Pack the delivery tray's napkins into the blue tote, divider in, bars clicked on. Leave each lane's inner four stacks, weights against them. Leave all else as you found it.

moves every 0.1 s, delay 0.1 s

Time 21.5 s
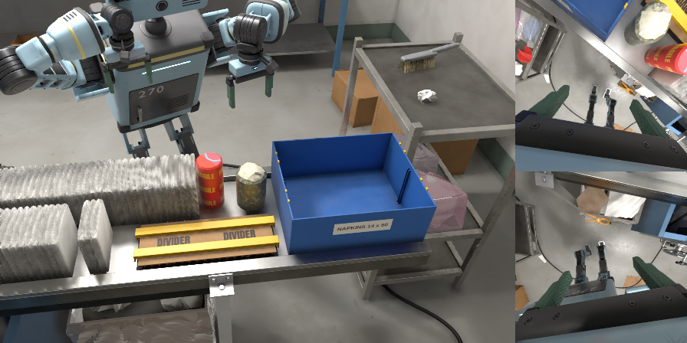C541 R405682547500600500414500449110e344646503 L497680524500600501414500449110e521640596

hold
R500497501e509508493 L500496500e504506497
R500489501499500500500e524518484 L500487501499500500500e508511493
R500480500e532519483 L500478501e507509491
R500475501500500499500e533514488 L501474501499499499500e502502491
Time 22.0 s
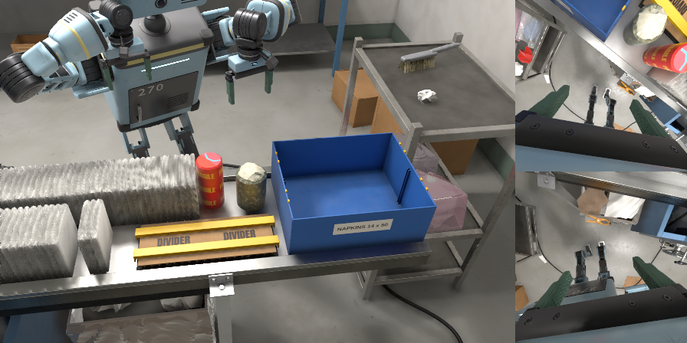C541 R405678547500600499414500449110e349649500 L496675525500600500414500449110e523642595

R500475501e526507495 L500475500e498497493
R500481500e512496501 L500481500501500500500e496497493
R500487499500500501500e499490504 L501489499e496498495
R501496498501500501500e497495502 L501500498501500501500e497505496
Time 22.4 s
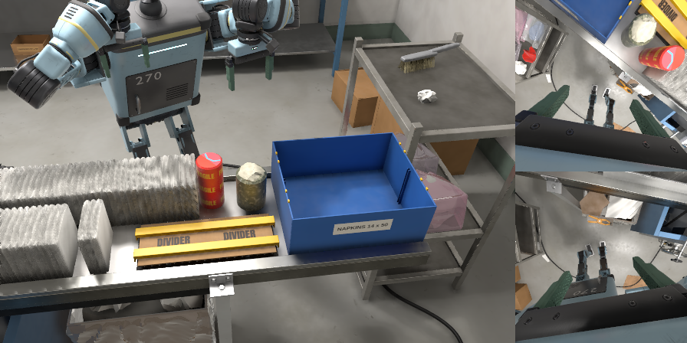C541 R405668547501600499414501449110e359652498 L496665525500600500414500449110e522642591

Re498501500 Le500508496
R500503499 L501505499
hold
hold
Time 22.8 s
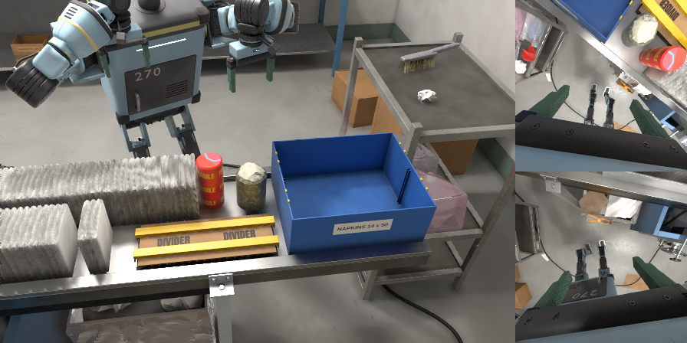C541 R405668546501600501414501449110e358651498 L497666524499600501414500449110e522644590

hold
B501503495
B504508486
B508515475
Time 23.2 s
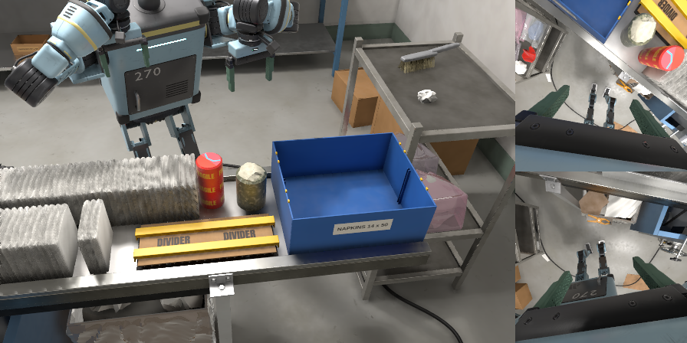C541 R405668547501600501414501450110e358651498 L496666523500600500413500450110e522644589

B511521466
B513526458
B515529452
B517531448
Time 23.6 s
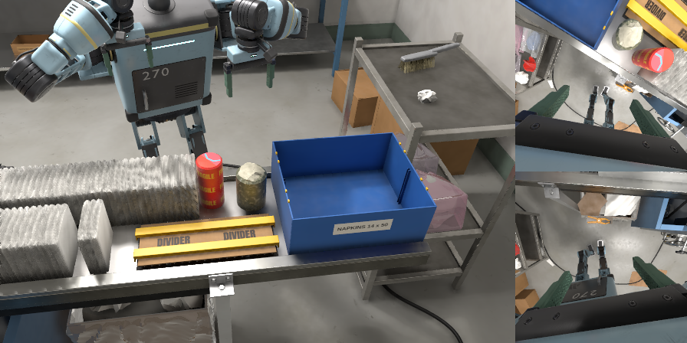C541 R408668548501600500408501460110e355651504 L496666514500600500408500460110e528644578

B518533445
B518533444
B517532446
B515529450
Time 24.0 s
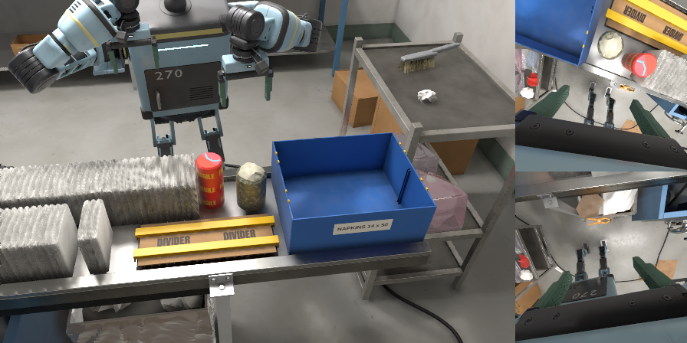C541 R412668548501600500403501476110e353651514 L493666500500600501403500476110e535644558

B513526457
B511521465
B509516473
B505510483
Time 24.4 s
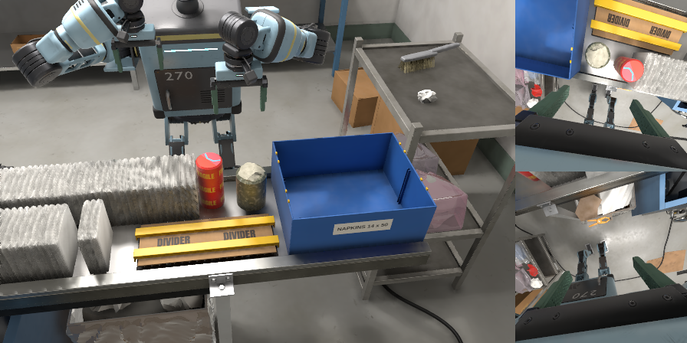C541 R415668548501600500401501488110e352651523 L490666491500600501401500488110e539644542

B502504493
hold
hold
L500500500
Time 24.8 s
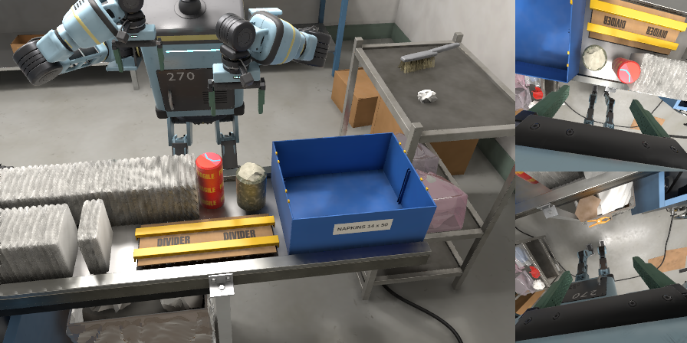C541 R415668548501600500400501490110e352651524 L488666489500600501400500491110e539644537

hold
hold
hold
hold
hold
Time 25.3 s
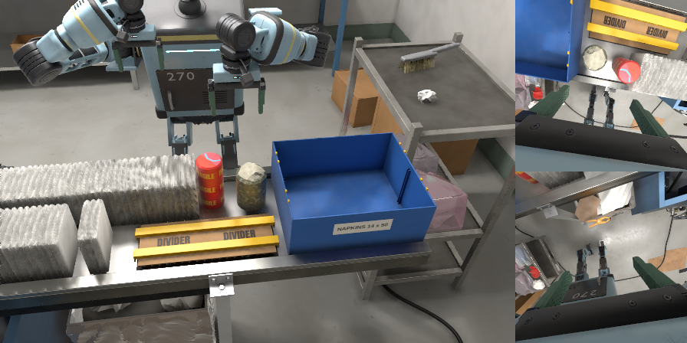C541 R415668548501600500400501490110e352651524 L488666489500600501400500490110e539644538

R501500501501500500500
R501500503503500500500
R501500504504500499500e496499502
R502500506506500499500e495497503
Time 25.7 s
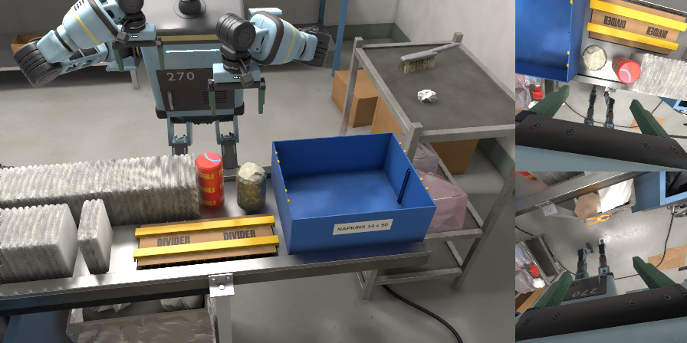C541 R415668549501600503400501490110e352651524 L489666489500600501400500490110e539644538

R503499509508500499500e496498502
R504498510510500498500e496499502
R505497511512500497500e494499503
R506495513514501497500e493497504
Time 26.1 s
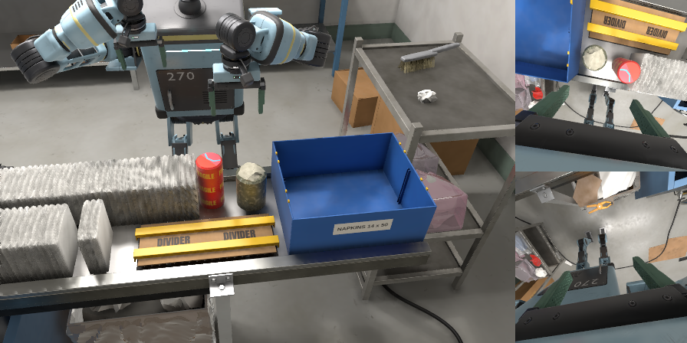C541 R417667553504599516401505491110e350650525 L489666489500600501400500491110e539643538

R507493514516502496500e494498504
R509491514517503495500e493497505
R511487514519504494500e493497505
R513483513520505493500e490497506
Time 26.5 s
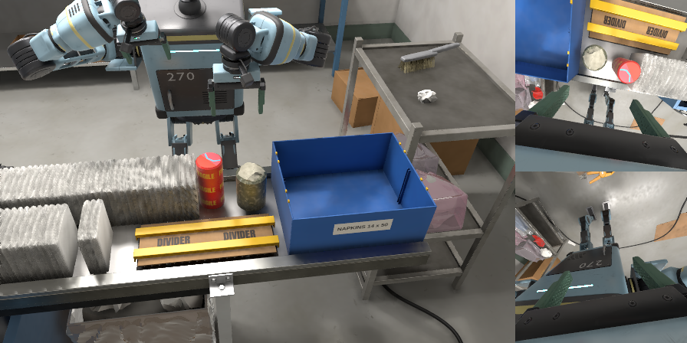C541 R420664559511591540401513496110e347649527 L489666489500600501400500490110e539644538

R515480511521506492500e491497506
R517475508522508490500e490497507
R518471502523510489500e488500507
R520466497525513488500e488499508
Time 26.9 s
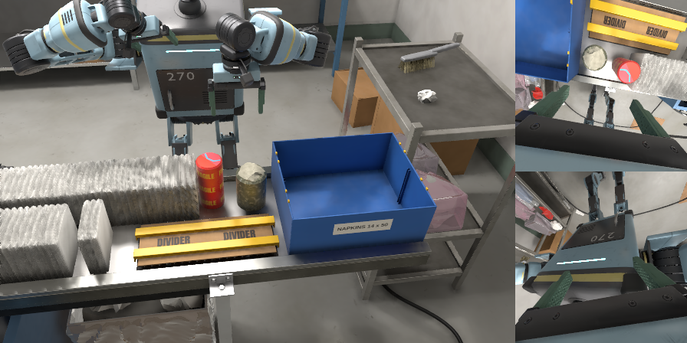C541 R427654563527571565404525513110e343647530 L489666489500600501400500491110e539644538

R520463491525514487500e487496510
R519461484525515486500e487497510
R517460479524516485500e486500510
R513463478524516486500e486504509
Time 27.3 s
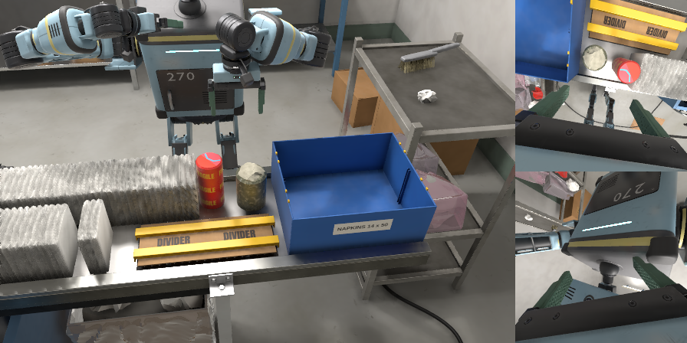C541 R436637558554535577416532544110e338646534 L489666489500600500400500490110e539644538

R508466479523514486500e485504510
R504472484522512486500e485507510
R501477490521510486500e486510509
R499483495521508488500e487510509
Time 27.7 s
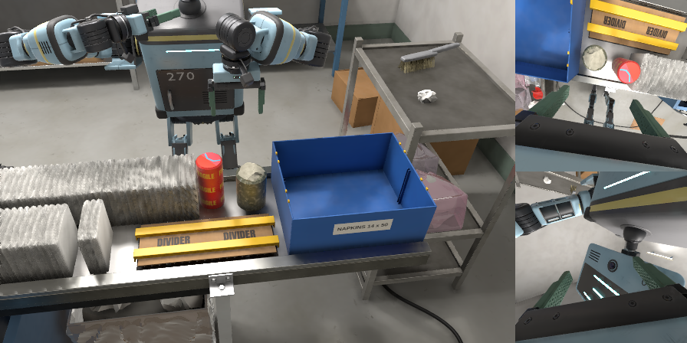C541 R439623550572495569435528570110e331648538 L489666489500600500400500491110e539643538

R499487497521508489500e487512509
R501489493522510492500e488512509
R506492483523514497500e490508509
R511495473524517502500e492505508
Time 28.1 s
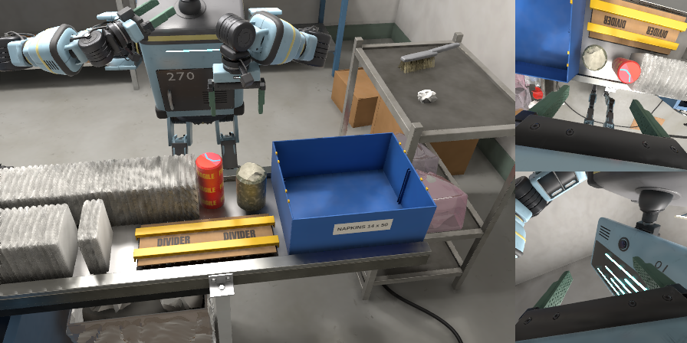C541 R439617546579465551449510586110e325653542 L489666489500600500400500490110e539644538

R513500466524518506500e494504506
R512504464522517509500
R510510463521517511500
R508515464521517512500
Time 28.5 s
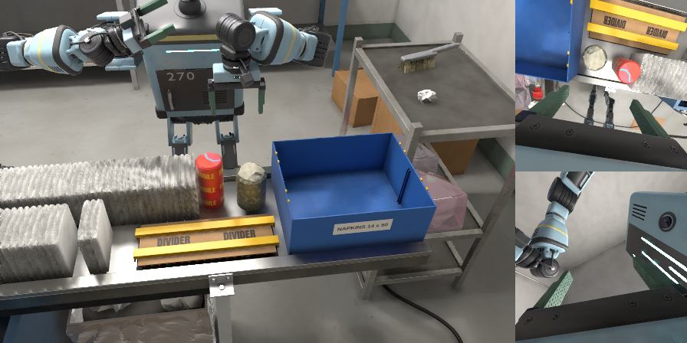C541 R445618532591462514475474593110e322654545 L489666489500600501400500490110e539644538

R505521466522516513500
R501526470522515514500
R498531474522515515500e495498506
R495535477522514516500e498501503
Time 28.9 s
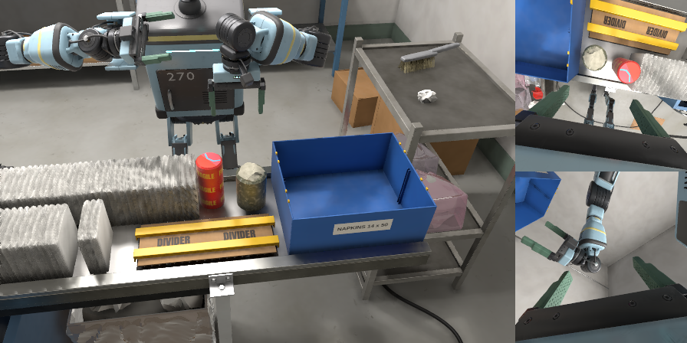C541 R446628517597483482505442581110e321654547 L489666489500600501400500490110e539644538

R493538478522513517500e499500501
R490539477522513517500e500498500
R488539472523514516500
R486536466525516515500
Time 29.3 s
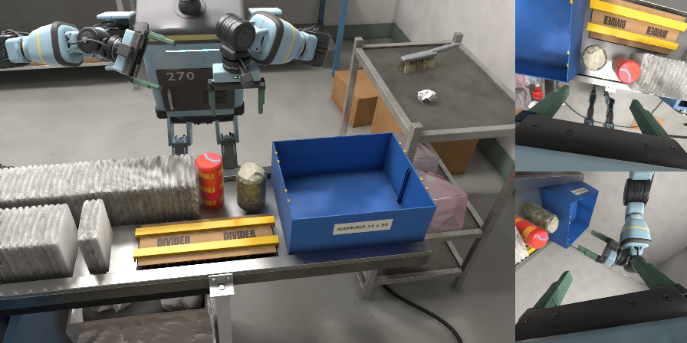C541 R442647505590521461539422549110e321654547 L488666489500600500400500491110e539643538

R483534460525519514500
R480532456525521513500
R478530456525522512500
R476528459524523511500
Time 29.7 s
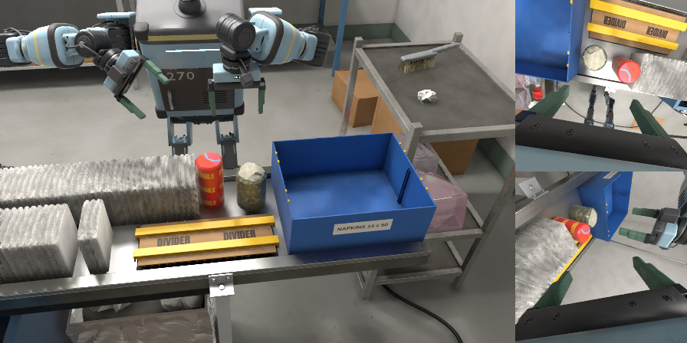C541 R435660489572550452561421508110e325651543 L489666489500600501400500490110e539643538

R474525465522524511500
R473523472520524511500
R472520478519523511500
R472516483518522511500
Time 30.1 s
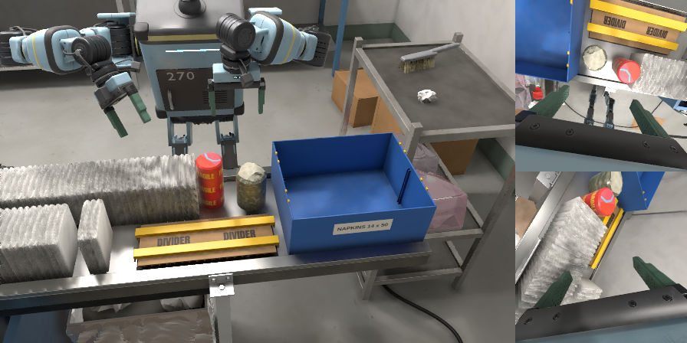C541 R424671475544577453567437460110e333647537 L489666489500600500400500491110e539643538

R473512487516521511500
R475510491515520510500e517495490
R477507495514519509500
R478505498512518509500
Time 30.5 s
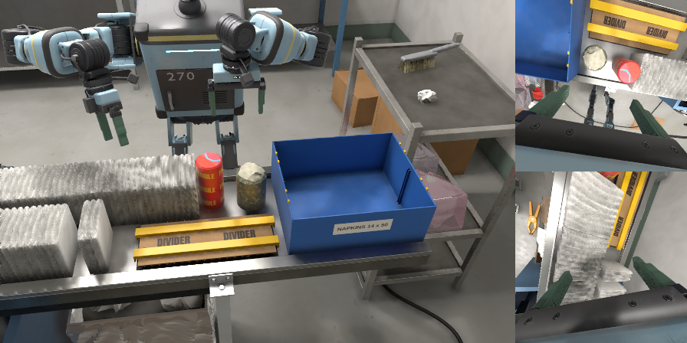C541 R412676470518592465556461427110e340643533 L489666489500600501400500490110e539644538

R479501499510518509500
R481500501510516509500
R483499502509515508500
R486498503508513507500
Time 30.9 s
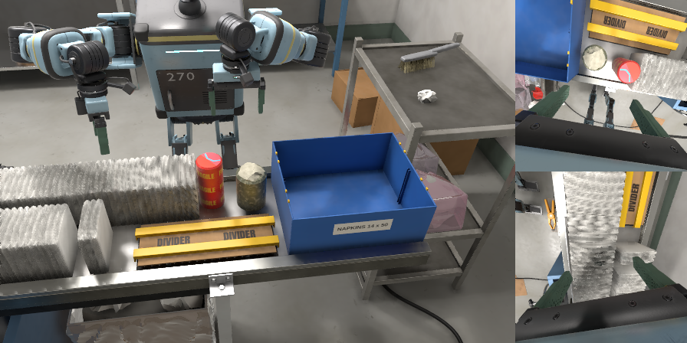C541 R403677470498598479539481410110e347640530 L489666489500600500400500490110e539644538

R487497504507512507500
R489496504506510506500
R491496504505509505500
R493496503504508505500
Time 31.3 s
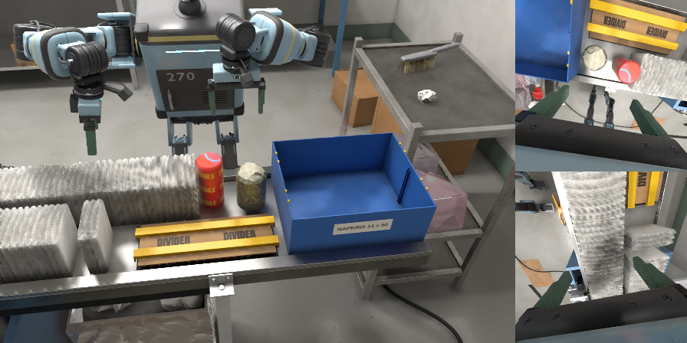C541 R398675471486599491523494403110e351638529 L489666489500600500400500491110e539644537

R494497503503506504500
R496498502502504503500
R497498501501503502500
R498499501501502501500
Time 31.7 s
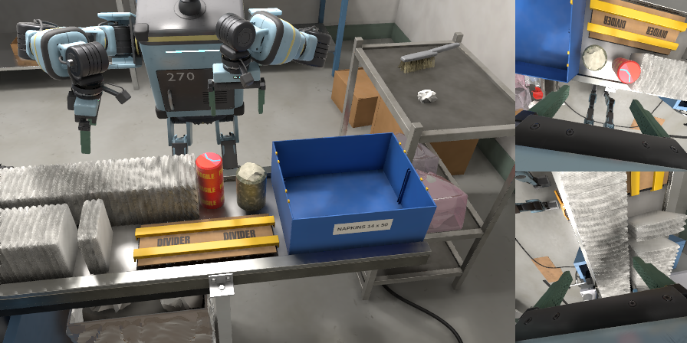C541 R396674472480598496515499401110e354637528 L489666489500600501400500491110e539644537

hold
hold
hold
R500500500500500500460 L498502499500494500474e500495502
R499501499500500501460 L495504497500488500500e498490503
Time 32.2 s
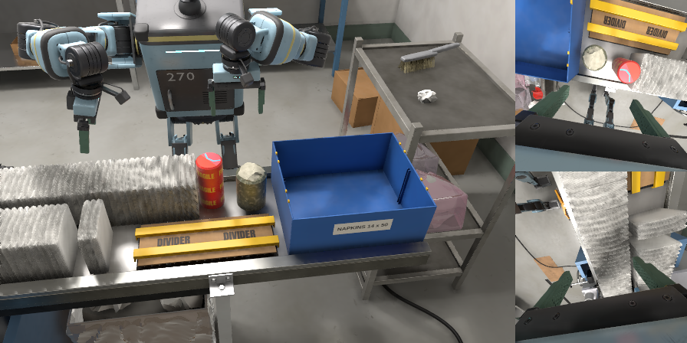C541 R395674473479598497514500401110e354637528 L489666489500600501400500491110e539644537

R497502498500500502460e501495502 L493505496500485500500e497489502
R495504498500500502461e500495503 L492507496500484500500e497490501
R494505498499500503500e500496502 L493507496500483500500e495490502
R493505497499500504500e501496502 L493505496500482500500e495490502
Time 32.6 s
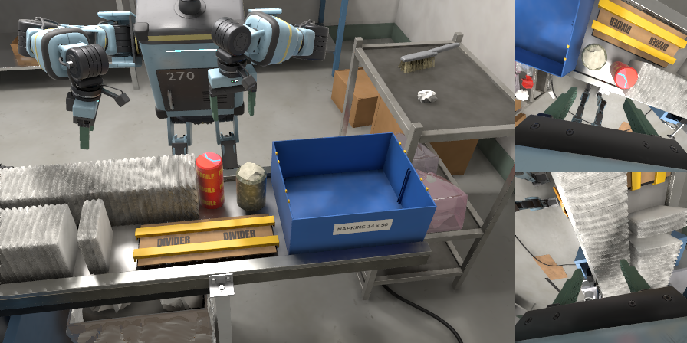C541 R394675472477597497514500401053e355635529 L485669487500600500406500466084e537638539

R492506496499500505500e502496501 L493505496500482500500e494494501
R491508495499500505500e502498500 L493506496500482500500
R490509495499500506500e502500499 L492507495500482500500
R489508495499500506500e502501498 L493507495500482500500
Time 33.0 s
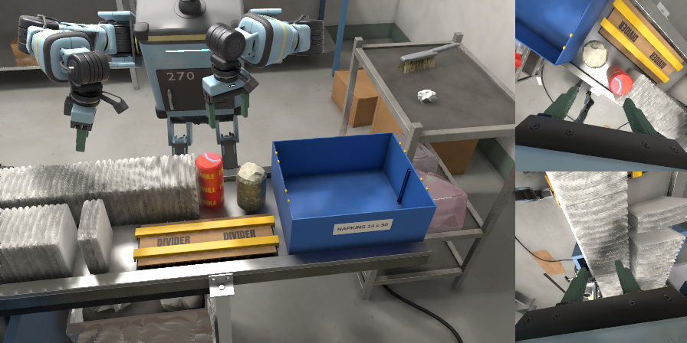C541 R390678470470595496514500401050e355634529 L483671486500600500417500444084e535637539

R490507495499499506500e501501499 L493505496500482501500
R490509496499500506500e502503497 L492507496500482501500
R490510496500500506500e502504497 L492507496500482500500
R490509495499500506500e502502498 L493506495500483500500
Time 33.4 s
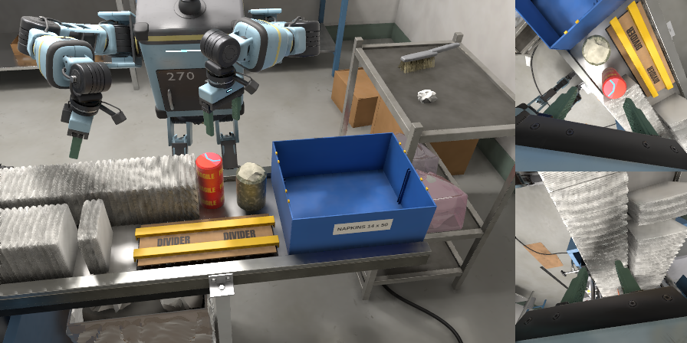C541 R385682468460592494514500401050e356635528 L479674483500600501439500421084e531638537

R491508496499500506500 L493505495500483500500
R491509497499500506500 L493507496500482500500
R492511497499500505500 L493507496500482500500
R493511497500500503500 L493506496500482500500
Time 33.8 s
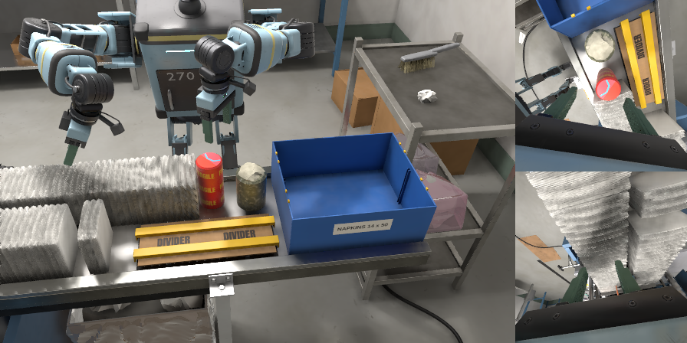C541 R381686466452588493514500401050e356636527 L476677481500600501463500407084e528638536

R493513497 L493506497500482500500
R493514497 L493507497499482500500
R494513499 L493507497500483500500
R495513500 L493507497500483500500
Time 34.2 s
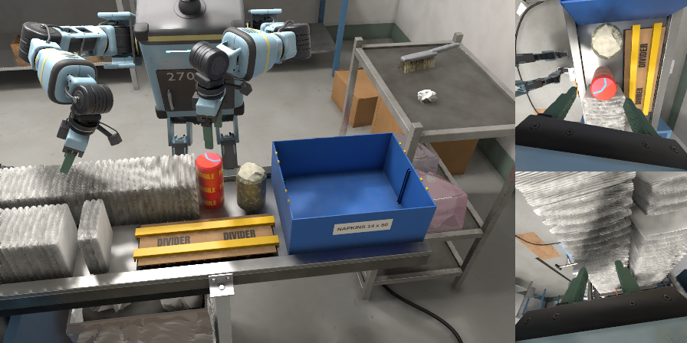C541 R379691465451587493514500401050e356639527 L473679480500600500486500401084e526639535

R496511499 L494507497500483500500
R497509499 L493509497500485500500
R497507499 L490515496500491500500
R498506500 L487520496
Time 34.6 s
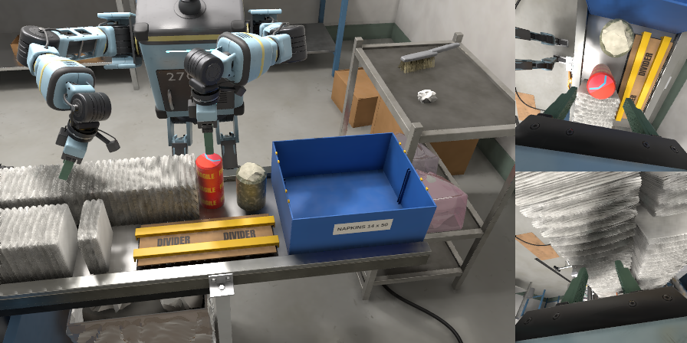C541 R377696465451587493514500401050e354641526 L470683479500600500512500401084e523640534

R499505500 L487520496
R499502500 L490516498
L496508499
R500500500 L499502500
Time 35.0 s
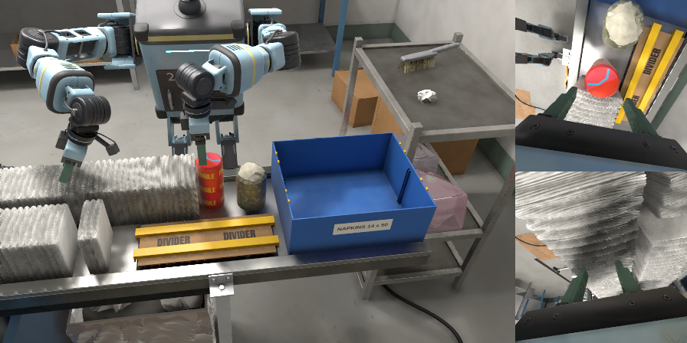C541 R376698464451587493514500401050e353642526 L465691477500600500514500401084e519644532

hold
hold
R501502500 L500506500e501500500
R501504500 L500512500e503503500
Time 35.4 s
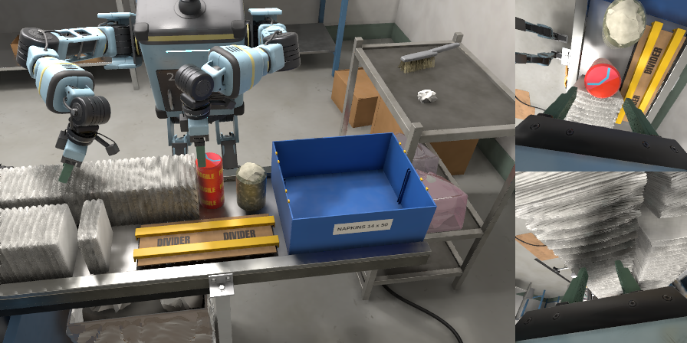C541 R376698464451587493514500401050e353642526 L465691477500600500514500401084e519644532

R501505500 L500520500e503507498
R501505500 L500527500
R501506500 L500529500
R501507500 L499528499
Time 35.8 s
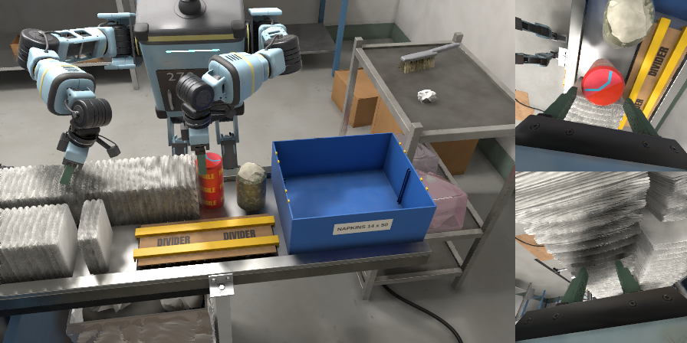C541 R376700465451587493514500401050e353643526 L465700477500600500514500401084e520647531

R500507500 L498528499
R500509500e502500499 L496528500
R499509500500500500500 L496522500
R500508500 L497514499
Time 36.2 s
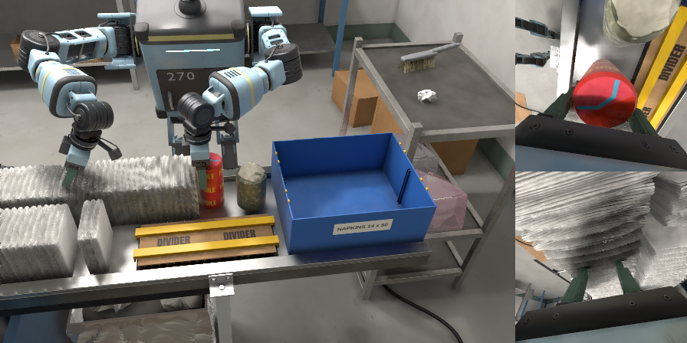C541 R377703465451587493514500401050e354644526 L464712477500600500514500401084e520653530

R504508501 L499507499
R508506501
R513505501 L503500500
R515505502 L506500500
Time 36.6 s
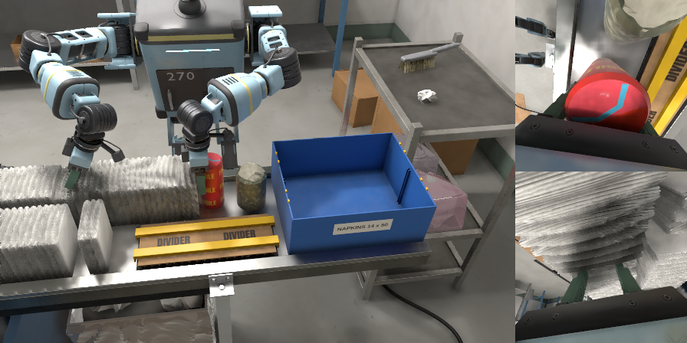C541 R379704465450587493514500401050e355644525 L463716477500600500514500401084e520655530

R515505502 L507500500
R514504502 L508500500
R508501501 L508500501
R501498500 L508500500
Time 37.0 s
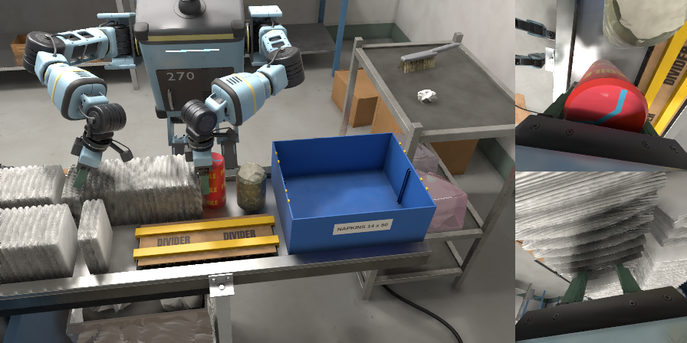C541 R384704466450586493514500401050e358644524 L466716477500600500514500401084e523655530

R496493499 L507499500
R494490499 L507499501
R495490499 L506499501
R497492499 L503500501
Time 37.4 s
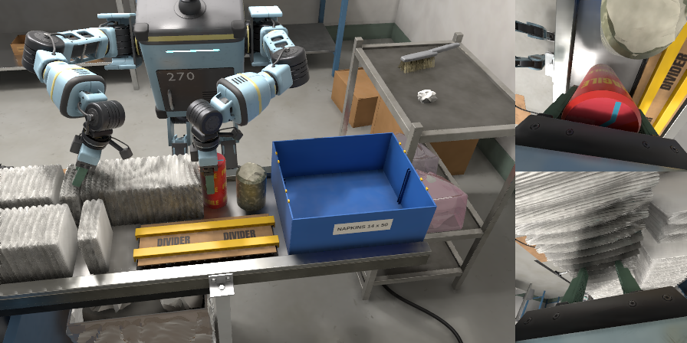C541 R383702466451587493514500401050e357643524 L470716478500600500514500401084e526655531

R499493499 L501501500
R499494500
L500500500
R500499500
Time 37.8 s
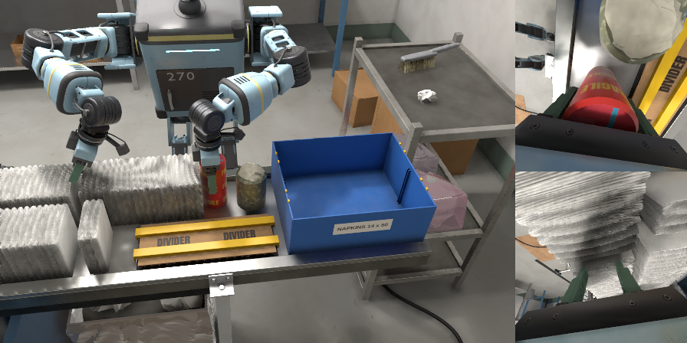C541 R382699465451587493514500401050e357642525 L470716478500600500514500401084e527655531

hold
hold
R500504500
R500509500
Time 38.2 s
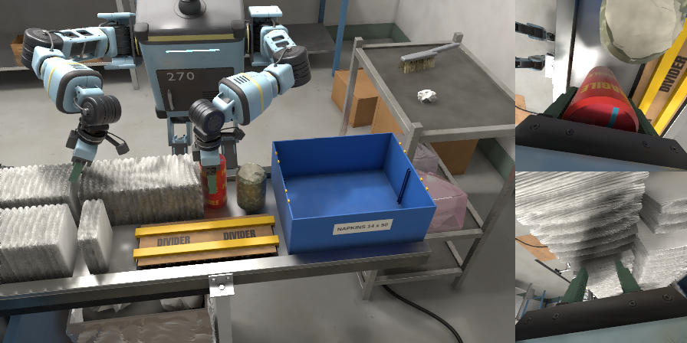C541 R382699465451587493514500401050e357642525 L470716478500600500514500401084e527655531

R500511500500500499500
R502511500501500496500e498502500
R506511501501500491500
R508510502502500486500
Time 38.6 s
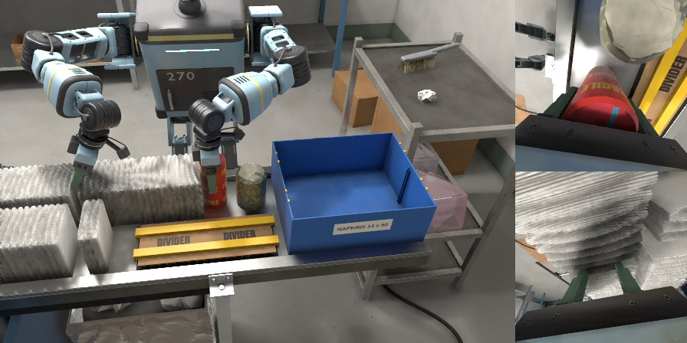C541 R383703465454589493514500401050e356644525 L470716478500600500514500401084e527655531

R508511501503500483500
R505510500503500482500
R503509500502500481500
R502507500502500481500
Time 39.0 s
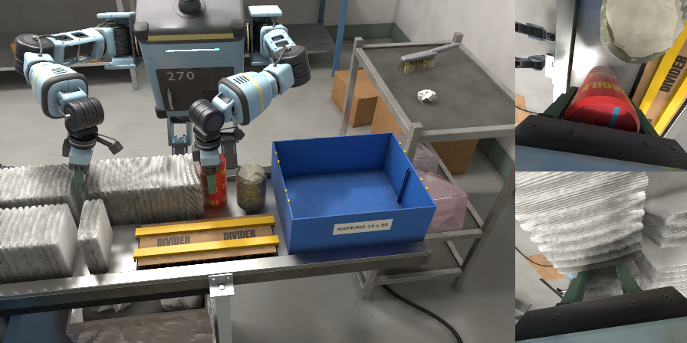C541 R384706466477597497514500401050e350647526 L470716478500600500514500401084e526655531

R502506501502500483500
R502507500502500485500
R502512500502500490500
R502518500e496508501
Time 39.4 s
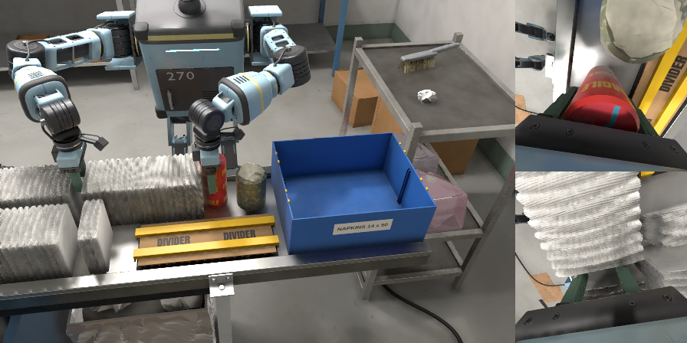C541 R385709466501600500514500401050e342652529 L470716478500600500514500401084e526655531

R503519501500500500500e500504499
R502522501500500503500
R502522500
hold
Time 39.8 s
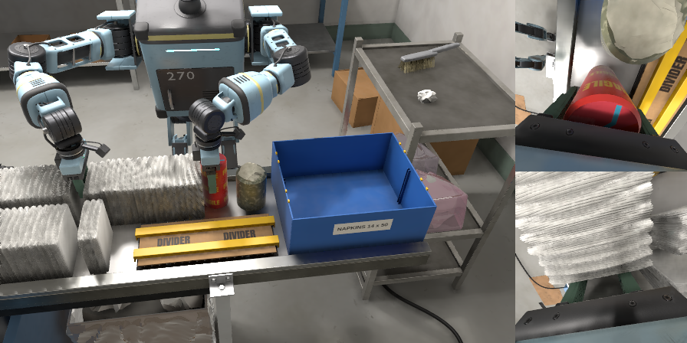C541 R385716466501600501514501401050e341654529 L470717478500600500514500401084e526655531

R502499500499500501500
hold
hold
R501499500
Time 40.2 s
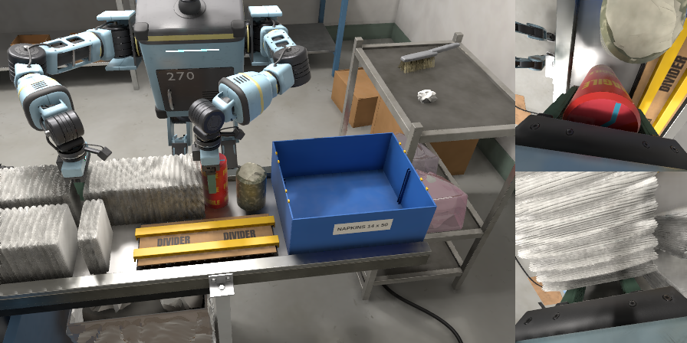C541 R386716466501600500514500401050e341655529 L470716478500600500514500401084e526655531

hold
R507499501 L496501500
R515499502 L490501499
R520499503 L487500498
R520499503 L489500498
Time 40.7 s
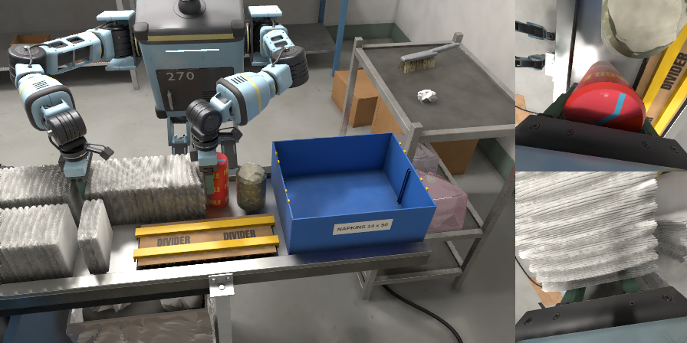C541 R388716466501600500514500401050e342655528 L468716478500600500514500401084e524655530

R519499502 L486500499
R517499502 L486500499
R513496502 L487497500
R509491501 L488492500
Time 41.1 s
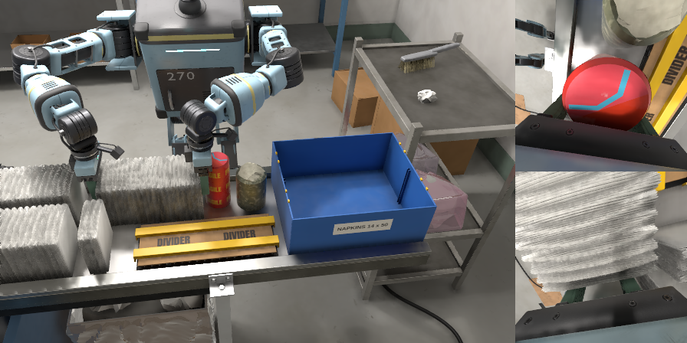C541 R394716467500600500514500401050e345655527 L465716477501600500514500401084e521655530

R508482501e505488500 L489484500
R507475501 L490476501
R507466501 L490467502
R507458501 L491458502
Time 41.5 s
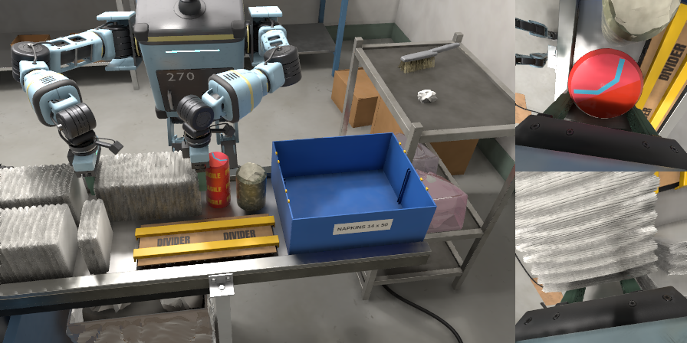C541 R393710467500600500513500401050e345652527 L464711476501600500514500401084e520653530

R508452501 L491453501
R508451501e511476502 L491452501
R508451501 L491452501
R507451501 L491452502
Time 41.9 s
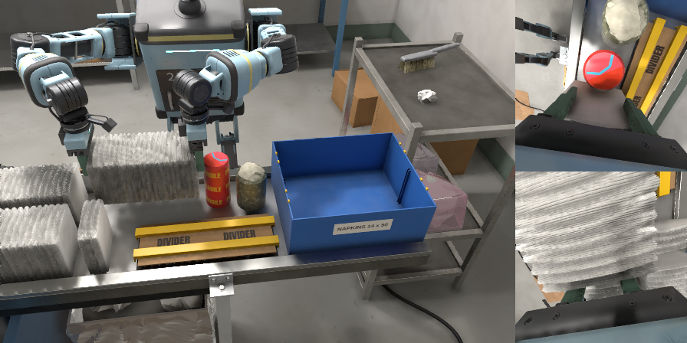C541 R393692467501600500514500401050e347644528 L464692476501600500514500401084e517644532

R511454502 L494456502
R517460503 L500462503
R530472504e524482498 L513474504
R544485506 L528487506
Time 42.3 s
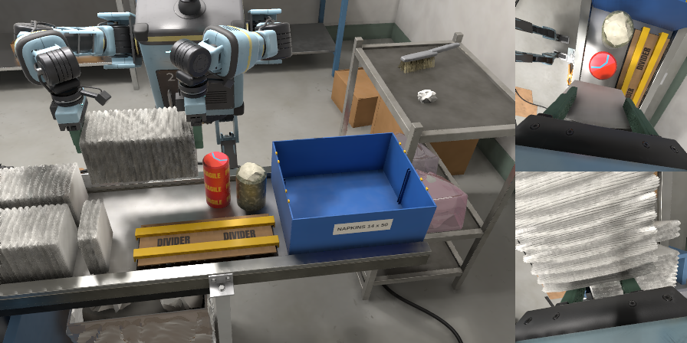C541 R394673467501600500514500401050e352637529 L465674477500600500514500401084e513637535

R554493507 L538495507e537493508
R558497508 L542497508e539494510
R558498509 L542497508
R557498509 L542498508
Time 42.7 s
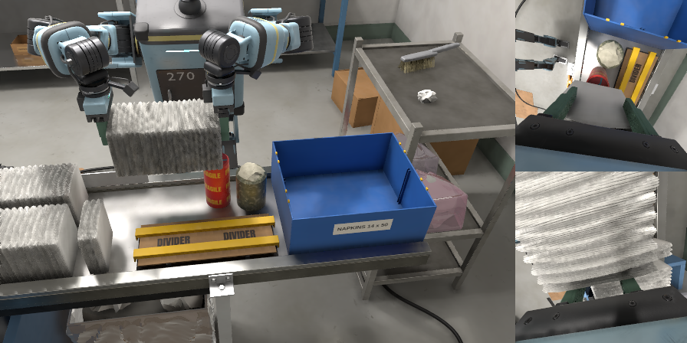C541 R413670469500600500514500401050e364633526 L483670479500600500514500401084e529634538

R558498509 L542498508
R559498509e544495499 L543498508
R557498509 L542498508
R554497509 L538498508
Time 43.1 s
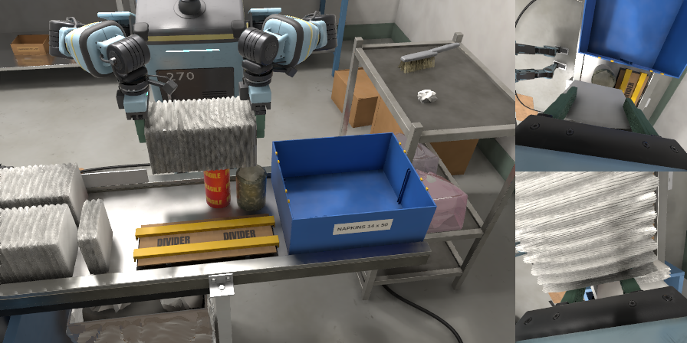C541 R434670472501600501514501401050e380633524 L505671482500600500514500401084e547636544

R544498508 L528498506
R531498506 L515498504
R519498504 L504498502
hold
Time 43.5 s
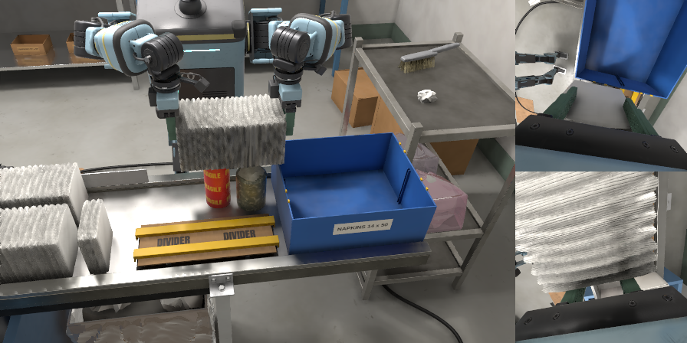C541 R450670475500600501514501401050e394634524 L521671485500600500515500401084e556637550

hold
hold
hold
R506498504 L491498501
R505498504 L489498501 B501501501
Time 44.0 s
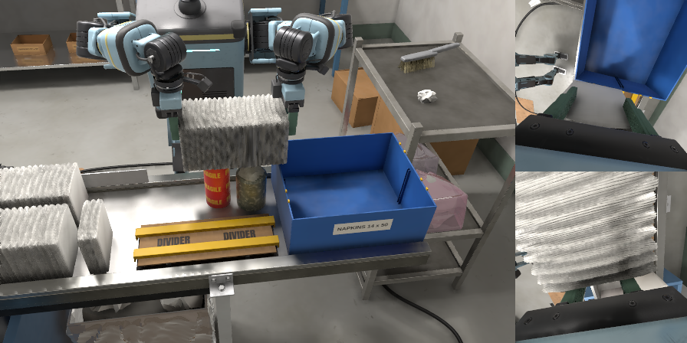C541 R451670475501600501514500401050e395634524 L522671485500600500515500401084e557638550

R503498504 L488498501 B502502501
R503498505 L488498501 B503503502
R502498505499501500500 L487498501 B503504502
R500498506 L485498502499501500500e494493499 B503505502
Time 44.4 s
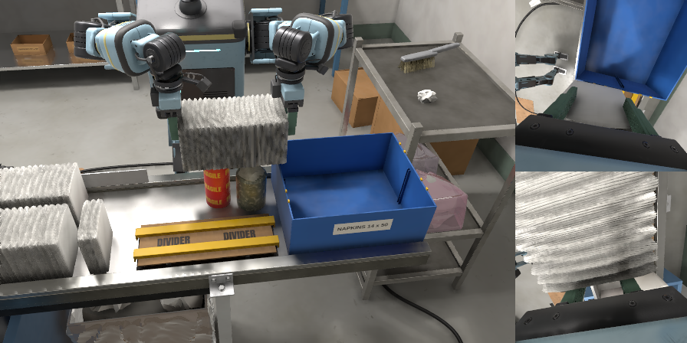C541 R451670475501600500515500401050e394633523 L521671485500600501515501401084e558637550

R498498507 L483498503 B504505503
R497497508500501501500e495493503 L482497503500501500500 B505506504
R496497507 L481498502 B506507504
R496498507500501500500 L481499503500501501500 B506507504
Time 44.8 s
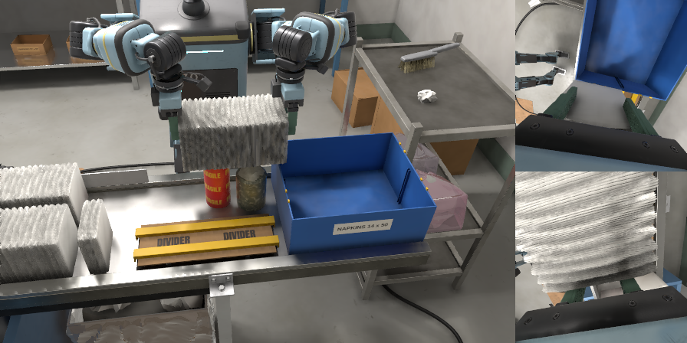C541 R451670475500600500514500401050e392632521 L521670485500600500515500401084e560636549

R495499509500501500500 L480499504 B506508504
R492497510 L477497504499502500500 B507509504
R491497510499501500500 L476497505 B508509505
R492498509500502500500 L477498504 B508509505
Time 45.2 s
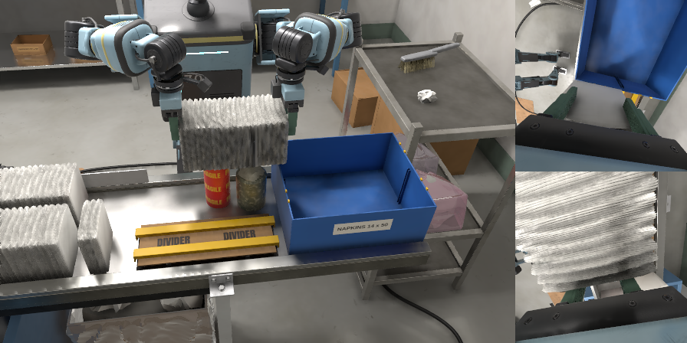C541 R451670475500600500514500401050e389631518 L521671485500600500514500401084e564635547

R491498509 L476498504500501500500 B508510505
R489498510500501501500 L474497505500502500500 B508511506
R489497511e486495505 L474497506 B509511506
R488497511500502500500e484493507 L474498506499502501500 B509512506
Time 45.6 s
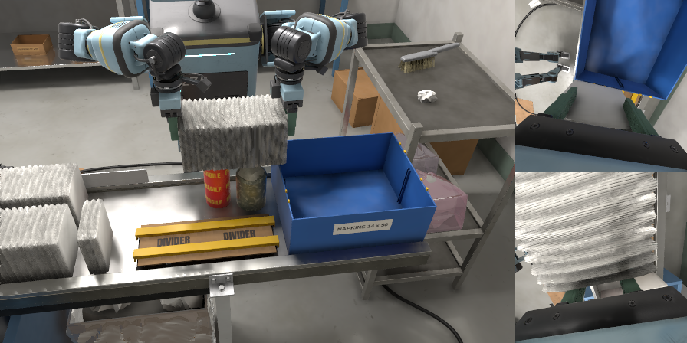C541 R451670475500600500514500401050e387631515 L521671485501600501514500401084e566634545

R487498511e483494507 L473498505 B510512507
R487498511500502500500e483498505 L472498506500502500500 B510512507
R486497511 L471497506 B510513507
R485498511500502501500 L471498506500502501500 B510513507
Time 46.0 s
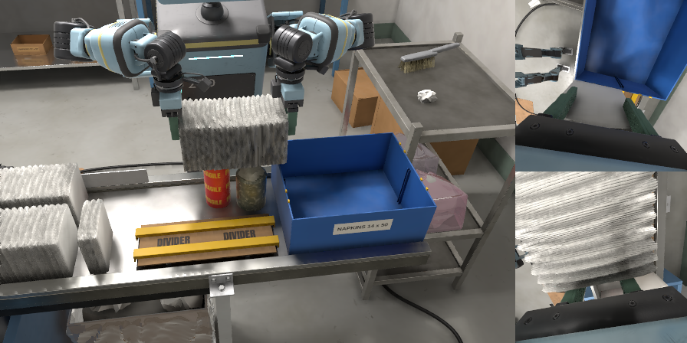C541 R451670475501600500514500401050e385630513 L521671485501600500514500401084e570633542

R486497512 L471498507499502501500 B511513507
R486497512 L472498506499502501500 B511513507
R484498511500502500500 L470498506 B510513507
R485498511 L471498506500502501500 B510513507
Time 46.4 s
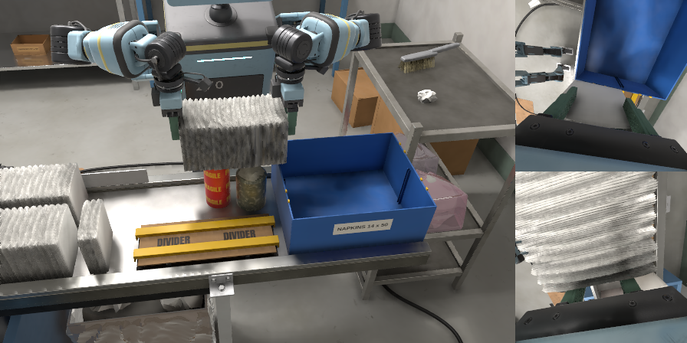C541 R451670475501600500515500401050e384631510 L521671485500600500514500401084e574632539

R485497512499502501500e485497509 L470497507 B510513507
R485497512e485496510 L471498507499502501500 B511513507
R486498511500501500500 L472498506 B511513507
R485497510500502500500 L471497506500501501500 B510513507
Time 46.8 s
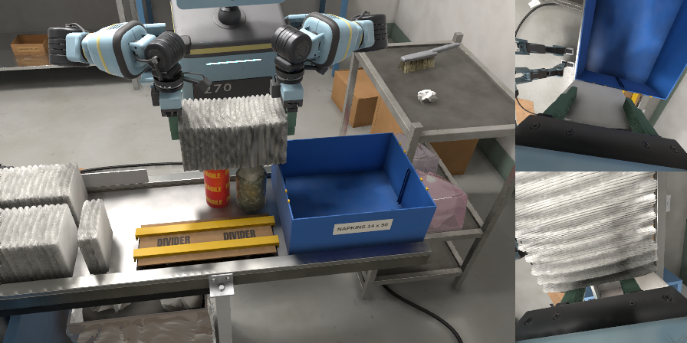C541 R451670475500600500514500401050e383631508 L521671485501600500514500401084e578632535

R485498511 L471498506500502501500 B510513507
R486497511 L472498507e484492497 B510512506
R487497510500501501500 L473498506499501501500e484492497 B509512506
R487498510500502501500 L473498505499501501500 B509511506
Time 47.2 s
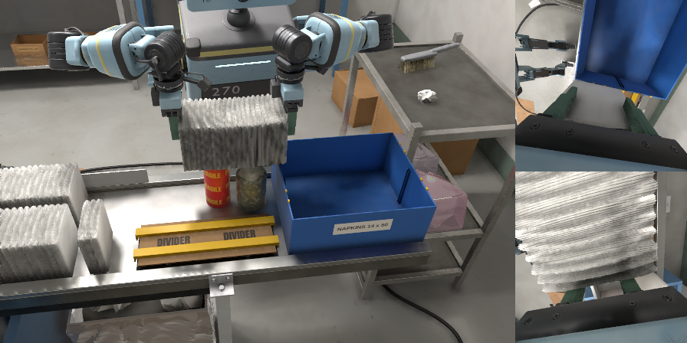C541 R451670475501600500514500401050e383633507 L521671485501600501514501401084e580630532

R487498510 L474498506499502501500 B509511506
R489498509500501500500 L475498505 B509511506
R489498509 L475498505 B508510506
R490498509500501501500 L476498505500501501500 B508510505
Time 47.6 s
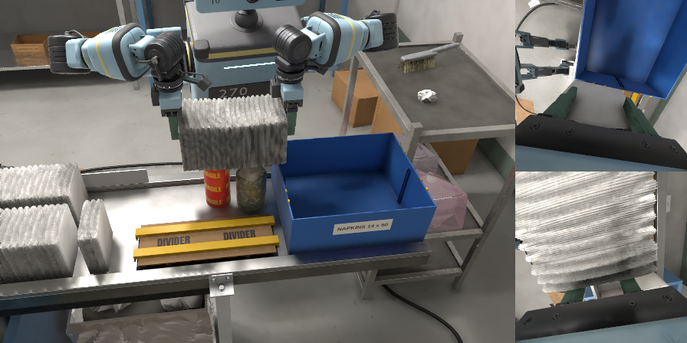C541 R451670475501600500514500401050e383635506 L521671485501600500514500401084e583629530

R491498508 L477497505 B507509505
R492498507499501500500 L478497505499501501500 B507508505
R493498507 L479498504499501501500 B507508504
R493497507500501501500 L480498504 B506508504
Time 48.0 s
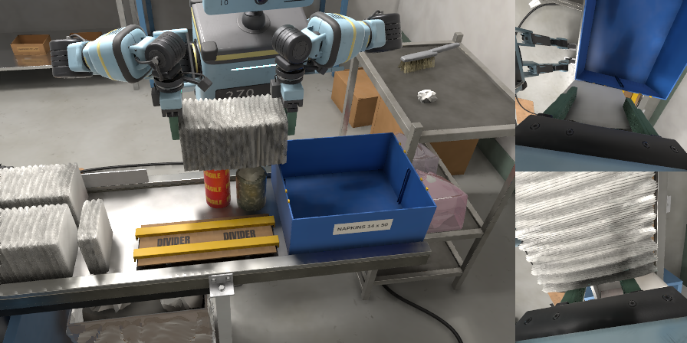C541 R451670475501600500514500401050e384638506 L521671485501600500514500401084e584628528

R496497506500501501500 L482498504500501501500 B505507504
R497498506 L483498504 B504505503
R497498505e497497505 L483498503 B504505502
R497498504 L483497502 B504504502
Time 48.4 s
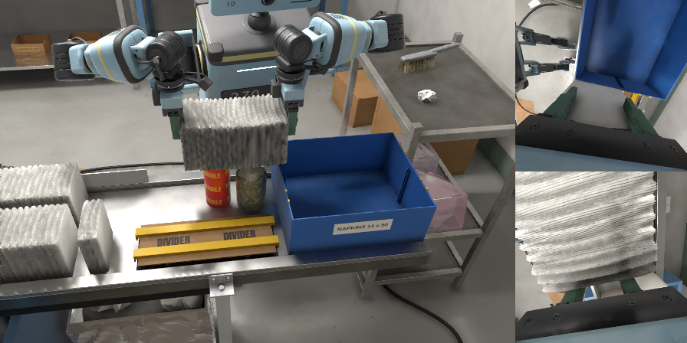C541 R452670475501600500514500401050e385640506 L522671485501600501514500401084e585627526

R500498504500501501500 L486498502 B503503502
R502498503 L488498502 B502503502
R502498503 L489498502
L490498502499501501500 B501501501
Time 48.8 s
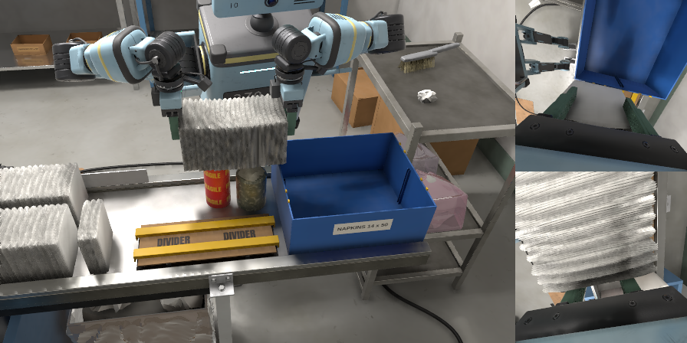C541 R451670475500600501514500401050e385640506 L521671485501600501514501401084e586627525

R504498502499500500500
hold
L492498500500500501500
hold
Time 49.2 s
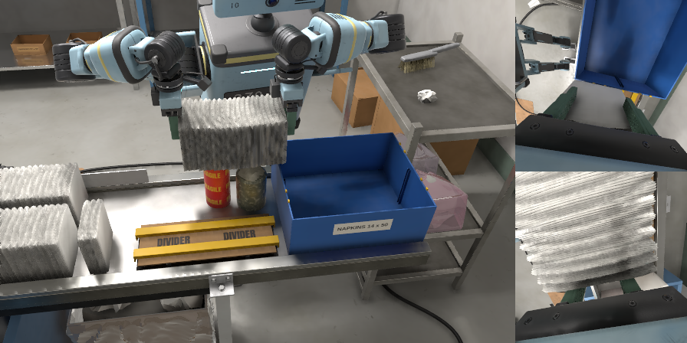C541 R451670475501600500514500401050e385640506 L521671485501600500514500401084e586627525

hold
hold
R513499498 L499499498
R522499496 L508499495
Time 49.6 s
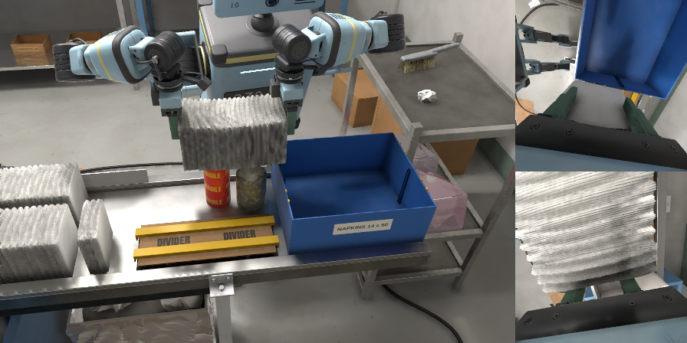C541 R451670475501600500514500401050e385640506 L521670485501600500514500401084e586627525

R536499491 L523499491
R548499487 L534499487
R555499485e545480476 L541500484
R557499484e549482477 L543499483
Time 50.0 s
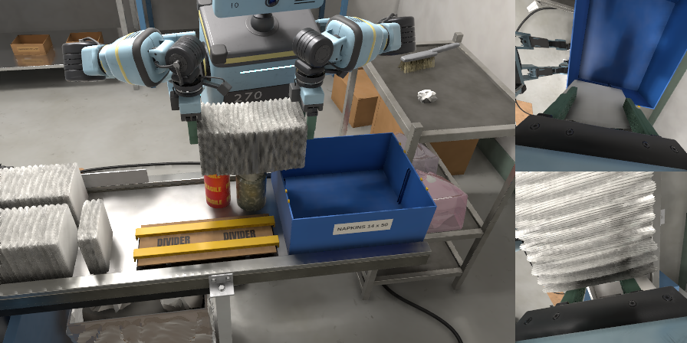C541 R466670470501600501514500401050e394636499 L536671480501600501514500401084e593630527

R557499484e552486478 L543499484
R556500484e553487482 L543500484
R557499484 L543499484
R557499484 L543499484500500500500
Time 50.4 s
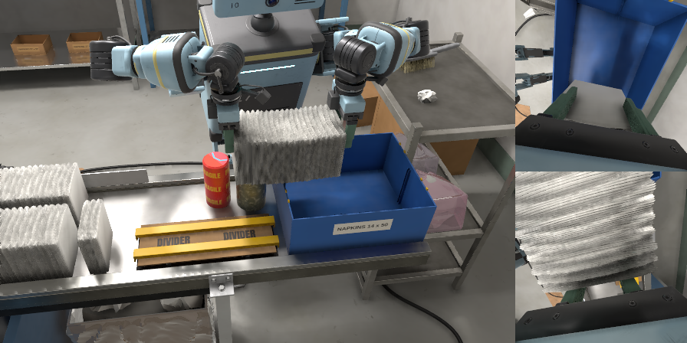C541 R490671462500600501514501401050e420630489 L560671472500600500514500401084e606634532

R558499484 L543499483
R558500484 L543500483
R558499485e564499497 L543500484
R557499485e565500502 L543500484
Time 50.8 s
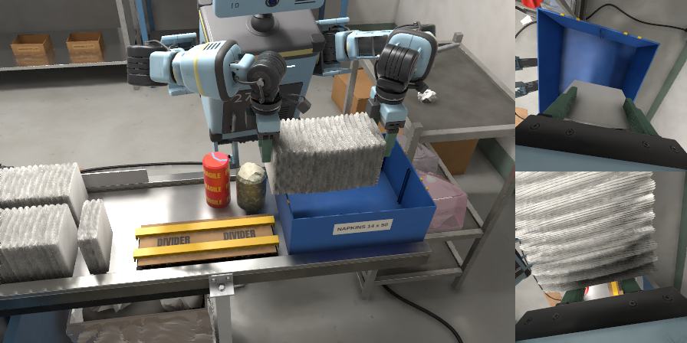C541 R510671455500600501514501401050e437631485 L580672465500600500515500401084e610637533

R554499486 L539499485
R547500488 L532499487
R533503493 L518503491
R520505498 L504505495
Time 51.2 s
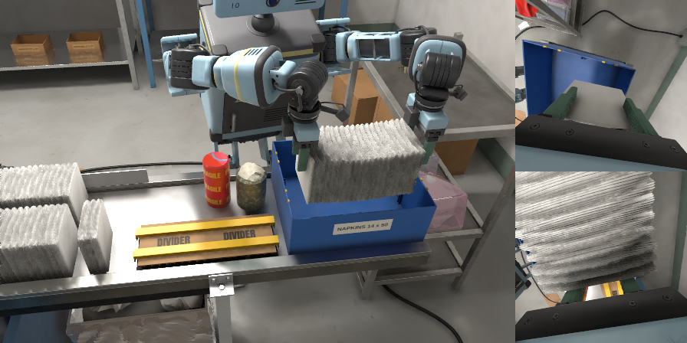C541 R529672448500600501515501401050e462633487 L599672459500600500515500401084e612639533

R511503501 L495503497
hold
hold
hold
R507505503 L492505500
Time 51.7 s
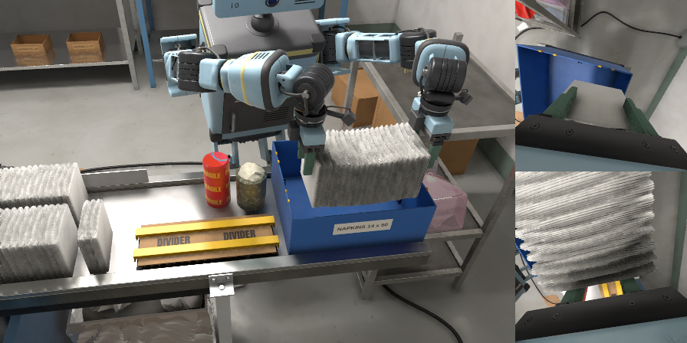C541 R531674448501600500515500401050e467635487 L601674459500600500515500401084e612641532

R507512503 L492513500
R507522503 L492523499
R507529503e499508496 L492529499e506508501
R507534503 L492534499
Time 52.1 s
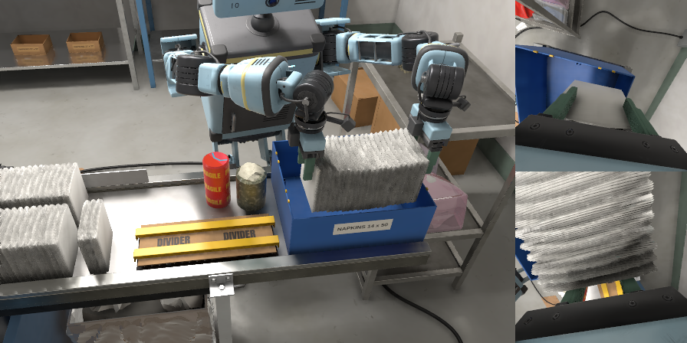C541 R531681448500600500515500401050e464638485 L601682459500600500515500401084e615645533

R506534503 L491534500
R506532503 L491533499
R507528502 L491528498
R507525501 L491525497
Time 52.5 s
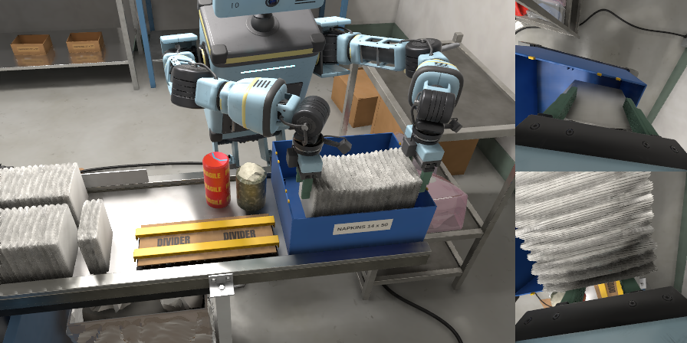C541 R531695448500600500515500401050e463643482 L602696459500600500515500401084e618650534

R507524500e506509499 L491524496
R507522500 L491522496
R507519500 L491520496
R507515500 L491516496
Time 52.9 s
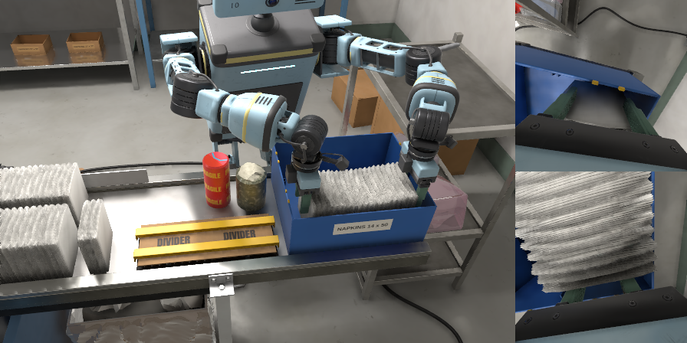C541 R532706447500600500514500401050e463648481 L602707458500600500515500401084e619655533

R507512500 L491512496
R507509501 L491509497
R505507502 L492507498
R497505501 L499506500
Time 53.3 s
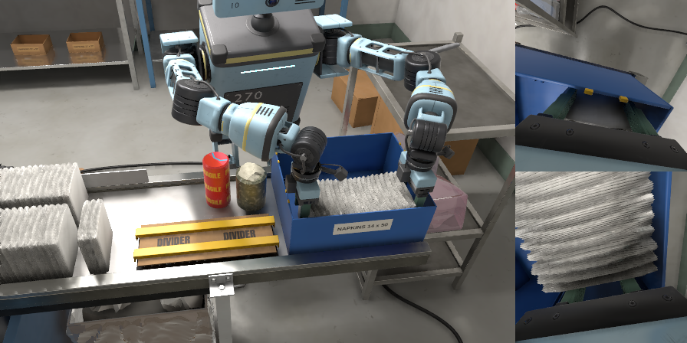C541 R532713446500600500514500401050e463652480 L602713457500600500515500401084e619658532

R489504500 L507505500
R486500498 L512501501
R487498498e490494499 L513499502
R492498499 L509499502
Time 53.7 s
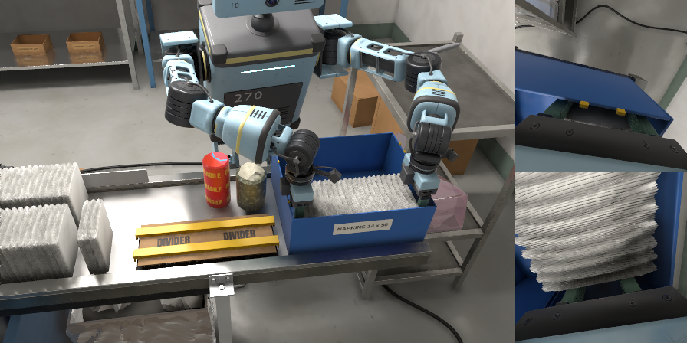C541 R528714445501600500514500401050e458652479 L605715457499600500514500401084e620659533

hold
hold
hold
hold
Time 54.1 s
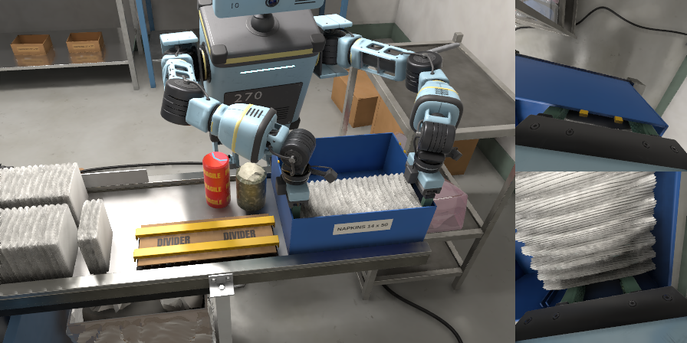C541 R526714445500600500514500401050e457651479 L607715457500600500514500401084e621659534

R500500500
R500500500500500500460 L500500500500500500460
R500496500500500500460 L500496500500500500460
R500492500500500500460 L500492500500500500460
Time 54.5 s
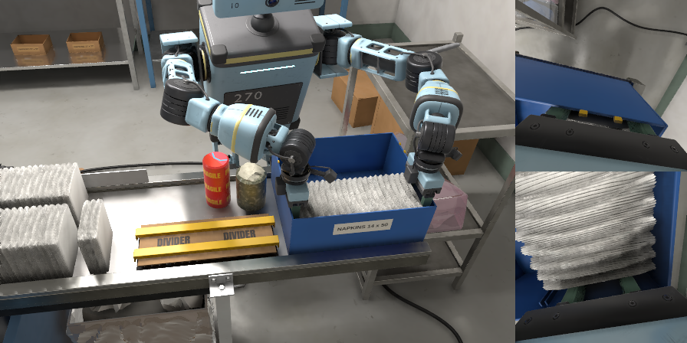C541 R526714445500600500514500401041e457651479 L607714457500600500514500401072e621659534

R500488500500500500473 L500488500500500500460
R501487500 L500487500500500500460
R501486500 L500486500500500500472
R500486501 L500487500
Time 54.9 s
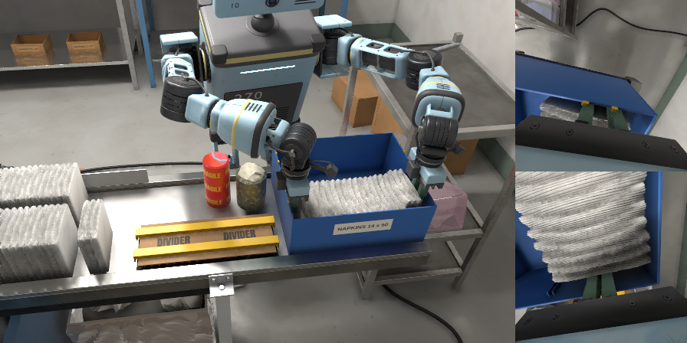C541 R526709445501600500514500401004e456649479 L607709457500600500514500401014e620657534

R500487500 L500487500
R500487499 L500486501
R500487500 L500487500
R500486500 L500487500
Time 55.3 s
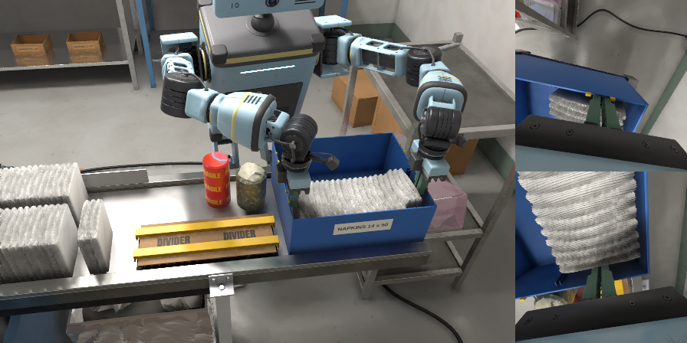C541 R526703445501600500514500401004e457647480 L607703457500600500514500401005e619655534

R500480500e503488504 L499480500
R500471500 L499471500
R500462500 L500463501
R500456500 L500456500
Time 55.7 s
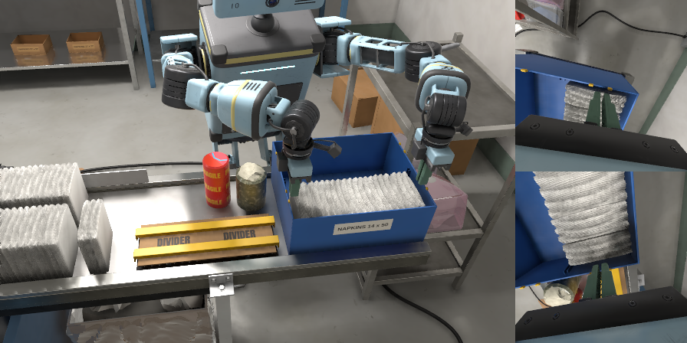C541 R526692445501600500514500401004e458642482 L607693457500600500514500401005e618651533

R500454500500501501500 L500454500
R500456500e515480512 L500456500
R500465500500500500500 L501466500
R500477500 L500477500
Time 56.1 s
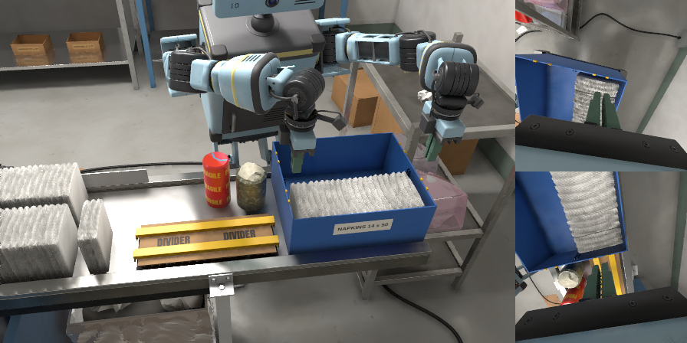C541 R526672445500600500514500401004e462635486 L607673457500600500514500401005e612642531

R500489499 L500489500
L500496499
hold
hold
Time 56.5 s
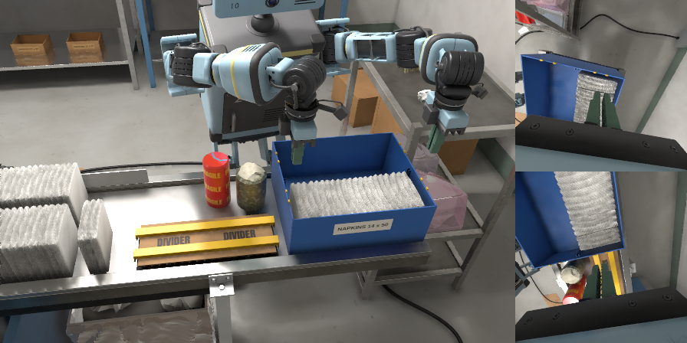C541 R526668445500600500514500401004e464632488 L607669457500600500514500401005e608639530

hold
B499497499
B496492497
R499500500 B492486494
B488479491
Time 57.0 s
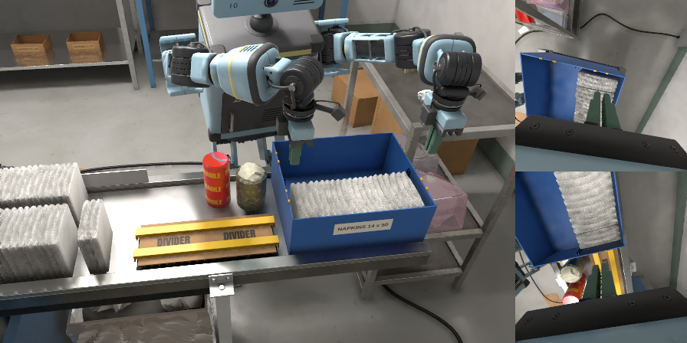C541 R523668445500600500513500401004e462632488 L605669457500600500513500401005e607639530

B485474489
B484471487
B482468486
B482467486
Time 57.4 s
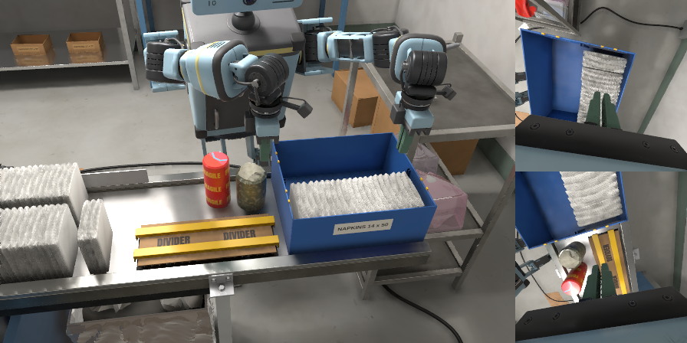C541 R504668448500600500510500400004e447632492 L586669456500600500509500400005e593639530

B482467486
B482468486
B484472487
B486476489
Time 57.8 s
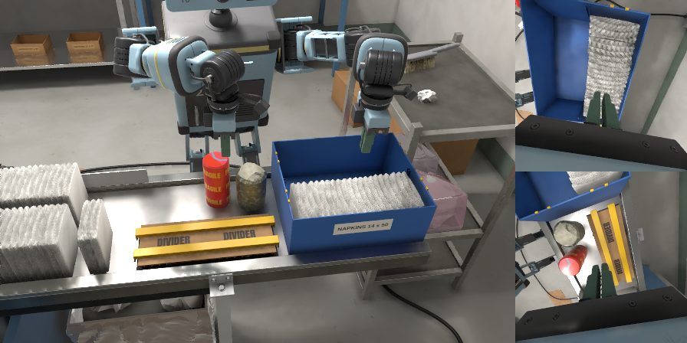C541 R482668452500600500505500400004e427632499 L564669457500600500505500400005e574639530

L502501500 B489481492
B493486494
B497493497
hold
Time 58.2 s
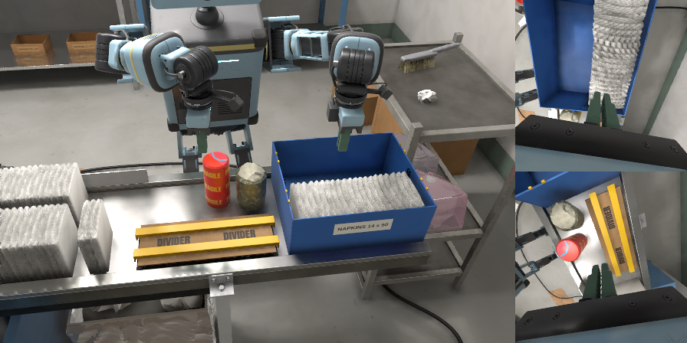C541 R470668454501600500503500400004e414632503 L552669458500600500503500400005e562639530

hold
hold
hold
hold
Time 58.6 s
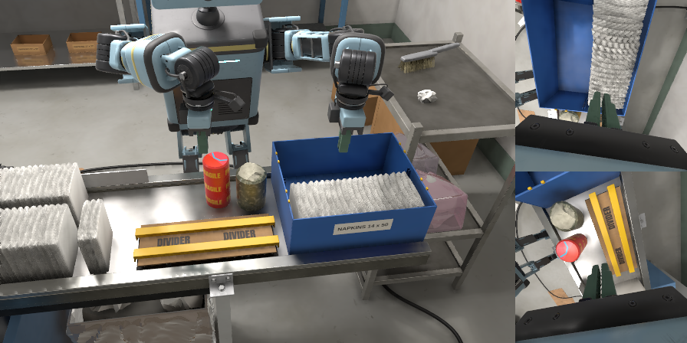C541 R471668454500600500503500400004e414632503 L553669457500600500503500400005e562639530

hold
hold
hold
R493502501500503500540 L496500501500500500540
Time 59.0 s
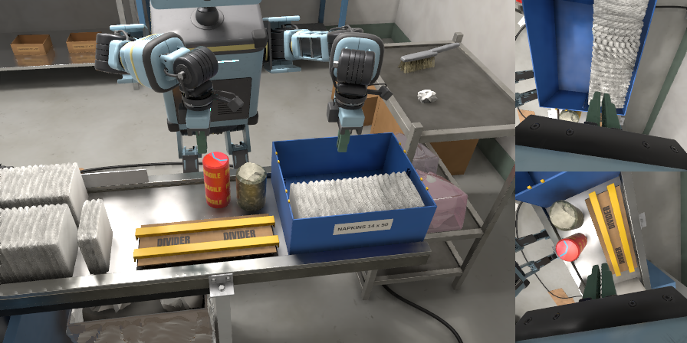C541 R470668454500600500503500400004e414632503 L553669457500600500503500400005e562639530

R484504502500507500540 L491501502500500500540
R471506502500512500540 L483502504500499500540
R462508503500515500539 L475504506500499500540
R457509504500517500500e453498502 L468505508500499500540
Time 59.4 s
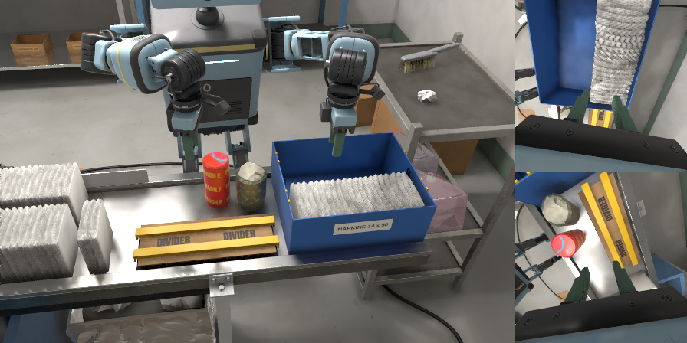C541 R461670455500600500490500401049e405632502 L547670459500600500504500400048e563639530

R457510505500518500500e455496506 L464505509500498500530
R457510505500518500500 L463505510
R457509504500518500500 L463505510500499500500
R457510504501518500500 L463506509500499501500
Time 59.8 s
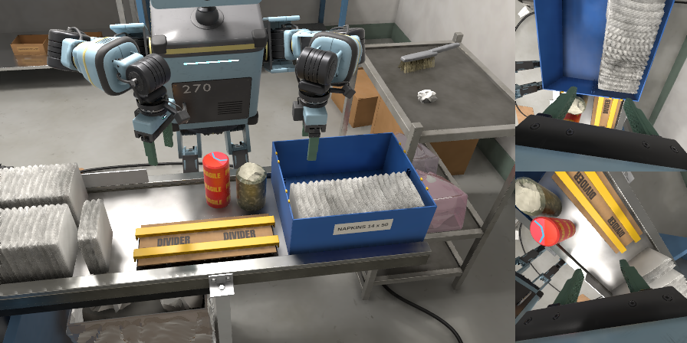C541 R440675457500600499460499408066e380632505 L530673463501600500506500400085e562639530

R457510504501518500500e463504511 L462505509500498501500
R457510504500517500500e465501514 L463506510
R457509505500517500500 L463505510500499500500
R458509505500518500500 L463505509500499500500
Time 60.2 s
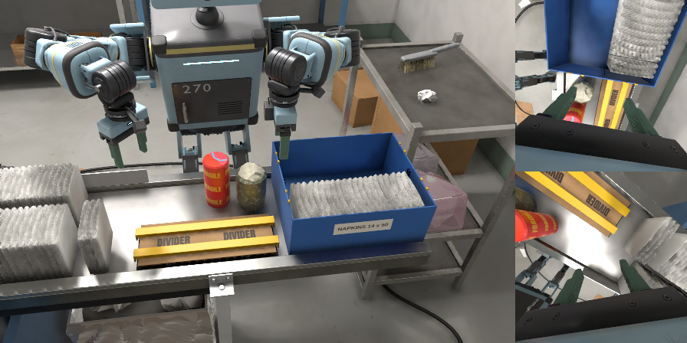C541 R423679458500600500439500421066e368633509 L515675467500600500508500400085e559639529

R457511504500518501500 L463506509500498501500
R457510504500518501500 L463506509
R458509504500518500500e472509517 L463505510500499500500
R458509505500518500500e474508518 L463505510500499500500e480496495
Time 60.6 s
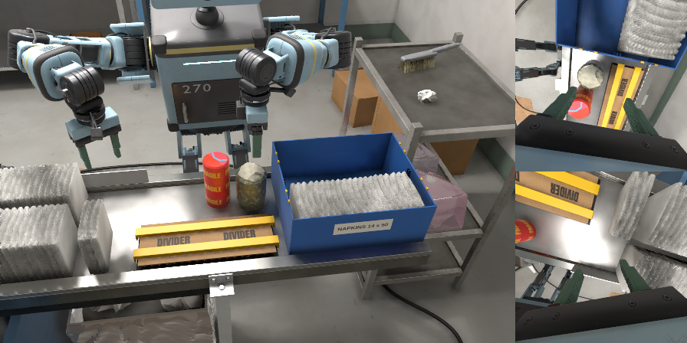C541 R402684460500600500417500444066e350638517 L496678472500600500510500401085e551639525

R457510505500517500500e475510518 L463505509500498500500e479496495
R457510504500517500500e477511518 L463506509e479498494
R458510504500518500500 L463508509500499501492e479500495
R460509504500517501500 L465512508500498501500
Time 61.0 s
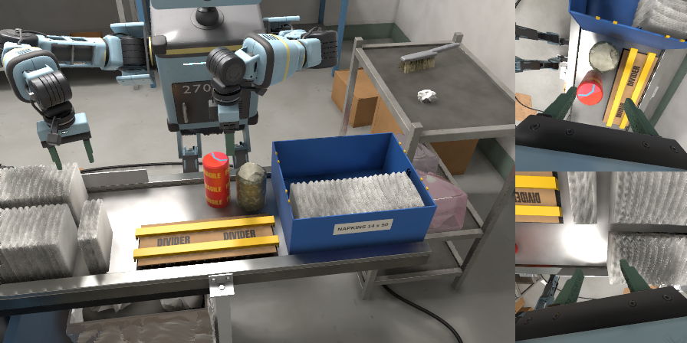C541 R385688462500600500406500465066e342641524 L482680475500600500512500401085e543638523

R463508504500515501500 L467515506
R473509503501511500500 L474519503
R484509501500507500500 L481520501
R494509500 L489516500
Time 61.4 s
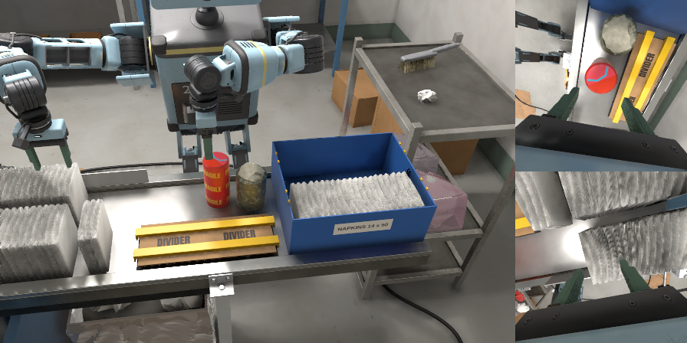C541 R371692464500600500401500484066e334647530 L469687478500600500514500401077e534640520

R499509500e497509500 L494510500
L497504500500500500500
hold
R501500500
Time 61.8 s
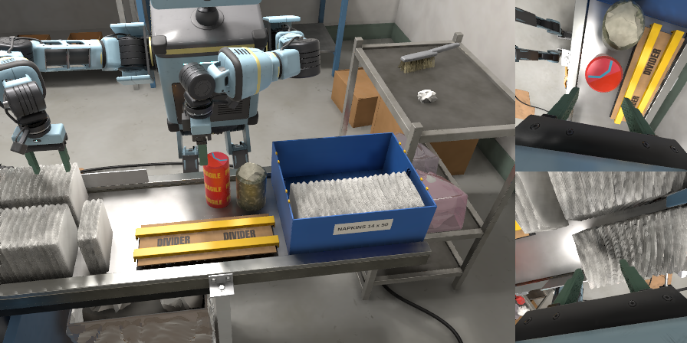C541 R370695464500600500401500486066e333650531 L466691477500600500514500401077e531642519

hold
hold
hold
R493501499
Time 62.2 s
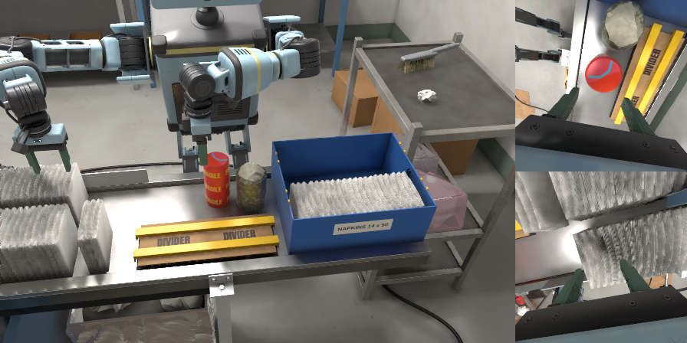C541 R370695464500600500401500486066e333650531 L466691478500600500514500401077e531642519

R484501498
R473503496
R465505495
R468509496
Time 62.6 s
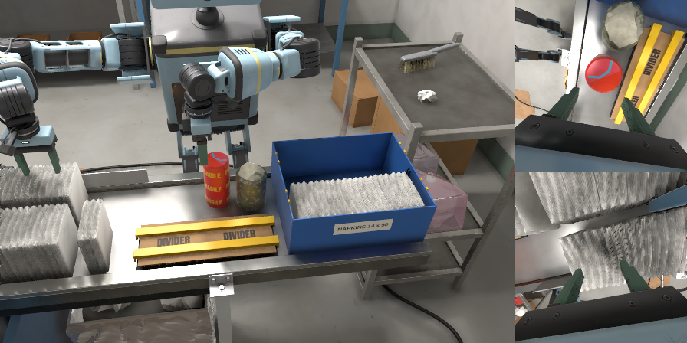C541 R361696462500600500401500486066e331651532 L466691478500600500514500401077e531642519

R478512497
R489514498
R497515499
R500514500
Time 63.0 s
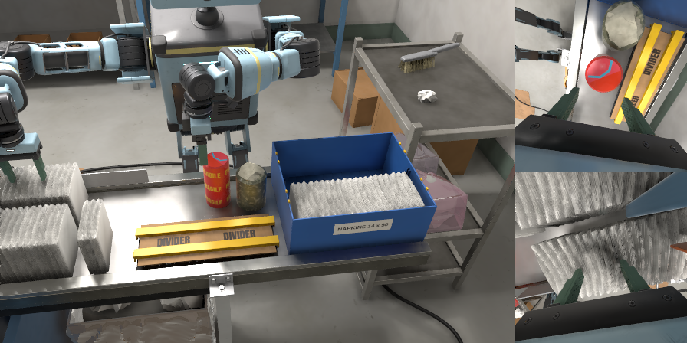C541 R353702461500600500401500486066e329655534 L466691478500600500514500401077e531642519

R500512500
R500514500 L500501499
R499517500501500500463
hold
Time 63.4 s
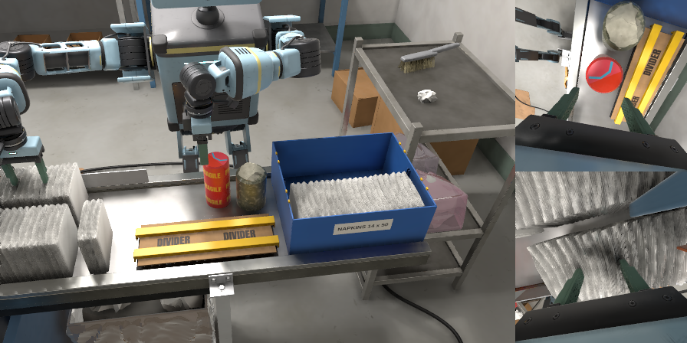C541 R353703461500600499401500486065e329656534 L467691478500600500514500401077e531642519

R498515500
hold
hold
hold
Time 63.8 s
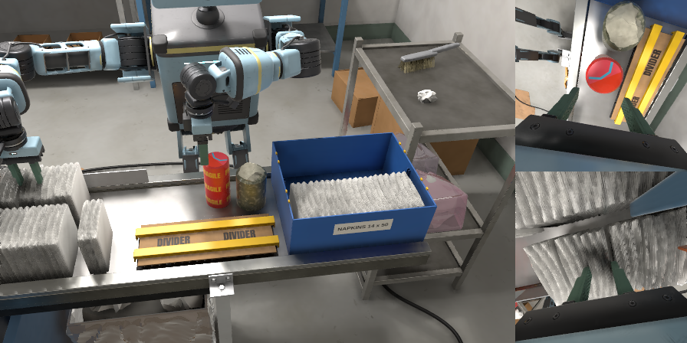C541 R353704461500600499401500485036e329656534 L467691478500600500514500401077e531642519

R499514500
R499508500501501500490e501497500
R499500500
R504495500
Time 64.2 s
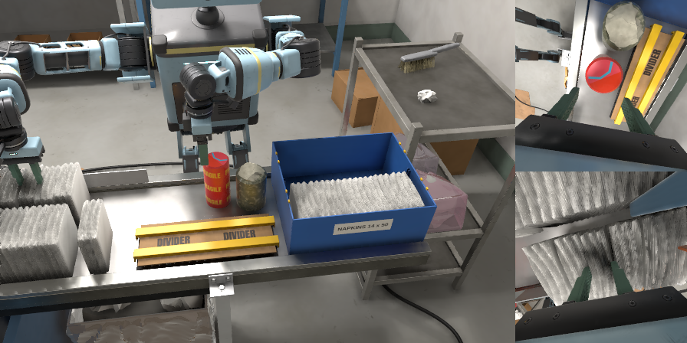C541 R353704461500600500401500486036e329655534 L467691478500600500514500401077e532642519

R511492501
R523493503
R532497505
R535499506
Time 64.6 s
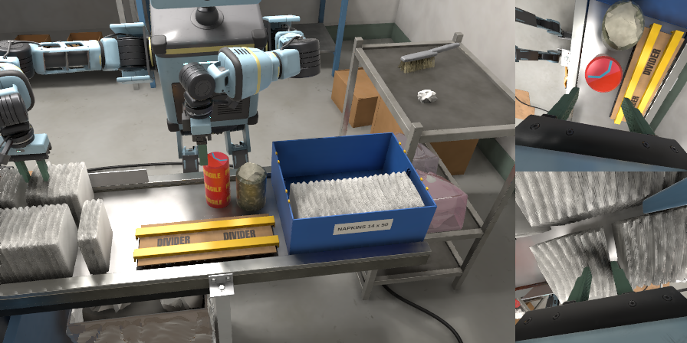C541 R360701462500600500401500486036e330654533 L466691477500600500514500401077e531642519

R536500506
R536500505e509492490
R536500505e510490490
R536500506
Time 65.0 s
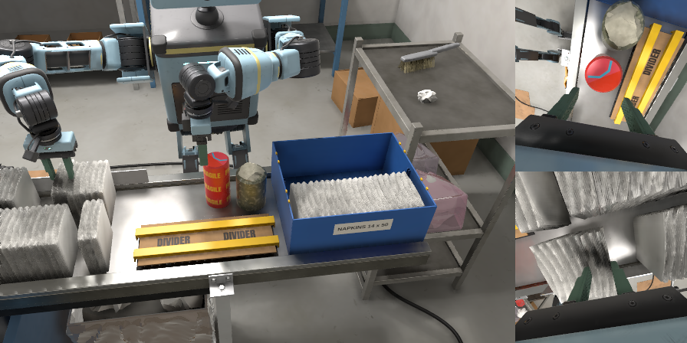C541 R376701465500600500401500486036e333651529 L466691477500600500514500401077e531642519

R535501505
R535501505
R535501505
R535500505e515491487
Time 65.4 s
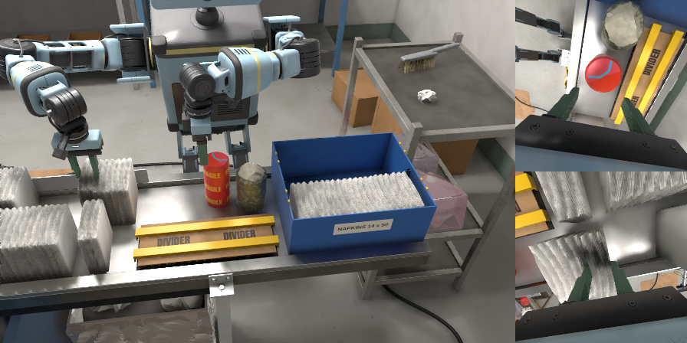C541 R392702467500600500401500486036e339648524 L466691477500600500514500401077e532642519

R536500506e517489487
R536500506e519490486
R534501505e518494486
R530502504e517494488
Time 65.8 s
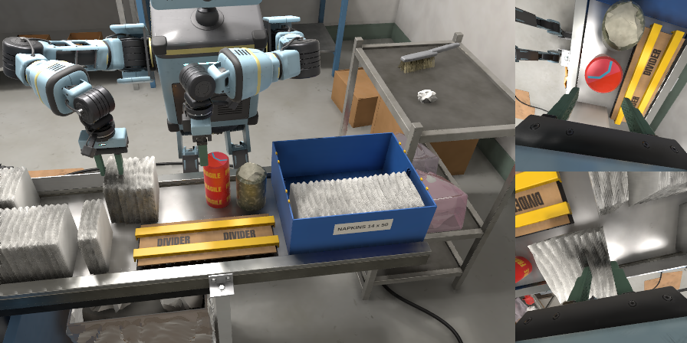C541 R409701470500600500401500486036e348643516 L466691477500600500514500401077e532642519

R524506504
R517508503
R510511501500499500515
R504510500
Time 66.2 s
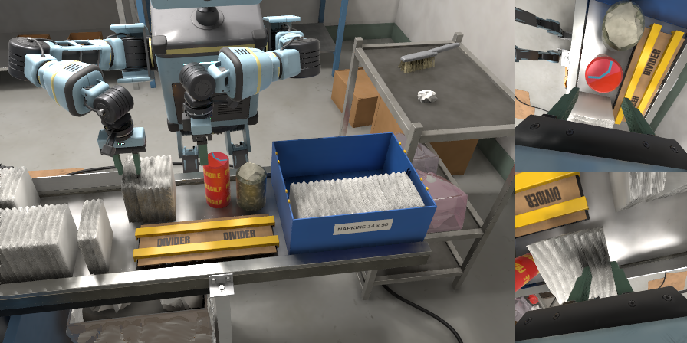C541 R418703471501600500401501486036e353642513 L466691478500600500514500401077e531642519

R500507500
hold
R499501499
R499494499
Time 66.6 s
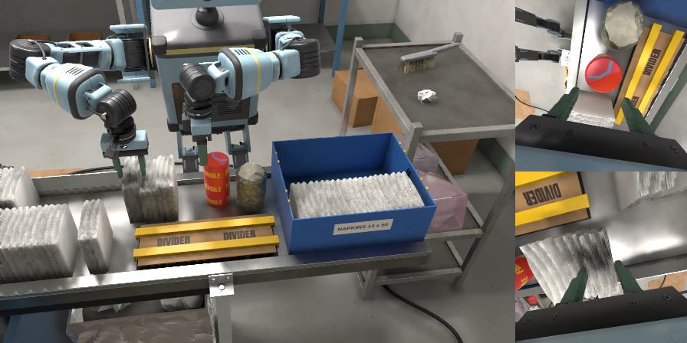C541 R418705471500600500401500485051e353643512 L466691477500600500514500401077e532642519

R499487499
R499479499
R498474498500501500517
R496476492499501500500
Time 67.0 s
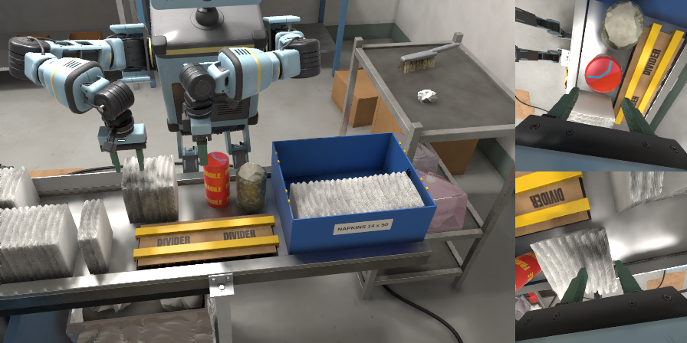C541 R418698471500600500401500486051e353641513 L466691477500600500514500401077e532642519

R493481484498500500500e502491503
R488492472496500500500
R486500461493500499500
R484505455491500499500
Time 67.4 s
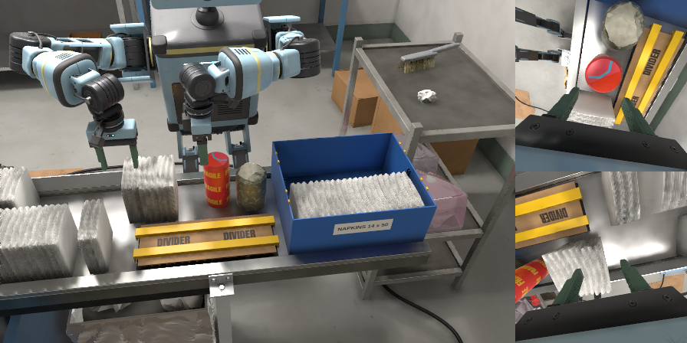C541 R414692462501600495401500486068e354639514 L466691477500600500514500401077e532642519

R482504452491500499500
R482503452491500499500e506506493
R483503452490499499500e507505493
R483503452490500499500e508507492
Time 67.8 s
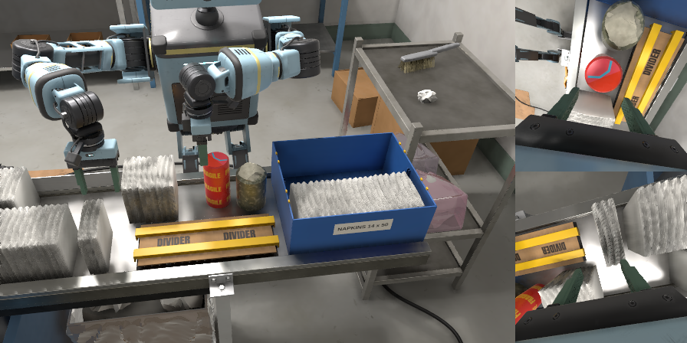C541 R406693441503598482401500486068e356642511 L466691477500600500514500401077e532642519

R483504452491500499500e511509489
R483503451491500499500e515509489
R483504452490500499500e515511488
R485503454490500499500e517511488
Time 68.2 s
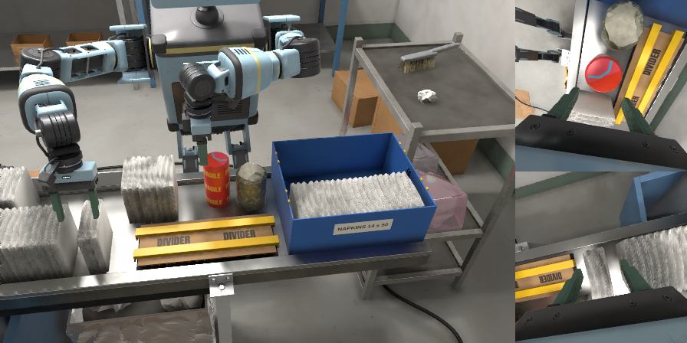C541 R398695419504595469401500486068e361646506 L466691477500600500514500401077e531642519

R486503459492500499500
R490502470494500499500
R494501481496500499500
R497500491497500500500
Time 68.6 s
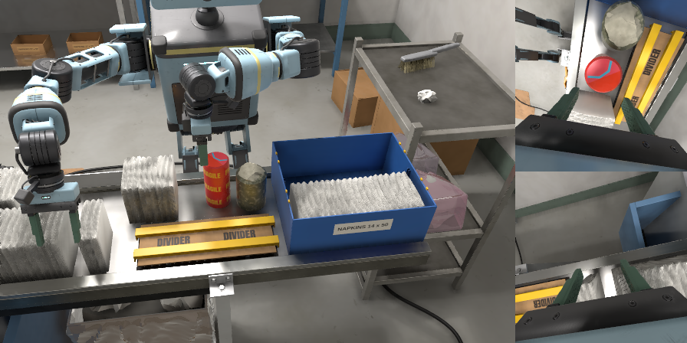C541 R393696403506591459401500486068e371652500 L466691477500600500514500401077e532642519

R499500497
hold
hold
R500507498500500500505
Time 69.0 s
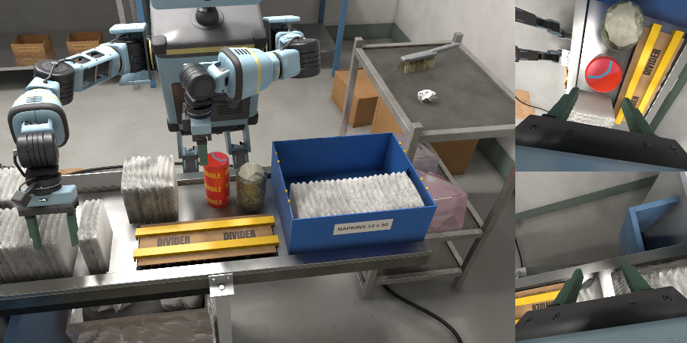C541 R393696403506591458401500486068e371652500 L466691477500600500514500401077e532642519

R500514497
R501523495
R501527494
R501528497
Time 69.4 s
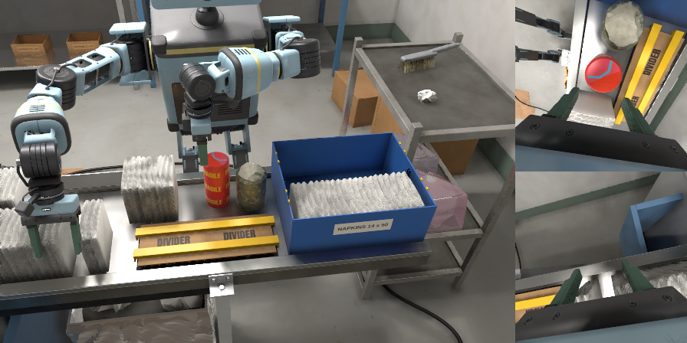C541 R393703401506591458401500486073e371655499 L466691477500600500514500401077e532642519

R500524501
R499517506
R499509510e487497505
R499503513
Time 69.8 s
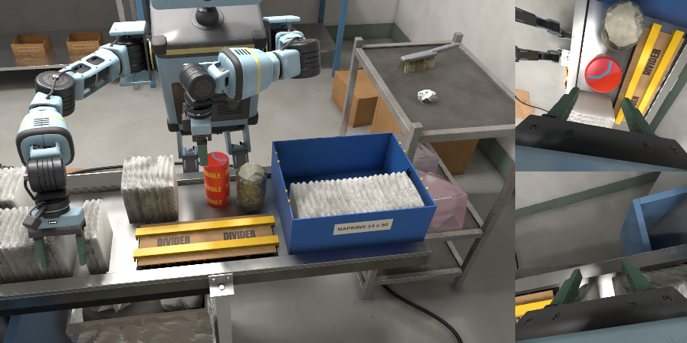C541 R393712402506591458401500486073e370660499 L466691477500600500514500401077e532642519

R499501515
R499501521
R499500526
R499500528
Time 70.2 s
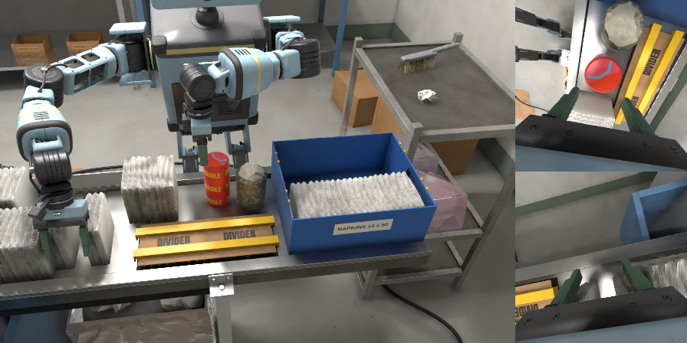C541 R392713411506590458401500486073e358656505 L466691477500600500514500401077e532642519

R499500529e477492517
R499500530
R500499529
R499501529
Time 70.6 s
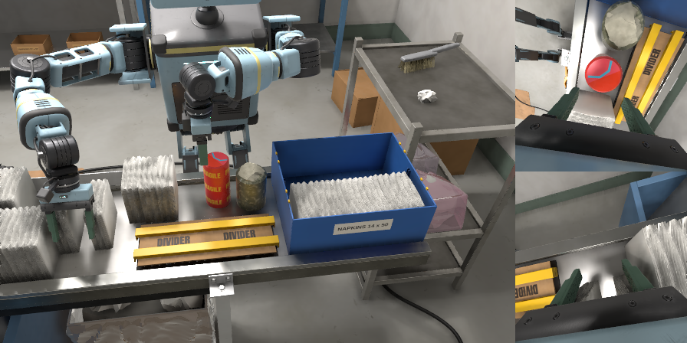C541 R392713423505590458401500486073e351654511 L466691477500600500514500401077e531642519

R499500529
R499500530
R500500529e484498516
R500500523
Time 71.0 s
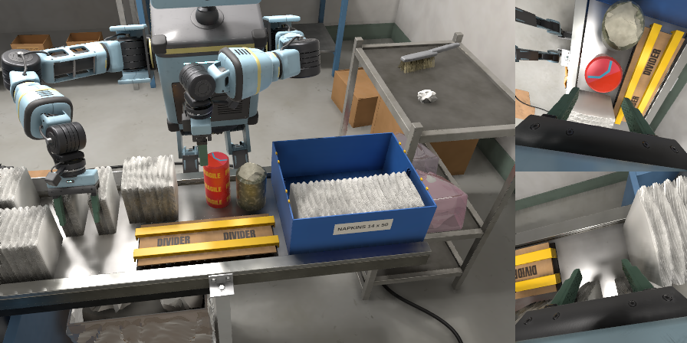C541 R392713436506590458401500486073e342654518 L466691477500600500514500401077e531642519

R500499516
R500495504
R501490493
R502480490
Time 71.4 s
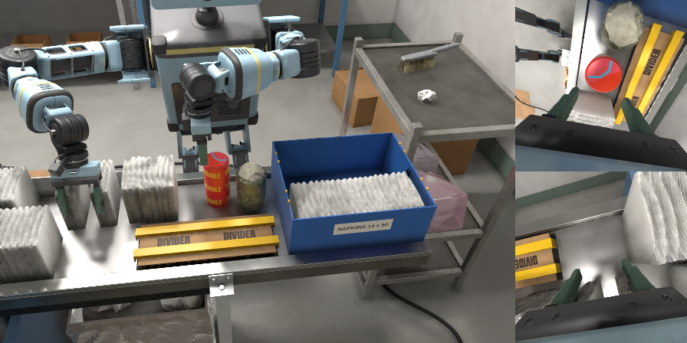C541 R392711441506591458401500486073e338653522 L466691477500600500514500401077e532642519

R501470492500500500460
R498466493500500500460
R494469490500500501463e506488498
R486481480500501502500e509491494
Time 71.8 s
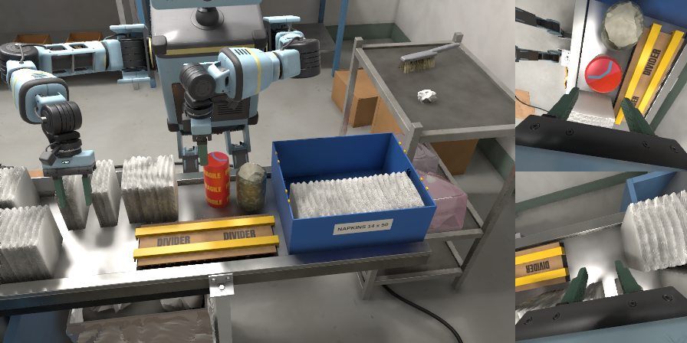C541 R391698437506591458401500486043e341650521 L466691477500600500514500401077e532642519

R477493469500502504500e513495489
R472501462500502505500e517500484
R470500458499502505500e520501482
R469501458499502505500
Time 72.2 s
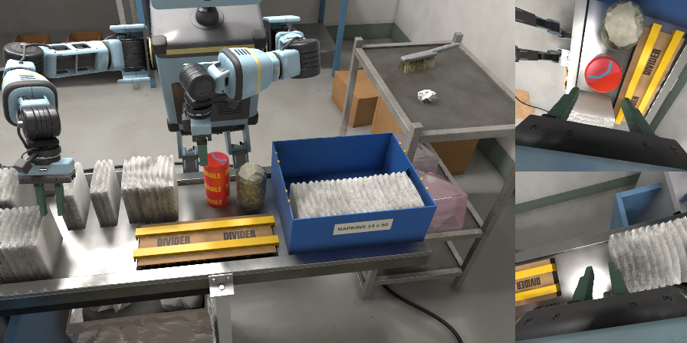C541 R381695423499591458401494488027e346647516 L466692477500600500514500401077e531642519

R470499459498502505500
R473502463499502505500
R477501467499502504500
R481501473499502503500
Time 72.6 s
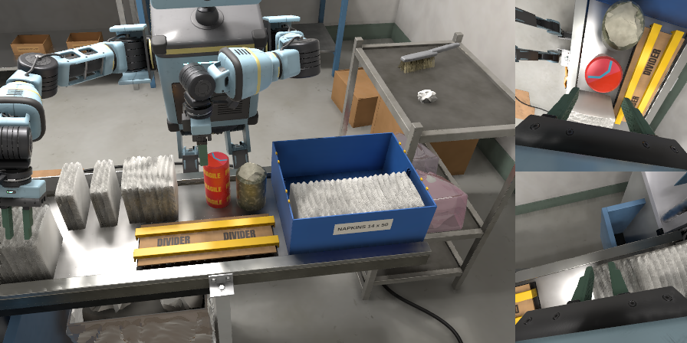C541 R369695406492590457401487491027e358650507 L466691477500600500514500401077e532642519

R486501480499501503500
R491500488499501502500
R496500495
hold
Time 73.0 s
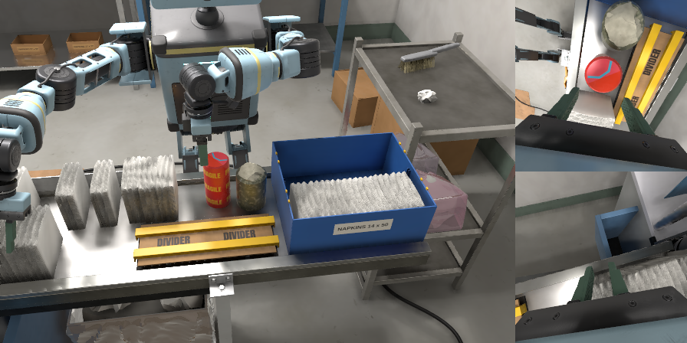C541 R363696399489589457401485493027e371655499 L466691477500600500514500401077e531642519

hold
R500507498
R500514496
R501522495
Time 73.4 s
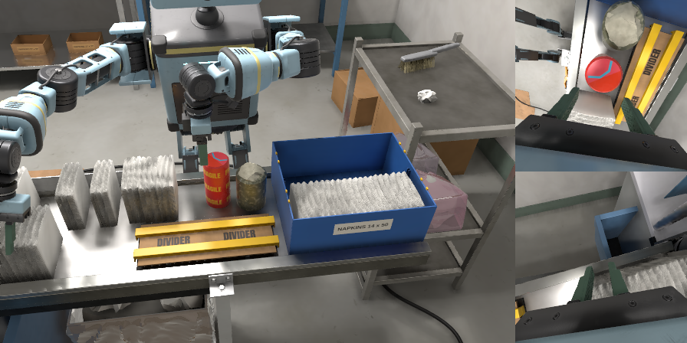C541 R363698398489589457401484494027e372655499 L466691478500600500514500401077e531642519

R500526494
R500527496
R500523500
R499517505
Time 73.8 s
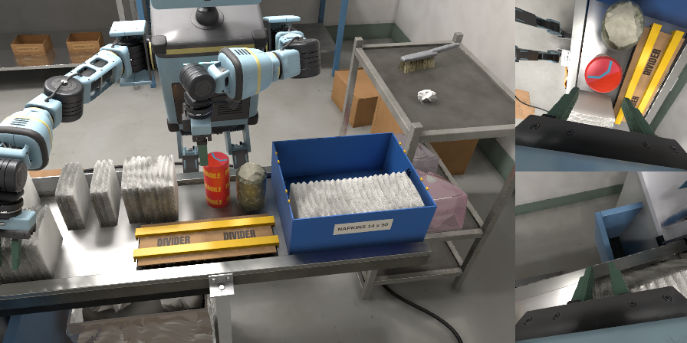C541 R363709396488589457401484494027e375662497 L466691477500600500514500401077e532642519

R499511510e476494510
R499504512
R500501515
R501501520
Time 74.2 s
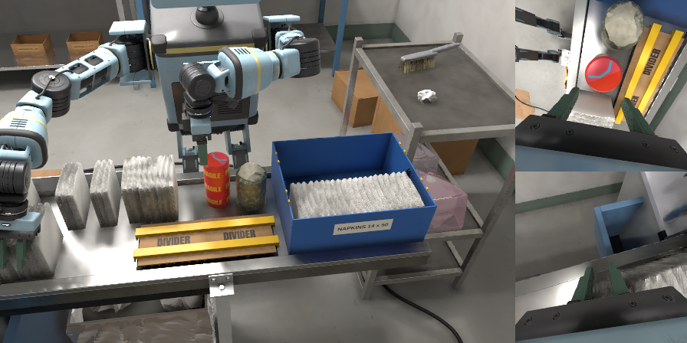C541 R363712400488589456401484494027e366660500 L466691477500600500514500401077e531642519

R501500525
R501500529
R502500531
R503500531e474491523
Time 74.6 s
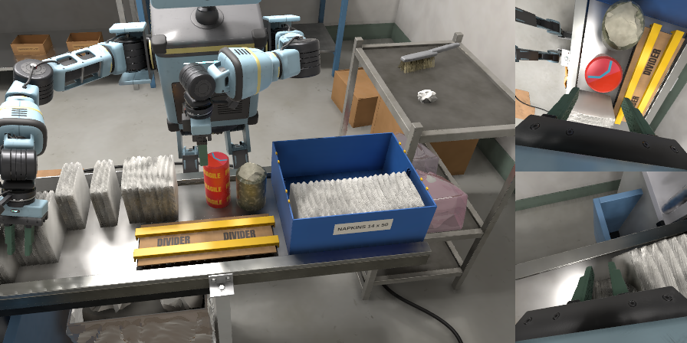C541 R363713412488589456401484494027e353657509 L466691477500600500514500401077e531642519

R503500530
R503500531
R502500531
R501500531
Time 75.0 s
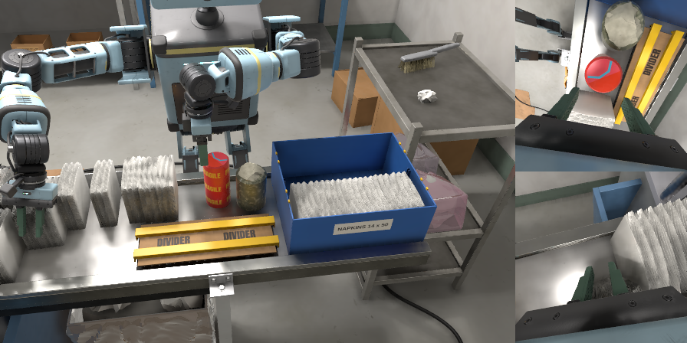C541 R365713427488589456401484494027e339654521 L466691477500600500514500401077e532642519

R501500529
R502500524
R502499516
R501496503e498497503
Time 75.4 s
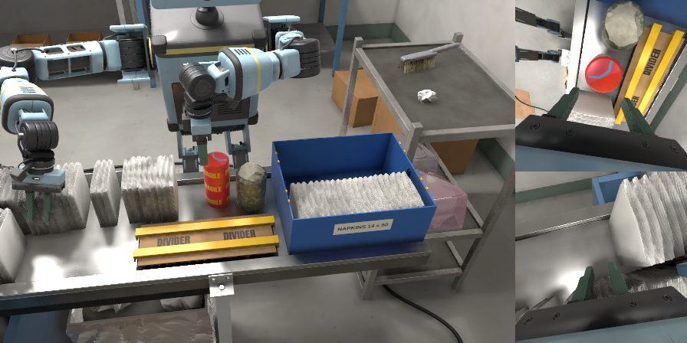C541 R365712437488589456401484494027e334656527 L466691477500600500514500401077e532642519

R501491493e505493495
R502479491e507490495
R501469494e504489499
R500466498e502489502
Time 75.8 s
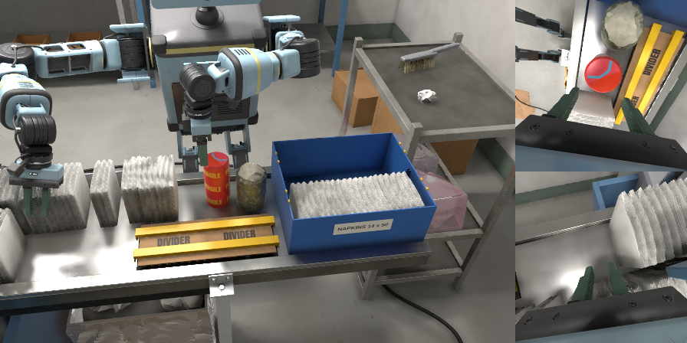C541 R366706435488589457401484494027e335653527 L466692477500600500514500401077e531642519

R499470502500499500523
R499483505503495503500
R498492506506490505500
R498497506507486506500
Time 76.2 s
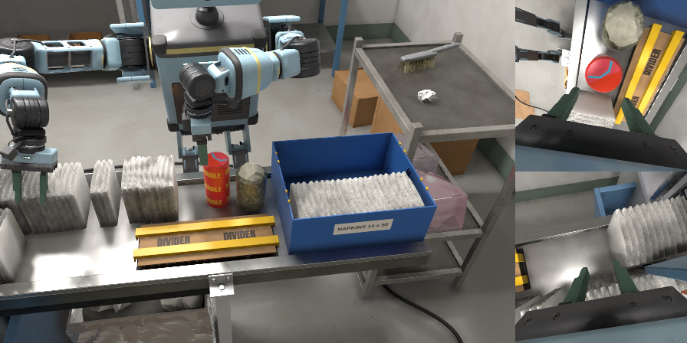C541 R365695437488591460403481485050e336649527 L466691477500600500514500401077e531642519

R498498507507485507500
R498498509508486507500
R498498510508486507500
R497499510508485507500
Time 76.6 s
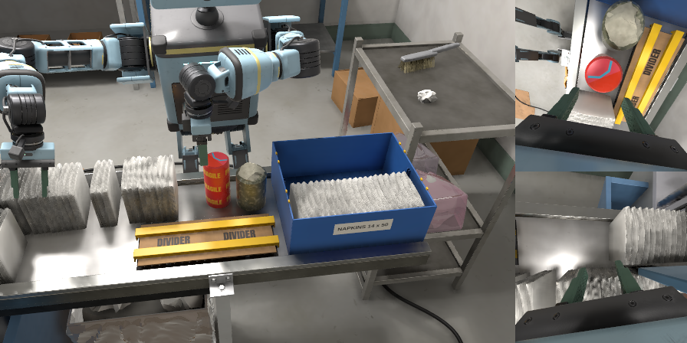C541 R364694440487593466410475464050e336649527 L466691477500600500514500401077e532642519

R497500510508486507500
R497499509508486506500
R497499509508486506500e502493501
R497499510508486507500e502493501
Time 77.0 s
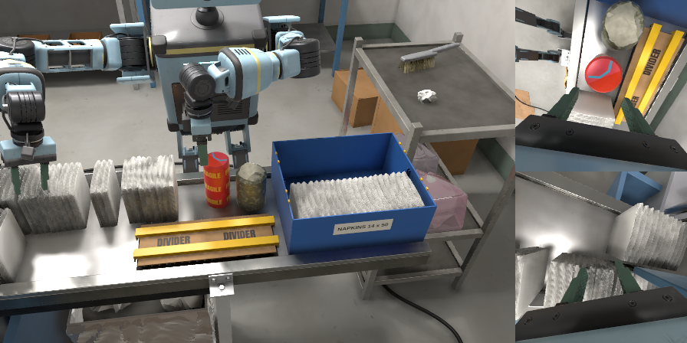C541 R363694445484596475426472439050e337647527 L466691477500600500514500401077e532642519

R497499510508486507500
R496499510508486507500
R496498510507486507500
R497498510508485507500
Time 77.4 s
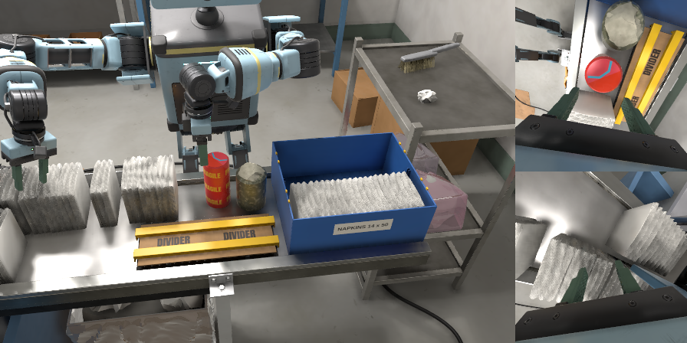C541 R361693449479596482442473424050e337646527 L466691477500600500514500401077e532642519

R497499510508485507500
R497499509508486506500
R496499509508486506500
R496499509508486507500
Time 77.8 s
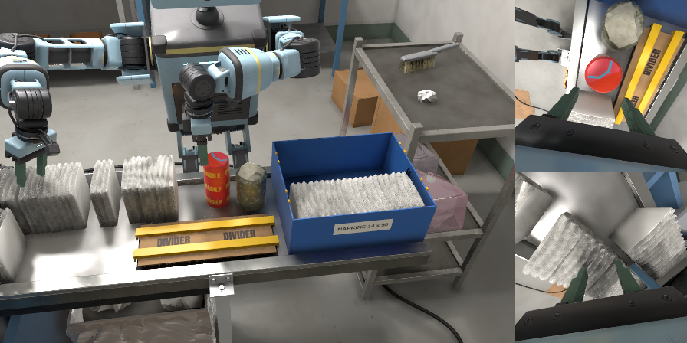C541 R360693454472595488466479408050e337646527 L466691477500600500514500401077e532642519

R496498509507486507500
R497498509507486507500
R496499509508486507500e501494502
R496499508508486507500e501495501
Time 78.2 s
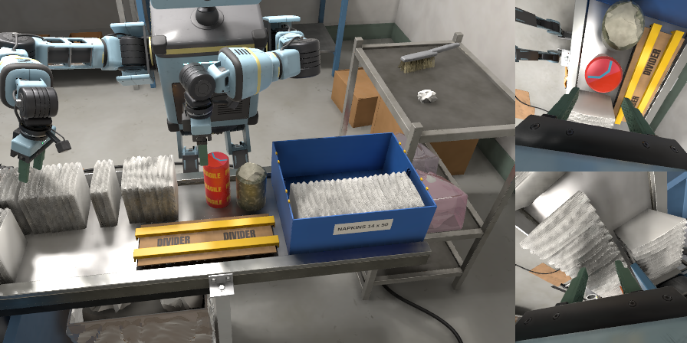C541 R358692458463593492489487401050e337644527 L466691477500600500514500401077e532642519

R496499507508486506500e500498501
R495500506508486506500
R493501505507487507500
R487503503504492506500e495509502
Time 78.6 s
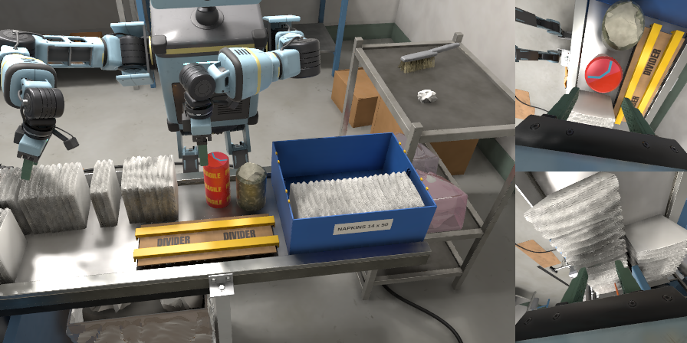C541 R356692460457590494509497400050e337644528 L466691477500600500514500401077e532642519

R480508502501497505500e491514505
R480510500
R484509499500500502500
R491509499500500502500
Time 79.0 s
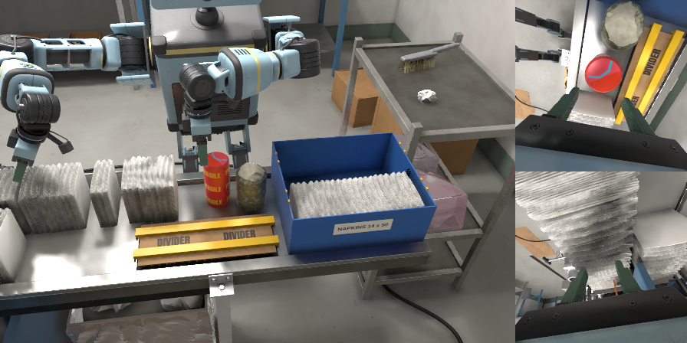C541 R348695461452587493514500401050e334648529 L466691477500600500514500401077e532642519

R498508499
hold
R500501500
hold
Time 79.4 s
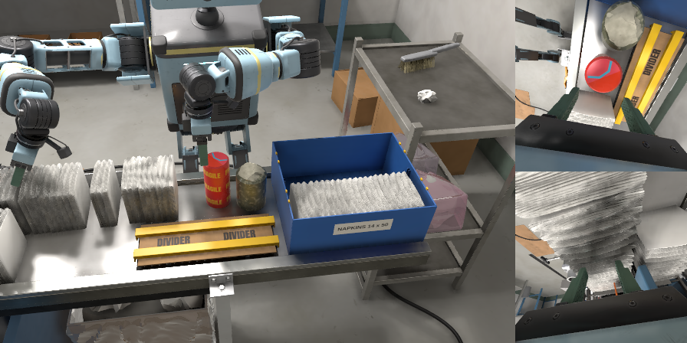C541 R347698460451587493514500401050e334649529 L466691477500600500514500401077e532642519

hold
R503497500499501500506
R505494501499503499500
R504496501498509497500
R502499501497514496500
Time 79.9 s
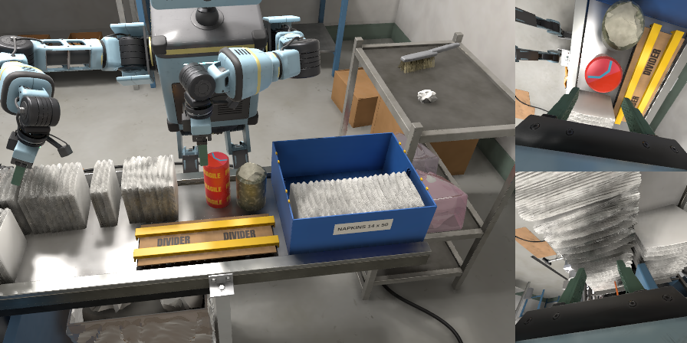C541 R348696461451587494510499401056e334649529 L466691477500600500514500401077e532642519

R502501501496516495500
R502500501496517495500
R502500502496517495500
R502500501496517495500
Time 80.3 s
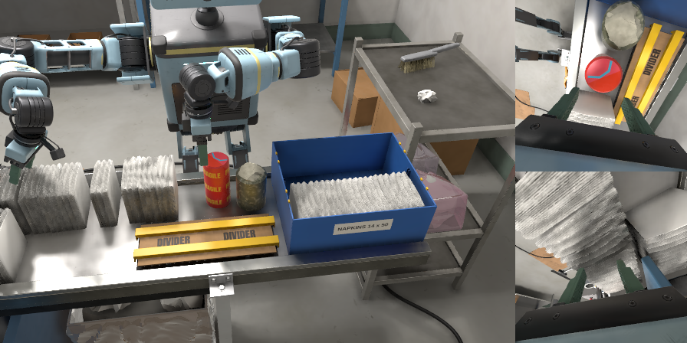C541 R349696461457590500485493401056e335649528 L466691477500600500514500401077e532642519

R502501501496517495500e501499499
R503501501496517495500
R503500501496517495500
R502501500496517495500
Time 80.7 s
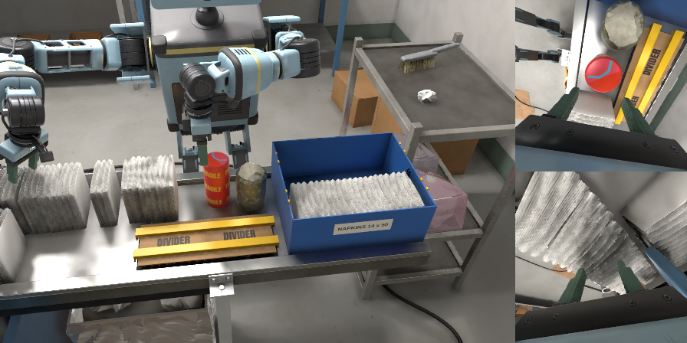C541 R351696462466594506456489411056e335649528 L466691477500600500514500401077e532642519

R502501500496516495500
R502501501496516495500
R503501501496517495500e499498502
R503501500496517495500
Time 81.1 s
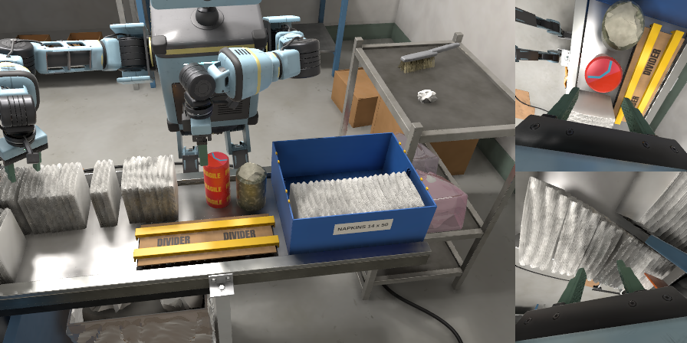C541 R352697462476597507434489426056e334650528 L466691477500600500514500401077e532642519

R503500500496516495500
R503501500496516495500
R502501500496517495500
R502501500497517495500
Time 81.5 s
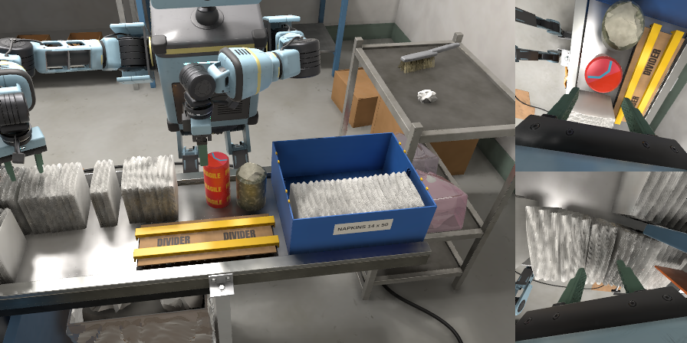C541 R353697462484598507418490443056e334650529 L466691477500600500514500401077e532642519

R502501500496516495500
R503501499496516495500
R502501499496517495500
R502501499496516495500
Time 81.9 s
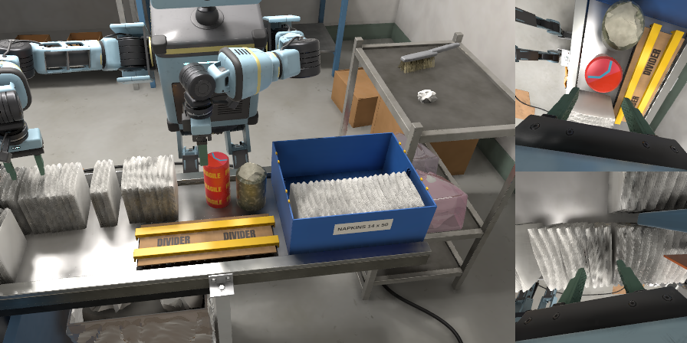C541 R354698461493600504406495466056e332652531 L466691477500600500514500401077e532642519

R503503500496514495500
R503505500497511496500
R501510500499506498500
R500515500e499501502
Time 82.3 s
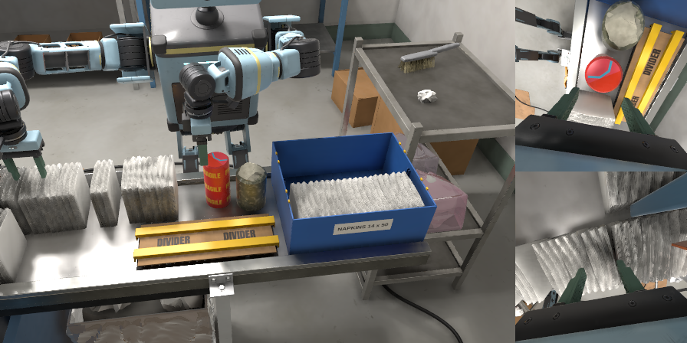C541 R355700461500600500401500486056e330655533 L466691477500600500514500401077e531642519

R500515500
R500512500
R500515500
R499518500501500500473
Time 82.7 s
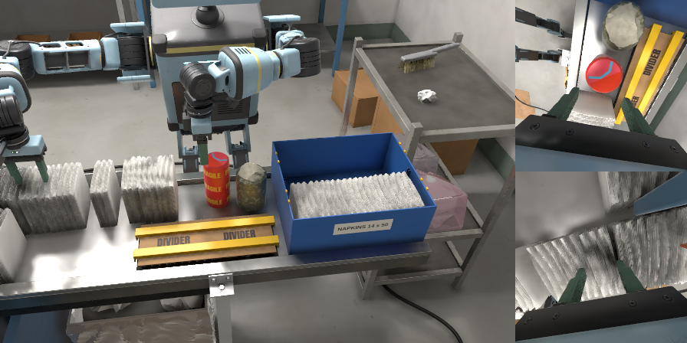C541 R355703461500600499401500486056e330655534 L467691478500600500514500401077e531642519

R499518500
R498517500
hold
R496514500
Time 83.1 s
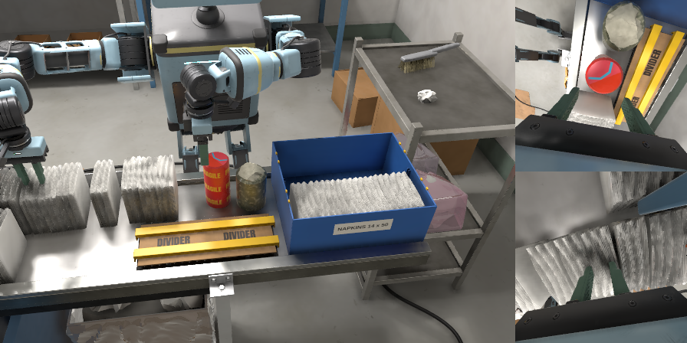C541 R356704461501600499401500486029e330655534 L467691478500600500514500401077e532642519

R497509500
R499504500
R503500500
R508498501
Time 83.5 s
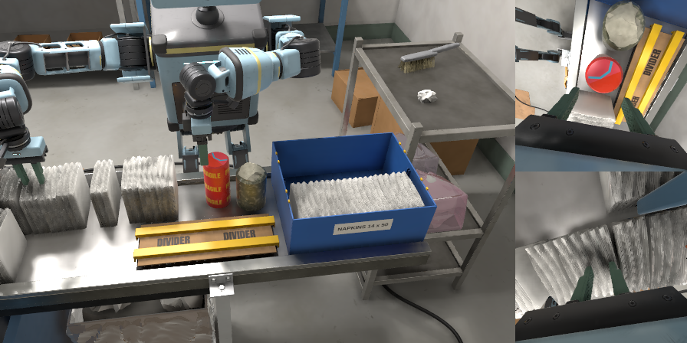C541 R356704461500600500401500486029e329655534 L466691478500600500514500401077e531642519

R512499502
R513502502
R510507501
R505510501500500500521
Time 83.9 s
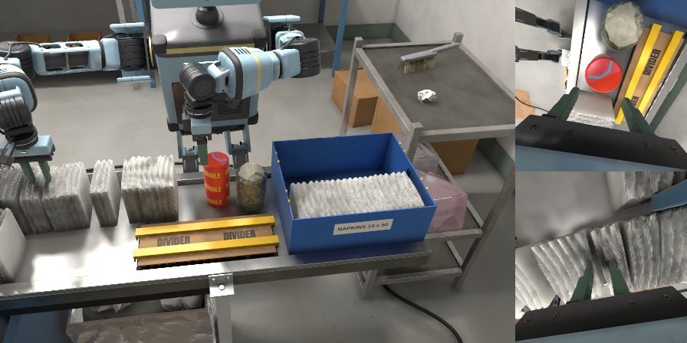C541 R361703462500600500401500486029e330655533 L467691478500600500514500401077e531642519

R502510500
hold
hold
hold
hold
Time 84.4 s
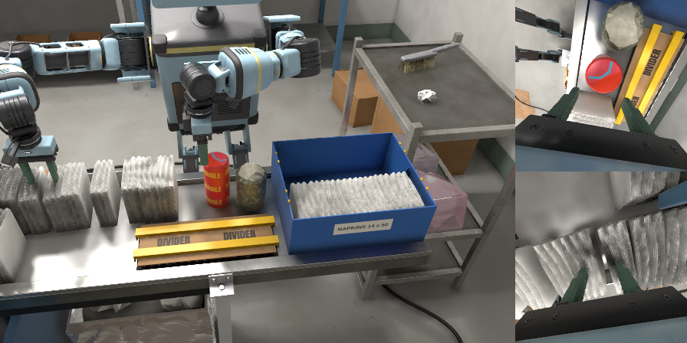C541 R362703462500600499401500486050e330655532 L467691478500600500514500401077e531642519

R498502499
R498495499
R498486499
R498479500500498500500
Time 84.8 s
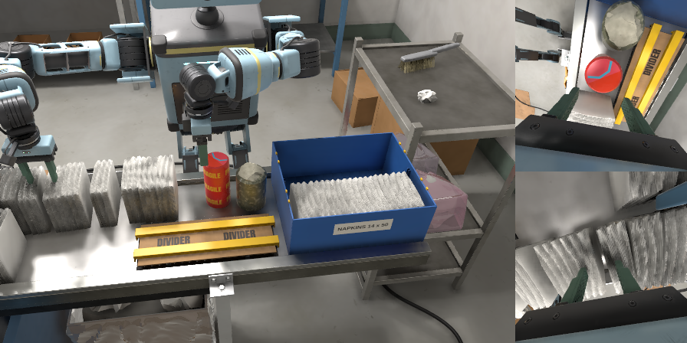C541 R361702462500600500401500486050e330655532 L466691477500600500514500401077e532642519

R498486501500492500500e502492500
R498494500500486500500
R498498499500483500500
R498499499501482500500
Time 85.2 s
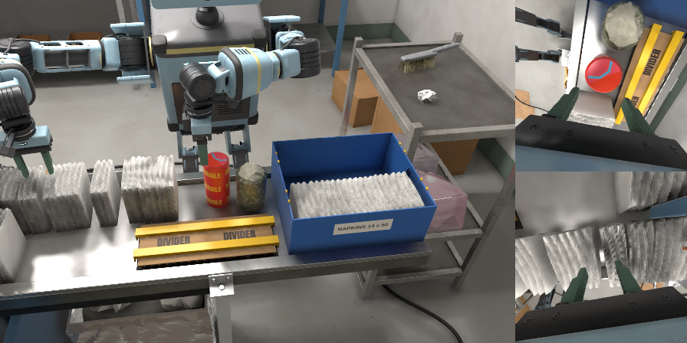C541 R361696462500600500404500472050e331652533 L466691477500600500514500401077e532642519

R497500500501483500500
R497499499500483500500
R497499499500483500500
R497500500500483500500
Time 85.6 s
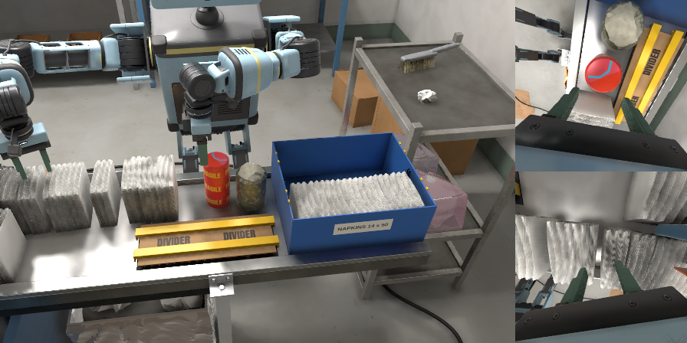C541 R359696462500600500415500447050e331653532 L466691477500600500514500401077e531642519

R497500500500483500500
R497500500500483500500
R497500499500483500500
R497500499500483500500
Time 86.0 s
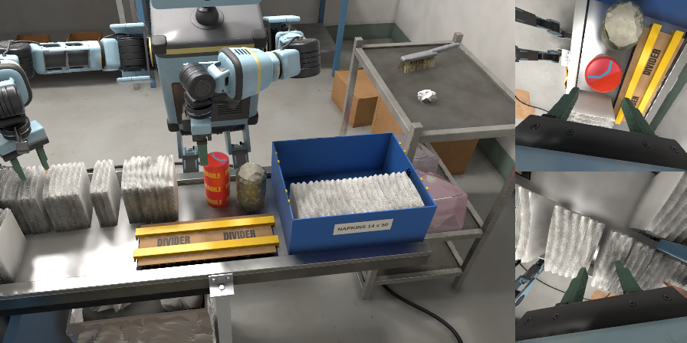C541 R358696462500600500432500427050e330653533 L466691477500600500514500401077e531642519

R496500500500483500500e500496502
R495500500500483500500e500496501
R495500499500482500500e500501499
R495502499500483500500e499503500
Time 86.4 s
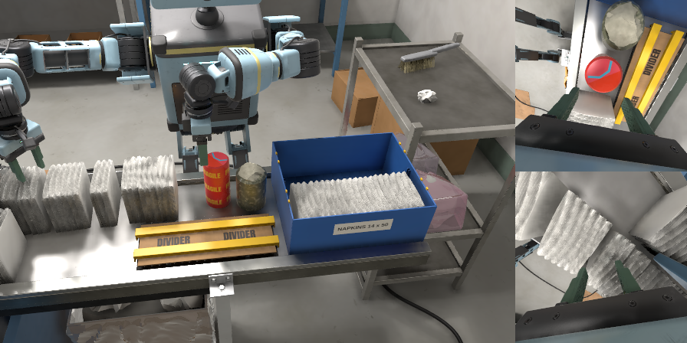C541 R356696462500600500454500411050e330653533 L466691477500600500514500401077e532642519

R495502499500483500500
R495501500500483500500
R495502500501483500500
R495501499500483500500
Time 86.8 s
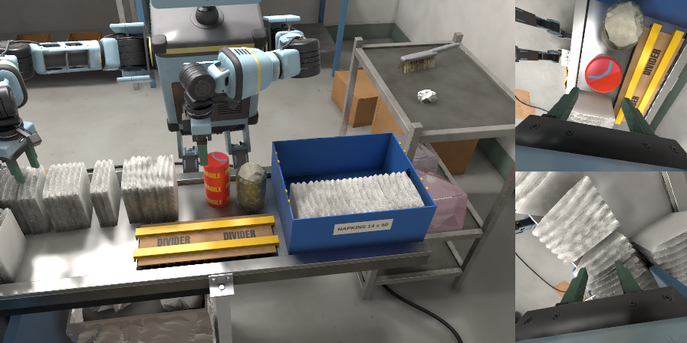C541 R354696461500600500479500402050e330654533 L466691477500600500514500401077e531642519

R495502499500483500500
R495502500500483500500
R496503500500485500500
R497504499500488500500
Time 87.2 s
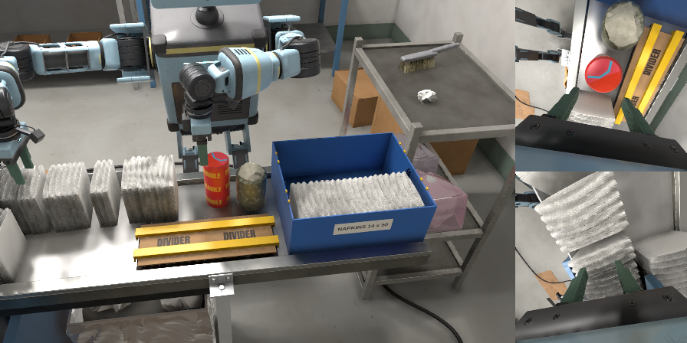C541 R352697461500600500505500400050e329655534 L466691477500600500514500401077e531642519

R498505499500493500500
R499506500
hold
hold
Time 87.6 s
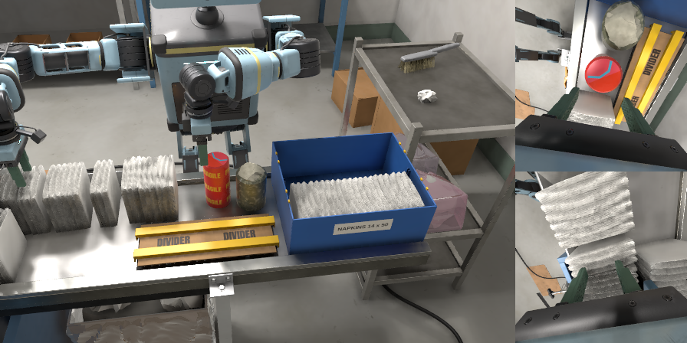C541 R351699461500600500514500401050e329656534 L466691477500600500514500401077e531642519

hold
R502500500500506500516
R503499500500512500500
R503499500500516500500e502496499
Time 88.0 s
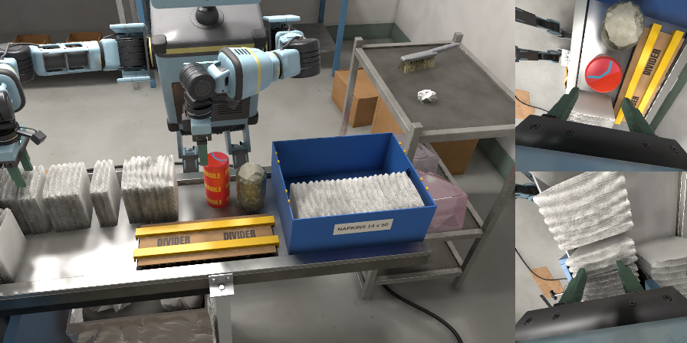C541 R351699461500600500508500400061e329656534 L466691477500600500514500401077e531642519

R504498500500518500500
R505498501500518500500
R504498501500518500500
R504498501500518500500
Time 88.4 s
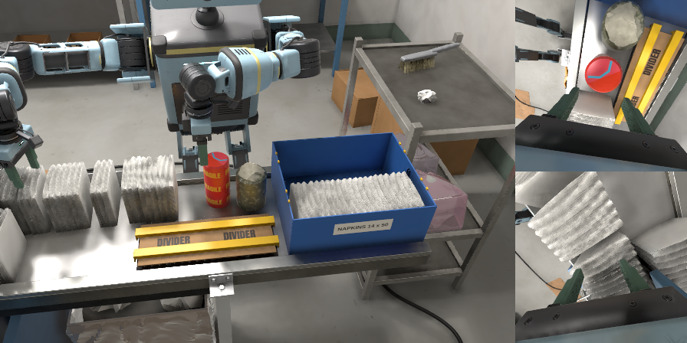C541 R353699461500600500481500402066e330655534 L466691477500600500514500401077e532642519

R504498500500519500500
R504499500500519500500
R503499500500518501500
R502499500500518501500e501497500
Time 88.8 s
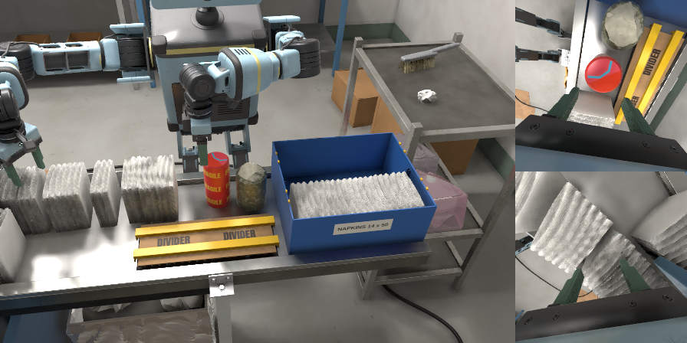C541 R355698461500600500454500411066e330655533 L466691477500600500514500401077e532642519

R501500500500518500500
R500500500500518500500
R499500500500518500500
R499500500499518500500
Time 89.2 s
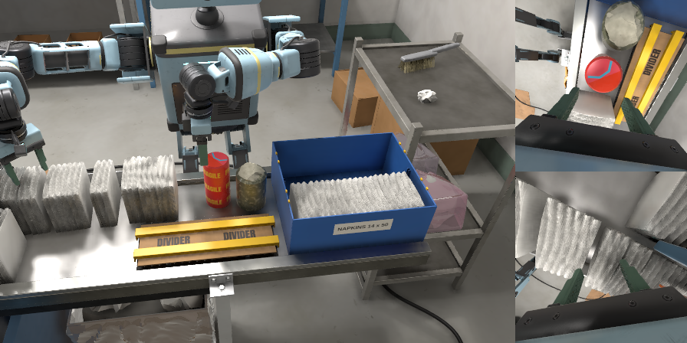C541 R355698461500600500431500428066e330654533 L466691477500600500514500401077e532642519

R498501500499519500500
R498501500500518500500e500497502
R497501499500518500500
R498501499500518500500
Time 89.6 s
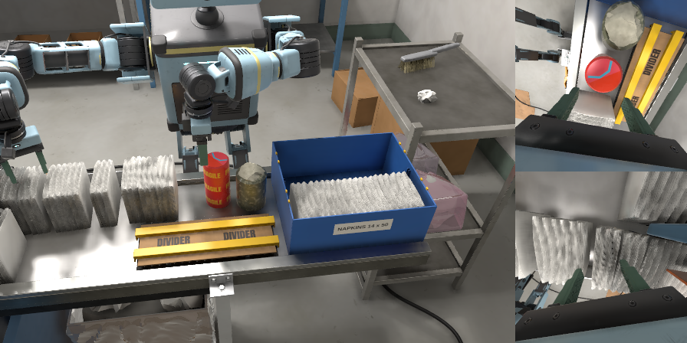C541 R354698461500600500413500450066e330654533 L466691477500600500514500401077e531642519

R498503500500518500500
R498503500500517500500
R498504500500514500500
R498509500500508500500
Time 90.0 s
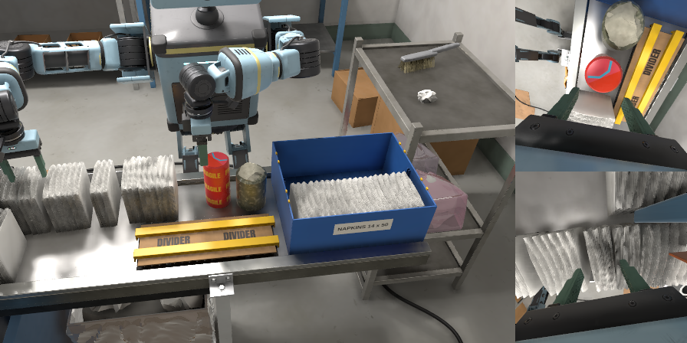C541 R353699461500600500403500475066e330654533 L466691477500600500514500401077e531642519

R499513500
R500514500
R500512500
R499516500
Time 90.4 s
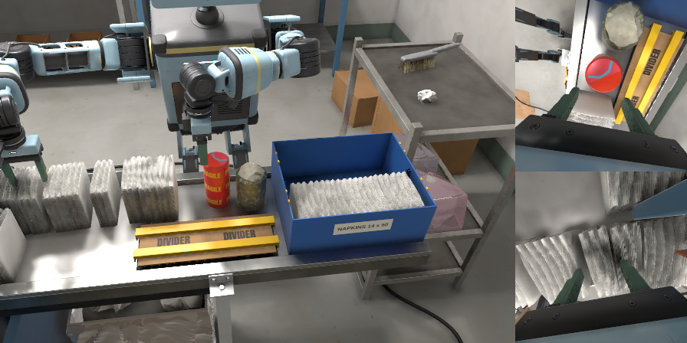C541 R353703461500600499402500479066e329656534 L467691478500600500514500401077e531642519

R499518500501500500461
hold
R498515500
hold
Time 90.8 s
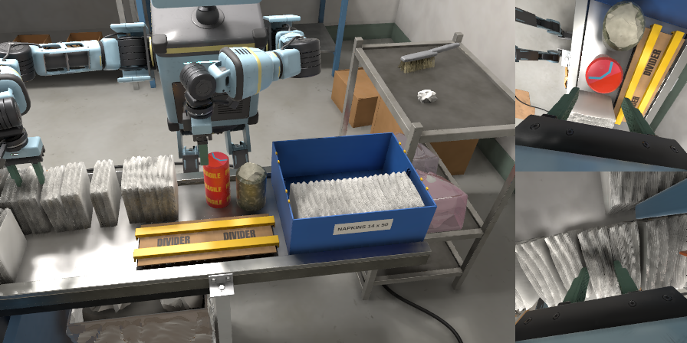C541 R353704461500600499402499479042e329656534 L467691478500600500514500401077e531642519

hold
hold
R499507500
R499500500
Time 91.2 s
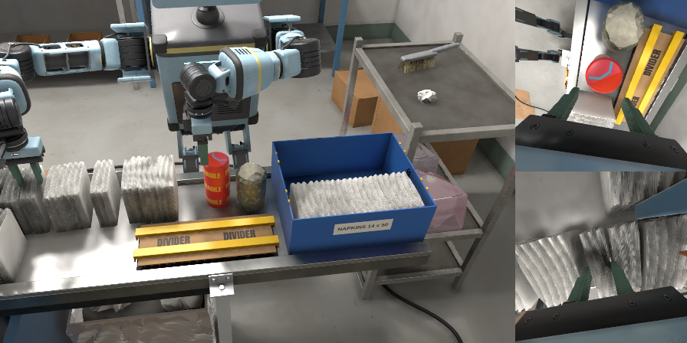C541 R353704461499600499402499480036e329656534 L467691478500600500514500401077e531642519

R502494500501500499500e502494500
R506490501501501499500
R512491502500502500500
R516497502500503500500
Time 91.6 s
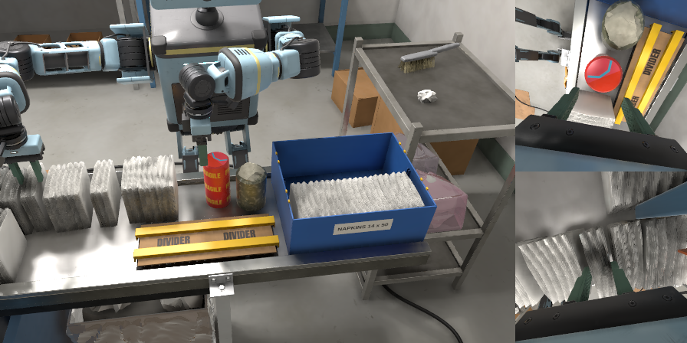C541 R355702461500600500402500481036e330655534 L466691477500600500514500401077e531642519

R515502502500502500500
R513505502500502500500
R510508502
R506509501
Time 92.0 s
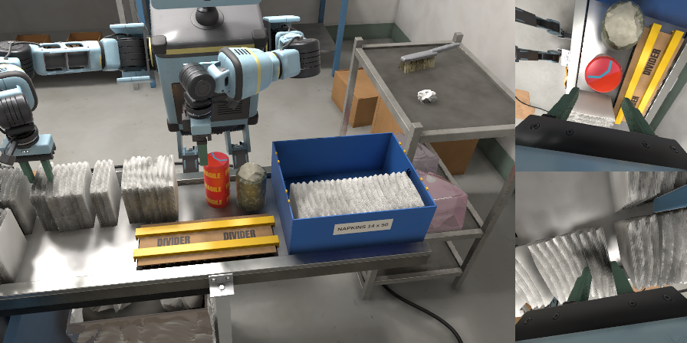C541 R361702462500600500401500484036e330654532 L466691477500600500514500401077e532642519

hold
R500506500
hold
hold
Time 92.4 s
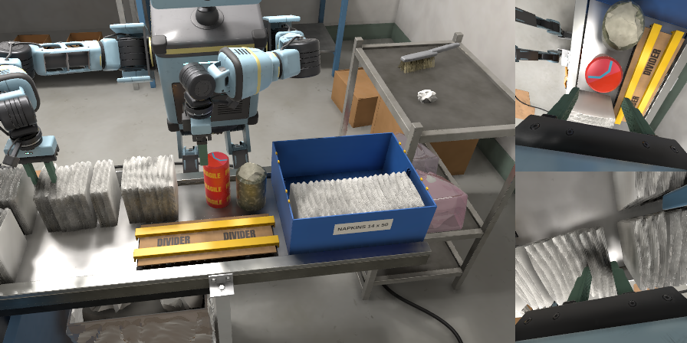C541 R362704462500600500401500484036e330655532 L466691477500600500514500401077e532642519

hold
R500500500500500500500
hold
hold
hold
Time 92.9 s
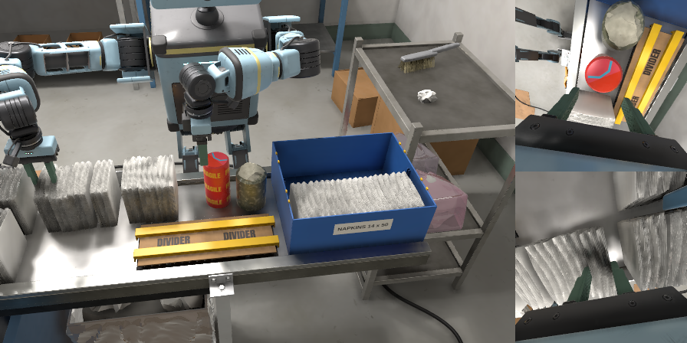C541 R362704462500600500401500484036e330655532 L466691477500600500514500401077e532642519

R500500500
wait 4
R500501500500500500514
hold
R500501500
hold
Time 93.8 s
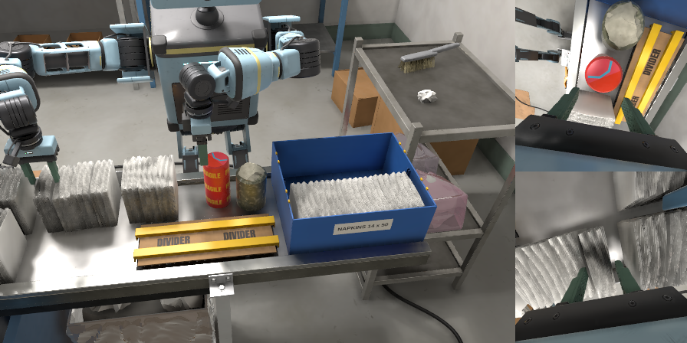C541 R363704462500600500401500484050e330655532 L466691477500600500514500401077e532642519

R500498500
R499493500500498500500
R498488499500496500500
R498485499500495500500
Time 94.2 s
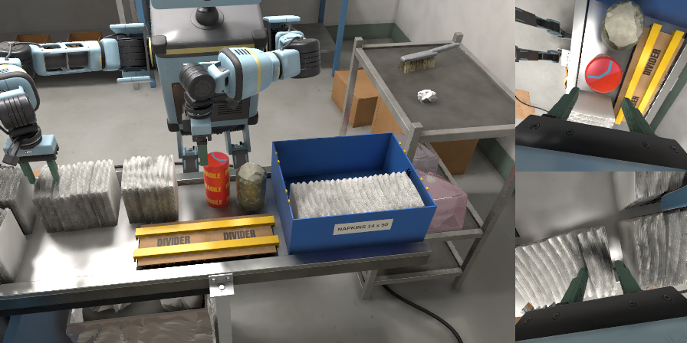C541 R362702462500600500401500483050e330654532 L466691477500600500514500401077e532642519

R498488500500491501500
R497494500500486500500
R497498499501483500500
R497499499501482500500
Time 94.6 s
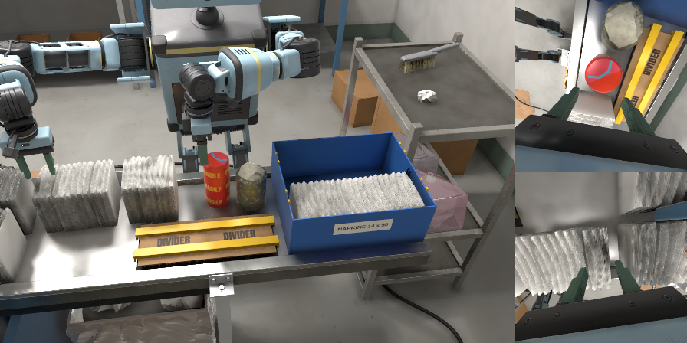C541 R361697462500600500405500469050e331653532 L466691477500600500514500401077e532642519

R497499500500482500500
R496499500500482500500
R496500500500483500500
R496500499500483500500e500498501
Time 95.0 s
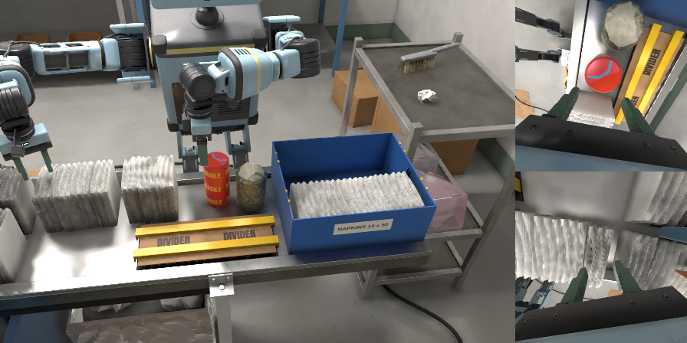C541 R360697462500600500417500444050e331654532 L466691477500600500514500401077e532642519

R496500499500482500500e500497501
R496500499500482500500
R496501500500482500500
R495501500500482500500
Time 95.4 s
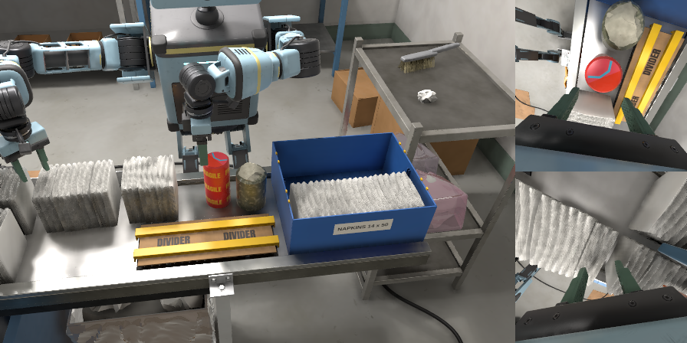C541 R358697462500600500438500422050e330654533 L466691477500600500514500401077e531642519

R495501499500483500500
R496502499500483500500
R496502499500482500500
R495502499500482500500
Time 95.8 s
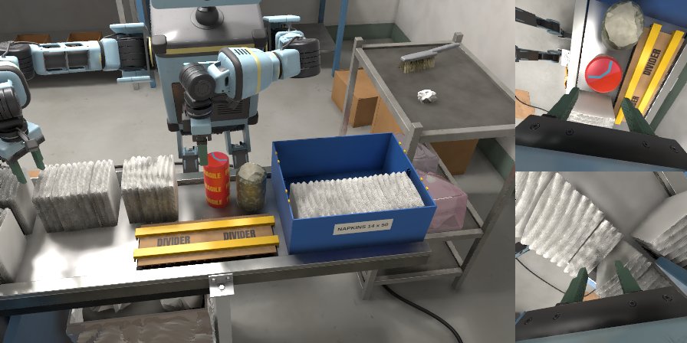C541 R356697462500600500458500409050e330655533 L466691477500600500514500401077e531642519

R495502500500482500500
R495502500501482500500
R495502500501483500500
R496502499500483500500e500499501
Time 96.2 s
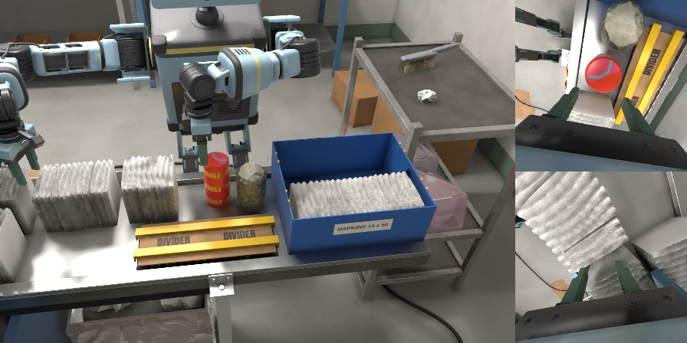C541 R354698461500600500485500401050e330656533 L466691477500600500514500401077e531642519

R496502499500483500500e499499503
R496502499500485500500e500498501
R497502500500490500500e499500502
R499500500
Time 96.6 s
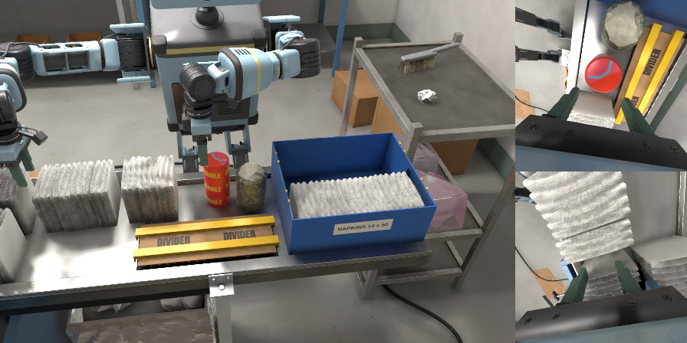C541 R352699461500600500510500401050e329655534 L466691477500600500514500401077e532642519

hold
hold
hold
R501506500 L500505500
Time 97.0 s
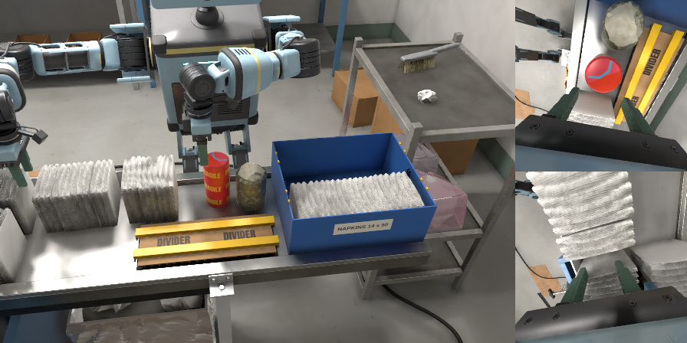C541 R352699461500600500514500401050e329655534 L466691477500600500514500401077e532642519

R502513500 L500511500
R502521500 L500516500
R502527500 L500518500
R502530501 L500521500
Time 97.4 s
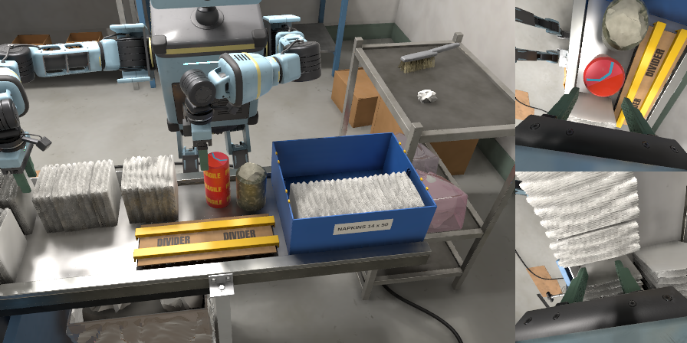C541 R352706461500600500514500401050e329657534 L466697477500600500514500401077e532644519

R503529501 L500522500
R509522501 L499523500
R516512502 L500523500
R522504503 L500522500
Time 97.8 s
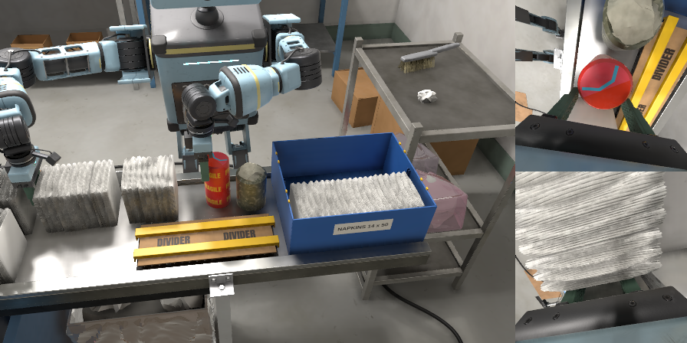C541 R355717461500600500513500401050e329660534 L466707477500600500514500401077e533649517

R526501504e504495494 L500522500
R528500504e505494493 L500519500
R528500504e506495492 L500513500
R529500504 L500507500
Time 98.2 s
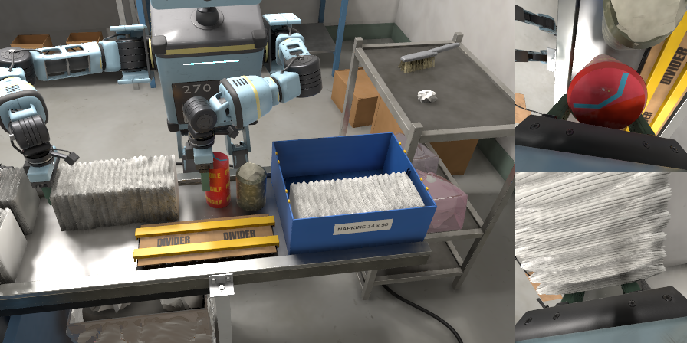C541 R367718463499600500513500401050e330659531 L466715477500600500514500401077e533654516

R528499504
R528500504
R527500504
R523500503
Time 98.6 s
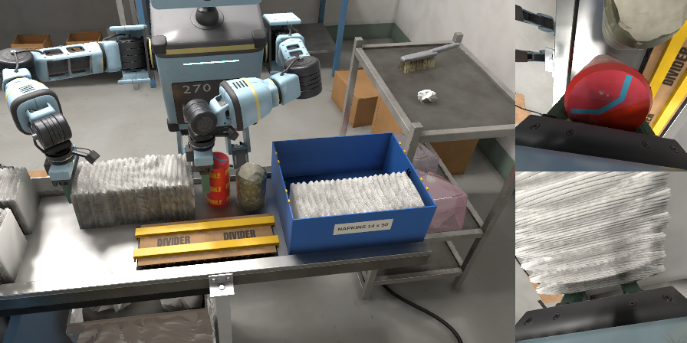C541 R379718465500600500513500401050e333658527 L466716477500600500514500401077e533655516

R518500502
R509500501
hold
hold
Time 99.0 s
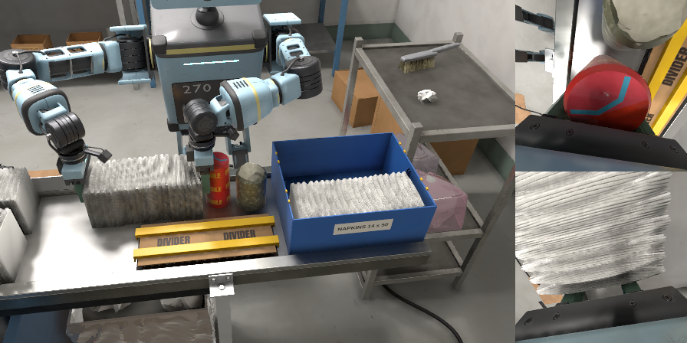C541 R385718466499600500513500401050e336657524 L467716477500600500514500401077e533654516

R507500501 L495500499
R514500502e505495495 L490500499
R517499502e506495494 L488500499
R517499502e506496494 L487501499
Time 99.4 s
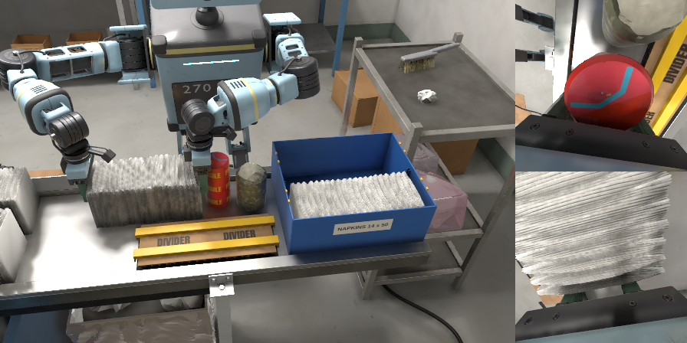C541 R388718466500600500514500401050e337656523 L464716477500600500513500401077e532655516

R515500503500500500500e506497494 L488500499
R514499502e506497494 L487499499
R512495502e504497496 L489495500
R509489502e504495497 L491488500
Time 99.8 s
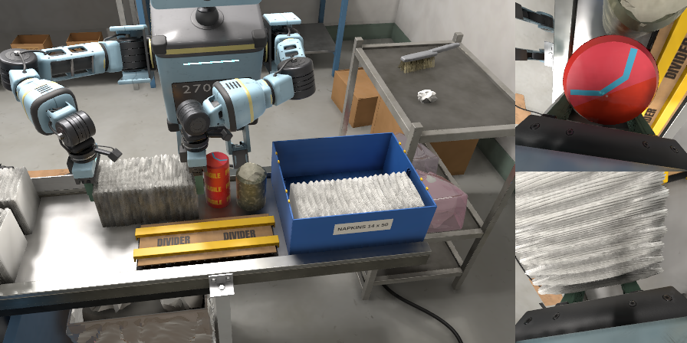C541 R392718467500600500513500401050e338655522 L462716476501600500513500401077e529655516

R508479501e504490498 L491479501
R508471501 L491472501
R507463501 L491464502
R507455500 L491455501
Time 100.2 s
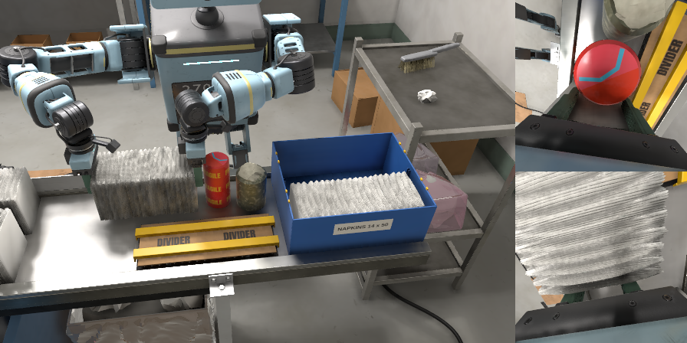C541 R392709467500600500513500401050e339653522 L462707476500600500513500401077e528651516

R507451501e508480499 L490451501
R506451501e508479500 L490452502
R506450501e509479500 L491451502
R508451501 L492452501
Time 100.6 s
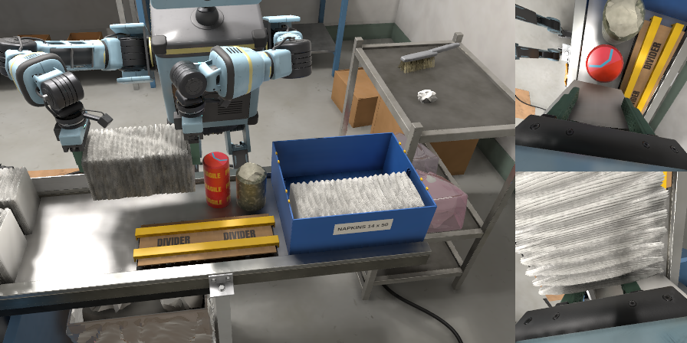C541 R391686467501600501514500401050e341644523 L462684476500600500514500401077e525640520

R513457502 L497458502
R520464503 L504465503
R534477504 L519479505
R549489506e525482487 L533490507
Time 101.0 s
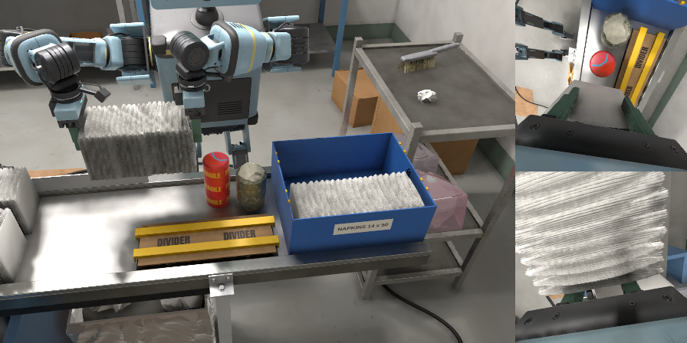C541 R395672467501600501513501401050e344639522 L465670477500600500514500401077e524634522

R557496508e529483485 L542497508
R559497508e532484484 L544498508e542497509
R558499509e535486483 L544499508e541498512
R558498509e537487484 L543498508
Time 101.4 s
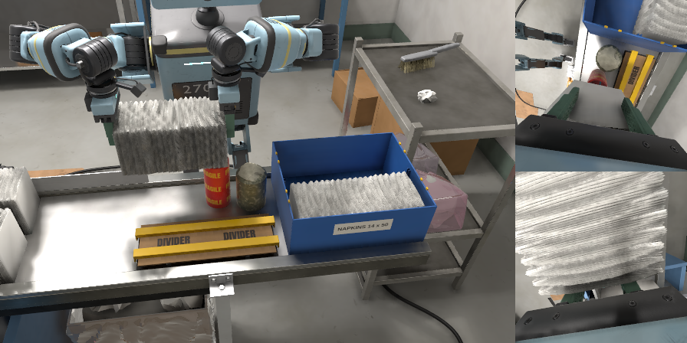C541 R417671470500600501514501401050e355633516 L487669480500600500514500401077e543633525

R558499509e540489484 L543499508
R559498508e542487487 L544498508
R557498509e543488489 L542498508
R552499508e540491491 L538499508
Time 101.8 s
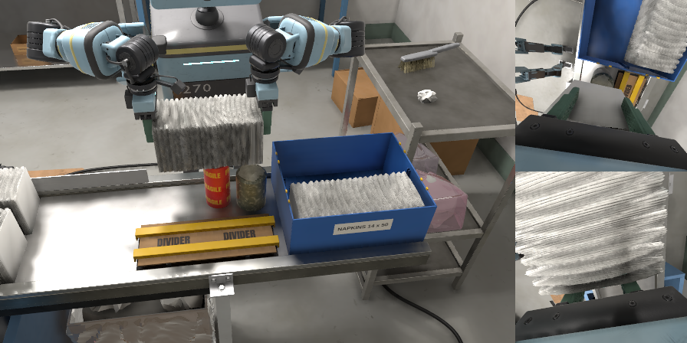C541 R439671473500600501514501401050e370629510 L509669483500600500514500401077e562635533

R541499507499500500500 L526499506
R528498505 L513498503e509498508
R516499503 L501500502e501496503
hold
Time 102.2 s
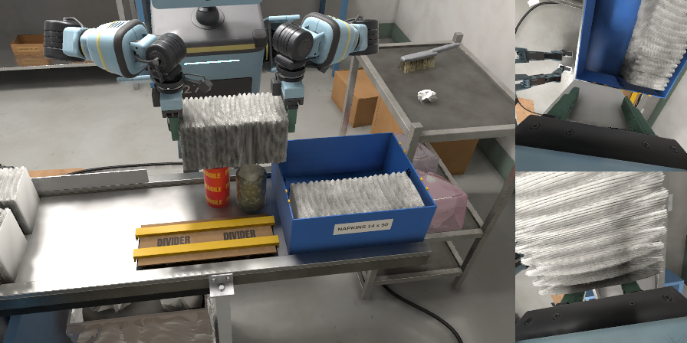C541 R452671475500600501514501401050e382627507 L522669485500600500514500401077e573636539

R507498501 L492498500500500500500
hold
hold
R506498502
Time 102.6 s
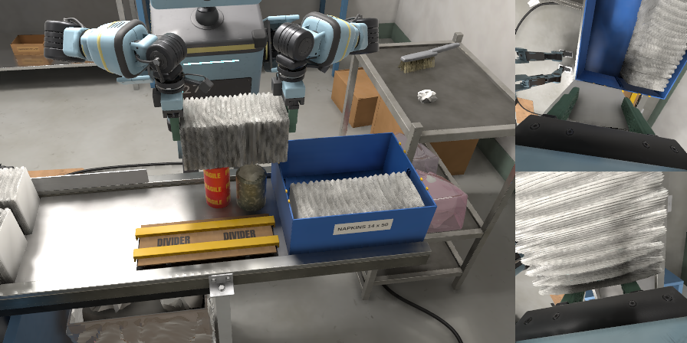C541 R452671475500600501514501401050e383627507 L522669485500600500514500401077e573636540

R504498503 L489498501 B501502501
R502498503 L487498501 B502503501
R501498503 L485499501 B502505502
R498498504 L483499501500501500500 B503506503
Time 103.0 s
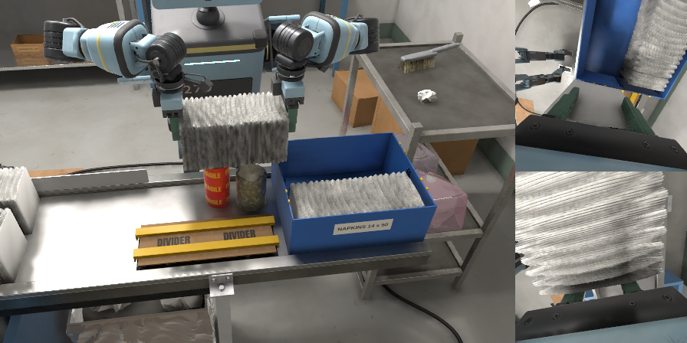C541 R452671475500600501514501401050e383627507 L522669485500600500514500401077e573635539

R495498506499501500500 L481498502 B504508503
R493497505 L479498502 B505509504
R492498505499501501500 L477499502500501501500 B506511504
R491498506 L476499502 B506512505
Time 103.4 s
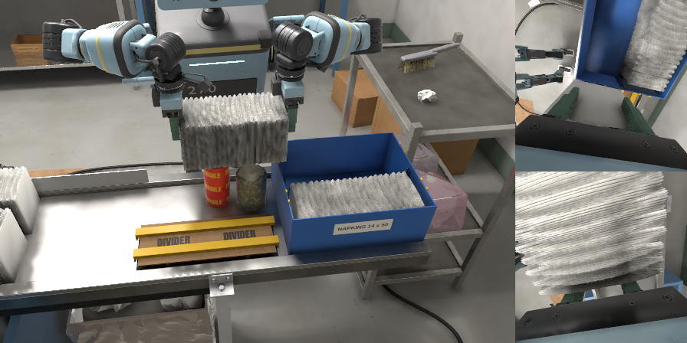C541 R452671475500600500514500401050e382627506 L521669485500600500514500401077e575635538

R490498506500501500500e489496507 L475499502500501500500 B506512505
R488498507500502500500 L473498503500501500500 B506513505
R486498508 L472498503500502500500 B507514506
R486498507 L472498503 B507514506
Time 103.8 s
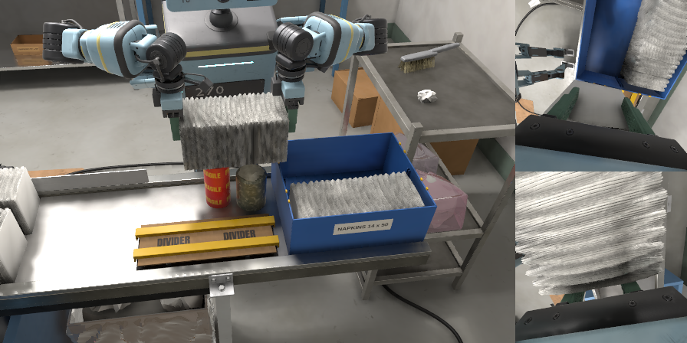C541 R452671475500600500514500401050e382628506 L522669485500600500514500401077e578634534

R487498506499501501500 L472499502 B507514506
R486498507499502501500 L472499503499501501500 B507514506
R486497508 L472498504499502501500e483494493 B507514506
R487497507500501500500 L473498503e482492494 B507513505
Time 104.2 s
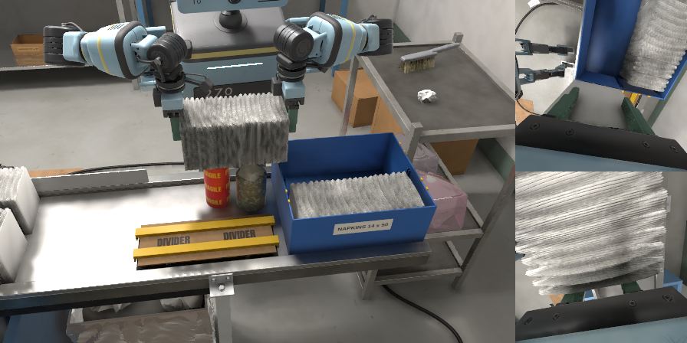C541 R452671475500600500514500401050e382629505 L522669485500600500514500401077e581632532

R488498506 L474498502500501500500 B507512505
R489499506500501501500 L475499502500501500500 B506512505
R490498505500501501500 L476499502 B505511505
R493498506 L479498503500501501500 B505509504
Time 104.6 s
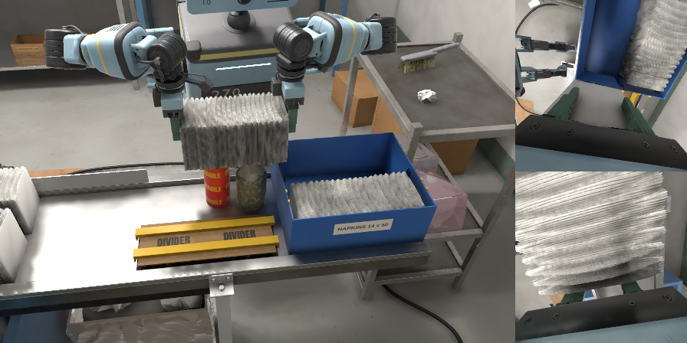C541 R452671475500600500514500401050e383631505 L522669485501600500514500401077e582631530

R494498506500501500500 L480498503 B505508503
R495498504 L481499501 B504507502
R498498502 L483499501 B502505502
R501498503 L486499502 B502504502
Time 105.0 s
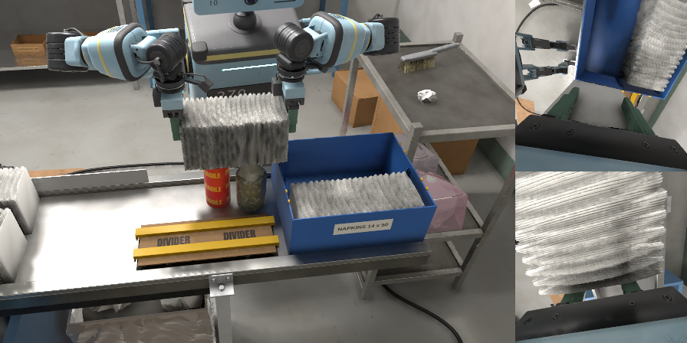C541 R452671475501600500514500401050e383633505 L522669485500600501514501401077e584631529

L489498502
R505498502
hold
hold
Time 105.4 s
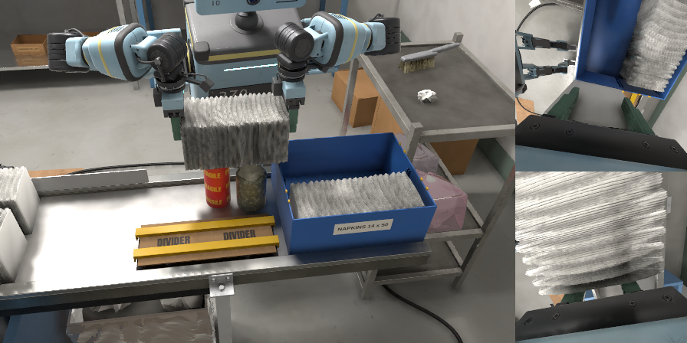C541 R452671475501600500514500401050e383633505 L522669485500600501514501401077e584630528

hold
hold
L492499500
hold
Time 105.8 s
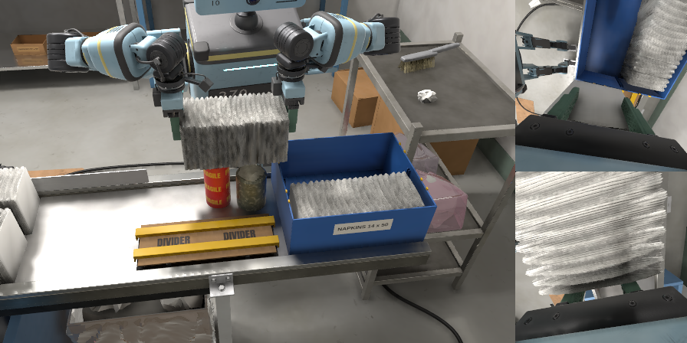C541 R452671475501600500514500401050e383633505 L522669485500600501514500401077e584630528

R508498501 L493499501
R515498502 L500499502
R525499504 L511499503
R540499505 L526499504
R552499506e541483485 L538500505
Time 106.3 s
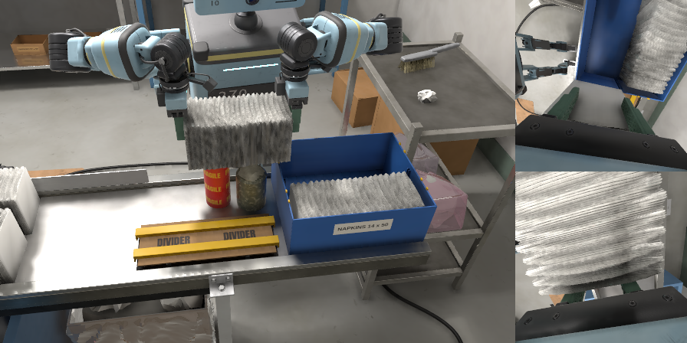C541 R456671476501600500514500401050e386632504 L525669486500600500514500401077e587631530

R559499508e549481485 L545500506
R562499508e553483486 L548500507499500500500
R562500508e555487488 L547499507
R561500508e556489491 L547500507
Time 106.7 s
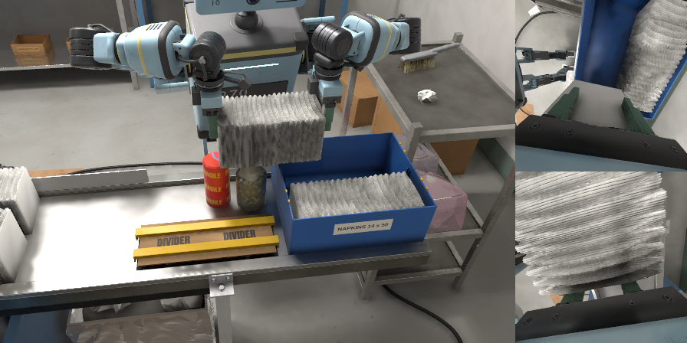C541 R477671478500600501514500401050e404626498 L547670488500600500514500401077e603634539

R561500508499501500500 L547499507e525506524
R561499508 L547499507e522500528
R562500508 L547500507e519501526
R561499508 L547499507e517505523
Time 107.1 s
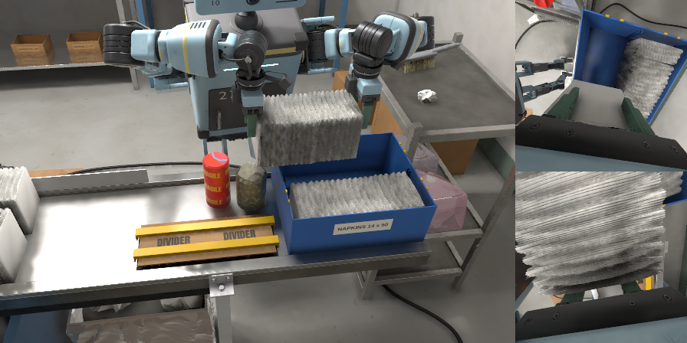C541 R501672481500600501514501401050e426623495 L571670491500600499514500401077e615638551

R557500507 L543499506e514506519
R550501507 L536500505501501499500
R535503505 L521502503
R520507503 L506506502
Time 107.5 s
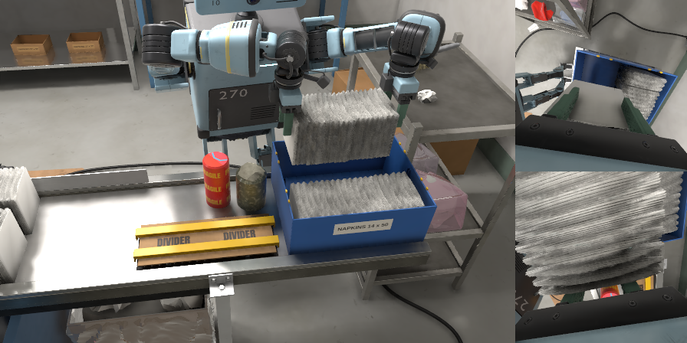C541 R523672484500600501514501401050e447624497 L592670494500600499514500401077e623641561

L496503500
R507499502
L492499500
hold
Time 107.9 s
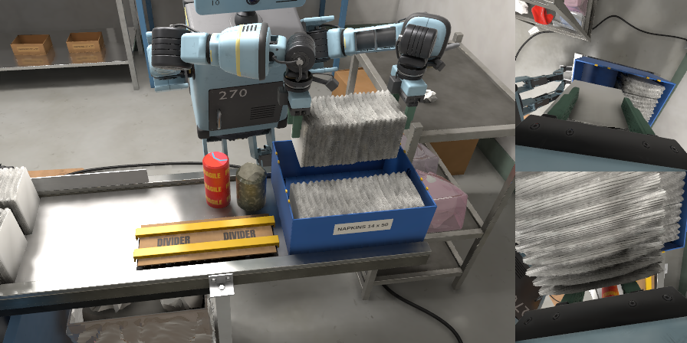C541 R526674484500600500514500401050e451625497 L596673494500600500514500401077e624643562

hold
hold
R506505501 L492505499
R506514501 L492514499500500500500
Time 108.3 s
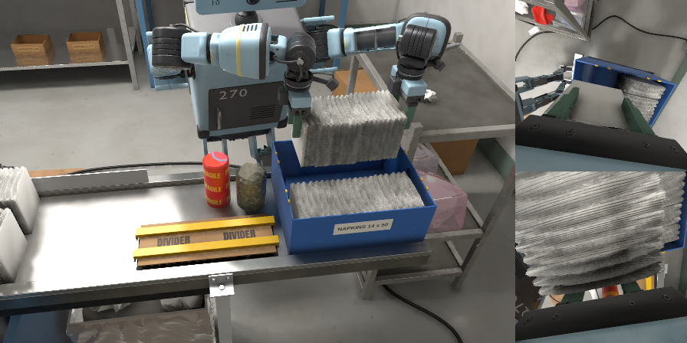C541 R527674484500600500514500401050e451625497 L596673494500600500514500401077e624643562

R506524501500500500500 L493524499
R506531502e505509496 L493531500
R506535503 L492535499
R506535503 L492536500
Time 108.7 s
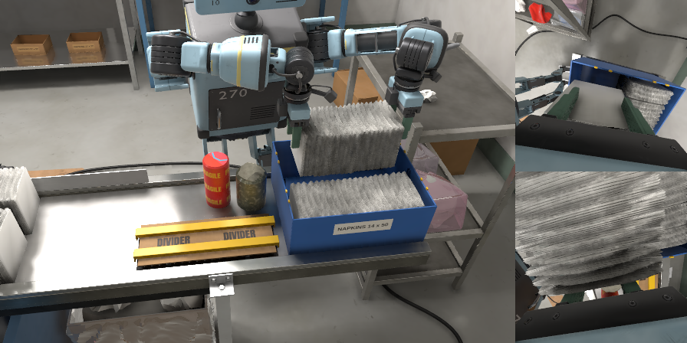C541 R526685484500600500515500401050e450629494 L596683494500600500515500401077e626647563

R506533503 L492533500e503509501
R506529504 L492530501e502507501
R506525505 L492526501e502507501
R505524505 L492525502
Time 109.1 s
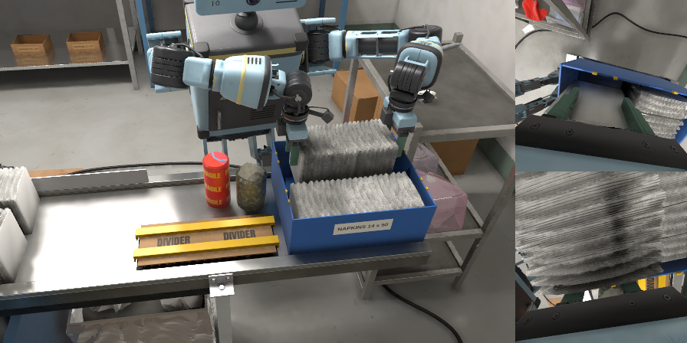C541 R526700484500600500514500401050e450635491 L596698495500600500515500401077e628653565

R506523505 L492523502
R506522505e509506500 L492522502
R506517506e509503501 L492518503
R506512507e508504500 L492513504
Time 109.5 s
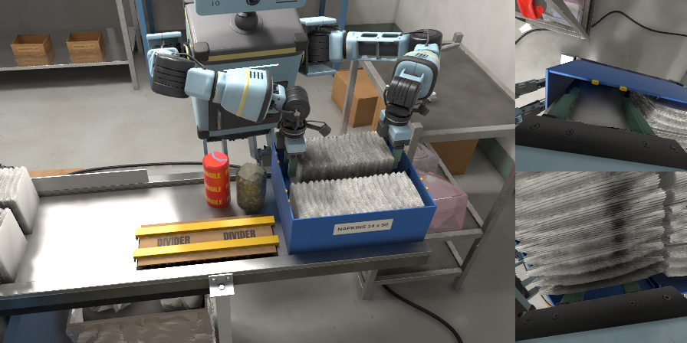C541 R526711485500600500514500401050e451639489 L596709495500600500515500401077e629657566

R506510507 L491511504
R505507505 L493509504
R497504504 L501505504
R489504502 L509504504
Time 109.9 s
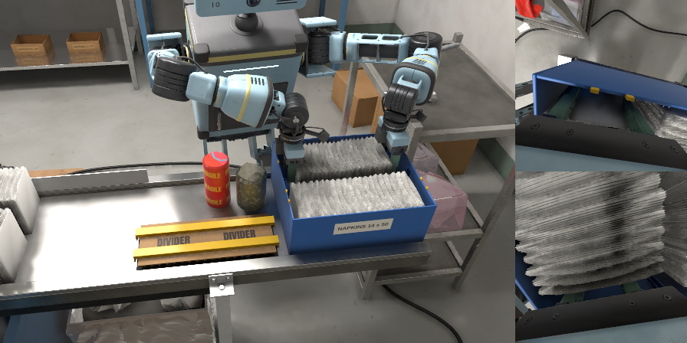C541 R526715486501600500514500401050e451641489 L596714496500600500514500401077e630659566

R486501499 L512502504
R487499498 L512500504e502497508
R492499499 L509500502e501497505
R497500499
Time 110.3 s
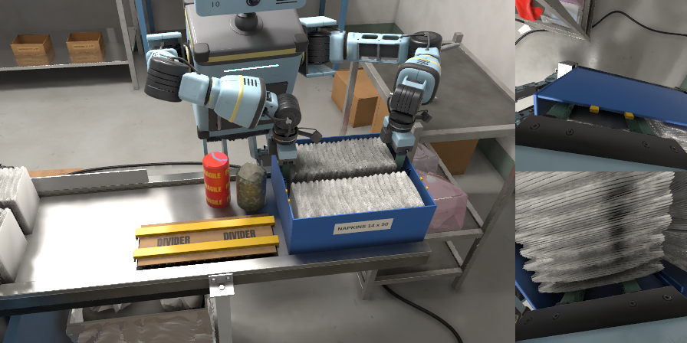C541 R521716486500600500514500401050e446640488 L600715498500600500514500401077e631659569

hold
hold
hold
hold
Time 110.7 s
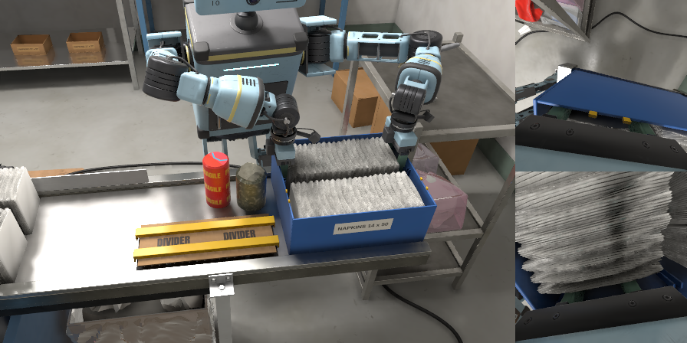C541 R520716486500600500514500401050e446640488 L601715498500600500514500401077e631659570

R500495500500500500460 L500495500500500500460
R500490500500500500460 L500490500500500500460
R501487500500500500460 L499487500500500500460
R500487500 L499487500500500500460
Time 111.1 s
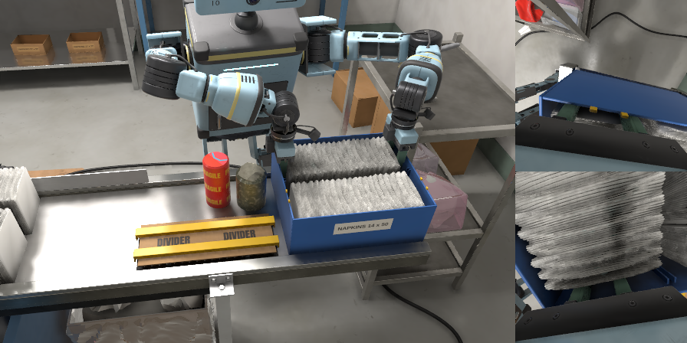C541 R520713486500600500514500401025e445639488 L601712498500600500514500401053e631659570

R500486500 L500487500500500500461
R501486500 L500487500
R500486500 L500487500
R500487500 L500487500
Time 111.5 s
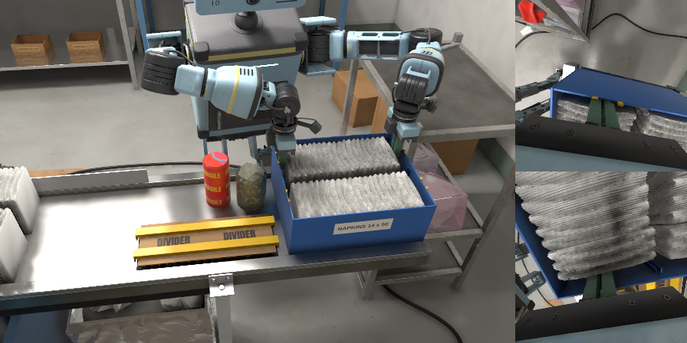C541 R520707486500600500514500401004e445637489 L601706498500600500514500401004e631657570

R500487500e499491504 L500487500
R500486500 L500485500
R500484500 L500478500
R500482500 L499471501500500500540
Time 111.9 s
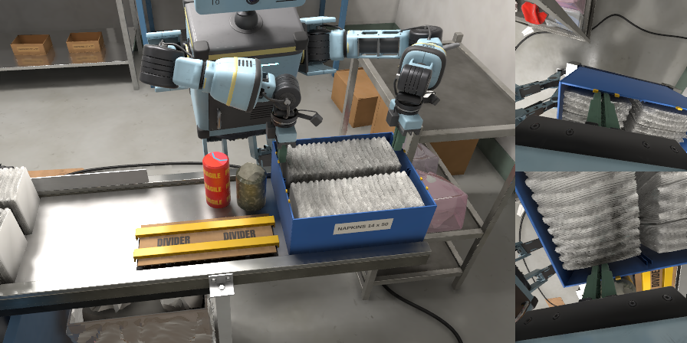C541 R520701486500600500514500401004e444634490 L601699498500600500514500401004e630655569

R499474499 L496464506500500500540
R494470497500500501540 L492464513500500500540
R482480494499500503540e489489505 L485471525500500500528e502488513
R470495490499500506540e483493502 L479479536
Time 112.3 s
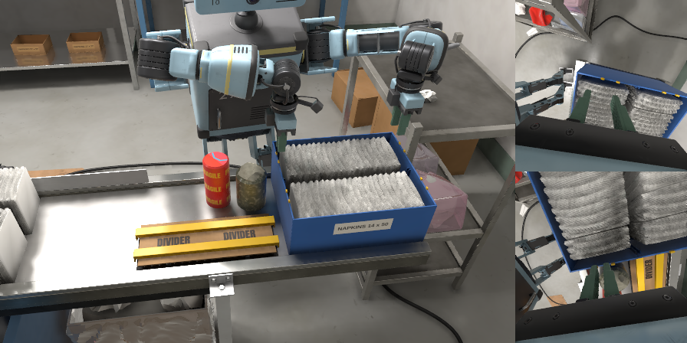C541 R518690485499600500514500401017e443630492 L599684502500600500514500401044e629650570

R460507487499500508540e478498499 L475483542500500500500
R457511486499501508540 L475483543
R466511489499500506540 L475484543
R478508493499500504540 L474484543
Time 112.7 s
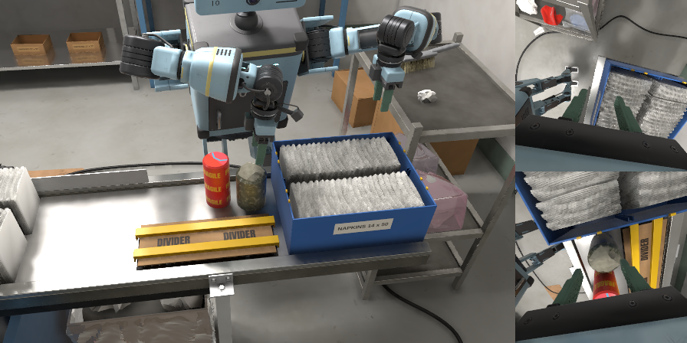C541 R501693479488599498514500401075e433628492 L588676520500600499514499401050e631648579

R490503497499500503528 L475485541500500501500
R498500499500500501500 L478487538
L484490529
L489493517e500495506
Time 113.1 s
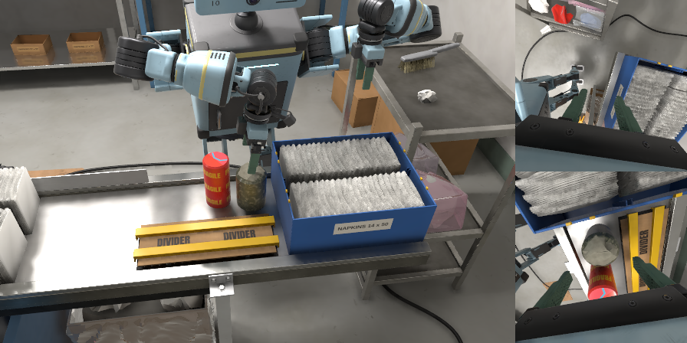C541 R497694478486599498514500401110e430629491 L578670538500600499514499401050e631646585

L494497507e500496504
hold
hold
R500500500 L500500500
R500501500
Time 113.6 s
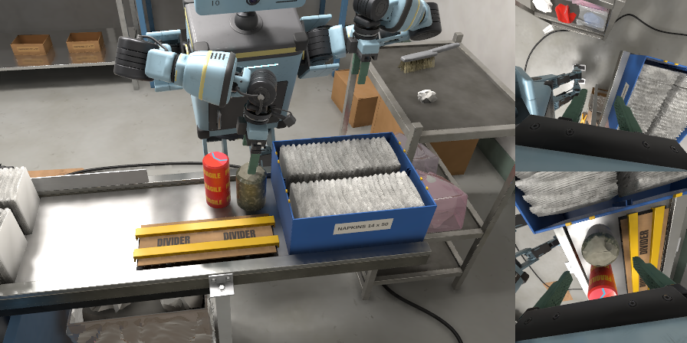C541 R497694478486599498514500401110e430629491 L576669541499600499514500401050e631644586

R500506500
R501513500
R501521500
R501527500e504508496
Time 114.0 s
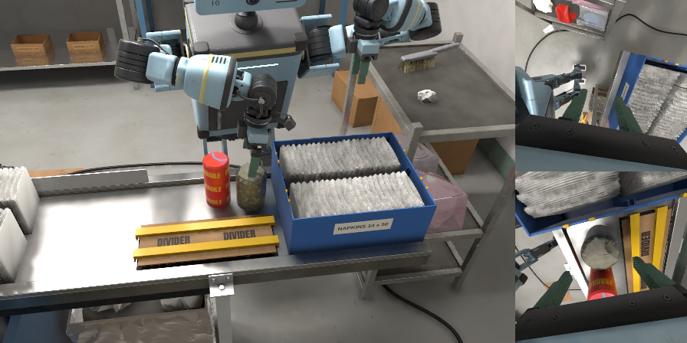C541 R497698478486599498514500401110e430631490 L576669541499600500514500401050e631644586

R501530500
R500530501
R500530501
R500529500
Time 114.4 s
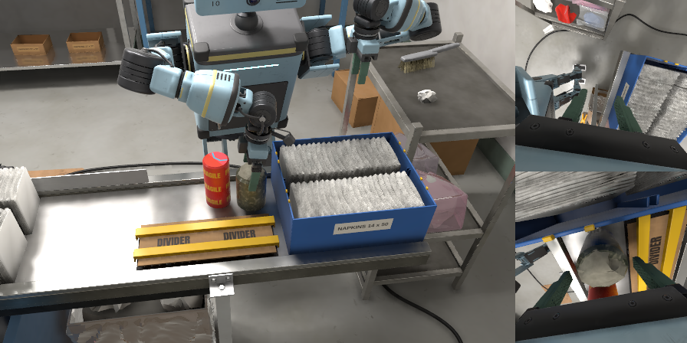C541 R498712478485599498514500401110e432636488 L576669541499600499514500401050e631645586

R500523500
R500516500e504505498
R500508500
hold
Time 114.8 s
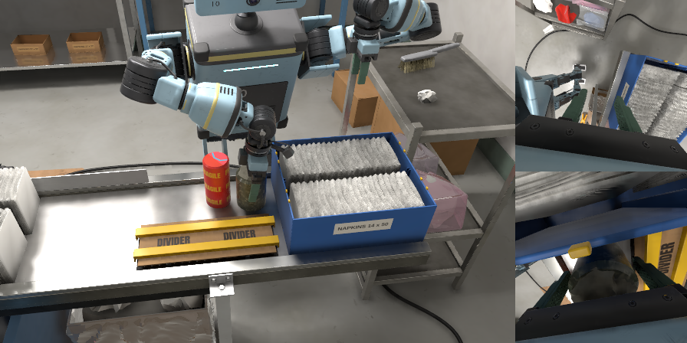C541 R498721478485599498514500401110e433641486 L576669541499600500514500401050e631645586

R500499500
R500500500500500500460
R500500500
hold
hold
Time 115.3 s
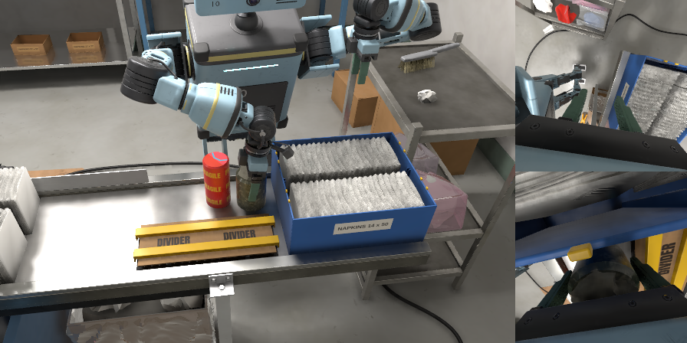C541 R498721478486599498514500401088e433641486 L576669541499600500514500401050e631645586

hold
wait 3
R500492500
R500484500
R501471499
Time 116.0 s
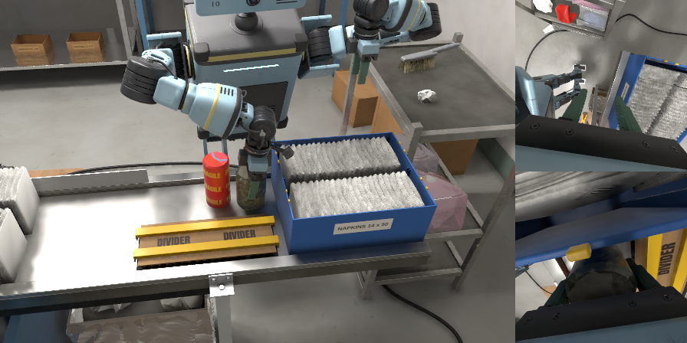C541 R497721478485599498514500401086e433641486 L576669540499600500514500401050e631645586

R501461498
R500464489e497488505
R499474477e499493503
R498486463e502502499
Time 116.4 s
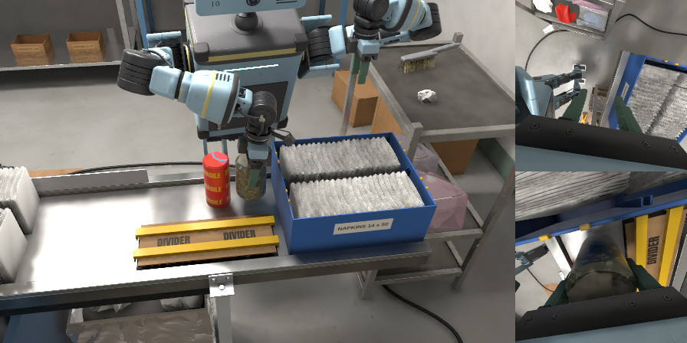C541 R497708476485599498514500401086e431636488 L576669541499600499514499401050e631644586

R496494452e505509496
R494497448e508511495
R490496450e507510496
R479496457e497507498
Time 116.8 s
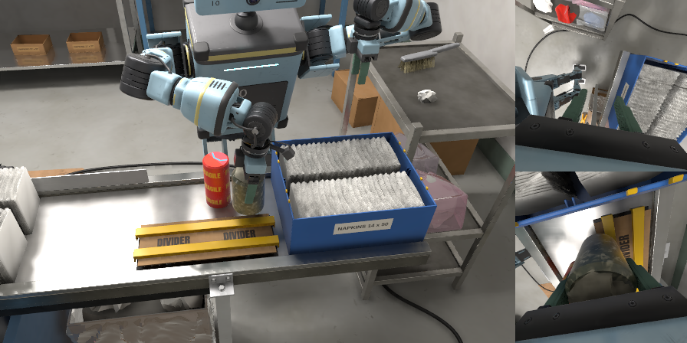C541 R496705456486599498514501401086e433639486 L576669540499600500514500401050e631644586

R467495464e486506497
R456495475e471501500
R450498487e463501501
R448496493e459497505
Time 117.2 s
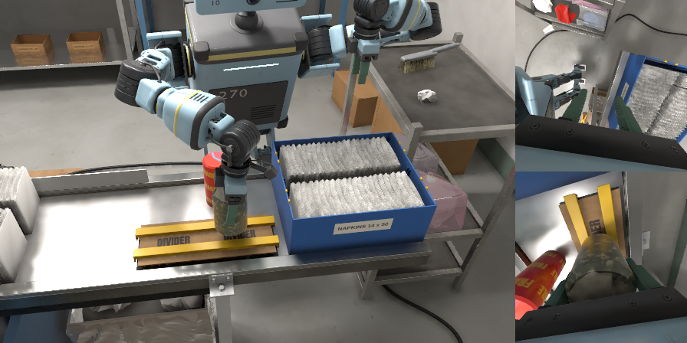C541 R482705440486599498514500401086e427642485 L576669540499600500514500401050e631644586

R448493494e459496508
R448497494e462501508
R448496493e464501510
R448495493e466501511
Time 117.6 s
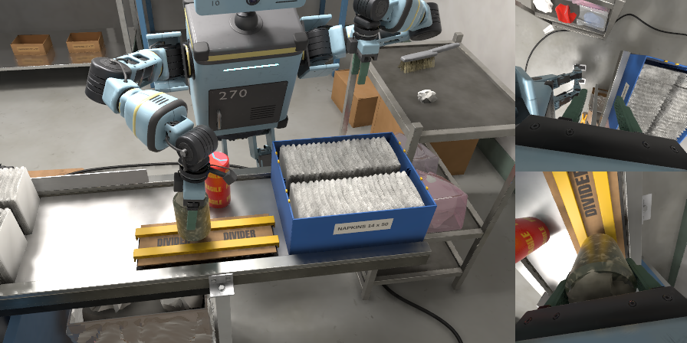C541 R459706436486599498514500401086e409643488 L576669540499600500514500401050e631645586

R448496495e468502512
R449496495e471504511
R449495494e472504513
R450495493e475504513
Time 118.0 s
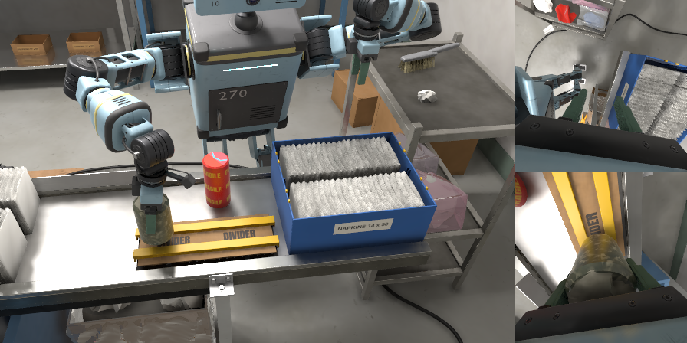C541 R435706433486599498514500401086e394644493 L576669540499600500514500401050e631645586

R448496493e477506512
R448496494e480505511
R449495494e482504511
R449498494e484508509
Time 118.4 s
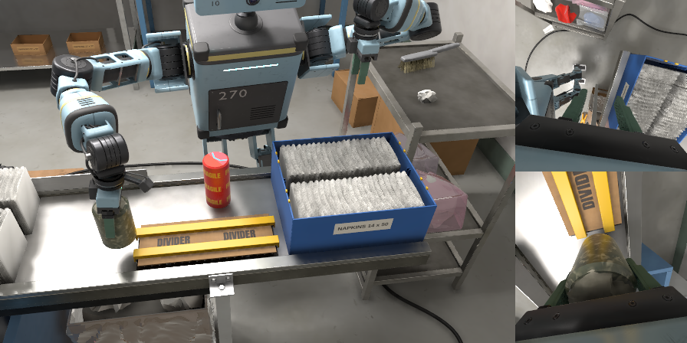C541 R412706429486599498514500401086e383647499 L576669540499600500514500401050e631644586

R449500493e487509506
R450505494e488513505
R452510494e491514503 Le501502499
R454516495e495513499
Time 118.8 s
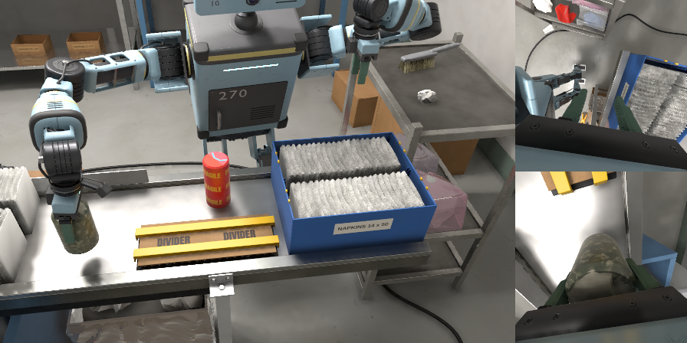C541 R389708426486599497514499401086e377652502 L576669540499600499514500401050e631645586

R457514494500500500500e499509499 L501499501
R465514497e501511496
R474508497e502508497
R483502497e503503497
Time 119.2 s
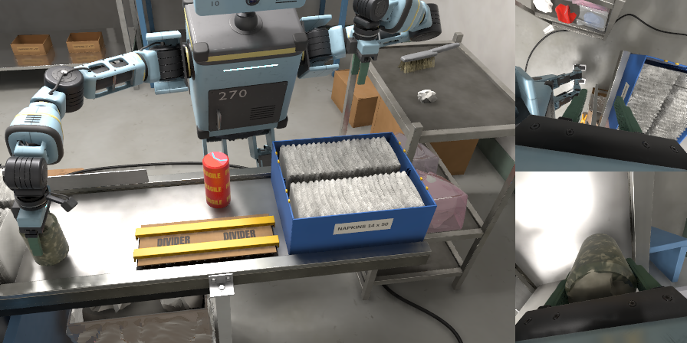C541 R368717423486599498514500401086e376659502 L576669540500600500514500401050e631645586

R488500498e503503498
R490499499e503502498
R491497499e503500498
R494500500e502502498
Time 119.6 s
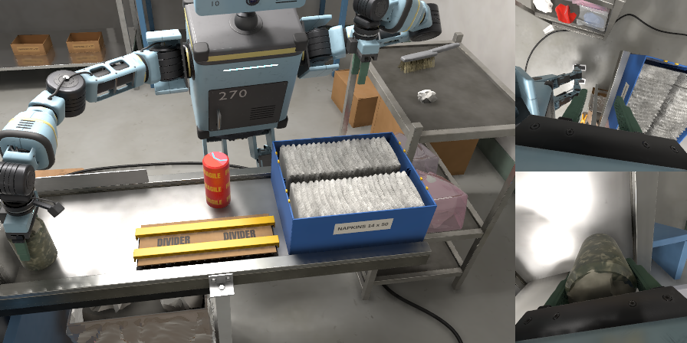C541 R362719422486599498514500401086e377660501 L576669540499600500514500401050e631645586

R498506501500500501520e500503500
R500503501
R500501501
hold
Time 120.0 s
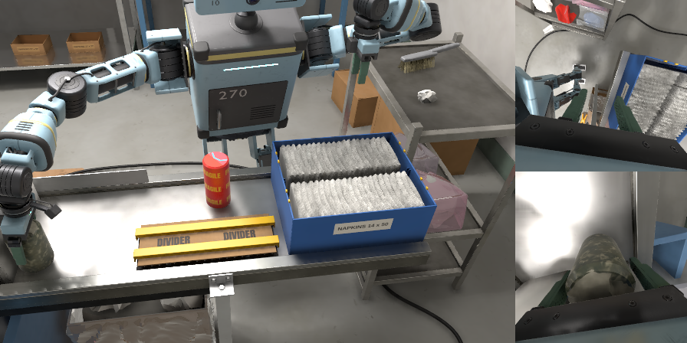C541 R361720422485599497514499401106e377661500 L576669541499600499514499401050e631645586

hold
hold
hold
R501492501
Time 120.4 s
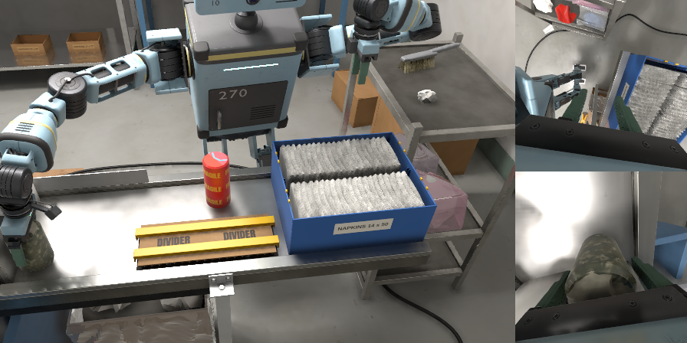C541 R360721422485599498514500401106e377661500 L576669541499600500514500401050e631645586

R502483501
R503470500499500502500
R504461501
R504456501500500502500e504480502
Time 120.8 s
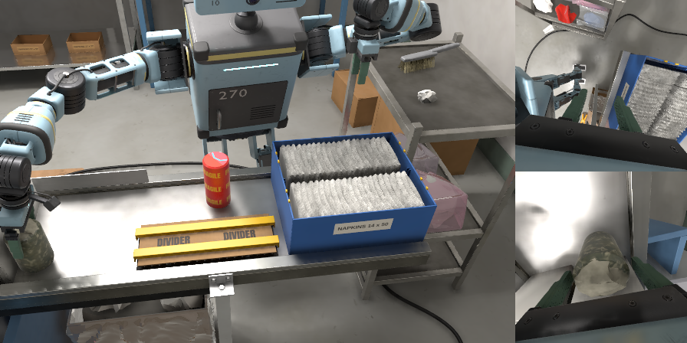C541 R361711422483599497514499401106e377658501 L576669541499600500514500401050e631645586

R505455501500500503500e506479500
R507457502500500503500e506481501
R511461505500500503494e503482504
R522474511
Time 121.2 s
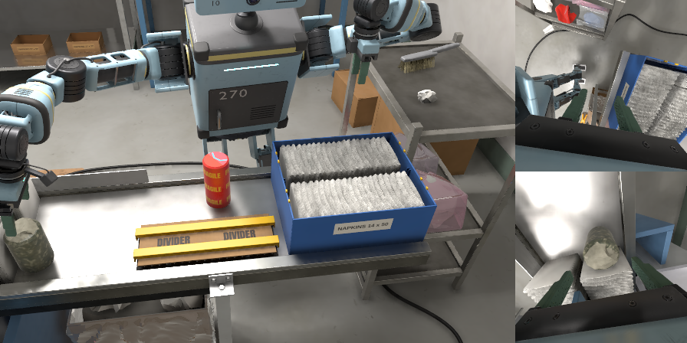C541 R364692423480598497514499401106e378649502 L576669541499600499514500401050e631645586

R534488517500500500500
R542497521
R546500524500500499500e489496512
R549501525500500498500
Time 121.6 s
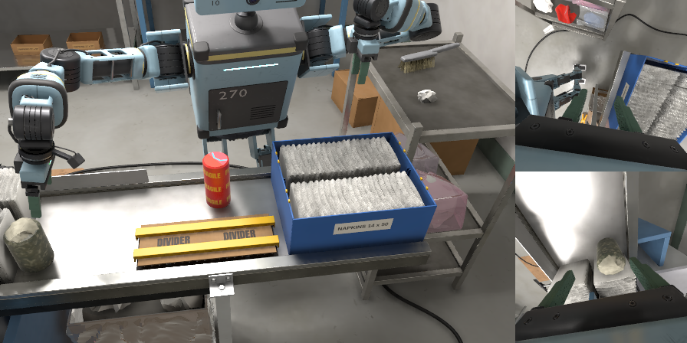C541 R380687431479598496514499401100e374646507 L576669541499600500514500401050e631645586

R550501525
R549502524501501498500
R549502524e503494500
R549502524501500498500
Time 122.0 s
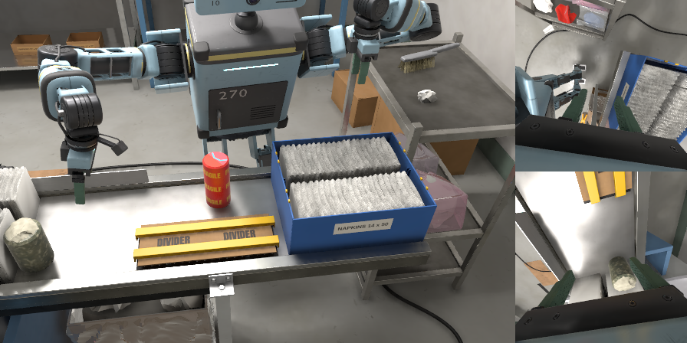C541 R401687442480598496513499401100e372645509 L576669541499600500514500401050e631645586

R549501524
R549502524
R549502524e514489492
R549502524501500498500e517487491
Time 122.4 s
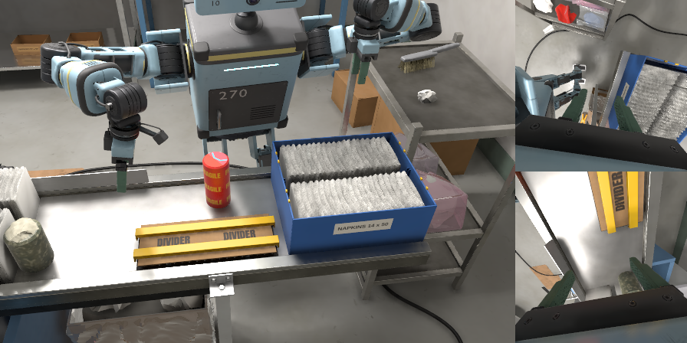C541 R423688453481598497514499401100e376642507 L576669541499600500514500401050e631645586

R550501525
R549502525500500498500
R548502524e524489488
R548501524501500498500e528487488
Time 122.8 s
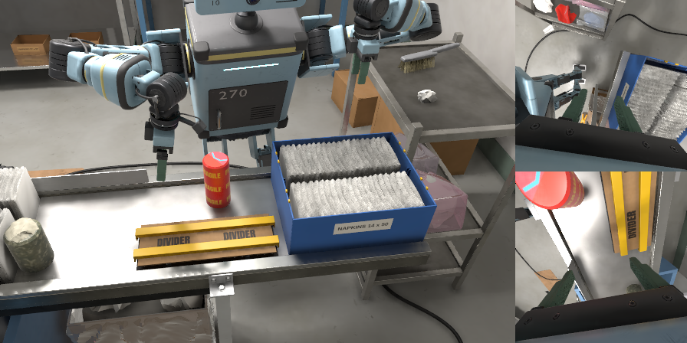C541 R444689464483598497514499401100e384637502 L576669541499600500514500401050e631645586

R548501524e532487488
R546501522e532489489
R543501521500500499500e530490491
R532501516e524492494
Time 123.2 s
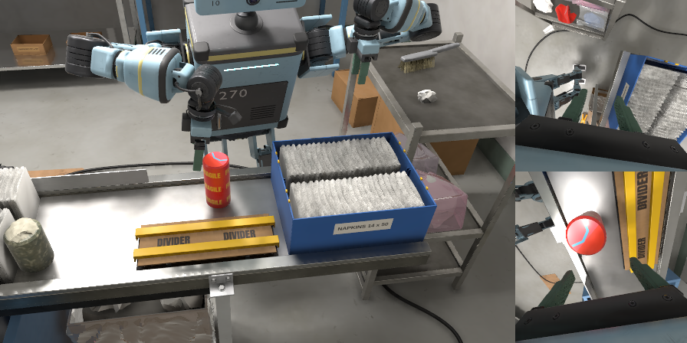C541 R465689474484599498513500401100e398631497 L576669541499600500514500401050e631645586

R520500510500499499500
R509500504
R502501501
hold
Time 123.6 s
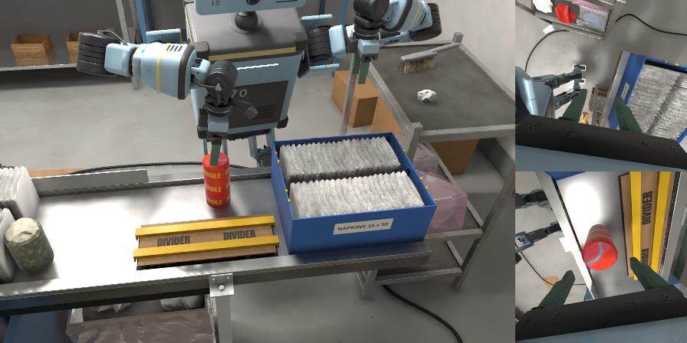C541 R473689478485599497514499401100e406629495 L576669541499600500514500401050e631645586

hold
R500505500
R501511500
R501518501
R501524501
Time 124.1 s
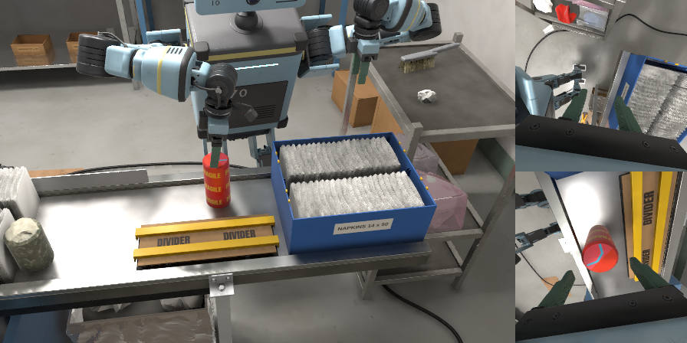C541 R473692479485599497514499401100e406630495 L576669541499600500514500401050e631645586

R501527500
R501527500e502508495
R500527500
R500526500
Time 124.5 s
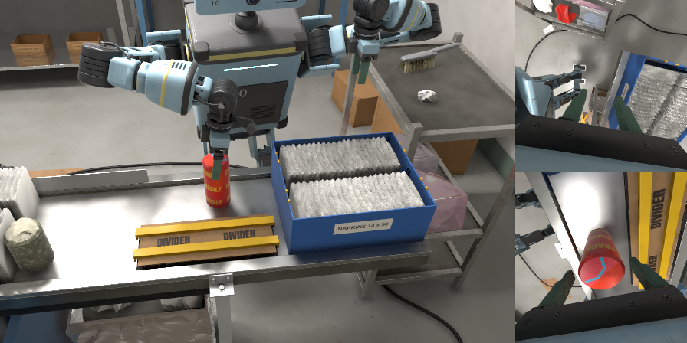C541 R473705479485599497514500401100e407635491 L576669541499600500514500401050e631645586

R500520501
R500513500
R500507500
hold
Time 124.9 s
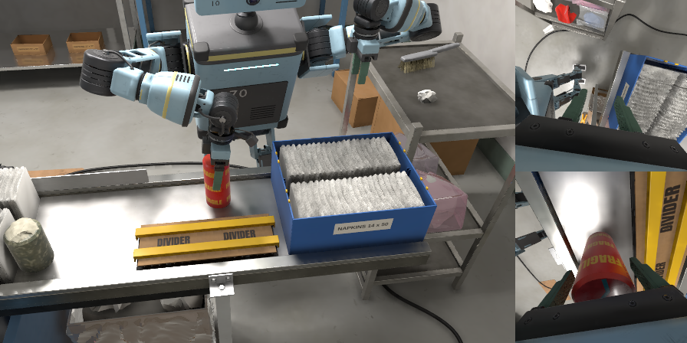C541 R473712479485599497514499401100e408638490 L576669541499600499514500401050e631645586

hold
R500499500500500500460
R500499500500500500460
R500500500500500500465
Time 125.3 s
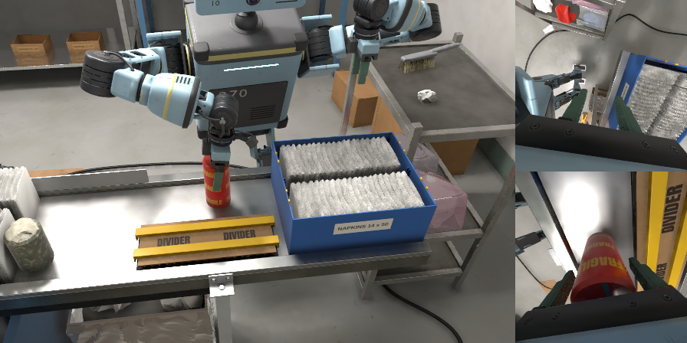C541 R473713479485599497514499401090e408639490 L576669541499600499514500401050e631645586

hold
hold
hold
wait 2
R499493501
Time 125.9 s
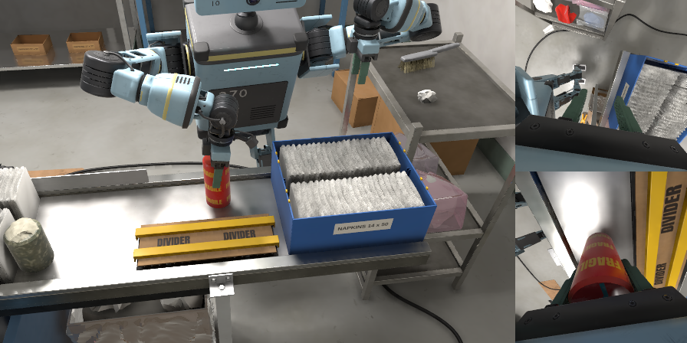C541 R473713478485599498514500401071e408639490 L576669540499600500514500401050e631645586

R496487500
R489482498
R479483497e478493511
R465485496e466498515
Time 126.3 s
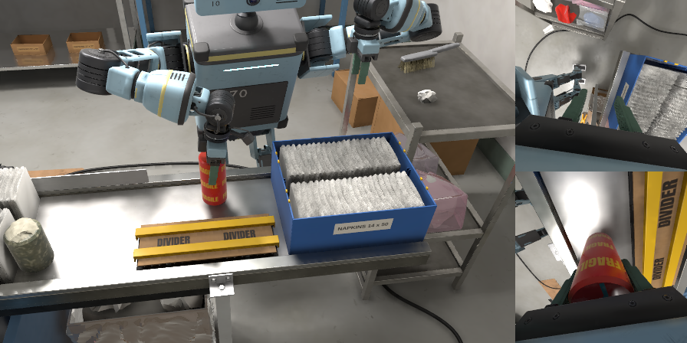C541 R470709478485599498514500401071e405638491 L576669540499600499514500401050e631645586

R454490494e457504519
R450496493e455510521
R449498493e456514523
R450497493e457515526
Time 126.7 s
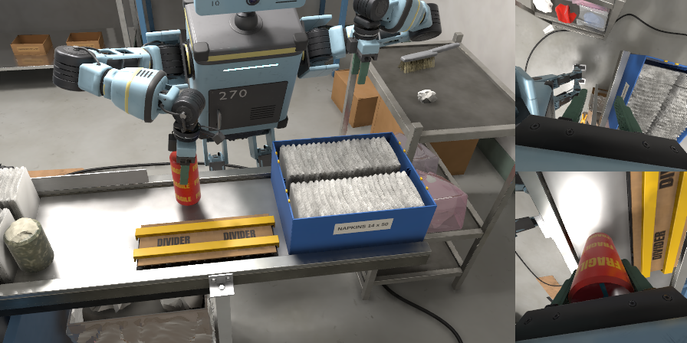C541 R449707475485599497514499401071e387640499 L576669540499600500514500401050e631645586

R449497493e460516528
R449497493e464517529
R449497493e468519529 Le500498502
R449497493e471524528
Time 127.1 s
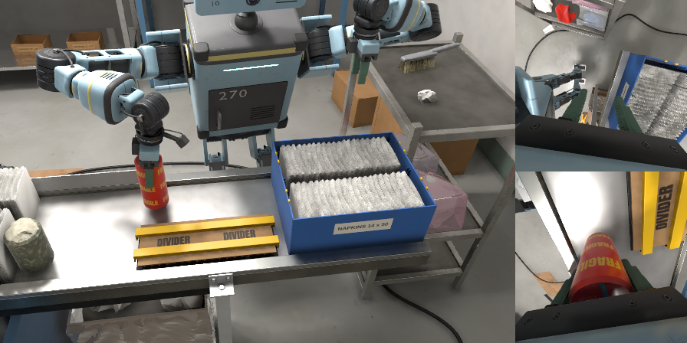C541 R426708472485599497514499401071e370648510 L576669540499600500514500401050e631645586

R449497493500500500500
R450498493
R450496492
R449496492
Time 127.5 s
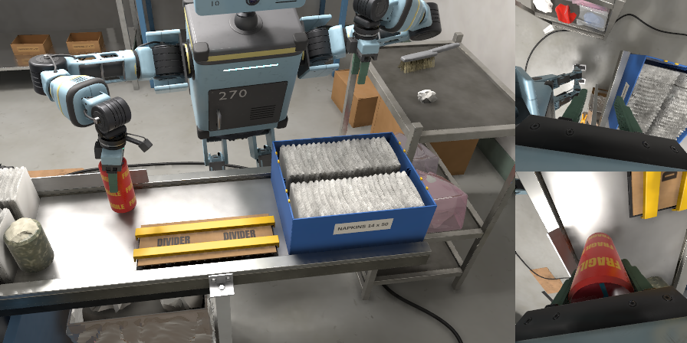C541 R403709468486599498514500401071e358659523 L576669540499600500514500401050e631645586

R449497493
R450497493
R450496492
R451496492
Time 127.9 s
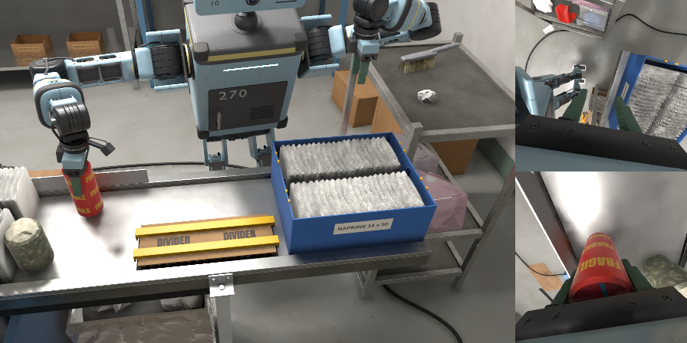C541 R380710465486599498514500401071e353666533 L576669540499600500514500401050e631645586

R453496492
R463496494
R472495495
R482495497
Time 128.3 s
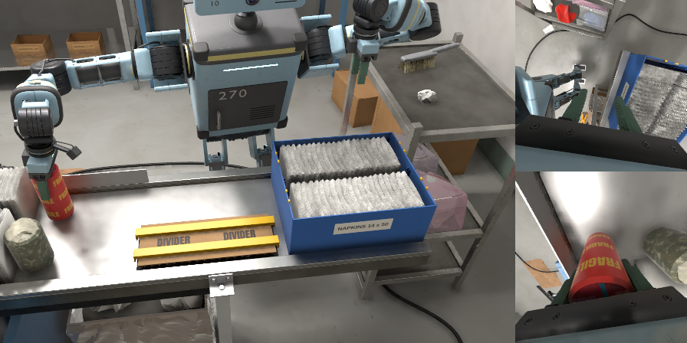C541 R361711462486599498514500401071e351670537 L575669540499600500514500401050e631645586

R488496497
R490497497
R491498498500500500500
R495499499
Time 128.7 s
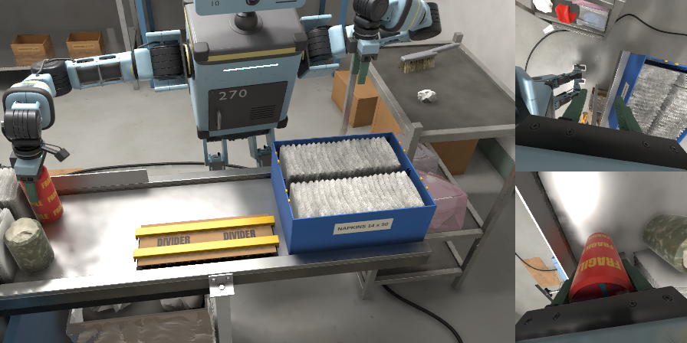C541 R355711461486599497514499401071e351670538 L576669540499600500514500401050e631645586

R499505500500500500525
hold
hold
hold
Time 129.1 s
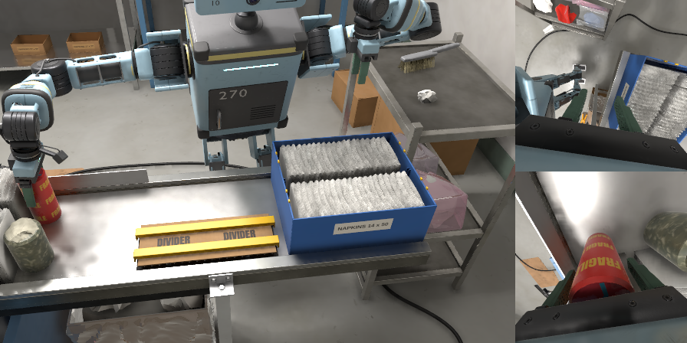C541 R354713461486599497514499401096e351670538 L576669541499600499514500401050e631644586

R499502500
hold
hold
hold
R501493501500500501500
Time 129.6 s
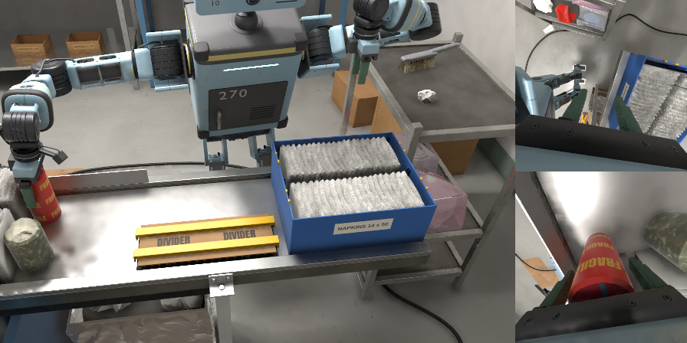C541 R354713461486599497514499401096e351670538 L576669541499600500514500401050e631645586

R502484501
R504471501500500502500
R505462501500500503500
R505458501499500504500
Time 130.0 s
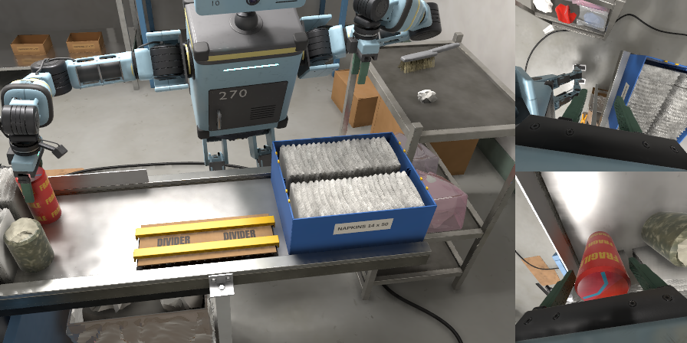C541 R355704462483599497514500401096e351668536 L576669541499600500514500401050e631645586

R505459501499500504500
R504469501
R503480501
R501491500500500501500
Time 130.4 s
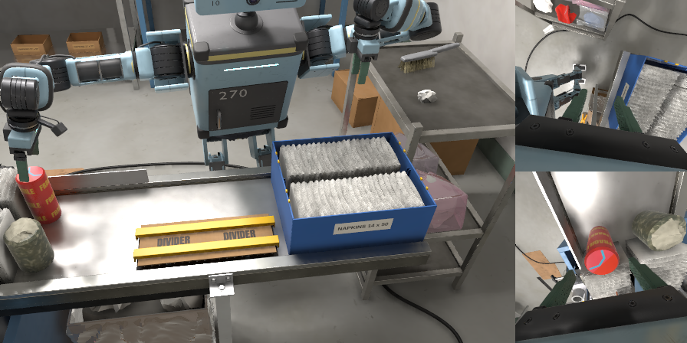C541 R357689462479598496514499401096e352665533 L576669541499600500514500401050e631645586

R500497500
hold
hold
hold
B500502499
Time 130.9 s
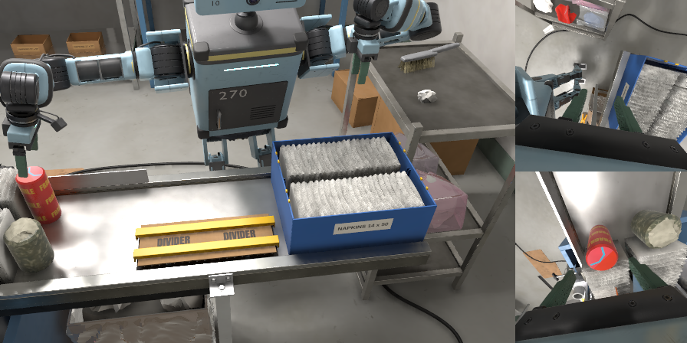C541 R357687462478598496514499401096e353664533 L576669541499600500514500401050e631645586

B501507498
B502512497
B503517496
B503522494
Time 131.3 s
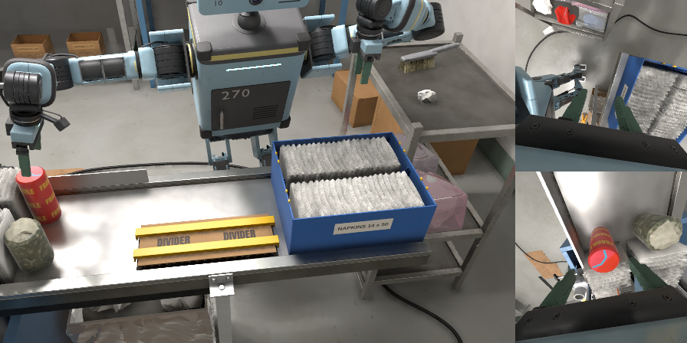C541 R359687463479598496513499401096e355664534 L579669540500600500513500401050e634645586

B504525493
B505528492
B505531492
B505534491
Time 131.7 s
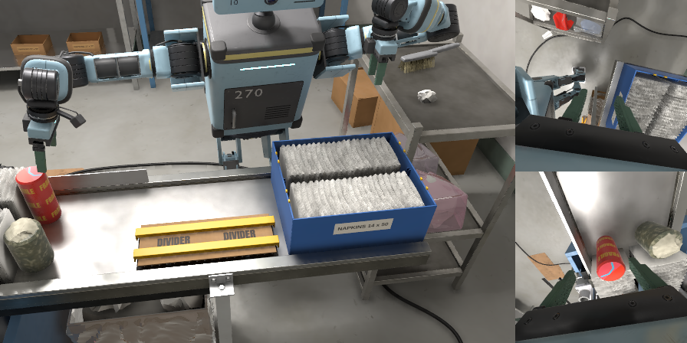C541 R369687467478598497511499401096e365664537 L589669539500600500511500401050e645645583

B506536491
B506536490
B506535490
B506535491
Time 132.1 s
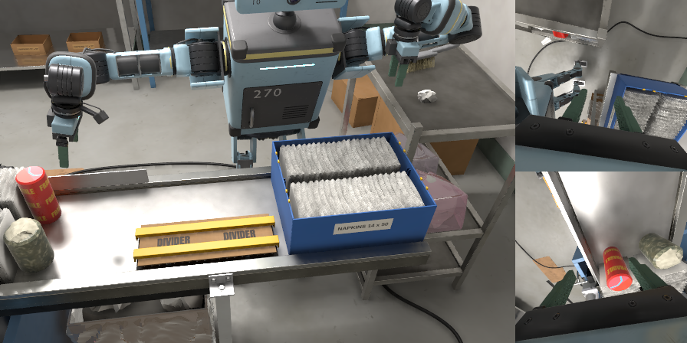C541 R381687472478598497508499400096e379664542 L604669538499600500508500400050e660645580

B505534491
B505532491
B505530492
B504527493
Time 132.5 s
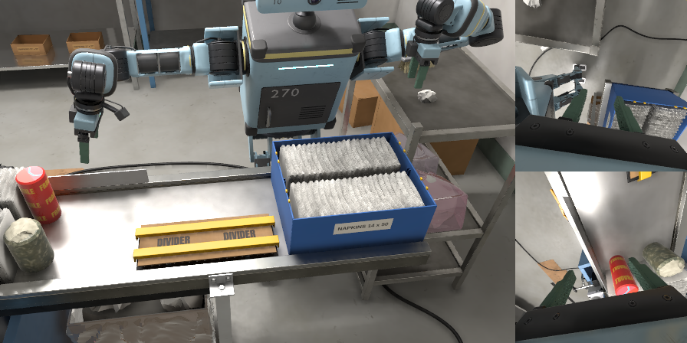C541 R393687477478598498506499400096e393664547 L618669536499600500505500400050e675645577

B504523494
B503519495
B502514496
B502510497
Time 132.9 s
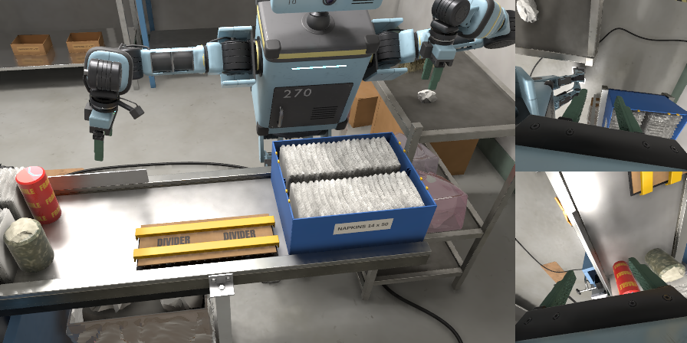C541 R401687479478598498504499400096e403664549 L627669534499600500504500400050e686645574

hold
hold
hold
hold
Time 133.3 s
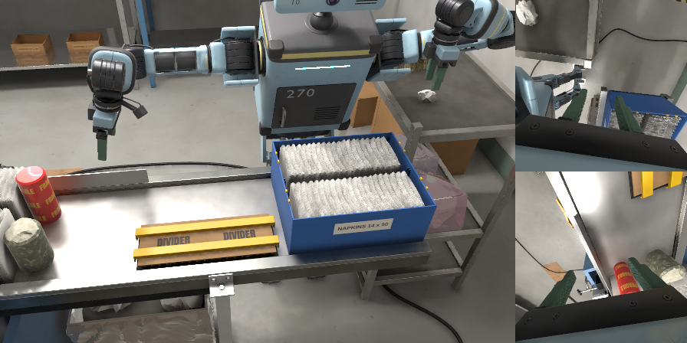C541 R402687479478598499503499400096e405664550 L628669534499600500503500400050e688645573

hold
hold
hold
hold
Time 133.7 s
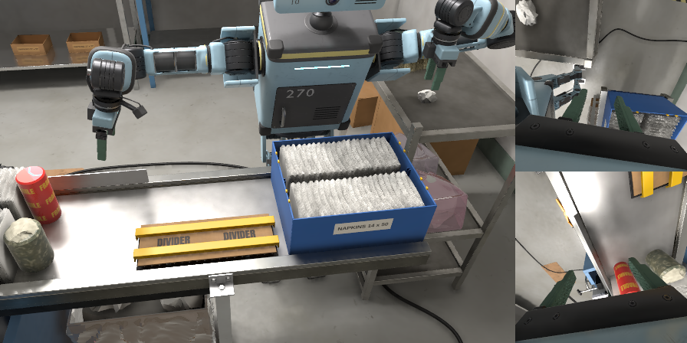C541 R402687479478598499503499400096e405664550 L628669534499600500503500400050e688645573

R505503498500500499460
R512506494500499499460
R523511489500499498460
R532515484500499497500
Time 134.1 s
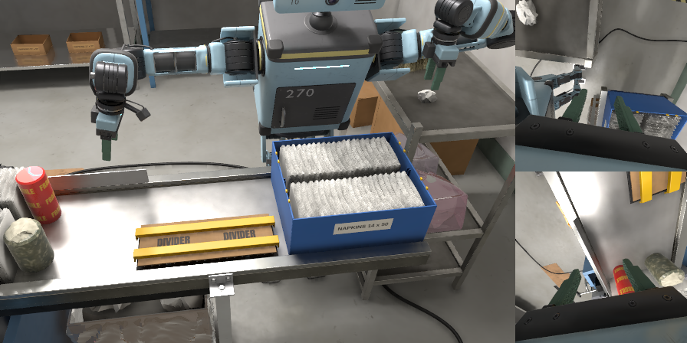C541 R406689477479598498504499400069e406664549 L628669534499600500503500400050e688645573

R537518482501498496500
R539520481501498496500
R541521480500498496500
R541520480500498496500
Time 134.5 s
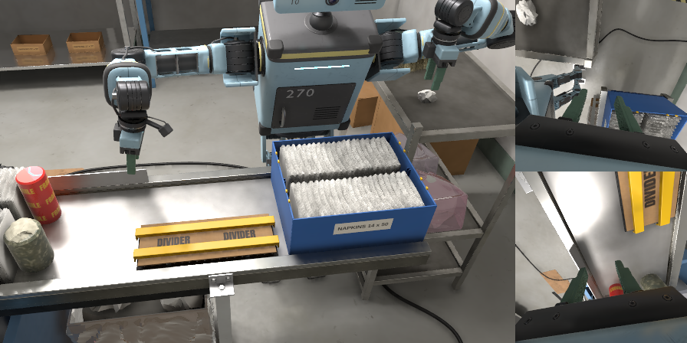C541 R425698468485599499507500400051e409661540 L628669534499600500503500400050e688645573

R541520480500498496500e511493476
R540520480500498496500e513493477
R540519480500498495500e514495476
R540520481501498495500
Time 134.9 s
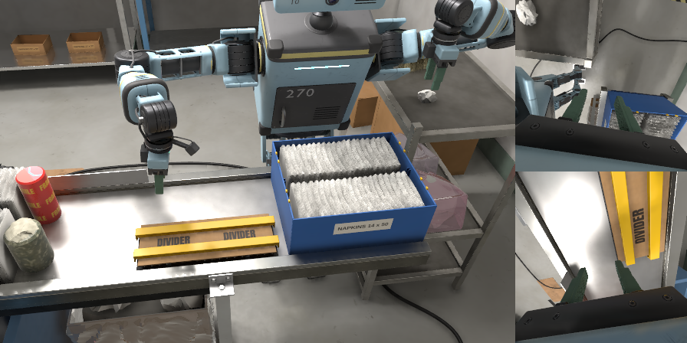C541 R443707459492600499510500400051e415659529 L628669534499600500503500400050e688645573

R540520481501498496500
R540518480500498496500
R539518481500498496500
R535517483500498496500
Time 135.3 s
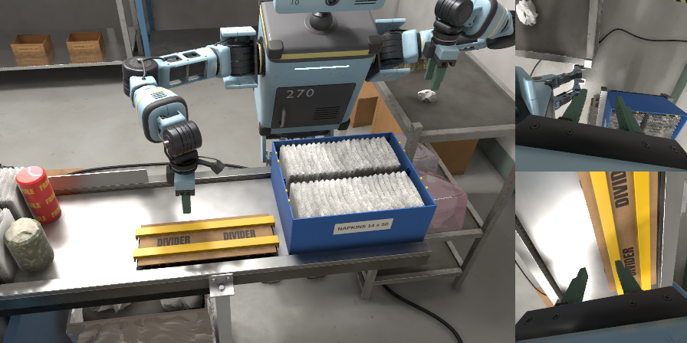C541 R459714452497600500512501401051e421659520 L628669534499600500503500400050e688645573

R525512488
R515507493
R506503497500500499500
R502501499
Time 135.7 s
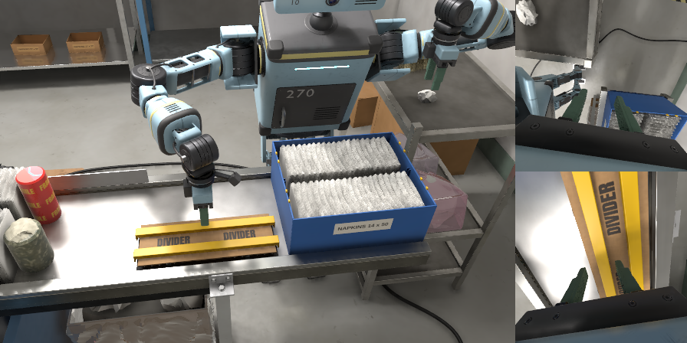C541 R469719447499600500514501401051e428660513 L628669534499600500503500400050e688645573

Re500496501
R500500500
hold
R499501500
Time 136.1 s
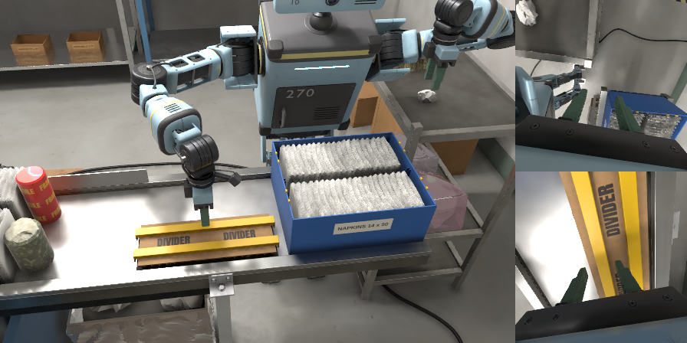C541 R469719447500600500514500401051e429660512 L628669534499600500503500400050e688645573

R499507500
R499513500
R500518501
R500519500
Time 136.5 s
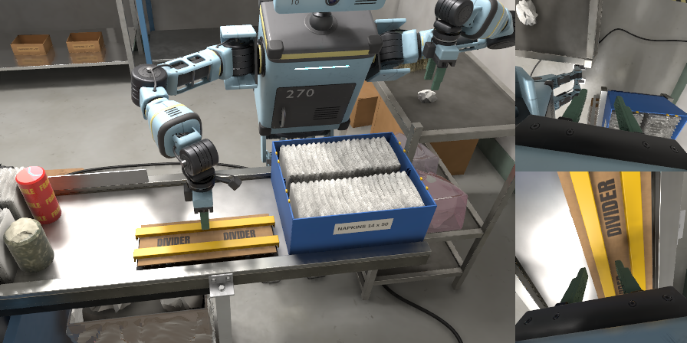C541 R468724447500600500514500401051e428662512 L628669534499600500503500400050e688645573

R500518500
R500514500
R500508501
R500502500
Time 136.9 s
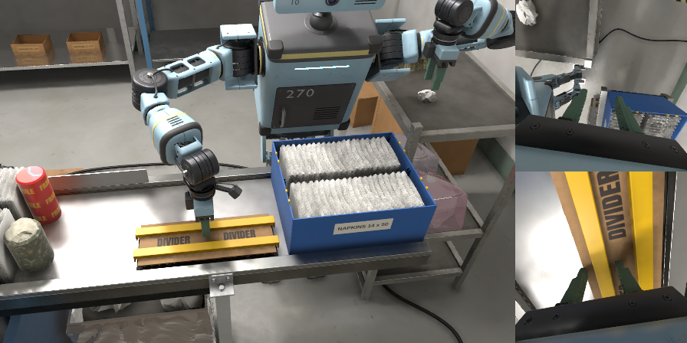C541 R468730447500600501514501401051e429664512 L628669534499600500503500400050e688645573

hold
R500500500500500500462
hold
hold
hold
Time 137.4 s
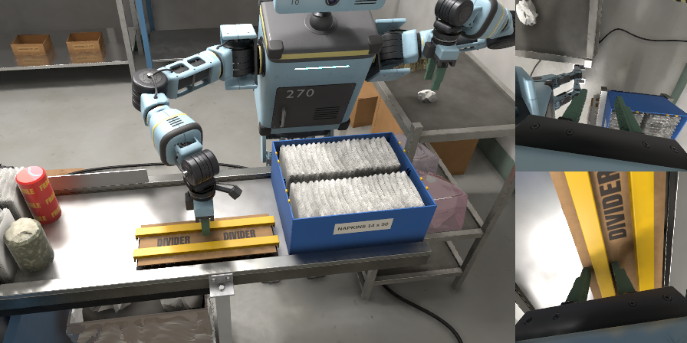C541 R468730447500600500514500401032e429664512 L628669534499600500503500400050e688645573

hold
hold
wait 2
R500493500
R500483500
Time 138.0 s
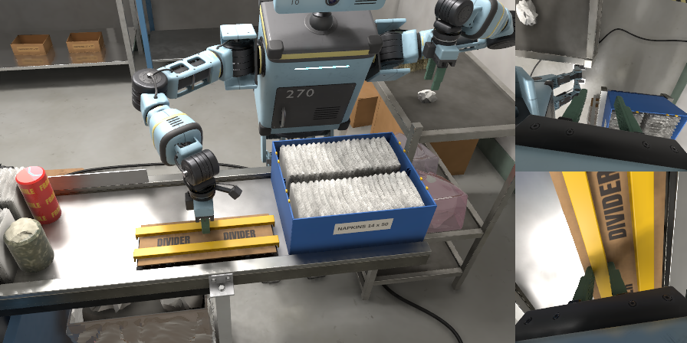C541 R468730447500600501514501401025e428664512 L628669534499600500503500400050e688645573

R500469500
R499458501e499483504
R497451502e500478504
R496448503
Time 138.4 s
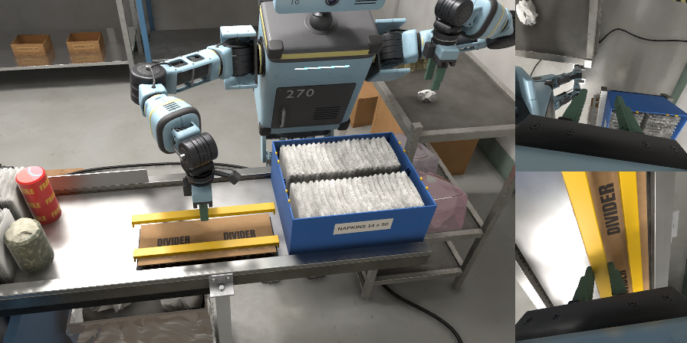C541 R468712448500600500514500401025e428657513 L628669534499600500503500400050e688645573

R498449504
R501451505
R514461509
R528472514
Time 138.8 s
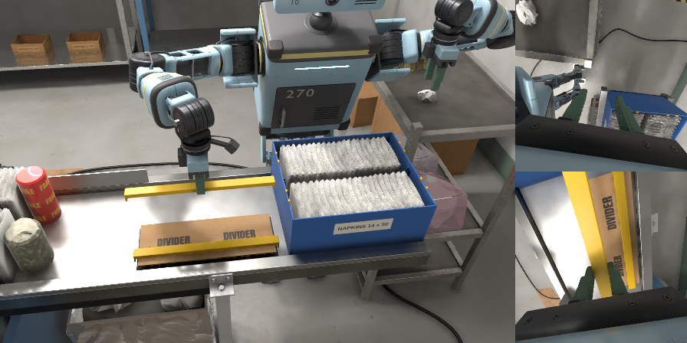C541 R468693450500600500514500401025e428652514 L628669534499600500503500400050e688645573

R539486518e509489496
R545496520e511489494
R548502520e514491491
R549502519
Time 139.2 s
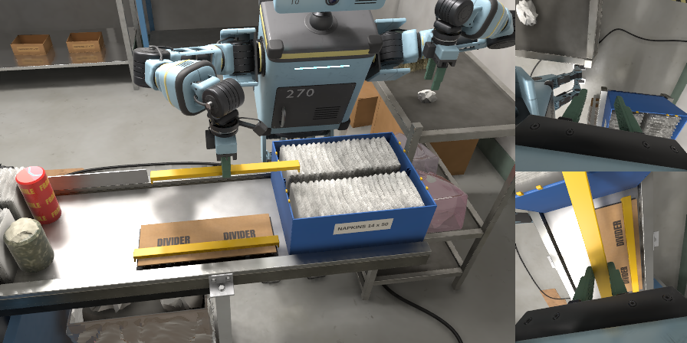C541 R486688458500600500514500401025e432647513 L628669534499600500503500400050e688645573

R548503520
R548503520
R547502520e525491487
R548502520e527488488
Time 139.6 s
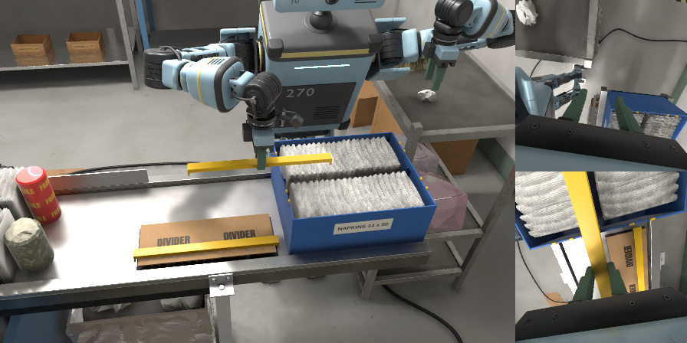C541 R507689467500600501514501401025e441644507 L628669534499600500503500400050e688644573

R548501520
R548501519
R547503520
R548502520e536492490
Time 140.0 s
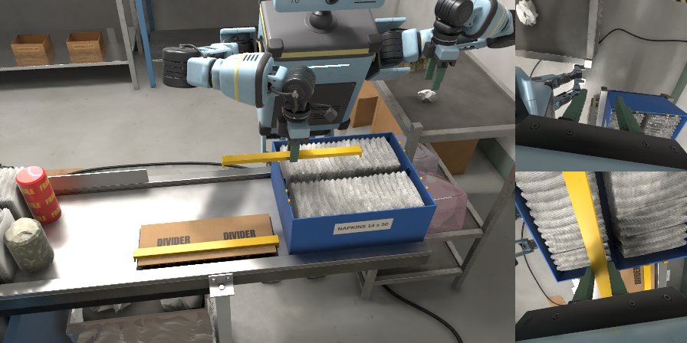C541 R529690476499600501514501401025e454640501 L628669534499600500503500400050e688644573

R548501520e540490492
R548501520e541493493
R546502519e539495495
R542501517499499499500
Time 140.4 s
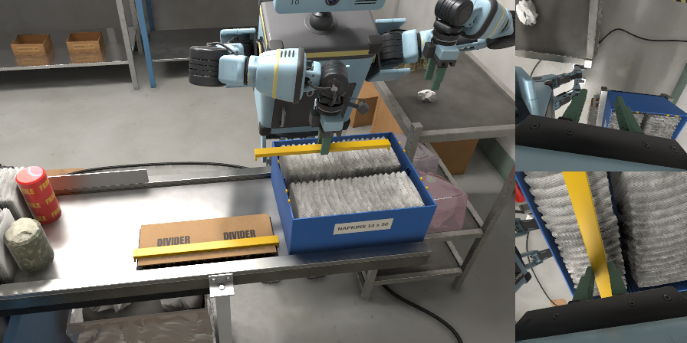C541 R550691485499600501514501401025e472637497 L628669534499600500503500400050e688645573

R531501513
R518502508
R509500503
hold
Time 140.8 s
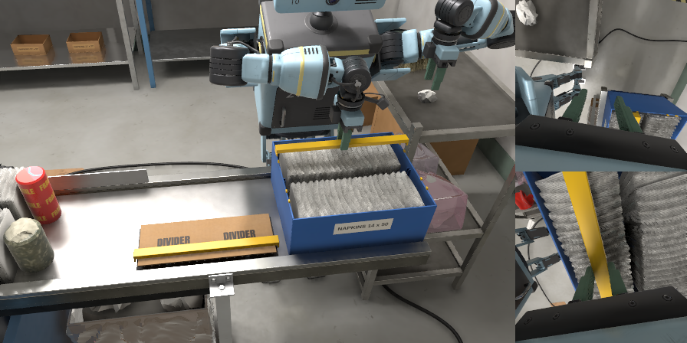C541 R562691490500600500515500401025e485636496 L628669534499600500503500400050e688644573

hold
hold
R500504500500500501500
R500508500500500503500
R500510499500500503500
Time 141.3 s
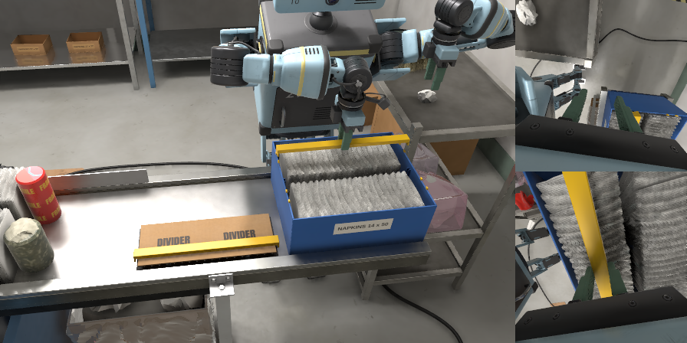C541 R562692490500600500515500401025e485636496 L628669534499600500503500400050e688644573

R500509499500500503500
R497506499
R495502500
R496504500500500499500
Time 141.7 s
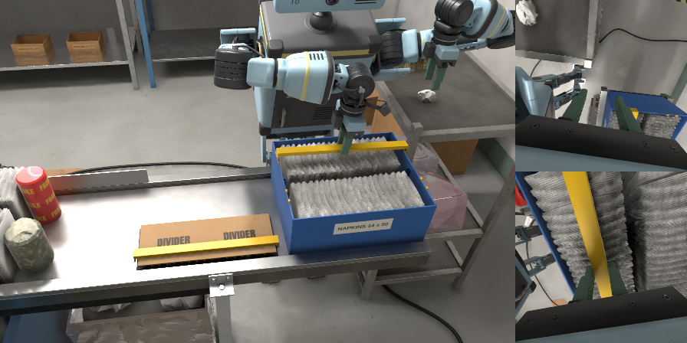C541 R562696490496600500515501401025e487638496 L628669534499600500503500400050e688644573

R498506500500500497500
R500505501e495499501
R500504502500500499500
R500504503
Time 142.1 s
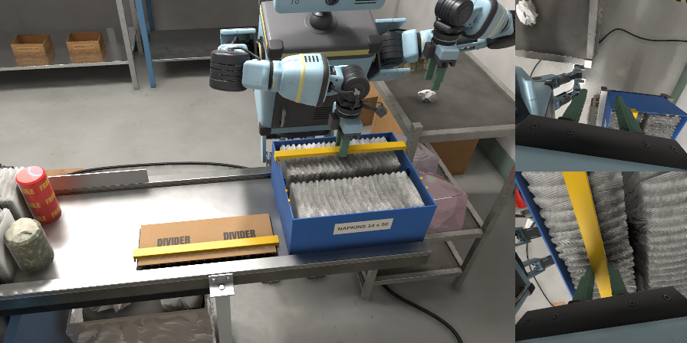C541 R561697490499600500515500401025e485638495 L628669534499600500503500400050e688645573

R500504503
hold
hold
R500500501500500500500
hold
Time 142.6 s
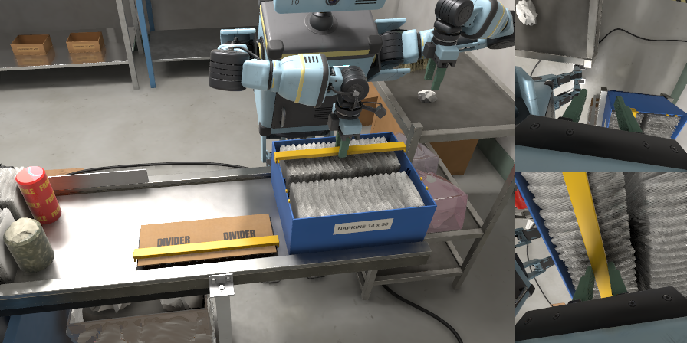C541 R561698490500600500514500401025e484638495 L628669534499600500503500400050e688645573

hold
hold
R500500500
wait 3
R500500500500500500520
hold
hold
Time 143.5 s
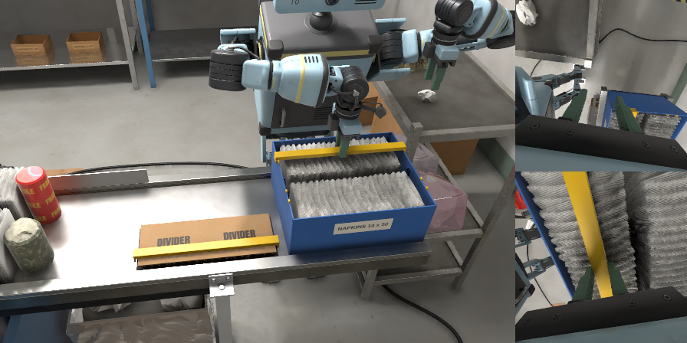C541 R561698490500600500514501401041e484638495 L628669534499600500503500400050e688645573

hold
R500500500500500500505
R500496501
R499490502
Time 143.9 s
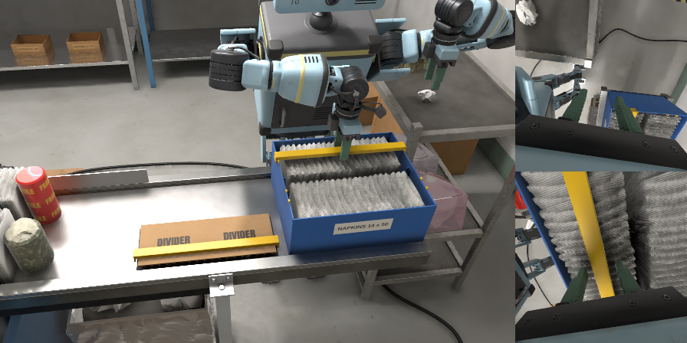C541 R561698490500600501514501401050e484638495 L628669534499600500503500400050e688645573

R497482500
R493474495
R482477486
R471489476e475498503
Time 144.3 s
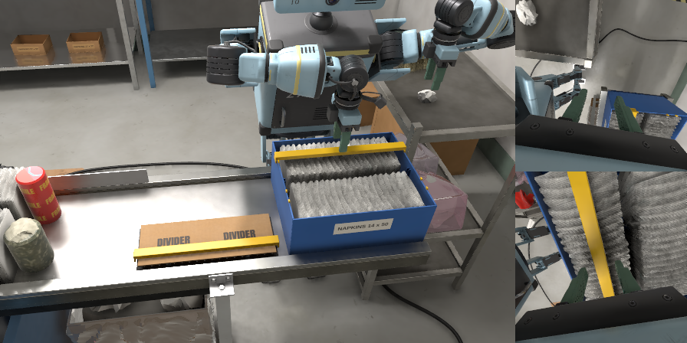C541 R559689489500600500514500401050e483635497 L628669534499600500503500400050e688645573

R464497469
R460499466
R460501466
R460501467e474506504
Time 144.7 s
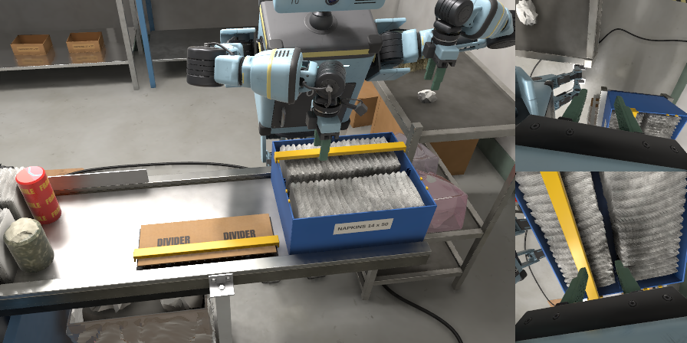C541 R542687475500600501514500401050e470637497 L628669534499600500503500400050e688644573

R459500466
R460499467
R460500467
R460501466
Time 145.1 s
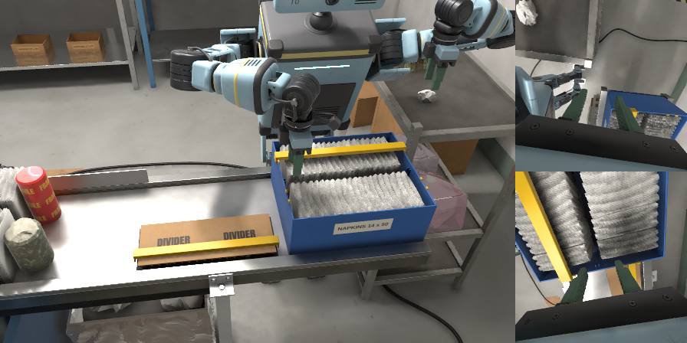C541 R524687460500600501514501401050e460641499 L628669534499600500503500400050e688645573

R459502466e487505503
R459503467e492503502
R459507469
R459515473
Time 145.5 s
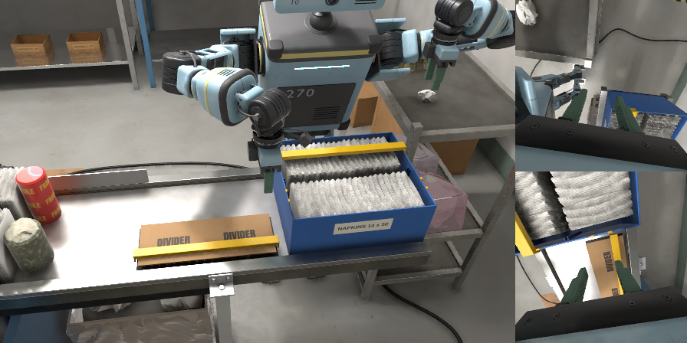C541 R506688445500600500514500401050e454643500 L628669534499600499503499400050e688645573

R460523477
R463530482
R464535486
R465537489e487517502
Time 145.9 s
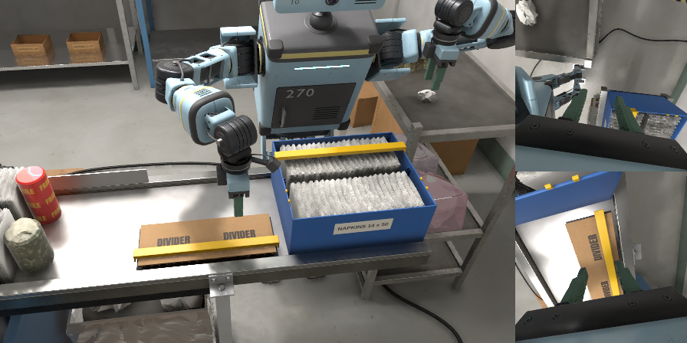C541 R487702435500600500514500401050e447653500 L628669534499600500503500400050e688645573

R467536489e490514502
R468535489
R474528492
R482519495
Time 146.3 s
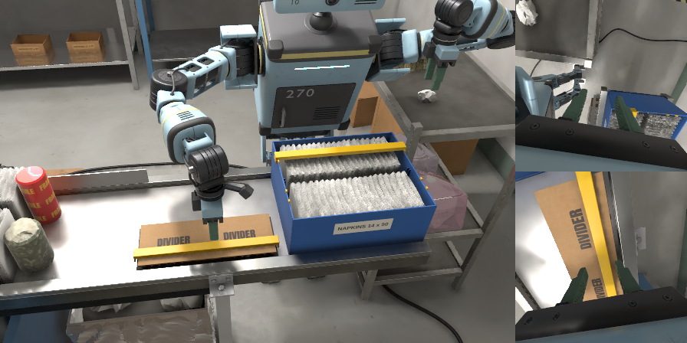C541 R474716431500600500514500401050e444658501 L628669534499600500503500400050e688645573

R492509497
R498504499
hold
hold
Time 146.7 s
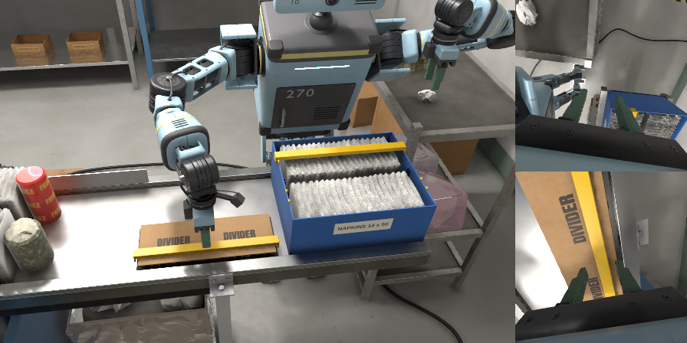C541 R471719430500600500514500401050e443661501 L628669534499600500503500400050e688645573

R500501500
R500506500
R500512500
R500517500
R500520501
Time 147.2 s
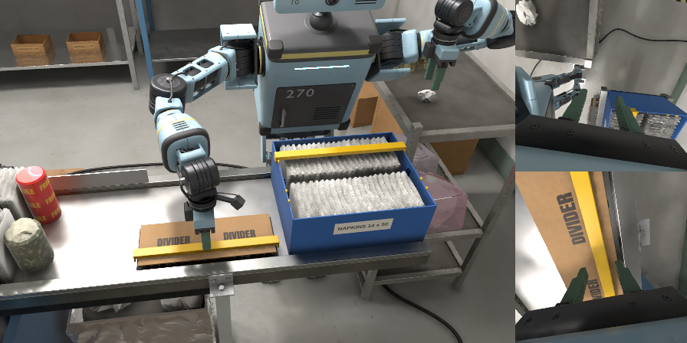C541 R471723430500600500514500401050e443663501 L628669534499600500503500400050e688645573

R500518501
R500514500
R500507500
R500502500
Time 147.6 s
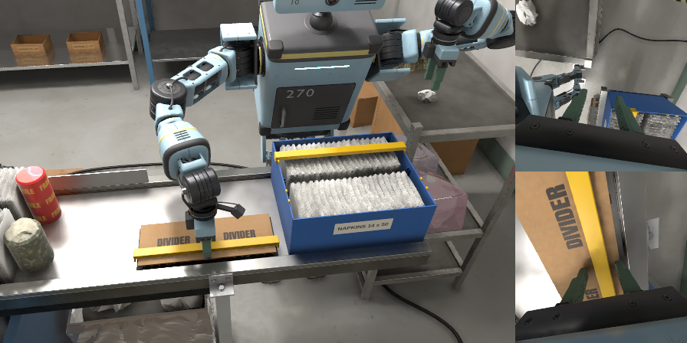C541 R471730430500600500514500401050e443666501 L628669534499600500503500400050e688645573

hold
R500500500500500500462
hold
hold
hold
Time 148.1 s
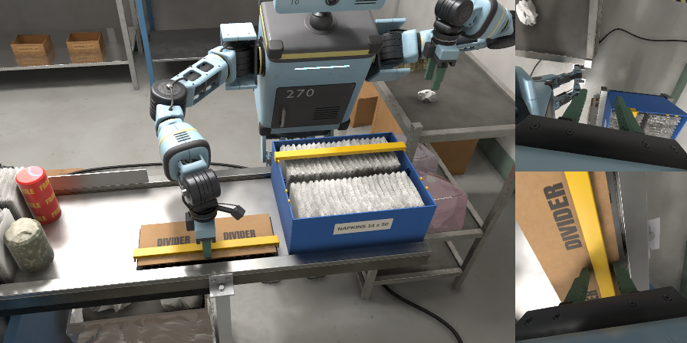C541 R471730430500600500514500401036e443666501 L628669534499600500503500400050e688645573

hold
hold
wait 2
R500493500e501493500
R499484500
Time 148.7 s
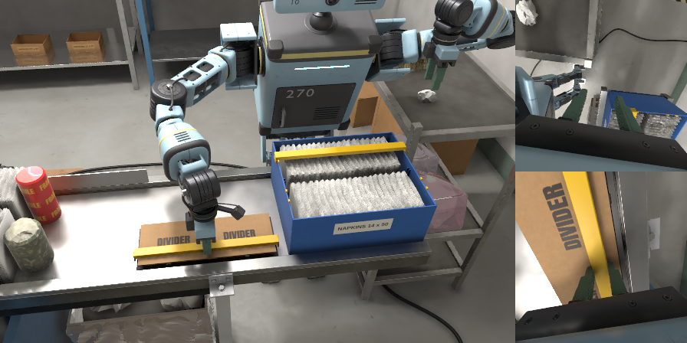C541 R471729430500600500514500401025e443665501 L628669534499600500503500400050e688645573

R500470500
R499460501
R498451502
R496450503e500478504
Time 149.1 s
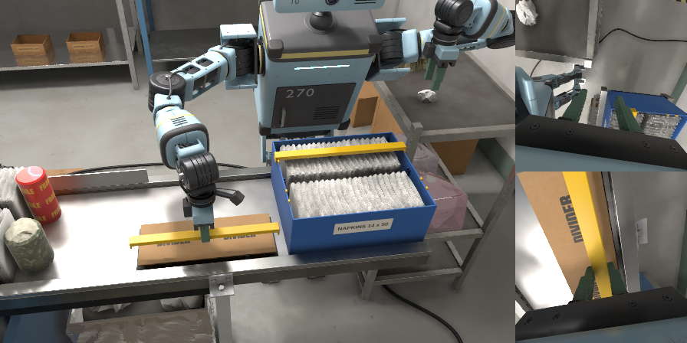C541 R470713430500600500514500401025e442658502 L628669534499600500503500400050e688644573

R497450503e503475503
R501451504
R513460506
R526469508
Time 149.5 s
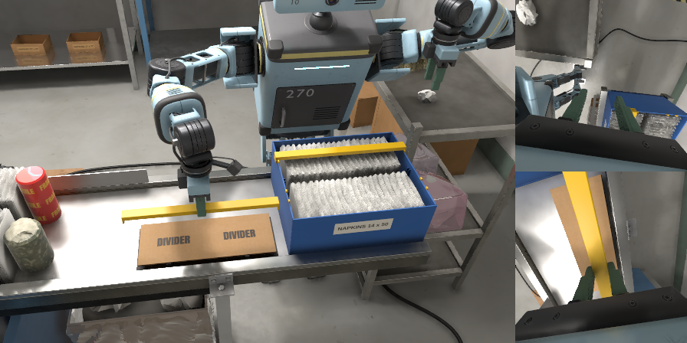C541 R470694432500600500514500401025e443651503 L628669534499600500503500400050e688645573

R539484509
R547495509
R551502510e518495492
R550502510e519494493
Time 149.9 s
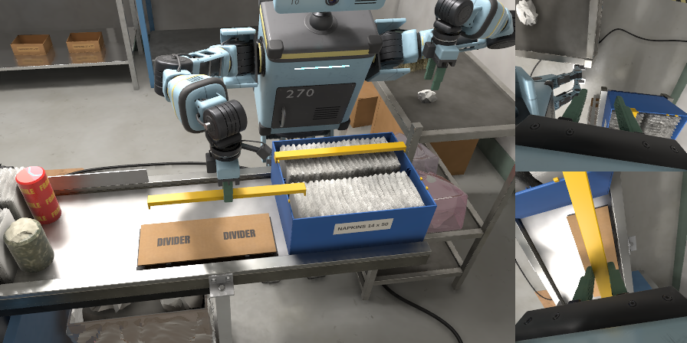C541 R488688436500600500514500401025e448647502 L628669534499600500503500400050e688645573

R550501510e522495492
R550503510e524498491
R551502510e526497492
R550503510e529499491
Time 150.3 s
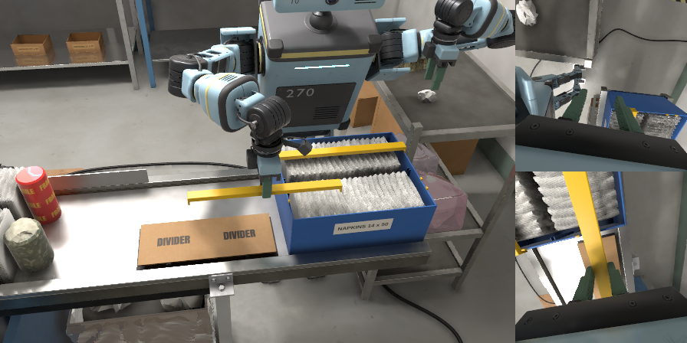C541 R511689441500600500514500401025e458644498 L628669534499600500503500400050e688644573

R549501510e531498492
R550501510e533497494
R550501510e534499495
R549503510e538500495
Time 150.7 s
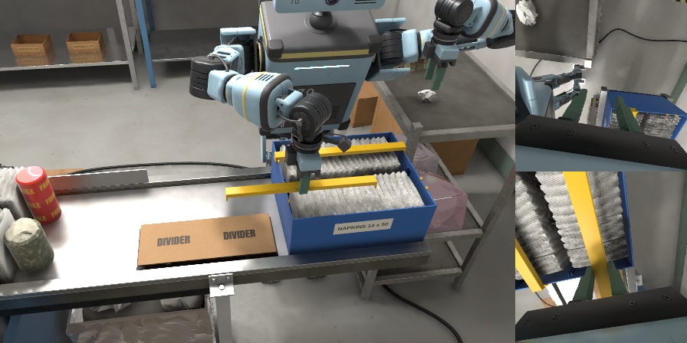C541 R536690446500600500514500401025e476644494 L628669534499600500503500400050e688645573

R550501510e540498498
R550502510
R547503509
R543501508
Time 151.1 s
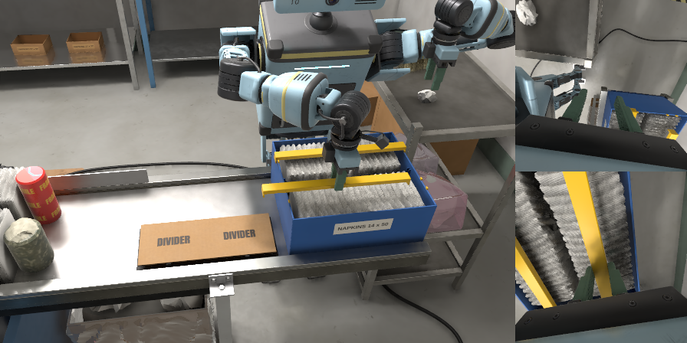C541 R555691450500600501514501401025e490644493 L628669534499600500503500400050e688645573

R532501507
R520501504
R509500502
hold
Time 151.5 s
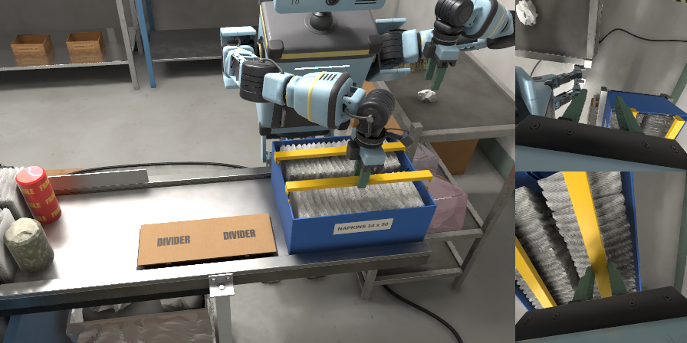C541 R567691452500600500514500401025e503645495 L628669534499600500503500400050e688645573

hold
hold
R500504499499499501500
R500508499499499502500
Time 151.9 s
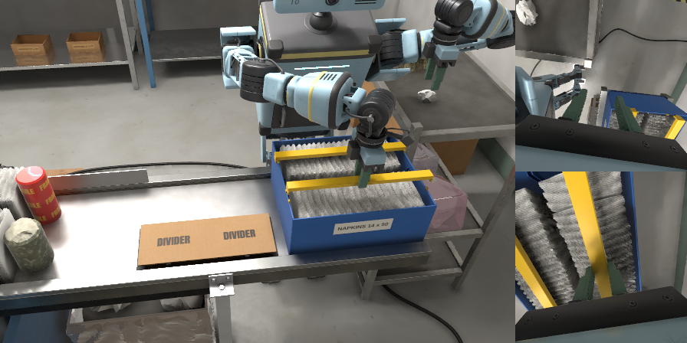C541 R567691452500600500514500401025e504645495 L628669534499600500503500400050e688645573

R500510499500500503500
R500509499500500503500e505500502
R497505499
R495501499
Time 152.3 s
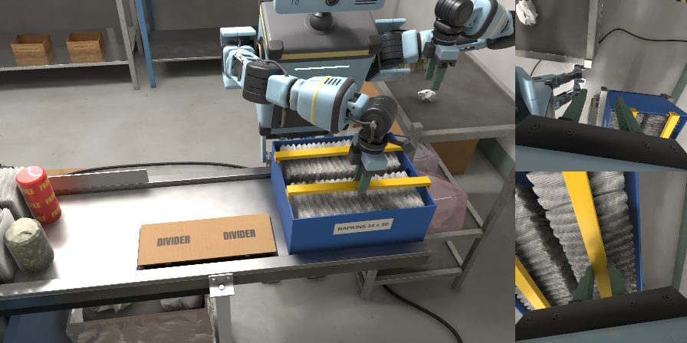C541 R568695452497600499515500401025e506646495 L628669534499600500503500400050e688645573

R496503500500500499500
R499506501500500497500
R499506501
R499504502500500499500
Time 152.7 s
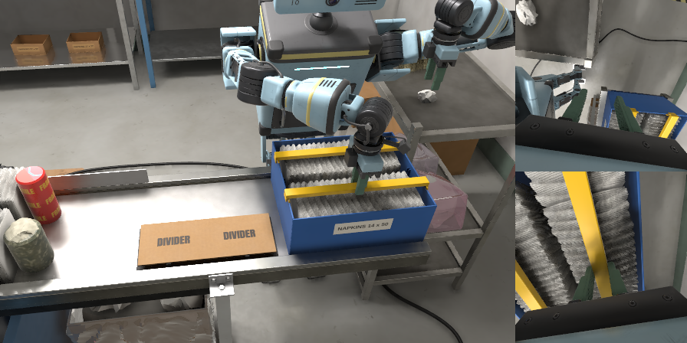C541 R566697452499600499515499401025e502647494 L628669534499600500503500400050e688645573

R500504502
R500504502501500499500
hold
hold
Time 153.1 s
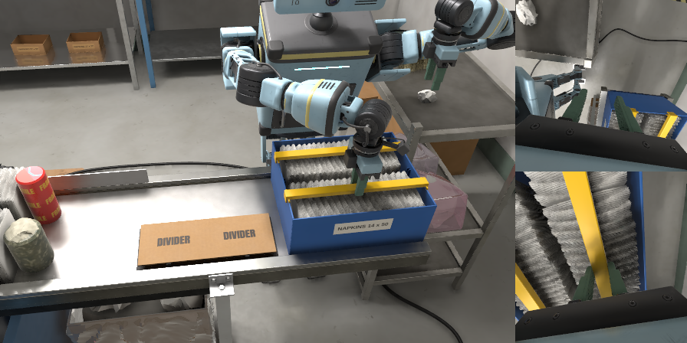C541 R566698452500600500515500401025e502647494 L628669533499600500503500400050e688645573

R500499501500500500500
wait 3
R500500500
hold
hold
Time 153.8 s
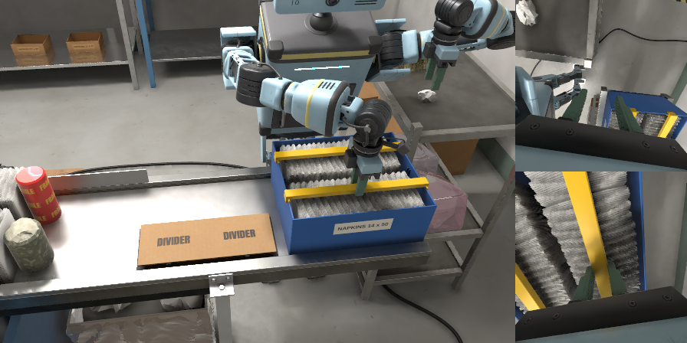C541 R566698452500600500514500401025e502648494 L628669534499600500503500400050e688645573

hold
R500499501500500500520
hold
R500500500
hold
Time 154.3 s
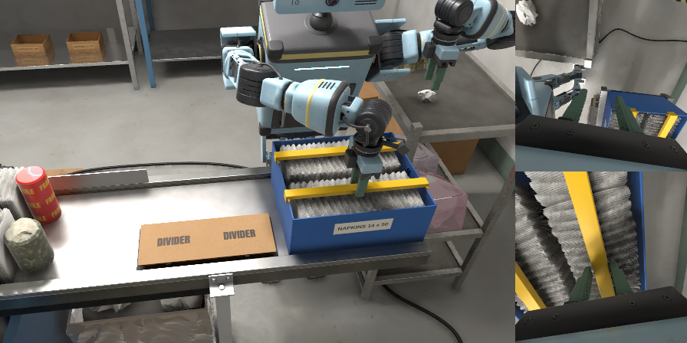C541 R566698453500600500515500401041e502647494 L628669534499600500503500400050e688645573

R500500500500500500505
R500496501
R499490502500500499540
R496482502499500499540
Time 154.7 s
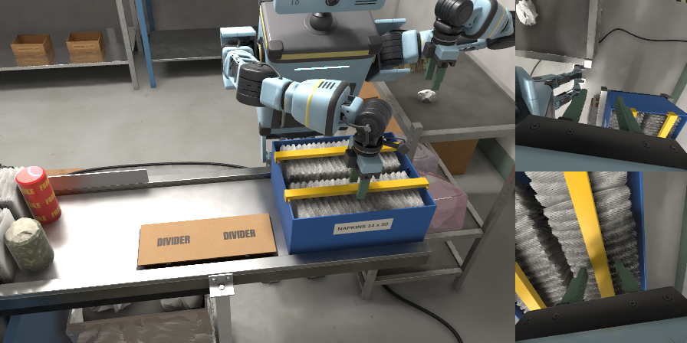C541 R566696453500600500515500401057e501647494 L628669534499600500503500400050e688645573

R491475502498500500540
R480477502496500500532
R467487504492500499500e453484502
R456495505489500498500e440486504
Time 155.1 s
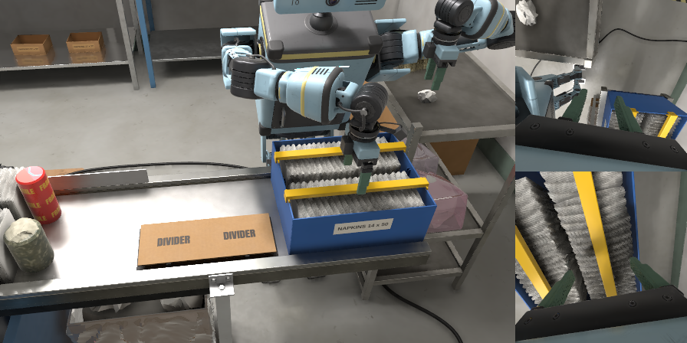C541 R562688454500600496515496401107e496642494 L628669534499600500503500400050e688645573

R451498507488500498500e435489509
R450499507488500498500e438494512
R451499508488500498500e442496516
R451498508488500499500
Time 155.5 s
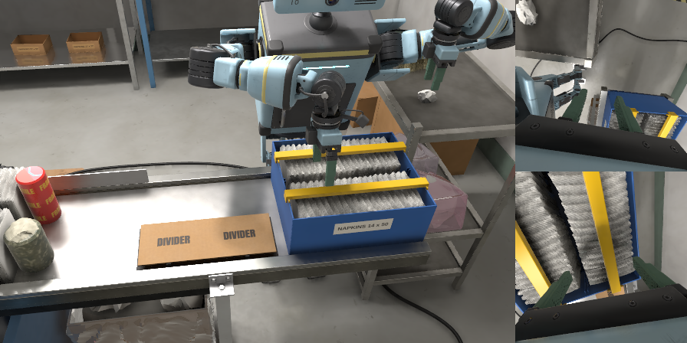C541 R541686456504597478514478404110e468637498 L628669534499600500503500400050e688645573

R450499508488500499500
R450499507488500498500
R451498507489500499500
R451500506488500499500e451513533
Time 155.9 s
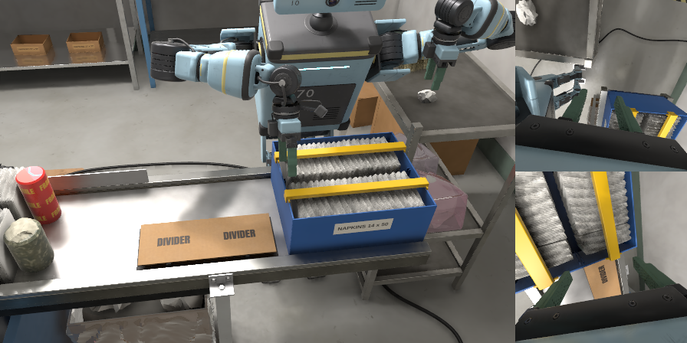C541 R519686459506591460513459410110e443639508 L628669534499600500503500400050e688645573

R452505505487500499500e453517536
R455511502487500498500
R459517499485500498500
R463525495484500498500
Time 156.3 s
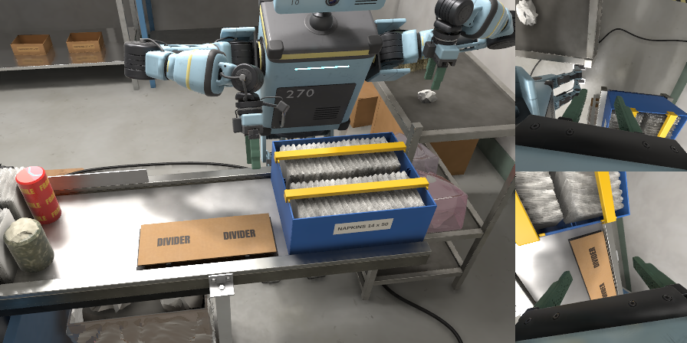C541 R498687461509581442511441420110e422648523 L628669534499600499503499400050e688645573

R467528493483500497500
R468531492483500497500
R468532493482500498500
R469531493482500498500
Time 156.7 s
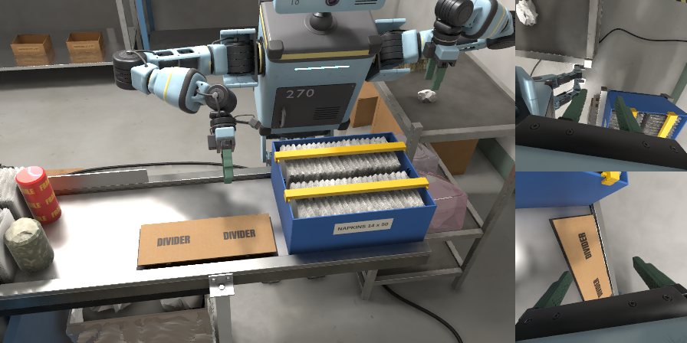C541 R482700458511564424508423437110e409664539 L628669534499600500503500400050e688645573

R470529493484500498500
R476524494487500498500
R484516497491500499500
R492508498495500500500
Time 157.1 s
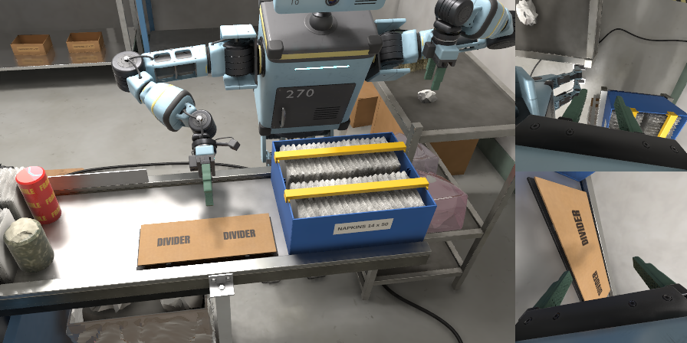C541 R470713455513544411506410457110e405672552 L628669534499600500503500400050e688645573

R497503499
hold
hold
hold
hold
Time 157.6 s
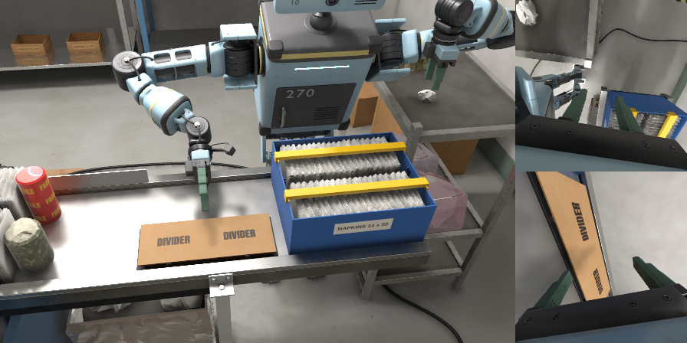C541 R467715455513540409505408461110e404673554 L628669534499600500503500400050e688645573

hold
R500499499
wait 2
R500501500
R500506497
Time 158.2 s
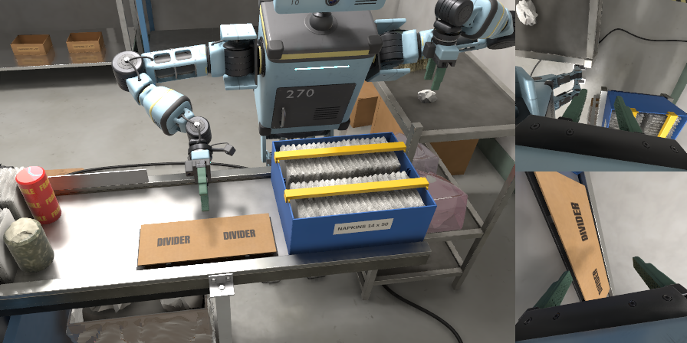C541 R467715455513540409506408461110e404673554 L628669534499600500503500400050e688645573

R500511494
R500512491
R501510489
R501506489
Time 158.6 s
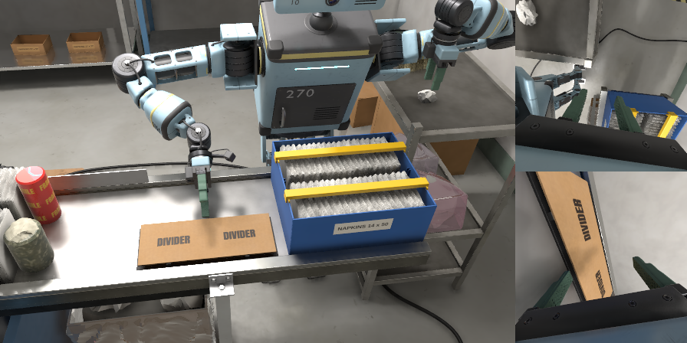C541 R467719452513540409506408461110e405673550 L628669534499600500503500400050e688645573

R501502490
R501500494
hold
hold
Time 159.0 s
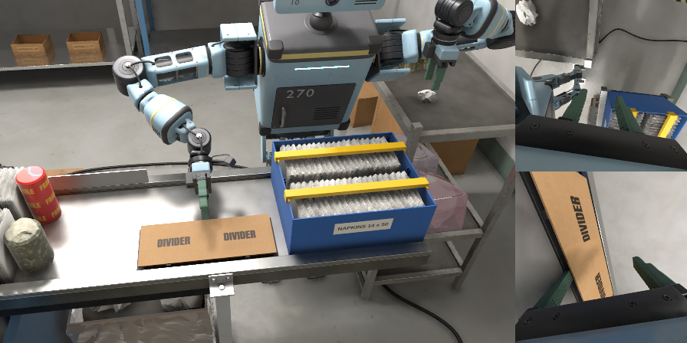C541 R468720448513540409506408461110e406673546 L628669534499600500503500400050e688645573

R500500500499500500460
R500500500499500500460
R500500500500500500460
R500500500500500500460
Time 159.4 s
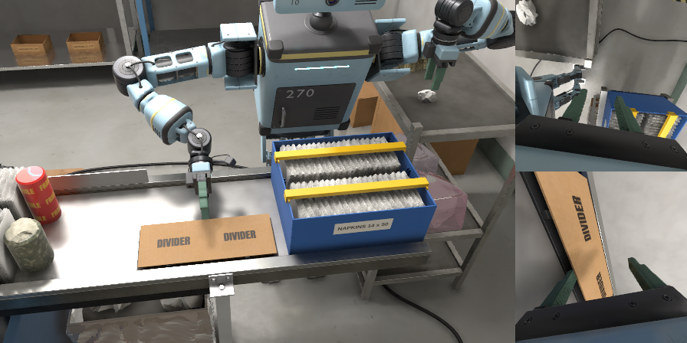C541 R468720448513539409506408461087e406673546 L628669534499600500503500400050e688645573

R500500500500500500460
R500500500500500500460
R500500500500500500460
R500500500500500500463
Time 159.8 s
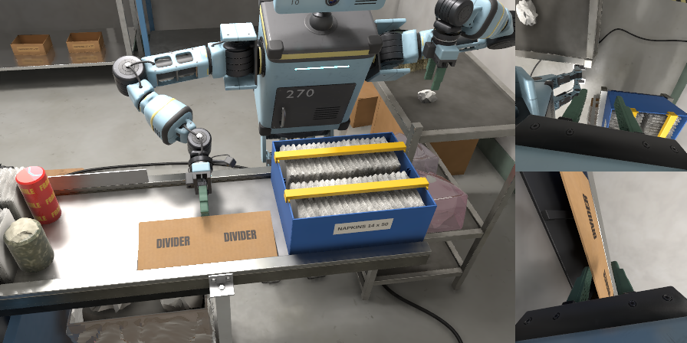C541 R468720448513539409506408461030e406673546 L628669534499600500503500400050e688645573

hold
hold
hold
hold
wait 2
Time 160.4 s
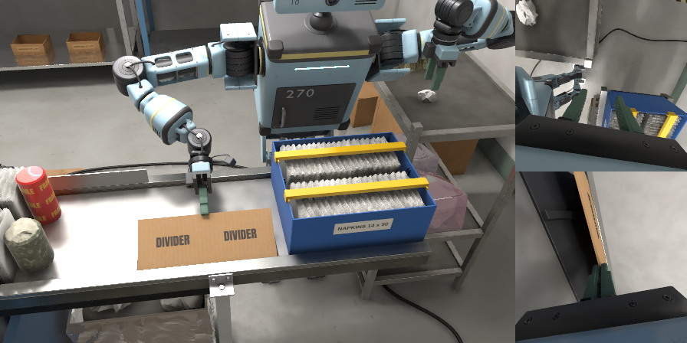C541 R468720448513539409505408461003e406673546 L628669534499600500503500400050e688645573

R500501500
hold
hold
R499493501
R499484502
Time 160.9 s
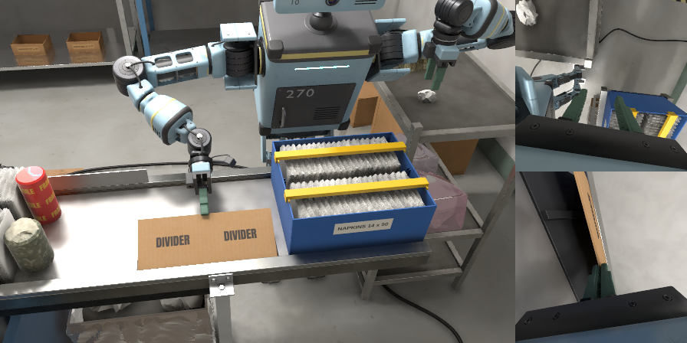C541 R468720448513539409505408462003e406673546 L628669534499600500503500400050e688645573

R499469503502500500500
R498458504504500501500
R498457505508500501500
R498461505511500502500
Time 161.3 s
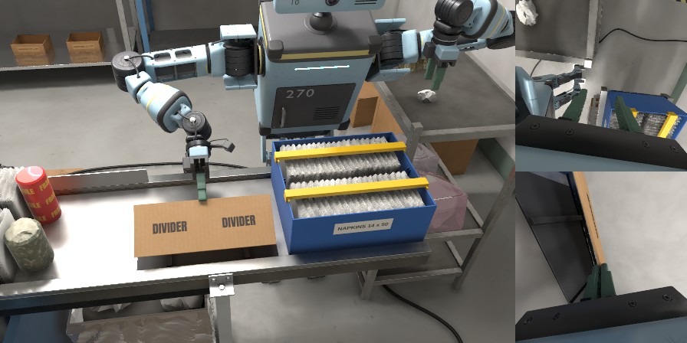C541 R467703450513545412506411455003e405671552 L628669534499600500503500400050e688645573

R497461504513500502500
R496457505515501502500
R497453507517500502500e506478483 Le499500500
R498452508518500503500
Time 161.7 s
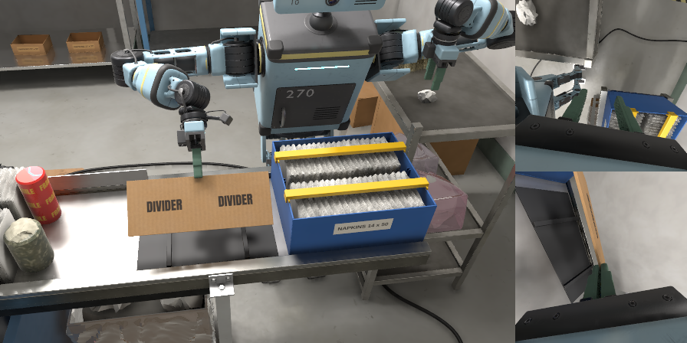C541 R466687452511561422508421439003e405667549 L628669534499600500503500400050e688645573

R499447509519500503500
R505453510519500502500
R515466510516501502500
R531476511511500501500
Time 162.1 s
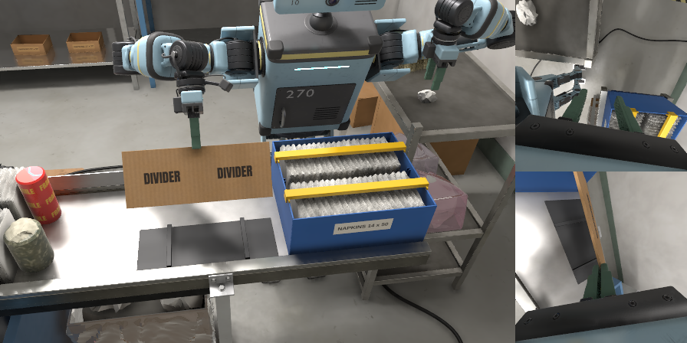C541 R467667457509581442511441420003e410655540 L628669534499600500503500400050e688645573

R544487512506500501500
R550495512504500500500e522475479
R552500512504500500500e524476479
R552502512504500500500e527477478
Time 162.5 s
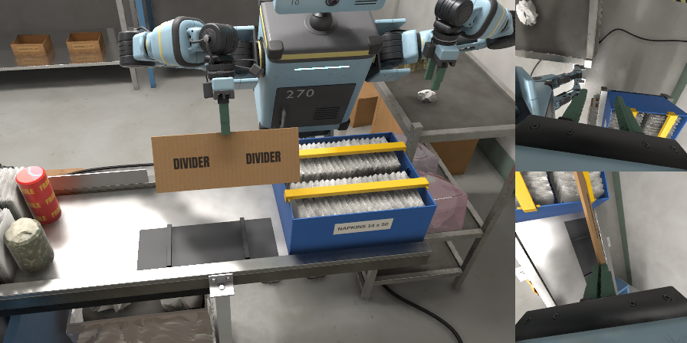C541 R489662463508587451512450414003e423640527 L628669534499600500503500400050e688645573

R553502513505500500500e530478478
R552501513504500499500e533479479
R552502512504499499500e536481479
R552500512504499500500e538481481
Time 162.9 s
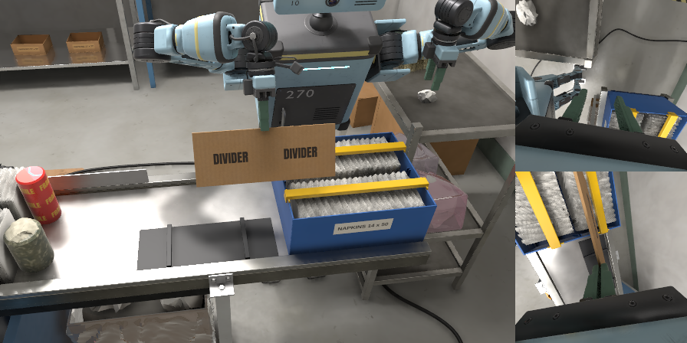C541 R510662468508589456512455411003e434633519 L628669534499600500503500400050e688645573

R552502513505500500500e542483481
R553502513504500500500e543485483
R552501512504499499500e544486486
R552501512504499499500e546489488
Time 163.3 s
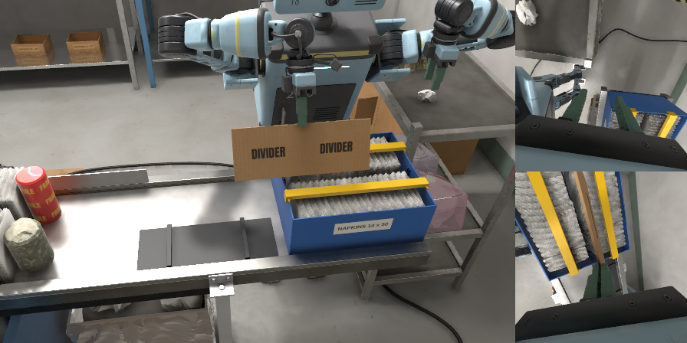C541 R536663474508593463513463408003e457623510 L628669534499600500503500400050e688644573

R551501512504500500500e547491490
R549502512504500500500e546494492
R543500511503500500500e540495496
R530501507502500500500e528498498
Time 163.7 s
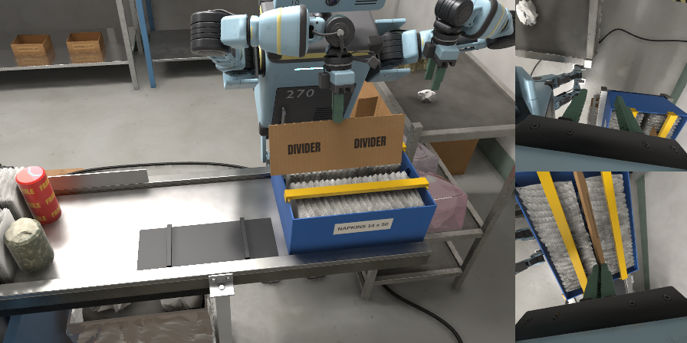C541 R555664479507595469513468406003e473620507 L628669534499600500503500400050e688645573

R517500504
R506500502
hold
hold
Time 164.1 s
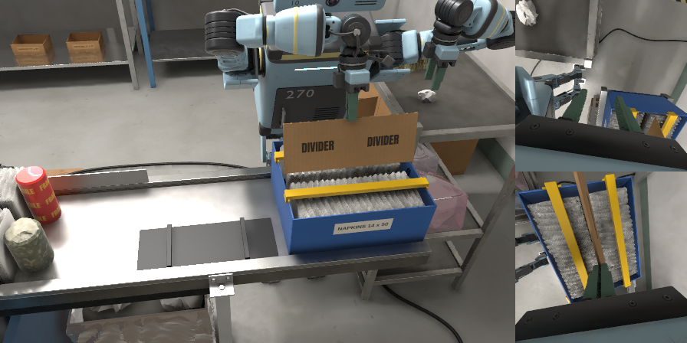C541 R562664481507595470513469406003e482620506 L628669534499600500503500400050e688645573

hold
R500503500501500499500
R501507501
R501508501
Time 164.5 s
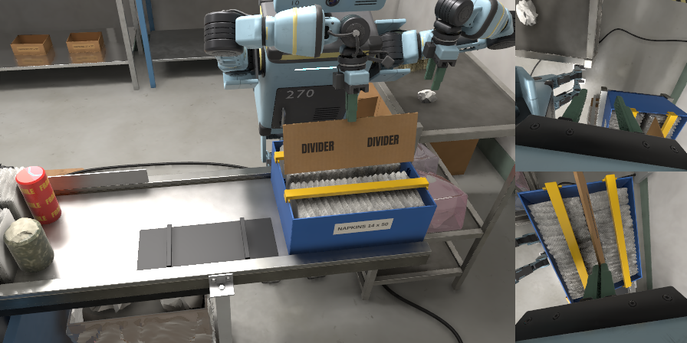C541 R562665481508595470512470406003e481620506 L628669534499600500503500400050e688645573

R500507501500499499500
R498505500
R495503499
R497503499500500501500
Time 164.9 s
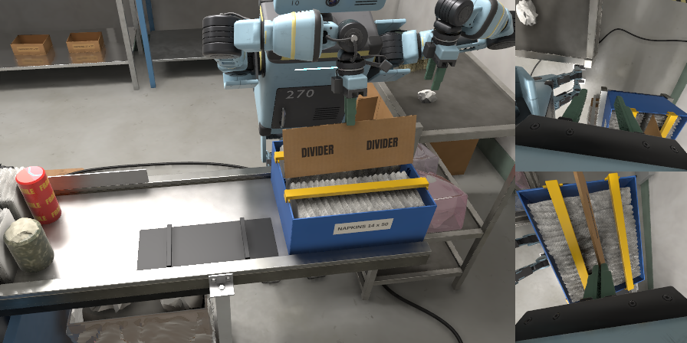C541 R561667481510595471513469406003e480622505 L628669534499600500503500400050e688645573

R500505500500500502500
R503507501500500503500
R503507501
R502505500500500501500
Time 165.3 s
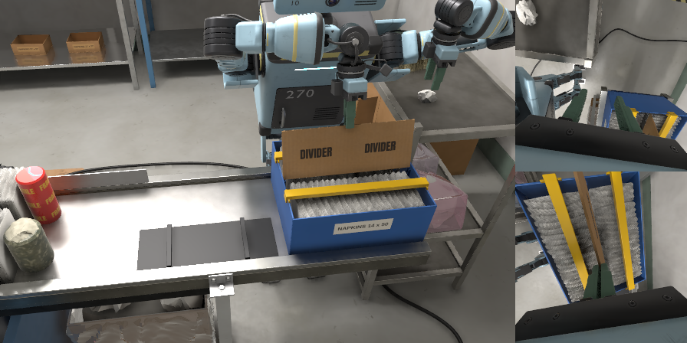C541 R562670481507595471514470406003e481622504 L628669534499600500503500400050e688645573

R501504500502500501500
R501502497505500501500
R502502493508500501500
R502502489510500501500
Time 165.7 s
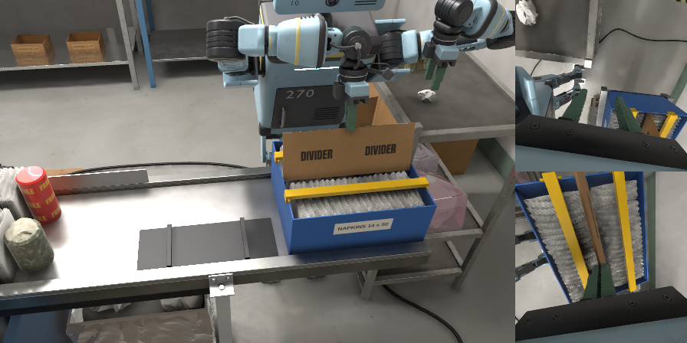C541 R563671480505597477514477404003e484624503 L628669534499600500503500400050e688645573

R502502488511500502500
R502503488511500502500e513508495
R502504488510500501500
R502504489509500501500
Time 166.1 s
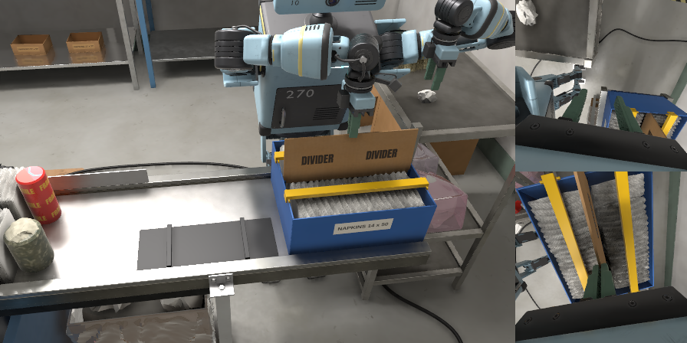C541 R563672475503600492515491401003e488628501 L628669534499600500503500400050e688645573

R501504490508500501500
R501502495504500501500
hold
hold
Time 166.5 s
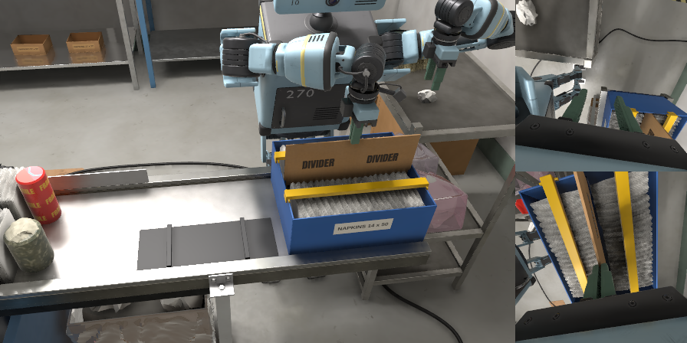C541 R564674472501600501515501401003e492631499 L628669534499600500503500400050e688645573

hold
hold
R500506499
R500513500
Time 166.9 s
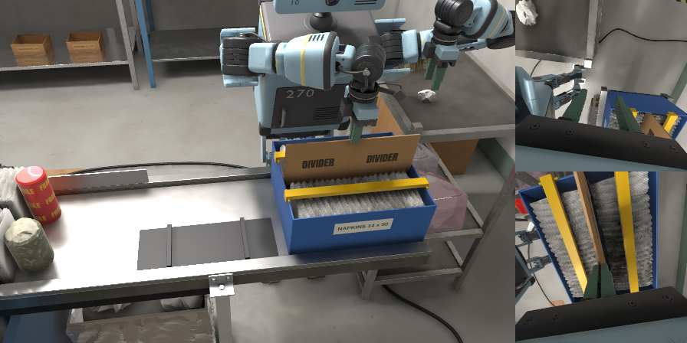C541 R564674472501600501515500401003e492631499 L628669534499600500503500400050e688645573

R500521500
R500526500
R500528500e495509496
R500528500
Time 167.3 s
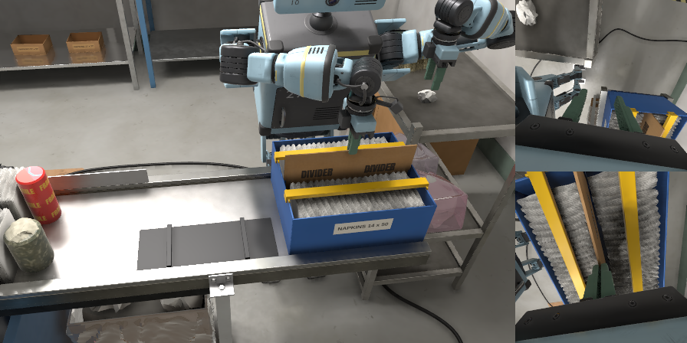C541 R564684472501600501515500401003e491635497 L628669534499600500503500400050e688645573

R500528500
R500527500
R500522500
R500517501
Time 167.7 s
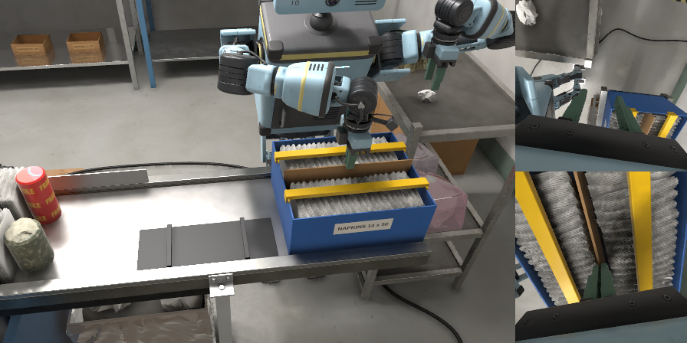C541 R564696471501600501515501401003e490640495 L628669534499600500503500400050e688645573

R500512500
R500509500
R500507501e500500500
R499506501
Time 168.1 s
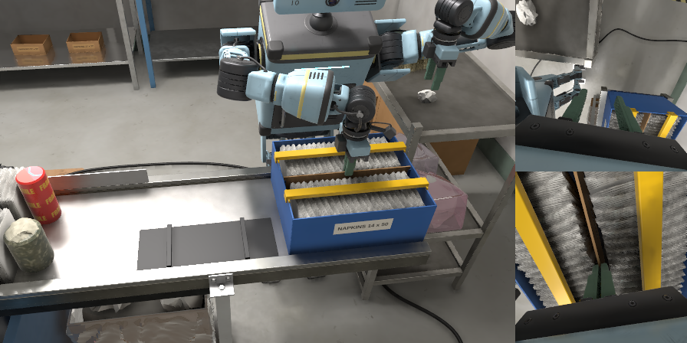C541 R564701471501600501514500401003e490643493 L628669534499600500503500400050e688645573

R500505501
hold
hold
hold
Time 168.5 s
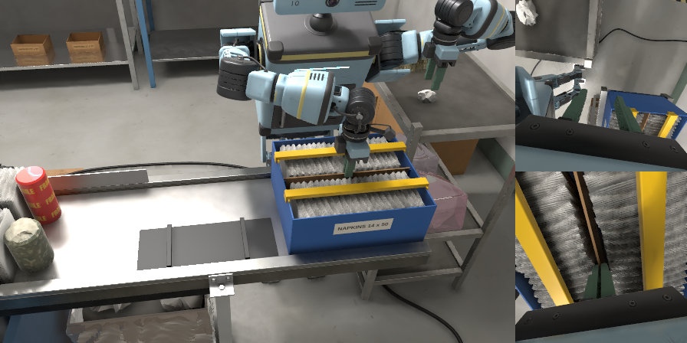C541 R564702471501600500514500401003e490643494 L628669534499600500503500400050e688645573

R500500500
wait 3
R500500500500500500510
R500500500500500500506
hold
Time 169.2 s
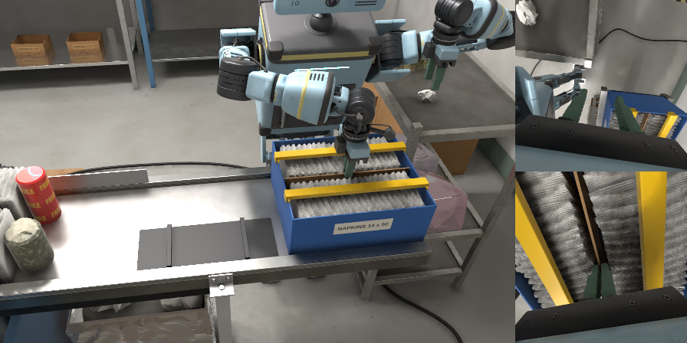C541 R564702471501600501514501401011e490643494 L628669534499600500503500400050e688645573

hold
R500498500
R500493500
R500486500
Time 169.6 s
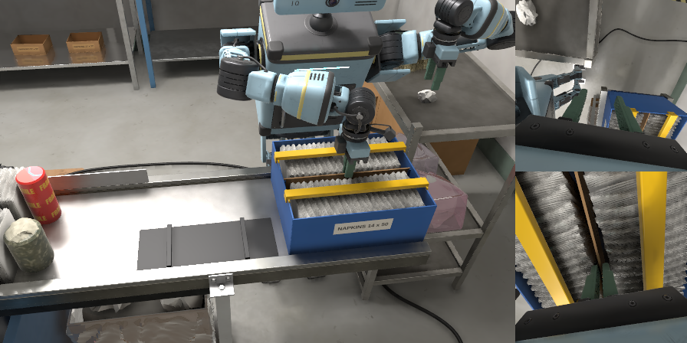C541 R564701471501600501514501401007e490643494 L628669534499600500503500400050e688645573

R500477500
R500474495500500500503
R502479485500500500503
R504488475500500501497
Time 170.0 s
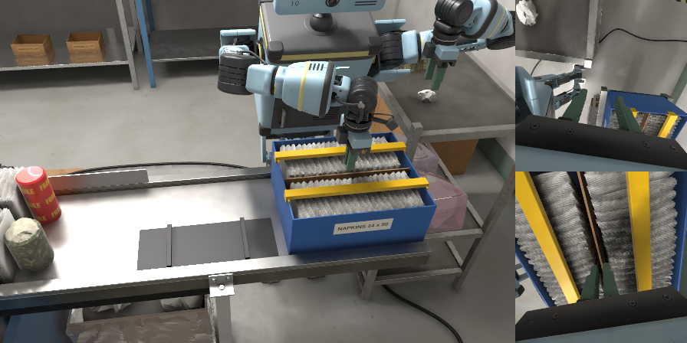C541 R564693471501600501514500401010e490640495 L628669534499600500503500400050e688645573

R505494465e523503501
R505500463e525507501
R504507472499500501500e520508501
R502511484e511510499
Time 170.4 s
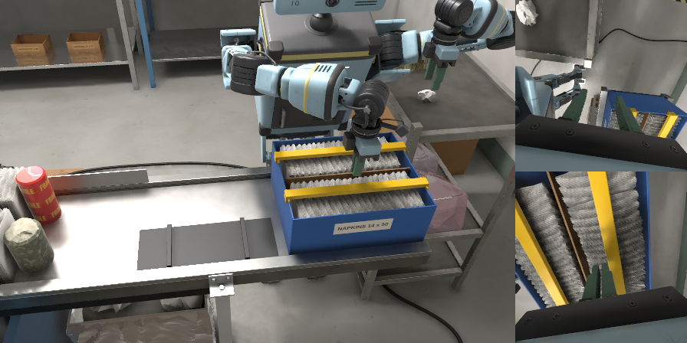C541 R566689457501600501514501401005e499642495 L628669534499600500503500400050e688645573

R501514493e503509498
R500513498
R500512500
R500510500
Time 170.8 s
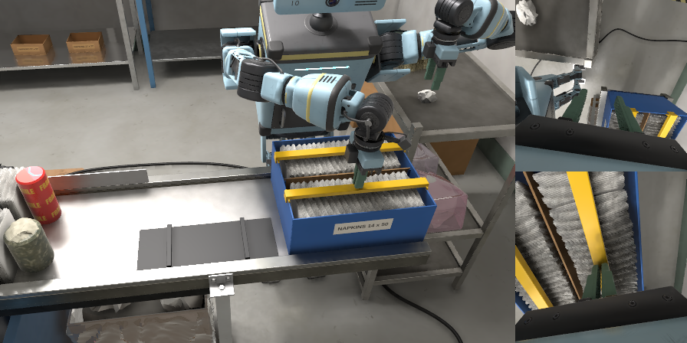C541 R566695453500600500515500401005e502645494 L628669534499600500503500400050e688645573

R500512500
R500514500
hold
hold
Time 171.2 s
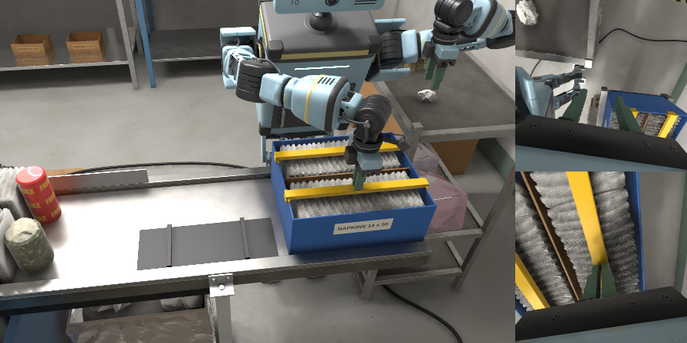C541 R567695453501600500514499401005e502646494 L628669534499600500503500400050e688645573

hold
R500507500
R500499500
R500488503
R499477509
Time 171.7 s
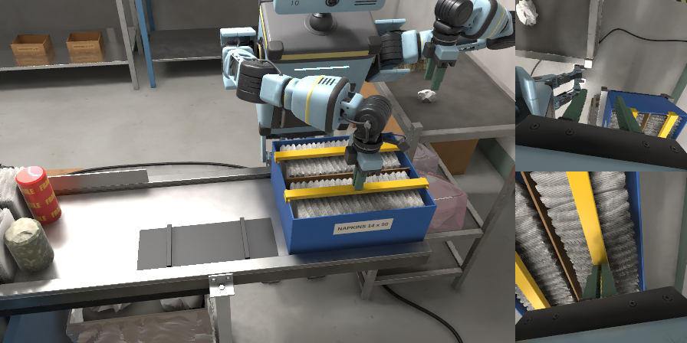C541 R567695453500600500515500401005e502646494 L628669534499600500503500400050e688645573

R496481523e484482504
R495493536e476484502
R493499544e472487503
R493500548e474488503
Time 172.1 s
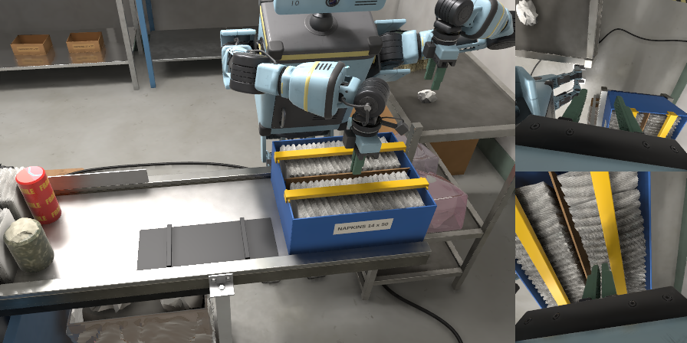C541 R565689462500600500515500401005e496640496 L628669534499600499503500400050e688645573

R493503549e479491503
R494502547e482491504
R495505538e488494503
R497507526e492496502
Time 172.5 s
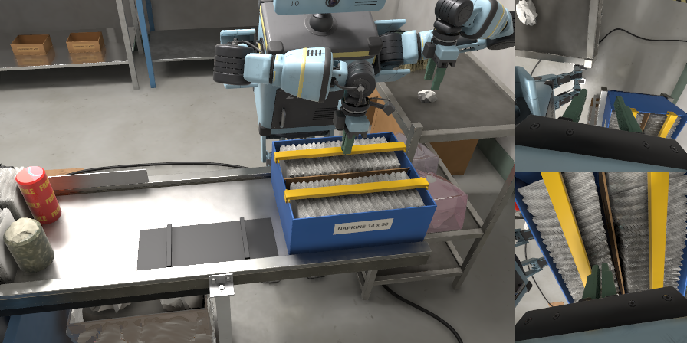C541 R562689483500600500514500401005e486635497 L628669534499600500503500400050e688645573

R498512513
R500516504
R500515500
R500511500
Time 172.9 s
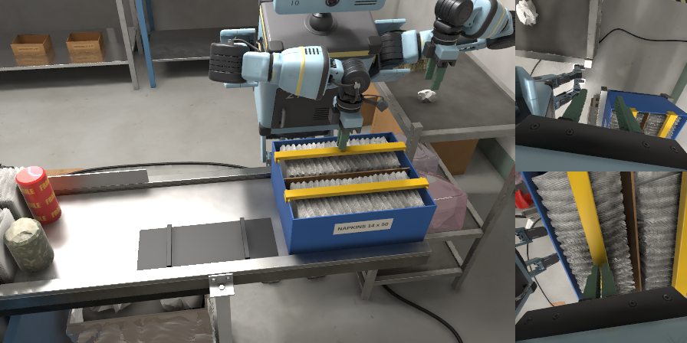C541 R561694490500600500514500401005e485635497 L628669534499600500503500400050e688645573

R500511500
R500514500
hold
hold
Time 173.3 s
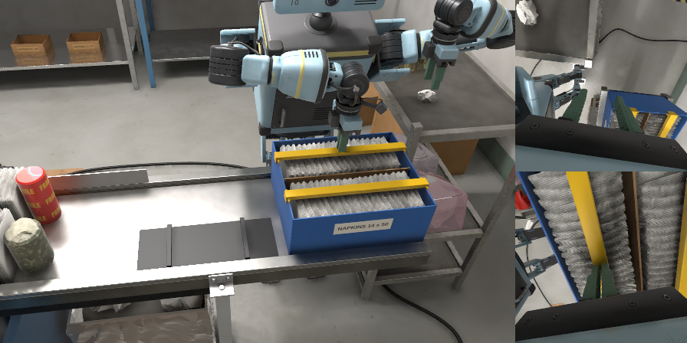C541 R561695490500600500514500401005e484636496 L628669534499600499503499400050e688645573

R500507500
R499500500
R498489501500500500500
R494477503500500500540e494486507
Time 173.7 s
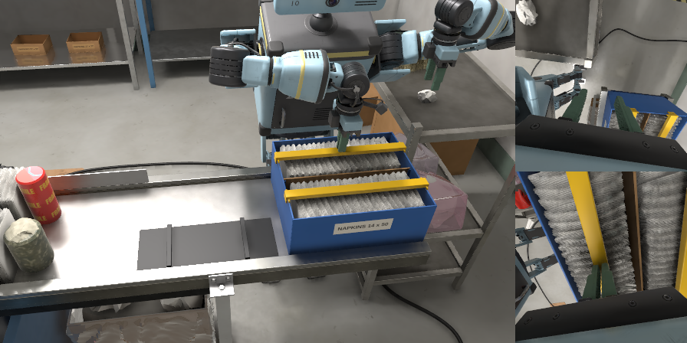C541 R561695490500600500515500401005e485636496 L628669534499600500503500400050e688645573

R484473509500500500540
R473478515500500500540
R466481519500500500534
R462483521
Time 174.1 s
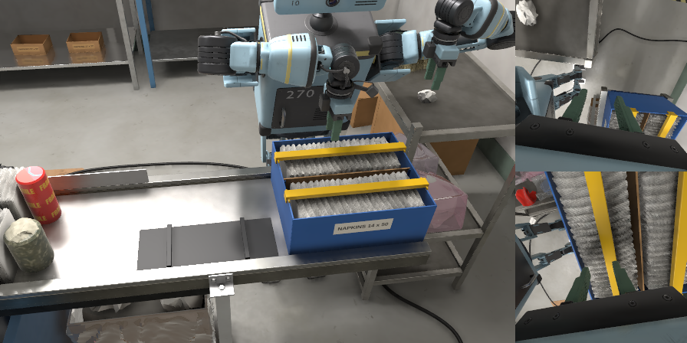C541 R552684495500600500515500401048e477631499 L628669534499600499503500400050e688645573

R461483522e461493514
R461483522e462492517
R461482522e463494519
R462482522e464497519
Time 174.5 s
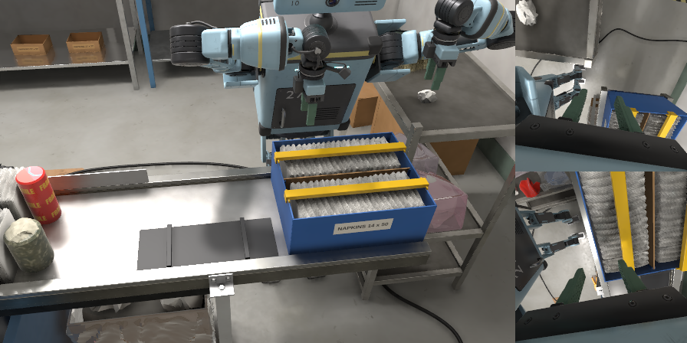C541 R535677505500600499515499401060e460628506 L628669534499600499503499400050e688645573

R464485521e466501518
R467485518e470500519
R475490513
R486493508
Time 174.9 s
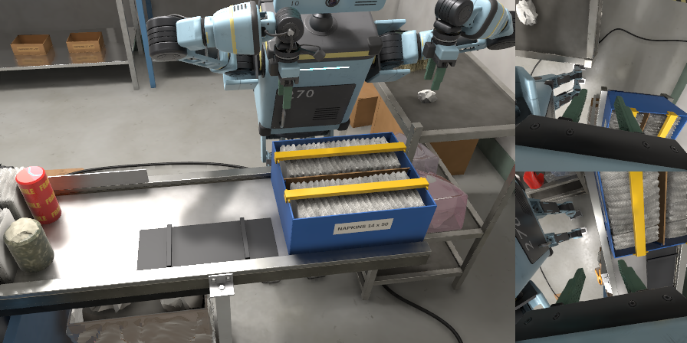C541 R519670514501600500515499401060e443627515 L628669534499600500503500400050e688645573

R494497504
hold
hold
hold
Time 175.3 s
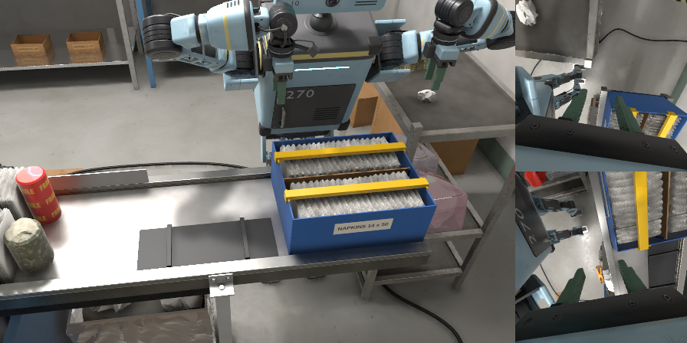C541 R517669515500600500515500401060e441627516 L628669534499600500503500400050e688645573

hold
hold
hold
hold
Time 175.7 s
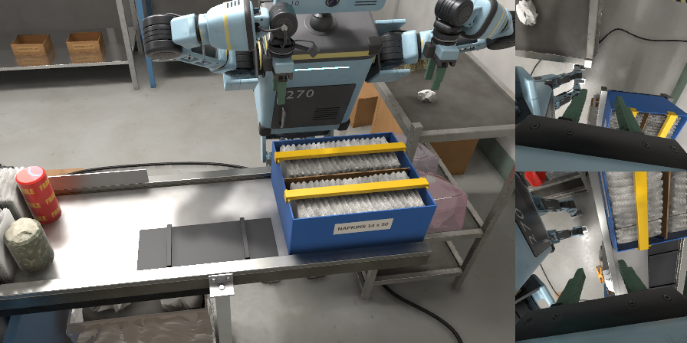C541 R517669515500600500515500401060e441627516 L628669534499600500503500400050e688645573

hold
hold
hold
hold
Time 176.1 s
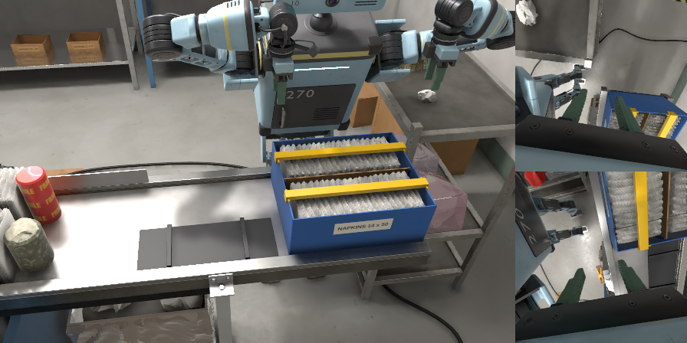C541 R517669515500600500515500401060e441627516 L628669534499600500503500400050e688645573

done
